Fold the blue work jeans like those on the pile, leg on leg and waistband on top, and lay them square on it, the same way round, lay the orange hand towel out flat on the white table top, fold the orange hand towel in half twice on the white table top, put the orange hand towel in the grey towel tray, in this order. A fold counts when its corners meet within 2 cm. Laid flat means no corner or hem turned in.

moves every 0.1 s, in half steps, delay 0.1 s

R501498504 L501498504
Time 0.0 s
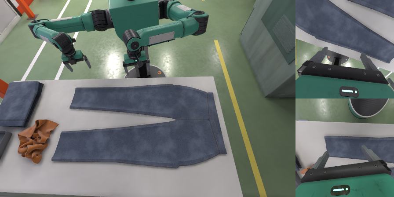C559 R377674413500600501598499518110e309637473 L475661388500600501402500482110e556618431

B500502494
B501509479
B502516461
B503522448
L505498502 B504524443
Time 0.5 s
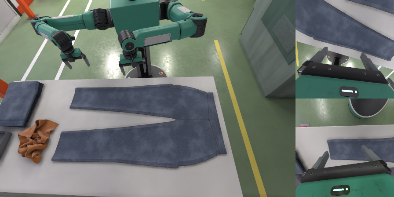C559 R372674422501600501600499509110e310637489 L467661388500600501400500491110e552618423

B504522448
B502516462
B501508480
hold
R501498502
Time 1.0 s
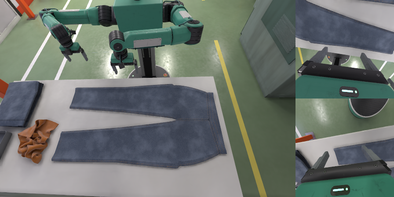C559 R367674433501600500600499497110e313637507 L458661389501600501400501503110e546618413

hold
hold
hold
hold
hold
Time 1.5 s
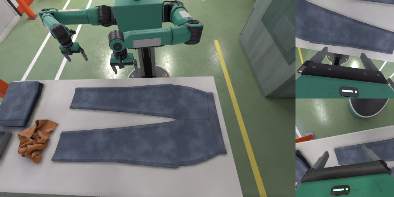C559 R367674433501600501600499498110e313637506 L458661388500600501400500503110e546618413

hold
B505500500
B515499500
B527498500
B537498500
B546498499
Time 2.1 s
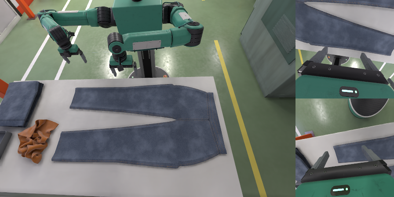C559 R366674423501600500600499497110e312636496 L457661379501600501400500503110e545618403

B552497499
B556497500
B557497500
B556497499
B551497499
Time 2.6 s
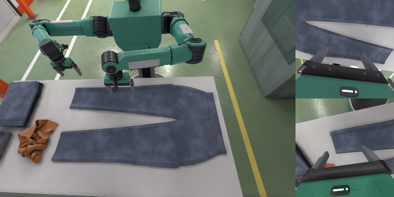C559 R364674395501600501600499497110e310637469 L454661350500600501400500503110e543618375

B545497500
B535498500
B525499500
B513500500
hold
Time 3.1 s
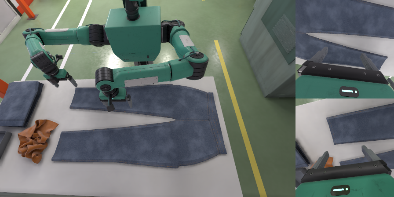C559 R362674378501600501600499497110e308637453 L453661334501600501400500503110e541618359

hold
hold
hold
hold
hold
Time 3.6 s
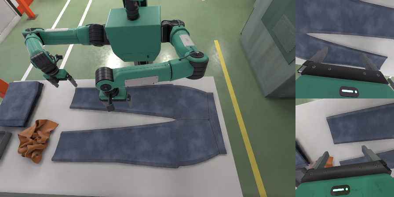C559 R362674378501600501600499497110e308637452 L453661334501600501400501503110e541618358

hold
R502498499500502500497 L510498503500498500497
R499498477500510500500 L543504494500490500500
R496498452500520500495 L579512483500480500497
R498500441500526500500 L601514477500474500500
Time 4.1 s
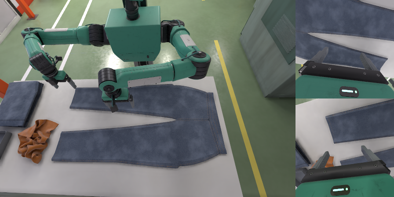C559 R361675375501600501600499492104e309635451 L458661333501600501400501498105e544619359

R498500441498528501500 L601514479500474500497
R494502442498528501500 L598514482500474500500
R492504443498526501495 L594516482500474500497
R492506443498526501500e513484452 L593518480500474500500e572512523
R495506444498526501497e513492452 L593520480500474500500e569510526
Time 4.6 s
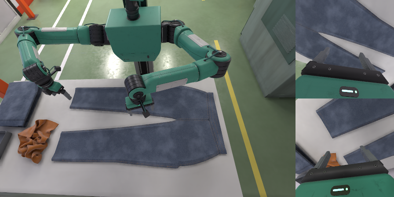C559 R359676358501600500594500466099e312626438 L485667327500600501404500473099e569623364

R493508445500526500500e515490451 L593518480500474500500
R493506445498526501500 L591518481500472500495
R494508447498526501500 L589520479500474500500
R494510448498526501495 L589522479498474501497
R494512448500526500500 L587522480498474501500
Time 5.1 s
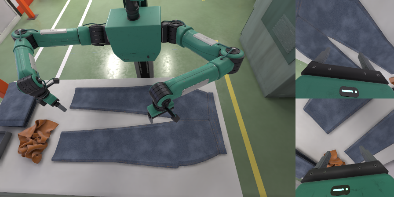C559 R357679343500600500583500445091e316623427 L509672321500600500413500450091e586627372

R494512448498526501497 L585524481500474500497
R494512448498528501500 L582524480499474498500
R493512451498528501497e523484456 L582524478499474498500
R493514451500526500500 L581524481500474500500
R494512453498526501500 L579524481500474500495
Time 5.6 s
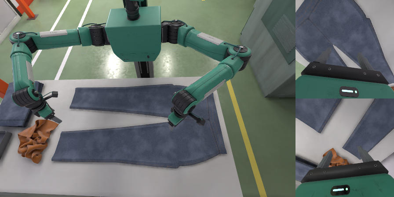C559 R355683329500600500568500426085e321619416 L530679315500600500427500431088e597631379

R494514453498526501500 L576526480500474500500
R492514454498526501495 L573526479500474500497e523510521
R492516454500524500500 L573526479498476501500
R493516455500522500497 L572526480497478499497
R494520457498520501500 L572528480499478498500
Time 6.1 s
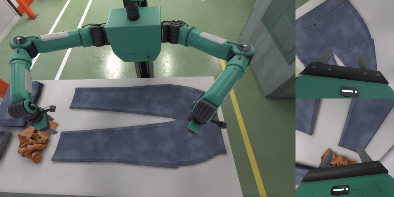C559 R353688317500600501549500413077e327620406 L549686309500600500444500417077e604635385

R492522458498520501497 L570530481500478500500
R491526456498522501500 L568532481500480500500
R492526458500522500500e533508454 L567532479500480500495
R492528458500520500500 L565534480500480500500
R492530458498520501495 L563534481500478500497
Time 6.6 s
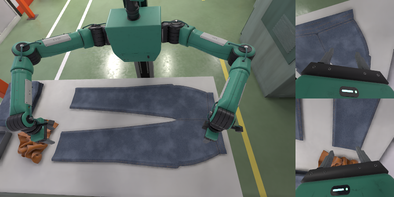C559 R351695305500600501532501405074e334622396 L567695304499600501461500408072e607639388

R492534460498522501500 L563536481499478498500
R491536463500520500497 L561538480497480499497
R491536463500520500500 L561538480498480501500
R491536463498520501497 L559538481500478500500e492512490
R491538463498522501500 L556538479500478500500
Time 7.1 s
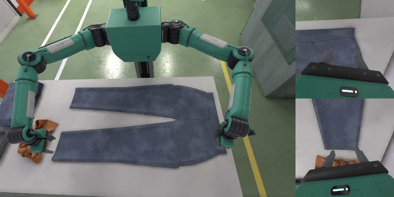C559 R349705294500600500514500401063e342629386 L583705298499600500480500402066e608643388

R490540465498522501500 L554538478499480498495
R490544465498520501500 L555542480499480498500
R491538467498518501500 L549538482497480499500
R494524481500512500500 L530524490
R498506494500506500497 L512506497500496500500
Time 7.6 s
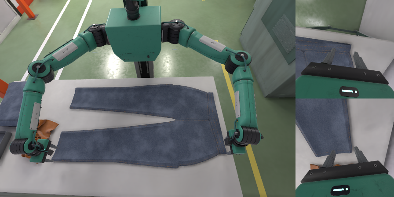C559 R346715285500600501497500400063e351637377 L596715293500600500496500400061e605647386

hold
hold
hold
L499498503
hold
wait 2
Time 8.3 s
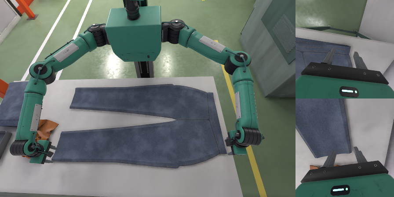C559 R346715285500600500496500400060e351637377 L596715293500600500496500400061e605647385

hold
R500496504 L499496503
R499496507
L500496504
R500498504
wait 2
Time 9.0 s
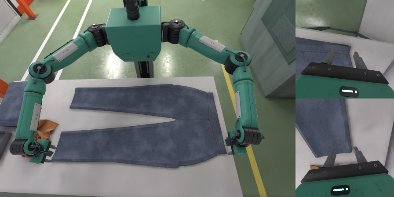C559 R346714286500600500496500400060e350637377 L596715293500600500496500400061e605647386

R498506501 L496504501
R494512502 L494512500500500500497
R492520501 L492520501
R491522499499500498497 L491522499
R491526499 L491524499
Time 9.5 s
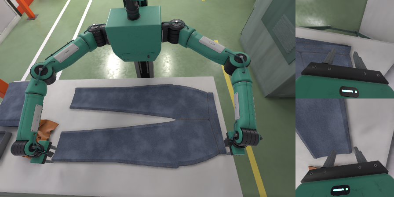C559 R345718285500600500496500400057e351640376 L594719293500600500496500400058e605649385

R489528500 L491526499
R489528500 L491526499
R492526501 L491524499498500501497
R494520500 L494520500
R494516502498500501497 L494516502
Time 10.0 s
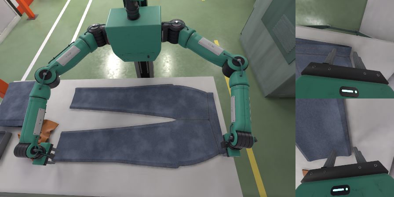C559 R343726285500600500496500400057e354646375 L592726292500600500496500400055e603652383

L496508501
R497500503
hold
hold
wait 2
R501500504 L499500503
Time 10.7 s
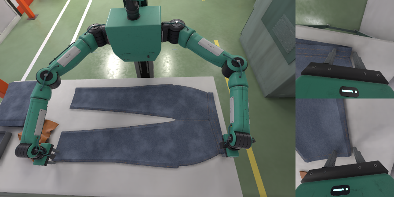C559 R342727285500600500496500400054e354646375 L592727292499600500496500400055e603653383

R501502504 L499502503
hold
R499500503
hold
hold
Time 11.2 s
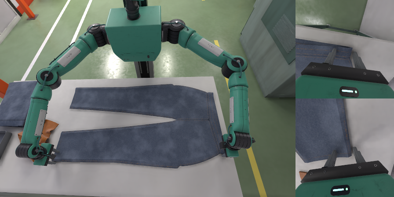C559 R342728284500600500496500400054e354647375 L592728292499600500496500400055e603653383

R501500504 L499502503
R501502504 L499504503
hold
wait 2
R500500504
R500502504
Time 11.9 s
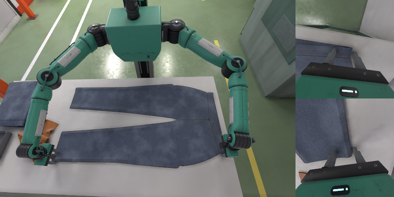C559 R342728284500600500496500400054e354647374 L592728292500600500496500400055e603653383

hold
R501500502
hold
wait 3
R501496504
hold
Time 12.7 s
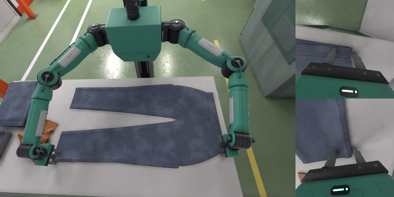C559 R342729284500600500496500400054e354648374 L592728292500600500496500400055e603653383

hold
hold
R501500504
R501502504
R501502504
R501500502
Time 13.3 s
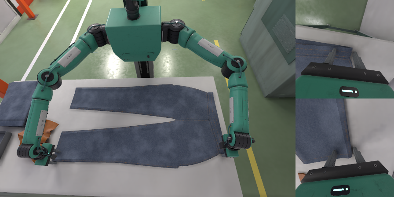C559 R342729285500600500496500400054e354648374 L592728292500600500496500400055e603653383

hold
hold
R501500504
R501502504
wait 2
R500502506500500500495 L500502504500500500494
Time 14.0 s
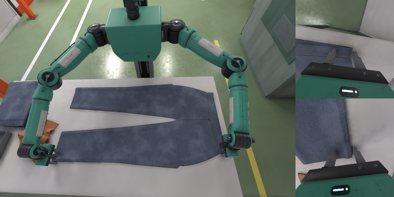C559 R342730284500600500496500400054e355648374 L592728292500600500496500400055e603653383

R499502509500500500489 L501502508500500500488
R499500509 L499502509
R499502509500500500493 L501502508499500498493
R500502511 L499502509
R500500511500500500494 L502502510500500500494
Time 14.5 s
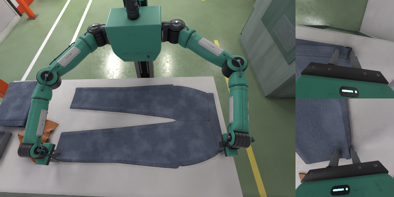C559 R342730286500600500496500400036e353647375 L592728294500600500496500400036e604653384

R500500511 L502502510
R499502509498500501494 L502502510498498501493
R499502509
R500500511500500500493 L501502508500500500494
R500502511 L502502510
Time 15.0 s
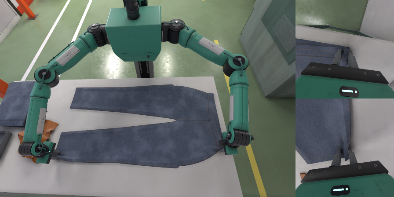C559 R342730288500600500496500400017e350646377 L592728295500600500496500400018e605653386

R499502509500500500494 L502502510500500500493
R499500509 L502502510
R499502509500500500496 L502504510500500500493
R500502511 L502504510
R500502511500500500495 L504504509
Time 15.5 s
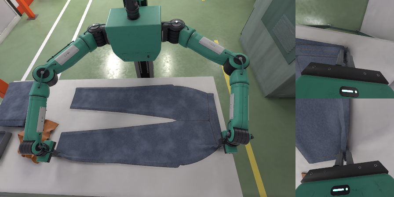C559 R343730289500600500496500400009e348645378 L592727297499600500496500400008e607652387

R498502512 L504504509
R497502510 L504504509
R499502507
hold
hold
R499488507 L503492507
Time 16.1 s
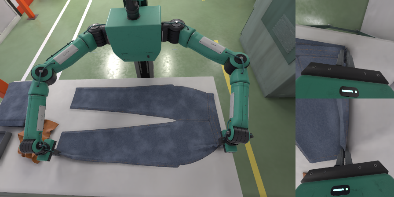C559 R343730290500600500496500400005e347644380 L592728298499600500496500400008e607652388

R497472510 L504480509
R498462512 L504470509
R497458514 L503466512
R498458516e494474507 L501466513
R498458516 L503464512e504480505
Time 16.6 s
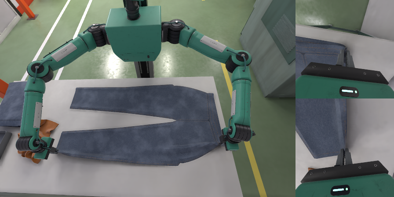C559 R343721293500600500497500400004e343638383 L592721300499600500496500400007e610650390

R497456520 L503464514
R497452525 L504462516
R498454533 L504462520
R499452535e475484529 L504460522
R499452539e470492533 L506460526
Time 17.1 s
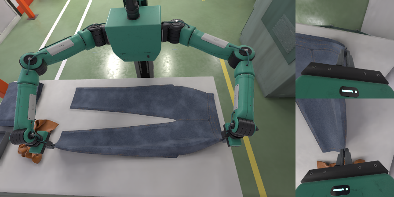C559 R343710299500600500496500400004e337630390 L592712304499600500496500400007e613646394

R499454541e471490535 L504462526
R497454542 L504460526
R498458544501500502500 L503464529
R499460546 L505464533
R498462548 L505464533
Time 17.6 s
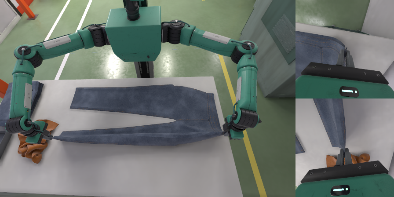C559 R343701308500600500497500400004e330627399 L593704310499600500496500400007e616643399

R499462550 L504464537
R497464553 L503464540
R499464556 L504464542
R498468555 L505468539
R499478535 L504480526
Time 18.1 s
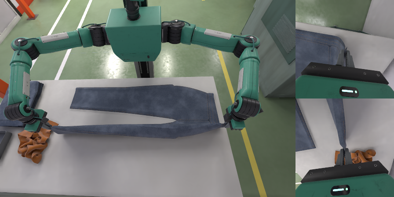C559 R343692321500600500496500400004e323624411 L593696319499600500496500400007e621641407

hold
hold
hold
hold
hold
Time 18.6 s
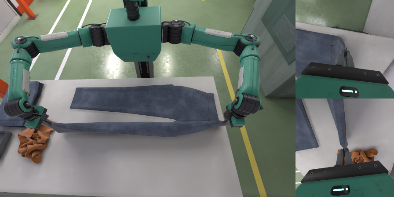C559 R343690324500600500496500400004e321624414 L593695321499600500496500400007e622641410

hold
hold
hold
hold
hold
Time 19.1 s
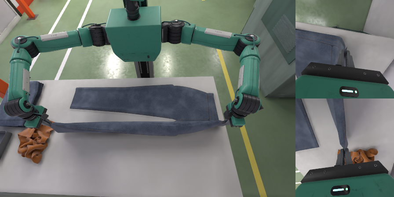C559 R343690324500600500496500400004e321624414 L593694321499600500496500400007e622641410

hold
hold
hold
hold
hold
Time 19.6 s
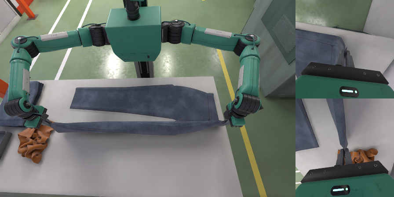C559 R343690324500600500496500400004e321624414 L593694321499600500496500400007e622641410

hold
hold
hold
hold
hold
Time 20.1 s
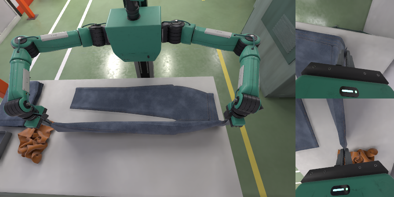C559 R343690324500600500496500400004e321624414 L593694321499600500496500400007e622641410

hold
hold
hold
hold
hold
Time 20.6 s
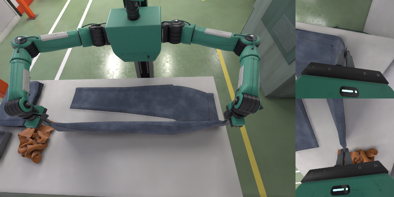C559 R343690324500600500496500400004e321624414 L593694321499600500496500400007e622641410

hold
hold
hold
R499496524496500501500 L504488520497500499500
R500494548494500500500 L504480537495500498500
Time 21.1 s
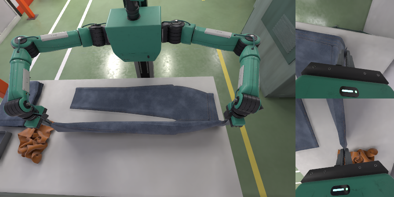C559 R343690325500600500496500400004e320624416 L593694322499600500496500400007e623641411

R499492563494500500500e474506558 L504476548493498499500
R499492563494500500500 L504480548493498499500e518496545
R500496558494500500500 L505488545494500500500e518498545
R499498556494500500500 L505490545494500500500
R497498557494500502500 L504494548494500500500
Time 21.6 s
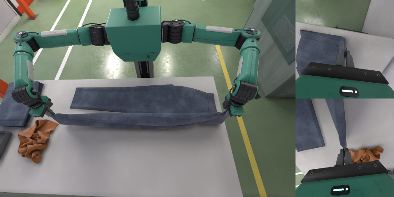C559 R344689340500600493497493400004e313628432 L593690334499600494496494400007e628641423

R498500559494500502500 L504496548494500500500
R500502558492500501500 L504498548491500499500
R500504558489500500500 L504500548489500500500
R498510559489500500500 L505504550489500500500
R498516559487500501500 L506510552489498500500
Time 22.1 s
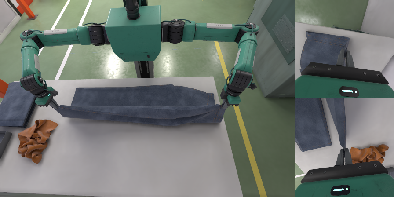C559 R344690353500599486497486401004e309636445 L594691344499599487496487401007e631643435

R500522558488500503500 L505514550487498501500
R499526556488502503500e498560570 L505516550487500501500e505516567
R498526555487502501500 L506516547487500499500e503516566
R497526553487500501500 L505520545487500499500
R497526553487500501500 L504520542487500501500
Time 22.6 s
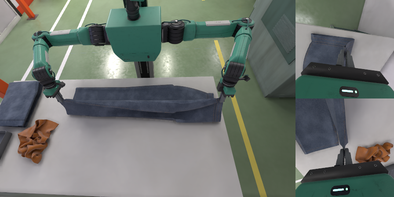C559 R345697369499597475497475403004e308654468 L594696358499597475496475403007e633647456

R497530553487500501500 L504524542489500500500
R499532550487500501500 L505528539489500500500
R499534550488500503500e526552576 L504532537487500501500e490518562
R498534548488500503500e532550573 L505534535487498499500e492520561
R497534546487500501500e537548576 L505534533487498499500
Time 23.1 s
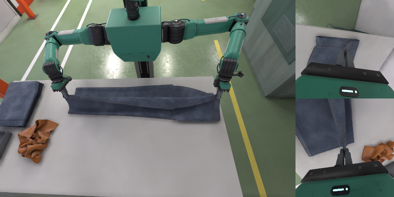C559 R345706381499593464497464407004e314667487 L594704367498594465497465406007e631649471

R498532544487502501500e539544575 L504534531487500501500
R497530540487502501500e543542569 L504530526487500501500
R498526538492500501500 L505528524491500499500
R497524536494500502500 L504526522493500499500
R496524534494500502500 L504524520493500499500
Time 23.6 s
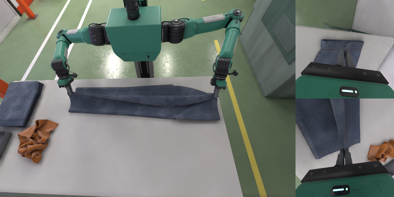C559 R345714391499590457497457410004e324676504 L595712373498590457496457410007e629650482

R496524534494500500500e540520551 L504522520
R497522531e536520548 L504520520496498500500
R497522529496502501500e534512542 L503520518494498500500
R498520527494502502500e525488542 L504520516
R497518525e516474541 L503520514496500500500
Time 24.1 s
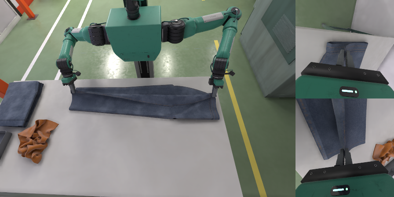C559 R345720399499588453497453412004e333679516 L595718378498588453497453412007e627650489

R496516523494500502500e516470535 L504518509496500500500
R495514519e514476529 L503514507495500498500
R496508512496500501500e510486520 L504508505
R496502506
hold
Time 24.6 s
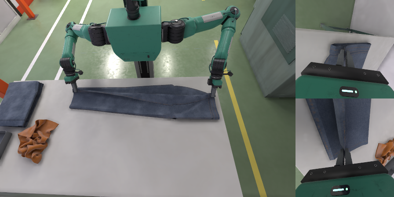C559 R346723402498586450497450414004e335674522 L595721379498587450496450413007e626650491

hold
L503498501
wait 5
R496498501502502499510e495492498 L504498500500498500505
R496498501503502501520e489482494 L504496500500498500518
R498498501503500501500e489482494 L502496499502500499500
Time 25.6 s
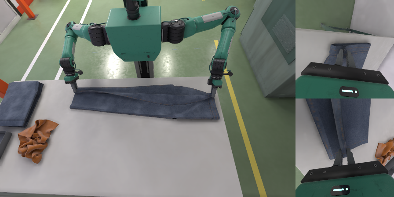C559 R345722403498587450497450413024e334672521 L595721379498587450497450413025e626650491

R498498501502500499513 L500498500502500499512
R498496501502500499500 L500498500503500501500
R498496501503500501512 L498496501503500501512
R500496500503500501500 L498496501502500499500
R500498500504500499503 L500496500504500499503
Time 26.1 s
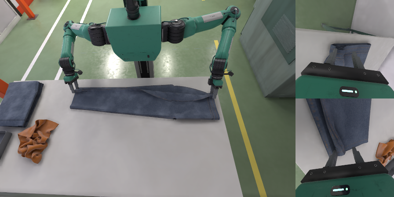C559 R345722403498588452497452412049e333670520 L595720379498588452497452412049e626650490

R500498504506500500500 L501496502506500500500
R500498506509500501500 L500496504508500499503
R501498508509500501500 L499498509508500499500
R499498509508500499505 L500498511509500501500
R500498511510500498500 L501498513511500500500
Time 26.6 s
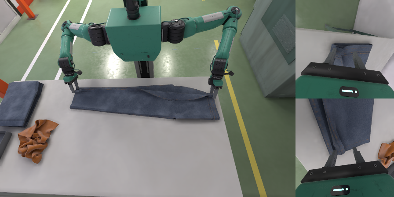C559 R345721404498591458497458409057e330668518 L595720380498591458497458409055e627649488

R501498513511500500503 L501498513511500500505
R500500515511500500500 L499498513511500500500e502504499
R500498515508500499500 L501496513508500499500
R500498511 L500496511
L500498506502500499500
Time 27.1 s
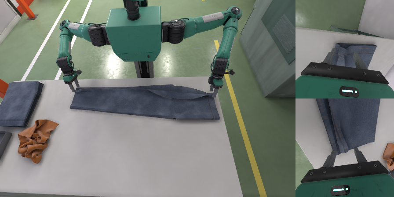C559 R345721407499594465497465406060e329666517 L595719384499594465497465406060e627649487

hold
hold
hold
hold
R499500498 L500500500
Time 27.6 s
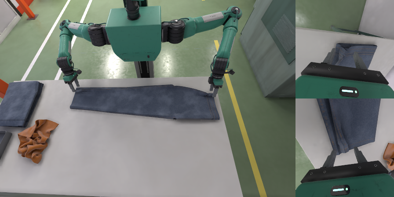C559 R345721407499594465497465406060e329666517 L596719384499594466497466406060e627649487

R499502498
L499500498
hold
L500500500
hold
hold
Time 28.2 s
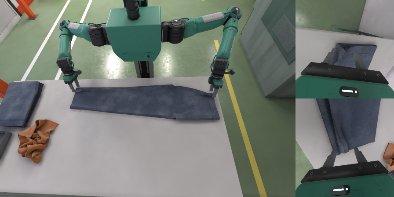C559 R345721407499594465497465406060e329666517 L596720383499594466497466406060e627649487

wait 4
R497500503509500501508 L501500504506500500508
R496500506515500500515 L501500504515500500515
R498500505517500500500e478492468 L500502504519500499500
R499500507519500499507 L501502504519500499508
R497500508519500499500 L500502506517500500500
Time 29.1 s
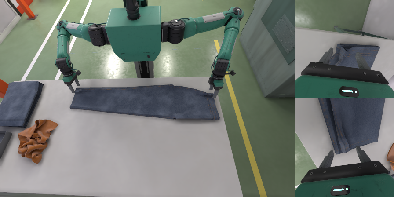C559 R345722408499597475496475403082e324664511 L596720384499597475496475403083e629648481

R497502508519500499508 L500502506517500500507
R499502507517500500500 L500502506519500499500
R500502506517500500500 L500504504517500500500
R500506504515500500500 L500506504514500498500
R500510504511500500500 L501510504511500500500
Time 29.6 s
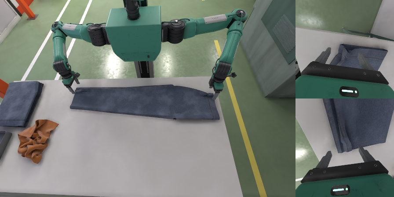C559 R344722409500600491496491401090e319659502 L596721385499600491496491401090e631647473

R500516504508500499500 L501514504508500499500
R501518502506500500500e493502481 L500516504506500500500
R501516502507500501500e492502480 L499514503508500499500
R499512503506500500500e493494481 L499510503508500499500
R500506504e496492491 L500506504504500500500
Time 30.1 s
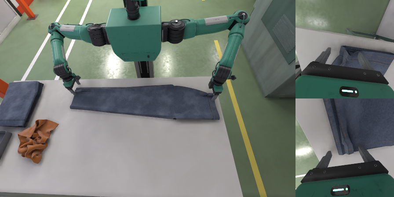C559 R344727410499600498496498400090e316658498 L596725386500600499496499400090e632647468

R501502508502500499500e501500502 L500502506
R501498513 L501498513
R500498517 L500498515
R501500519 L501500519
R500500522 L502500521
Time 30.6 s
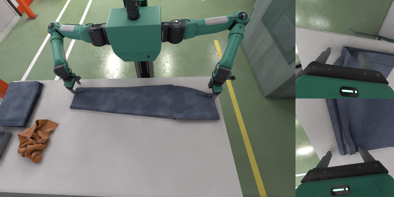C559 R345727412500600500496500400090e318658500 L596725388500600500496500400090e632646470

R501500523 L502498525
R500498526 L500498526
R500498526e516504528 L500500526e492504529
R500500528e518508529 L502500525
R502500525e518508527 L502498525
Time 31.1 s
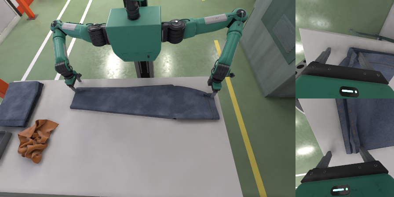C559 R345727418500600500496500400090e321659508 L596726394500600500496500400090e630647477

R501500523 L502498525
R500500522 L501500523
R502500521 L500500522
R501494519 L500496517
R500490515 L502490514
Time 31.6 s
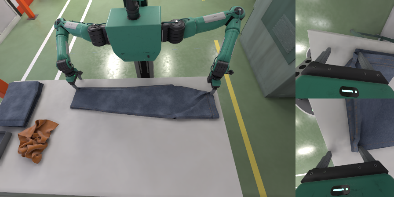C559 R345727424500600500496500400090e325659514 L596726400500600500496500400090e629646483

R499482513 L501482513
R501476513 L499476513
R501470513e512504514 L501472513
R501470513e512506514 L500474511
R501480508 L500482506
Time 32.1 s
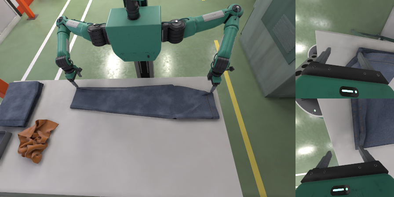C559 R345721427500600500496500400090e328660518 L597720403500600500496500400090e627646488

hold
hold
hold
R497500499 L499500503
B500501500
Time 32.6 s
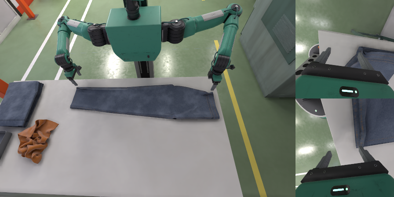C559 R345720427500600500496500400090e329659518 L597719403500600500496500400090e627646489

R496500500
R495498498 B499503500
R492498497 B498504500
R490498497 B497505500
R490500497 B497505500
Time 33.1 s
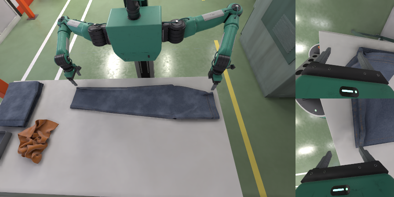C559 R345720427500600500496500400090e329659518 L597719404500600500496500400090e628646489

R487500494 B497506500
R486500493 B496507500
R484498491 B496508500
R483498494e497502493 B496508500
R480498493e497504493 B495509500
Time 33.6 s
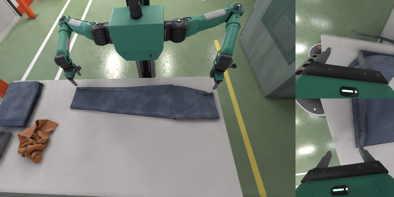C559 R345720427500600500496500400090e332659519 L601719406500600500496500400090e632646491

R478500489e494502491 B495510500
R477500490e494502491 B495511500
R477498490e494502491 B494512500
R477498490e494498490 B493512500
R477498490e493500488 B493513500
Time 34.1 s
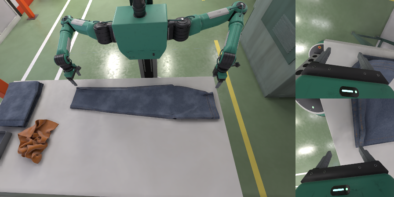C559 R345720427500600500496500400090e337659520 L607719408500600500496500400090e638646494

R472500490e493498488 B493513500
R471500488e493500488 B493514500
R471498488e493500488 B493514500
R471498486e491500484 B493515500
R469500487e491500484 B493515500
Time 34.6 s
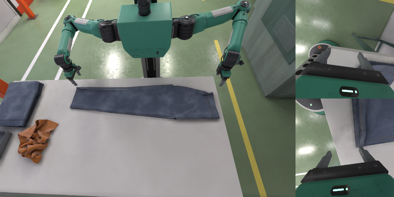C559 R345720427500600500496500400090e342659520 L614719412500600500496500400090e645645497

R469500487 B492515500
R469498487 B492515500
R468498485 B492516500
R468498485 B492516500
R468500485e491502484 B491516500
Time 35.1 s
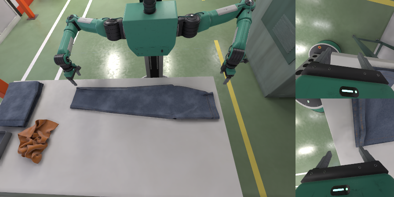C559 R344720427500600500496500400090e347659520 L621719415500600500496500400090e652646501

R467498487e492502486 B492516500
R465498488e492500486 B492516500
R466498486e491498484 B492516500
R468500485e491496482 B492516500
R468500485e491498482 B492516500
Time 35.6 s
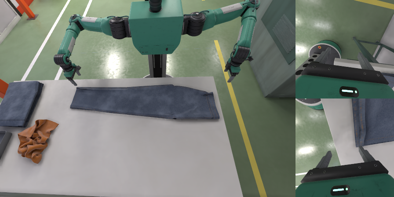C559 R344720427500600500496500400090e353658520 L630719419500600500496500400090e660646505

R469498487 B492516500
R469498487 B492515500
R469498487 B492515500
R471500486 B492515500
R471500488 B493515500
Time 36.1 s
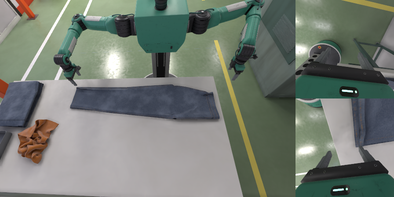C559 R344720427500600500496500400090e360657518 L639719423500600500496500400090e670646509

R472498490 B493514500
R474498489e494500485 B493513500
R474498489e494502485 B493513500
R474498489e494500485 B494512500
R477498490e494496485 B494512500
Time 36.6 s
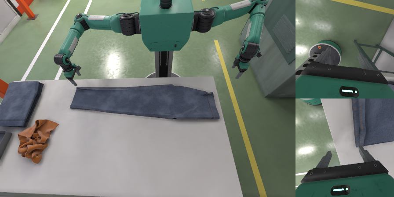C559 R344720427500600500496500400090e365657517 L646719427500600500496500400090e677646512

R478498489e495496487 B494511500
R479500491e495496487 B495510500
R482498492e496498489 B495509500
R482500492e496498491 B495509500
R484498493e496498489 B496509500
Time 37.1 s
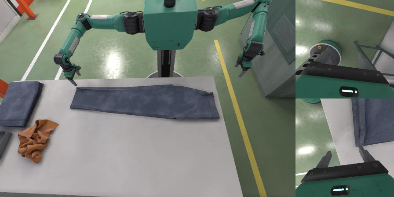C559 R344720427500600500496500400090e369656517 L652719429500600500496500400090e683646515

R485498495e497500486 B497508500
R487498494 Le500500500 B497506500
R490498496e498494494 B497505500
R489500500e497498493 B497505500
R493498499e499496496 B498504500
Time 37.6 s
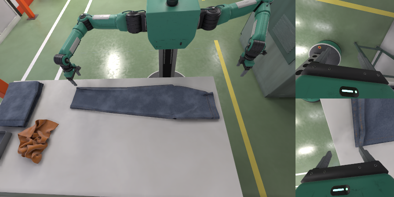C559 R344720427500600500496500400090e372655516 L655719431500600500496500400090e686646517

R495498498 L503500501 B498503500
hold
B499501500
hold
hold
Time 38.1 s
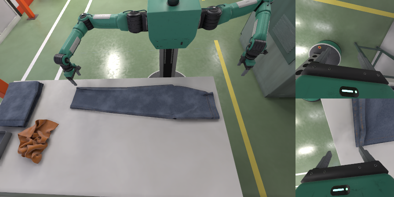C559 R344720428500600500496500400090e372655516 L657719432500600500496500400090e687646517

hold
R494488490499488498497
R487478479498474494500
R485472474497468493497
R486474476497470493497
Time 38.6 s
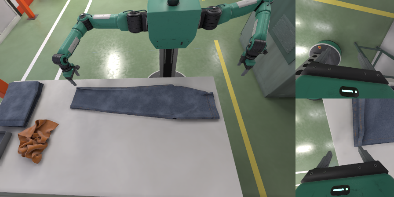C559 R342717425502600499508499400086e371654512 L657719432500600500496500400090e687646517

R486476476496470495500
R488478475496470495500
R490480474498468494500
R490482476498468494496
R491484478497470493500
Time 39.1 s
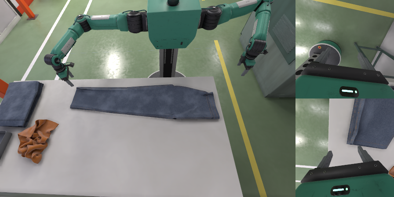C559 R339712418508600498535495406080e369651504 L656719432500600500496500400090e687646517

R493484477497470493500
R495486476496470495500
R497490475496468495497
R498492479498468494500
R500494478498470494500
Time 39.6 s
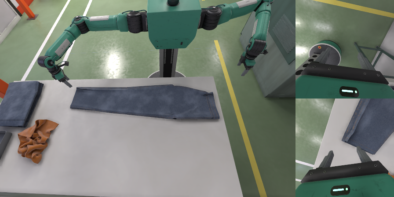C559 R337709412514599498557490418077e368649497 L656719431500600500496500400090e687646517

R500496478496470495500
R501498476495470498496
R501500476494470500500
R502500478494470500500
R503500481494474500500
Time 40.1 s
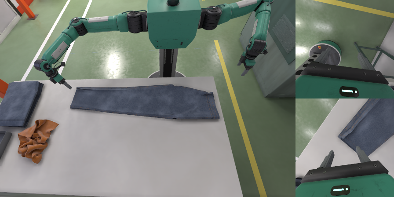C559 R337709405518598499578485440073e368647488 L656719431500600500496500400090e687646517

R504500488496484500500
hold
hold
R503498501500500500500
hold
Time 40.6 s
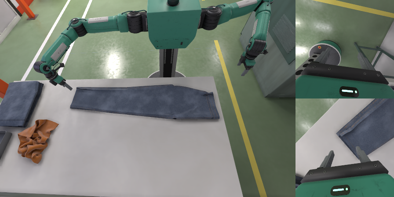C559 R337710402519598499584484448073e368646486 L656719432500600500496500400090e687646517

hold
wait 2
R501496504
hold
R501496504
hold
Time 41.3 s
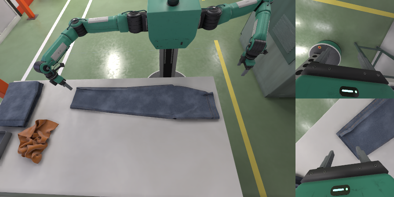C559 R337709403519598499584484448073e368646486 L656719432500600500496500400090e687646517

hold
R502498499503514501500
R502498495504528500500
R501498493504536500500
R502498495505536502500
R502496495507536501500
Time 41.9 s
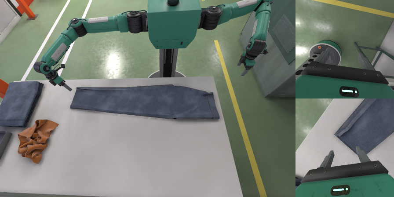C559 R337709401518598499574485435073e368646486 L656719432500600500496500400090e687646517

R502496495506536500497
R502498495504536500500
R502498495505534502500
R503498497507534501500
R502498495506536500500
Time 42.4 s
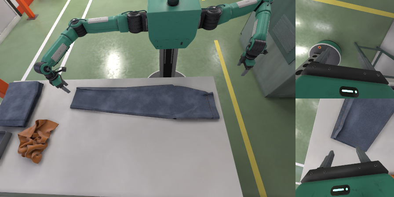C559 R338709399516599498547491412071e368646484 L656719432500600500496500400090e687646517

R501500497504536500500
R503498497504536500500
R503498497507536501500
R502498495507536501500
R502498495504536500500
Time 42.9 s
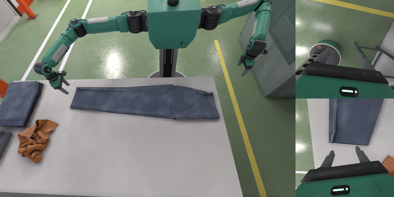C559 R338710398515599499516497401070e368646483 L656719432500600500496500400090e687646517

R503498497504536500500
R503498497504534500500
R505498496507534501497
R505500496507536501500
R503500497507536501500
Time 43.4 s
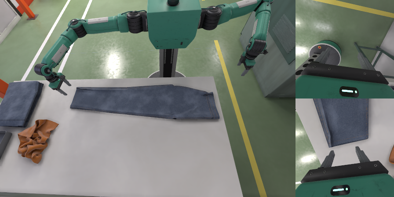C559 R339710397514599499484502401067e368646482 L656719432500600500496500400090e687646517

R501498497504536500500
R503498497503536501500
R504500499503536501500
R504502499504534500500
R504502499504534500500
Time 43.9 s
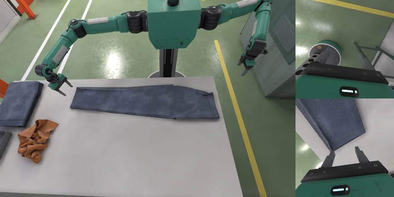C559 R339710395513599499453505412067e368646481 L656719432500600500496500400090e687646517

R505502496504536500500
R504502499503536503500
R504504499503536503500
R504504499504536500500
R505506496504536500500
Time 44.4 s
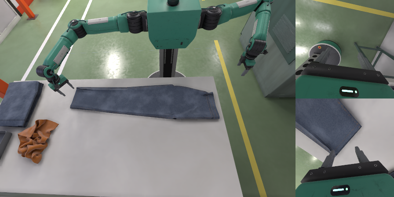C559 R340712394511599499427507432067e368646481 L656719432500600500496500400090e687646517

R506506498504534500500
R506506498503534501500
R504504499503536501500
R504506499503536501500
R506506498504536500500
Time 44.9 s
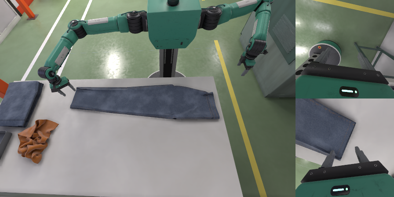C559 R341714393510599499409509459067e368646480 L656719432500600500496500400090e687646517

R506508498504536500500
R506508498505536502500
R506508500505534502500
R506506500503534501500
R504506500503532501500
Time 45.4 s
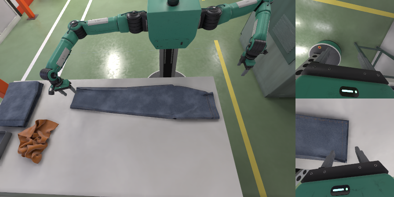C559 R342716393509600500401509490067e368646479 L656719431500600500496500400090e687646517

R503504501503522501500
hold
hold
Re499492498 Le501500497
hold
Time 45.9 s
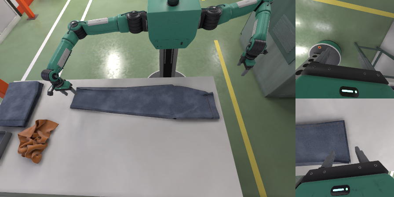C559 R342718392508600500400508503067e368646479 L656719432500600500496500400090e687646517

hold
R505508502500500500497
R507516501
R507524501
R508528499499500503500
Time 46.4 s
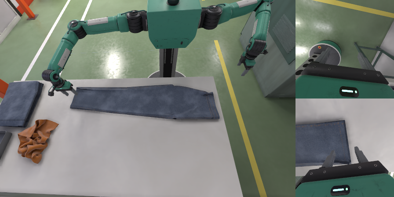C559 R343720392508600500400508503064e368646479 L657719432500600500496500400090e687646517

R510530498
R509530501
R507526501
R507520501
R505512502
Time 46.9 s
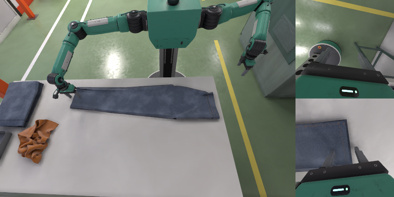C559 R345728392507600500400507503064e368647477 L656719432500600500496500400090e687646517

hold
hold
hold
R501500502501500502500
R501502502
hold
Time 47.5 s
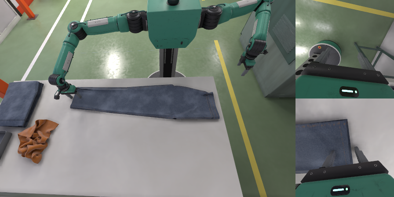C559 R345729392507600500400507503064e368647477 L657719432500600500496500400090e687646517

hold
R501502502
R503504501
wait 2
R504504500500500500495
R507506501
R509506501499498498495
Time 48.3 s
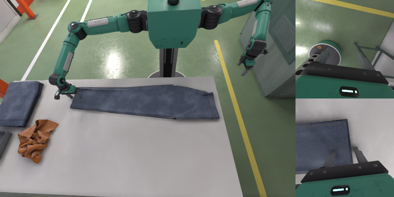C559 R346729392506600500400506504060e368647477 L657719432500600500496500400090e687646517

R507506501500498500495
R507506501500500500495
R507506501500500500495
R507506501500500500495
R508506503500500500495
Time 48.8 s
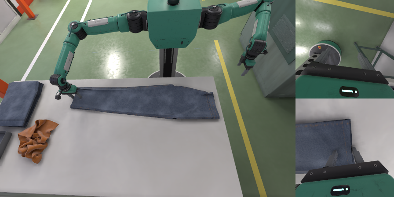C559 R348729392507600499400507503047e368647477 L657719432500600500496500400090e687646517

R508506503501500502495
R507506501501500502495
R505508502500500500495
R505508502500500500495
R506508504501500502495
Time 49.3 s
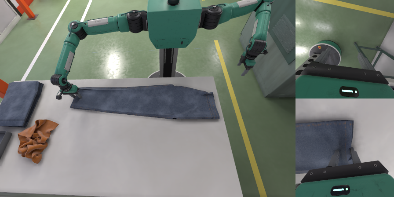C559 R349729392507600499400507503035e368647478 L657719432500600500496500400090e687646517

R506508504501500502495
R505508502501500502495
R505508502
R508510503500500500495
R508510503
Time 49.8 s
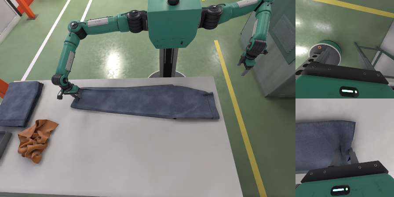C559 R351729392507600499400507503024e368647478 L657719432500600500496500400090e687646517

R506510504500500500495
R506510504
R505510502501500502495
R503510503
hold
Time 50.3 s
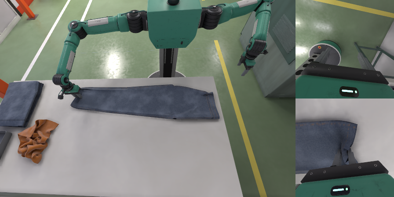C559 R352729392506600499400506503019e368647479 L657719432500600500496500400090e687646517

hold
R503504503502500499494
R505498502
R505498502500500500494
hold
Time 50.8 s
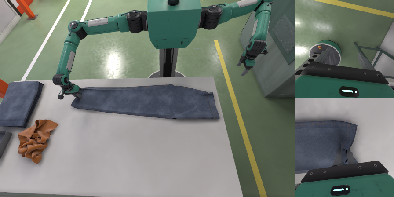C559 R352728392506600500400506503013e368647479 L657719431500600500496500400090e687646517

hold
R501500502500500500496
R503494501501500497496
R504486500500500494504
R505478502500498494504
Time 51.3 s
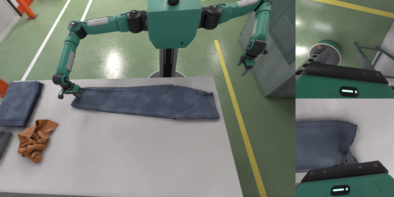C559 R353727392508600500400508503009e368647479 L657719432500600500496500400090e687646517

R505474502500498494504
R507472501500500494500
R509472501500500494504
R510470503499500492500
R510470503501500491500
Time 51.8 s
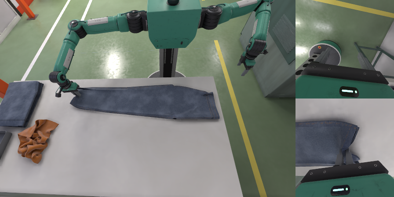C559 R355721392514599499401514503008e368646481 L657719432500600500496500400090e687646517

R512468502501500491500
R513466501501500491500
R516464502499500492500
R516464502499500492500
R516462502501500491500
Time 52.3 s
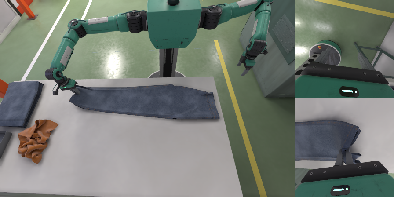C559 R358712392522598499402522503008e368646482 L656719432500600500496500400090e687646517

R516464502501500491500
R512476502
hold
hold
hold
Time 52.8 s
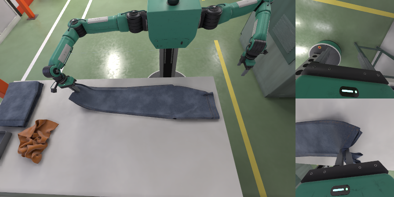C559 R360708392525597499403525503008e368645482 L656719432500600500496500400090e687646517

hold
R515476500
R530454501500500504500
R539444501500500506500
R542448503500500504500
R544450502501500504500
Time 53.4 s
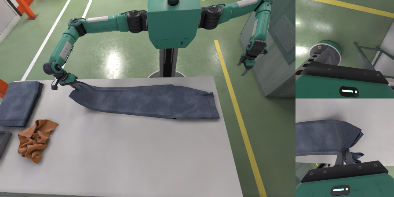C559 R367698391522597499403522503008e368645484 L657719432500600500496500400090e687646517

R546454501500500504500
R550456501500500504500
R550458501500500504500
R552462501501500504500
R554466500502500506500
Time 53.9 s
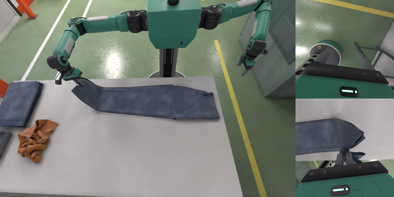C559 R380687391518598499402518503008e368644484 L657719432500600500496500400090e687646517

R556470501502500510500
R556470501499500513500
R561472501500500515500
R565472502500500517500
R567474501501500519500e506486465
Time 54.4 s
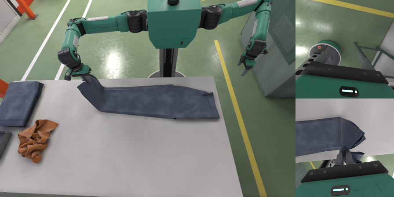C559 R395680391506600499400506503008e368643479 L657719432500600500496500400090e687646517

R571476499500500517500e506484461
R571478499500500517500e507480454
R571482499500500517500
R569486500502500516500
R569492500502500516500
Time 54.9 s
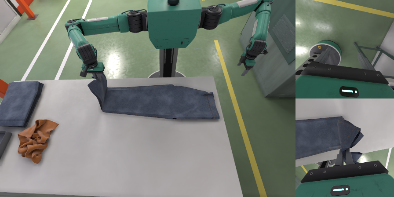C559 R414676390490600500401490503008e370638467 L657719432500600500496500400090e687646517

R571498499500500517500
R571502499500500517500
R571510499500500515500
R571516499500500515500
R572522501500500515500e536482423
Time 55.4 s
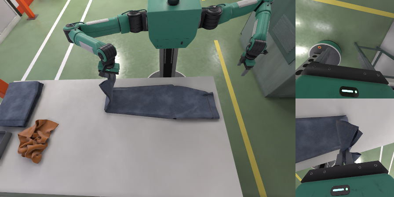C559 R432678389475597500403475503008e376635449 L657719431500600500496500400090e687646517

R571526499500500517500e540472422
R568528498500500515500e549462422
R566530499502500514500e554452425
R561528501502500514500e562446428
R556528501500500515500e567440432
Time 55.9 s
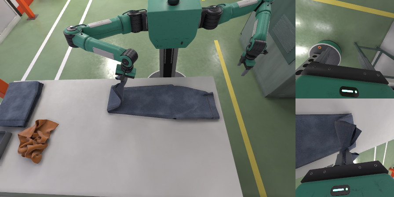C559 R450686389462592502408462503008e388624430 L657719431500600500496500400090e687646517

R552528501499500513500e564448440
R548528500500500511500e560476441
R545530499499500509500e557494445
R543534500499500509500e556506445
R541534501501500508500
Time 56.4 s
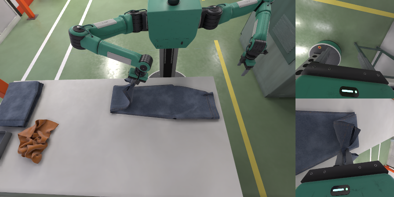C559 R462693388453588501412453503008e401618417 L657719431500600500496500400090e687646518

R539534501501500508500
R537536500499500509500
R532534500499500509500
R530534501500500511500
R526532500499500509500
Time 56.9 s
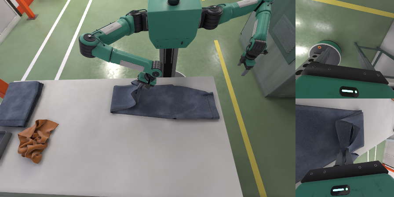C559 R472703388445584502416445503008e415622405 L657719431500600500496500400090e687646518

R524532501499500507500
R522528502500500504500
R522528502500498504500
R522528500500498504500
R520528501500500504500
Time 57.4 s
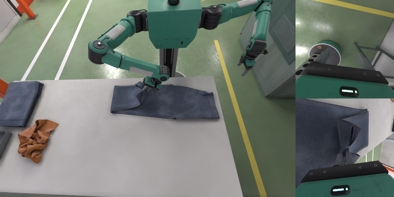C559 R479712388440580501420440502008e428628397 L657719432500600500496500400090e687646518

R518526501500500504500
R516526502500500504500
R513526501500500504500
R513526499500500504500
R509524501500500504500
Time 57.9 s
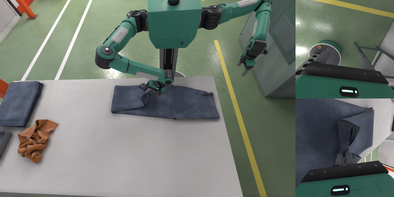C559 R483719388437577501423437503008e434632394 L657719431500600500496500400090e687646518

R505514502
hold
hold
hold
hold
hold
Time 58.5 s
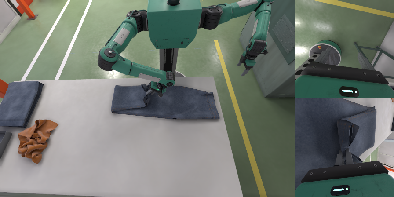C559 R484721388436576501424436503008e437635392 L657719431500600500496500400090e687646518

R498498501
hold
R496500501
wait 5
R498498501
hold
hold
R499498503500500500510
R501496502500500496506
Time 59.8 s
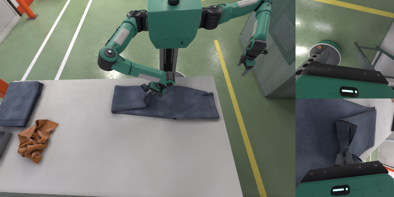C559 R484721388436577501424436503016e437635392 L657719431500600500496500400090e687646518

R501496502501500491512e487492505
R501494502499500487500
R503494501499500487521
R504494500499500487500
R504498500499500487514
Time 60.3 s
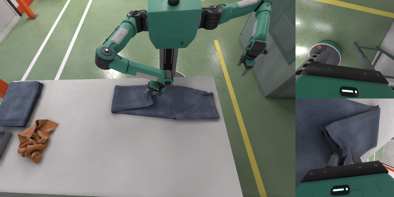C559 R485720388443582502418443503041e432633394 L657719432500600500496500400090e687646518

R503498503499500487500
R503498503499500487508
R507500501500500485500
R509502501501500480508
R512502502500500478500
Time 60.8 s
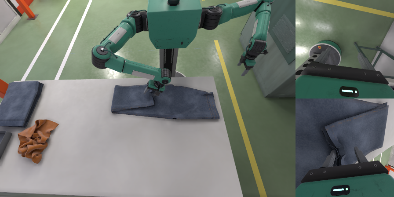C559 R487720387453588501412453503071e428634396 L657719432500600500496500400090e687646518

R512502502497500477509
R514502503497500477500
R516502502500500478508
R518502501500500478500
R520500501500500478500
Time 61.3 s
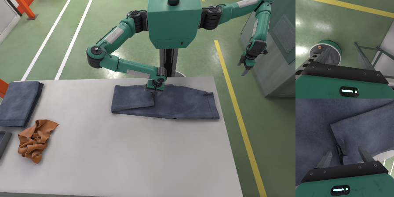C559 R491721387471596501404471503088e420636400 L657719432500600500496500400090e687646518

R520500501500500483500
R522500502498500486500
R526502500499500487500
R530504501500500489500e512506493
R535502501500500489500e518506491
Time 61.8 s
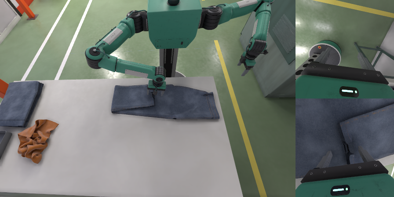C559 R498722387486599500401486503088e418639401 L657719432500600500496500400090e687646518

R535502501500500489500e516508491
R535500501499500487500
R532500500497500488500
R530496501499500492500
R530492499500500496500
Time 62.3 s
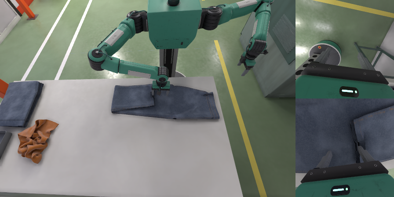C559 R507722387494600500400494503088e421641399 L657719432500600500496500400090e687647518

R531484496500500496500
R528480495
R526472496499500496500
R528468495500498496500
R527464493500500496500
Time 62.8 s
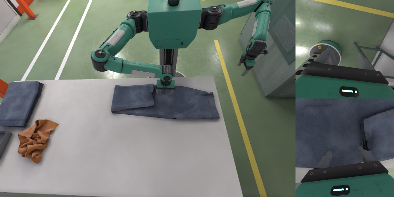C559 R515717385498600500400498503088e426639396 L657719432500600500496500400090e687647518

R526466494500500496500
R516476496
hold
hold
hold
hold
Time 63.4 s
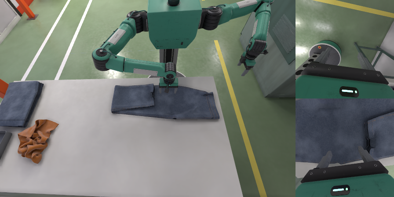C559 R519712384500600500400500503088e428638396 L657719432500600500496500400090e687647518

R526492496 L499494496504490505500
R554484489499500498497 L501490491507480508503
R569482485e562488477 L503488486510476509500
R569484483499500498496 L501488487513474510500
R565486485499500496500 L498486486513472510500
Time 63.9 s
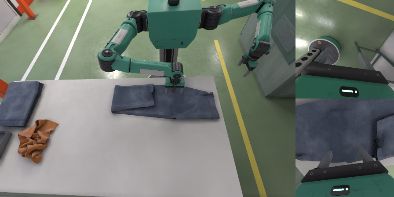C559 R532709381500600500400500503083e440636391 L657717429493600506512507401093e688646513

R561488486 L498486486511472511500
R559488487 L500484485512472513500
R560490489499500498497 L500484485512470513504
R560492489499500496500 L500484483513470512500
R558492488 L499484481513470512500
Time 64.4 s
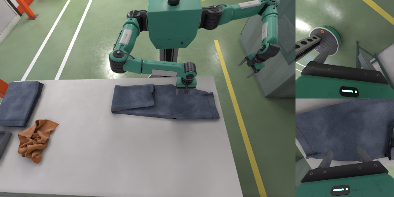C559 R548707377502600500400502503080e455637388 L658714424480597514536521409097e690646506

R555494487500500496500 L499484481513468512500e505504470
R553494487501500497497 L500482483513468512503e505506474
R552496490499500498500 L501482480513468512500e504506479
R550496491 L501484480514468514500
R548498490 L501484480514468514500
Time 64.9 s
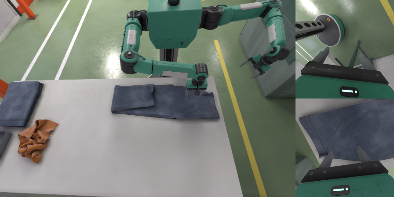C559 R562706373504600500400504503077e469638387 L658710419464592518557537426100e691647500

R545500488499500503500 L499482481513468512503
R545502488 L498482479513468512500
R544504491500500504496 L501482480512468513500
R542506492500500504500 L501482480512468513500
R542508492500500504500 L500482478513470512503
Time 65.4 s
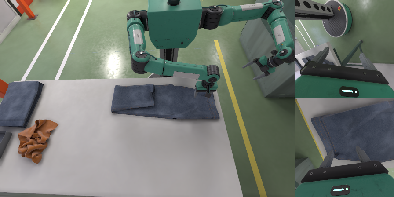C559 R574707370500600500400500503073e483639388 L659706413449584516570552450103e692647496

R542510492500500504500 L500484478513470512500
R539512491 L500484478512470513500
R537514491499500503500 L501484480512470513500
R536514492500500504496 L500482483513472510500
R536516494500500504500 L500484483513474510500
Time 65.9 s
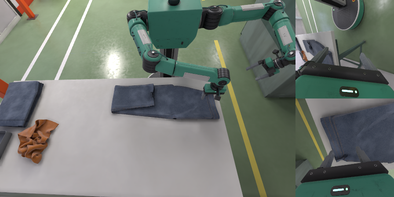C559 R585711367496600501400496503069e497642391 L659702407437577510573564477106e692646494

R534518493498500505500 L501484480511474511504
R534520493e558528522 L499486481511474511500
R528516495499500503500e547572520 L500486485508476510500
R514508497e523574514 L499490492504486505500
R500504500e514542507 L499494498503494501500
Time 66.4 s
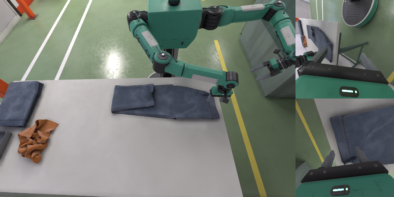C559 R593716366493600501400493503069e508653396 L660699403429571503571571497110e692646493

hold
hold
hold
hold
R496496501 L496496501
L495496504
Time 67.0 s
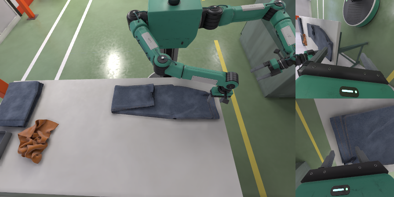C559 R593716365493600500400493503069e508654396 L660699403429571503571571498110e692646493

R497496503
hold
hold
hold
R494504502500500500492 L498496501
R492510501
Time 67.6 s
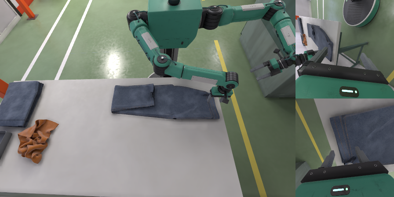C559 R593716366493600500400493503069e508654396 L660699403429571503571571498110e692646493

R492514501
R492514501500500500493
R490514502
R490514502500500500493
R492512501
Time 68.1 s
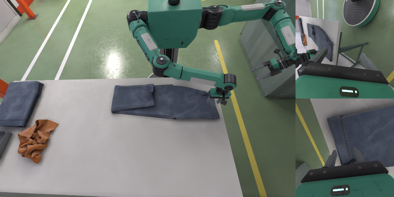C559 R591720365493600500400493503047e506657395 L660699403429571503571571498110e692646493

R493512503500500500493
R492512501
R490514502500500500493
R490512502
R490512502500500500493
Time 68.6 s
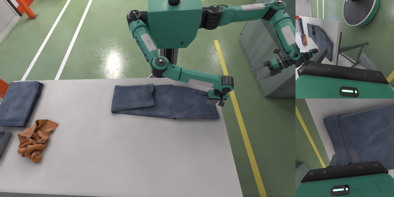C559 R589724365493600500400493503033e505659395 L660699403429571503571571498110e692646493

R492514501
R492514501499500498493
R492514501
R490512502498500501493
R490512502
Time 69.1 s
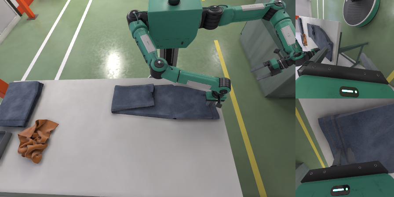C559 R587728365493600500400493503012e503661395 L660699403429571503571571498110e692646493

R490514502500500500495
R489520500
R487522501501500502497
R487524501
hold
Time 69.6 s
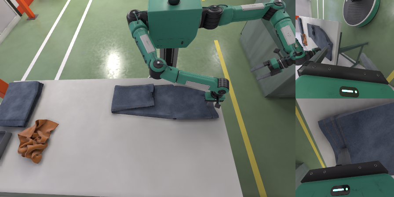C559 R587728365494600499400494503000e502661394 L660699403429571503571571498110e692646493

hold
R489508500
R490492502501500502507
R494480502501500502500
R497470503501500502504
R500468504
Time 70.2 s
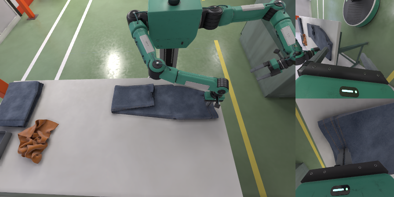C559 R586726365493600500400493503005e501659394 L659699402429571503571571498110e692646493

R501470504500500500515
R503476503
R503478503500500500516
R505480502
R507482501500500500515
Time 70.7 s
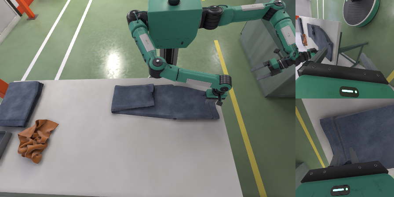C559 R586720365493600500400493503037e501657393 L660699403429571503571571498110e692646493

R509484501
R512486502500500500515
R513488501
R513492501
R509494501
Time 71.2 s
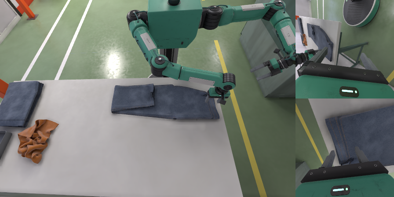C559 R590717365493600501400493503067e506655395 L660699403429571503571571498110e692646493

hold
hold
hold
Le499510496
R497496503
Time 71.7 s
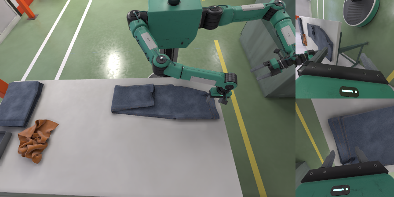C559 R591716365493600500400493503067e507655395 L660699403429571503571571498110e692647493

Re504510500 L499496503e500520500
Re504514500 Le500528500
Re504520500 Le500538500
Re505518502 Le502538499
Re505520502 Le502538499
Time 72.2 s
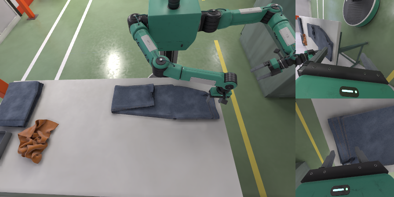C559 R591716365493600500400493503067e506658395 L660699403429571503571571498110e692654494

Re507518501 Le501536497
Re507518501 Le500534496
R498498501 L496498501e499528498
R499500503 Le500518496
hold
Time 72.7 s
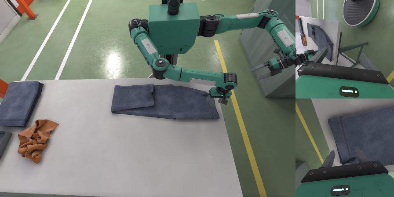C559 R591716365493600500400493503067e506661395 L659699403429571503571571498110e692662494

hold
hold
R499508503
R499518503
R498528501
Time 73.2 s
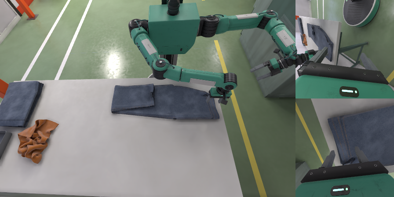C559 R591717365493600500400493503067e506662395 L659699403429571503571571498110e692662494

R498532501
R499534503
R499532503 L499498503
R499528503
R498522501
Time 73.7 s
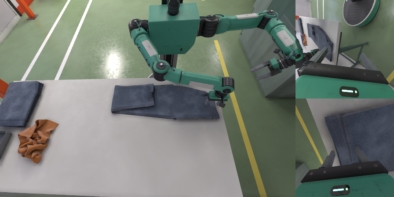C559 R591727365493600500400493503067e507667395 L660699403429571503571571498110e692662494

R499512503
R499504503
hold
hold
R498500501
hold
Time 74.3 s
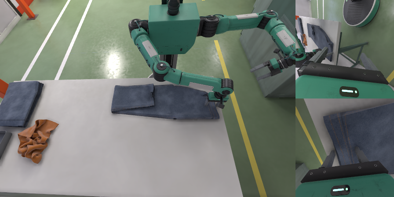C559 R591729365493600500400493503067e507668395 L660699403429571503571571498110e692662494

hold
R497500503
hold
hold
R498500501
R498502501
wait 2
R494502502500500500493
R493502503
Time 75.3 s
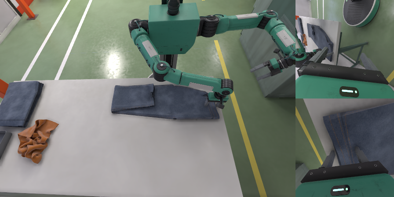C559 R591729365493600500400493503067e507668395 L660699403429571503571571498110e692662494

R490502502
R490502502499500498493
R490502502
R493502503500500500493
R492502501
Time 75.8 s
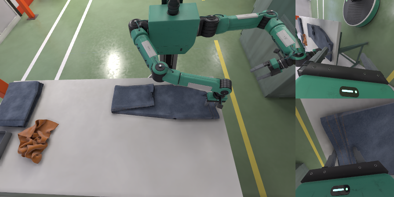C559 R589729365493600500400493503047e505668394 L659699403429571503571571498110e692662494

R493502503500500500493
R490502502
R492504501499500498493
R490502502
R492504501499500498493
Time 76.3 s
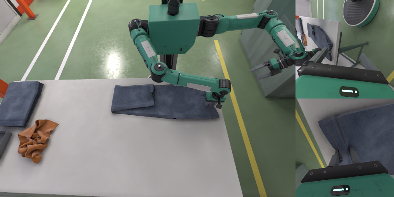C559 R588729365493600500400493503035e503668394 L660699403429571503571571498110e692662494

R492504501
R490504502500500500493
R490504502
R490506502500500500493
R490506502
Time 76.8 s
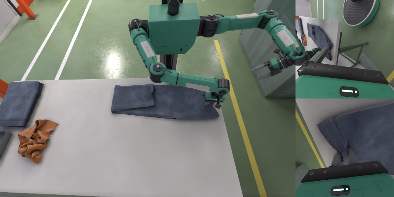C559 R586729365493600500400493503019e501668393 L660699403429571503571571498110e692662494

R490506502500500500493
R490506502
R490506502500500500495
R492506501
R494506500500500500496
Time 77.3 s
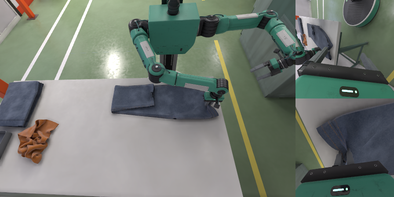C559 R585729365493600500400493503012e500668392 L660699403429571503571571498110e692662494

hold
R496506501500502500496
hold
hold
R494496502501500502500
R493484503500500506500
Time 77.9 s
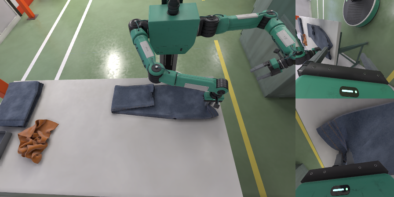C559 R585729365493600500400493503011e500668392 L660699403429571503571571498110e692662494

R491474504501500508500
R491466504501500508500
R489462504499500507500
R487460505499500507500
R486456503501500508500
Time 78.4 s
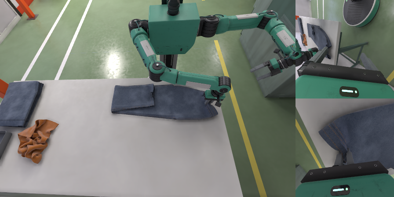C559 R583722366486599500401486503011e501663393 L660699403429571503571571498110e692662494

R486456502501500508500
R484454504499500509500
R482452503499500507500
R480448504e496460500
R475444503e484454498 L494498500498500501500
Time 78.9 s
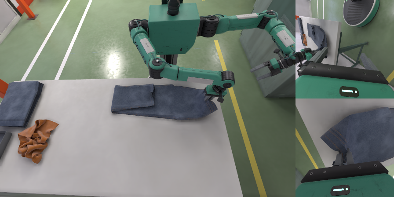C559 R579710366480598500402480503011e500655392 L660699403429571503571571498110e692662494

R467438505e471448497 L479496496500500504500
R458434504501500497500e464440495 L463496489501500508500
R452428504e454440497 L453496484499500509500
R448428504e455438501 L450496483499500509500
R446428505e448438506 L449496486500500511500
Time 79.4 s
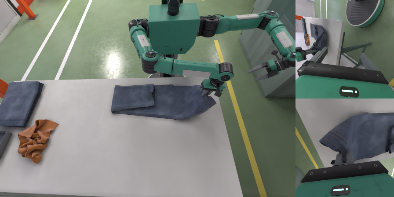C559 R570694366481598500402481503011e489639391 L652699400425567503567575498110e693662491

R442430506501500497500e450440505 L447496487500500511500
R439436505e445440509 L447496487500500511500
R439442503e444446512 L445494486500500511500
R439448503500500496500e441462509 L443496486500500511500
R439452505501500491500 L443496486499500509500
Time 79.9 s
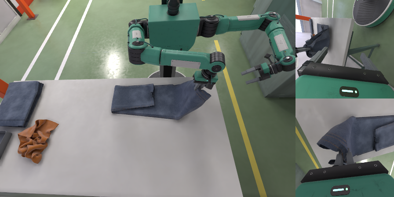C559 R555678366483598500402483503011e473625393 L639698396419559503559581498110e693661485

R435454505499500487500 L441496487499500509500
R429454505499500487500 L441496487500498511500
R427454506499500487500 L439496488500500511500
R425456506500500489500 L439498488500500511500
R424460505500500489500 L436496487500500511500
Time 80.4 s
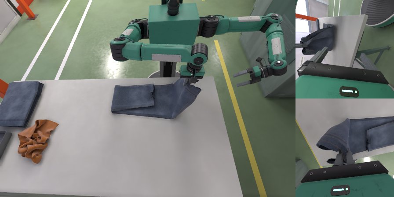C559 R538667367494600500400494503011e450622396 L624698392414552503552586498110e693661479

R422464503500500489500 L437498489500500511500
R421468506499500487500 L433498488499500509500
R421472506499500487500 L430498487499500509500
R422480505500500489500 L428500486499498509500
R426486504502500488500 L423504486500498511500
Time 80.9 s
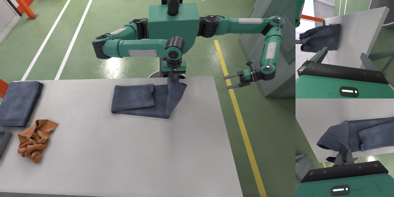C559 R518659368505600499400505503011e428623403 L606698387410544504544590498110e692661469

R429494505502500488500 L421508486500500511500
R426500504499500487500 L419510485499500509500
R424504505499500487500 L417510486499500509500e484500433
R424508505500500489492 L415510487499500509500e483498431
R424510505500500489500 L418510488500500511500
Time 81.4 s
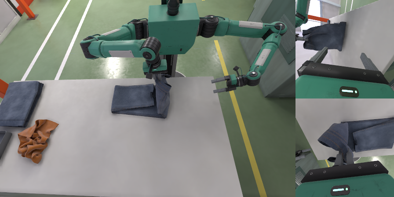C559 R499659368515599499401515503010e409630411 L586700383407536504536593499110e689661453

R426514504500500489497 L420512489502498510500
R427514506499500487500e437532547 L422512493502498510500
R429518507499500487496e441534547 L422510495499500509500
R431518506499500487500e448532547 L428508497499500509500
R434518503500500489500 L433508499499500509500
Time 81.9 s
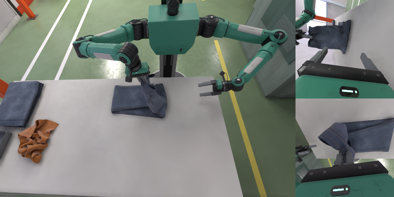C559 R480664369526597499403526503010e393639424 L565704380404527504527596499110e682665438

R439518503500500489500 L439508503
R446520505499500487500 L443506503500498504500
R450518505500500489500 L446506505
R452520504501500491500 L446508505
R453520502500500494500 L446508505
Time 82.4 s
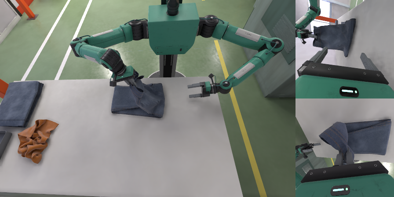C559 R465669369535594499406535503010e384647435 L549706380403523503523597499110e676669428

R454522503500500494500 L448506506
R457524505500500494500 L450504505499500503500
R458526504500500494500 L452506504
R462526502500500494500 L454506503
R464528502500500494500 L457504505501500502500
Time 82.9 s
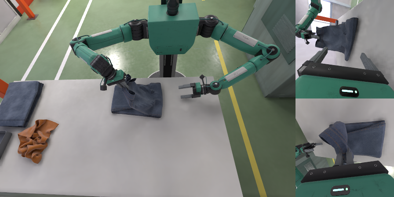C559 R453676370541591499409541503010e378652444 L536708381403522503522598499110e669673419

R467528503500500494500 L458504504
R469530504500500494500 L460504503e471510471
R473530502500500494500 L462504502e471506471
R475530503500500494500 L467504503499500503500e472508474
R486518502 L479502502e483508485
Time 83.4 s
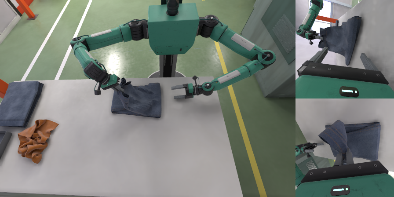C559 R445685370546589499411546503010e375657450 L525710381402521503521598499110e662675411

Le493504494
R501498504
hold
R501496502
hold
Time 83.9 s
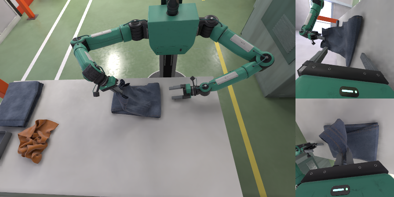C559 R444687370547588499412547503010e375657451 L523710381402520503520598499110e661675411

hold
L505498502
hold
hold
hold
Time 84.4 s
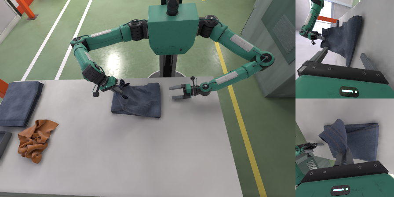C559 R444687370547588499412547503010e375657451 L524710381402520503520598499110e661675411

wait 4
L492500501
L482502503
L474504504
L471504503
L469504504
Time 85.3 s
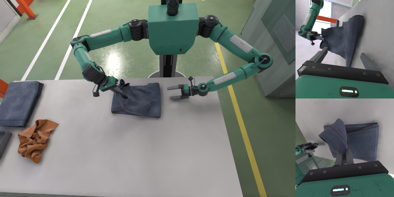C559 R444687370547588499412547503010e375657451 L519711381402520504520598499110e658677408

L469504504
L474502504
L479502502
L490500502
hold
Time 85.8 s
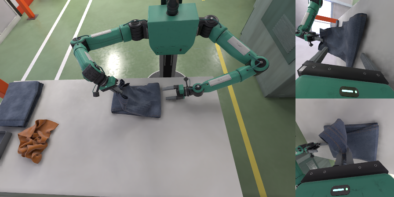C559 R444687370547588499412547503010e375657451 L512712381402520503520598499110e653678404

hold
hold
L501500502
L501502502
hold
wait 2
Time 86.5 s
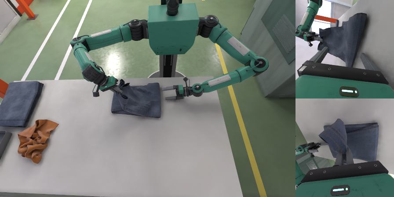C559 R444687370547588499412547503010e375657451 L512713382402520503520598499110e652678404

L501500502
L501502502
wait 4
L496500501
L490500502
L482500503
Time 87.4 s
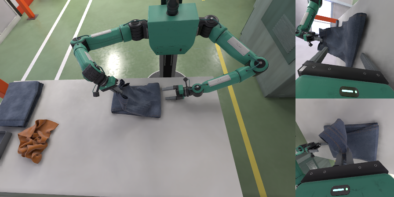C559 R444687370547588499412547503010e375657451 L512713381402520503520598499109e652678404

L477500503
L477500503
L478500504
L475500503
L475500503
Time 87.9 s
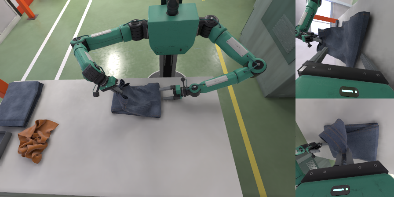C559 R444687370547588499412547503010e375657451 L507713382402521504521598499109e647679400

L475500503
L475500503
L475498503
L477498503
L477498503
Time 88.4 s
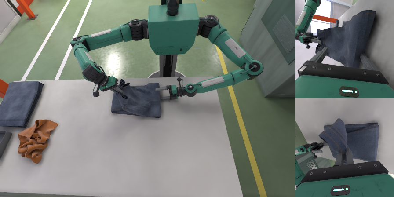C559 R444687370547588499412547503010e375657451 L501713382402521504521598499109e642679397

L477498503
L479498502
L484500502
L490500502
hold
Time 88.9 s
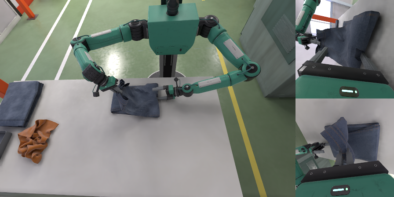C559 R444687370547588499412547503010e375657451 L496713382402521504521598499109e638679395

hold
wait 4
L515498500
L532496500
L546496501
R501496504 L550494501
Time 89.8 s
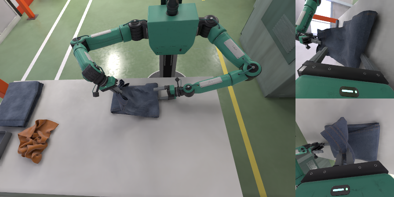C559 R443687370547588499412547503010e374657451 L501713382402521503521598499110e643679398

R493506503499500496500 L548494500
R480516504500500494500 L545494499
R473522502500500494500 L543494500
R475524502500500494500 L543492500
R477524503500500494500 L546492501
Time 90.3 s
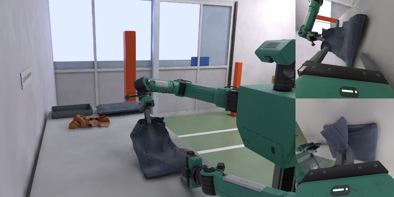C513 R501604541517586452471551581010e557572633 L539625477468520592507598481110e610591354

R494524522494500498500 L515494458
R494522522494500498500 L515492458
R494522520492500498500 L515492460
R494524518494500498500 L517490460
R496524518494500498500 L517490460
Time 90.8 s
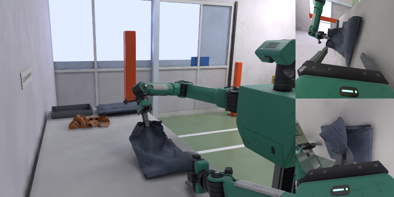C513 R499611547518583447472556578010e560574636 L542623466468520592507598481110e620589348

R496526518494500498500 L517490460
R496524518494500498500 L517490462
R496526516496500498500 L517490462
R496526514496500498500 L517488460
R496526514496500498500 L517488460
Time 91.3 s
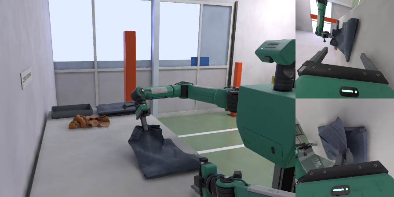C513 R498618551520580444473559576010e562576637 L546621457468520592507598481110e628587345

R496526516496500500500 L517488460
R496528514496500500500 L517488462
R498528514494502498500 L517486462
R498528512 L517486462
R498528512496500498500 L516488464
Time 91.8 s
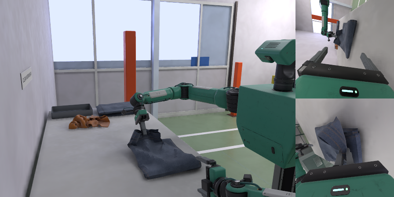C513 R496626555521578440474563573010e563578638 L550618447468520592507598481110e638584341

R498516506 L510492476
hold
R502498500 L502498500
hold
hold
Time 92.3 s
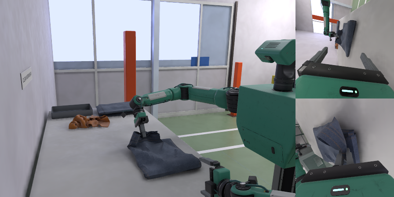C513 R496629556521577440475564572010e563579638 L551617443468520593507598481110e643583340

hold
hold
R502498498
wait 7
R502496502504500502510
R502494502508500504518
R502492504510500504500
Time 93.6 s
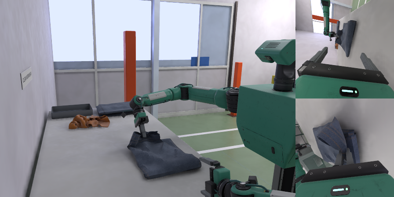C513 R496629556521578441474563574026e563578638 L551617443468520593507598481110e643583340

R502494504512500504513
R500494504512500506500
R500496502512500506514
R500496504512500504500
R500498506512500504508
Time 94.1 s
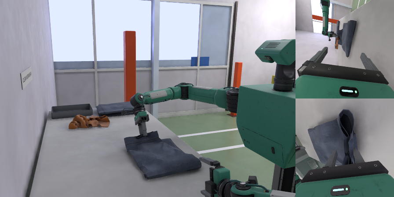C513 R496628557517585449472553580055e563577638 L552617443468520593507598481110e643583340

R500500508514500506500
R498502510518500508508
R498502512520500508500
R496502514520500508508
R496502516520500508500
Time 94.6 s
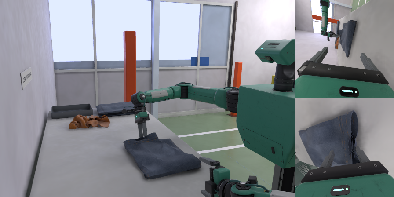C513 R495629560513592463469539587079e562577637 L552617443468520593507598481110e643583340

R494502516522500508509e488490492
R494502518522502508500
R494502520520502506500
R496504524516500506500
R494504528512500504500
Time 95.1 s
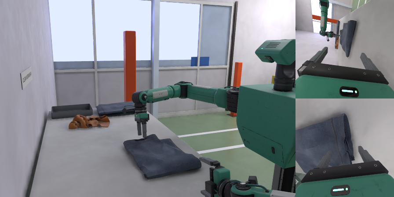C513 R493630565507598480468521592088e560575636 L552617443468520593507598481110e643583340

R490506532510500504500
R488506536510500504500
R489506538510500504500
R489504538512500504500
R488502534512500504500
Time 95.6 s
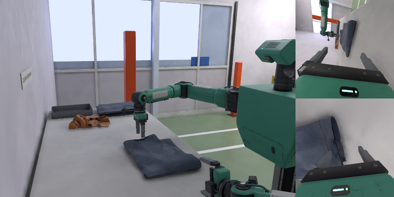C513 R490632574504599489467511594088e562575637 L552617443468520593507598481110e643583340

R490500530510500504500
R494494526506500504500
R496488524504500502500
R498476522504500502500
R500468520504500502500
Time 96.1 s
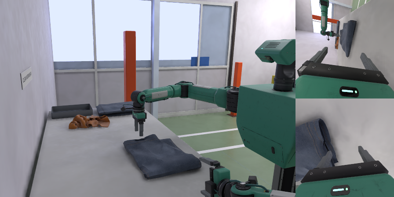C513 R488631581501600496467504594088e563575638 L552617443468520593507598481110e643583340

R502460520504500502500
R504454520504500502500
R504448516504500500500
R506446514504500500500
R504464508
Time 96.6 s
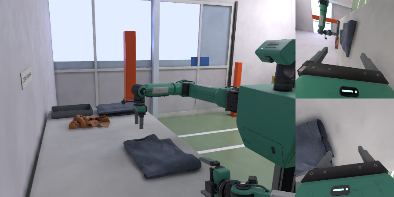C513 R488620586500600499467501594088e564573639 L552617443468520593507598481110e643583340

hold
hold
hold
hold
hold
B494496500
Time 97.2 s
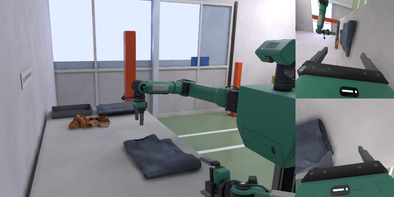C513 R488617587500600500467500594088e564572639 L552617443468520593507598481110e643583340

B483490500
B471483500
B461477500
B453472500
R502500502 B448468500
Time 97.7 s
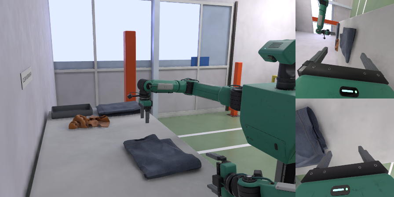C513 R500617601500600500467500594088e577572653 L564616457468520593506598481110e655583354

B445466500
B445467500
B448469500
B454472500
L500500496 B462477500
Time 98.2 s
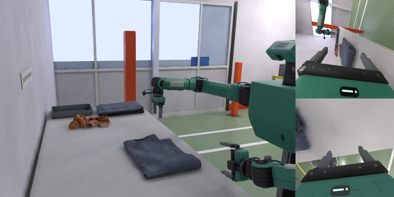C513 R520617625500600500467500594088e596572677 L584616482468520592506598481110e675583379

B473484500
B485491500
hold
hold
hold
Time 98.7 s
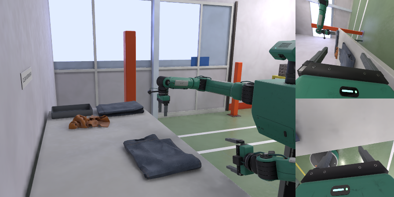C513 R525617632500600500467500594088e602572684 L589617488468520592507598481110e680583385

hold
hold
hold
hold
hold
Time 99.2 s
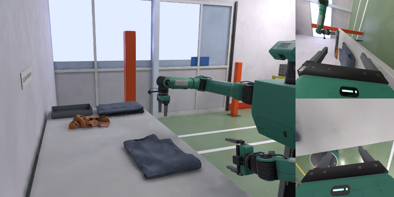C513 R526617632500600500467500594088e602572684 L589617488468520592507598481110e680583385

hold
hold
R502490468 L490498488500490500500
R499482434500500500497 L478498478500480500500
R499478416 L472498470500476500500
R499480418 L472498470500476500500
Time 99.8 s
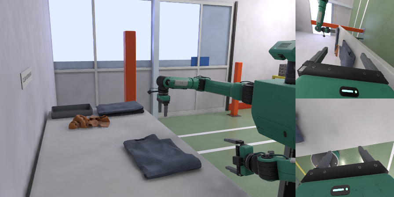C513 R525615623500600500467500594085e596572680 L586617485460520589508598481110e682583385

R501482420 L474496472500476500500
R501484420 L476496474500476500500
R501486420 L476496474500476500500
R501488420500500502497 L478496474500476500500
R501490420e457490453 L480496476500476502500
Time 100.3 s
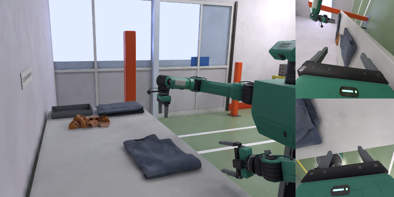C513 R525611602500600500467500594082e585572669 L578616478442521579513598484110e686583384

R501490420 L484496476500474502500
R501490420 L488496476500474500500
R503492420500500500497 L490496478500476500500
R503494422 L494496480500476500500
R503494422 L498496480500476500500
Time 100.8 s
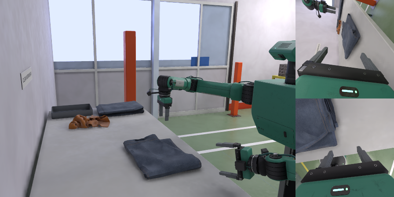C513 R525610581500600500467500594079e575570656 L574616472426521564516598487110e689584384

R505496422 L500496480500474500500
R505496420 L502496482500474498500
R505498422 L504496482500474498500
R505498422498502500496 L504496482500474498500
R505498422500502502500e473494434 L506496482500474498500
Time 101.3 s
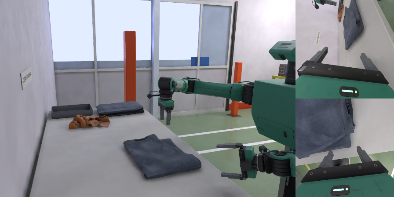C513 R525609560500600500467500594079e566569640 L574615467413522545520598491110e692584384

R505500422502500502495e475492432 L504494482500474498500
R507502422e477490428 L504494482498474498500
R507506422e479496426 L504496484498472498500
R505506424502500502500 L506496484500472500500
R507508424502500502497 L508494484500474500500
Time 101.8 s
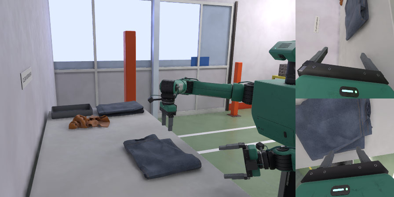C513 R526610539500600502467498594074e561567622 L575614462406524523523597495110e690585384

R507512424 L508494482500474498500
R507514422500500502500 L508494484500474498500
R507514424502500502500 L508494484500474498500
R509516424 L510494484500472498500
R509518424502500502500 L510494484500472498500
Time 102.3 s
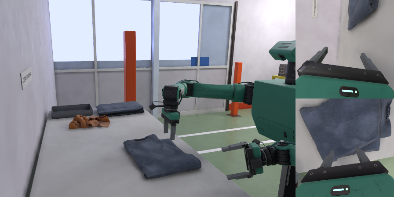C513 R528614519499600504467496594071e558568603 L577613457403525501525597501110e686587385

R509520424502500502496 L510494486498474498500
R509522424 L512492486498474498500
R511522424 L512492486500472498500
R511524424502500502500 L514494486500472498500
R509522430 L514494488500476498500
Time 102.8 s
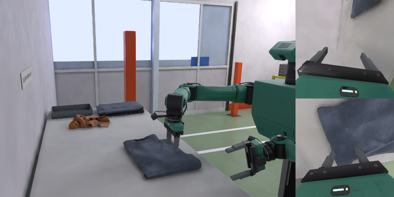C513 R530620498498600506468494594067e560570582 L579612452407527477526596507110e678589387

R507514456 L510494492500484500500
R504504486 L504496500
hold
L500498504
hold
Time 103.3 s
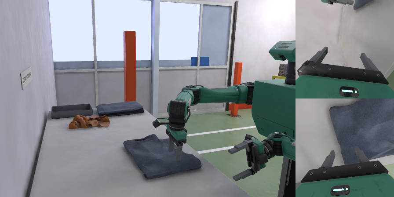C513 R531623491497600507468493594067e562571576 L581612451409527469526596509110e675591387

hold
L500498502
R500498504 L500498504
hold
L500498504
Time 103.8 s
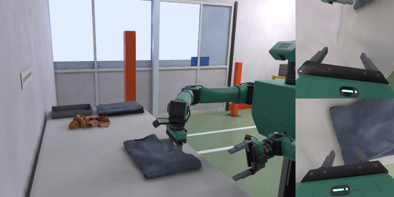C513 R530623491497600506468493594067e562571576 L580612451409527469526596509110e675591388

hold
hold
R502508502500500500497
R502518500500500500495
R502528500
R502532498500500500497
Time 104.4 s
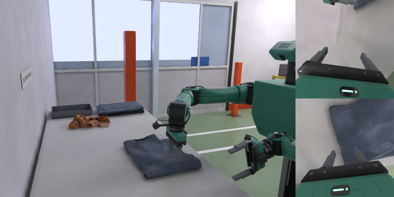C513 R531626490497600507468493594062e562572575 L580612451409527469526596509110e675591388

R504536500502500500500
R502536500502500500497
R502536500
R502534500
R502530500500500502500
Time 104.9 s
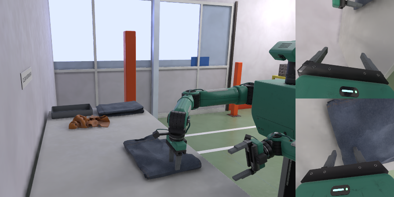C513 R531636489497600508467492594056e562578574 L580612451409527469526596509110e675591388

R500522500
R502512500
hold
hold
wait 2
R500502504500500500494
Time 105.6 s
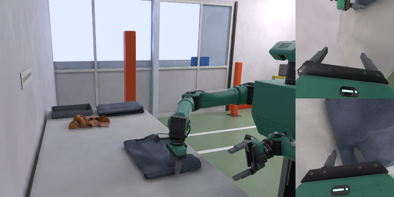C513 R531639489497600508468491594056e562579573 L580612451409527469526596509110e674591388

R500502506
R500502506498500500494
R500500506
R500500506498500498494
R500502508
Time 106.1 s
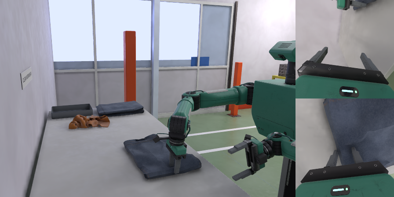C513 R531639490496600508468491594040e562579574 L580612451409527469526596509110e674591388

R500502508500500500494
R498500508
R498500506498500500494
R498502508
R500502508500500500494
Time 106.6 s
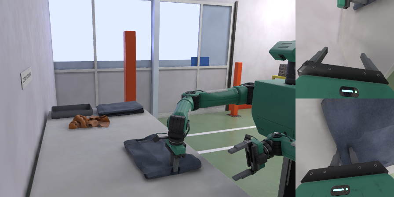C513 R530639491497600508468491594029e562579575 L580612451409527469526596510110e675591388

R500500508500500500500
R500500508500500500494
hold
R500502508500500500494
R498502508
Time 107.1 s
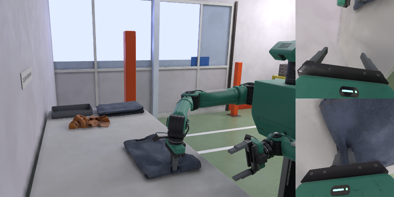C513 R530639492497600508468491594016e562579576 L580612451409527469526596509110e674591388

R498502510500500500494
hold
R500502508
hold
R500502506500500500496
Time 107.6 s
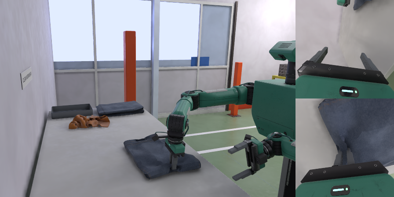C513 R530639493497600508467491594013e561579577 L580612451409527469526596509110e674591388

R500504506500500500504
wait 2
R500498504
R500492504
R502488502
R502486502
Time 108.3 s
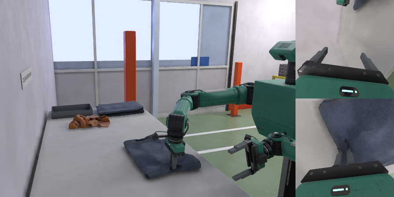C513 R530638493497600508467491594012e561578577 L580612451409528469526596509110e674591388

R508490504500496500500
R514494508500492500500
R520498510502490500500
R524498512502490500504
R526498512502488500500
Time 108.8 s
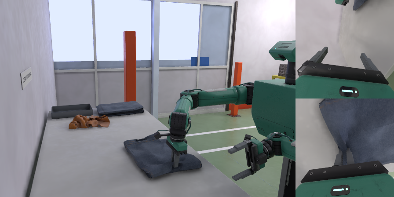C513 R533637494496600509461490592012e561578579 L580612451409527469526596509110e674591388

R528498514502486500500
R528498516502484500500
R530498518502484500500
R532498518502482500500
R534500520502482500500
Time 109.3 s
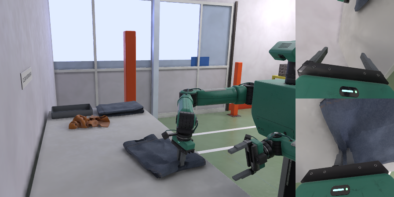C513 R540636497494599510449489585012e560577584 L580612451409527469526596509110e675591388

R534500524502482502500
R536500526502480502500
R536498530502478500500
R536498530502478500500
R534498534502478500500
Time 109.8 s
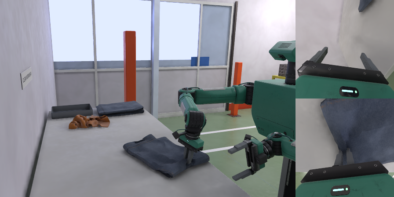C513 R548636503491599510435487575012e559577590 L580612451409527469526596509110e675591388

R536500536502476500500
R535500538502476502500
R535500540502476502500
R533500542502474502500
R533500544502474502500
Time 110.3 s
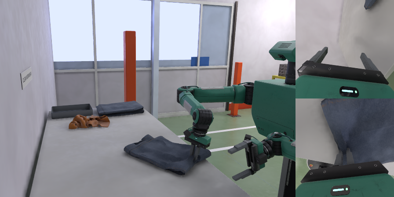C513 R558637513487599508420484557011e558576601 L580612451409527469526596509110e675591388

R531500546502474502500
R529500548504474502500
R527498550504474502500
R525498550502474502500
R521500552502474502500
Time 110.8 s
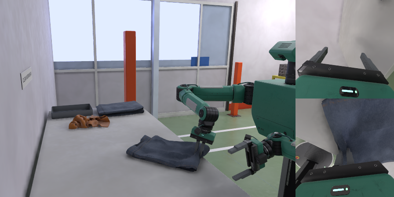C513 R565636525482598506409481536011e559575613 L580612451409527469526596509110e675591388

R519500552502474502504
R517500552502474502500
R515500552500476502500
R511500550500476502500
R509498550502476502500
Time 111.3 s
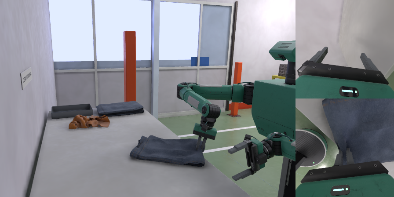C513 R569637538479598502403479515011e562574627 L580612451409527469526596509110e675591388

R507498548502476502500
R505500548500478502500e519492556
R503500546500478502500
R503500544500480502500
R501500542500480502500
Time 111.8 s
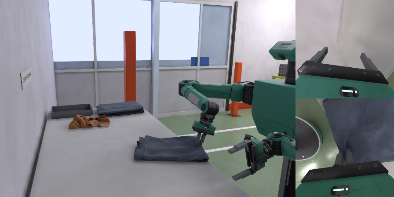C513 R570637549477597498403477495011e567573641 L580612451409527469526596509110e675590388

R499500542500480502500
R497498540500482502500
R496498536500484502500
R496498532500484502500
R496500530502486502500
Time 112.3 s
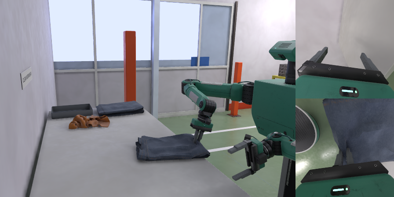C513 R569637559476597494405475479011e573573654 L580612451409527469526596509110e675590388

R496498528500488502500
R496498524500488502500
R496498522500488502500
R496500518500490500500
R496498512
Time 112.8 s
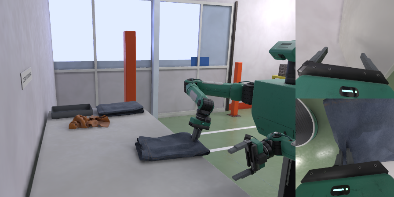C513 R567637565475597491409474469010e579573662 L580612451409527469526596509110e675590388

hold
hold
hold
R506500502500500504500
R510500504498500506500
R512500506498500508500
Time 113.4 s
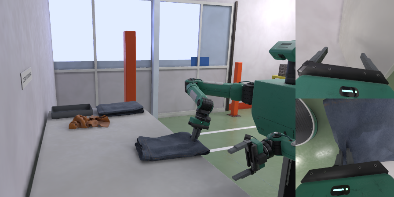C513 R568637566474596491409472469010e580573663 L580612451409527469526596509110e675590388

R514500508496500508500
R516500508496500510500
R516500508496500510500
R514500506498500508500 L502498500
R510500506498500506500e504496504
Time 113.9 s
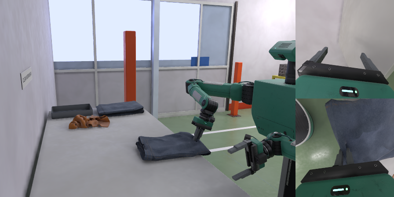C513 R571637567466593488412464470011e582575666 L580612451409527469526596509110e675590388

hold
hold
R504498502500500500500
hold
hold
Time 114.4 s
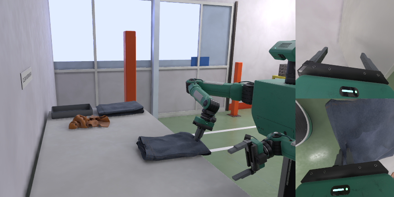C513 R571637568464593487412462470010e583574666 L580612451409527469526596509110e675590388

R502498500500500500510
hold
R502498500500500500523
hold
R504496502500500500521
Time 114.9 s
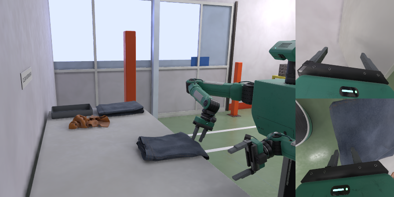C513 R572637568465593488412462470041e582574666 L580612451409527469526596509110e675590388

hold
R506496502500500500521
R506496502
R506494502
R506488502502500498500
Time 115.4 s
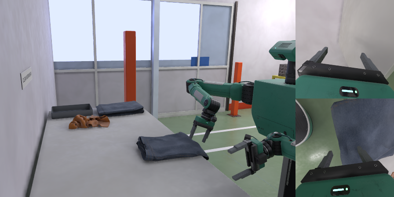C513 R572636568465593488412463470082e583574667 L580612451409527469526596509110e675590388

R508480504504500492500
R510468506506500486500
R512456508506500484500
R512450510506500484500
R512450512504500484500
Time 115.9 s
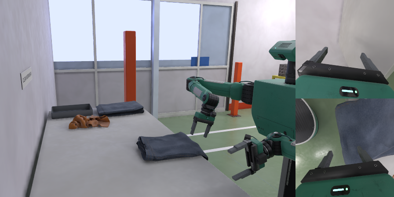C513 R575628570475597492409474469082e583569667 L580612451409527469526596509110e675590388

R512454516504500486500
R512458522504500488500
R510462530506500490500
R510464536504500490500
R511468544504500488500
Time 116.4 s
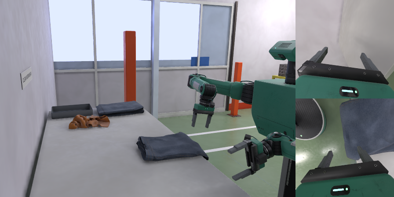C513 R577617576486599495407485468082e588566672 L580612451409527469526596509110e675590388

R509468552504500488500
R509468558504500490500
R509470564506500490500
R509472570506500490500
R507472572504500488500
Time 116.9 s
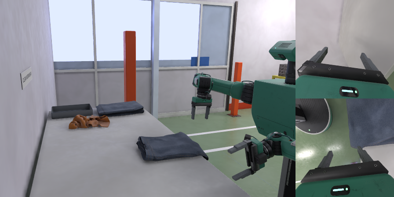C513 R579609591496600499406495467082e600566682 L580612451409527469526596509110e675590388

R507480556
R504490528502500496500
hold
hold
hold
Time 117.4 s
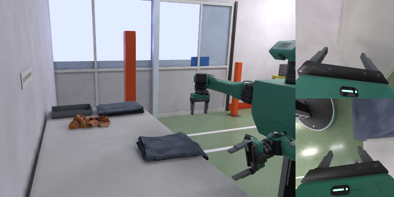C513 R579607599500600500406500467082e607568687 L580612451409528468526596509110e675590388

hold
B499499500
B496494500
B490486500
B484476500
L504494508498500500500 B477467500
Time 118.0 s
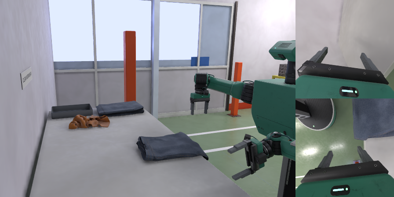C513 R581607602500600500406500467082e608568693 L581612455409528469526596510110e676590394

B471459500
B467453500
B464447500
B462444501
B461444501
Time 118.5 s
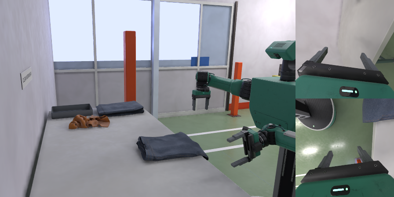C513 R588607631500600500406500467082e616568722 L589612483409527468526596509110e684590423

B461445500
B462446499
B466451500
B470457500
B475464500
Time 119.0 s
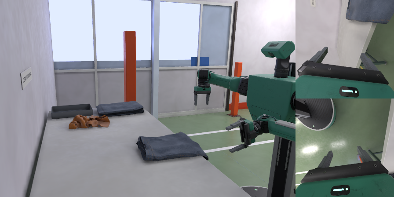C513 R597607663500600499406500467082e625568753 L598611516409527468526596509110e693590454

B481472500
B487482500
B494491500
B499491500
B501481500
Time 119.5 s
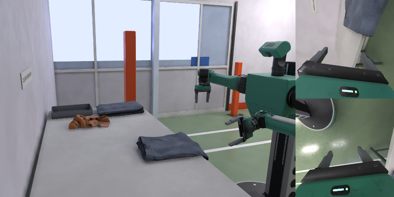C513 R601607676500600500406500467082e627568763 L602612528409527468526596509110e696590465

B500467501
B500453501
B500444500
B500439500
L500500498 B500439500
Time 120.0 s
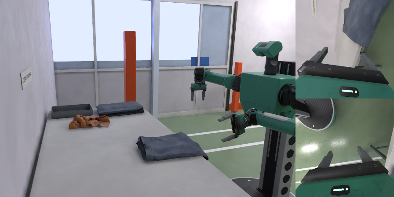C513 R594607696500600500406500467082e619568786 L595612548409527468526596509110e688590488

B500443501
B500451500
B500462500
B500476500
hold
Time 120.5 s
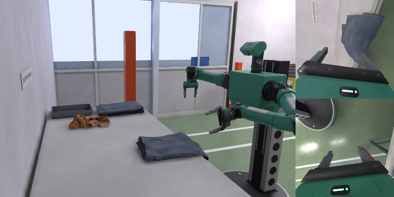C513 R585607720500600499406500467082e611568808 L586612572409527468526596509110e681590509

hold
hold
hold
hold
hold
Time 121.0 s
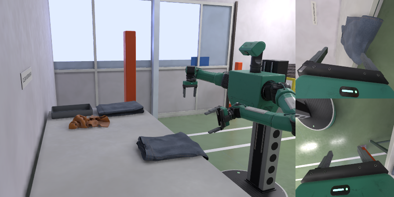C513 R585607720500600500406500467082e612568808 L586612572409528468526596509110e681590509

hold
hold
L502508500500500502500
L502518500498500504500
L500526500498500506500
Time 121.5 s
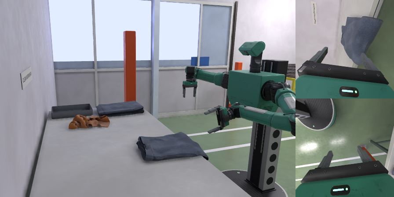C513 R585607720500600500406500467082e612568808 L586613572409527468525596509110e681592510

L500528500498500508500
L500534500498500508500
L502536500496500510500
L502540500496500510500
L500542500496500510500
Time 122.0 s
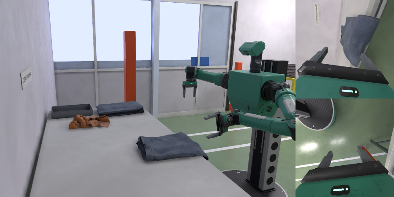C513 R585607720500600500406500467082e612568808 L586622573407519467518598506110e682599511

L500542500496500510500e498526508
L500542500496500510500e496524508
L500538500498502510500e498520508
L502538500498502510500
L502536500498500508500
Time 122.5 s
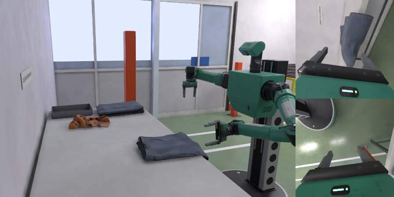C513 R585607720500600500406500467082e612568808 L585633572406510468509600503110e682605513

L502532500498500508500
L500526500498500506500
L500522500498500504500
L502512502498500504500
hold
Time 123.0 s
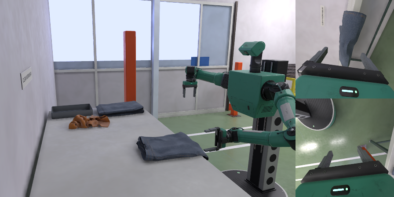C513 R585607720500600500406500467082e612568808 L585640572406504467504600501110e681610515

L502500500500500500500
hold
hold
L492500496
L480504494
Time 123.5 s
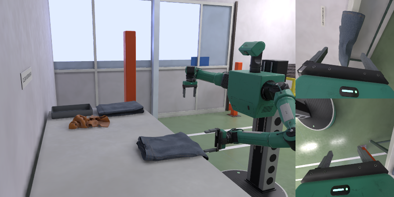C513 R585607720500600500406500467082e612568808 L584641572406503467503600501110e681610515

L474508494
L474508494
L474504492e482496504
L474502490
L474500490
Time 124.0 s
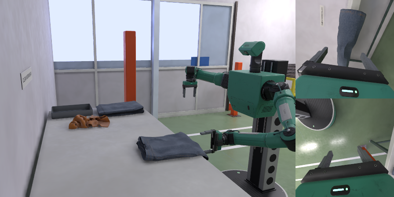C513 R585607720500600500406500467082e612567808 L577643570406503467503600501110e677610516

L476500490
L476498492
L474500492
L474498490
L474500490
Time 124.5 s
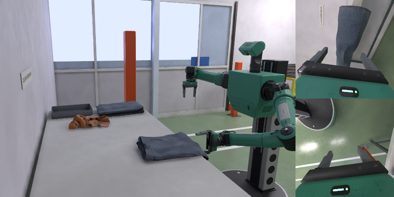C513 R585607720500600500406500467082e612568808 L570643568406503467503600501110e674610517

L474498490e482494504
L474498490
L472498490
L474500490
L486498492
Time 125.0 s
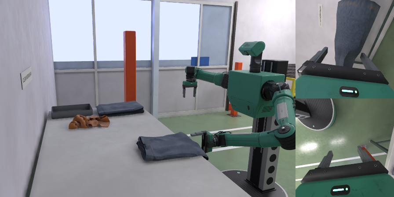C513 R585607720500600500406500467082e612568808 L562643566406503467503600501110e671609518

L496498496
hold
hold
L502496500500500500489
L502494500500500500478
L502494500
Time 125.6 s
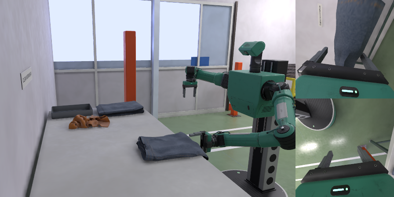C513 R585607720500600500406500467082e612568808 L561643565406504467503600501092e671609518

L504494500500500500489
L502494500
L502494500500500500489
L502494500
L502492498500500500489
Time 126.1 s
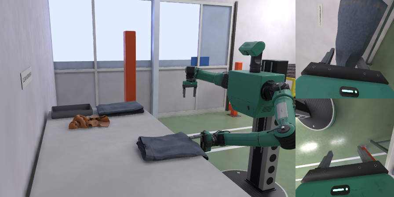C513 R585607720500600500406500467082e612568808 L562642565406504467504600501066e671608518

L502492498
L502494500500500502490
L502494500
L502494500500500500490
L502492500500500500490
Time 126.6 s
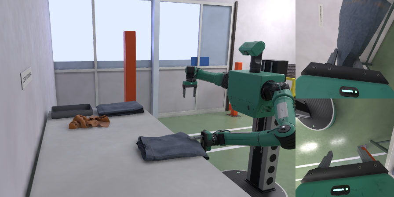C513 R585607720500600500406500467082e612568808 L562640565406503467503600501036e671608517

L502494500500500500490
L502494500500500500490
L502494500500500500490
L502494500500500500490
L502494500500500500490
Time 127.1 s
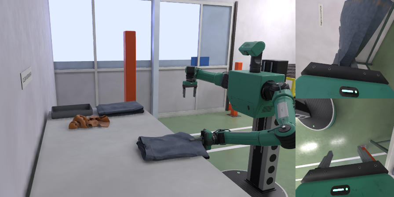C513 R585607720500600500406500467082e612568808 L562639565406504467503600501022e671607517

L502492500500500500490
L502494500500500500491
L502496500500500500492
L502498500500500500493
L502498500500500500493
hold
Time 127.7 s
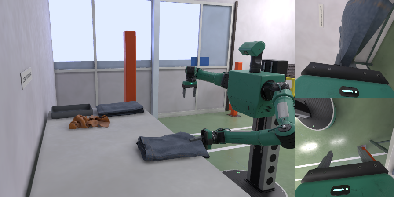C513 R585607720500600500406500467082e612568808 L562638565406504468504600501015e671607517

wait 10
L502484500
L500468500500500498500e496480494
L500460498502500496500e496474492
L500458498502500496500e496472492
L498458498502500496500e498478494
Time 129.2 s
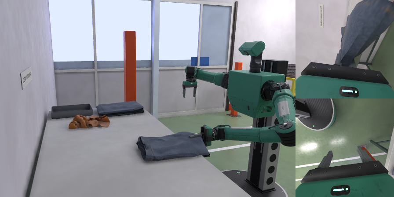C513 R585607720500600500406500467082e612568808 L561632565406507468506600502015e671602515

L498454498500500496500e498476494
L498454498500500496500
L498454498502500496500
L494450498504500494500
L492448496504500492500
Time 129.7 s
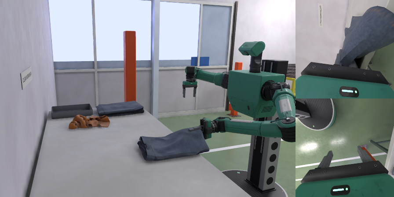C513 R585607720500600500406500467082e612568808 L560621564406512468511599504015e671596514

L488446494502500490500
L484444494502500490500
L480442492504500490500e486460498
L478440492504500490500e482454500
L478438492504500490500
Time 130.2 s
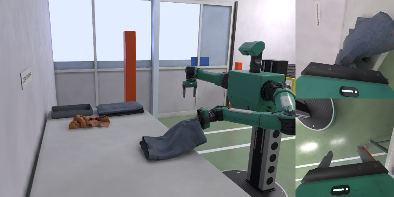C513 R585607720500600500406500467082e612568808 L554607563408522468521597507015e668586513

L476440490504500490500
L476442490504500492500
L476442492502500492500
L476444492502500492500
L476444490502500492500
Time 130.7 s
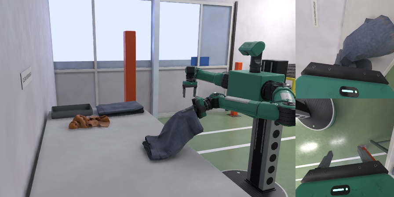C513 R585607720500600500406500467082e612568808 L547593560410532469530595510015e664577514

L474446488502498492500
L474446488502498492500e476462512
L472446490504500492500e480462510
L472446490504500492500
L472448490502500492500
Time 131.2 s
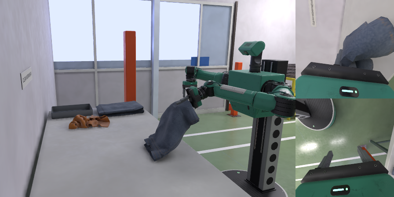C513 R585607720500600500406500467082e612568808 L539580557414541470538591514015e659567516

L472446488502500494500
L472448490502500494500
L474452490502500492500
L476452490502500492500
L478454490504500494500
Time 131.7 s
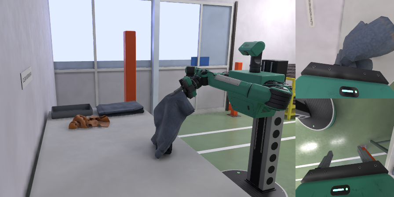C513 R585607720500600500406500467082e612568808 L531569555417548471546588516015e653560520

L480456492502500496500
L480458492500500498500e480474518
L480458492500500498500
L482458492
L484460492500500500500
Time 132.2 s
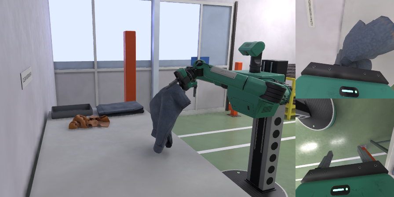C513 R585607720500600500406500467082e612568808 L525559552419552472549585517015e648554525

L484462492500500498500
L484462492
L484462496502500498500
L486462494
L486464494500500498500
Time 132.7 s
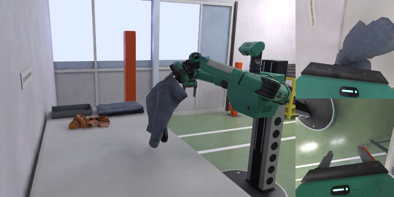C513 R585607720500600500406500467082e612568808 L520550551421555473552584518015e643550529

L488468494500500498500
L488468496
L490468494500500500500
L492472496500500498500
L498480498
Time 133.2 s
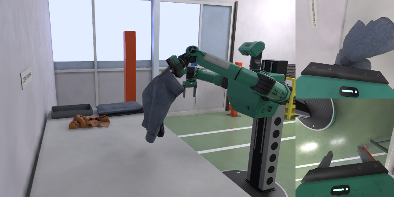C513 R585607720500600500406500467082e612568808 L515544549422557473554582518015e639546534

hold
L504494500
hold
hold
hold
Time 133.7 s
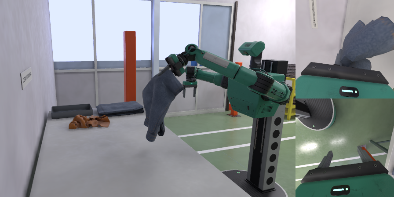C513 R585607720500600500406500467082e612568808 L515543549423557473554582519015e639546535

L506494500
L506492498
hold
hold
hold
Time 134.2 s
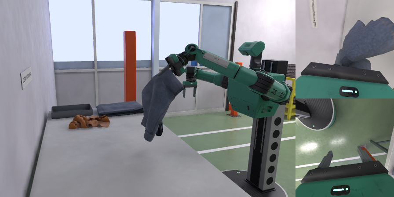C513 R585607720500600500406500467082e612568808 L515543549422557473554582519015e639546534

hold
hold
hold
hold
hold
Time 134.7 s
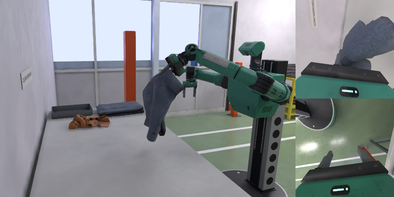C513 R585607720500600500406500467082e612568808 L515543549423557473554582519015e639546534

hold
hold
hold
hold
hold
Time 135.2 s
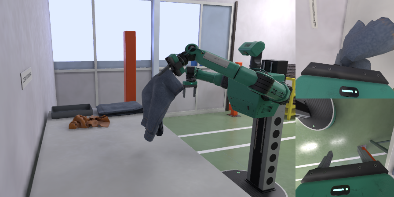C513 R585607720500600500406500467082e612568808 L515543549423557473554582519015e639546534

hold
hold
hold
hold
hold
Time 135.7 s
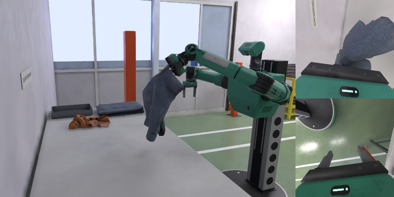C513 R585607720500600500406500467082e612568808 L515543549423557473554582519015e639546534

hold
hold
hold
B500497500
B501492500
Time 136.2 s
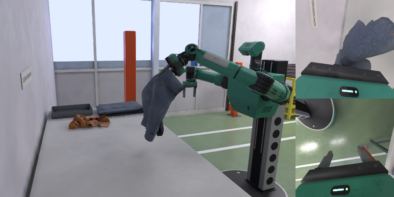C513 R585607720500600500406500467082e612568808 L515543549422557473554582519015e639546535

B503486500
B504480500
B504473500
B505466500
B507461500
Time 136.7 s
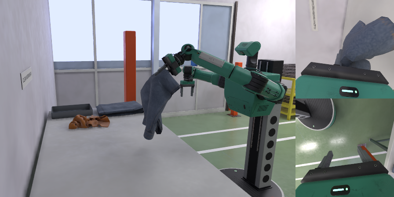C513 R579607730500600500406500467082e606568819 L510543559423557473554582519015e633546545

B508456501
B508450501
B509445500
B510440500
B511437500
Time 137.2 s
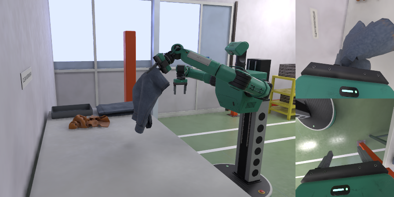C513 R566607754500600500406500467082e593568842 L497543583422557473554582519015e621546569

B511433501
B512431501
B512428501
B512427500
B512425500
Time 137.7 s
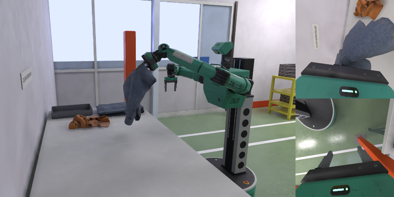C513 R548607786500600500406500467082e575568874 L479543614423557473554582519015e603546601

B513424500
B513424501
B513425501
B512427501
B512428500
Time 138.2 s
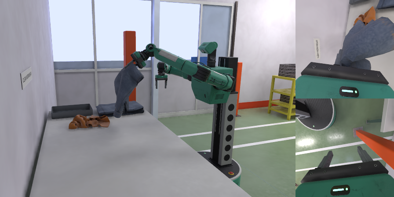C513 R528607821500600500406500466082e555568909 L460543649423557473554582519015e584546635

B512430500
B512433500
B511437501
B510440501
B509444500
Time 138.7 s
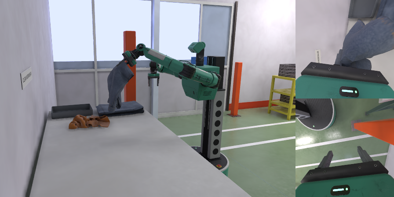C513 R511607851500600500406500466082e537568939 L443543679423557472554582519015e567546665

L506494500 B508449500
B507454500
B507460501
B506465500
B505471500
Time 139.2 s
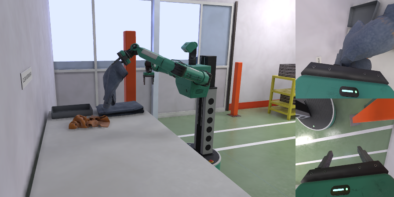C513 R500607871500600500406500466082e526568959 L432543700423557472554582519015e556546686

B504478500
B503485500
B501491500
hold
hold
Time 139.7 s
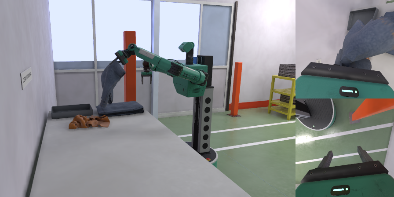C513 R496607878500600500406500466082e522568966 L428543706423557472554582519015e553546692

hold
hold
hold
hold
hold
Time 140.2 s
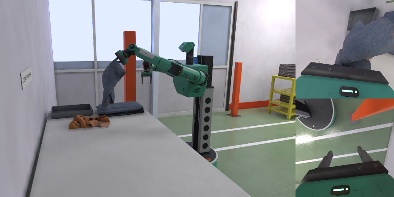C513 R496607878500600500406500466082e523568966 L428543706423557472554582519015e552546692

hold
hold
hold
hold
hold
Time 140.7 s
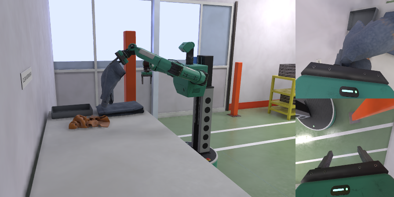C513 R496607878500600500406500466082e523568966 L428543706423557472554582519015e552546692

hold
hold
hold
hold
hold
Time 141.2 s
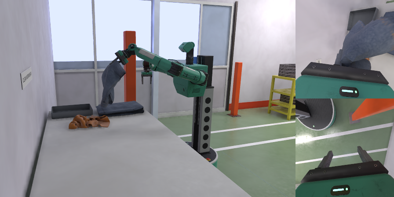C513 R496607878500600500406500466082e523568966 L428543706423557472554582519015e552546692

hold
hold
hold
hold
hold
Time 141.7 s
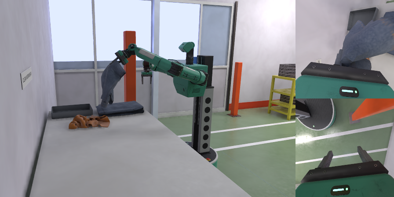C513 R496607878500600500406500466082e523568966 L428543706423557472554582519015e552546692

L488496508
L472498516500498502500
L462502525
L464502522498496502500
L468500518
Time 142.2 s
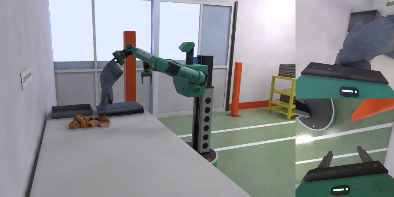C513 R496607878500600500406500466082e523568966 L421544710423557471554582520015e546546699

L470500516
L472502514500498504500
L474504514500496504500
L476504512
L478502512498498502500
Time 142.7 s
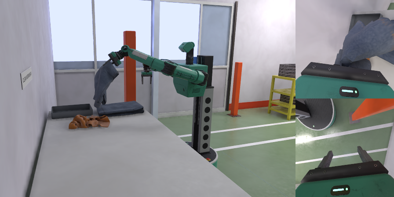C513 R496607878500600500406500466082e523568966 L412546714423556469552583521015e539546707

L482504510498498502500
L486504508500496502500
L486506504500498502500
L486506502
L488510502498500504500
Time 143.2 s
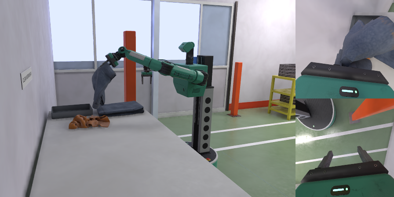C513 R496607878500600500406500466082e523568966 L407549715424556468552583522015e535547713

L488510502
L490512502
L490510502500500504500
L492512502
L494512502
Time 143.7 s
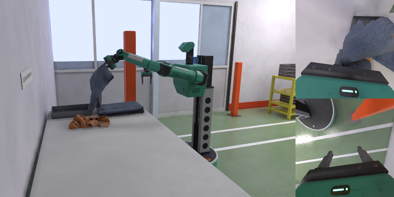C513 R496607878500600500406500466082e523568966 L403553716422554468550584521015e533550715

L494514502498500502500
L496512502
L498512502498500504500
L502510502
L508510502e500506496
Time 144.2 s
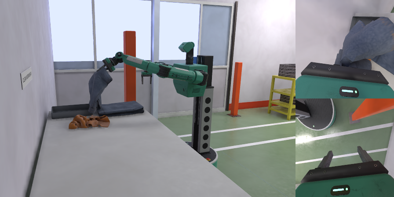C513 R496607878500600500406500466082e523568966 L401558717422553467549585520015e532552716

L514510504e502502492
L520510508
L528510510
L536510512
L540510513
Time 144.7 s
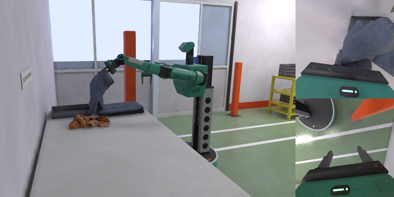C513 R496607878500600500406500466082e523568966 L406562719422553467549585520015e535554710

L540510513
L542510513
L542512513
L540512513
L538514515500500502500
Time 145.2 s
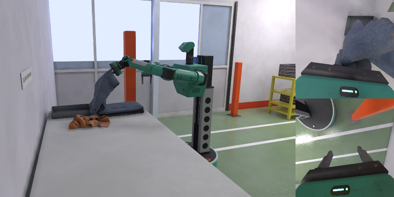C513 R496607878500600500406500466082e523568966 L415566723422553467549585520015e541556702

L536514514e516504480
L536516514498500504500
L536516512
L538520513500500504500
L538522513500500504500
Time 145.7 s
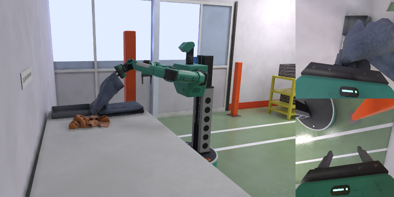C513 R496607878500600500406500466082e523568966 L424572727420551467547586520015e545558696

L538524513498500504500
L536522514
L536522516498500504500
L536524514
L536526512500500504500
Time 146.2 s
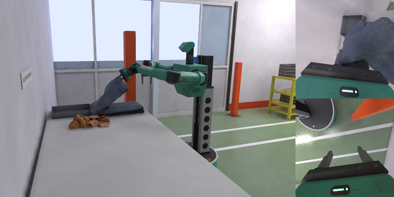C513 R496607878500600500406500466082e523568966 L433579731419548466544588519015e549562691

L536524514500500504500e512510488
L534526514498500504500
L534526512498500504500
L532526512498500504500
L532528512498500506500
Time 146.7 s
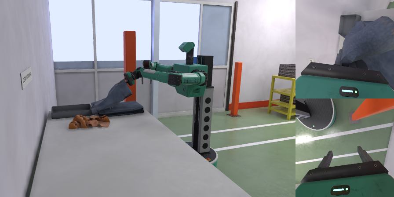C513 R496607878500600500406500466082e523568966 L441587734418545465542589517014e552566688

L532528512498500506500
L532530512498500504500
L532530512498500504500
L530530512498500506500
L530532512498500506500
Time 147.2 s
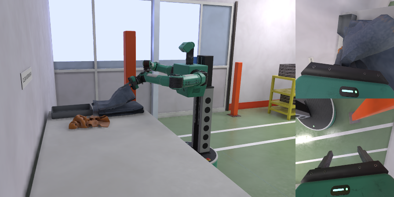C513 R496607878500600500406500466082e523568966 L448596737416541465538591516014e554571686

L530532512e504516498
L528534510498500504500
L526532510498500506500
L518520508
hold
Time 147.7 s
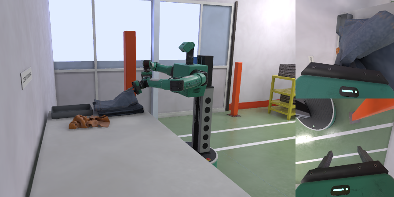C513 R496607878500600500406500466082e523568966 L454604740414537464534593515014e555576685

hold
hold
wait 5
L510506504500500502500
L518516508500502504500
L520522510498502504500
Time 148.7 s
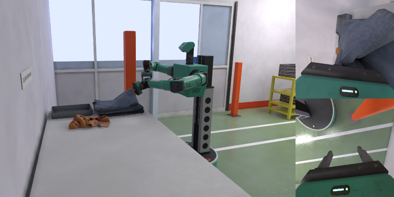C513 R496607878500600500406500466082e523568966 L455606741414536464534593514014e556577685

L518518508498500504500
L518518510498500504500
L518518510500502504500
L518520508500502504500
L516518506498502504500
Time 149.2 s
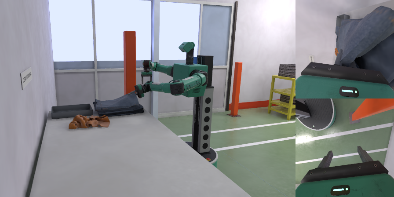C513 R496607878500600500406500466082e523568966 L459612743413533465531594513014e556582685

L516518506498502504500e500510502
L514516506500500504500e500506500
L514516506500500504500
L514516506
L514516506500502504500
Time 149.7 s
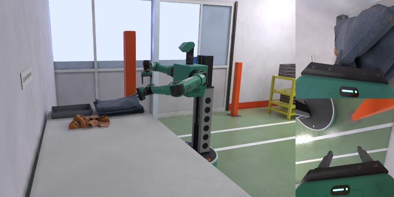C513 R496607878500600500406500466082e523568966 L462617744412531464528595512014e556584685

L512516506
L512516504498500504500
L512516504
L512516506
L512516506500502502500
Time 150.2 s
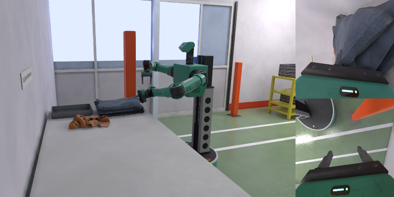C513 R496607878500600500406500466082e523568966 L464621745411528464526596511014e557588685

L512514504
L510514504500500502500
L510516504498500502500
L510516504
L508512504500502500500
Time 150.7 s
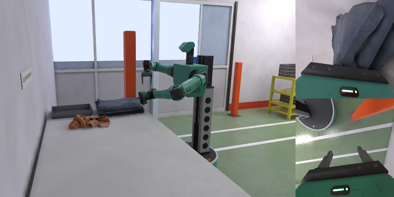C513 R496607878500600500406500466082e523568966 L465624746410525464523597509014e557591686

hold
hold
hold
L506502502500500498504
L504498502500500498510
L504492502500502498504
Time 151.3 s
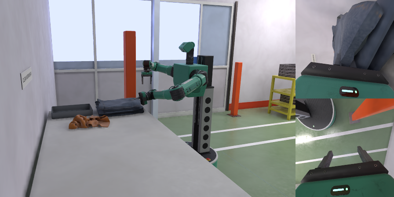C513 R496607878500600500406500466082e522568966 L465624746410524463522597509023e557591686

L504494502500502498505
L502486500
L502486500500500500513
L502488500500500502500e496492502
L502494500500500502509e498490498
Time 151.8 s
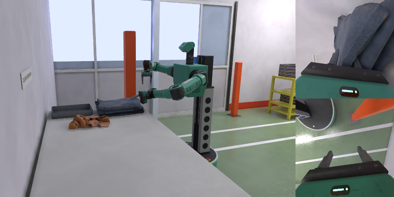C513 R496607878500600500406500466082e523568966 L465622746410524464522597508037e557590686

L502492498500500502500e498496502
L504498500
L506498500
L510498502
L516498504
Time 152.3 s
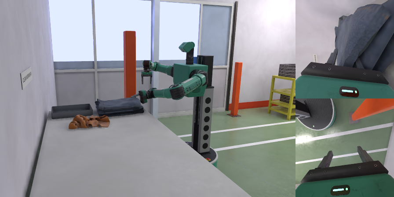C513 R496607878500600500406500466082e523568966 L466621746409522464521597508046e557589685

L520498506500500500503
L524498508
L528498510
L532500510
L534500510
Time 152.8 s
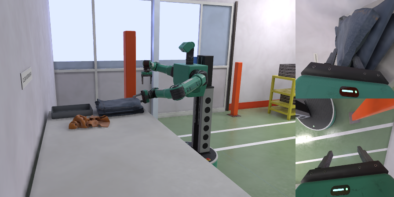C513 R496607878500600500406500466082e523568966 L472620748409522464521598508048e558590685

L532500510e500500500
L532498510
L530498510
L530498510
L530498510
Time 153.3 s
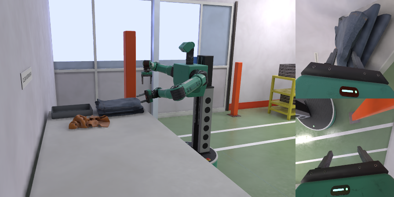C513 R496607878500600500406500466082e522568966 L479620751409522464521597508048e558591685

L532498512
L532496510502500498500
L534496510e498498502
L534496510
L534496512
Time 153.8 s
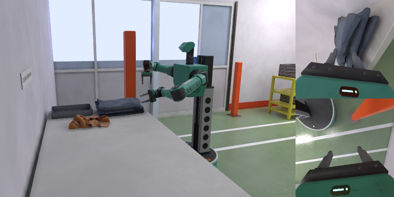C513 R496607878500600500406500466082e522568966 L487620754410524464522597509049e558592685

L536496514
L534496512
L522496506
L510496502
hold
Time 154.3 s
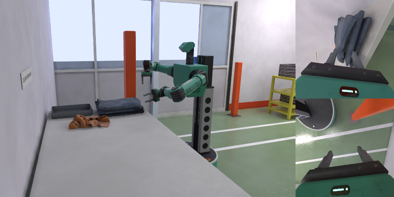C513 R496607878500600500406500466082e522568966 L493619756410524464522597509049e558593686

hold
hold
hold
L502500498
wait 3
R502494494500506500500 L502488498504500492500
R504490488500512500497 L504478498506500484503
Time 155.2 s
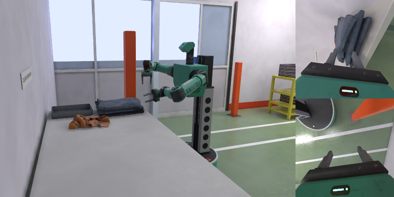C513 R496607878500600500406500466082e522568965 L493619756410524464522597509049e558593686

R504486484500516500500 L504470498508500480500
R504486484500516500500 L506472496508502480500e506468490
R504484484500516500500 L506472496508502480500
R504484482500518500497 L506474496508500480500
R504484480500520502500 L504474498508500482500
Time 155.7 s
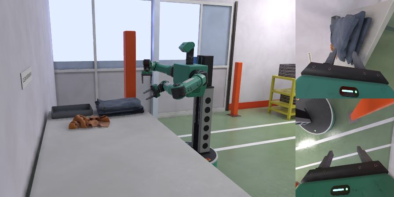C513 R497604874500600500402500480076e518566962 L494612756416542467539591515052e559586683

R504484480500520502500 L504476498508500482503
R506484482500520500500 L506476496508502480500
R506484480500520500496 L506476496508502480500
R504482480500522500500 L506478498508500482500
R504482478500522500500 L504478498508500482500
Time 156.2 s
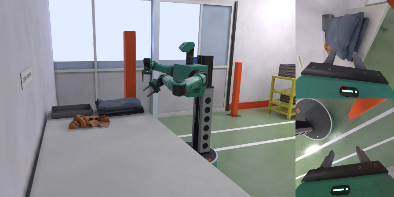C513 R497600869500600500400500499072e512563958 L495606755424559471555581521055e560580682

R504482478500522500500 L504480498508500478500
R504482478500522500495 L506482496508502476500
R504480478500522500500 L506482498508502476500e502476496
R506480478500522500500 L504480498510502476500
R506482480500522502500 L504480498510500474500
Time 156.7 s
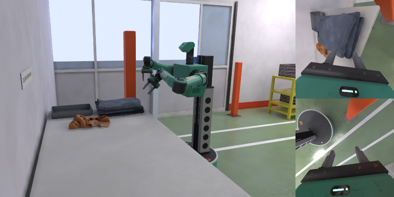C513 R497595863500600500402500519067e507559953 L496602755437574477570567526055e560574682

R504482480500522502496 L504482496510500474500
R504482478500522500500 L504482498508502476500
R504482478500522500500 L504482498508502476500
R504482480498522500500e490480484 L502482496510500476500e498472506
R504482480498522500496 L502482496510500474500e500460502
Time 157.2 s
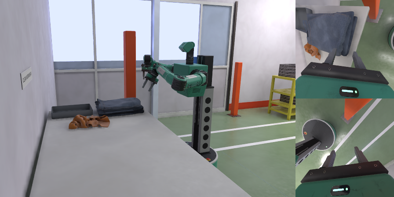C513 R498591858500600500408500538063e503555948 L496597754456588484583547530055e559570682

R506484482500520500500 L502482496508502474500e498468502
R506484480500518500500 L500482496508502476500e492480508
R504484480500518500500 L500484496510500476500e494480506
R504486482500520500497 L500484496510500476500e496472506
R504486484500518500500 L500482496510500476500e494472508
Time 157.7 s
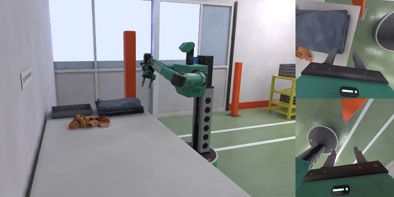C513 R498587853500600500416500554056e500551943 L495593753477597492592524532055e558562684

R504486486500516500500 L500484496508502474500e492472510
R504486486500516502500 L500486496508502474500e492468512
R504488486500514502500 L500486496508500478500e494466512
R504492490500508500500 L500490498506500486500e496478508
hold
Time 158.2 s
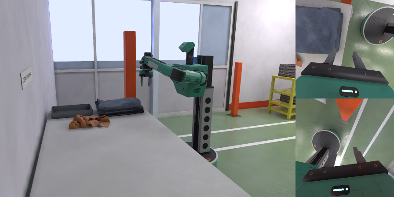C513 R499584849500600500424499565056e498548940 L495589752499600500595501532055e557554686

R502498500
hold
hold
B501504500
B502512500
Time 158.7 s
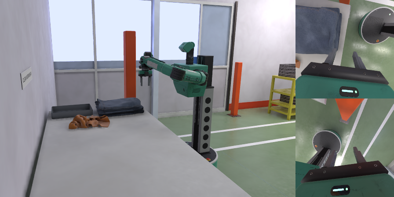C513 R499584849500600500425500566056e498548939 L495589752500600500595500532055e557554686

B504522500
B505531500
B507540500
B508547500
B510554500
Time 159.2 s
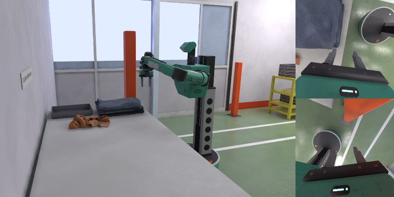C513 R501584834500600500425500566056e501548922 L497589737500600500595500532055e560554669

B511559500
B511564500
B512568501
B512570501
L504498498 B513572500
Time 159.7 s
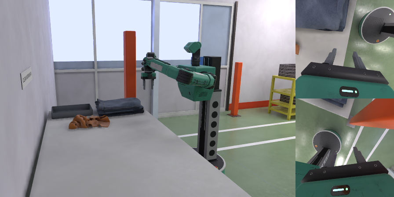C513 R507584801500600500424500566056e507548888 L503589705500600500595500532055e566554635

B512572500
B512570500
B512567500
B512564500
B510559500
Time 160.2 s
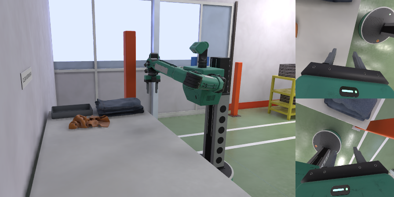C513 R513584765500600500424500566056e513548852 L509589668500600500595500532055e572554599

B509553501
B508547501
B507539500
B505530500
B504521500
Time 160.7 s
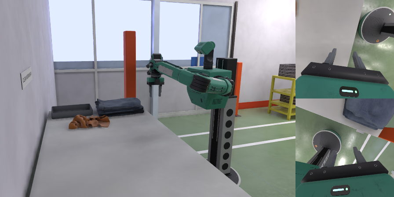C513 R518584739500600501424499565056e517548829 L514589643500600500595500532055e576554576

B502512500
B503506500
B508506500
B517512500
B527519500
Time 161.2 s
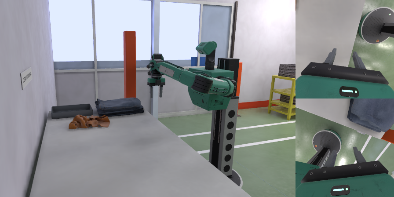C513 R517584734500600500424500565056e515548823 L514589638499600500595501532055e574554570

B536525500
R500498492500500500500 B543531500
B549535499
B553538499
B555540500
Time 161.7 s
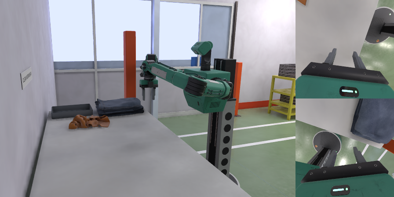C513 R502584712500600500425500566056e500548800 L498589616500600500595500532055e558554547

B555540500
B554539500
B550536500
B545532500
R506498504 B538528500
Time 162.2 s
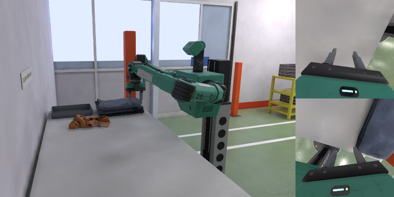C513 R483584684500600500425500566056e481548773 L479590587500600500595500532055e540554520

B530522500
B521515500
B511508500
hold
hold
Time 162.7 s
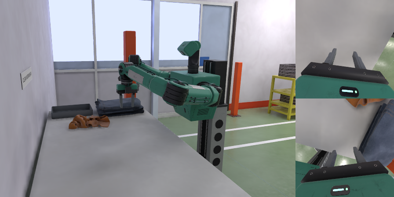C513 R475584672500600500425500566056e475548763 L471590575500600500595500532055e533554510

hold
hold
hold
hold
hold
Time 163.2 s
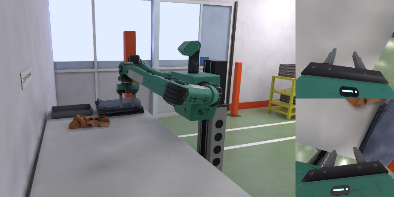C513 R475584672500600500425500566056e475548763 L471589576500600500595500532055e533554510

R498498500 L502498502
R470500502500506500500 L496502508
R440504505500512500500 L490506516
R426506507500514500500 L484508522500502500500
R424508505500514500500 L482508526
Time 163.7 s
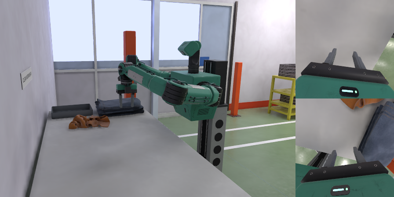C513 R467585673500600500428500570056e474550764 L470590578500600500595500532055e530554512

R428508503500516500500 L480510530500502500500
R430508503500516502500 L478512532500502500500
R430510501500514502500e490502486 L476514536
R430510501500514502500e490500486 L475514538500504500497
R432510499500516502500 L475514540500504502497
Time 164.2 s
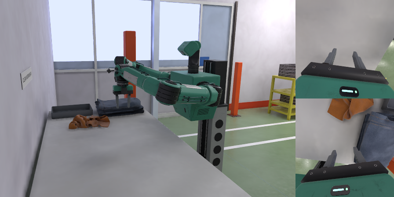C513 R447588674501600500438500579056e472552761 L463594587500600500595500530055e522556519

R434510497500514502500 L473514540
R436512495500514502500 L473514542500502500500
R436512493500514502497 L471514542500504500500
R436514493500514500500 L473514542e469504540
R438514491500512500500 L473514540e473504538
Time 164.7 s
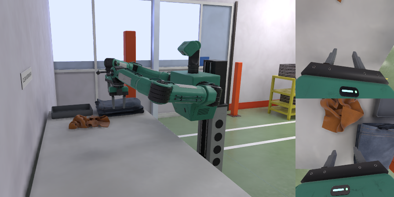C513 R429592673500600500449500586053e468553755 L455598598500600500596500527052e514557529

R440516491500512502500 L473514538500502502500e473504540
R442518489500512502500 L475514538500504500500e473504542
R442520489500512502500 L476512536
R444520489498512502497 L478510534
R444522489500512502500 L480510530502502502500
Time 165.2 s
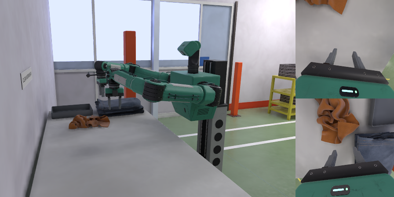C513 R413597671501600500459500591053e463555748 L448602608501600499597500525052e507558540

R446522489500510502500 L482508528
R446524485500510500500e481504456 L484508524500502502500
R450522487500510502500 L488506518500502500500
R470514490500508502500 L494502510
L500500502
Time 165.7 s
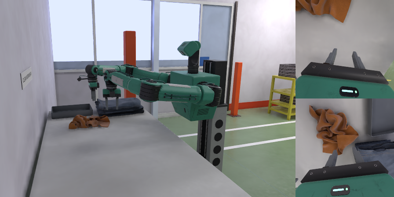C513 R399604668500600500468500595050e459556739 L443604614500600500597500524052e504559546

hold
hold
hold
hold
R502498498 L502498498
R504498496
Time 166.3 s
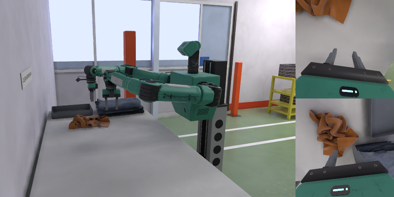C513 R398604668500600500468500595050e459556739 L443604614500600500597500523052e504559546

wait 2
L502498498
hold
R502494512
R504488536498500498500
R505484556496500498500
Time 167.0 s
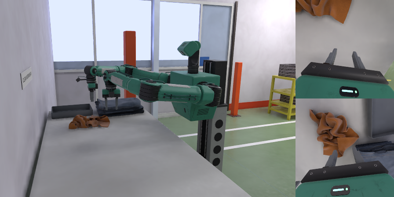C513 R398604670500600500468500595050e460556741 L443604614500600500597500523052e504559546

R505484562494500498500 L504498500
R505488560494500500500
R505490558496500500500
R505492558496500498500
R505492560496500498500
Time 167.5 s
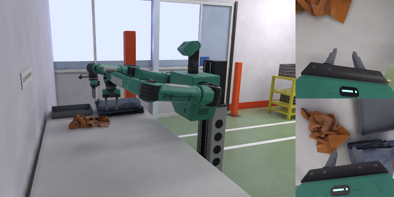C513 R399601686501600495468505595050e466558753 L443604614500600500597500523052e504559545

R505494562496500498500
R505494560496500498500
R505498560496500498500
R505500558496500498500
R505502560496500498500
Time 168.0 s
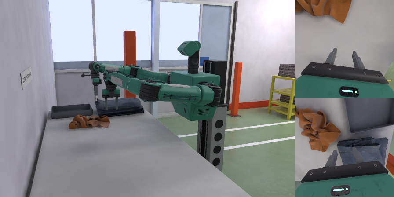C513 R399601702503600491469509594050e472560764 L443604614500600500597500523052e504559545

R505504560496500498500
R507508560496500500500e522506530
R507512558496500500500e522504528
R505514558496500498500
R505514560496500498500
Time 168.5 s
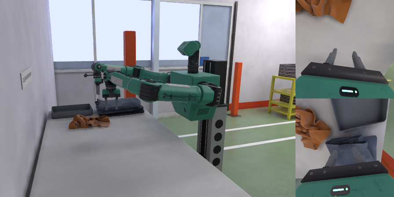C513 R400603716504599488469513594050e477562771 L443604614500600500597500523052e504559545

R505516560496500498500
R505520560496500498500
R505516546496500500500
R502506524498500500500
R502498502
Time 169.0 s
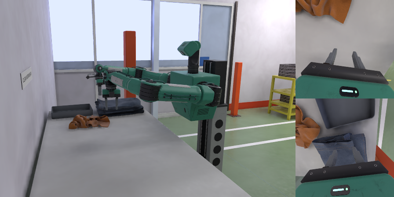C513 R401608732505598483469517593050e483565777 L443604614500600500597500523052e504559545

hold
hold
hold
hold
R504496500
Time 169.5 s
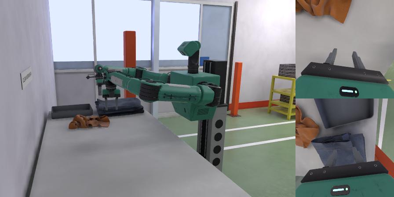C513 R401608732506598484469517593050e483565777 L443604614500600500597500523052e504559545

hold
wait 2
R504502500
R504510500
R502516502
R502520502
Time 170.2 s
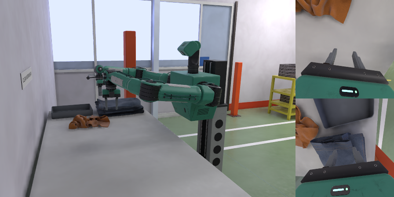C513 R401610732506598484469517593050e484566777 L443604614500600500597500523052e504559545

R502522502
R504522502
R502522502
R502520502
R502518502
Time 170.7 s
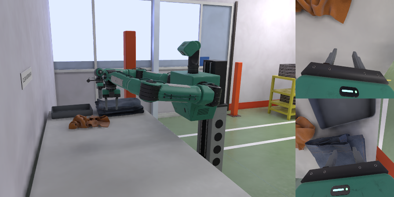C513 R401616733506598484469517593050e484568778 L443604614500600500597500523052e504559545

R504512500
R504506500
hold
hold
hold
R500498496
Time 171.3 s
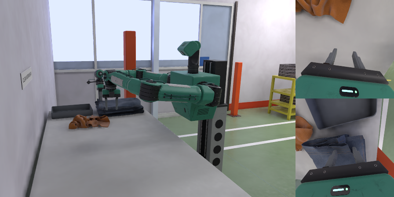C513 R401619733506598484469517593050e484568778 L443604614500600500597500523052e504559545

R500498492
R498496490
R498496490
R498496490
R498498488
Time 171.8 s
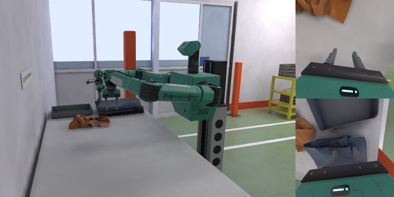C513 R400619731506598484469517593050e483568777 L443604614500600500597500523052e504559545

R498498486
R498496486
R498496486500500500497
R498496488500500500509
R498498488
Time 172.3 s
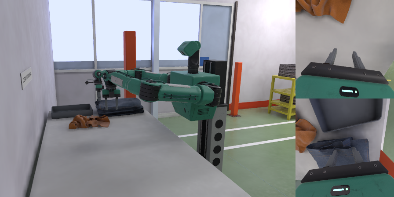C513 R399619728506598484469517593049e481568775 L443604614500600500597500523052e504559545

R498498490
R498496492
R500496492
hold
hold
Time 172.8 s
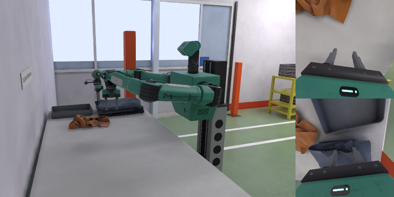C513 R398619726506598484469517593049e480568774 L443604614500600500597500523052e504559545

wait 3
R500492502
R498488504
R498484504
R500484502
R500482502
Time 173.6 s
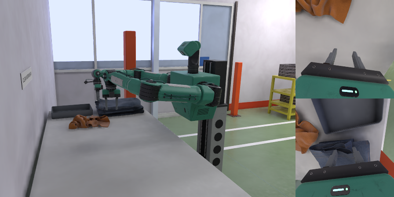C513 R397617727506598483469517593049e480567774 L443604614500600500597500523052e504559545

R500480500
R500476498
R500474496
R502472496
R504470494e494488492
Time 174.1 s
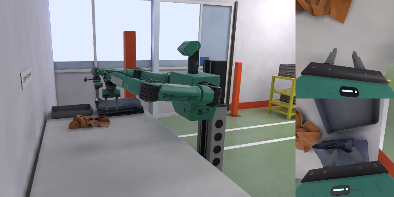C513 R396611727506598483469518593049e479566773 L443604614500600500597500523052e504559545

R504468490e494482490
R504468488e494484490
R504478492e494496492
hold
hold
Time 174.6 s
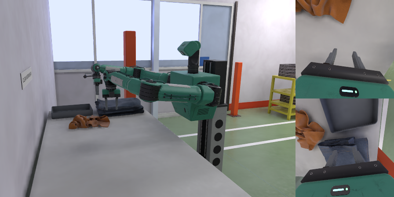C513 R396605725506598484469517593049e478563772 L443604614500600500597500523052e504559545

hold
hold
R508504512504500502500
R514512524510500504497
R516518530512500506500
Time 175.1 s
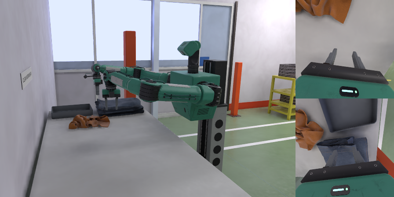C513 R397607728505599487469514594047e480564773 L443604614500600500597500523052e504559545

R514516528512500504500
R510516522512500504500
R508516514512500504500
R506518508508500504500
R504516502
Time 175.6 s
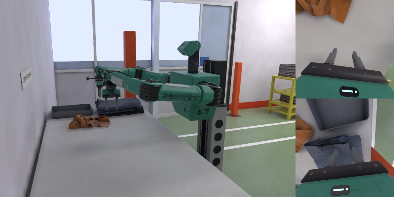C513 R400612733501600496468504595046e483565777 L443604614500600500597500523052e504559545

R504516500
R504516500
R504516500
R504516500
R504516500
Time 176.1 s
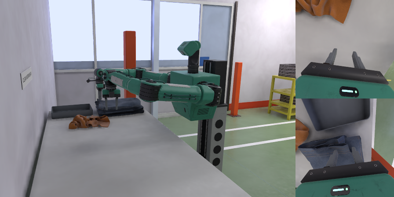C513 R400617733501600496468504595046e483567777 L443604614500600500597500523052e504559545

R504514500
R502508500
hold
hold
hold
R504496496500500500497
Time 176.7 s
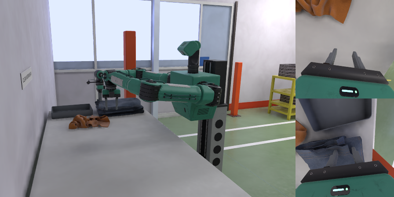C513 R400619733501600497468504595046e483567777 L443604614500600500597500523052e504559545

R504496494500500500497
R504496492500500500497
R504498492500500500497
R506498494500500500497
R506498494500500500497
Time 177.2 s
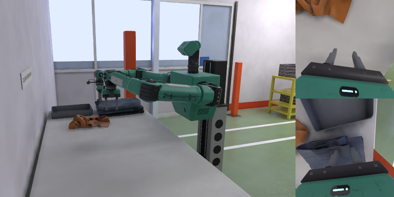C513 R400619732501600496468504595039e483567777 L443604614500600500597500523052e504559545

R504496494500500500497
R504496494500500500497
R504496494500500500497
R504498494500500500497
R504498492500500500497
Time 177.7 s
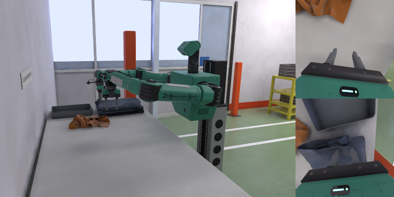C513 R401619731501600496468504595031e483567777 L443604614500600500597500523052e504559545

R504498492500500500497
R506496492500500500497
R506496492500500502497
R504496494500500502497
R504498494500500500497
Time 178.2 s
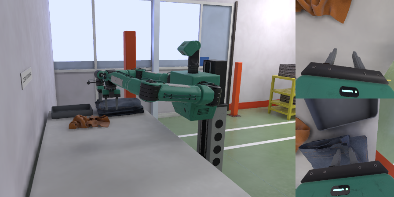C513 R401619729501600496468504595025e483567777 L443604614500600500597500523052e504559545

R504498496500500500497
R502498498500500500497
R502496498500500500497
R502496498500500500497
R504498498500500500497
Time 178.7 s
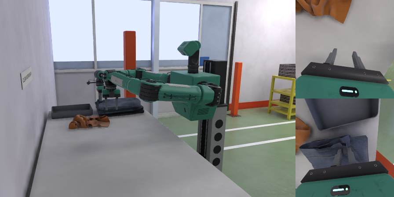C513 R401619729501600496468504595017e483567777 L443604614500600500597500523052e504559545

R502498500500500500497
R502498498500500500497
R502496498500500500497
R504496498500500500497
R502496498500500502497
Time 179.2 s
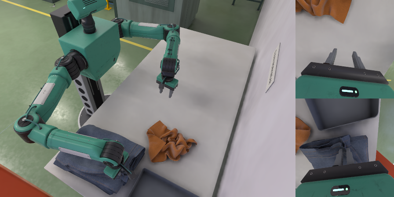C550 R473717326502600503450504414010e383666355 L531703432500600500418500557052e542657524

R500498503
R500498503500500500497
R502498501
R503496500
R506496500
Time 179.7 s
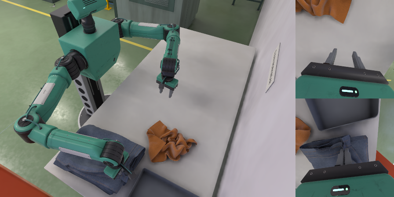C550 R473717326502600503450504414003e384666355 L531703432500600500418500557052e542657524

R507496501
R508496499
R510496498
R510496498
R510496498
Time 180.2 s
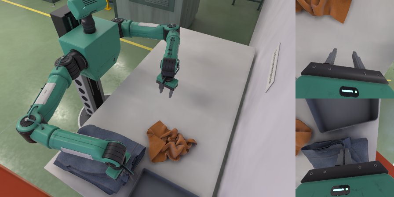C550 R475717325502600503450504414003e386665355 L531703432500600500418500557052e542657524

R508494499
R508494499
R507496498
R507496498
R507496498
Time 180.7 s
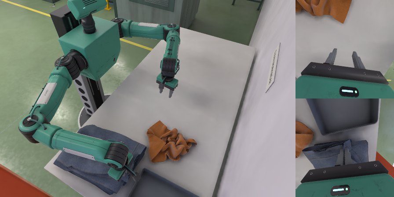C550 R477717324502600503450504413003e389665355 L531703433500600500418500557052e542657524

R506496500
hold
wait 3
R500496500
R500496497
R498496496
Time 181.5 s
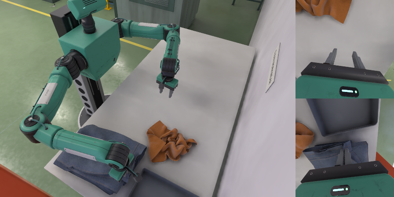C550 R478717323502600503450504414003e390665355 L531703433500600500418500557052e542657524

R495496496498500499514
R495496496
R495494496500500500527
R495496493
R494496492500500500516
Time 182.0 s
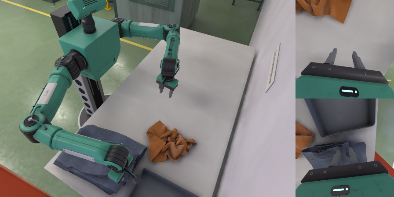C550 R477716321502600503450504413033e390665355 L531703432500600500418500557052e542657524

R492496493e506496500
R491496492500500500516e502492501
R492496491
R492496491
R492496488
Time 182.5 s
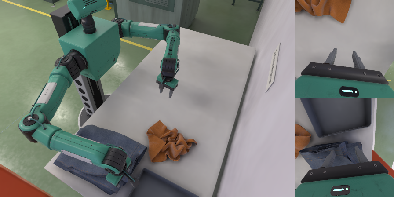C550 R476716318502600504450504413066e389664355 L531703433500600500418500557052e542657524

R487496484
R486496483
R487494484
R489494485
R492494491499500502497
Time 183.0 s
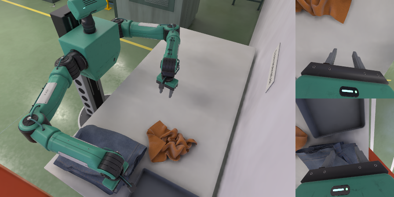C550 R473715313502600504450504413066e389664355 L531703432500600500418500557052e542657524

R495492496
R499488502
R499480504498500499500
R499474507498500499497
R499468507
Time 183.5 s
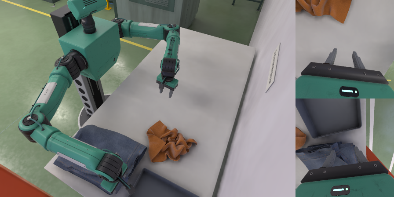C550 R472713312502600503450503413060e388663355 L531703432500600500418500557052e542657524

R501464508500500500497
R502460513
R504460514
R502472510
R500488506
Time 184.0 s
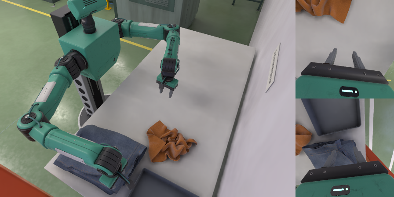C550 R473704314502600503450503413057e389661355 L531703433500600500418500557052e542657524

hold
R499498504500500500497
hold
R500500513500500500497
R500502521
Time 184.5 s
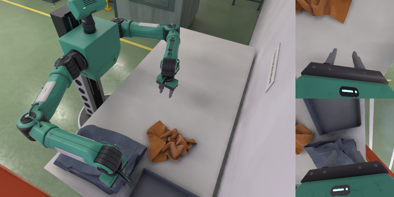C550 R473704315502600503450503414051e389661355 L531703432500600500418500557052e542657524

R501506530499500502497
R501506535
R502508538497500500497
R502510541497500500500
R502510541499500502497
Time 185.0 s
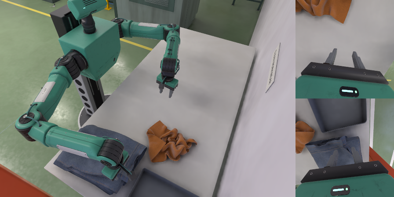C550 R474706323501600501450502413045e386662355 L531703433500600500418500557052e542657524

R502510541499500502500
R502508541499500502497
R502508538
R501506533500500500497
R501506527
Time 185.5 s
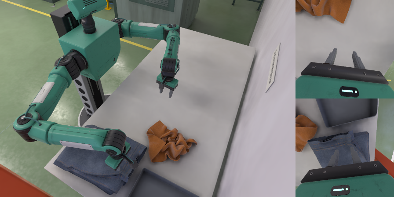C550 R474709332500600500450500413036e384663355 L531703433500600500418500557052e542657524

R500502516500500500497
hold
R500496503500500500497
hold
R499496504500500500497
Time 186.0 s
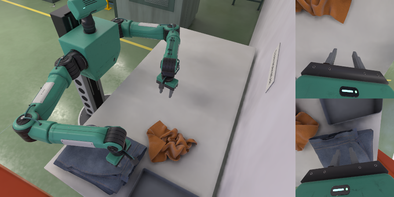C550 R475710335500600500450500413030e384663355 L531703432500600500418500557052e542657524

hold
R499498502498500499497
hold
R500504503500500500497
R499510504
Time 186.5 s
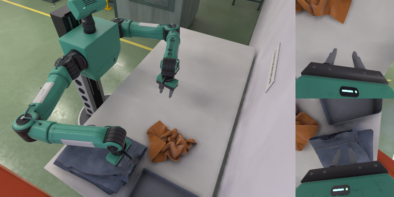C550 R474710335501600500450500413021e383664355 L531703432500600500418500557052e542657524

R500518503499500502497
R499522502e506500500
R500524503500500500497
R500524503
R497526503500500500497
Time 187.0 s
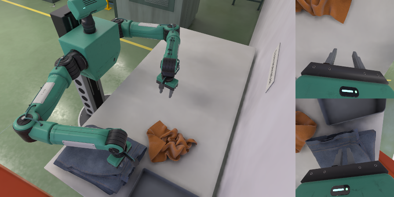C550 R475716335500600500450500413015e383664355 L531703433500600500418500557052e542657524

R497526503
R500522503500500500497
R500516503
R500508503498500499497
R499502502
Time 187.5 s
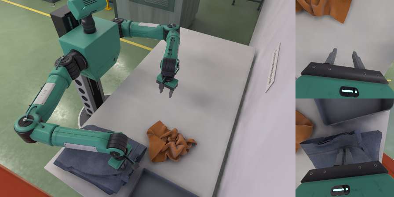C550 R475722335500600500450500413000e383666355 L531703432500600500418500557052e542657524

R499500502500500500508
hold
hold
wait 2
R500500503
R500504503
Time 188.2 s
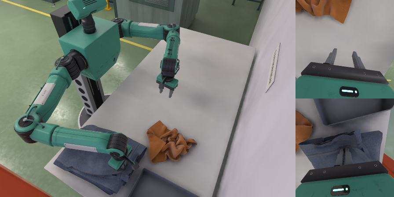C550 R475722335500600500450500413006e383666355 L531703433500600500418500557052e542657524

hold
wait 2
R499500502
R497500500
R497500497
R497500495
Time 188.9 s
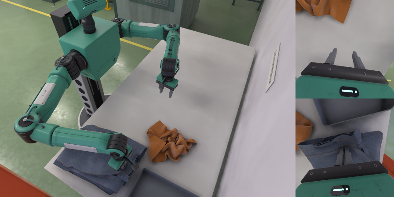C550 R474723334500600500450500413006e383666355 L531703433500600500418500557052e542658524

R495500493
R495500493
R494500492
R494500492
R494500492
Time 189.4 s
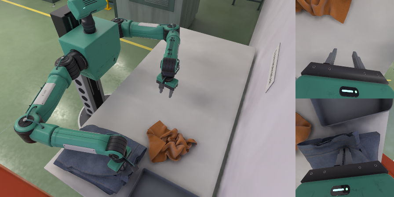C550 R474723333500600500450500413006e383666355 L531703433500600500418500557052e542658524

R494500492
R494500492
R494500492
R495500493
R495500493
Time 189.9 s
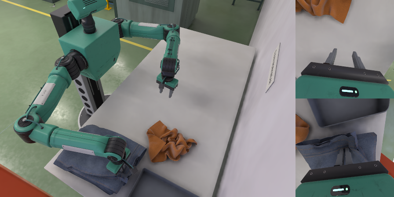C550 R473723331500600500450500413006e383666355 L531703433500600500418500557052e542657524

hold
hold
hold
R497488500
R497476500500500500503
R497468500
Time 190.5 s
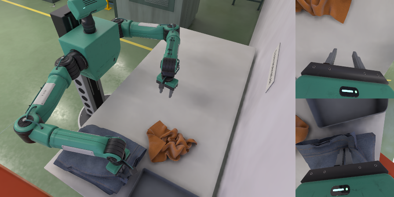C550 R473721330500600500450500413006e382666355 L531703432500600500418500557052e542658524

R499466502
R497466503
R499468504497500500503
R497470503
R500472503500500500510
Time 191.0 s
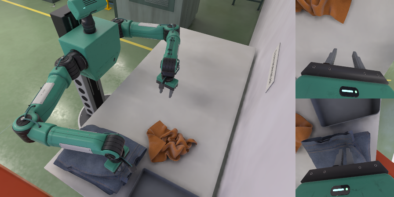C550 R472714330500600500450500413011e382664355 L531703432500600500418500557052e542657524

R502472501
R506474502500500500510
R511474502e518486500
R517476502500500500509
R521474500
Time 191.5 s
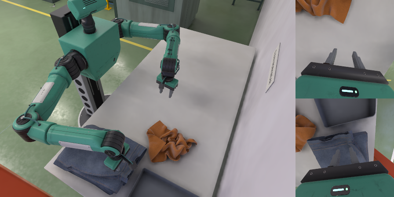C550 R474708330500600500450500413031e384663355 L531703432500600500418500557052e542658524

R523478498500500500510
R527478499
R527480499
R517486502
hold
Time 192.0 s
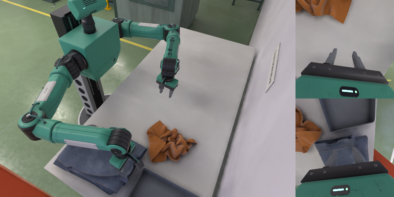C550 R481703329500600500450500413050e392660355 L531703432500600500418500557052e542657524

R499496502
hold
R503496505
R523498520
R544498535
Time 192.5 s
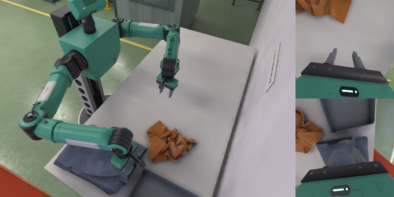C550 R482702329500600500450500413050e393659355 L531703432500600500418500557052e542657524

R556498543
R556498543500500500497
R551500541
R550500540
R546500539
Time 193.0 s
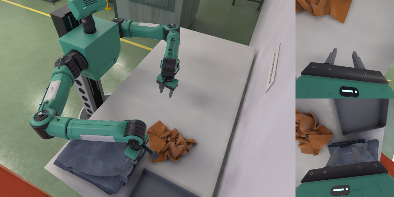C550 R496703339500600500450500413047e405658356 L531703432500600500418500557052e542657524

R544500541e545490509
R541502538
R538500538
R536504538500502500500
R534506537
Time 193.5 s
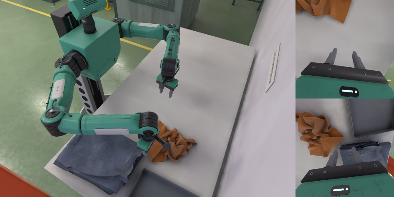C550 R507704348500600500450500413047e415657358 L531703433500600500418500557052e542658524

R533510536498504499500
R533512536498504499500
R533518536
R531520535500502500500
R529524533500504500500
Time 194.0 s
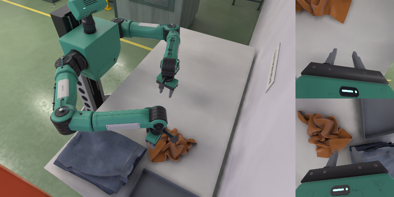C550 R516708357500600500448500415047e423658361 L531703433500600500418500557052e542658524

R527528533500504500500
R524530534500504500500
R522532532
R521534531500502500500
R518532528500504500500
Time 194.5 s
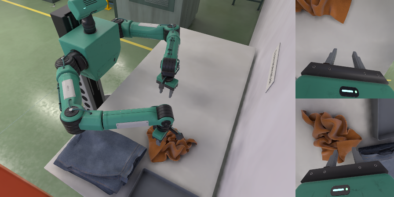C550 R522715364500600500445500416047e428661362 L531703432500600500418500557052e542658524

R510520519
hold
hold
hold
R500504503
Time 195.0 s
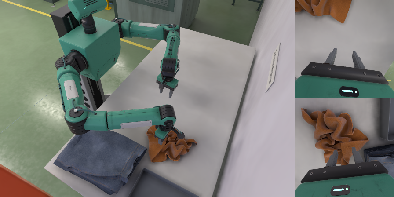C550 R524720368500600500444500417047e431663363 L531703432500600500418500557052e542658524

R500512503
R500518503
R499522502
R499526502
R499528502
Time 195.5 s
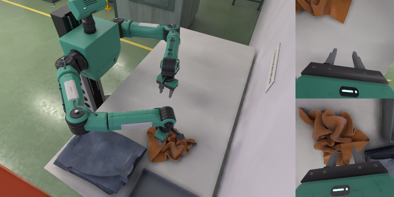C550 R525725368500600500444500417047e431665363 L531703432500600500418500557052e542658524

R500528503
R500528503
R500526503
R499524502
R500520503
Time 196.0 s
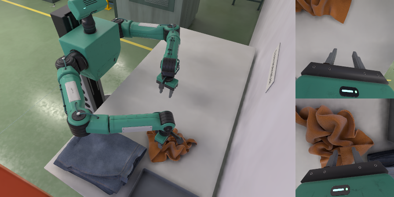C550 R525732368500600500444500417047e432669363 L531703432500600500418500557052e542658524

R500516503
R500508503
hold
R499498502498500499497
R497498503498500499496
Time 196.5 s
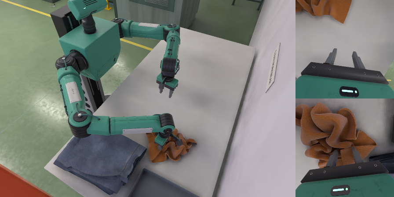C550 R525736368500600500444500417045e432670363 L531703432500600500418500557052e542658524

R497496503500500500500
hold
hold
R500498503
R500498503500500500503
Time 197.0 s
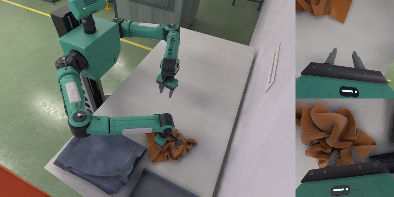C550 R525735368500600500444500417043e432670363 L531703432500600500418500557052e542658524

R499498502500500500497
R499498504
R499498504500500500495
R500498506
R500496506500500500495
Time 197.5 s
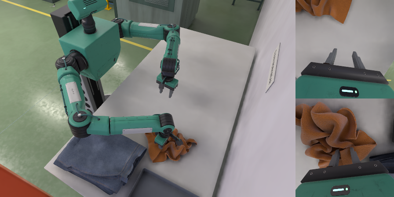C550 R525736368500600500444500417035e432670363 L531703432500600500418500557052e542658524

hold
R500496506498500499495
hold
R499498504500500500495
R500498503
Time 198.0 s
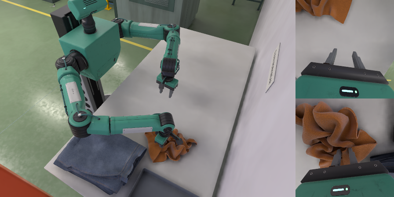C550 R525735369500600500444500417020e432670363 L531703433500600500418500557052e542658524

R500498506500500500495
R500498506
R500498506500500500495
hold
R500498506500500500497
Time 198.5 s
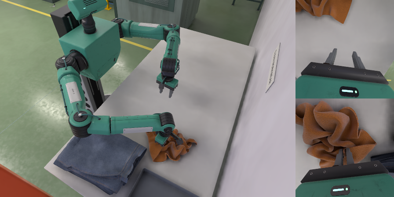C550 R525736369500600500444500417011e432670363 L531703432500600500418500557052e542658524

hold
R500496506500500500497
R500496506e512494505
hold
hold
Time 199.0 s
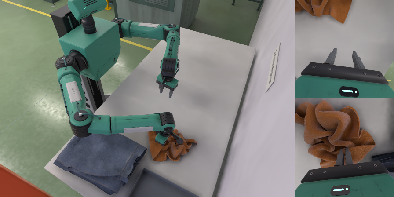C550 R526735370500600501444500417006e433669364 L531703432500600500418500557052e542657524

hold
R500498503498500499505
hold
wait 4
R497490503500502500500
R497482503500504500500
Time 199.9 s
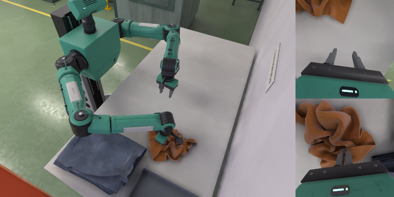C550 R526735370500600500443500417006e433669364 L531703432500600500418500557052e542658524

R496478502500506500500
R496478502499508502500
R496476502499508502500
R496476502500508500500
R494476500500516500500
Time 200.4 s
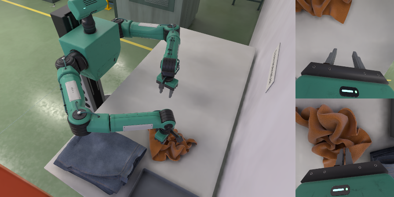C550 R525730370500600500438500421006e432666363 L531703433500600500418500557052e542658524

R493474502500526500500
R490472502500532500500
R490472502500532500500
R489472501500532500500
R486472501500532500500
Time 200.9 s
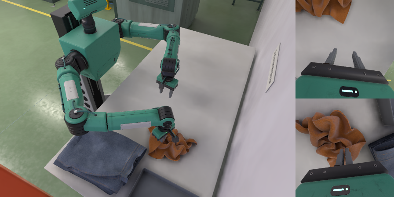C550 R523723370500600500420500440006e430664363 L531703432500600500418500557052e542657524

R483470501500532500500
R485470503500532500500
R490480502500520500500
hold
hold
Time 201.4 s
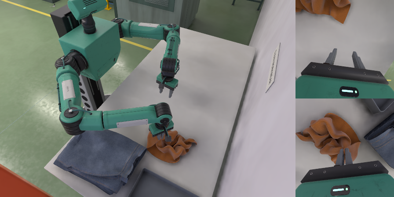C550 R520718369500600500409500458006e427662362 L531703433500600500418500557052e542658524

hold
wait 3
R499498502500502500500
R495496503500508500500 L497504497
R490494502500514500500 L495510493500502500500
R486492501500520500500 L493516489
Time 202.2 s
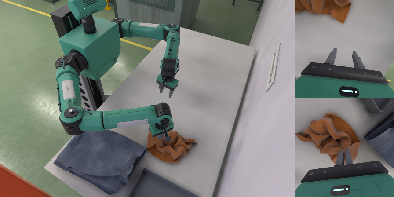C550 R520718369500600500408500461005e426661361 L531703432500600500418500557052e542658523

R483492501500522500500 L492518488500502500500
R480492502500526500500 L492520485498502499500
R479492500500528500500 L490520484498504499500
R479492500500530500500 L490522481
R479490500499532502500 L489526480500504500500
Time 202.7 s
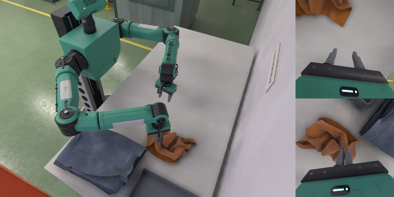C550 R515717369500600500402500482005e422661360 L529709427500600500420500560052e540661519

R477490499499534502500 L489528480
R476492500500534500500 L489526480500504500500
R476492500500534500500e481494494 L491524479e485510477
R476492500500534500500e480492496 L489526480498504499500
R477490502500532500500 L490526481
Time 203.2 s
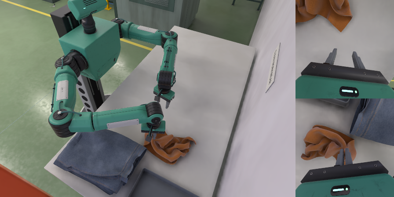C550 R510716368500600500400500510005e417660359 L527715422500600500421500562052e538664514

R479492500500530500500 L492524482500502500500
R482492500500526500500 L490520484500502500500
R483494501500524500500 L492518485500504500500
R485492503500522500500 L492516488
R487494502500518500500 L494512492
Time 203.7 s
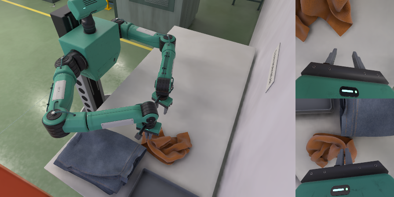C550 R505714368500600500407500537005e411659357 L524722416500600501423500564052e534668508

R493494502 L497506497
R496496502
hold
hold
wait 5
L495504490497512500497
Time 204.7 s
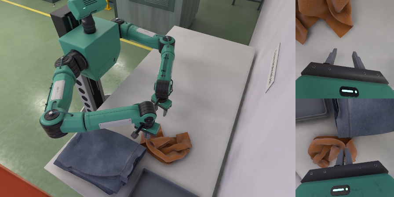C550 R503714367500600500409500542005e411659357 L524724415500600500423500564052e534668507

L493510481497522500500
L491516477498526499496
R500498503500502500500 L493516478498526499497
L491514479498528499500
L493514481498528499500
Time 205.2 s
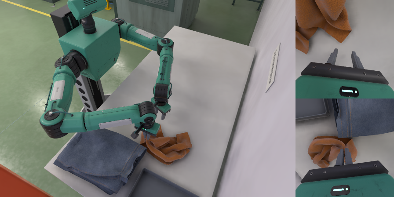C550 R504714367500600500410500543005e411659357 L522727410500600499437501578046e530671502

L495514485498526499500e486504483
L495514485496526499497
L496512486496526499500
L498516490498526499500
L498514493498520499500
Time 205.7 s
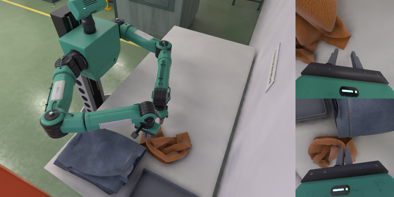C550 R504714368500600500410500543005e411659357 L521731405501600497456503590043e528672500

L498514493498514499500
L497514495498512499500
L497516495500512500500
L498514496500512500500
L500512497498510499500
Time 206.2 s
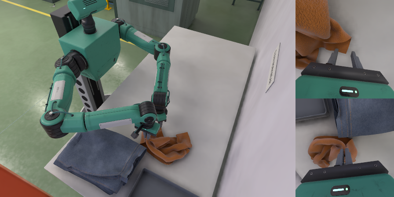C550 R504714368500600500410500543005e411659357 L521736403501600497471504596043e526676497

L500506500
hold
hold
L497500503
L497504503
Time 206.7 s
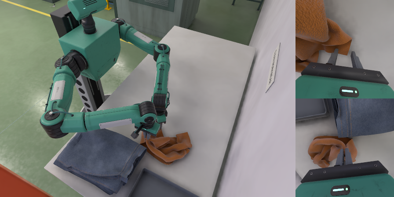C550 R504714368500600500410500543005e411659357 L521738402502600496474504596043e526676497

L500506503
L500506503
L499504502
L497504503
hold
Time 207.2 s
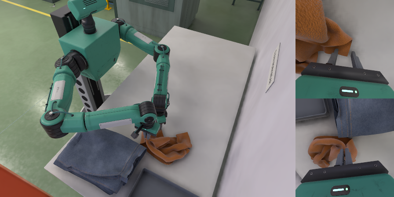C550 R504714368500600500410500543005e411659357 L521740402502600496474505596043e526677497

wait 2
L499502504
L500502503500502500495
L499502502
L500502500502500501495
L500502497
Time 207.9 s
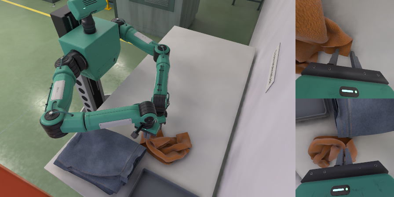C550 R504714368500600500410500543005e411659357 L521740402502600495475505597033e525678497

L500502497500500500495
L500502497500500500500
L501502498500500500495
L501502498
L501502498500500500496
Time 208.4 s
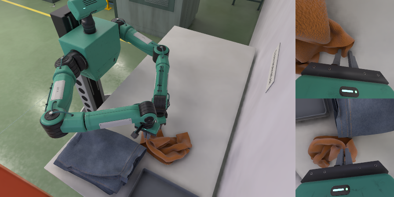C550 R504714368500600500410500543005e411659357 L522740400502600495475505597022e524678496

L503502497
L501502498502500501495
L500504497
L500504497500500500496
L501502496
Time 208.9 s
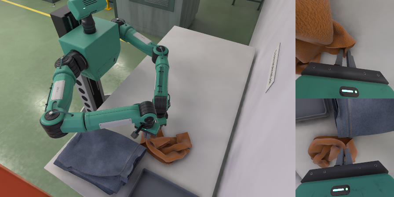C550 R504714368500600500410500543005e411659357 L522740399501600496475505597009e523678494

L501504498500498500497
L501504498
L501504498
L501504498
R499498502
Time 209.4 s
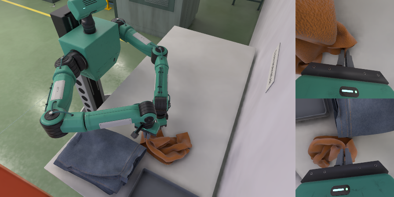C550 R504714368500600500410500543005e411659357 L522740398501600496474505596005e522678493

hold
hold
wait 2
R500496503 L499496504500498500500
R500494503 L498488506503494500500
R499492502 L499482507503492500500
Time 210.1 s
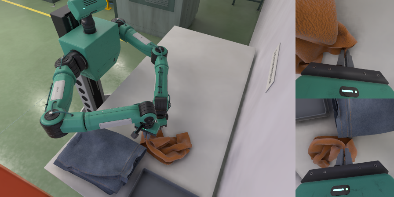C550 R504713368500600500410500543005e411659357 L522739398501600496472504596005e522678493

R497488503 L498476509502492501500
R497486503 L499472510502490501500e500482503
R499486504 L501470511502490501500
R500486503 L502468513502492501500
R500486503 L502468513502492501500
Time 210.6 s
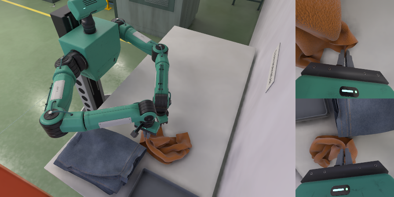C550 R504711367500600500410500543005e411658357 L522732400500600498465502594005e523673494

R499482504 L505464515500486500500
R500480506500502500500 L507460516500480500500
R501476508 L510456522500478500500
R504474511500502500500 L513454527502478501500
R505470512 L517450533502476501500
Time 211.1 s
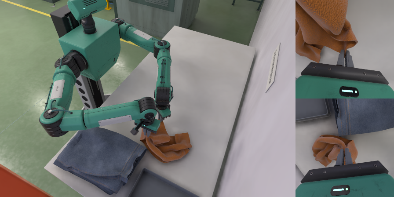C550 R504706369500600500410500543005e411657358 L525722404500600499450501587005e527668498

R505466515500504500500 L517446536502476501500e517468523
R507466516 L520444538500478500500
R506466518 L521444539501478498500
R507466519497502500500 L520446541502478501500
R508464518497504500500 L519448540502478501500
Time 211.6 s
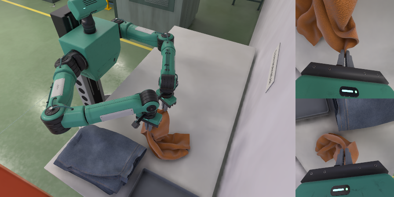C550 R506698372500600500411500545005e414653359 L530708413500600499433501575005e532660506

R507466519500504500505 L520450538502476501500
R509468521 L518452537500478500500
R507472519e519482508 L518456534500484500500
R509472521500502500500 L517458533500490500500
R509472521 L517458533500492500500
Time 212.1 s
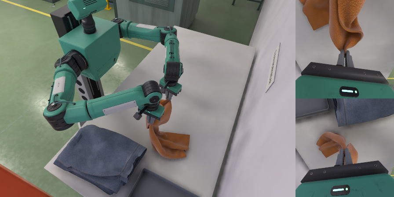C550 R509690377500600500412500547005e418649361 L535697422500600499422500563005e537655514

R510472522 L515460534501492498500
R512472523 L517462533501494498500
R512472523499502502500 L517462533500494500500e507480519
R510474525 L517462533502492501500e506480524
R512474526498502499500 L515464534500492500500e507484522
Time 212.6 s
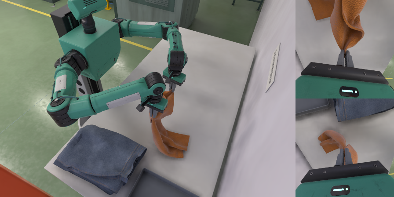C550 R512684382499600500412499548005e422645363 L539687430500600500418500558005e539649521

R512474526 L517464533500494500500e506484524
R512474529500502500500 L515466531500494500500
R514474530 L517466533500492500500
R516474530500502500500 L517468533500492500500
R515476531 L517468533500492500500
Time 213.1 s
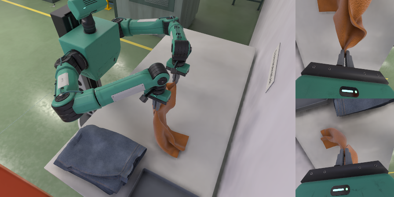C550 R516678389500600500413500550005e427642366 L544678437500600500415500553005e541645528

R512478529 L514472530501494498500e500476521
R507484519 L509482521501496498500
hold
hold
hold
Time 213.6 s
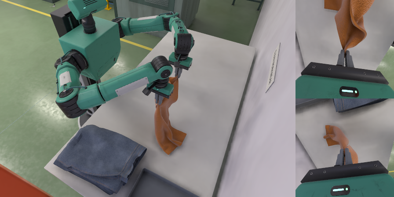C550 R518675393500600500413500550005e430640368 L546675441500600500413500550005e541642531

L499498504
hold
hold
hold
hold
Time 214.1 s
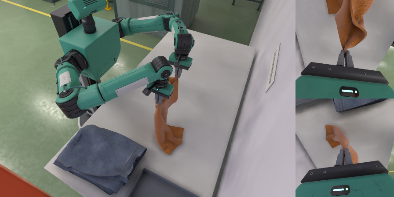C550 R518675393500600500413500550005e430640368 L546675441500600500413500550005e541642531

hold
hold
hold
hold
hold
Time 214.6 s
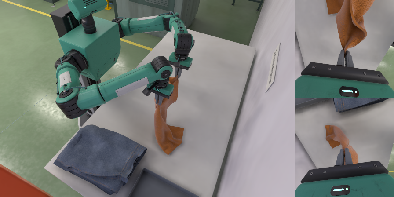C550 R518675393500600500413500550005e430640368 L546675441500600500413500550005e541642531

hold
hold
hold
R499496502 L497496503
R499488502e506488502 L497488503e500492497
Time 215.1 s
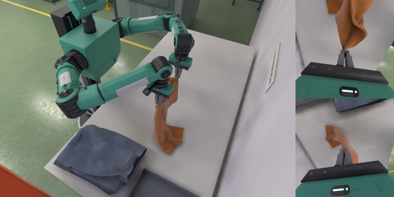C550 R518675393500600500413500550005e430640368 L546675441500600500413500550005e541642531

R499474504e506474502 L500474503e500478497
R499460504e506464502 L500462503e500466497
R497452503e506458502 L499454504e498460496
R499444502e507454504 L499444504e497454495
R499444502e507454504 L499444504e498456496
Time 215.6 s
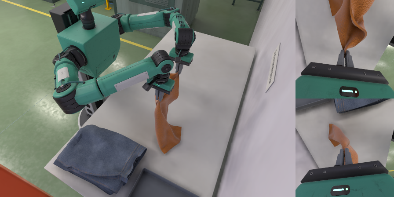C550 R518666393500600500413500550005e430633368 L546666441500600500413500550005e541635531

R497448503e507454504 L497448503e498456496
R497452503e506456502 L497454503e498458496
R499458502e506460502 L500456503e500460497
R499458502e506460502 L500456503e500462497
R499456502e506460502 L499456504e500460497
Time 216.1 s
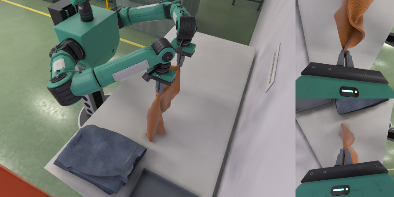C550 R518653392500600500413500550005e430619368 L546653441500600500413500550005e541621531

R499456504e506460502 L499458504e500462497
R499456504e506460502 L499458504e500462497
R497456503e506460502 L499456504e500462494
R499456502e506460502 L497456503e498460496
R499458502e506462502 L497458503e498462496
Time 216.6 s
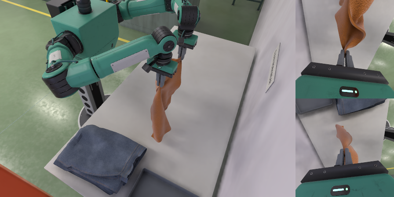C550 R518642392500600500413500550005e430608368 L546642441500600500413500550005e541610531

R497460503e507464501 L499462504e501466496
R497456503e507460501 L499456504e501462496
R497454503e506456502 L500454503e500458497
R497460503e506460502 L499460504e500460497
R497472503e506468500 L499474504e501470498
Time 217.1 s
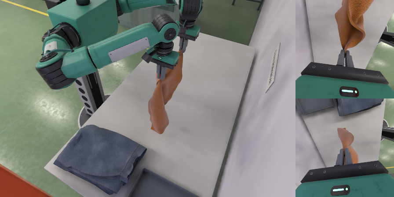C550 R518631393500600500413500550005e430597368 L546631441500600500413500550005e541599531

R500484503 L499486504
R500494503
hold
hold
hold
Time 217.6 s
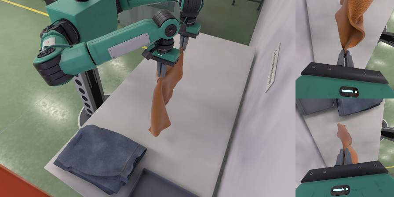C550 R518630392500600500413500550005e430595368 L546630441500600500413500550005e541597531

hold
hold
hold
hold
hold
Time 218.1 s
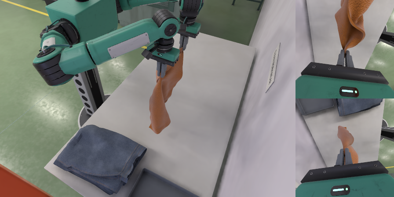C550 R518630393500600500413500550005e430595368 L546630441500600500413500550005e541597531

hold
hold
hold
hold
hold
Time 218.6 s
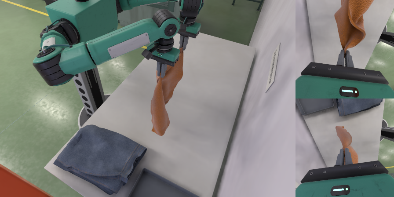C550 R518630393500600500413500550005e430595368 L546630441500600500413500550005e541597531

hold
hold
hold
hold
hold
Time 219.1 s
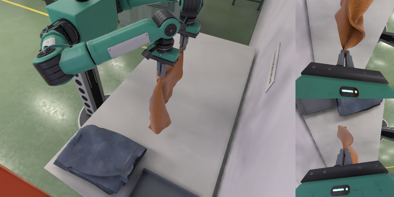C550 R518630393500600500413500550005e430595368 L546630441500600500413500550005e541597531

hold
hold
hold
hold
hold
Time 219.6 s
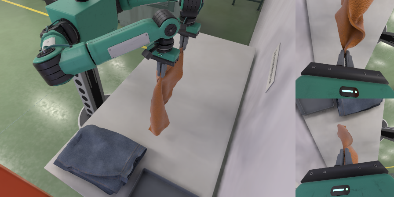C550 R518630393500600500413500550005e430595368 L546630441500600500413500550005e541597531

hold
hold
hold
hold
hold
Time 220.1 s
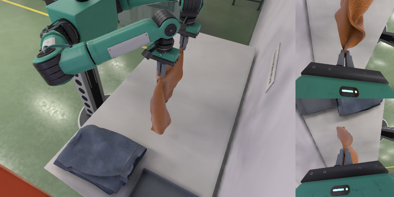C550 R518630393500600500413500550005e430595368 L546630441500600500413500550005e541597531

hold
hold
hold
hold
hold
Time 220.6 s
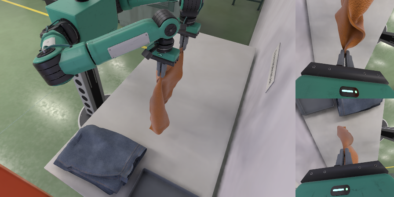C550 R518630393500600500413500550005e430595368 L546630441500600500413500550005e541597531

hold
hold
hold
hold
hold
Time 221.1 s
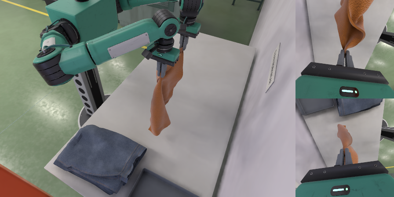C550 R518630393500600500413500550005e430595368 L546630441500600500413500550005e541597531

hold
hold
hold
hold
hold
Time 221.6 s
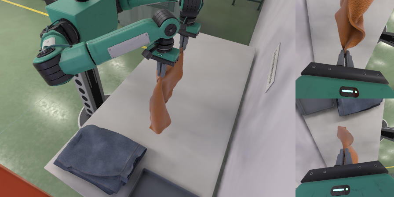C550 R518630393500600500413500550005e430595368 L546630441500600500413500550005e541597531

hold
hold
hold
hold
hold
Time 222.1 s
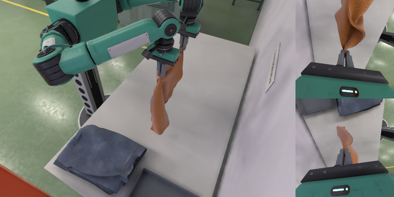C550 R518630393500600500413500550005e430595368 L546630441500600500413500550005e541597531

hold
hold
hold
hold
hold
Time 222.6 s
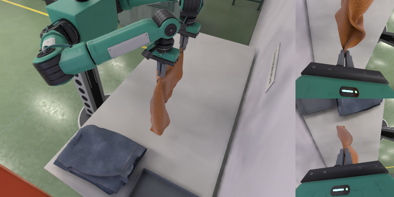C550 R518630393500600500413500550005e430595368 L546630441500600500413500550005e541597531

hold
hold
hold
hold
hold
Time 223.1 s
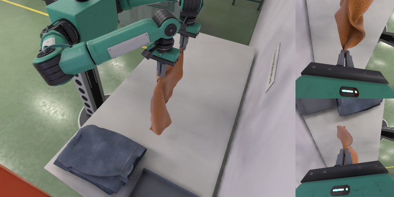C550 R518630393500600500413500550005e430595368 L546630441500600500413500550005e541597531

hold
hold
hold
hold
hold
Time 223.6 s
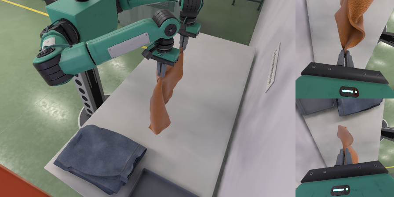C550 R518630393500600500413500550005e430595368 L546630441500600500413500550005e541597531

hold
hold
R506492500497502497500 L507494501498500499500
R515488497494500495500 L516490500497500495500
R521486497494500492500 L521486500497500492500
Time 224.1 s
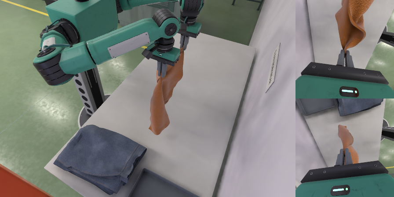C550 R520629392502600499413502550005e431594368 L548629441502600499413502550005e541597531

R524484497494498492500 L526484501495500490500
R525482495493498489500 L528482498493500489500
R530482496493498489500 L531482498493500489500
R531480495492500488500 L534480497492500488500
R535478493492500488500 L537480497492500488500
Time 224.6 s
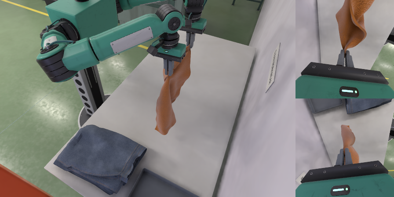C550 R527625390511599494413512548005e433592370 L556625439511599494414512550005e541595532

R536476492490498487500 L538478496493500486500
R538476493490498487500 L541478495492500485500
R538476493489498485500 L541476495492498485500e495486503
R539474491489498485500 L542474497490500484500
R541472493489498485500 L544472495490500484500
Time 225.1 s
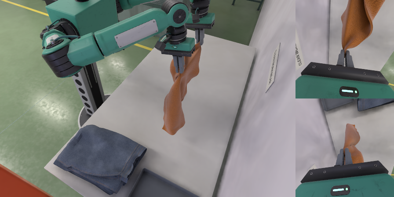C550 R538620387523596486415527545005e437590373 L566619437523596487417526548005e540591533

R542472491489498485500 L544474495490500484500
R542474491490498484500 L544474495490500484500
R542474491490498484500 L544474495492500485500
R542474491490498484500 L542474494492500485500
R539472491489498485500 L542474494490500484500
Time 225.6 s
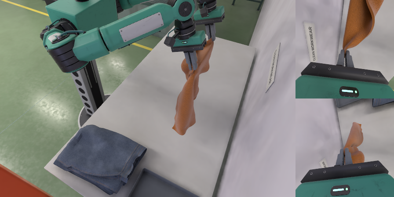C550 R549613384535591478419541541005e441588377 L578613435535591480421541546005e539590533

R539474491490498487500 L541474495490500484500
R538474493490498487500 L539476497492498485500
R535476493492500485500 L539476497492498485500
R533476492490500487500 L536478494493500486500e494496495
R532478493492498488500 L532478496492500488500
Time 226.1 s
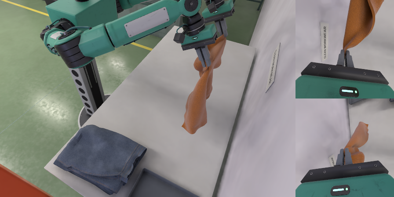C550 R559607382546584472424554536004e445587380 L589608433547584473427554542005e539589533

R529480494492498488505 L530480496492500488500
R527482497493498489500 L528482498493500489500
R524482497493498489500 L525482498495500490500
R521482497494500492500 L523484498495500490500
R517484499495500493500 L517484499495500490500
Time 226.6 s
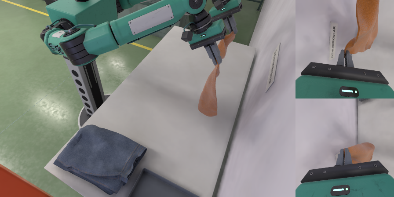C550 R567603380554578468428562532003e448587383 L597603432554578469432562539005e539588533

R510490501497500495500 L508490499
hold
hold
hold
hold
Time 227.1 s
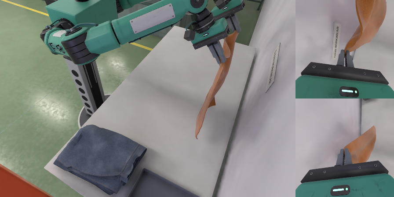C550 R568602379555576467430564531003e449586383 L598602431556577468433564538005e539588533

hold
L496498505
hold
hold
L497498503
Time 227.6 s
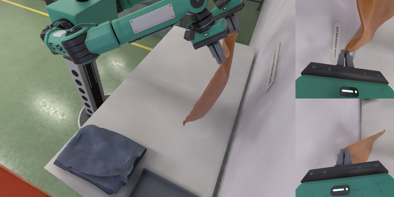C550 R568602379555576467430564531003e449586383 L598602431556577468433564538005e539588533

hold
hold
hold
hold
hold
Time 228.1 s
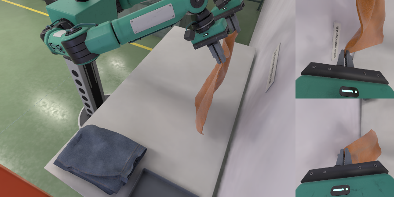C550 R568602379555576467430564531003e449586383 L598602431556577468433564538005e539588533

hold
hold
hold
hold
hold
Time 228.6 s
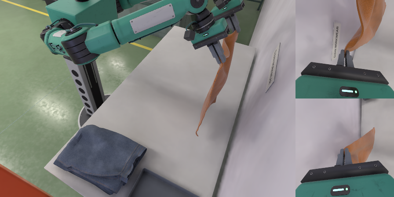C550 R568602379555576467430564531003e449586383 L598602431556577468433564538005e539588533

hold
hold
hold
hold
hold
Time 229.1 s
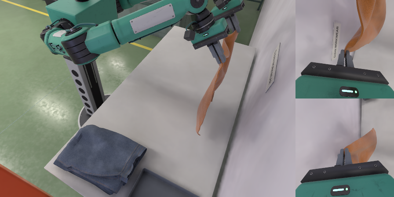C550 R568602379555576467430564531003e449586383 L598602431556577468433564538005e539588533

hold
hold
hold
hold
hold
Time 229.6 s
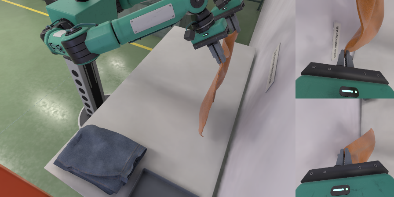C550 R568602379555576467430564531003e449586383 L598602431556577468433564538005e539588533

hold
hold
hold
hold
hold
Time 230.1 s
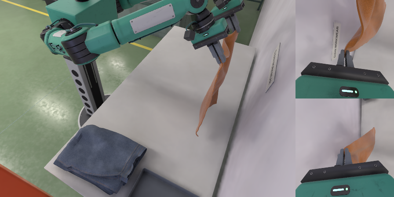C550 R568602379555576467430564531003e449586383 L598602431556577468433564538005e539588533

hold
hold
hold
hold
hold
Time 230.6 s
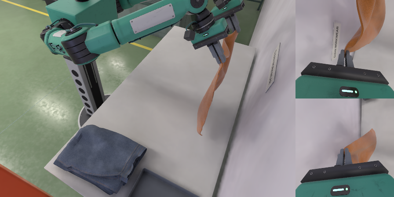C550 R568602379555576467430564531003e449586383 L598602431556577468433564538005e539588533

hold
hold
hold
hold
hold
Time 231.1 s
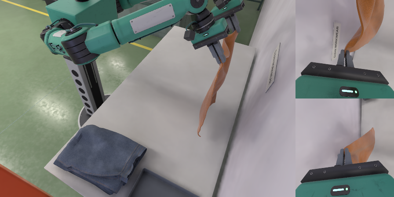C550 R568602379555576467430564531003e449586383 L598602431556577468433564538005e539588533

hold
hold
hold
hold
hold
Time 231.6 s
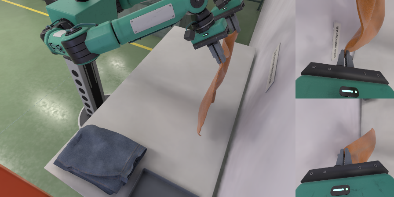C550 R568602379555576467430564531003e449586383 L598602431556577468433564538005e539588533

hold
hold
hold
hold
hold
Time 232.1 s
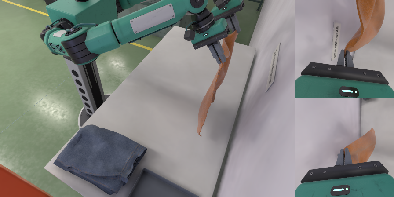C550 R568602379555576467430564531003e449586383 L598602431556577468433564538005e539588533

hold
hold
hold
R494512500 L498512506
R493528499 L499528507
R493536496 L499538510
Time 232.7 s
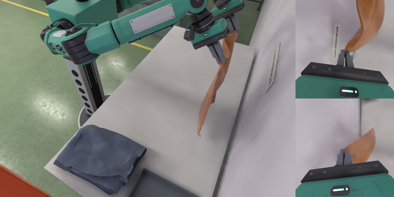C550 R568604379555576467430564531003e448588382 L598604432556577468434564538005e540590534

R491536498 L498538509
R490536499e492514488 L494536510
R487538502 L492536512e510518516
R486538501 L492538512e510518513
R487540502 L491540511e509518511
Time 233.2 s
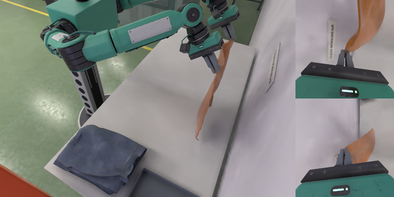C550 R566614378555576467430564531003e445591378 L598615434556577468434564538005e543594539

R487540502 L492542509
R486542504 L489542509
R485544508502496501500 L485544511499502502500
R480546511503496503500 L481546513
R474546515503496503500 L476548516500500503500
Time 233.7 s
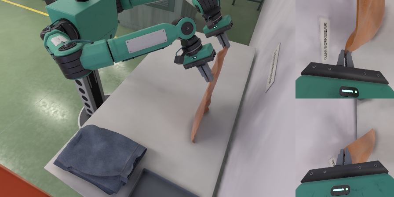C550 R563626379555577468429564530003e442596373 L595626436555577468433564538005e546599544

R469550518503494503500 L469550518
R463552521503494503500 L463550521502500501500e507514522
R458552524502496504500 L458552524502500501500e507516522
R454554526502496504500 L454552529e509522526
R451554529503494503500 L451556532502500504500e509524526
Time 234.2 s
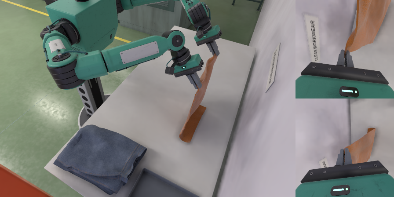C550 R554640384554579472426561529003e435602368 L586640441554578469433563539005e548604551

R449556532503494503500 L449556532
R446558533502496504500 L446556533
R443558533503496505500e473516485 L442556534502500501500
R442556534505494504500 L443556536503500503500
R440556536503494503500 L440556536
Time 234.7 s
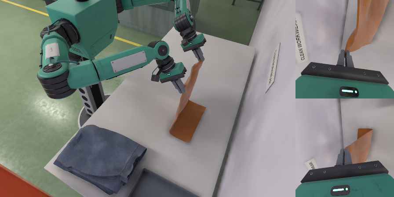C550 R540655392553581476423558527003e426607363 L573655449553579469431561539005e550609559

R440558536503496503500 L440558536500500503500
R442556534503496503500 L442556534500500503500e504522517
R443554533502494504500 L443556536502500504500e502520510
R444554534503494505500 L442554534
R446554533 L444552534
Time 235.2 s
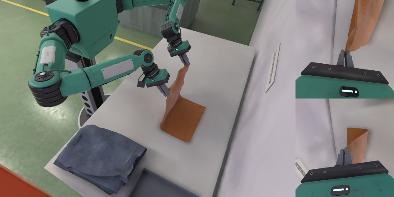C550 R525670400552583481421556525003e419614359 L558670457551581470430559540005e551615564

R449552532503496503500e481518492 L447552531502500501500
R451550529503494503500 L451552529503500503500
R454550529503492505500 L452550528502500504500
R455550528501492508500 L455550528502500504500
R455550528501492508500 L457548526502500504500
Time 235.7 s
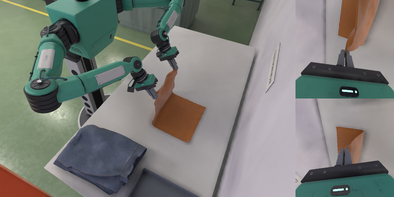C550 R513684408550585486418552522003e414619357 L545684465549582471429557541005e551622565

R455550528501492508500 L455550528503500505500e501522498
R452550528502492507500 L454550529503500505500
R452548528502492507500e497516500 L452550528502500504500
R454550526501494508500 L452550528502500504500
R459544526501494508500 L457546526502500504500
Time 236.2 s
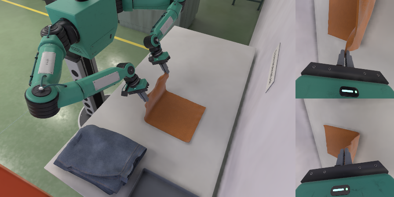C550 R501697415545589490413546517003e412625357 L533697471546585473426553542005e551629564

R472532518 L472532518
L489510507502500501500
R497498503500498500500
hold
hold
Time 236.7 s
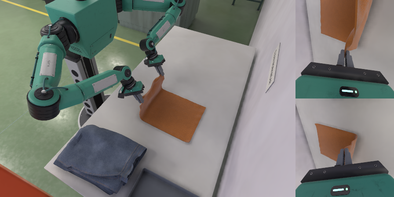C550 R496702417543590492411543515003e412627357 L528703474544586474426551543005e551632564

hold
hold
hold
L500498500
hold
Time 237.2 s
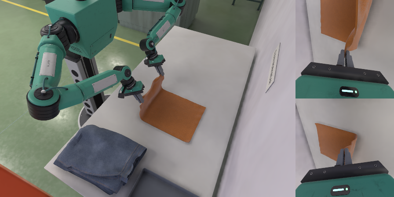C550 R496702417543590492411543515003e412627357 L528703474544586474426551543005e551632564

hold
hold
hold
hold
hold
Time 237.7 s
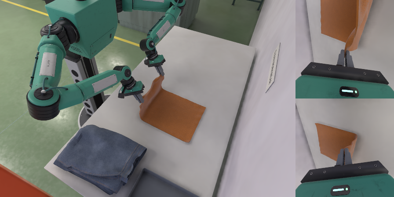C550 R496702417543590492411543515003e412627357 L529703474544586474426551543005e551632564

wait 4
R482516511499498502500 L481516513
R465532520499496504500 L465532523502500501500
R456540523500494506500 L457540529
R458538522502492507500 L460538529500500503500
R459538520502492507500e499512502 L459536526502500504500
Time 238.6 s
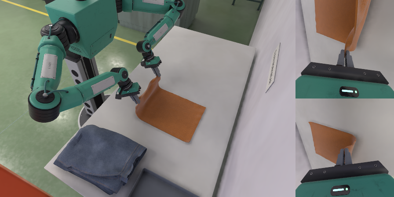C550 R489710421540592493409540511003e410631357 L521710479544586475425550543005e551638564

R462536520502494507500 L462536526
R462534520500494506500 L464534524503500503500
R462532520500494506500e490532502 L465534523500500503500e495522496
R465532520499494507500e490540502 L466532521500500503500
R466530518501494508500 L469530521500500503500
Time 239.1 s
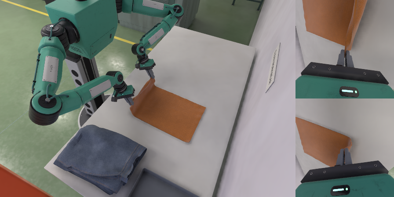C550 R480718426536593496407536507003e409635357 L513719484542588476424548543005e550644563

R469528518502492507500 L469528521503500503500
R470526516500492506500 L472526518503500503500
R473524516500494506500 L473524516
R473524516500494506500 L476524516500500503500
R474522515 L477520515
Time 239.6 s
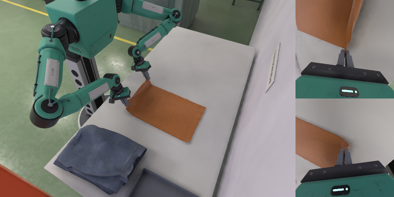C550 R472726430530595499405530501003e408642357 L505726488540589477423546544005e548652562

R476522516e492526503 L477520515
R477520515e485534505 L478518513
R480520511e486530504 L481518513
R481518510 L482516511
R481516513 L482516511
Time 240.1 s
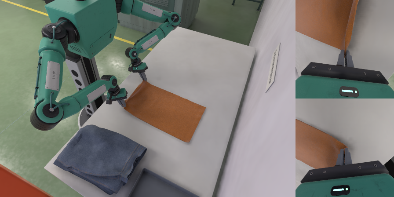C550 R466732433529596499404529500003e405649358 L500732491539589477423545544005e546658561

R484514513 L484514513
R482514511e490520505 L485514511
R484514510e485524505 L488512508
R485512508e483522504 L489510507
Re492514503 L490506505
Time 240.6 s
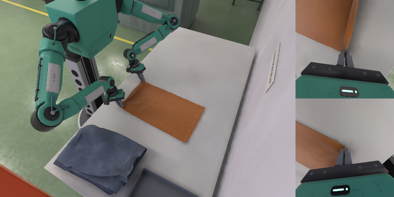C550 R462736436529596499404529500003e402655360 L497735493539589477423545544005e545661561

R497500503
hold
L502498501
hold
hold
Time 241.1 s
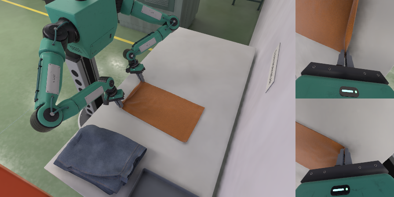C550 R462736436529596499404529500003e401655360 L496736494539589477423545544005e545662561

R499500502
hold
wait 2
R496498502500500500510 L496498505500500500510
R493498502500500503511 L492498506502500501500
R490500502 L489500507502500504500
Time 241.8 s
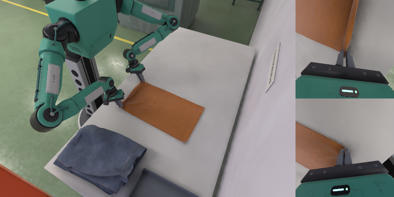C550 R461736436529596499404529500014e401655360 L496735494539589478423545545015e545662561

R490498505499500502508 L489500507502500504507
R490498505 L491498508
R490498505502500501507 L491498508502500501507
R489498504500500503500 L489498507502500504500
R488498505499500504507 L486498507503500508508
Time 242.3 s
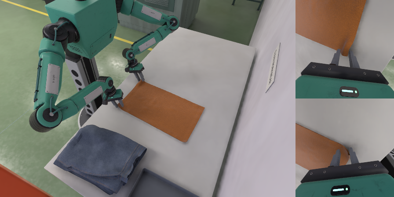C550 R459736436527596499404527500029e400656360 L493735495536591479421542545029e544662561

R486496507499500504500 L487496510503500508500
R486496507500500506508 L487496510505500507507
R488494505500500506500 L488496508505500507500e503490497
R490492505500500506500 L490494505505500507500
R493490502499494507500 L496492505505500510500
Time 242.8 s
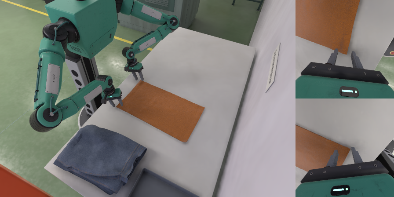C550 R456735437523597500403523500044e401655360 L490735497530594483419535547044e545661561

R494488500498488509500 L496490505507500511500
R496484502498486509500 L498486506507500511500
R496482502498486509500 L498484506507500514500
R496478502497486510500 L499480504507500514500
R496474502498486511500e524476497 L500476503508500512500
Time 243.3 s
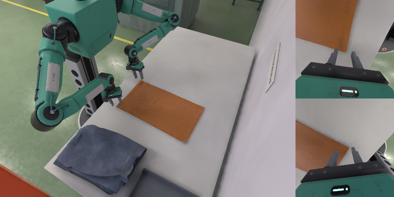C550 R455731437515599500402515488044e404652359 L490731498519597488415523548044e546657564

R500472500499486510500e523474498 L499472504508500512500
R501470498498486509500e520472496 L502470504508500512500
R501466498497486510500 L505468504507500514500
R498466499497486510500 L506468502505500512500
R500478500 L503478503
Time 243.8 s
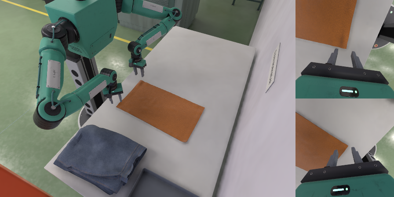C550 R456723437506600499403506476044e409645358 L491723498508600495414510550044e548650567

L499492502502500501500
hold
hold
hold
hold
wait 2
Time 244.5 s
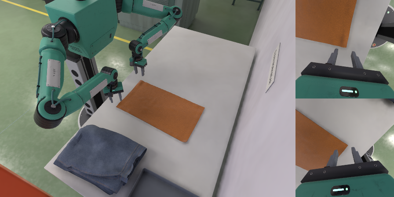C550 R456722436505600499403505475044e410644358 L491723498508600495414509550044e549649566

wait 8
R500510506500510500500 L500508500502500501500
R503520508500522500500 L501518498
R502526510502526501500 L501524498
R502524510502526501500 L500524497500500503500
R502522510501528498500 L500522497
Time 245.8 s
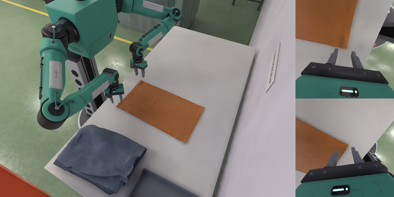C550 R456727438504600499400504491044e411649360 L491727497506600496414507550044e548652566

R503522508501528498497e508518507 L501520498500500503500
R502520507500526500500 L501518498
R500520506500526500500 L501518498502500501500
R499518504500528500500 L498518499502500501500e500504494
R500518503500526500500 L497516500502500501500e500502494
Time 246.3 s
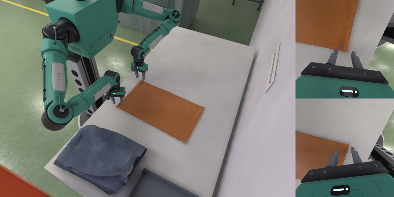C550 R457733439504600498401504516041e412655361 L492732497504600497413505550044e547654566

R500516503500516500500 L499516502
R499514502500508500500 L499516502
R499514502500504500500 L499514502
R499512502501504498500e489516504 L499512502
R499512502501504498500e485522505 L499512502
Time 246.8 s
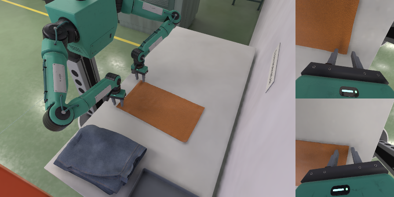C550 R457737439504600498403504525041e411658362 L492737497504600498413505550044e547656565

R497512500e485522505 L497512500
R499510502500502500500 L499510502
R499508502500504500500 L499508502
L499504502
R499502502 L499502502
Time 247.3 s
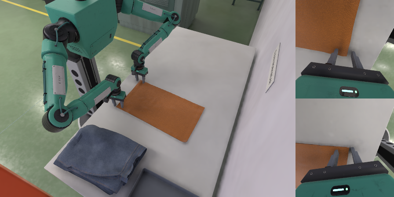C550 R457740439504600499404504528041e409662363 L492739496504600498413505550044e546658565

hold
hold
R499502502e497506503 L499502502
R500504500e492514506 L499504502
hold
R499502502
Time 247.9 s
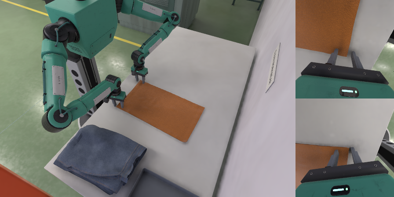C550 R457740439504600499404504528041e407663364 L492740496504600498413505550044e546658565

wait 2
R500502500500500500496 L502502501500500503496
R503502500 L503502500
R506502500 L504502498500500500496
R506502500499500502496 L504502498
R504502498 L504502498500500500496
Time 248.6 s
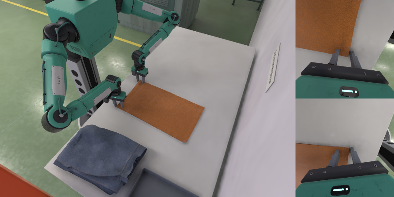C550 R458740439505600498404505528033e408663364 L492740496504600497413505550036e546657566

R503502500500500500496 L504502498
R504502498 L504502498502500501496
R504502498500500500496 L504502498
R506502500 L504502498500500500496
R506502500499500502496 L506504500
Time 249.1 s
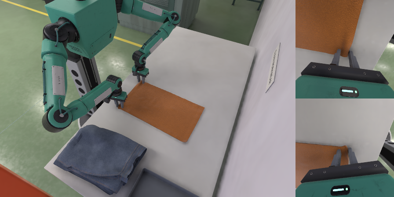C550 R459740439505600498404505528025e408663364 L493740495504600498413504550028e546657565

L506504500500500500496
R504502498499500502496 L504502498
R504502498 L504502498502500501496
R504502498502500501496 L504504498
R504502498 L504504498500500500496
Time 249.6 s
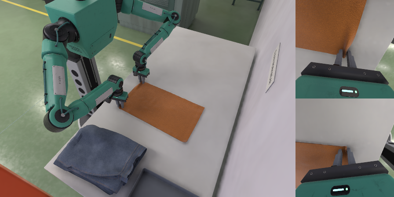C550 R461740438504600498404505528014e409663364 L495740495504600498413504550015e547656565

R504502498500500500496 L504504498
L503504500500500500497
R500504500500500500497
L500504503500500500497
R499504502500500500497
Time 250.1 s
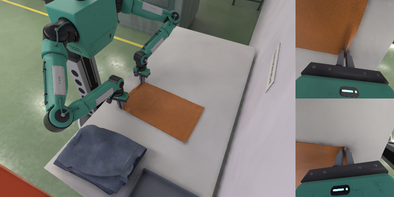C550 R461740438504600499404504528011e409663364 L496739494504600497413505550005e547656566

L499504502
hold
R500504500
L499504502502500501506
hold
hold
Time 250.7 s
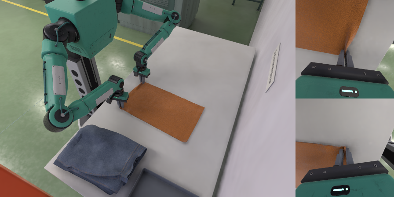C550 R462740438504600499404505528009e409663364 L496739494504600498413504550005e547656565

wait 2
R499500502 L500500503
R499498502 L500498503
R500498500499500502497 L499498502
R500498500
R499498502 L499498502
R499498502 L500496500
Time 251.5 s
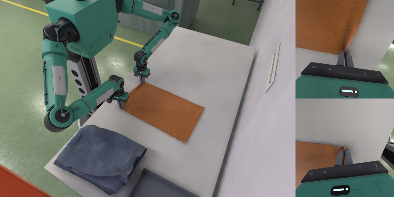C550 R462740438504600498404504528006e410663364 L496739494504600498413504550005e547656565

R504490498 L504488498
R509480492 L510480495
R513474490500500500497 L515474492
R515474492 L516474490
R515472492e511478493 L516474490
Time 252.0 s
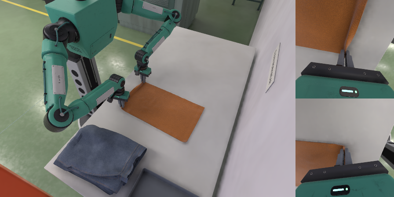C550 R464736436504600498404504528003e410660363 L498735493503600498413504550005e548653566

R518470489500500500506 L516472490
R519470487 L519470490
R519470487 L520470489e507472498
R519468487500502500500 L522470487502500501500
R522468487 L522468487
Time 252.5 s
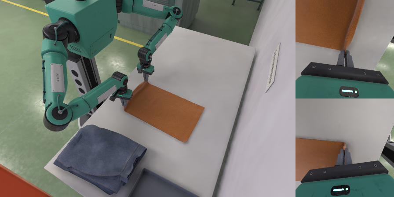C550 R469728433504600499404504528004e412655361 L503728489503600498413504550005e549647565

R522468487500502503500 L523468488
R525466487500502503500 L525468487
R526466485 L526468485499500502500
R527466484500504500500 L527466484500500503500
R527464484 L527466484
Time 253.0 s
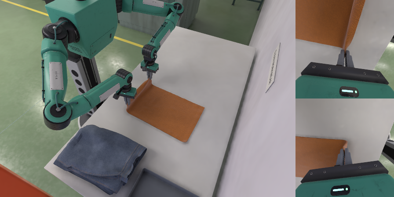C550 R476720429502600499404502530004e414651360 L510720485502600498413502550005e550641566

R529464485 L528464482
R530462484500502503500 L530464484
R531462482e515478497 L531464482
R533462480500504500500e517474499 L534462482502500501500
R533462480500504500500 L533462480
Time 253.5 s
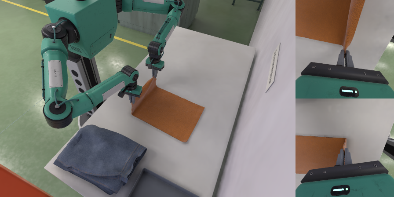C550 R484711424501600499405501532004e417645360 L518711480501600499413502550005e551635565

R534460479 L534460479e502476491
R537458479499502502500 L535460480e502472491
R537458479499502502500 L537460479500500500500
R535462480 L537462479502500501500
R523474488500502500500 L523474485
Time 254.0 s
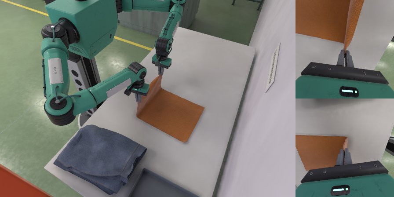C550 R493701418500600499406500534004e422640360 L528701475500600500413500550005e551629563

hold
hold
hold
R499498502
hold
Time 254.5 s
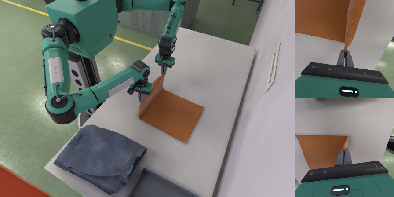C550 R496699417500600499406500535004e422640360 L530699473500600500413500550005e552629562

hold
hold
hold
hold
hold
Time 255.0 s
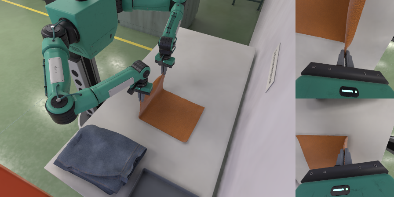C550 R496699417500600499406500535004e422640360 L530699473500600500413500550005e552629562

hold
hold
B506500500
B518499500
B530498500
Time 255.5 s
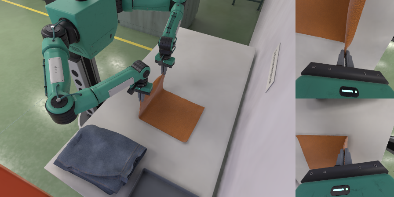C550 R496698416500600499406501535004e425640359 L531698473500600500413500550005e554629560

R505504497502500501500 B540498500
B545498500
B545498500
B539498500
B530498500
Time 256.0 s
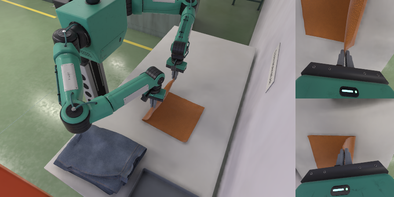C550 R514699406500600500406500535004e440640350 L548699462500600500413499550005e569629551

B517499500
hold
hold
hold
hold
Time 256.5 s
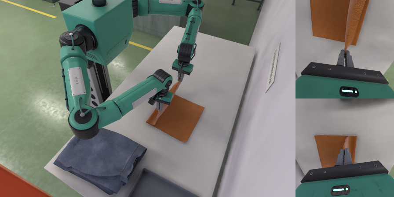C550 R519698402500600499406500535004e446640345 L554698459500600500413500550005e576628547

hold
hold
hold
hold
hold
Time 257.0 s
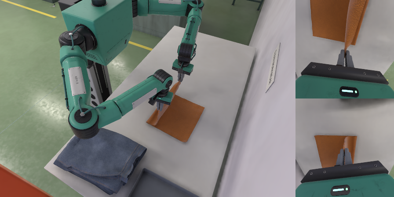C550 R520699402500600500406500535004e446640345 L554699458500600500413500550005e576629547

hold
hold
hold
hold
R511506493502502501500 L510506495502500501500
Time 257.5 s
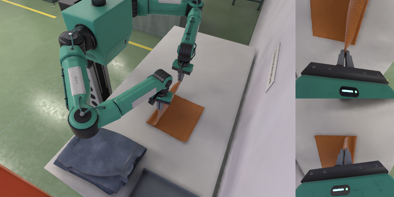C550 R520699402500600500406500535004e446640345 L554699458500600500413500550005e576629547

R525512487502504504500 L523514488502500504500
R531518482503504505500 L531518482503500505500
R533518483503504505500 L533518483503502505500
R529518485503506505500 L529518485503502505500
R526516485502506507500 L526518485503500505500
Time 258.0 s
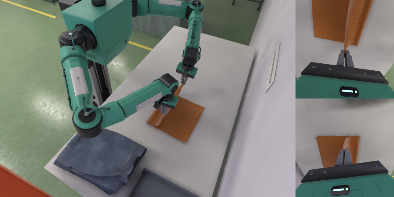C550 R527703398496600502407495538004e451642347 L561703454496600503414495550005e576632543

R526518485502504507500 L526518485503500505500
R527518484503504505500 L526518485502502507500
R526518485503504505500 L526518485502502507500
R526518485503504505500 L525518487503500505500
R525518487503506505500 L522518487503500505500
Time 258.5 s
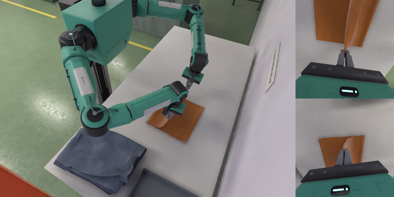C550 R534708393490599505410489541004e457644350 L568708450490599506415488551005e575636538

R522520487503506505500 L523518488503500505500
R522520487503504505500 L523520488503500505500
R522520490503504505500 L520520489503502505500e494510471
R520520489503504505500 L519520490502502504500
R519520490502504504500 L519520490502500504500
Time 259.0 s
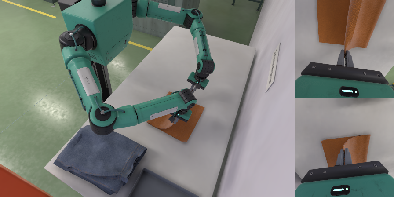C550 R540714390485598509412482545004e462647354 L574714447485598509416482551005e573639531

R519520490500502506500 L518522489503500505500
R519520490500502506500 L518520489503500505500
R519522490502502504500 L516522490502500504500
R518522489502502504500 L518522492502500504500
R516522490503502505500 L516522490503500505500
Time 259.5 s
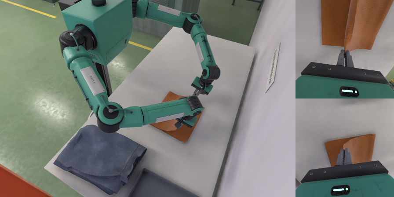C550 R546720386480597511414477546004e468650358 L580720444480597511417477550005e571643525

R518522492503504505500 L515522492
R518524492502504504500 L515522492503500503500
R515522492502502504500 L516522493503500505500
R514522493502502504500 L514522493503500505500
R514524493502502504500 L512524492502500504500
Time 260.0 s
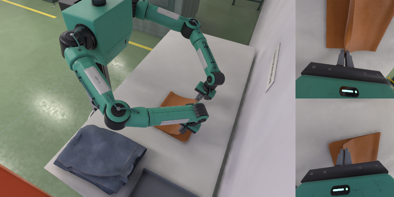C550 R550727384476596514417472547004e474653363 L584726441475596514418471550005e568648517

R514524493502502507500 L512524492502500504500
R514524493502502507500 L512524495503500505500
R511524493502502504500 L511524496505500504500
R510524495502502504500 L510522495503500503500
R505514497 L504512498502500501500
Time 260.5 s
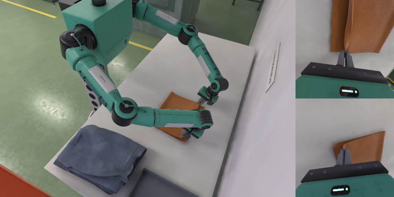C550 R554734381471594517419467548004e480656369 L588733439471594517419467549005e563653508

L499504502
hold
hold
hold
hold
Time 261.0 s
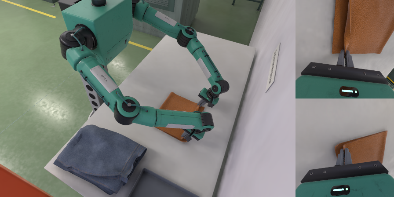C550 R554735381470594517420466548003e481657370 L588735438471594517419466549005e562653508

R499500502 L500500500
R500502500 L500502500
R502504501 L500504500
R503504500 L501504498
R503504500 L503504500
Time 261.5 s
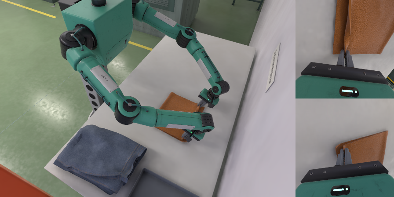C550 R555736381470594517420466548004e482657371 L589736438471594517420466549005e561654506

R500504500 L502504501
hold
hold
R499498502
hold
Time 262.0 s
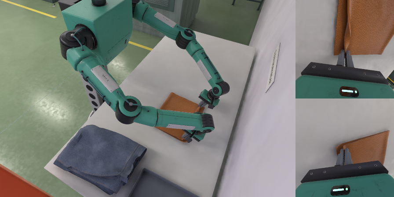C550 R555737380470594517419466548004e482657372 L589737438471594517419466549005e561655505

R499498502500500500510 L499496502500500500510
R500496500498500499505 L502496501500500500504
R504494498498500499503 L503496500498500499506
R505492497498500496500 L504496498497500497500
R504494498498500496507 L504494498498500496511
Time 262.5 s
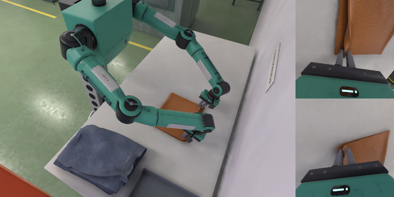C550 R556737380471594516419467549014e482657372 L590736437471594516419467549015e560654504

R505494497 L504494498498500496500
R507492498497500497507 L505494497498500496506
R508492497497500495500 L508496497498500496500
R510494495497500495507 L508494497497500495507
R511494493495500493500 L508494497495500493500
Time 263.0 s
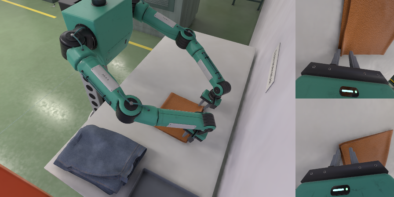C550 R559736378475596514418471549035e483656372 L593736435475596515418471549035e560654503

R511492496495500493506 L511492496495500493507
R508492497497500492500 L508492497495500493500
R505492497497500492500 L507492498495500493500e502490501
R503490497495498490500 L504490501495498490500
R502486501493496489500 L502486501493498489500
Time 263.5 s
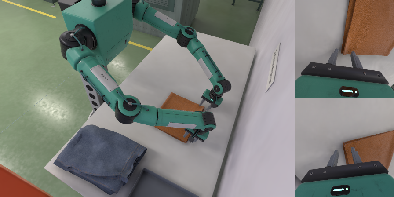C550 R561734377482598511416479550041e481655370 L595734434482598511416479550042e563651506

R502482501493496489500 L500482503493498489500
R500478503493496489503 L502480504493498489503
R500476503493496489500 L503476503493496489500
R499474502493496489500 L502472504493496489500
R500470503496494489500 L499468504493498489500
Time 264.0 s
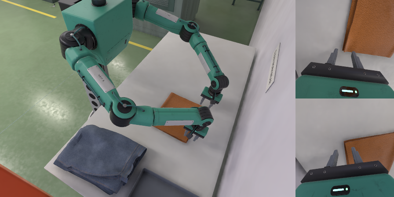C550 R562729377491600504413490547044e476652364 L596729434491599505413490549045e567647514

R497466503496494489500 L500468506493498489500
R498464506493496489500 L500464506493496489500
R496466505493496489500 L500466506495496490500e510474516
R497476503 L499476504497498495500
hold
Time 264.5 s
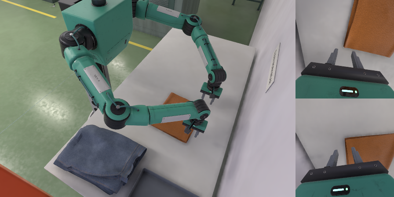C550 R562722378500600500410500544044e472649360 L597722435500600500412500547045e570642520

hold
hold
R501496508500490500500 L483494514498488499500
R503492515500480500500 L465490525497474497500
R504488520500476500500 L459490533496468499500
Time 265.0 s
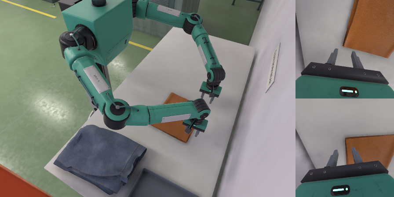C550 R562721379500600500407500538044e472648360 L593721437501600499408501539045e572640525

R505490522500478503500 L460492531496468499500
R506492521500478503500 L460494529497468500500
R507494522502476501500 L461494527497470500500
R508494525500476500500 L461494527497470500500
R508494528500476500500 L462494526497468500500e505494522
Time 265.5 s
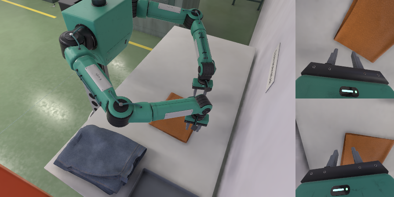C550 R564719383498600501402498520044e475647362 L584719444502600497401502514045e574639534

R509494529499476502500 L464496524497468500500
R509496529500478503500 L464498524497468500500
R510498532502478501500 L464500524497470500500
R511498533502476501500e524494521 L468498522497470500500
R511498533500476500500 L467498520497468500500
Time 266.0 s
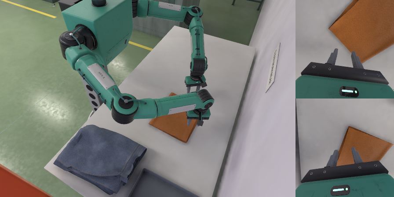C550 R567719392497600501400497496044e481647366 L574719450503600494401502483045e575638542

R511496533500478500500 L467498520496468499500
R511500539502476501500 L467500520497472500500
R513500543500474503500 L469500518499474502500
R515502550500472503500 L467502517497476503500
R517502554502472501500 L467504517496476502500
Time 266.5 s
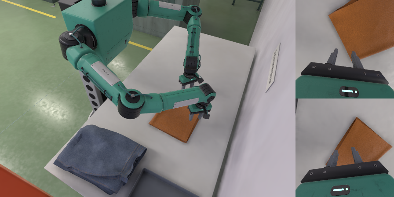C550 R571719402495600500404495474044e487646373 L566719455504600493409501458045e575639547

R520504559502472501500 L464506517496474502500e499504510
R521506565502472501500 L463508516497474503500e499506507
R521506565502474501500 L467508514497476503500
R521508565502474501500 L470512514497476503500
R520508562502474501500 L471512512499474502500
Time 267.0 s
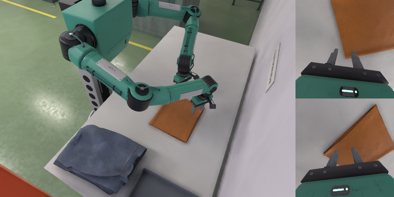C550 R577721418493600500413494451044e496648384 L558722459504600491421498439045e575642550

R519510561502472501500 L471512512499474502500
R518508555502472501500 L474512509497476503500
R516508548500472500500 L478512507497476503500
R513510540500474500500 L482510506496476502500
R508510531502474501500 L486512504497476500500
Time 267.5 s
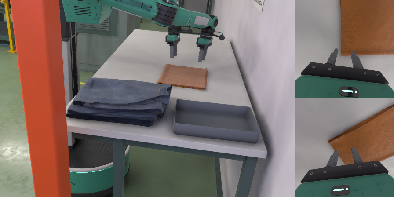C525 R586634665493600496458493410044e525559603 L548635681507599492469495405045e535556774

R497510524501480502500 L490512499498484501500
R497510520500486500500 L493512499498492501500
R497514515500490500500 L493512499500496500500
R495514516500490500500 L493512499500496500500
R496516514500490500500 L495512498500496500500
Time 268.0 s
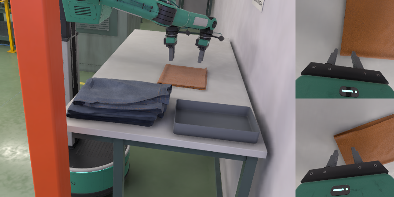C525 R586638671492600495471493405044e525561610 L546639681508599492478494403045e534559774

R497516511500488500500 L496514500500496500500e500506496
R499516510500490500500 L496514500500496500500e502502495
R498516508500490500500 L497516499500496500500e500506496
R496518505500490500500 L496516497500496500500
R496518502500490500500 L496514497
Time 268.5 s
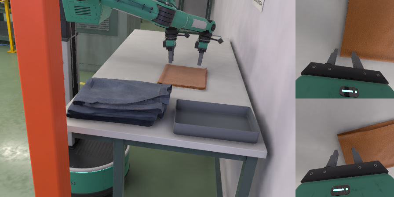C525 R586643674492600494480493402044e524563615 L546643682508599492481493402045e534561774

R497512499500494500500 L497508499500498500500
hold
hold
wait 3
R497498495 L497498495
hold
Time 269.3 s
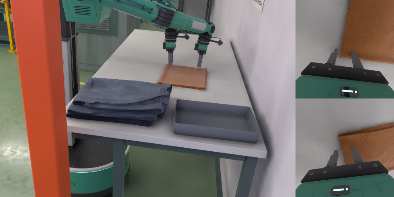C525 R586644674492600494483493402044e524564616 L546644682508599492482493402045e534562773

hold
hold
R496500497 L497502499
R496504497 L497504499
R497508495 L498508496
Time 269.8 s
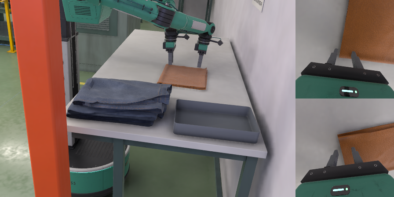C525 R586645673492600494483493402044e524564615 L546645681508599492482493402045e534562773

R497510495 L498510496
R496512493 L498510496
R496512493 L498510496
R497510495 L498508496
R497506495 L496506497
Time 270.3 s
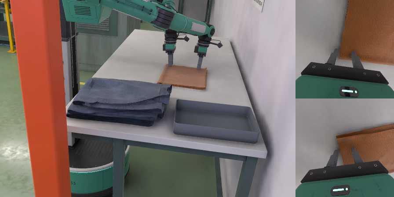C525 R586648672492600494483493402044e523566615 L546648681507599492482493402045e534564772

R496502497 L496502497
hold
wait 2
R497500499 L499502498
R496504497 L499504498
L497504499
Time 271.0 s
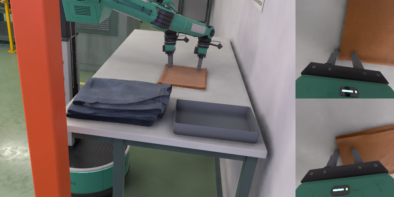C525 R586649672492600494483493402044e523566616 L546649680507599492482493402045e534564772

hold
R499498498
hold
hold
R497500499 L497504499
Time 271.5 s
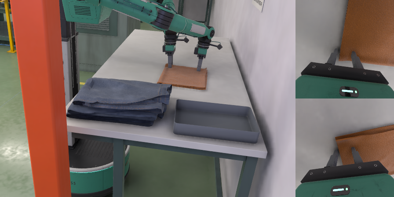C525 R586650672492599494483493402044e523567616 L546649680508599491482493402045e534564772

R497502499
L497504499
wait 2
R497502499
hold
R496502497
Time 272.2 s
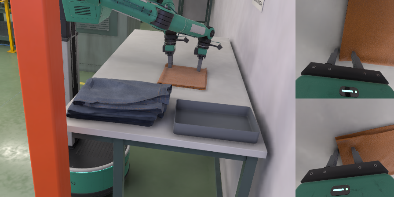C525 R586650672492599494483492402045e523567616 L546649680508599491482493402045e534565772

hold
hold
R498500496500500500496 L498504496500500500496
R497500495 L497502495
R496500493500500500496 L496502493500500500496
R495500491500500500496 L496502493500500500496
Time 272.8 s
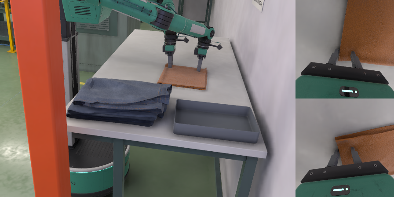C525 R586650671492599493483492402038e523567616 L546649680507599491482492402039e534565772

R497500490498500501496 L496502493500500500496
R497500490498500501496 L496502493500500500496
R496502493500500500496 L496502493500500500496
R495502491500500500500 L496502493500500500496
R497500490498500501496 L496502493500500500496
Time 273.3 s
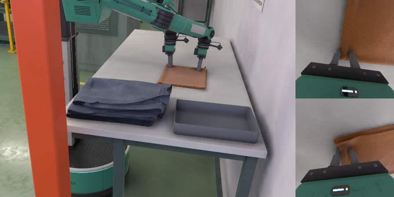C525 R585650670492599492483491402030e523567615 L545649678507599490482491402030e534565771

R497500490 L496502493498500501496
R498502492497500499496 L496504493498500501496
R497502490 L497504495500500500496
R497500490500500500496 L496502493500500500496
R496502488500500500500 L496502493500500500496
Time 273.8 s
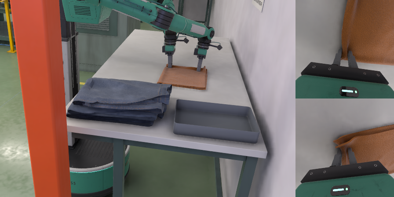C525 R585650669492599490483489402019e523566614 L545649677507599488482490402019e534566771

R496502493498500501496 L497504495498500501496
hold
R496502497498500501496 L497504499500500500496
L497504499500500500500
R498502496499500498496 L497504499500500500496
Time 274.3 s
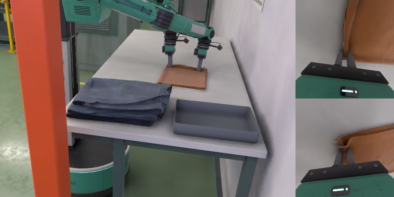C525 R585650668491599489483488402014e523566615 L545649676507599487482488402014e534566771

hold
R496502497500500500500 L498504501500500500496
hold
R496502497500500500497
hold
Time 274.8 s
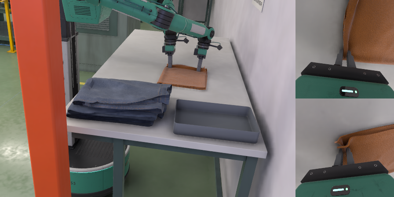C525 R585650668492599489483488402012e523566614 L545649676507599486482487402013e534566771

R498500496500500500497
R498498496 L497500499
R498494496500500500497 L497496499
R496486493 L496488497
R495476491 L496480493
R495470487500500500497 L495476487e509486488
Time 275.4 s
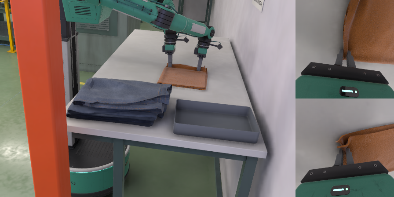C525 R585648667491599489483487402010e524565612 L545647676507599487482488402013e534565771

R496468484 L495474482
R494470481 L495474482
R494472481 L494474481
R494472476 L495474478
R494472476 L496474475
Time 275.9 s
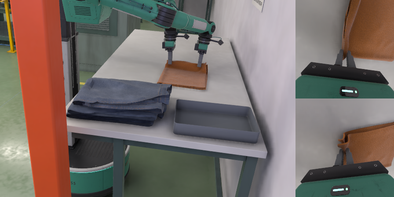C525 R584640662491599489483487402010e525561605 L544640671507599487482488402013e536562767

R492472473504500500500 L493474474504500498500
R492470473509500500500 L492474473508500498500
R491468466511500499500 L491472466511500499500
R490470460510500497500 L493470461511500499500
R490470456510500497500 L491468457510500497500e518480440
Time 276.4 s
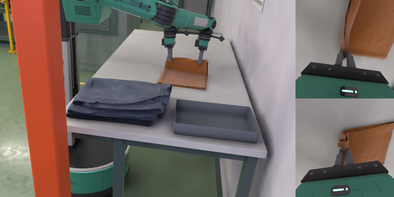C525 R583633654493600495483494402010e523558591 L543634663508599493482494402013e540559757

R490470456509500500500 L489470454508500498500e516480437
R487474455509500500500 L489474454508500498500
R487478455511500499500 L490478456511500499500
R490484456511500499500 L490482456511498499500
R490488460509500500500 L490488460508498498500
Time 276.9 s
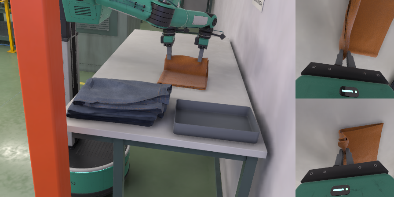C525 R580627643494600504483503402009e519556575 L541628651509600502483503402012e543555741

R491494475 L494494476
L496496493502500499500
hold
hold
hold
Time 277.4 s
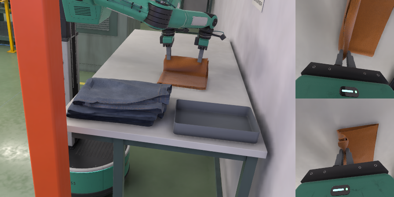C525 R580627639494600506483505402009e517556571 L540627648510599504483506402012e543555736

hold
R498498501 L498500501
hold
hold
hold
R495500487506500499500 L494500485504500500500
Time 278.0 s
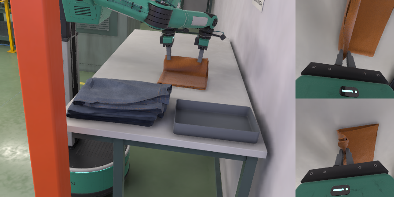C525 R580627639494600506483505402009e517556572 L540627648510599504483506402012e543555736

R493502470510500497500 L492502468508500498500
R490506456512500498500 L489506458512500498500
R488508457512500498500 L489508458512500498497
R490512460512502498500 L490510460511500499500
R492512464511502499500 L492512464510500497500e489502433
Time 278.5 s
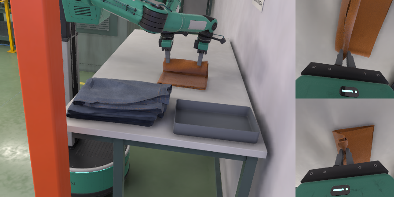C525 R578629630496599516482515403009e511558561 L538629638511599514483515403012e542556721

R492514464511500499500 L493514465510500497497
R491514466512500498500 L493514465512500496500
R492516468512500498500 L492514468512498498500
R493514474511500499500 L492514473511498499500
R493514479508500498500 L493516479508500498500
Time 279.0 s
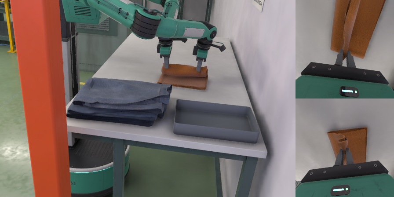C525 R576633621497597526482525405009e504562552 L537633629512596524484526405012e538558706

R494516481506500499500 L494518481505500497500
R495518482506500499500 L495518482504500498497
R495518482506500499500 L495518482504500500500
R493520483506500499500 L494520485506500499500
R494520485506500499500 L494520485506500499500
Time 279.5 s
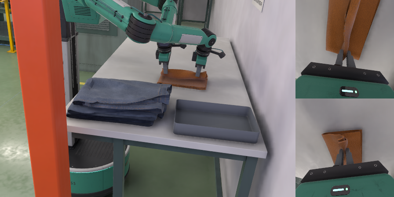C525 R575638616498595531483531406009e500565549 L536639624513595529485531406012e534561697

R495522487506502499500 L496522488505500497500
R497522490 L498520492504500498500
R498512496504500498500 L495512496
L498504501500500500497
R497498504
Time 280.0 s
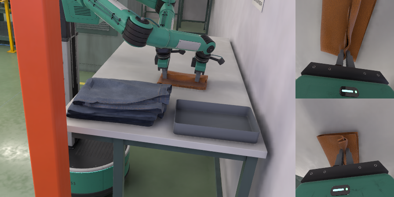C525 R575643613499594535483534408009e497568548 L535643622514594532485534407006e531564693

hold
hold
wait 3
R500496504
hold
hold
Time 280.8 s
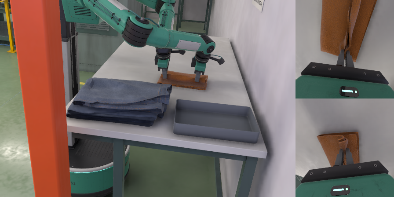C525 R575643613499594535483534408009e498568548 L535643622514594532485534407006e531564693

hold
R498500501 L497498499
R497502499 L496500497
R497504499 L494502494
R499506498 L494504494
R499506498 L493504492
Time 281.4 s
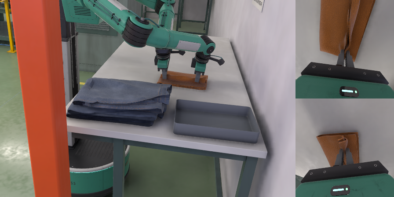C525 R575644613499594535483534408009e497568548 L535644621514594532485534407006e530564691

R498506496 L494504494
R498504496 L494504494
R499502498 L495502496
R498500501 L496500497
L497498499500500500500e498494492
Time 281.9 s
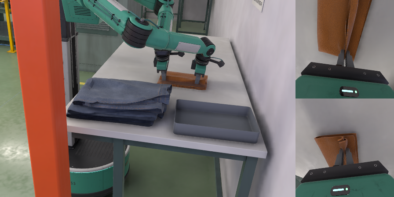C525 R575646612499594535482534408009e497569548 L534645619514594532485534407006e528565689

hold
hold
hold
R498498501498500501500 L498498501498500501510
R498496496496500502507 L496498497
R497496495496500500500 L497496495497500499500
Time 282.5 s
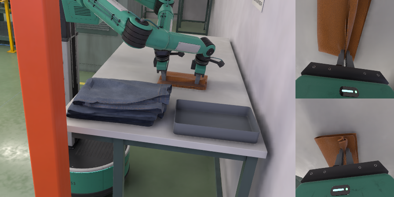C525 R575646612498594534482534407009e497569548 L534645618514594532485534407016e528564689

R496496493497500499513 L498494492496500500508
R496496493497500499500 L498494492496500500500
R497494490496500500507 L496496493496500500508
R496494488494500501500 L495496491494500501500
R495496487492500502508 L496496488492500502507
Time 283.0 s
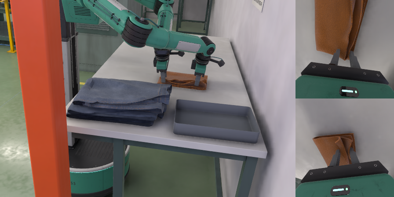C525 R574645609498595531482531406031e497568547 L534644616513595529485531406032e528564689

R495496487489500501500 L498496488491500500500
R496494484489500501507 L497494486489502501507
R495492482489500501500 L494494485489502501500
R494494481490500503500 L494494485489500501500
R494494481492500502500 L493494483489500501500
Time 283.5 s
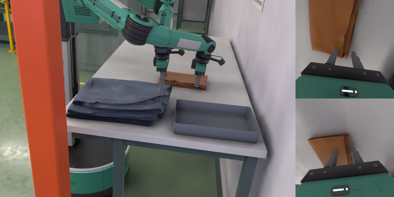C525 R574644605497597524482523404046e497566546 L533644612512597522484524404046e529564689

R495492478491500500503 L496494484492500502504
R496492480489500501500 L496492484492500502500
R496490484489498501500 L495490487489500501500
R496488493491498500500 L496488493489502501500
R496486497491500500500 L498488501491502500500
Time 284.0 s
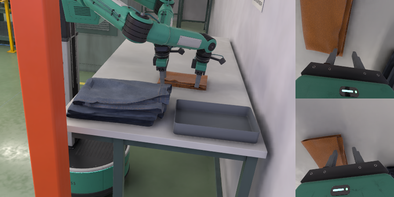C525 R573642599495599515483514403049e498563545 L532642607511599512484514402050e529565691

R497482499492500502500 L499484503492500502500
R498480501492500502504 L498480501492500502503
R498476501492500502500 L498478501494500501500
R496474502491500500500 L498476501493500499503e509486513
R496470502491500500500 L499474503491500500500
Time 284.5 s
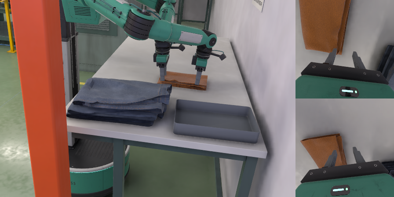C525 R573638599494600508482507402053e499559546 L532638607510599506483508402054e532563695

R497468504492500502500 L497470504492500502500
R497466504492500502500 L498468505492500502500
R500466504494500501503 L499468503494500501500
R499476503496500500500 L499480503
hold
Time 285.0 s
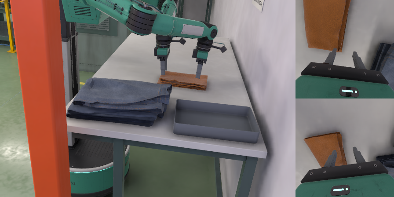C525 R573630599493600502482500402056e501555546 L532630607509600499483501402054e535560699

hold
hold
hold
hold
R506508511 L499506512
R515520515 L502516521
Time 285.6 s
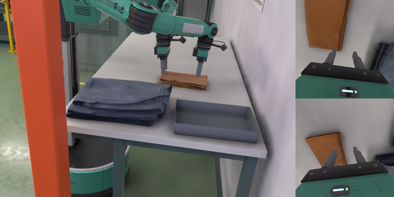C525 R573630599493600501482500402056e501555547 L532630607509600499483501402054e535560699

R519526519 L505522527
R517522516 L506520524
R515520515 L504520520
R512520509 L501518518
R507520510 L499518512
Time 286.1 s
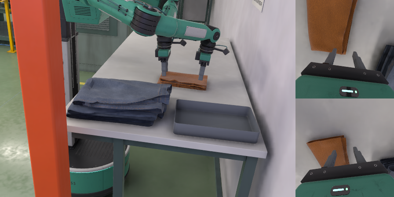C525 R577637603493600501482500402056e505559553 L534636613509600499483501401054e536564704

R504520507 L500516509
R502518504 L501516506
R501516502 L500514504e498504501
R499516503 L498514501e497504499
R497516504 L498514501e496506497
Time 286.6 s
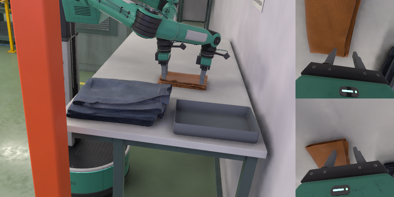C525 R579642603493600501482500402056e506562555 L534641614509600499483501402054e535565705

R496514502 L496514502
R498512501 L497512504
R498512501 L496510502
R499512503 L499510503
hold
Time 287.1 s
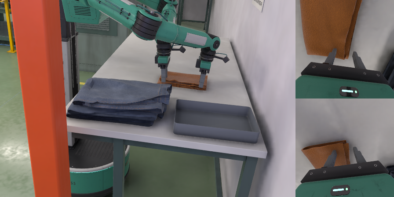C525 R578646604493600501482500402056e506564556 L534644614509600499483501401054e534567704

hold
R498498501 L498498501
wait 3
R497498499 L498498501
L497500499
R496500497 L496500497
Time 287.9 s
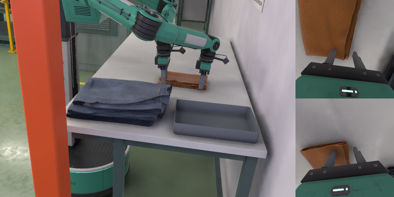C525 R579647603493600501482500402056e506564556 L534645614509600499483501401054e534568704

R496500497 L496500497
R497500495 L496500497
L496502497
hold
R498498501
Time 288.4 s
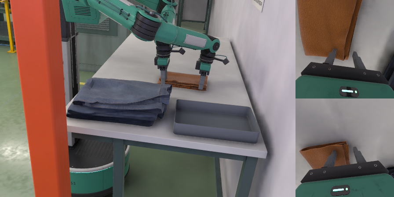C525 R578647602493600501483500402056e506564556 L534646613509600500483501401054e534568703

L498498501
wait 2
R498500501 L499500503
R498502501 L499502503
L499504503
R499502503500500500496 L498504501498500501496
R498502505 L497502504
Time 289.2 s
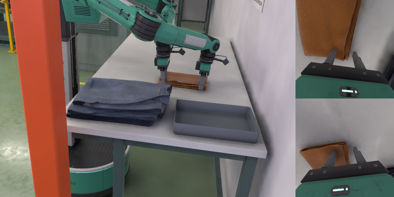C525 R578648602493600501483500402055e506564556 L534646613509600499483501402054e533569703

R499502507500500500496 L499500507500500500496
R499500507 L500500509
R499500507498500501496 L500500509499500498496
R499500510 L500500509
R499500510500500500496 L500500509498500501496
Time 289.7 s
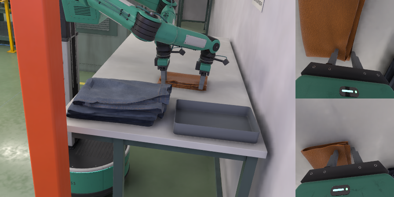C525 R579648603493600501483500402044e506564557 L534647614509600499483501402042e534569704

R499500510 L500500509
R499500507500500500496 L499500507500500500496
R500500509 L500500509
R500500509498500501496 L500500509500500500496
hold
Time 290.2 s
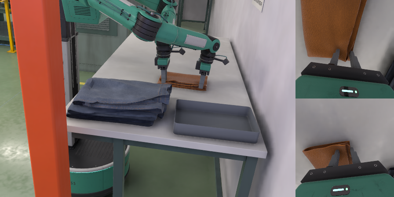C525 R579648605493600502482500402032e507565558 L534647615509600499483501402030e534569706

R498500505499500498496 L499500503500500500496
hold
hold
R498500501498500501497
R497500504498500501496 L497500504498500501496
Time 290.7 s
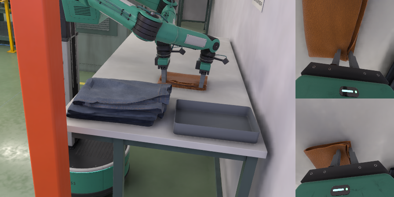C525 R579648605494600501482500402028e507565558 L534647616509600499483501402026e534569706

R498500505500500500496 L498500505
R498500505 L499500507500500500496
R499500507500500500496 L499500507
R500500509 L500500509500500500496
R500500509498500501496 L500500509
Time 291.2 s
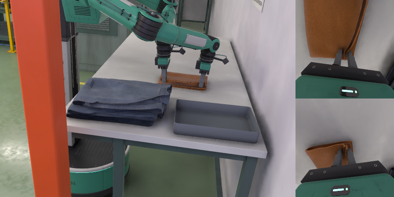C525 R579648606493600501482500402017e507565558 L534647617509600499483501402016e535569707

R499500510 L500500509500500500496
R499500507500500500496 L500500509
R498500505 L499502507500500500497
R497500504500500500497
L497502504500500500497
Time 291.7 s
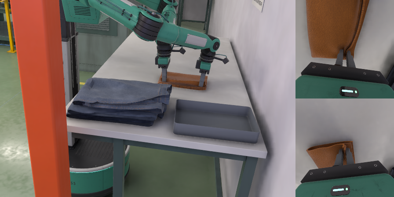C525 R579648608493600501482500402008e508565559 L535647618509600499482500402011e535569708

R499500503
hold
R499500503500500500497
L497500504500500500497
hold
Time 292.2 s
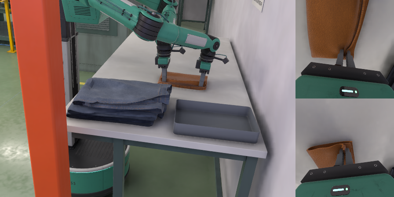C525 R579648608493600501482500402007e508565559 L535647618509600499482500402009e535569708

hold
R499498503 L499500503
R499494503 L497496504
R498488505 L498488505e504488500
R499482507502500499500 L499482507503500501500
R500478509504500498500 L500480509504500500500
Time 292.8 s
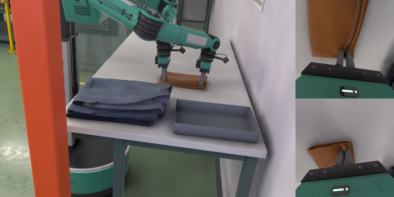C525 R579646608493600501483500402006e508564559 L535645618509600499482501402009e536566708

R499476510504500498500 L499480510504500500500
R498476513504500498500 L499478514
R500478516504500500500 L500478516504500498500
R501478518504500500500 L501478515504500498500
R501478518 L501478515504500500500
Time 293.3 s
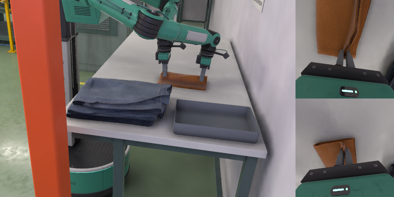C525 R580641611494600505482504402006e508562558 L535640621510599503482504402009e537563710

R501478518 L501480518501500502500
R502478520498500501500e516486517 L502480520498500501500
R502476521496500500500 L503480523496500500500
R503478526496500500500 L503478526496500500500
R503478530496500500500 L503480530
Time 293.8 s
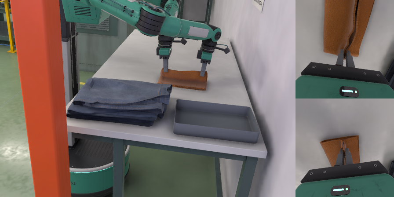C525 R581636615494600504482503402006e511559560 L536635626509600502482503402009e540561716

R504478532496500500500 L503480530496500502500
R505478534496500500500 L505480534496500500500
R505478538 L505480538496500500500e509486543
R505478543496500500500 L506480540496500502500
R506478545 L507480542496500502500
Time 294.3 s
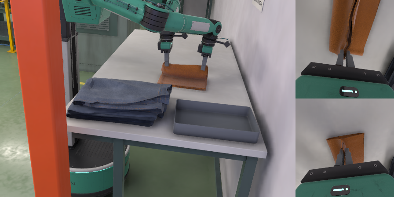C525 R582631624493600501482500402006e515556567 L537630634509600498483500402009e542558727

R507480546496500500500 L506480545496500500500
R508480544496500500500 L506482545
R502486529 L502488529498500501500
L499494510
R497498499
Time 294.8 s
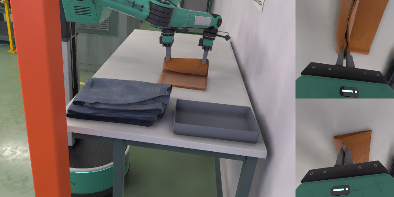C525 R584627634493600497483496402006e519555574 L539626643508600495482497402009e543556736

L499498498
R498498501
hold
hold
hold
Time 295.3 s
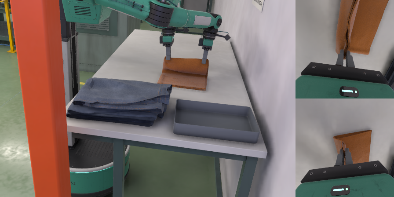C525 R584627633493600498483497402006e519555574 L539626643508600496483497402009e543556736

hold
hold
R498496501e504504507 Le502500499
Re503508505 Le503504501
Re505512504 L498496501e503508501
Re504514503 Le504512503
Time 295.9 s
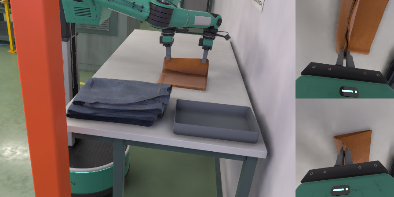C525 R584626633493600498483497402006e519556574 L539626643508600496483497402009e543557736

Re504518503 Le504516503
Re504520503 Le504518503
Re504520503 Le504518503
Re504522503 Le503520501
Re504522503 Le503520501
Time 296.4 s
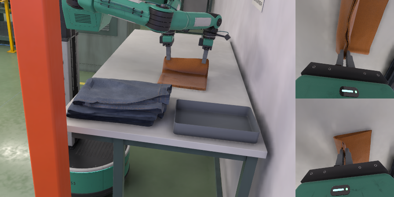C525 R584626633493600498483497402006e519560572 L539626643508600495483497402009e544561737

Re504522503 Le503520501
Re504522503 Le503520501
R496498500e504524503 Le503522501
Re504524503 L496498502e503522501
Re505526504 Le503522501
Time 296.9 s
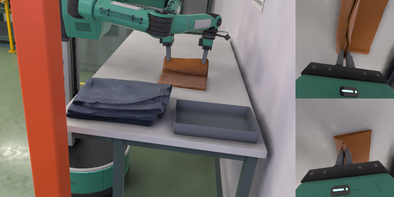C525 R584627633493600498483497402006e519565572 L539626643508600495483497402009e545565737

Re503526505 Le503524501
Re504524507 Le503520501
Re504520507 L498500501e502518499
Re504516507 Le501518502
R496498502e504512507 Le501514497
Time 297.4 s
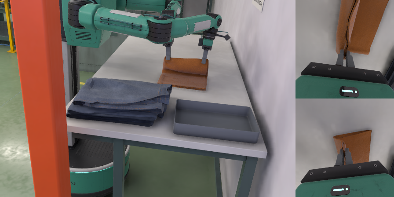C525 R584626633493600498482497402006e519571571 L539626643508600495483497402009e545571737

R496500502e503510505
Re503508505 L498500501
hold
hold
hold
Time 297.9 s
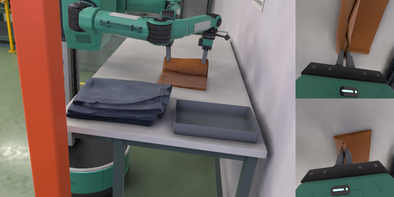C525 R584626633493600498482497402006e519572571 L539626643508600496483497402009e545572737

hold
R502506520494500501500 L501508518496500500500
R507514537489500501500 L504514537491500500500
R509518550488498502500 L508518548488500502500
R507518546487498500500 L507516546488502502500
R507518542488500499500 L506516540488502502500
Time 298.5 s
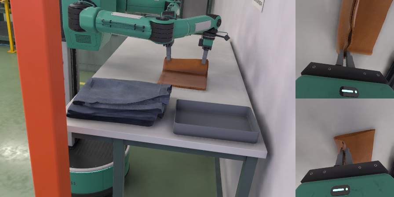C525 R586630641491599491483490402006e524572582 L540629650507599489483491402009e544576749

R507516537488500499500 L504518537488500502500
R506516536488500499500 L505518534489500501500
R505516534488500499500 L505518534489500501500
R504516532489500501500 L503516530489502501500
R502516529489498501500 L502516529488502502500
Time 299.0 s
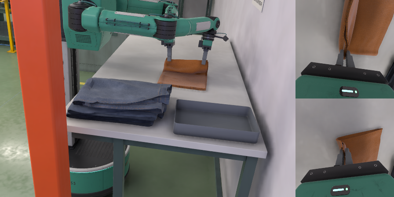C525 R588634649491598482483481403006e526573593 L542633658506598480482481403009e541581762

R504516528489498501500 L503516526e485512540
R503516526493500499500 L504516525494500501500e486506537
R502518524496500500500 L503516523494500501500e485510535
R501516522496500500500 L502516524
R501516522496500500500 L501516522496500500500
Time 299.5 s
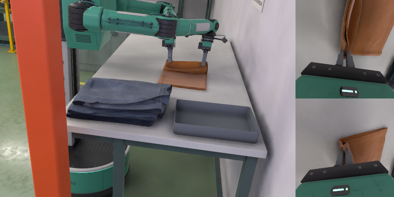C525 R589639657490596475484473405006e528575605 L543638665504596472482473405009e537584773

R501514522496500500500 L500516521496500500500
R501516518496500500500 L502516520496500500500
R501514518496500500500 L501516518496500500500
R501516515496500500500 L501516515496500500500
R500514513496500500500 L500516513496500502500
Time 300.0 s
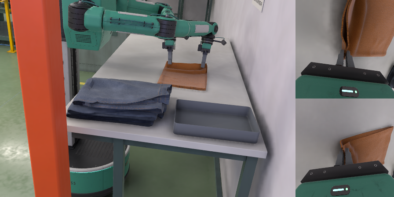C525 R590644663489595470484469406006e528578617 L544643672504595468482469407008e532588782

R499514512495500498500 L500514513496500502500
R499512510495500498500 L499512512496500500500
R497508506 L498508505
hold
hold
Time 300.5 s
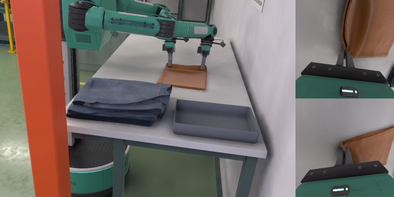C525 R590647666490594467484465408006e527579622 L545646675504594465482466408008e530590785

hold
hold
hold
R498498496
R497500495
hold
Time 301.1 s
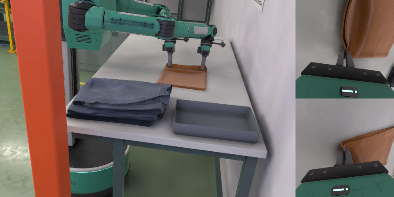C525 R590647666490594467484466407006e527579621 L545646675504594465482466408008e530590785

hold
hold
R498496501501500502510 L499500503
R498496505503500501509 L498500505503500501507
R498496508 L499498507
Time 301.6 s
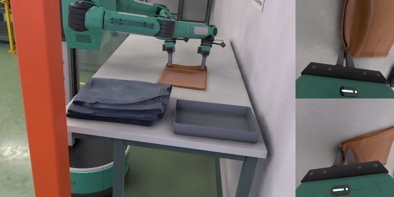C525 R590647666489594468484466407015e527580622 L545646675503594466482467407015e530590785

R498496508504500498507 L499498507504500498507
R499496507 L500496509504500498500
R499496507504500500507 L499496510504500500507
R499498510506500499500 L499496512506500499500
R499498512508500498506 L500498513508500498506
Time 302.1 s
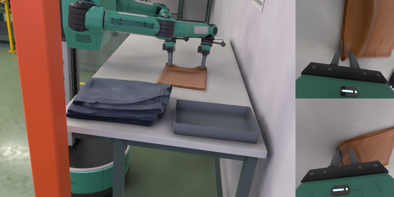C525 R591647669490595471484470406029e527580623 L545646678504595469482470406029e530589786

R499498512509500500500 L502498512510500497500
R500496513511500499507 L500496513511500499507
R499496514510500497500 L500496513511500499500
R499496514510500497500 L500496513511500499500
R499496514511500499500 L501496515510498497500
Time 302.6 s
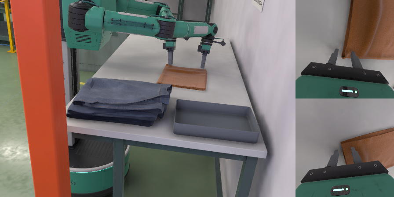C525 R591646673491597479484478404042e527580622 L546646682505597477481479404042e531587785

R500496516511500499500 L501494515508498498500
R500494513511500499500 L501494515509500500500
R499492512508500498503 L499492512511500499503
R497490504508500498500 L498490505510500497500
R496486500509500500500 L498486501507500496500
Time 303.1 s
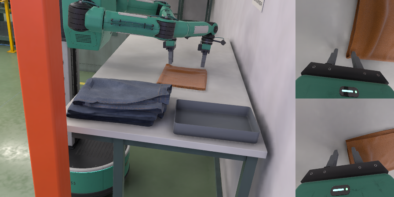C525 R592645676492599487484486402045e527580620 L546644685507599485482487403045e531584785

R495482496509500500500 L498484496507500496500
R495478496507500501500 L499480494507500496500
R495474491507502501500 L500476491508500498500
R493470490510502501500 L499472489508498498500e515478474
R492468486510500501500 L499470485509498495500e517474473
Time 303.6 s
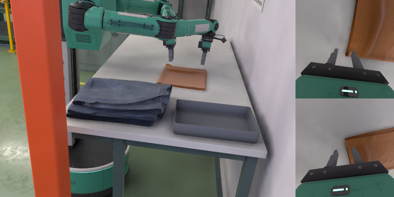C525 R591640675492600495483493402045e528578614 L547639684509599492482493402045e534580780

R492464481507500501500 L498466483509500495500
R490462478507500501500 L497464477507500496500
R490462478507500501500 L497464477505500497500
R493476483 L498476483504500498500
R494488494503500501500
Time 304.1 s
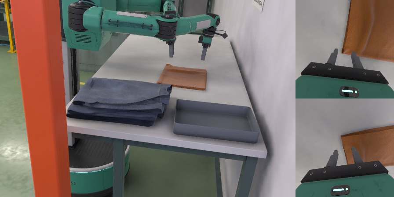C525 R590632670491600501483499401045e528575605 L546631679512599497482500402045e538575773

hold
hold
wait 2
L498498496
L497498495
hold
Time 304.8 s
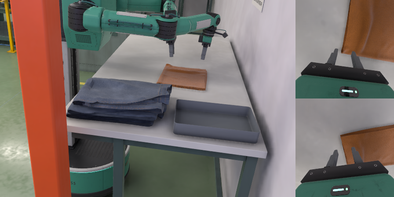C525 R590631670491600501483500401045e528575604 L546631679512599497482500402045e538575772

hold
hold
R490498469 L495498469502500499500
R481498440 L489498438
R477498419503500501500 L488498418504500498500
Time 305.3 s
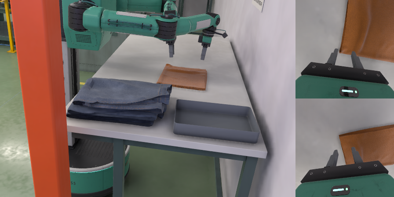C525 R588631665491600501483499402045e527575598 L546631673513599498482500402045e541575766

R479498423504500503500 L488498423
R478498430504500503500 L489498429502500499500e516494425
R479498436 L489498433502500499500
R479498436503500501500 L490498435
R482496437 L490498435501500497500
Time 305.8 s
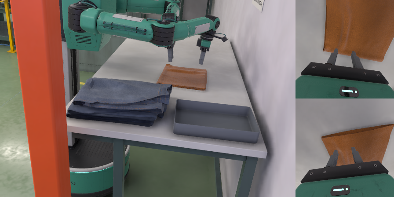C525 R583631647490599504483502402045e522577579 L543631654513599501482503402045e545574746

R481498440 L490498439
R481498444501500502500 L489498442502500499500
R483498448504500503500 L491498446502500499500
R485498451 L490498448
R487498455 L492498452501500497500
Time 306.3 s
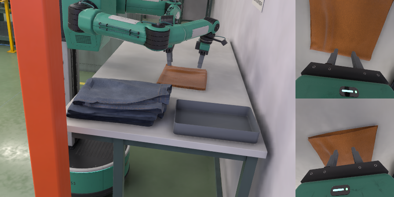C525 R579631632489599506483504402045e516577565 L541631639514599502482505402045e545575730

R486498457501500502500 L492498456
R487500459 L494500460e495494457
R488502461 L493502463500500500500e494494460
R489504463500500500500 L493504463e492504456
R488508465 L492508464500500500500e492512459
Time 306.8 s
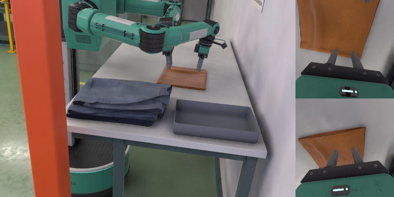C525 R576632621488599507483505402045e511578557 L540632628515599503483506402045e543574718

R490512465 L494510464e492512464
R489514467501500502500 L495514466e491512462
R490516469 L494516467e491512466
R491516471 L493518470502500499500
R490520473500500500500 L494520472
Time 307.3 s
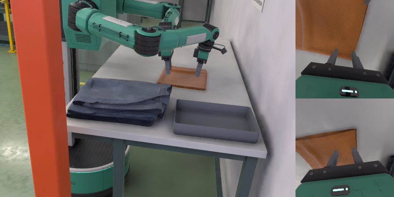C525 R574636612487599508483505402045e507579551 L539636619515599504483507402045e541577708

R491520475 L495520473
R491524475 L497522477
R493524479501500502500 L495522478
R494524481 L497524481
R496522484 L496524484
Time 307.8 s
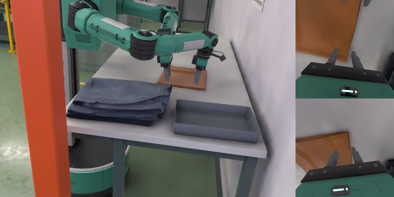C525 R572643605487599508482506402045e503582547 L538643612515599505483507402045e538580701

R495514491 L497514490
R497504499
hold
hold
hold
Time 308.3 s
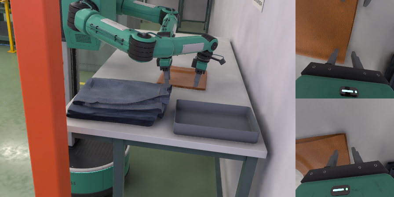C525 R572645604487599508482506402045e503583547 L538645610515599504483507402045e538582700

L499498503
R500498504 L498498505
hold
hold
L499498503
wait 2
R496500502 L499500503
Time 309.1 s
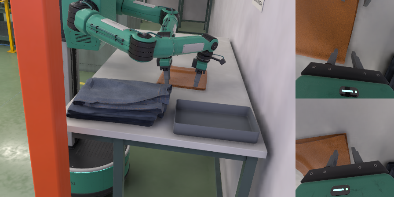C525 R572645604487599508482506402045e503583547 L538645611515599504483507402045e538582700

R497504504 L500504504
R497508504 L499506507
R497510504 L499508507
R497510504 L501508506
R497510504 L500508504
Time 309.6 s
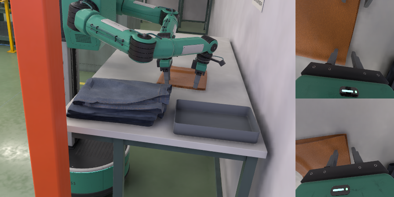C525 R572648605487599508482506402045e503584547 L538647612515599504483507402045e538583701

R499508503 L500508504
R499506503 L498506505
hold
hold
R496498502 L499498503
hold
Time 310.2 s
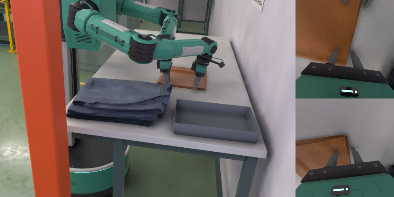C525 R572649605487599508482506402045e503585547 L539648612515599504483507402045e538584702

hold
R499502503 L499502503
R499504503 L498504501
R498504501 L498504501
hold
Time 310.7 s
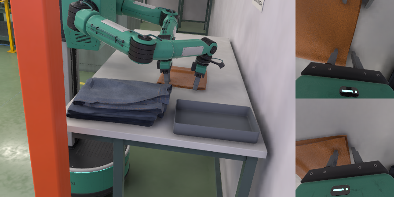C525 R572650605487599508482506402045e503585548 L539649612515599504483507402045e538584702

hold
R499500503500500500500
hold
L499502503
R498502501
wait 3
R497502504500500500497 L500502504500500500497
R499500507500500500497 L499502507
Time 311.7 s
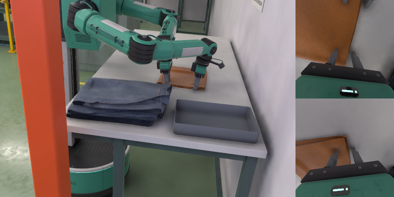C525 R572650605487599509483507402045e503586547 L539649612515599505483507402045e538584701

R499500507500500500497 L499500507502500499497
R499500507500500500497 L499500507502500499497
R499500507502500499497 L500502509502500499497
R499500510502500499497 L500502509500500500497
R498500508500500500497 L500500509500500500497e502498504
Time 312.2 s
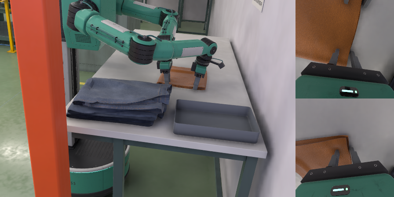C525 R572650606488599511483508402036e503586548 L539649614516599506483509402035e538584702

R499500507500500500497 L500502509500500500497e502494499
R499500507501500502497 L500502509502500499497e501498502
R500500509503500501497 L499502507502500499497
R500500509502500499497 L498502508503500501497
R499500507500500500497 L498502508501500502497
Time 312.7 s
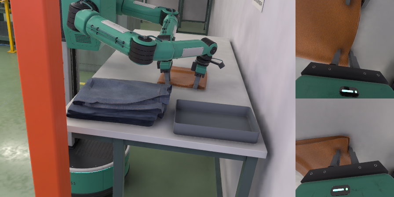C525 R573650608487598512482510402027e503587548 L539649615516598508483511402028e538583702

R499500507500500500497 L498502508500500500497
R499500507502500499497 L498502508500500500497
R498500505502500499497 L499502507502500499497
R497500504500500500497 L498502505502500499497
R499500503500500500497 L499502503502500499497
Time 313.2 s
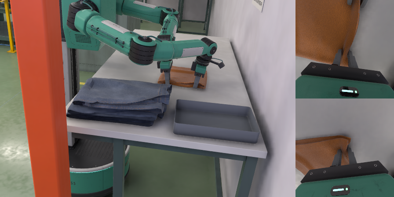C525 R573650609488598513482511402020e504587548 L539649617516598509483512402020e539582703

R499500503500500500497 L498502501500500500497
R498502501500502500497 L498502501500500500497
R498502501500502500497 L496502502500500500497
R498500501500500500497 L496502502500500500497
R498500501500500500497 L497502499500500500497
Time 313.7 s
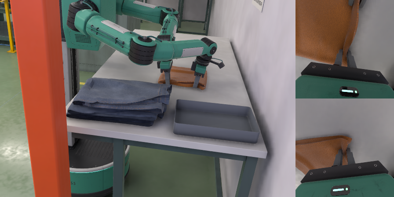C525 R573650609488598514482512402013e503587548 L539649617516598510483513402015e539582703

R500502500500500500497 L497502499498500501497
L498502501498500501497
R498500501498500501497 L496502502500500500497
L496502502500500500497
R498502501499500498497 L496502502500500500497
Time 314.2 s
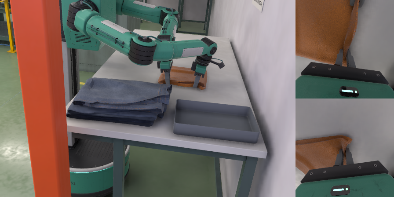C525 R573650609487598514482512402009e503587548 L539649617516598510483513402012e539582702

L496502502498500501497
hold
hold
R498498501 L498500501
R498494501 L496496502
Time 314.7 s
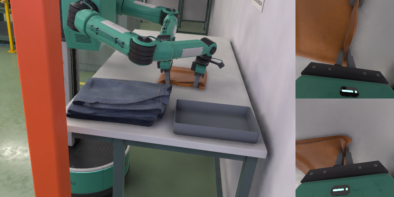C525 R573650609488598514482512402007e503587548 L540649617516598510483512402012e539582703

R498486505 L498488505
R500476509 L499480510500500500497
R500468513 L500474513
R500468516 L500474516
R501472518 L501474518
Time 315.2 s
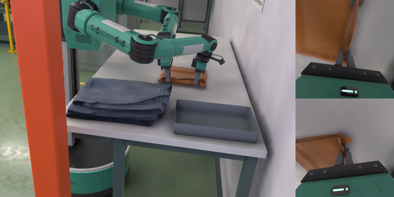C525 R573645611488598514482512402007e504585549 L540644619516598510483512402011e540580705

R502472521 L502476520
R502472524 L501476522
R502472524498500501500 L503474526
R503472526496500502500 L504472528496500500500e510482531
R505472529492500502500 L502472529492500502500
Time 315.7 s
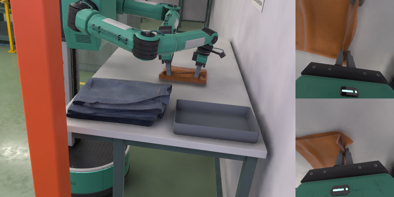C525 R574638617487598513482511402007e507582552 L541638624516598509483511402011e542577711

R505470534491498500500 L505472534492500502500
R505468538489498501500 L505470538490500503500
R505470543489500501500 L507470542489502501500
R507470546489500501500 L506472545489502501500
R509474545489500501500 L507474546492500502500
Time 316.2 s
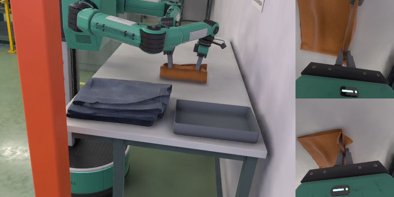C525 R576631627486599504482502402007e514577562 L542631634515599500482502402012e544574726

R509476545491498500500 L506476545492500502500
R508484544491498500500 L506484545492500502500
R506488540491500500500 L506490540492500502500
R503492526494500501500 L503494526494500501500
R500496509
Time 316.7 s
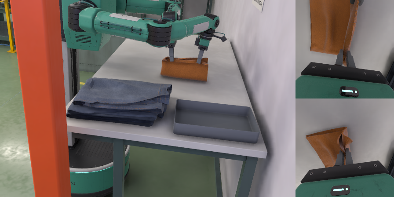C525 R578627637485599497483494402007e520574572 L544627644513599493482495402012e545575739

hold
hold
hold
hold
hold
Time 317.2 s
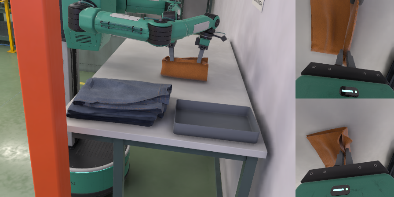C525 R578627636485599497483494402007e520574573 L544627644513599493482495402012e545575740

R501500518494500501500 L501500518494500501500
R505504534489500501500 L505504534489502501500e495510555
R507506546487498500500 L507506546488502502500e493510567
R508506544487500500500 L506508545488500502500
R505508538488500502500 L505508538488500502500
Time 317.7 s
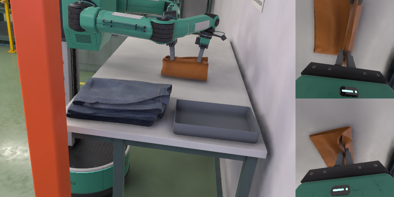C525 R580629644484598489484486402007e524573583 L546629652512598485482487403012e544577752

R505508534488500502500 L505508534488502502500
R504510532487498500500 L504510532488502502500
R504510532487498500500 L503512530488500502500
R505510529487498500500 L503512530488500502500
R505510527488500502500 L504512528488500502500
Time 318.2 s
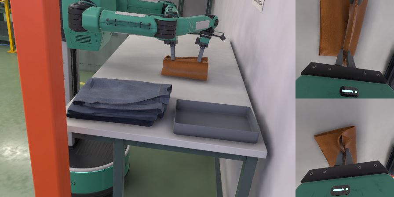C525 R581632653482596478485475404007e527573597 L547632660510596474481476405012e540582767

R503512523489500501500 L503514526489502501500
R503516523491500500500 L501514522489502501500
R502516521491498500500 L502516520490502503500
R502518521489498501500 L502518520492500502500
R501520518489500501500 L502522520492500502500
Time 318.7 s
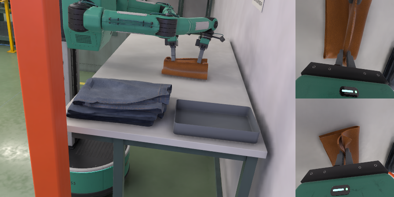C525 R583636659481593469486466407007e528575610 L548636666508593465481467408012e535587777

R502522517491500500500 L501522518489500501500
R503522514491500500500 L500522516489500501500
R500520513491498500500 L500522513492500502500
R499512507 L499514507
hold
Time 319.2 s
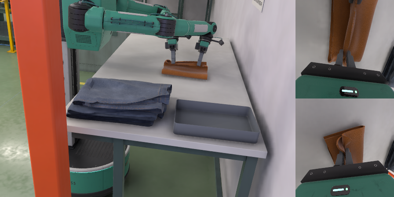C525 R584642663480590462487459410007e528578619 L549642670507590458481460410012e530592784

R498500496499500498500 L496498497
hold
hold
hold
R497500499 L498500501497502499500
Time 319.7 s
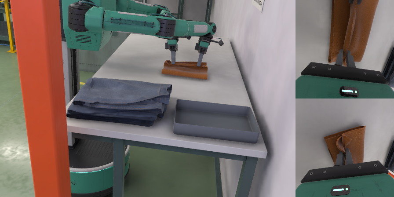C525 R584642663480590462487459410007e528578620 L549642670507591458481460410012e530592784

R498502501498500501500 L497504504496502500500
R499506503 L498506508496500500500
R498508505497500499500 L499506510496500500500e490500515
R499510503497500499500 L500506509494500501500
R500508504497500499500 L500506509495500503500
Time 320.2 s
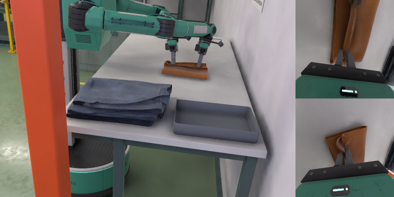C525 R584644664480589460487457411007e527579623 L549643672507589454481456412012e528593788

R498508505497500499500 L498506508496500502500
R499504503497500499500 L498504505496500500500
R497502499
hold
L497498499
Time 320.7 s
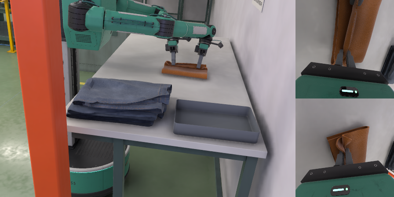C525 R584645665480589459487456411007e527580625 L550644674506587451481453414012e526594790

hold
R497498499501500502505
R498498501503500501500 L496496502503500501500
R498496505504500498507 L498496505504500500504
R498496505504500498500 L499494507506500499500
R499496507504500500508 L499494507506500499508
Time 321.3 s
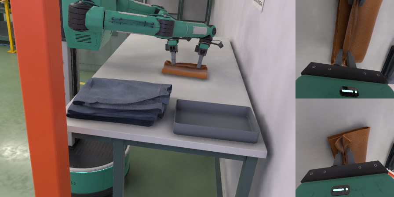C525 R584645666480590460487457410016e527579626 L550644675506588453481455413016e526593790

R498496508504500500500 L499494510
R499494510506500499507 L499496510504500500507
R499494512508500498500 L499496512508500498500
R500496513512500496508 L499496512512500498508
R502498512513500495500 L499496514514498497500
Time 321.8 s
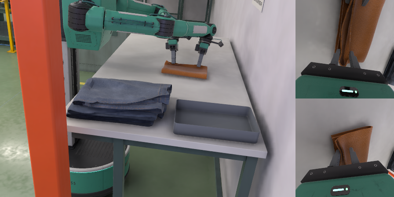C525 R585645669480592465487462408039e527579625 L550643678507591458481460410039e526591791

R503496514513500495507 L498496517514498497507
R504496516512502496500 L498494517515498499500
R504496516512502496500 L499494519515500499500
R505496518514500497500 L496494518516500496500
R505494518516500496503 L494496519516498496503
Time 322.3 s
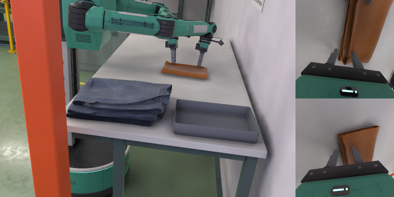C525 R586644673483595475485472405046e527579624 L550643682509595469481471406046e528588789

R504494516515500494500 L495494516514498497500
R502492512513500495503 L496492514513500500503
R500490509510500497500 L498490508511500499500
R499486503505500497503 L498488501508500498503
R499484498504500498500 L497486499506500499500
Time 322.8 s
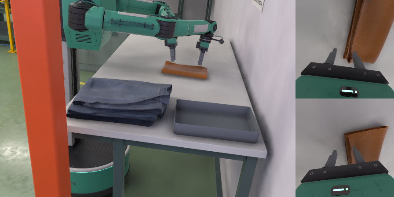C525 R588643677487598487484484403055e528579620 L550641686511598481481484403055e530585787

R498480496504500498503 L496482497504500500503
R497478495504500498500 L498480496504498500500
R495476496504500498500 L498478496506498499500
R494472494504500498500 L497474495506500499500e511478487
R496472493504500498500 L496474493
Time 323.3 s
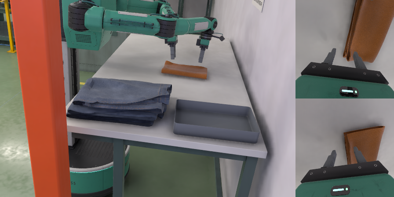C525 R588638677489599489484488402058e528576616 L550637686512598486482488402058e532581785

R497480495 L496482493502500499500
R496492497502500499503 L498494496502500499503
hold
hold
hold
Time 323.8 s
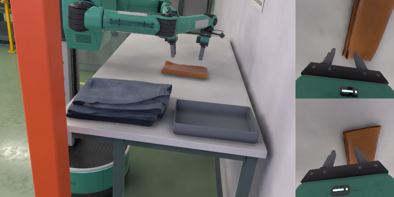C525 R588635676490599491484489402061e528575614 L549634685512598488481490402061e533579784

hold
hold
R498498496
R497498495 L497498495
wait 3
R498500496498502496500 L496500497
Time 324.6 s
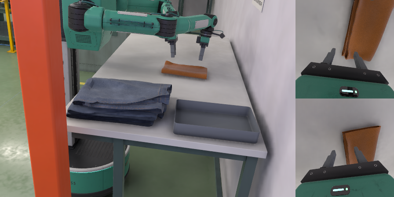C525 R588635676490599491484489402061e528575614 L549634685512598488481490402061e533579783

R498504492498502492500 L494502494
R499506489498502488500 L494502489499502498500
R500506487497502486500 L494502489
R500506487496502484500 L493504488496504497500
R501506488495502482500 L493506488
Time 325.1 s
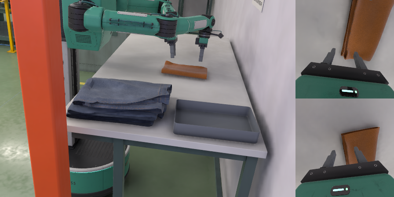C525 R588637674498599489481489402061e528575609 L549635683513598487480490403061e533580782

R500508487495502482500 L493506488499504498500
R500508487495502482500 L493504488499504498500
R500508487495500482500 L493504488498502496500
R498506488496500484500 L494504489498502496500
R497504490498502488500 L494502489
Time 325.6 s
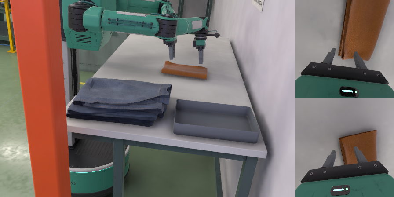C525 R588639671514598484478487403061e528574603 L547637680515598484477488403061e534582781

R500502491499502489500 L495502491
R499502494
R498500496
hold
hold
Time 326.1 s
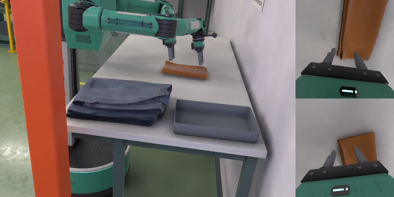C525 R589640670519597483476488404061e528574601 L547637679515598484477488404061e534582780

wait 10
R498504496 L497506495
R497512495 L496512493
R496514493 L496516493
R496512493 L496516493
R497512495 L496516493
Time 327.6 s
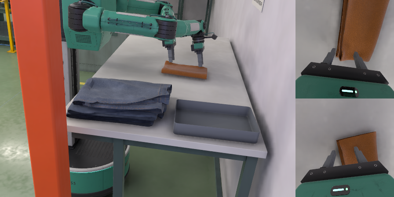C525 R588643669519597483476488404061e527576600 L547641678515598484477488404061e535584779

R498512496 L497514495499502498500
R498510496 L499514498
R497510499 L498514501500500500500
R497510499 L497514499
R497510499 L497514499
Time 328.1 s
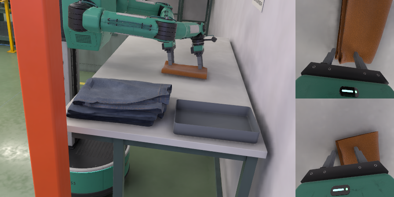C525 R588646668519597483476488404061e527578600 L547645678515597484476487404061e534587778

R499510498 L497512499
R499508498 L499510498
L499506498
hold
hold
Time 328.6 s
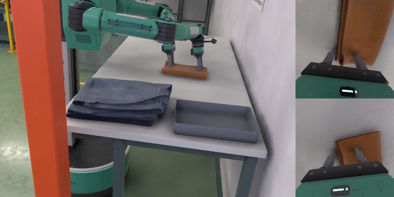C525 R588648668519597483476488404061e527579601 L547647678515597483476487404061e534588778

R497504499 L497502499
R497506499 L497506499
L499504498500500500497
L499502498500500500496
hold
R499502498 L498502501502500499503
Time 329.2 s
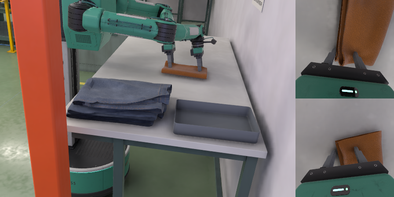C525 R588649668519597483477487404061e527579601 L547648677515597483476487404057e534589779

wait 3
L499504498
R497502499
hold
hold
R499502498 L497504499
hold
hold
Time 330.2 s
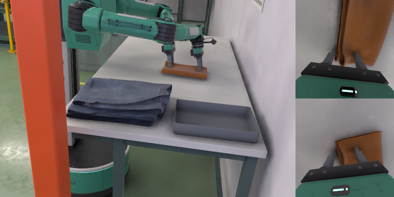C525 R588649668519597482476487404061e527579601 L547648678515597483476487404060e534589779

hold
R499504498
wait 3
R497502495500500500495 L498504496500500500495
R496502493497500499500 L497504495
R496502493497500499495 L497504495498500501495
R496502493498500501495 L496502493
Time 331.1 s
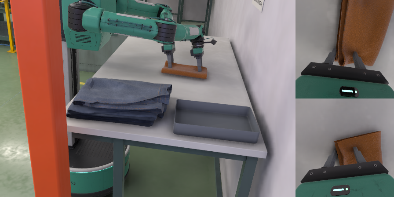C525 R588649668519596481476485404054e527579601 L546648677515597482476486404051e534589779

R498502492498500501495 L496504493498500501495
R498504492497500499495 L497504490498502501500
R498502492497502499495 L498504492496502500495
R498502492497502499495 L496504493496500500500
R498504492496500502495 L497504495496500500495
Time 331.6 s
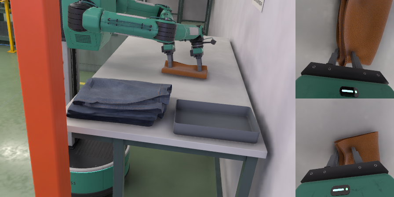C525 R588649666519596478476482405042e527578602 L546648675514597478476482405041e533590779

R498504492496500500495 L495504491496500500500e500498500
R497502490494500501495 L496504493496502500495e498500501
R497502490494502501495 L496504493494502501500
R498504492494502501495 L496504493492500502495
R498504492493502499500 L495504491492500502500
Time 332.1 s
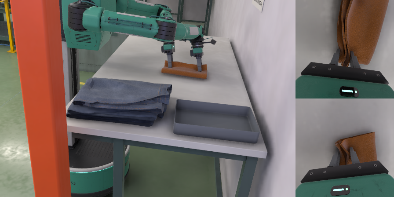C525 R587649665518595472475477406030e528578604 L546648674514595473475477406028e532591781

R498502492493500499495 L497504490494502501495
R497502490494500501500 L497504490494502501500
R497504490496500502495 L496504493496500502495
hold
R499504494500500500495 L497504495500500500495
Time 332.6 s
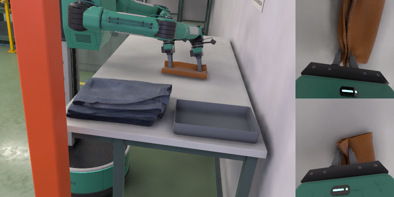C525 R587649664517593468476472407023e528577605 L546648673513594468476472407022e531592782

hold
L497504495502502499495
R497504495500500500495
hold
hold
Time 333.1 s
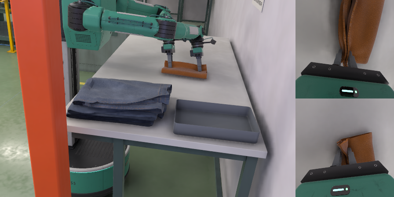C525 R587649664517593468476472407020e528577605 L546648673513594469475472407019e532592782

L496504497500500500495
R500506496500502500495
L496506497501500502505
R500506496500500500505
L498504496500500500500
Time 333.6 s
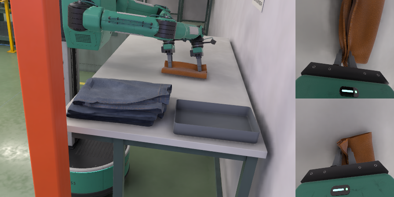C525 R587649664517593467475472407019e528577605 L546648673513594469475472407017e532592782

hold
hold
R500502496 L496502497
R499498494 L498498496
R497492490502500499500 L496492493500500500505
R497484486504500498505 L495484487
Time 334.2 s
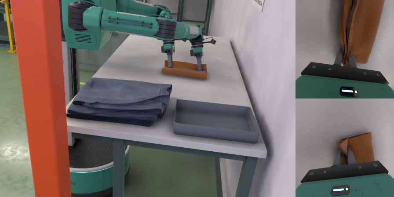C525 R587648663517593467476472407017e528577604 L546647673513594468475472407016e532591781

R496478484 L494478485500500500505
R496472484502500499505 L496474484
R496470484502500499500 L494474485500500500505
R496470484503500501505 L495472482
R495470482503500501500 L494470481
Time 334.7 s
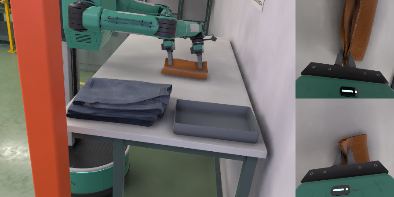C525 R587642660518594470476474406015e527573598 L545642669513594468476472407014e534589778

R496470480502500499500 L494470481
R493468479504500498500 L493470479
R495464478 L495466478e513482477
R494462476504500500500 L497462477e514478475
R496460475506500499500 L496460475e514478475
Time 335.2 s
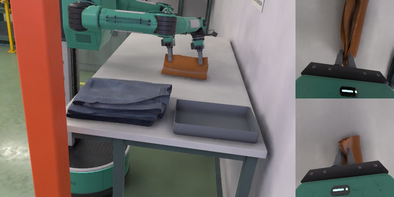C525 R586634655518594472476477406015e526568591 L544633664513594468476472407014e537585773

R495458473506500499500 L495460473498502501500
R496456472504500500500 L494458472
R495458471504500500500 L494458472
R495458469504500500500 L495458471
R495460469504500500500 L495462469
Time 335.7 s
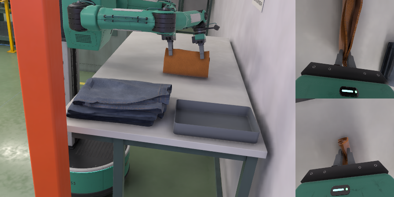C525 R585624648518596477476481405015e523563582 L543623657512594468475471408014e540579765

R496462468504498500500 L495464469
R496466468504500498500 L495466466497500499500
R496470468505500497500 L495470466
R498474467506498499500 L497474465
R501476463 L501474463498498501500
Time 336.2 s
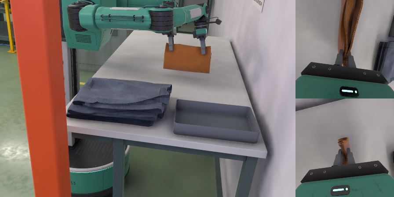C525 R585615639520596481476486404015e520560573 L543615649512594467475471408014e543576757

R504476461504498500500 L503474460496498502500e507488462
R508476464504498500500 L506478460e506490469
R506484477 L505486475496500500500e503494480
L500494491
hold
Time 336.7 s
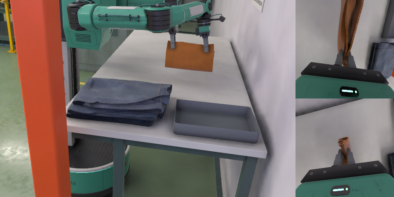C525 R586611631519597484478489403015e517559567 L544610640512593465476468408014e544573750

hold
hold
hold
hold
hold
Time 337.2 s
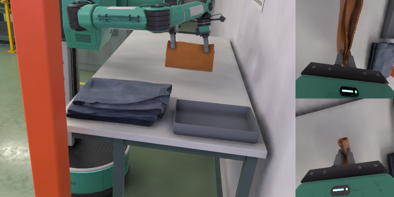C525 R586611631519597484478489403015e517559568 L544610640512593465476468408014e544573750

R497498504
hold
R498498501
hold
hold
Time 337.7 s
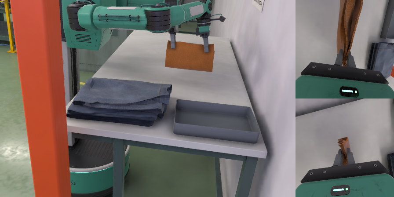C525 R586611632519597484478489403015e517559568 L544610640512593465476468408014e544573750

hold
hold
hold
hold
hold
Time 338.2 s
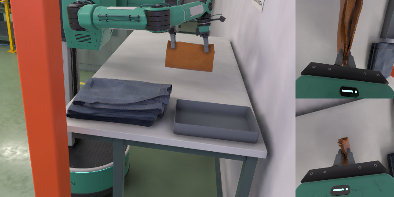C525 R586611631519597484478489403015e517559568 L544610640512593465476468408014e544573750

hold
hold
hold
hold
R505490484502498499500 L504488482
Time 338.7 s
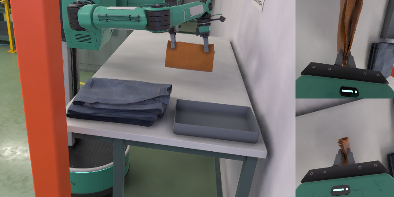C525 R586611631519597484478489403015e517559568 L544610640512593465476468408014e544573750

R513482466504496498500 L511480462498498501500
R517476452506496499500 L516478450
R519480451 L518480449496498502500
R521482455504498498500 L519480451496498500500
R522484456504498498500 L519482451496498500500
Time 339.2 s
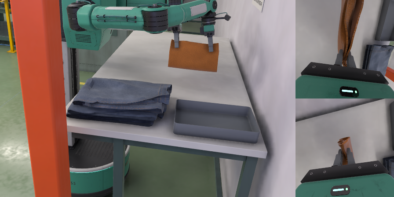C525 R591606621520597488480492402015e514558562 L549605628511592463478466408014e545571739

R519484456504496500500 L517486452496498500500
R518486454504496500500 L517488452496498500500
R517490456504498498500 L516490453496498500500
R517494459504498498500 L514492454
R514496458504498498500 L513494457496498502500
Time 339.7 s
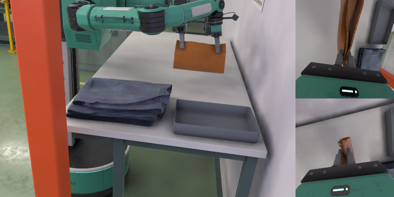C525 R597604609521597492482496402015e511558557 L554603616511592461480464409014e545570728

R514496458 L513496457e496496459
R514496458502498499500 L511498458
R513496461 L511496458497498499500
R512498459502498499500 L511496458
R513498461 L509496459
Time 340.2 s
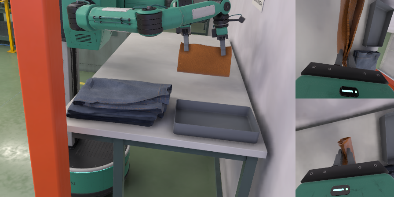C525 R600604597521598494484498401015e508559553 L558603604511591460481463409014e543569716

R513496461502498499500 L509498459496500500500
R511496462 L509498459
R510496460501498497500 L509498459496498502500
R511498462 L509496459
R511496462502498499500 L508496459
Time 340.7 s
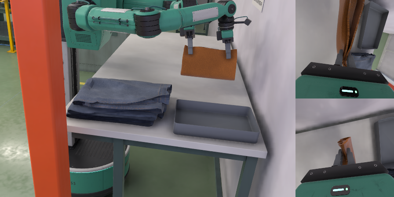C525 R604604586522597496485499401015e507560551 L561603592510591459482461410014e540569705

R511496462 L508496459497498499500
R511496462502498499500 L508496459
R511498462 L508498459498498501500
R510498460502496499500 L508498459
R510498463 L507498462496500502500
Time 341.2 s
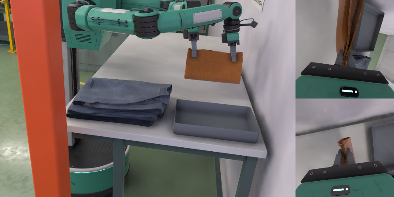C525 R607604576522598498487501401015e506561550 L565603581510590458484460410014e535569693

R505496479 L501496477
R500496496 Le494492489
L497496504
hold
R499498503
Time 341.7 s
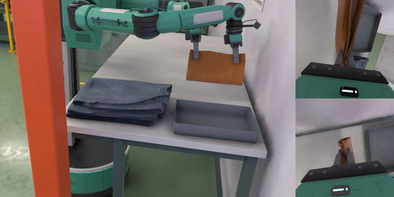C525 R608604573522598498487501401015e506561550 L565603578510590457484459410014e534567690

L496498502
B500495500
B500485500
B499473501
B499462500
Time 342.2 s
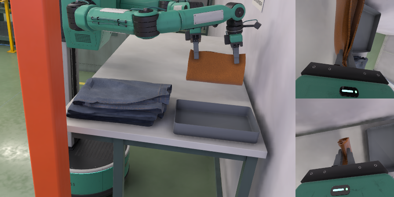C525 R608603568522598498487500401015e505561544 L565602573510590457484459410014e533567684

B499453500
B499445500
B499439501
B499435501
B498434500
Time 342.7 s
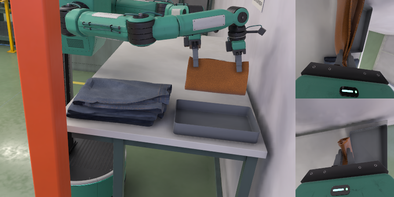C525 R603604539522598498487501401015e501561516 L560603544510590457484459410014e528567656

B498434500
B498437500
B499442500
B499449500
B499457501
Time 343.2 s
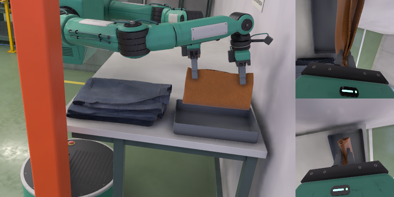C525 R598604508522598498487501401015e496561485 L555603513510590457484459410014e524567625

B499469500
B500480500
B500491500
hold
hold
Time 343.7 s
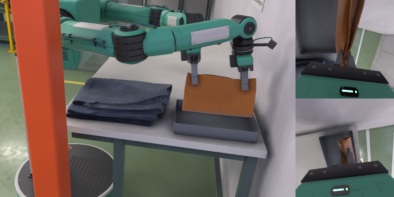C525 R597604499522598498488501401015e495561476 L554603504510590457484459410014e522567616

hold
hold
hold
hold
hold
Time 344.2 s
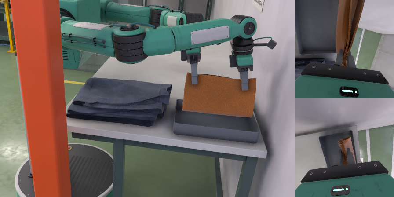C525 R597604499522598498488501401015e495561476 L554603504510590457484459410014e522567616

R497496504
hold
L496498502
R498502501 L496502502
R497514499 L497514504
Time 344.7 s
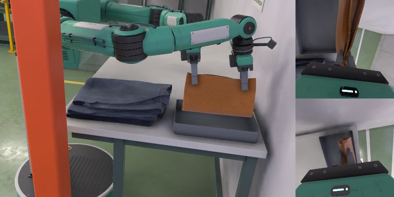C525 R597604499522598498488501401015e495561476 L554603504510590457484459410014e522567616

R496524497 L497524504500500500500
R495528496499500498500 L497530504
R496528497 L497528504
R496528500 L498528505
R496528500498500501500 L498528505502500499500
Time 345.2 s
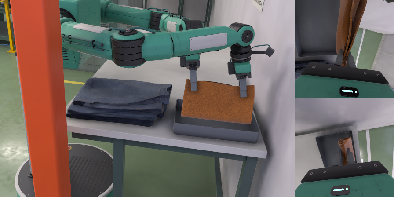C525 R596612498522597498487501401015e494564474 L554611504510590458484459410013e522572617

R497528499 L497526504
R498526501 L497526504
R496526502499502498500 L497526504
R497526504 L498526505500498500500
R498526505497500499500 L498526508
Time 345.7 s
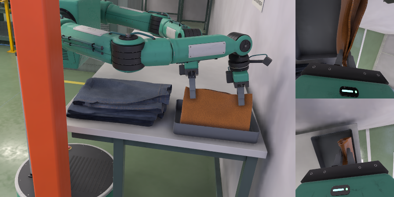C525 R596620497522597496486499401015e493568474 L554618505511590459484460410013e522576617

R499524512 L499526512503500501500
R501526518498500501500 L501526518e502512504
R502526524496500502500 L500526521e506508511
R504526528496500500500 L502524524502498499500e506512515
R504524532496500500505 L503524526e505518513
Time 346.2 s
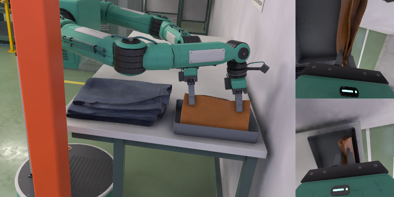C525 R597627502522597494486497401015e496571476 L555626509511591460485462409013e524579620

R503524530497500499500 L503524526e506518515
R502522529497500499500 L501524527502500499500
R502522529497500499500 L502522524
R501520527496500500500 L501522522503500501500
R501520522 L501520522
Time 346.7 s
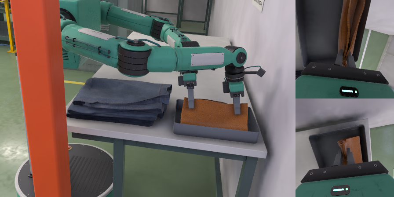C525 R598634509521597491486494401014e498573480 L556633514511592462484464408013e525583625

R501516518 L501516518
hold
L497500504502500499500
R498498501
hold
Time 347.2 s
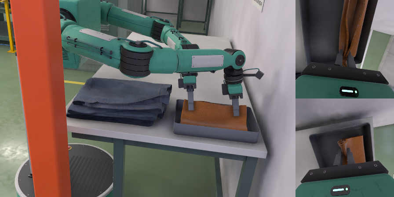C525 R598636511522597491486494401014e499574481 L556635516511592463484465408013e526584627

hold
hold
R497496504 L498496505
R497494504
hold
L497498504
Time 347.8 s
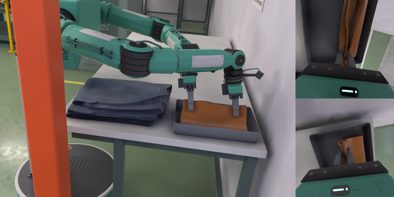C525 R598636511521597491486494401014e499574482 L556635517511592463484465408013e526584627

hold
hold
R498502505498500501500 L498502505
R500508509 L499506510
R500512513 L500512513
R502514517 L501514515
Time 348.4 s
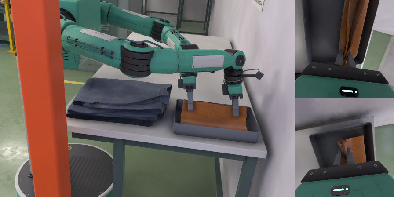C525 R598638512521597490486493401014e500575483 L556637518511592463485465408013e526585629

R501516518 L500516516502500499500
R501516518 L500516516
R501516518 L501518518503500501500
R502516520497500499500 L501518518
R501516518 L501516518503498501500
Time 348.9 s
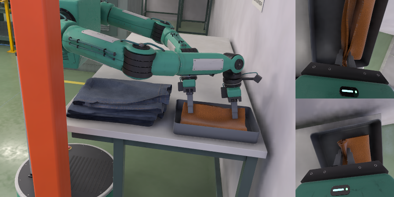C525 R599643516521597490486493401014e502578486 L557642522511593464484466407013e527588632

R501516518 L500514516
R500514513 L499512514502500499500
R499510512 L499510512
hold
hold
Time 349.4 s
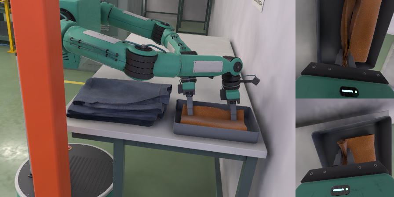C525 R599646519521597489486492401014e503579488 L557645525512593465485467407013e527589634

R498500501
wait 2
R500498504502500499500 L498498505502500499500
R499498507504500500510 L499498507504500500510
R500498509506500499505 L500496509506500499506e500490491
R500496509504498498507 L499494510506500499512e500488496
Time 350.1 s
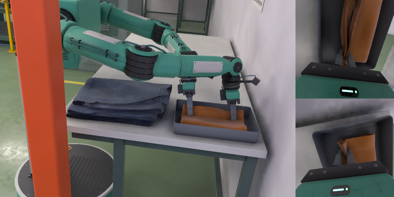C525 R599646520521597491486494401024e503580488 L557645525512594467485469406024e527588633

R499494510504498498500 L499492510e502488499
R499492512506500499505 L499494510504498500504e499494498
R499492512508500498500 L499494512506498499500
R499492512508500498504 L499492512508500498504
R500492513508498498500 L500492513510500497500
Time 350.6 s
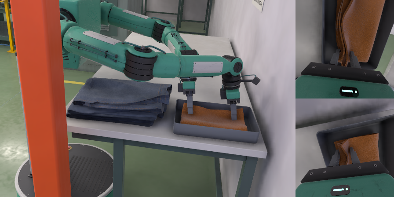C525 R600645522522597497487500401037e502580487 L557644528513595472485474405037e528586633

R501490515508498498500 L500490513511498499500
R499490514508500498500 L500490513
R498490513506500499500 L499490512504500500500
R499490512504500500500 L499490512504500500500
R499486512504498500500 L499486510505500497500
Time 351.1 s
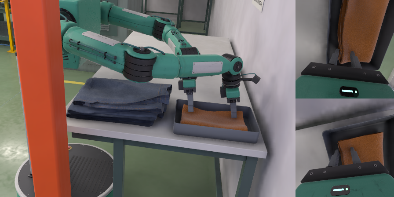C525 R600643525523597503487506401037e502580487 L558642530514597478485480403037e528583632

R499484507 L498484508504500498500
R498482505 L499482507
R498480505 L499482507
R498478505 L499480507
R498478505 L498480505
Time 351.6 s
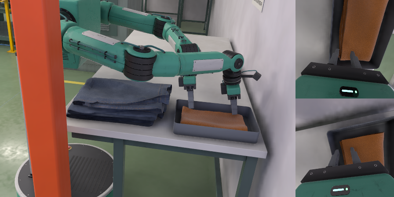C525 R601640527523597505488508401037e502579487 L558638532514597480485482403037e528581633

R497478506500500500504 L498480505500500500504
R498478508498500501500 L499480507498500501500
R498480508498500501506 L501480511497500499504
R499480510496500502500 L500480513496500500500
R499480512496502502504 L500480513496500500504
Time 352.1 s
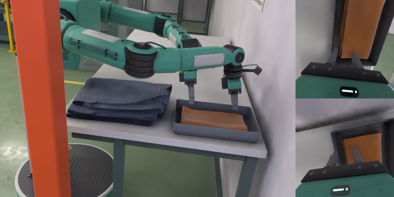C525 R601635528523597504488507401046e503576488 L559633533515597479485481403045e529579636

R500480513496502502500 L499480514
R500482513496500502500 L500480513498500501500
L499488510
R497494504
hold
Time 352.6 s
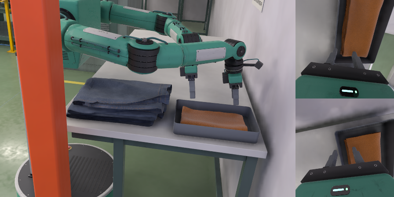C525 R601631530521598502487504401050e504574490 L559630536514596477485479403049e530578639

L498498501
R497494504500500500507 L497494504500500500508
R499480514 L497480515e503486514
R497464524498500501508 L496466530500502500510
R497456531 L494456540503502501500
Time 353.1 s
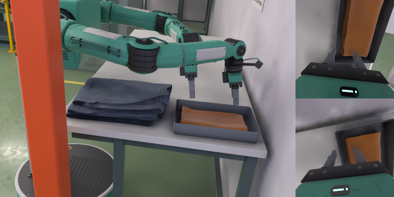C525 R601630531521598502487505401057e505574490 L559628537514596477485479403057e530577640

R496456534498500501508 L493456542503502501508
R493460533 L493458542503502501500
R493460533500500500507 L492460545503502501507
R494462535498498501500 L492462548
R493464538499498503508 L491466550504500503508
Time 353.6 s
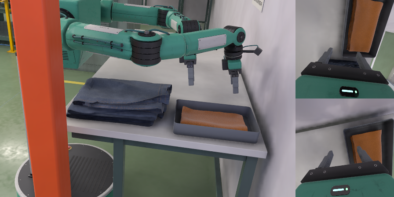C525 R600619540521598501487504401080e507567495 L557617548513597479484481403080e533571652

R494466540 L492468552
R492470541 L490470553504502503500e501484545
R492472541498500501500 L490474558e501484545
R491474541499500503504e511484533 L491476559504502503505e502488549
R492474543499500503500 L490476562504502503500e499494548
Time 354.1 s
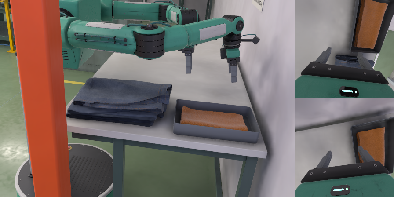C525 R599611550519598500488503401092e510563501 L555610562511598481483483403093e533567664

R491474546499500503503 L490476565504502503500e497490549
R489478547499500503500 L486480567505502502500
R489476547499500503500 L488478570505502502504
R490474549499500503500 L486474571504504503500
R488478550499500503504 L486478576504504503500
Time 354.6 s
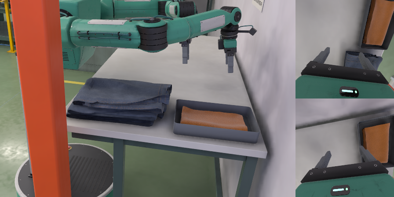C525 R597605562516599500488502401095e512560510 L553604579509598484481486403097e531564679

R487478552499500503500 L487480577505502502500
R487478552499500503500 L485482578505502502504e483492566
R486480553499500503500 L485480581e480492568
R486482553499500503504 L484482584504502503500e476496570
R485484556499500503500 L483486586505502502500e474500569
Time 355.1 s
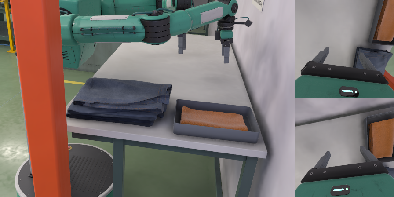C525 R595600575514599499488501401103e514556520 L549599600508599487479489403101e526562698

R485484556499500503503 L484486588505502502505e469496569
R484484559499500503500 L481486592505502502500
R484486559 L481486595505502502500
R485484560501500502500 L482486596504502503500
R483488561500500504504 L483490598505502504504
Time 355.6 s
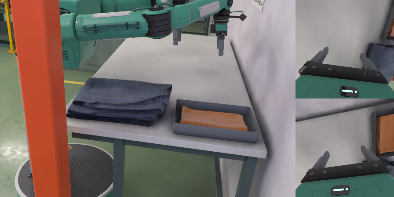C525 R592596591511599498488500401106e515554532 L545596624506599491477493403106e516562718

R481492562 L482494601505502502500
R482494560499500503500 L482494596505502502500
R488494536 L487494559
hold
hold
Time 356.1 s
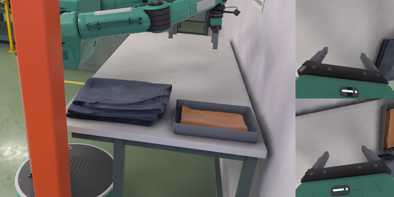C525 R588595605509600498488499401110e515553543 L541595646505600493476494403110e505563731

L499500494
hold
R495498503 L496498502
R494498501
R494498497
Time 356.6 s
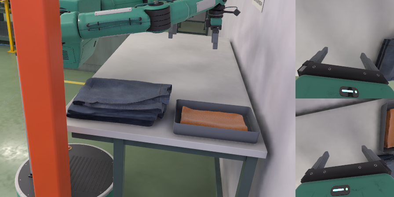C525 R588595605509600498488499401110e515553543 L541595645505600494476495403110e505563731

L497498495
R496498497
hold
hold
hold
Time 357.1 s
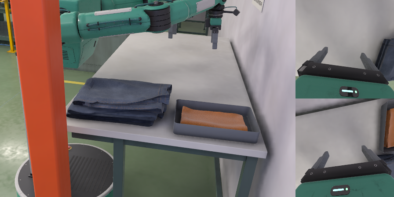C525 R588595604509600498488499401110e515553542 L541595645505600494476495403110e505563731

hold
hold
hold
hold
hold
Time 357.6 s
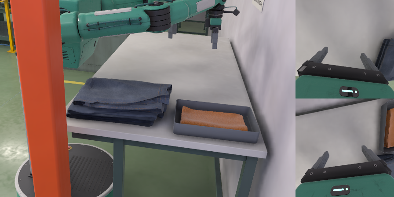C525 R588595604509600498488499401110e515553542 L541595645505600494476495403110e505563731

hold
hold
hold
hold
hold
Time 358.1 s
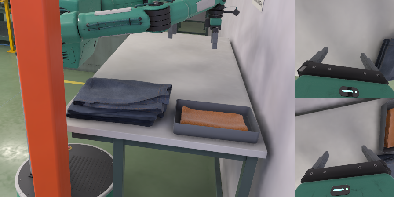C525 R588595604509600498488499401110e515553542 L541595645505600494476495403110e505563731

done
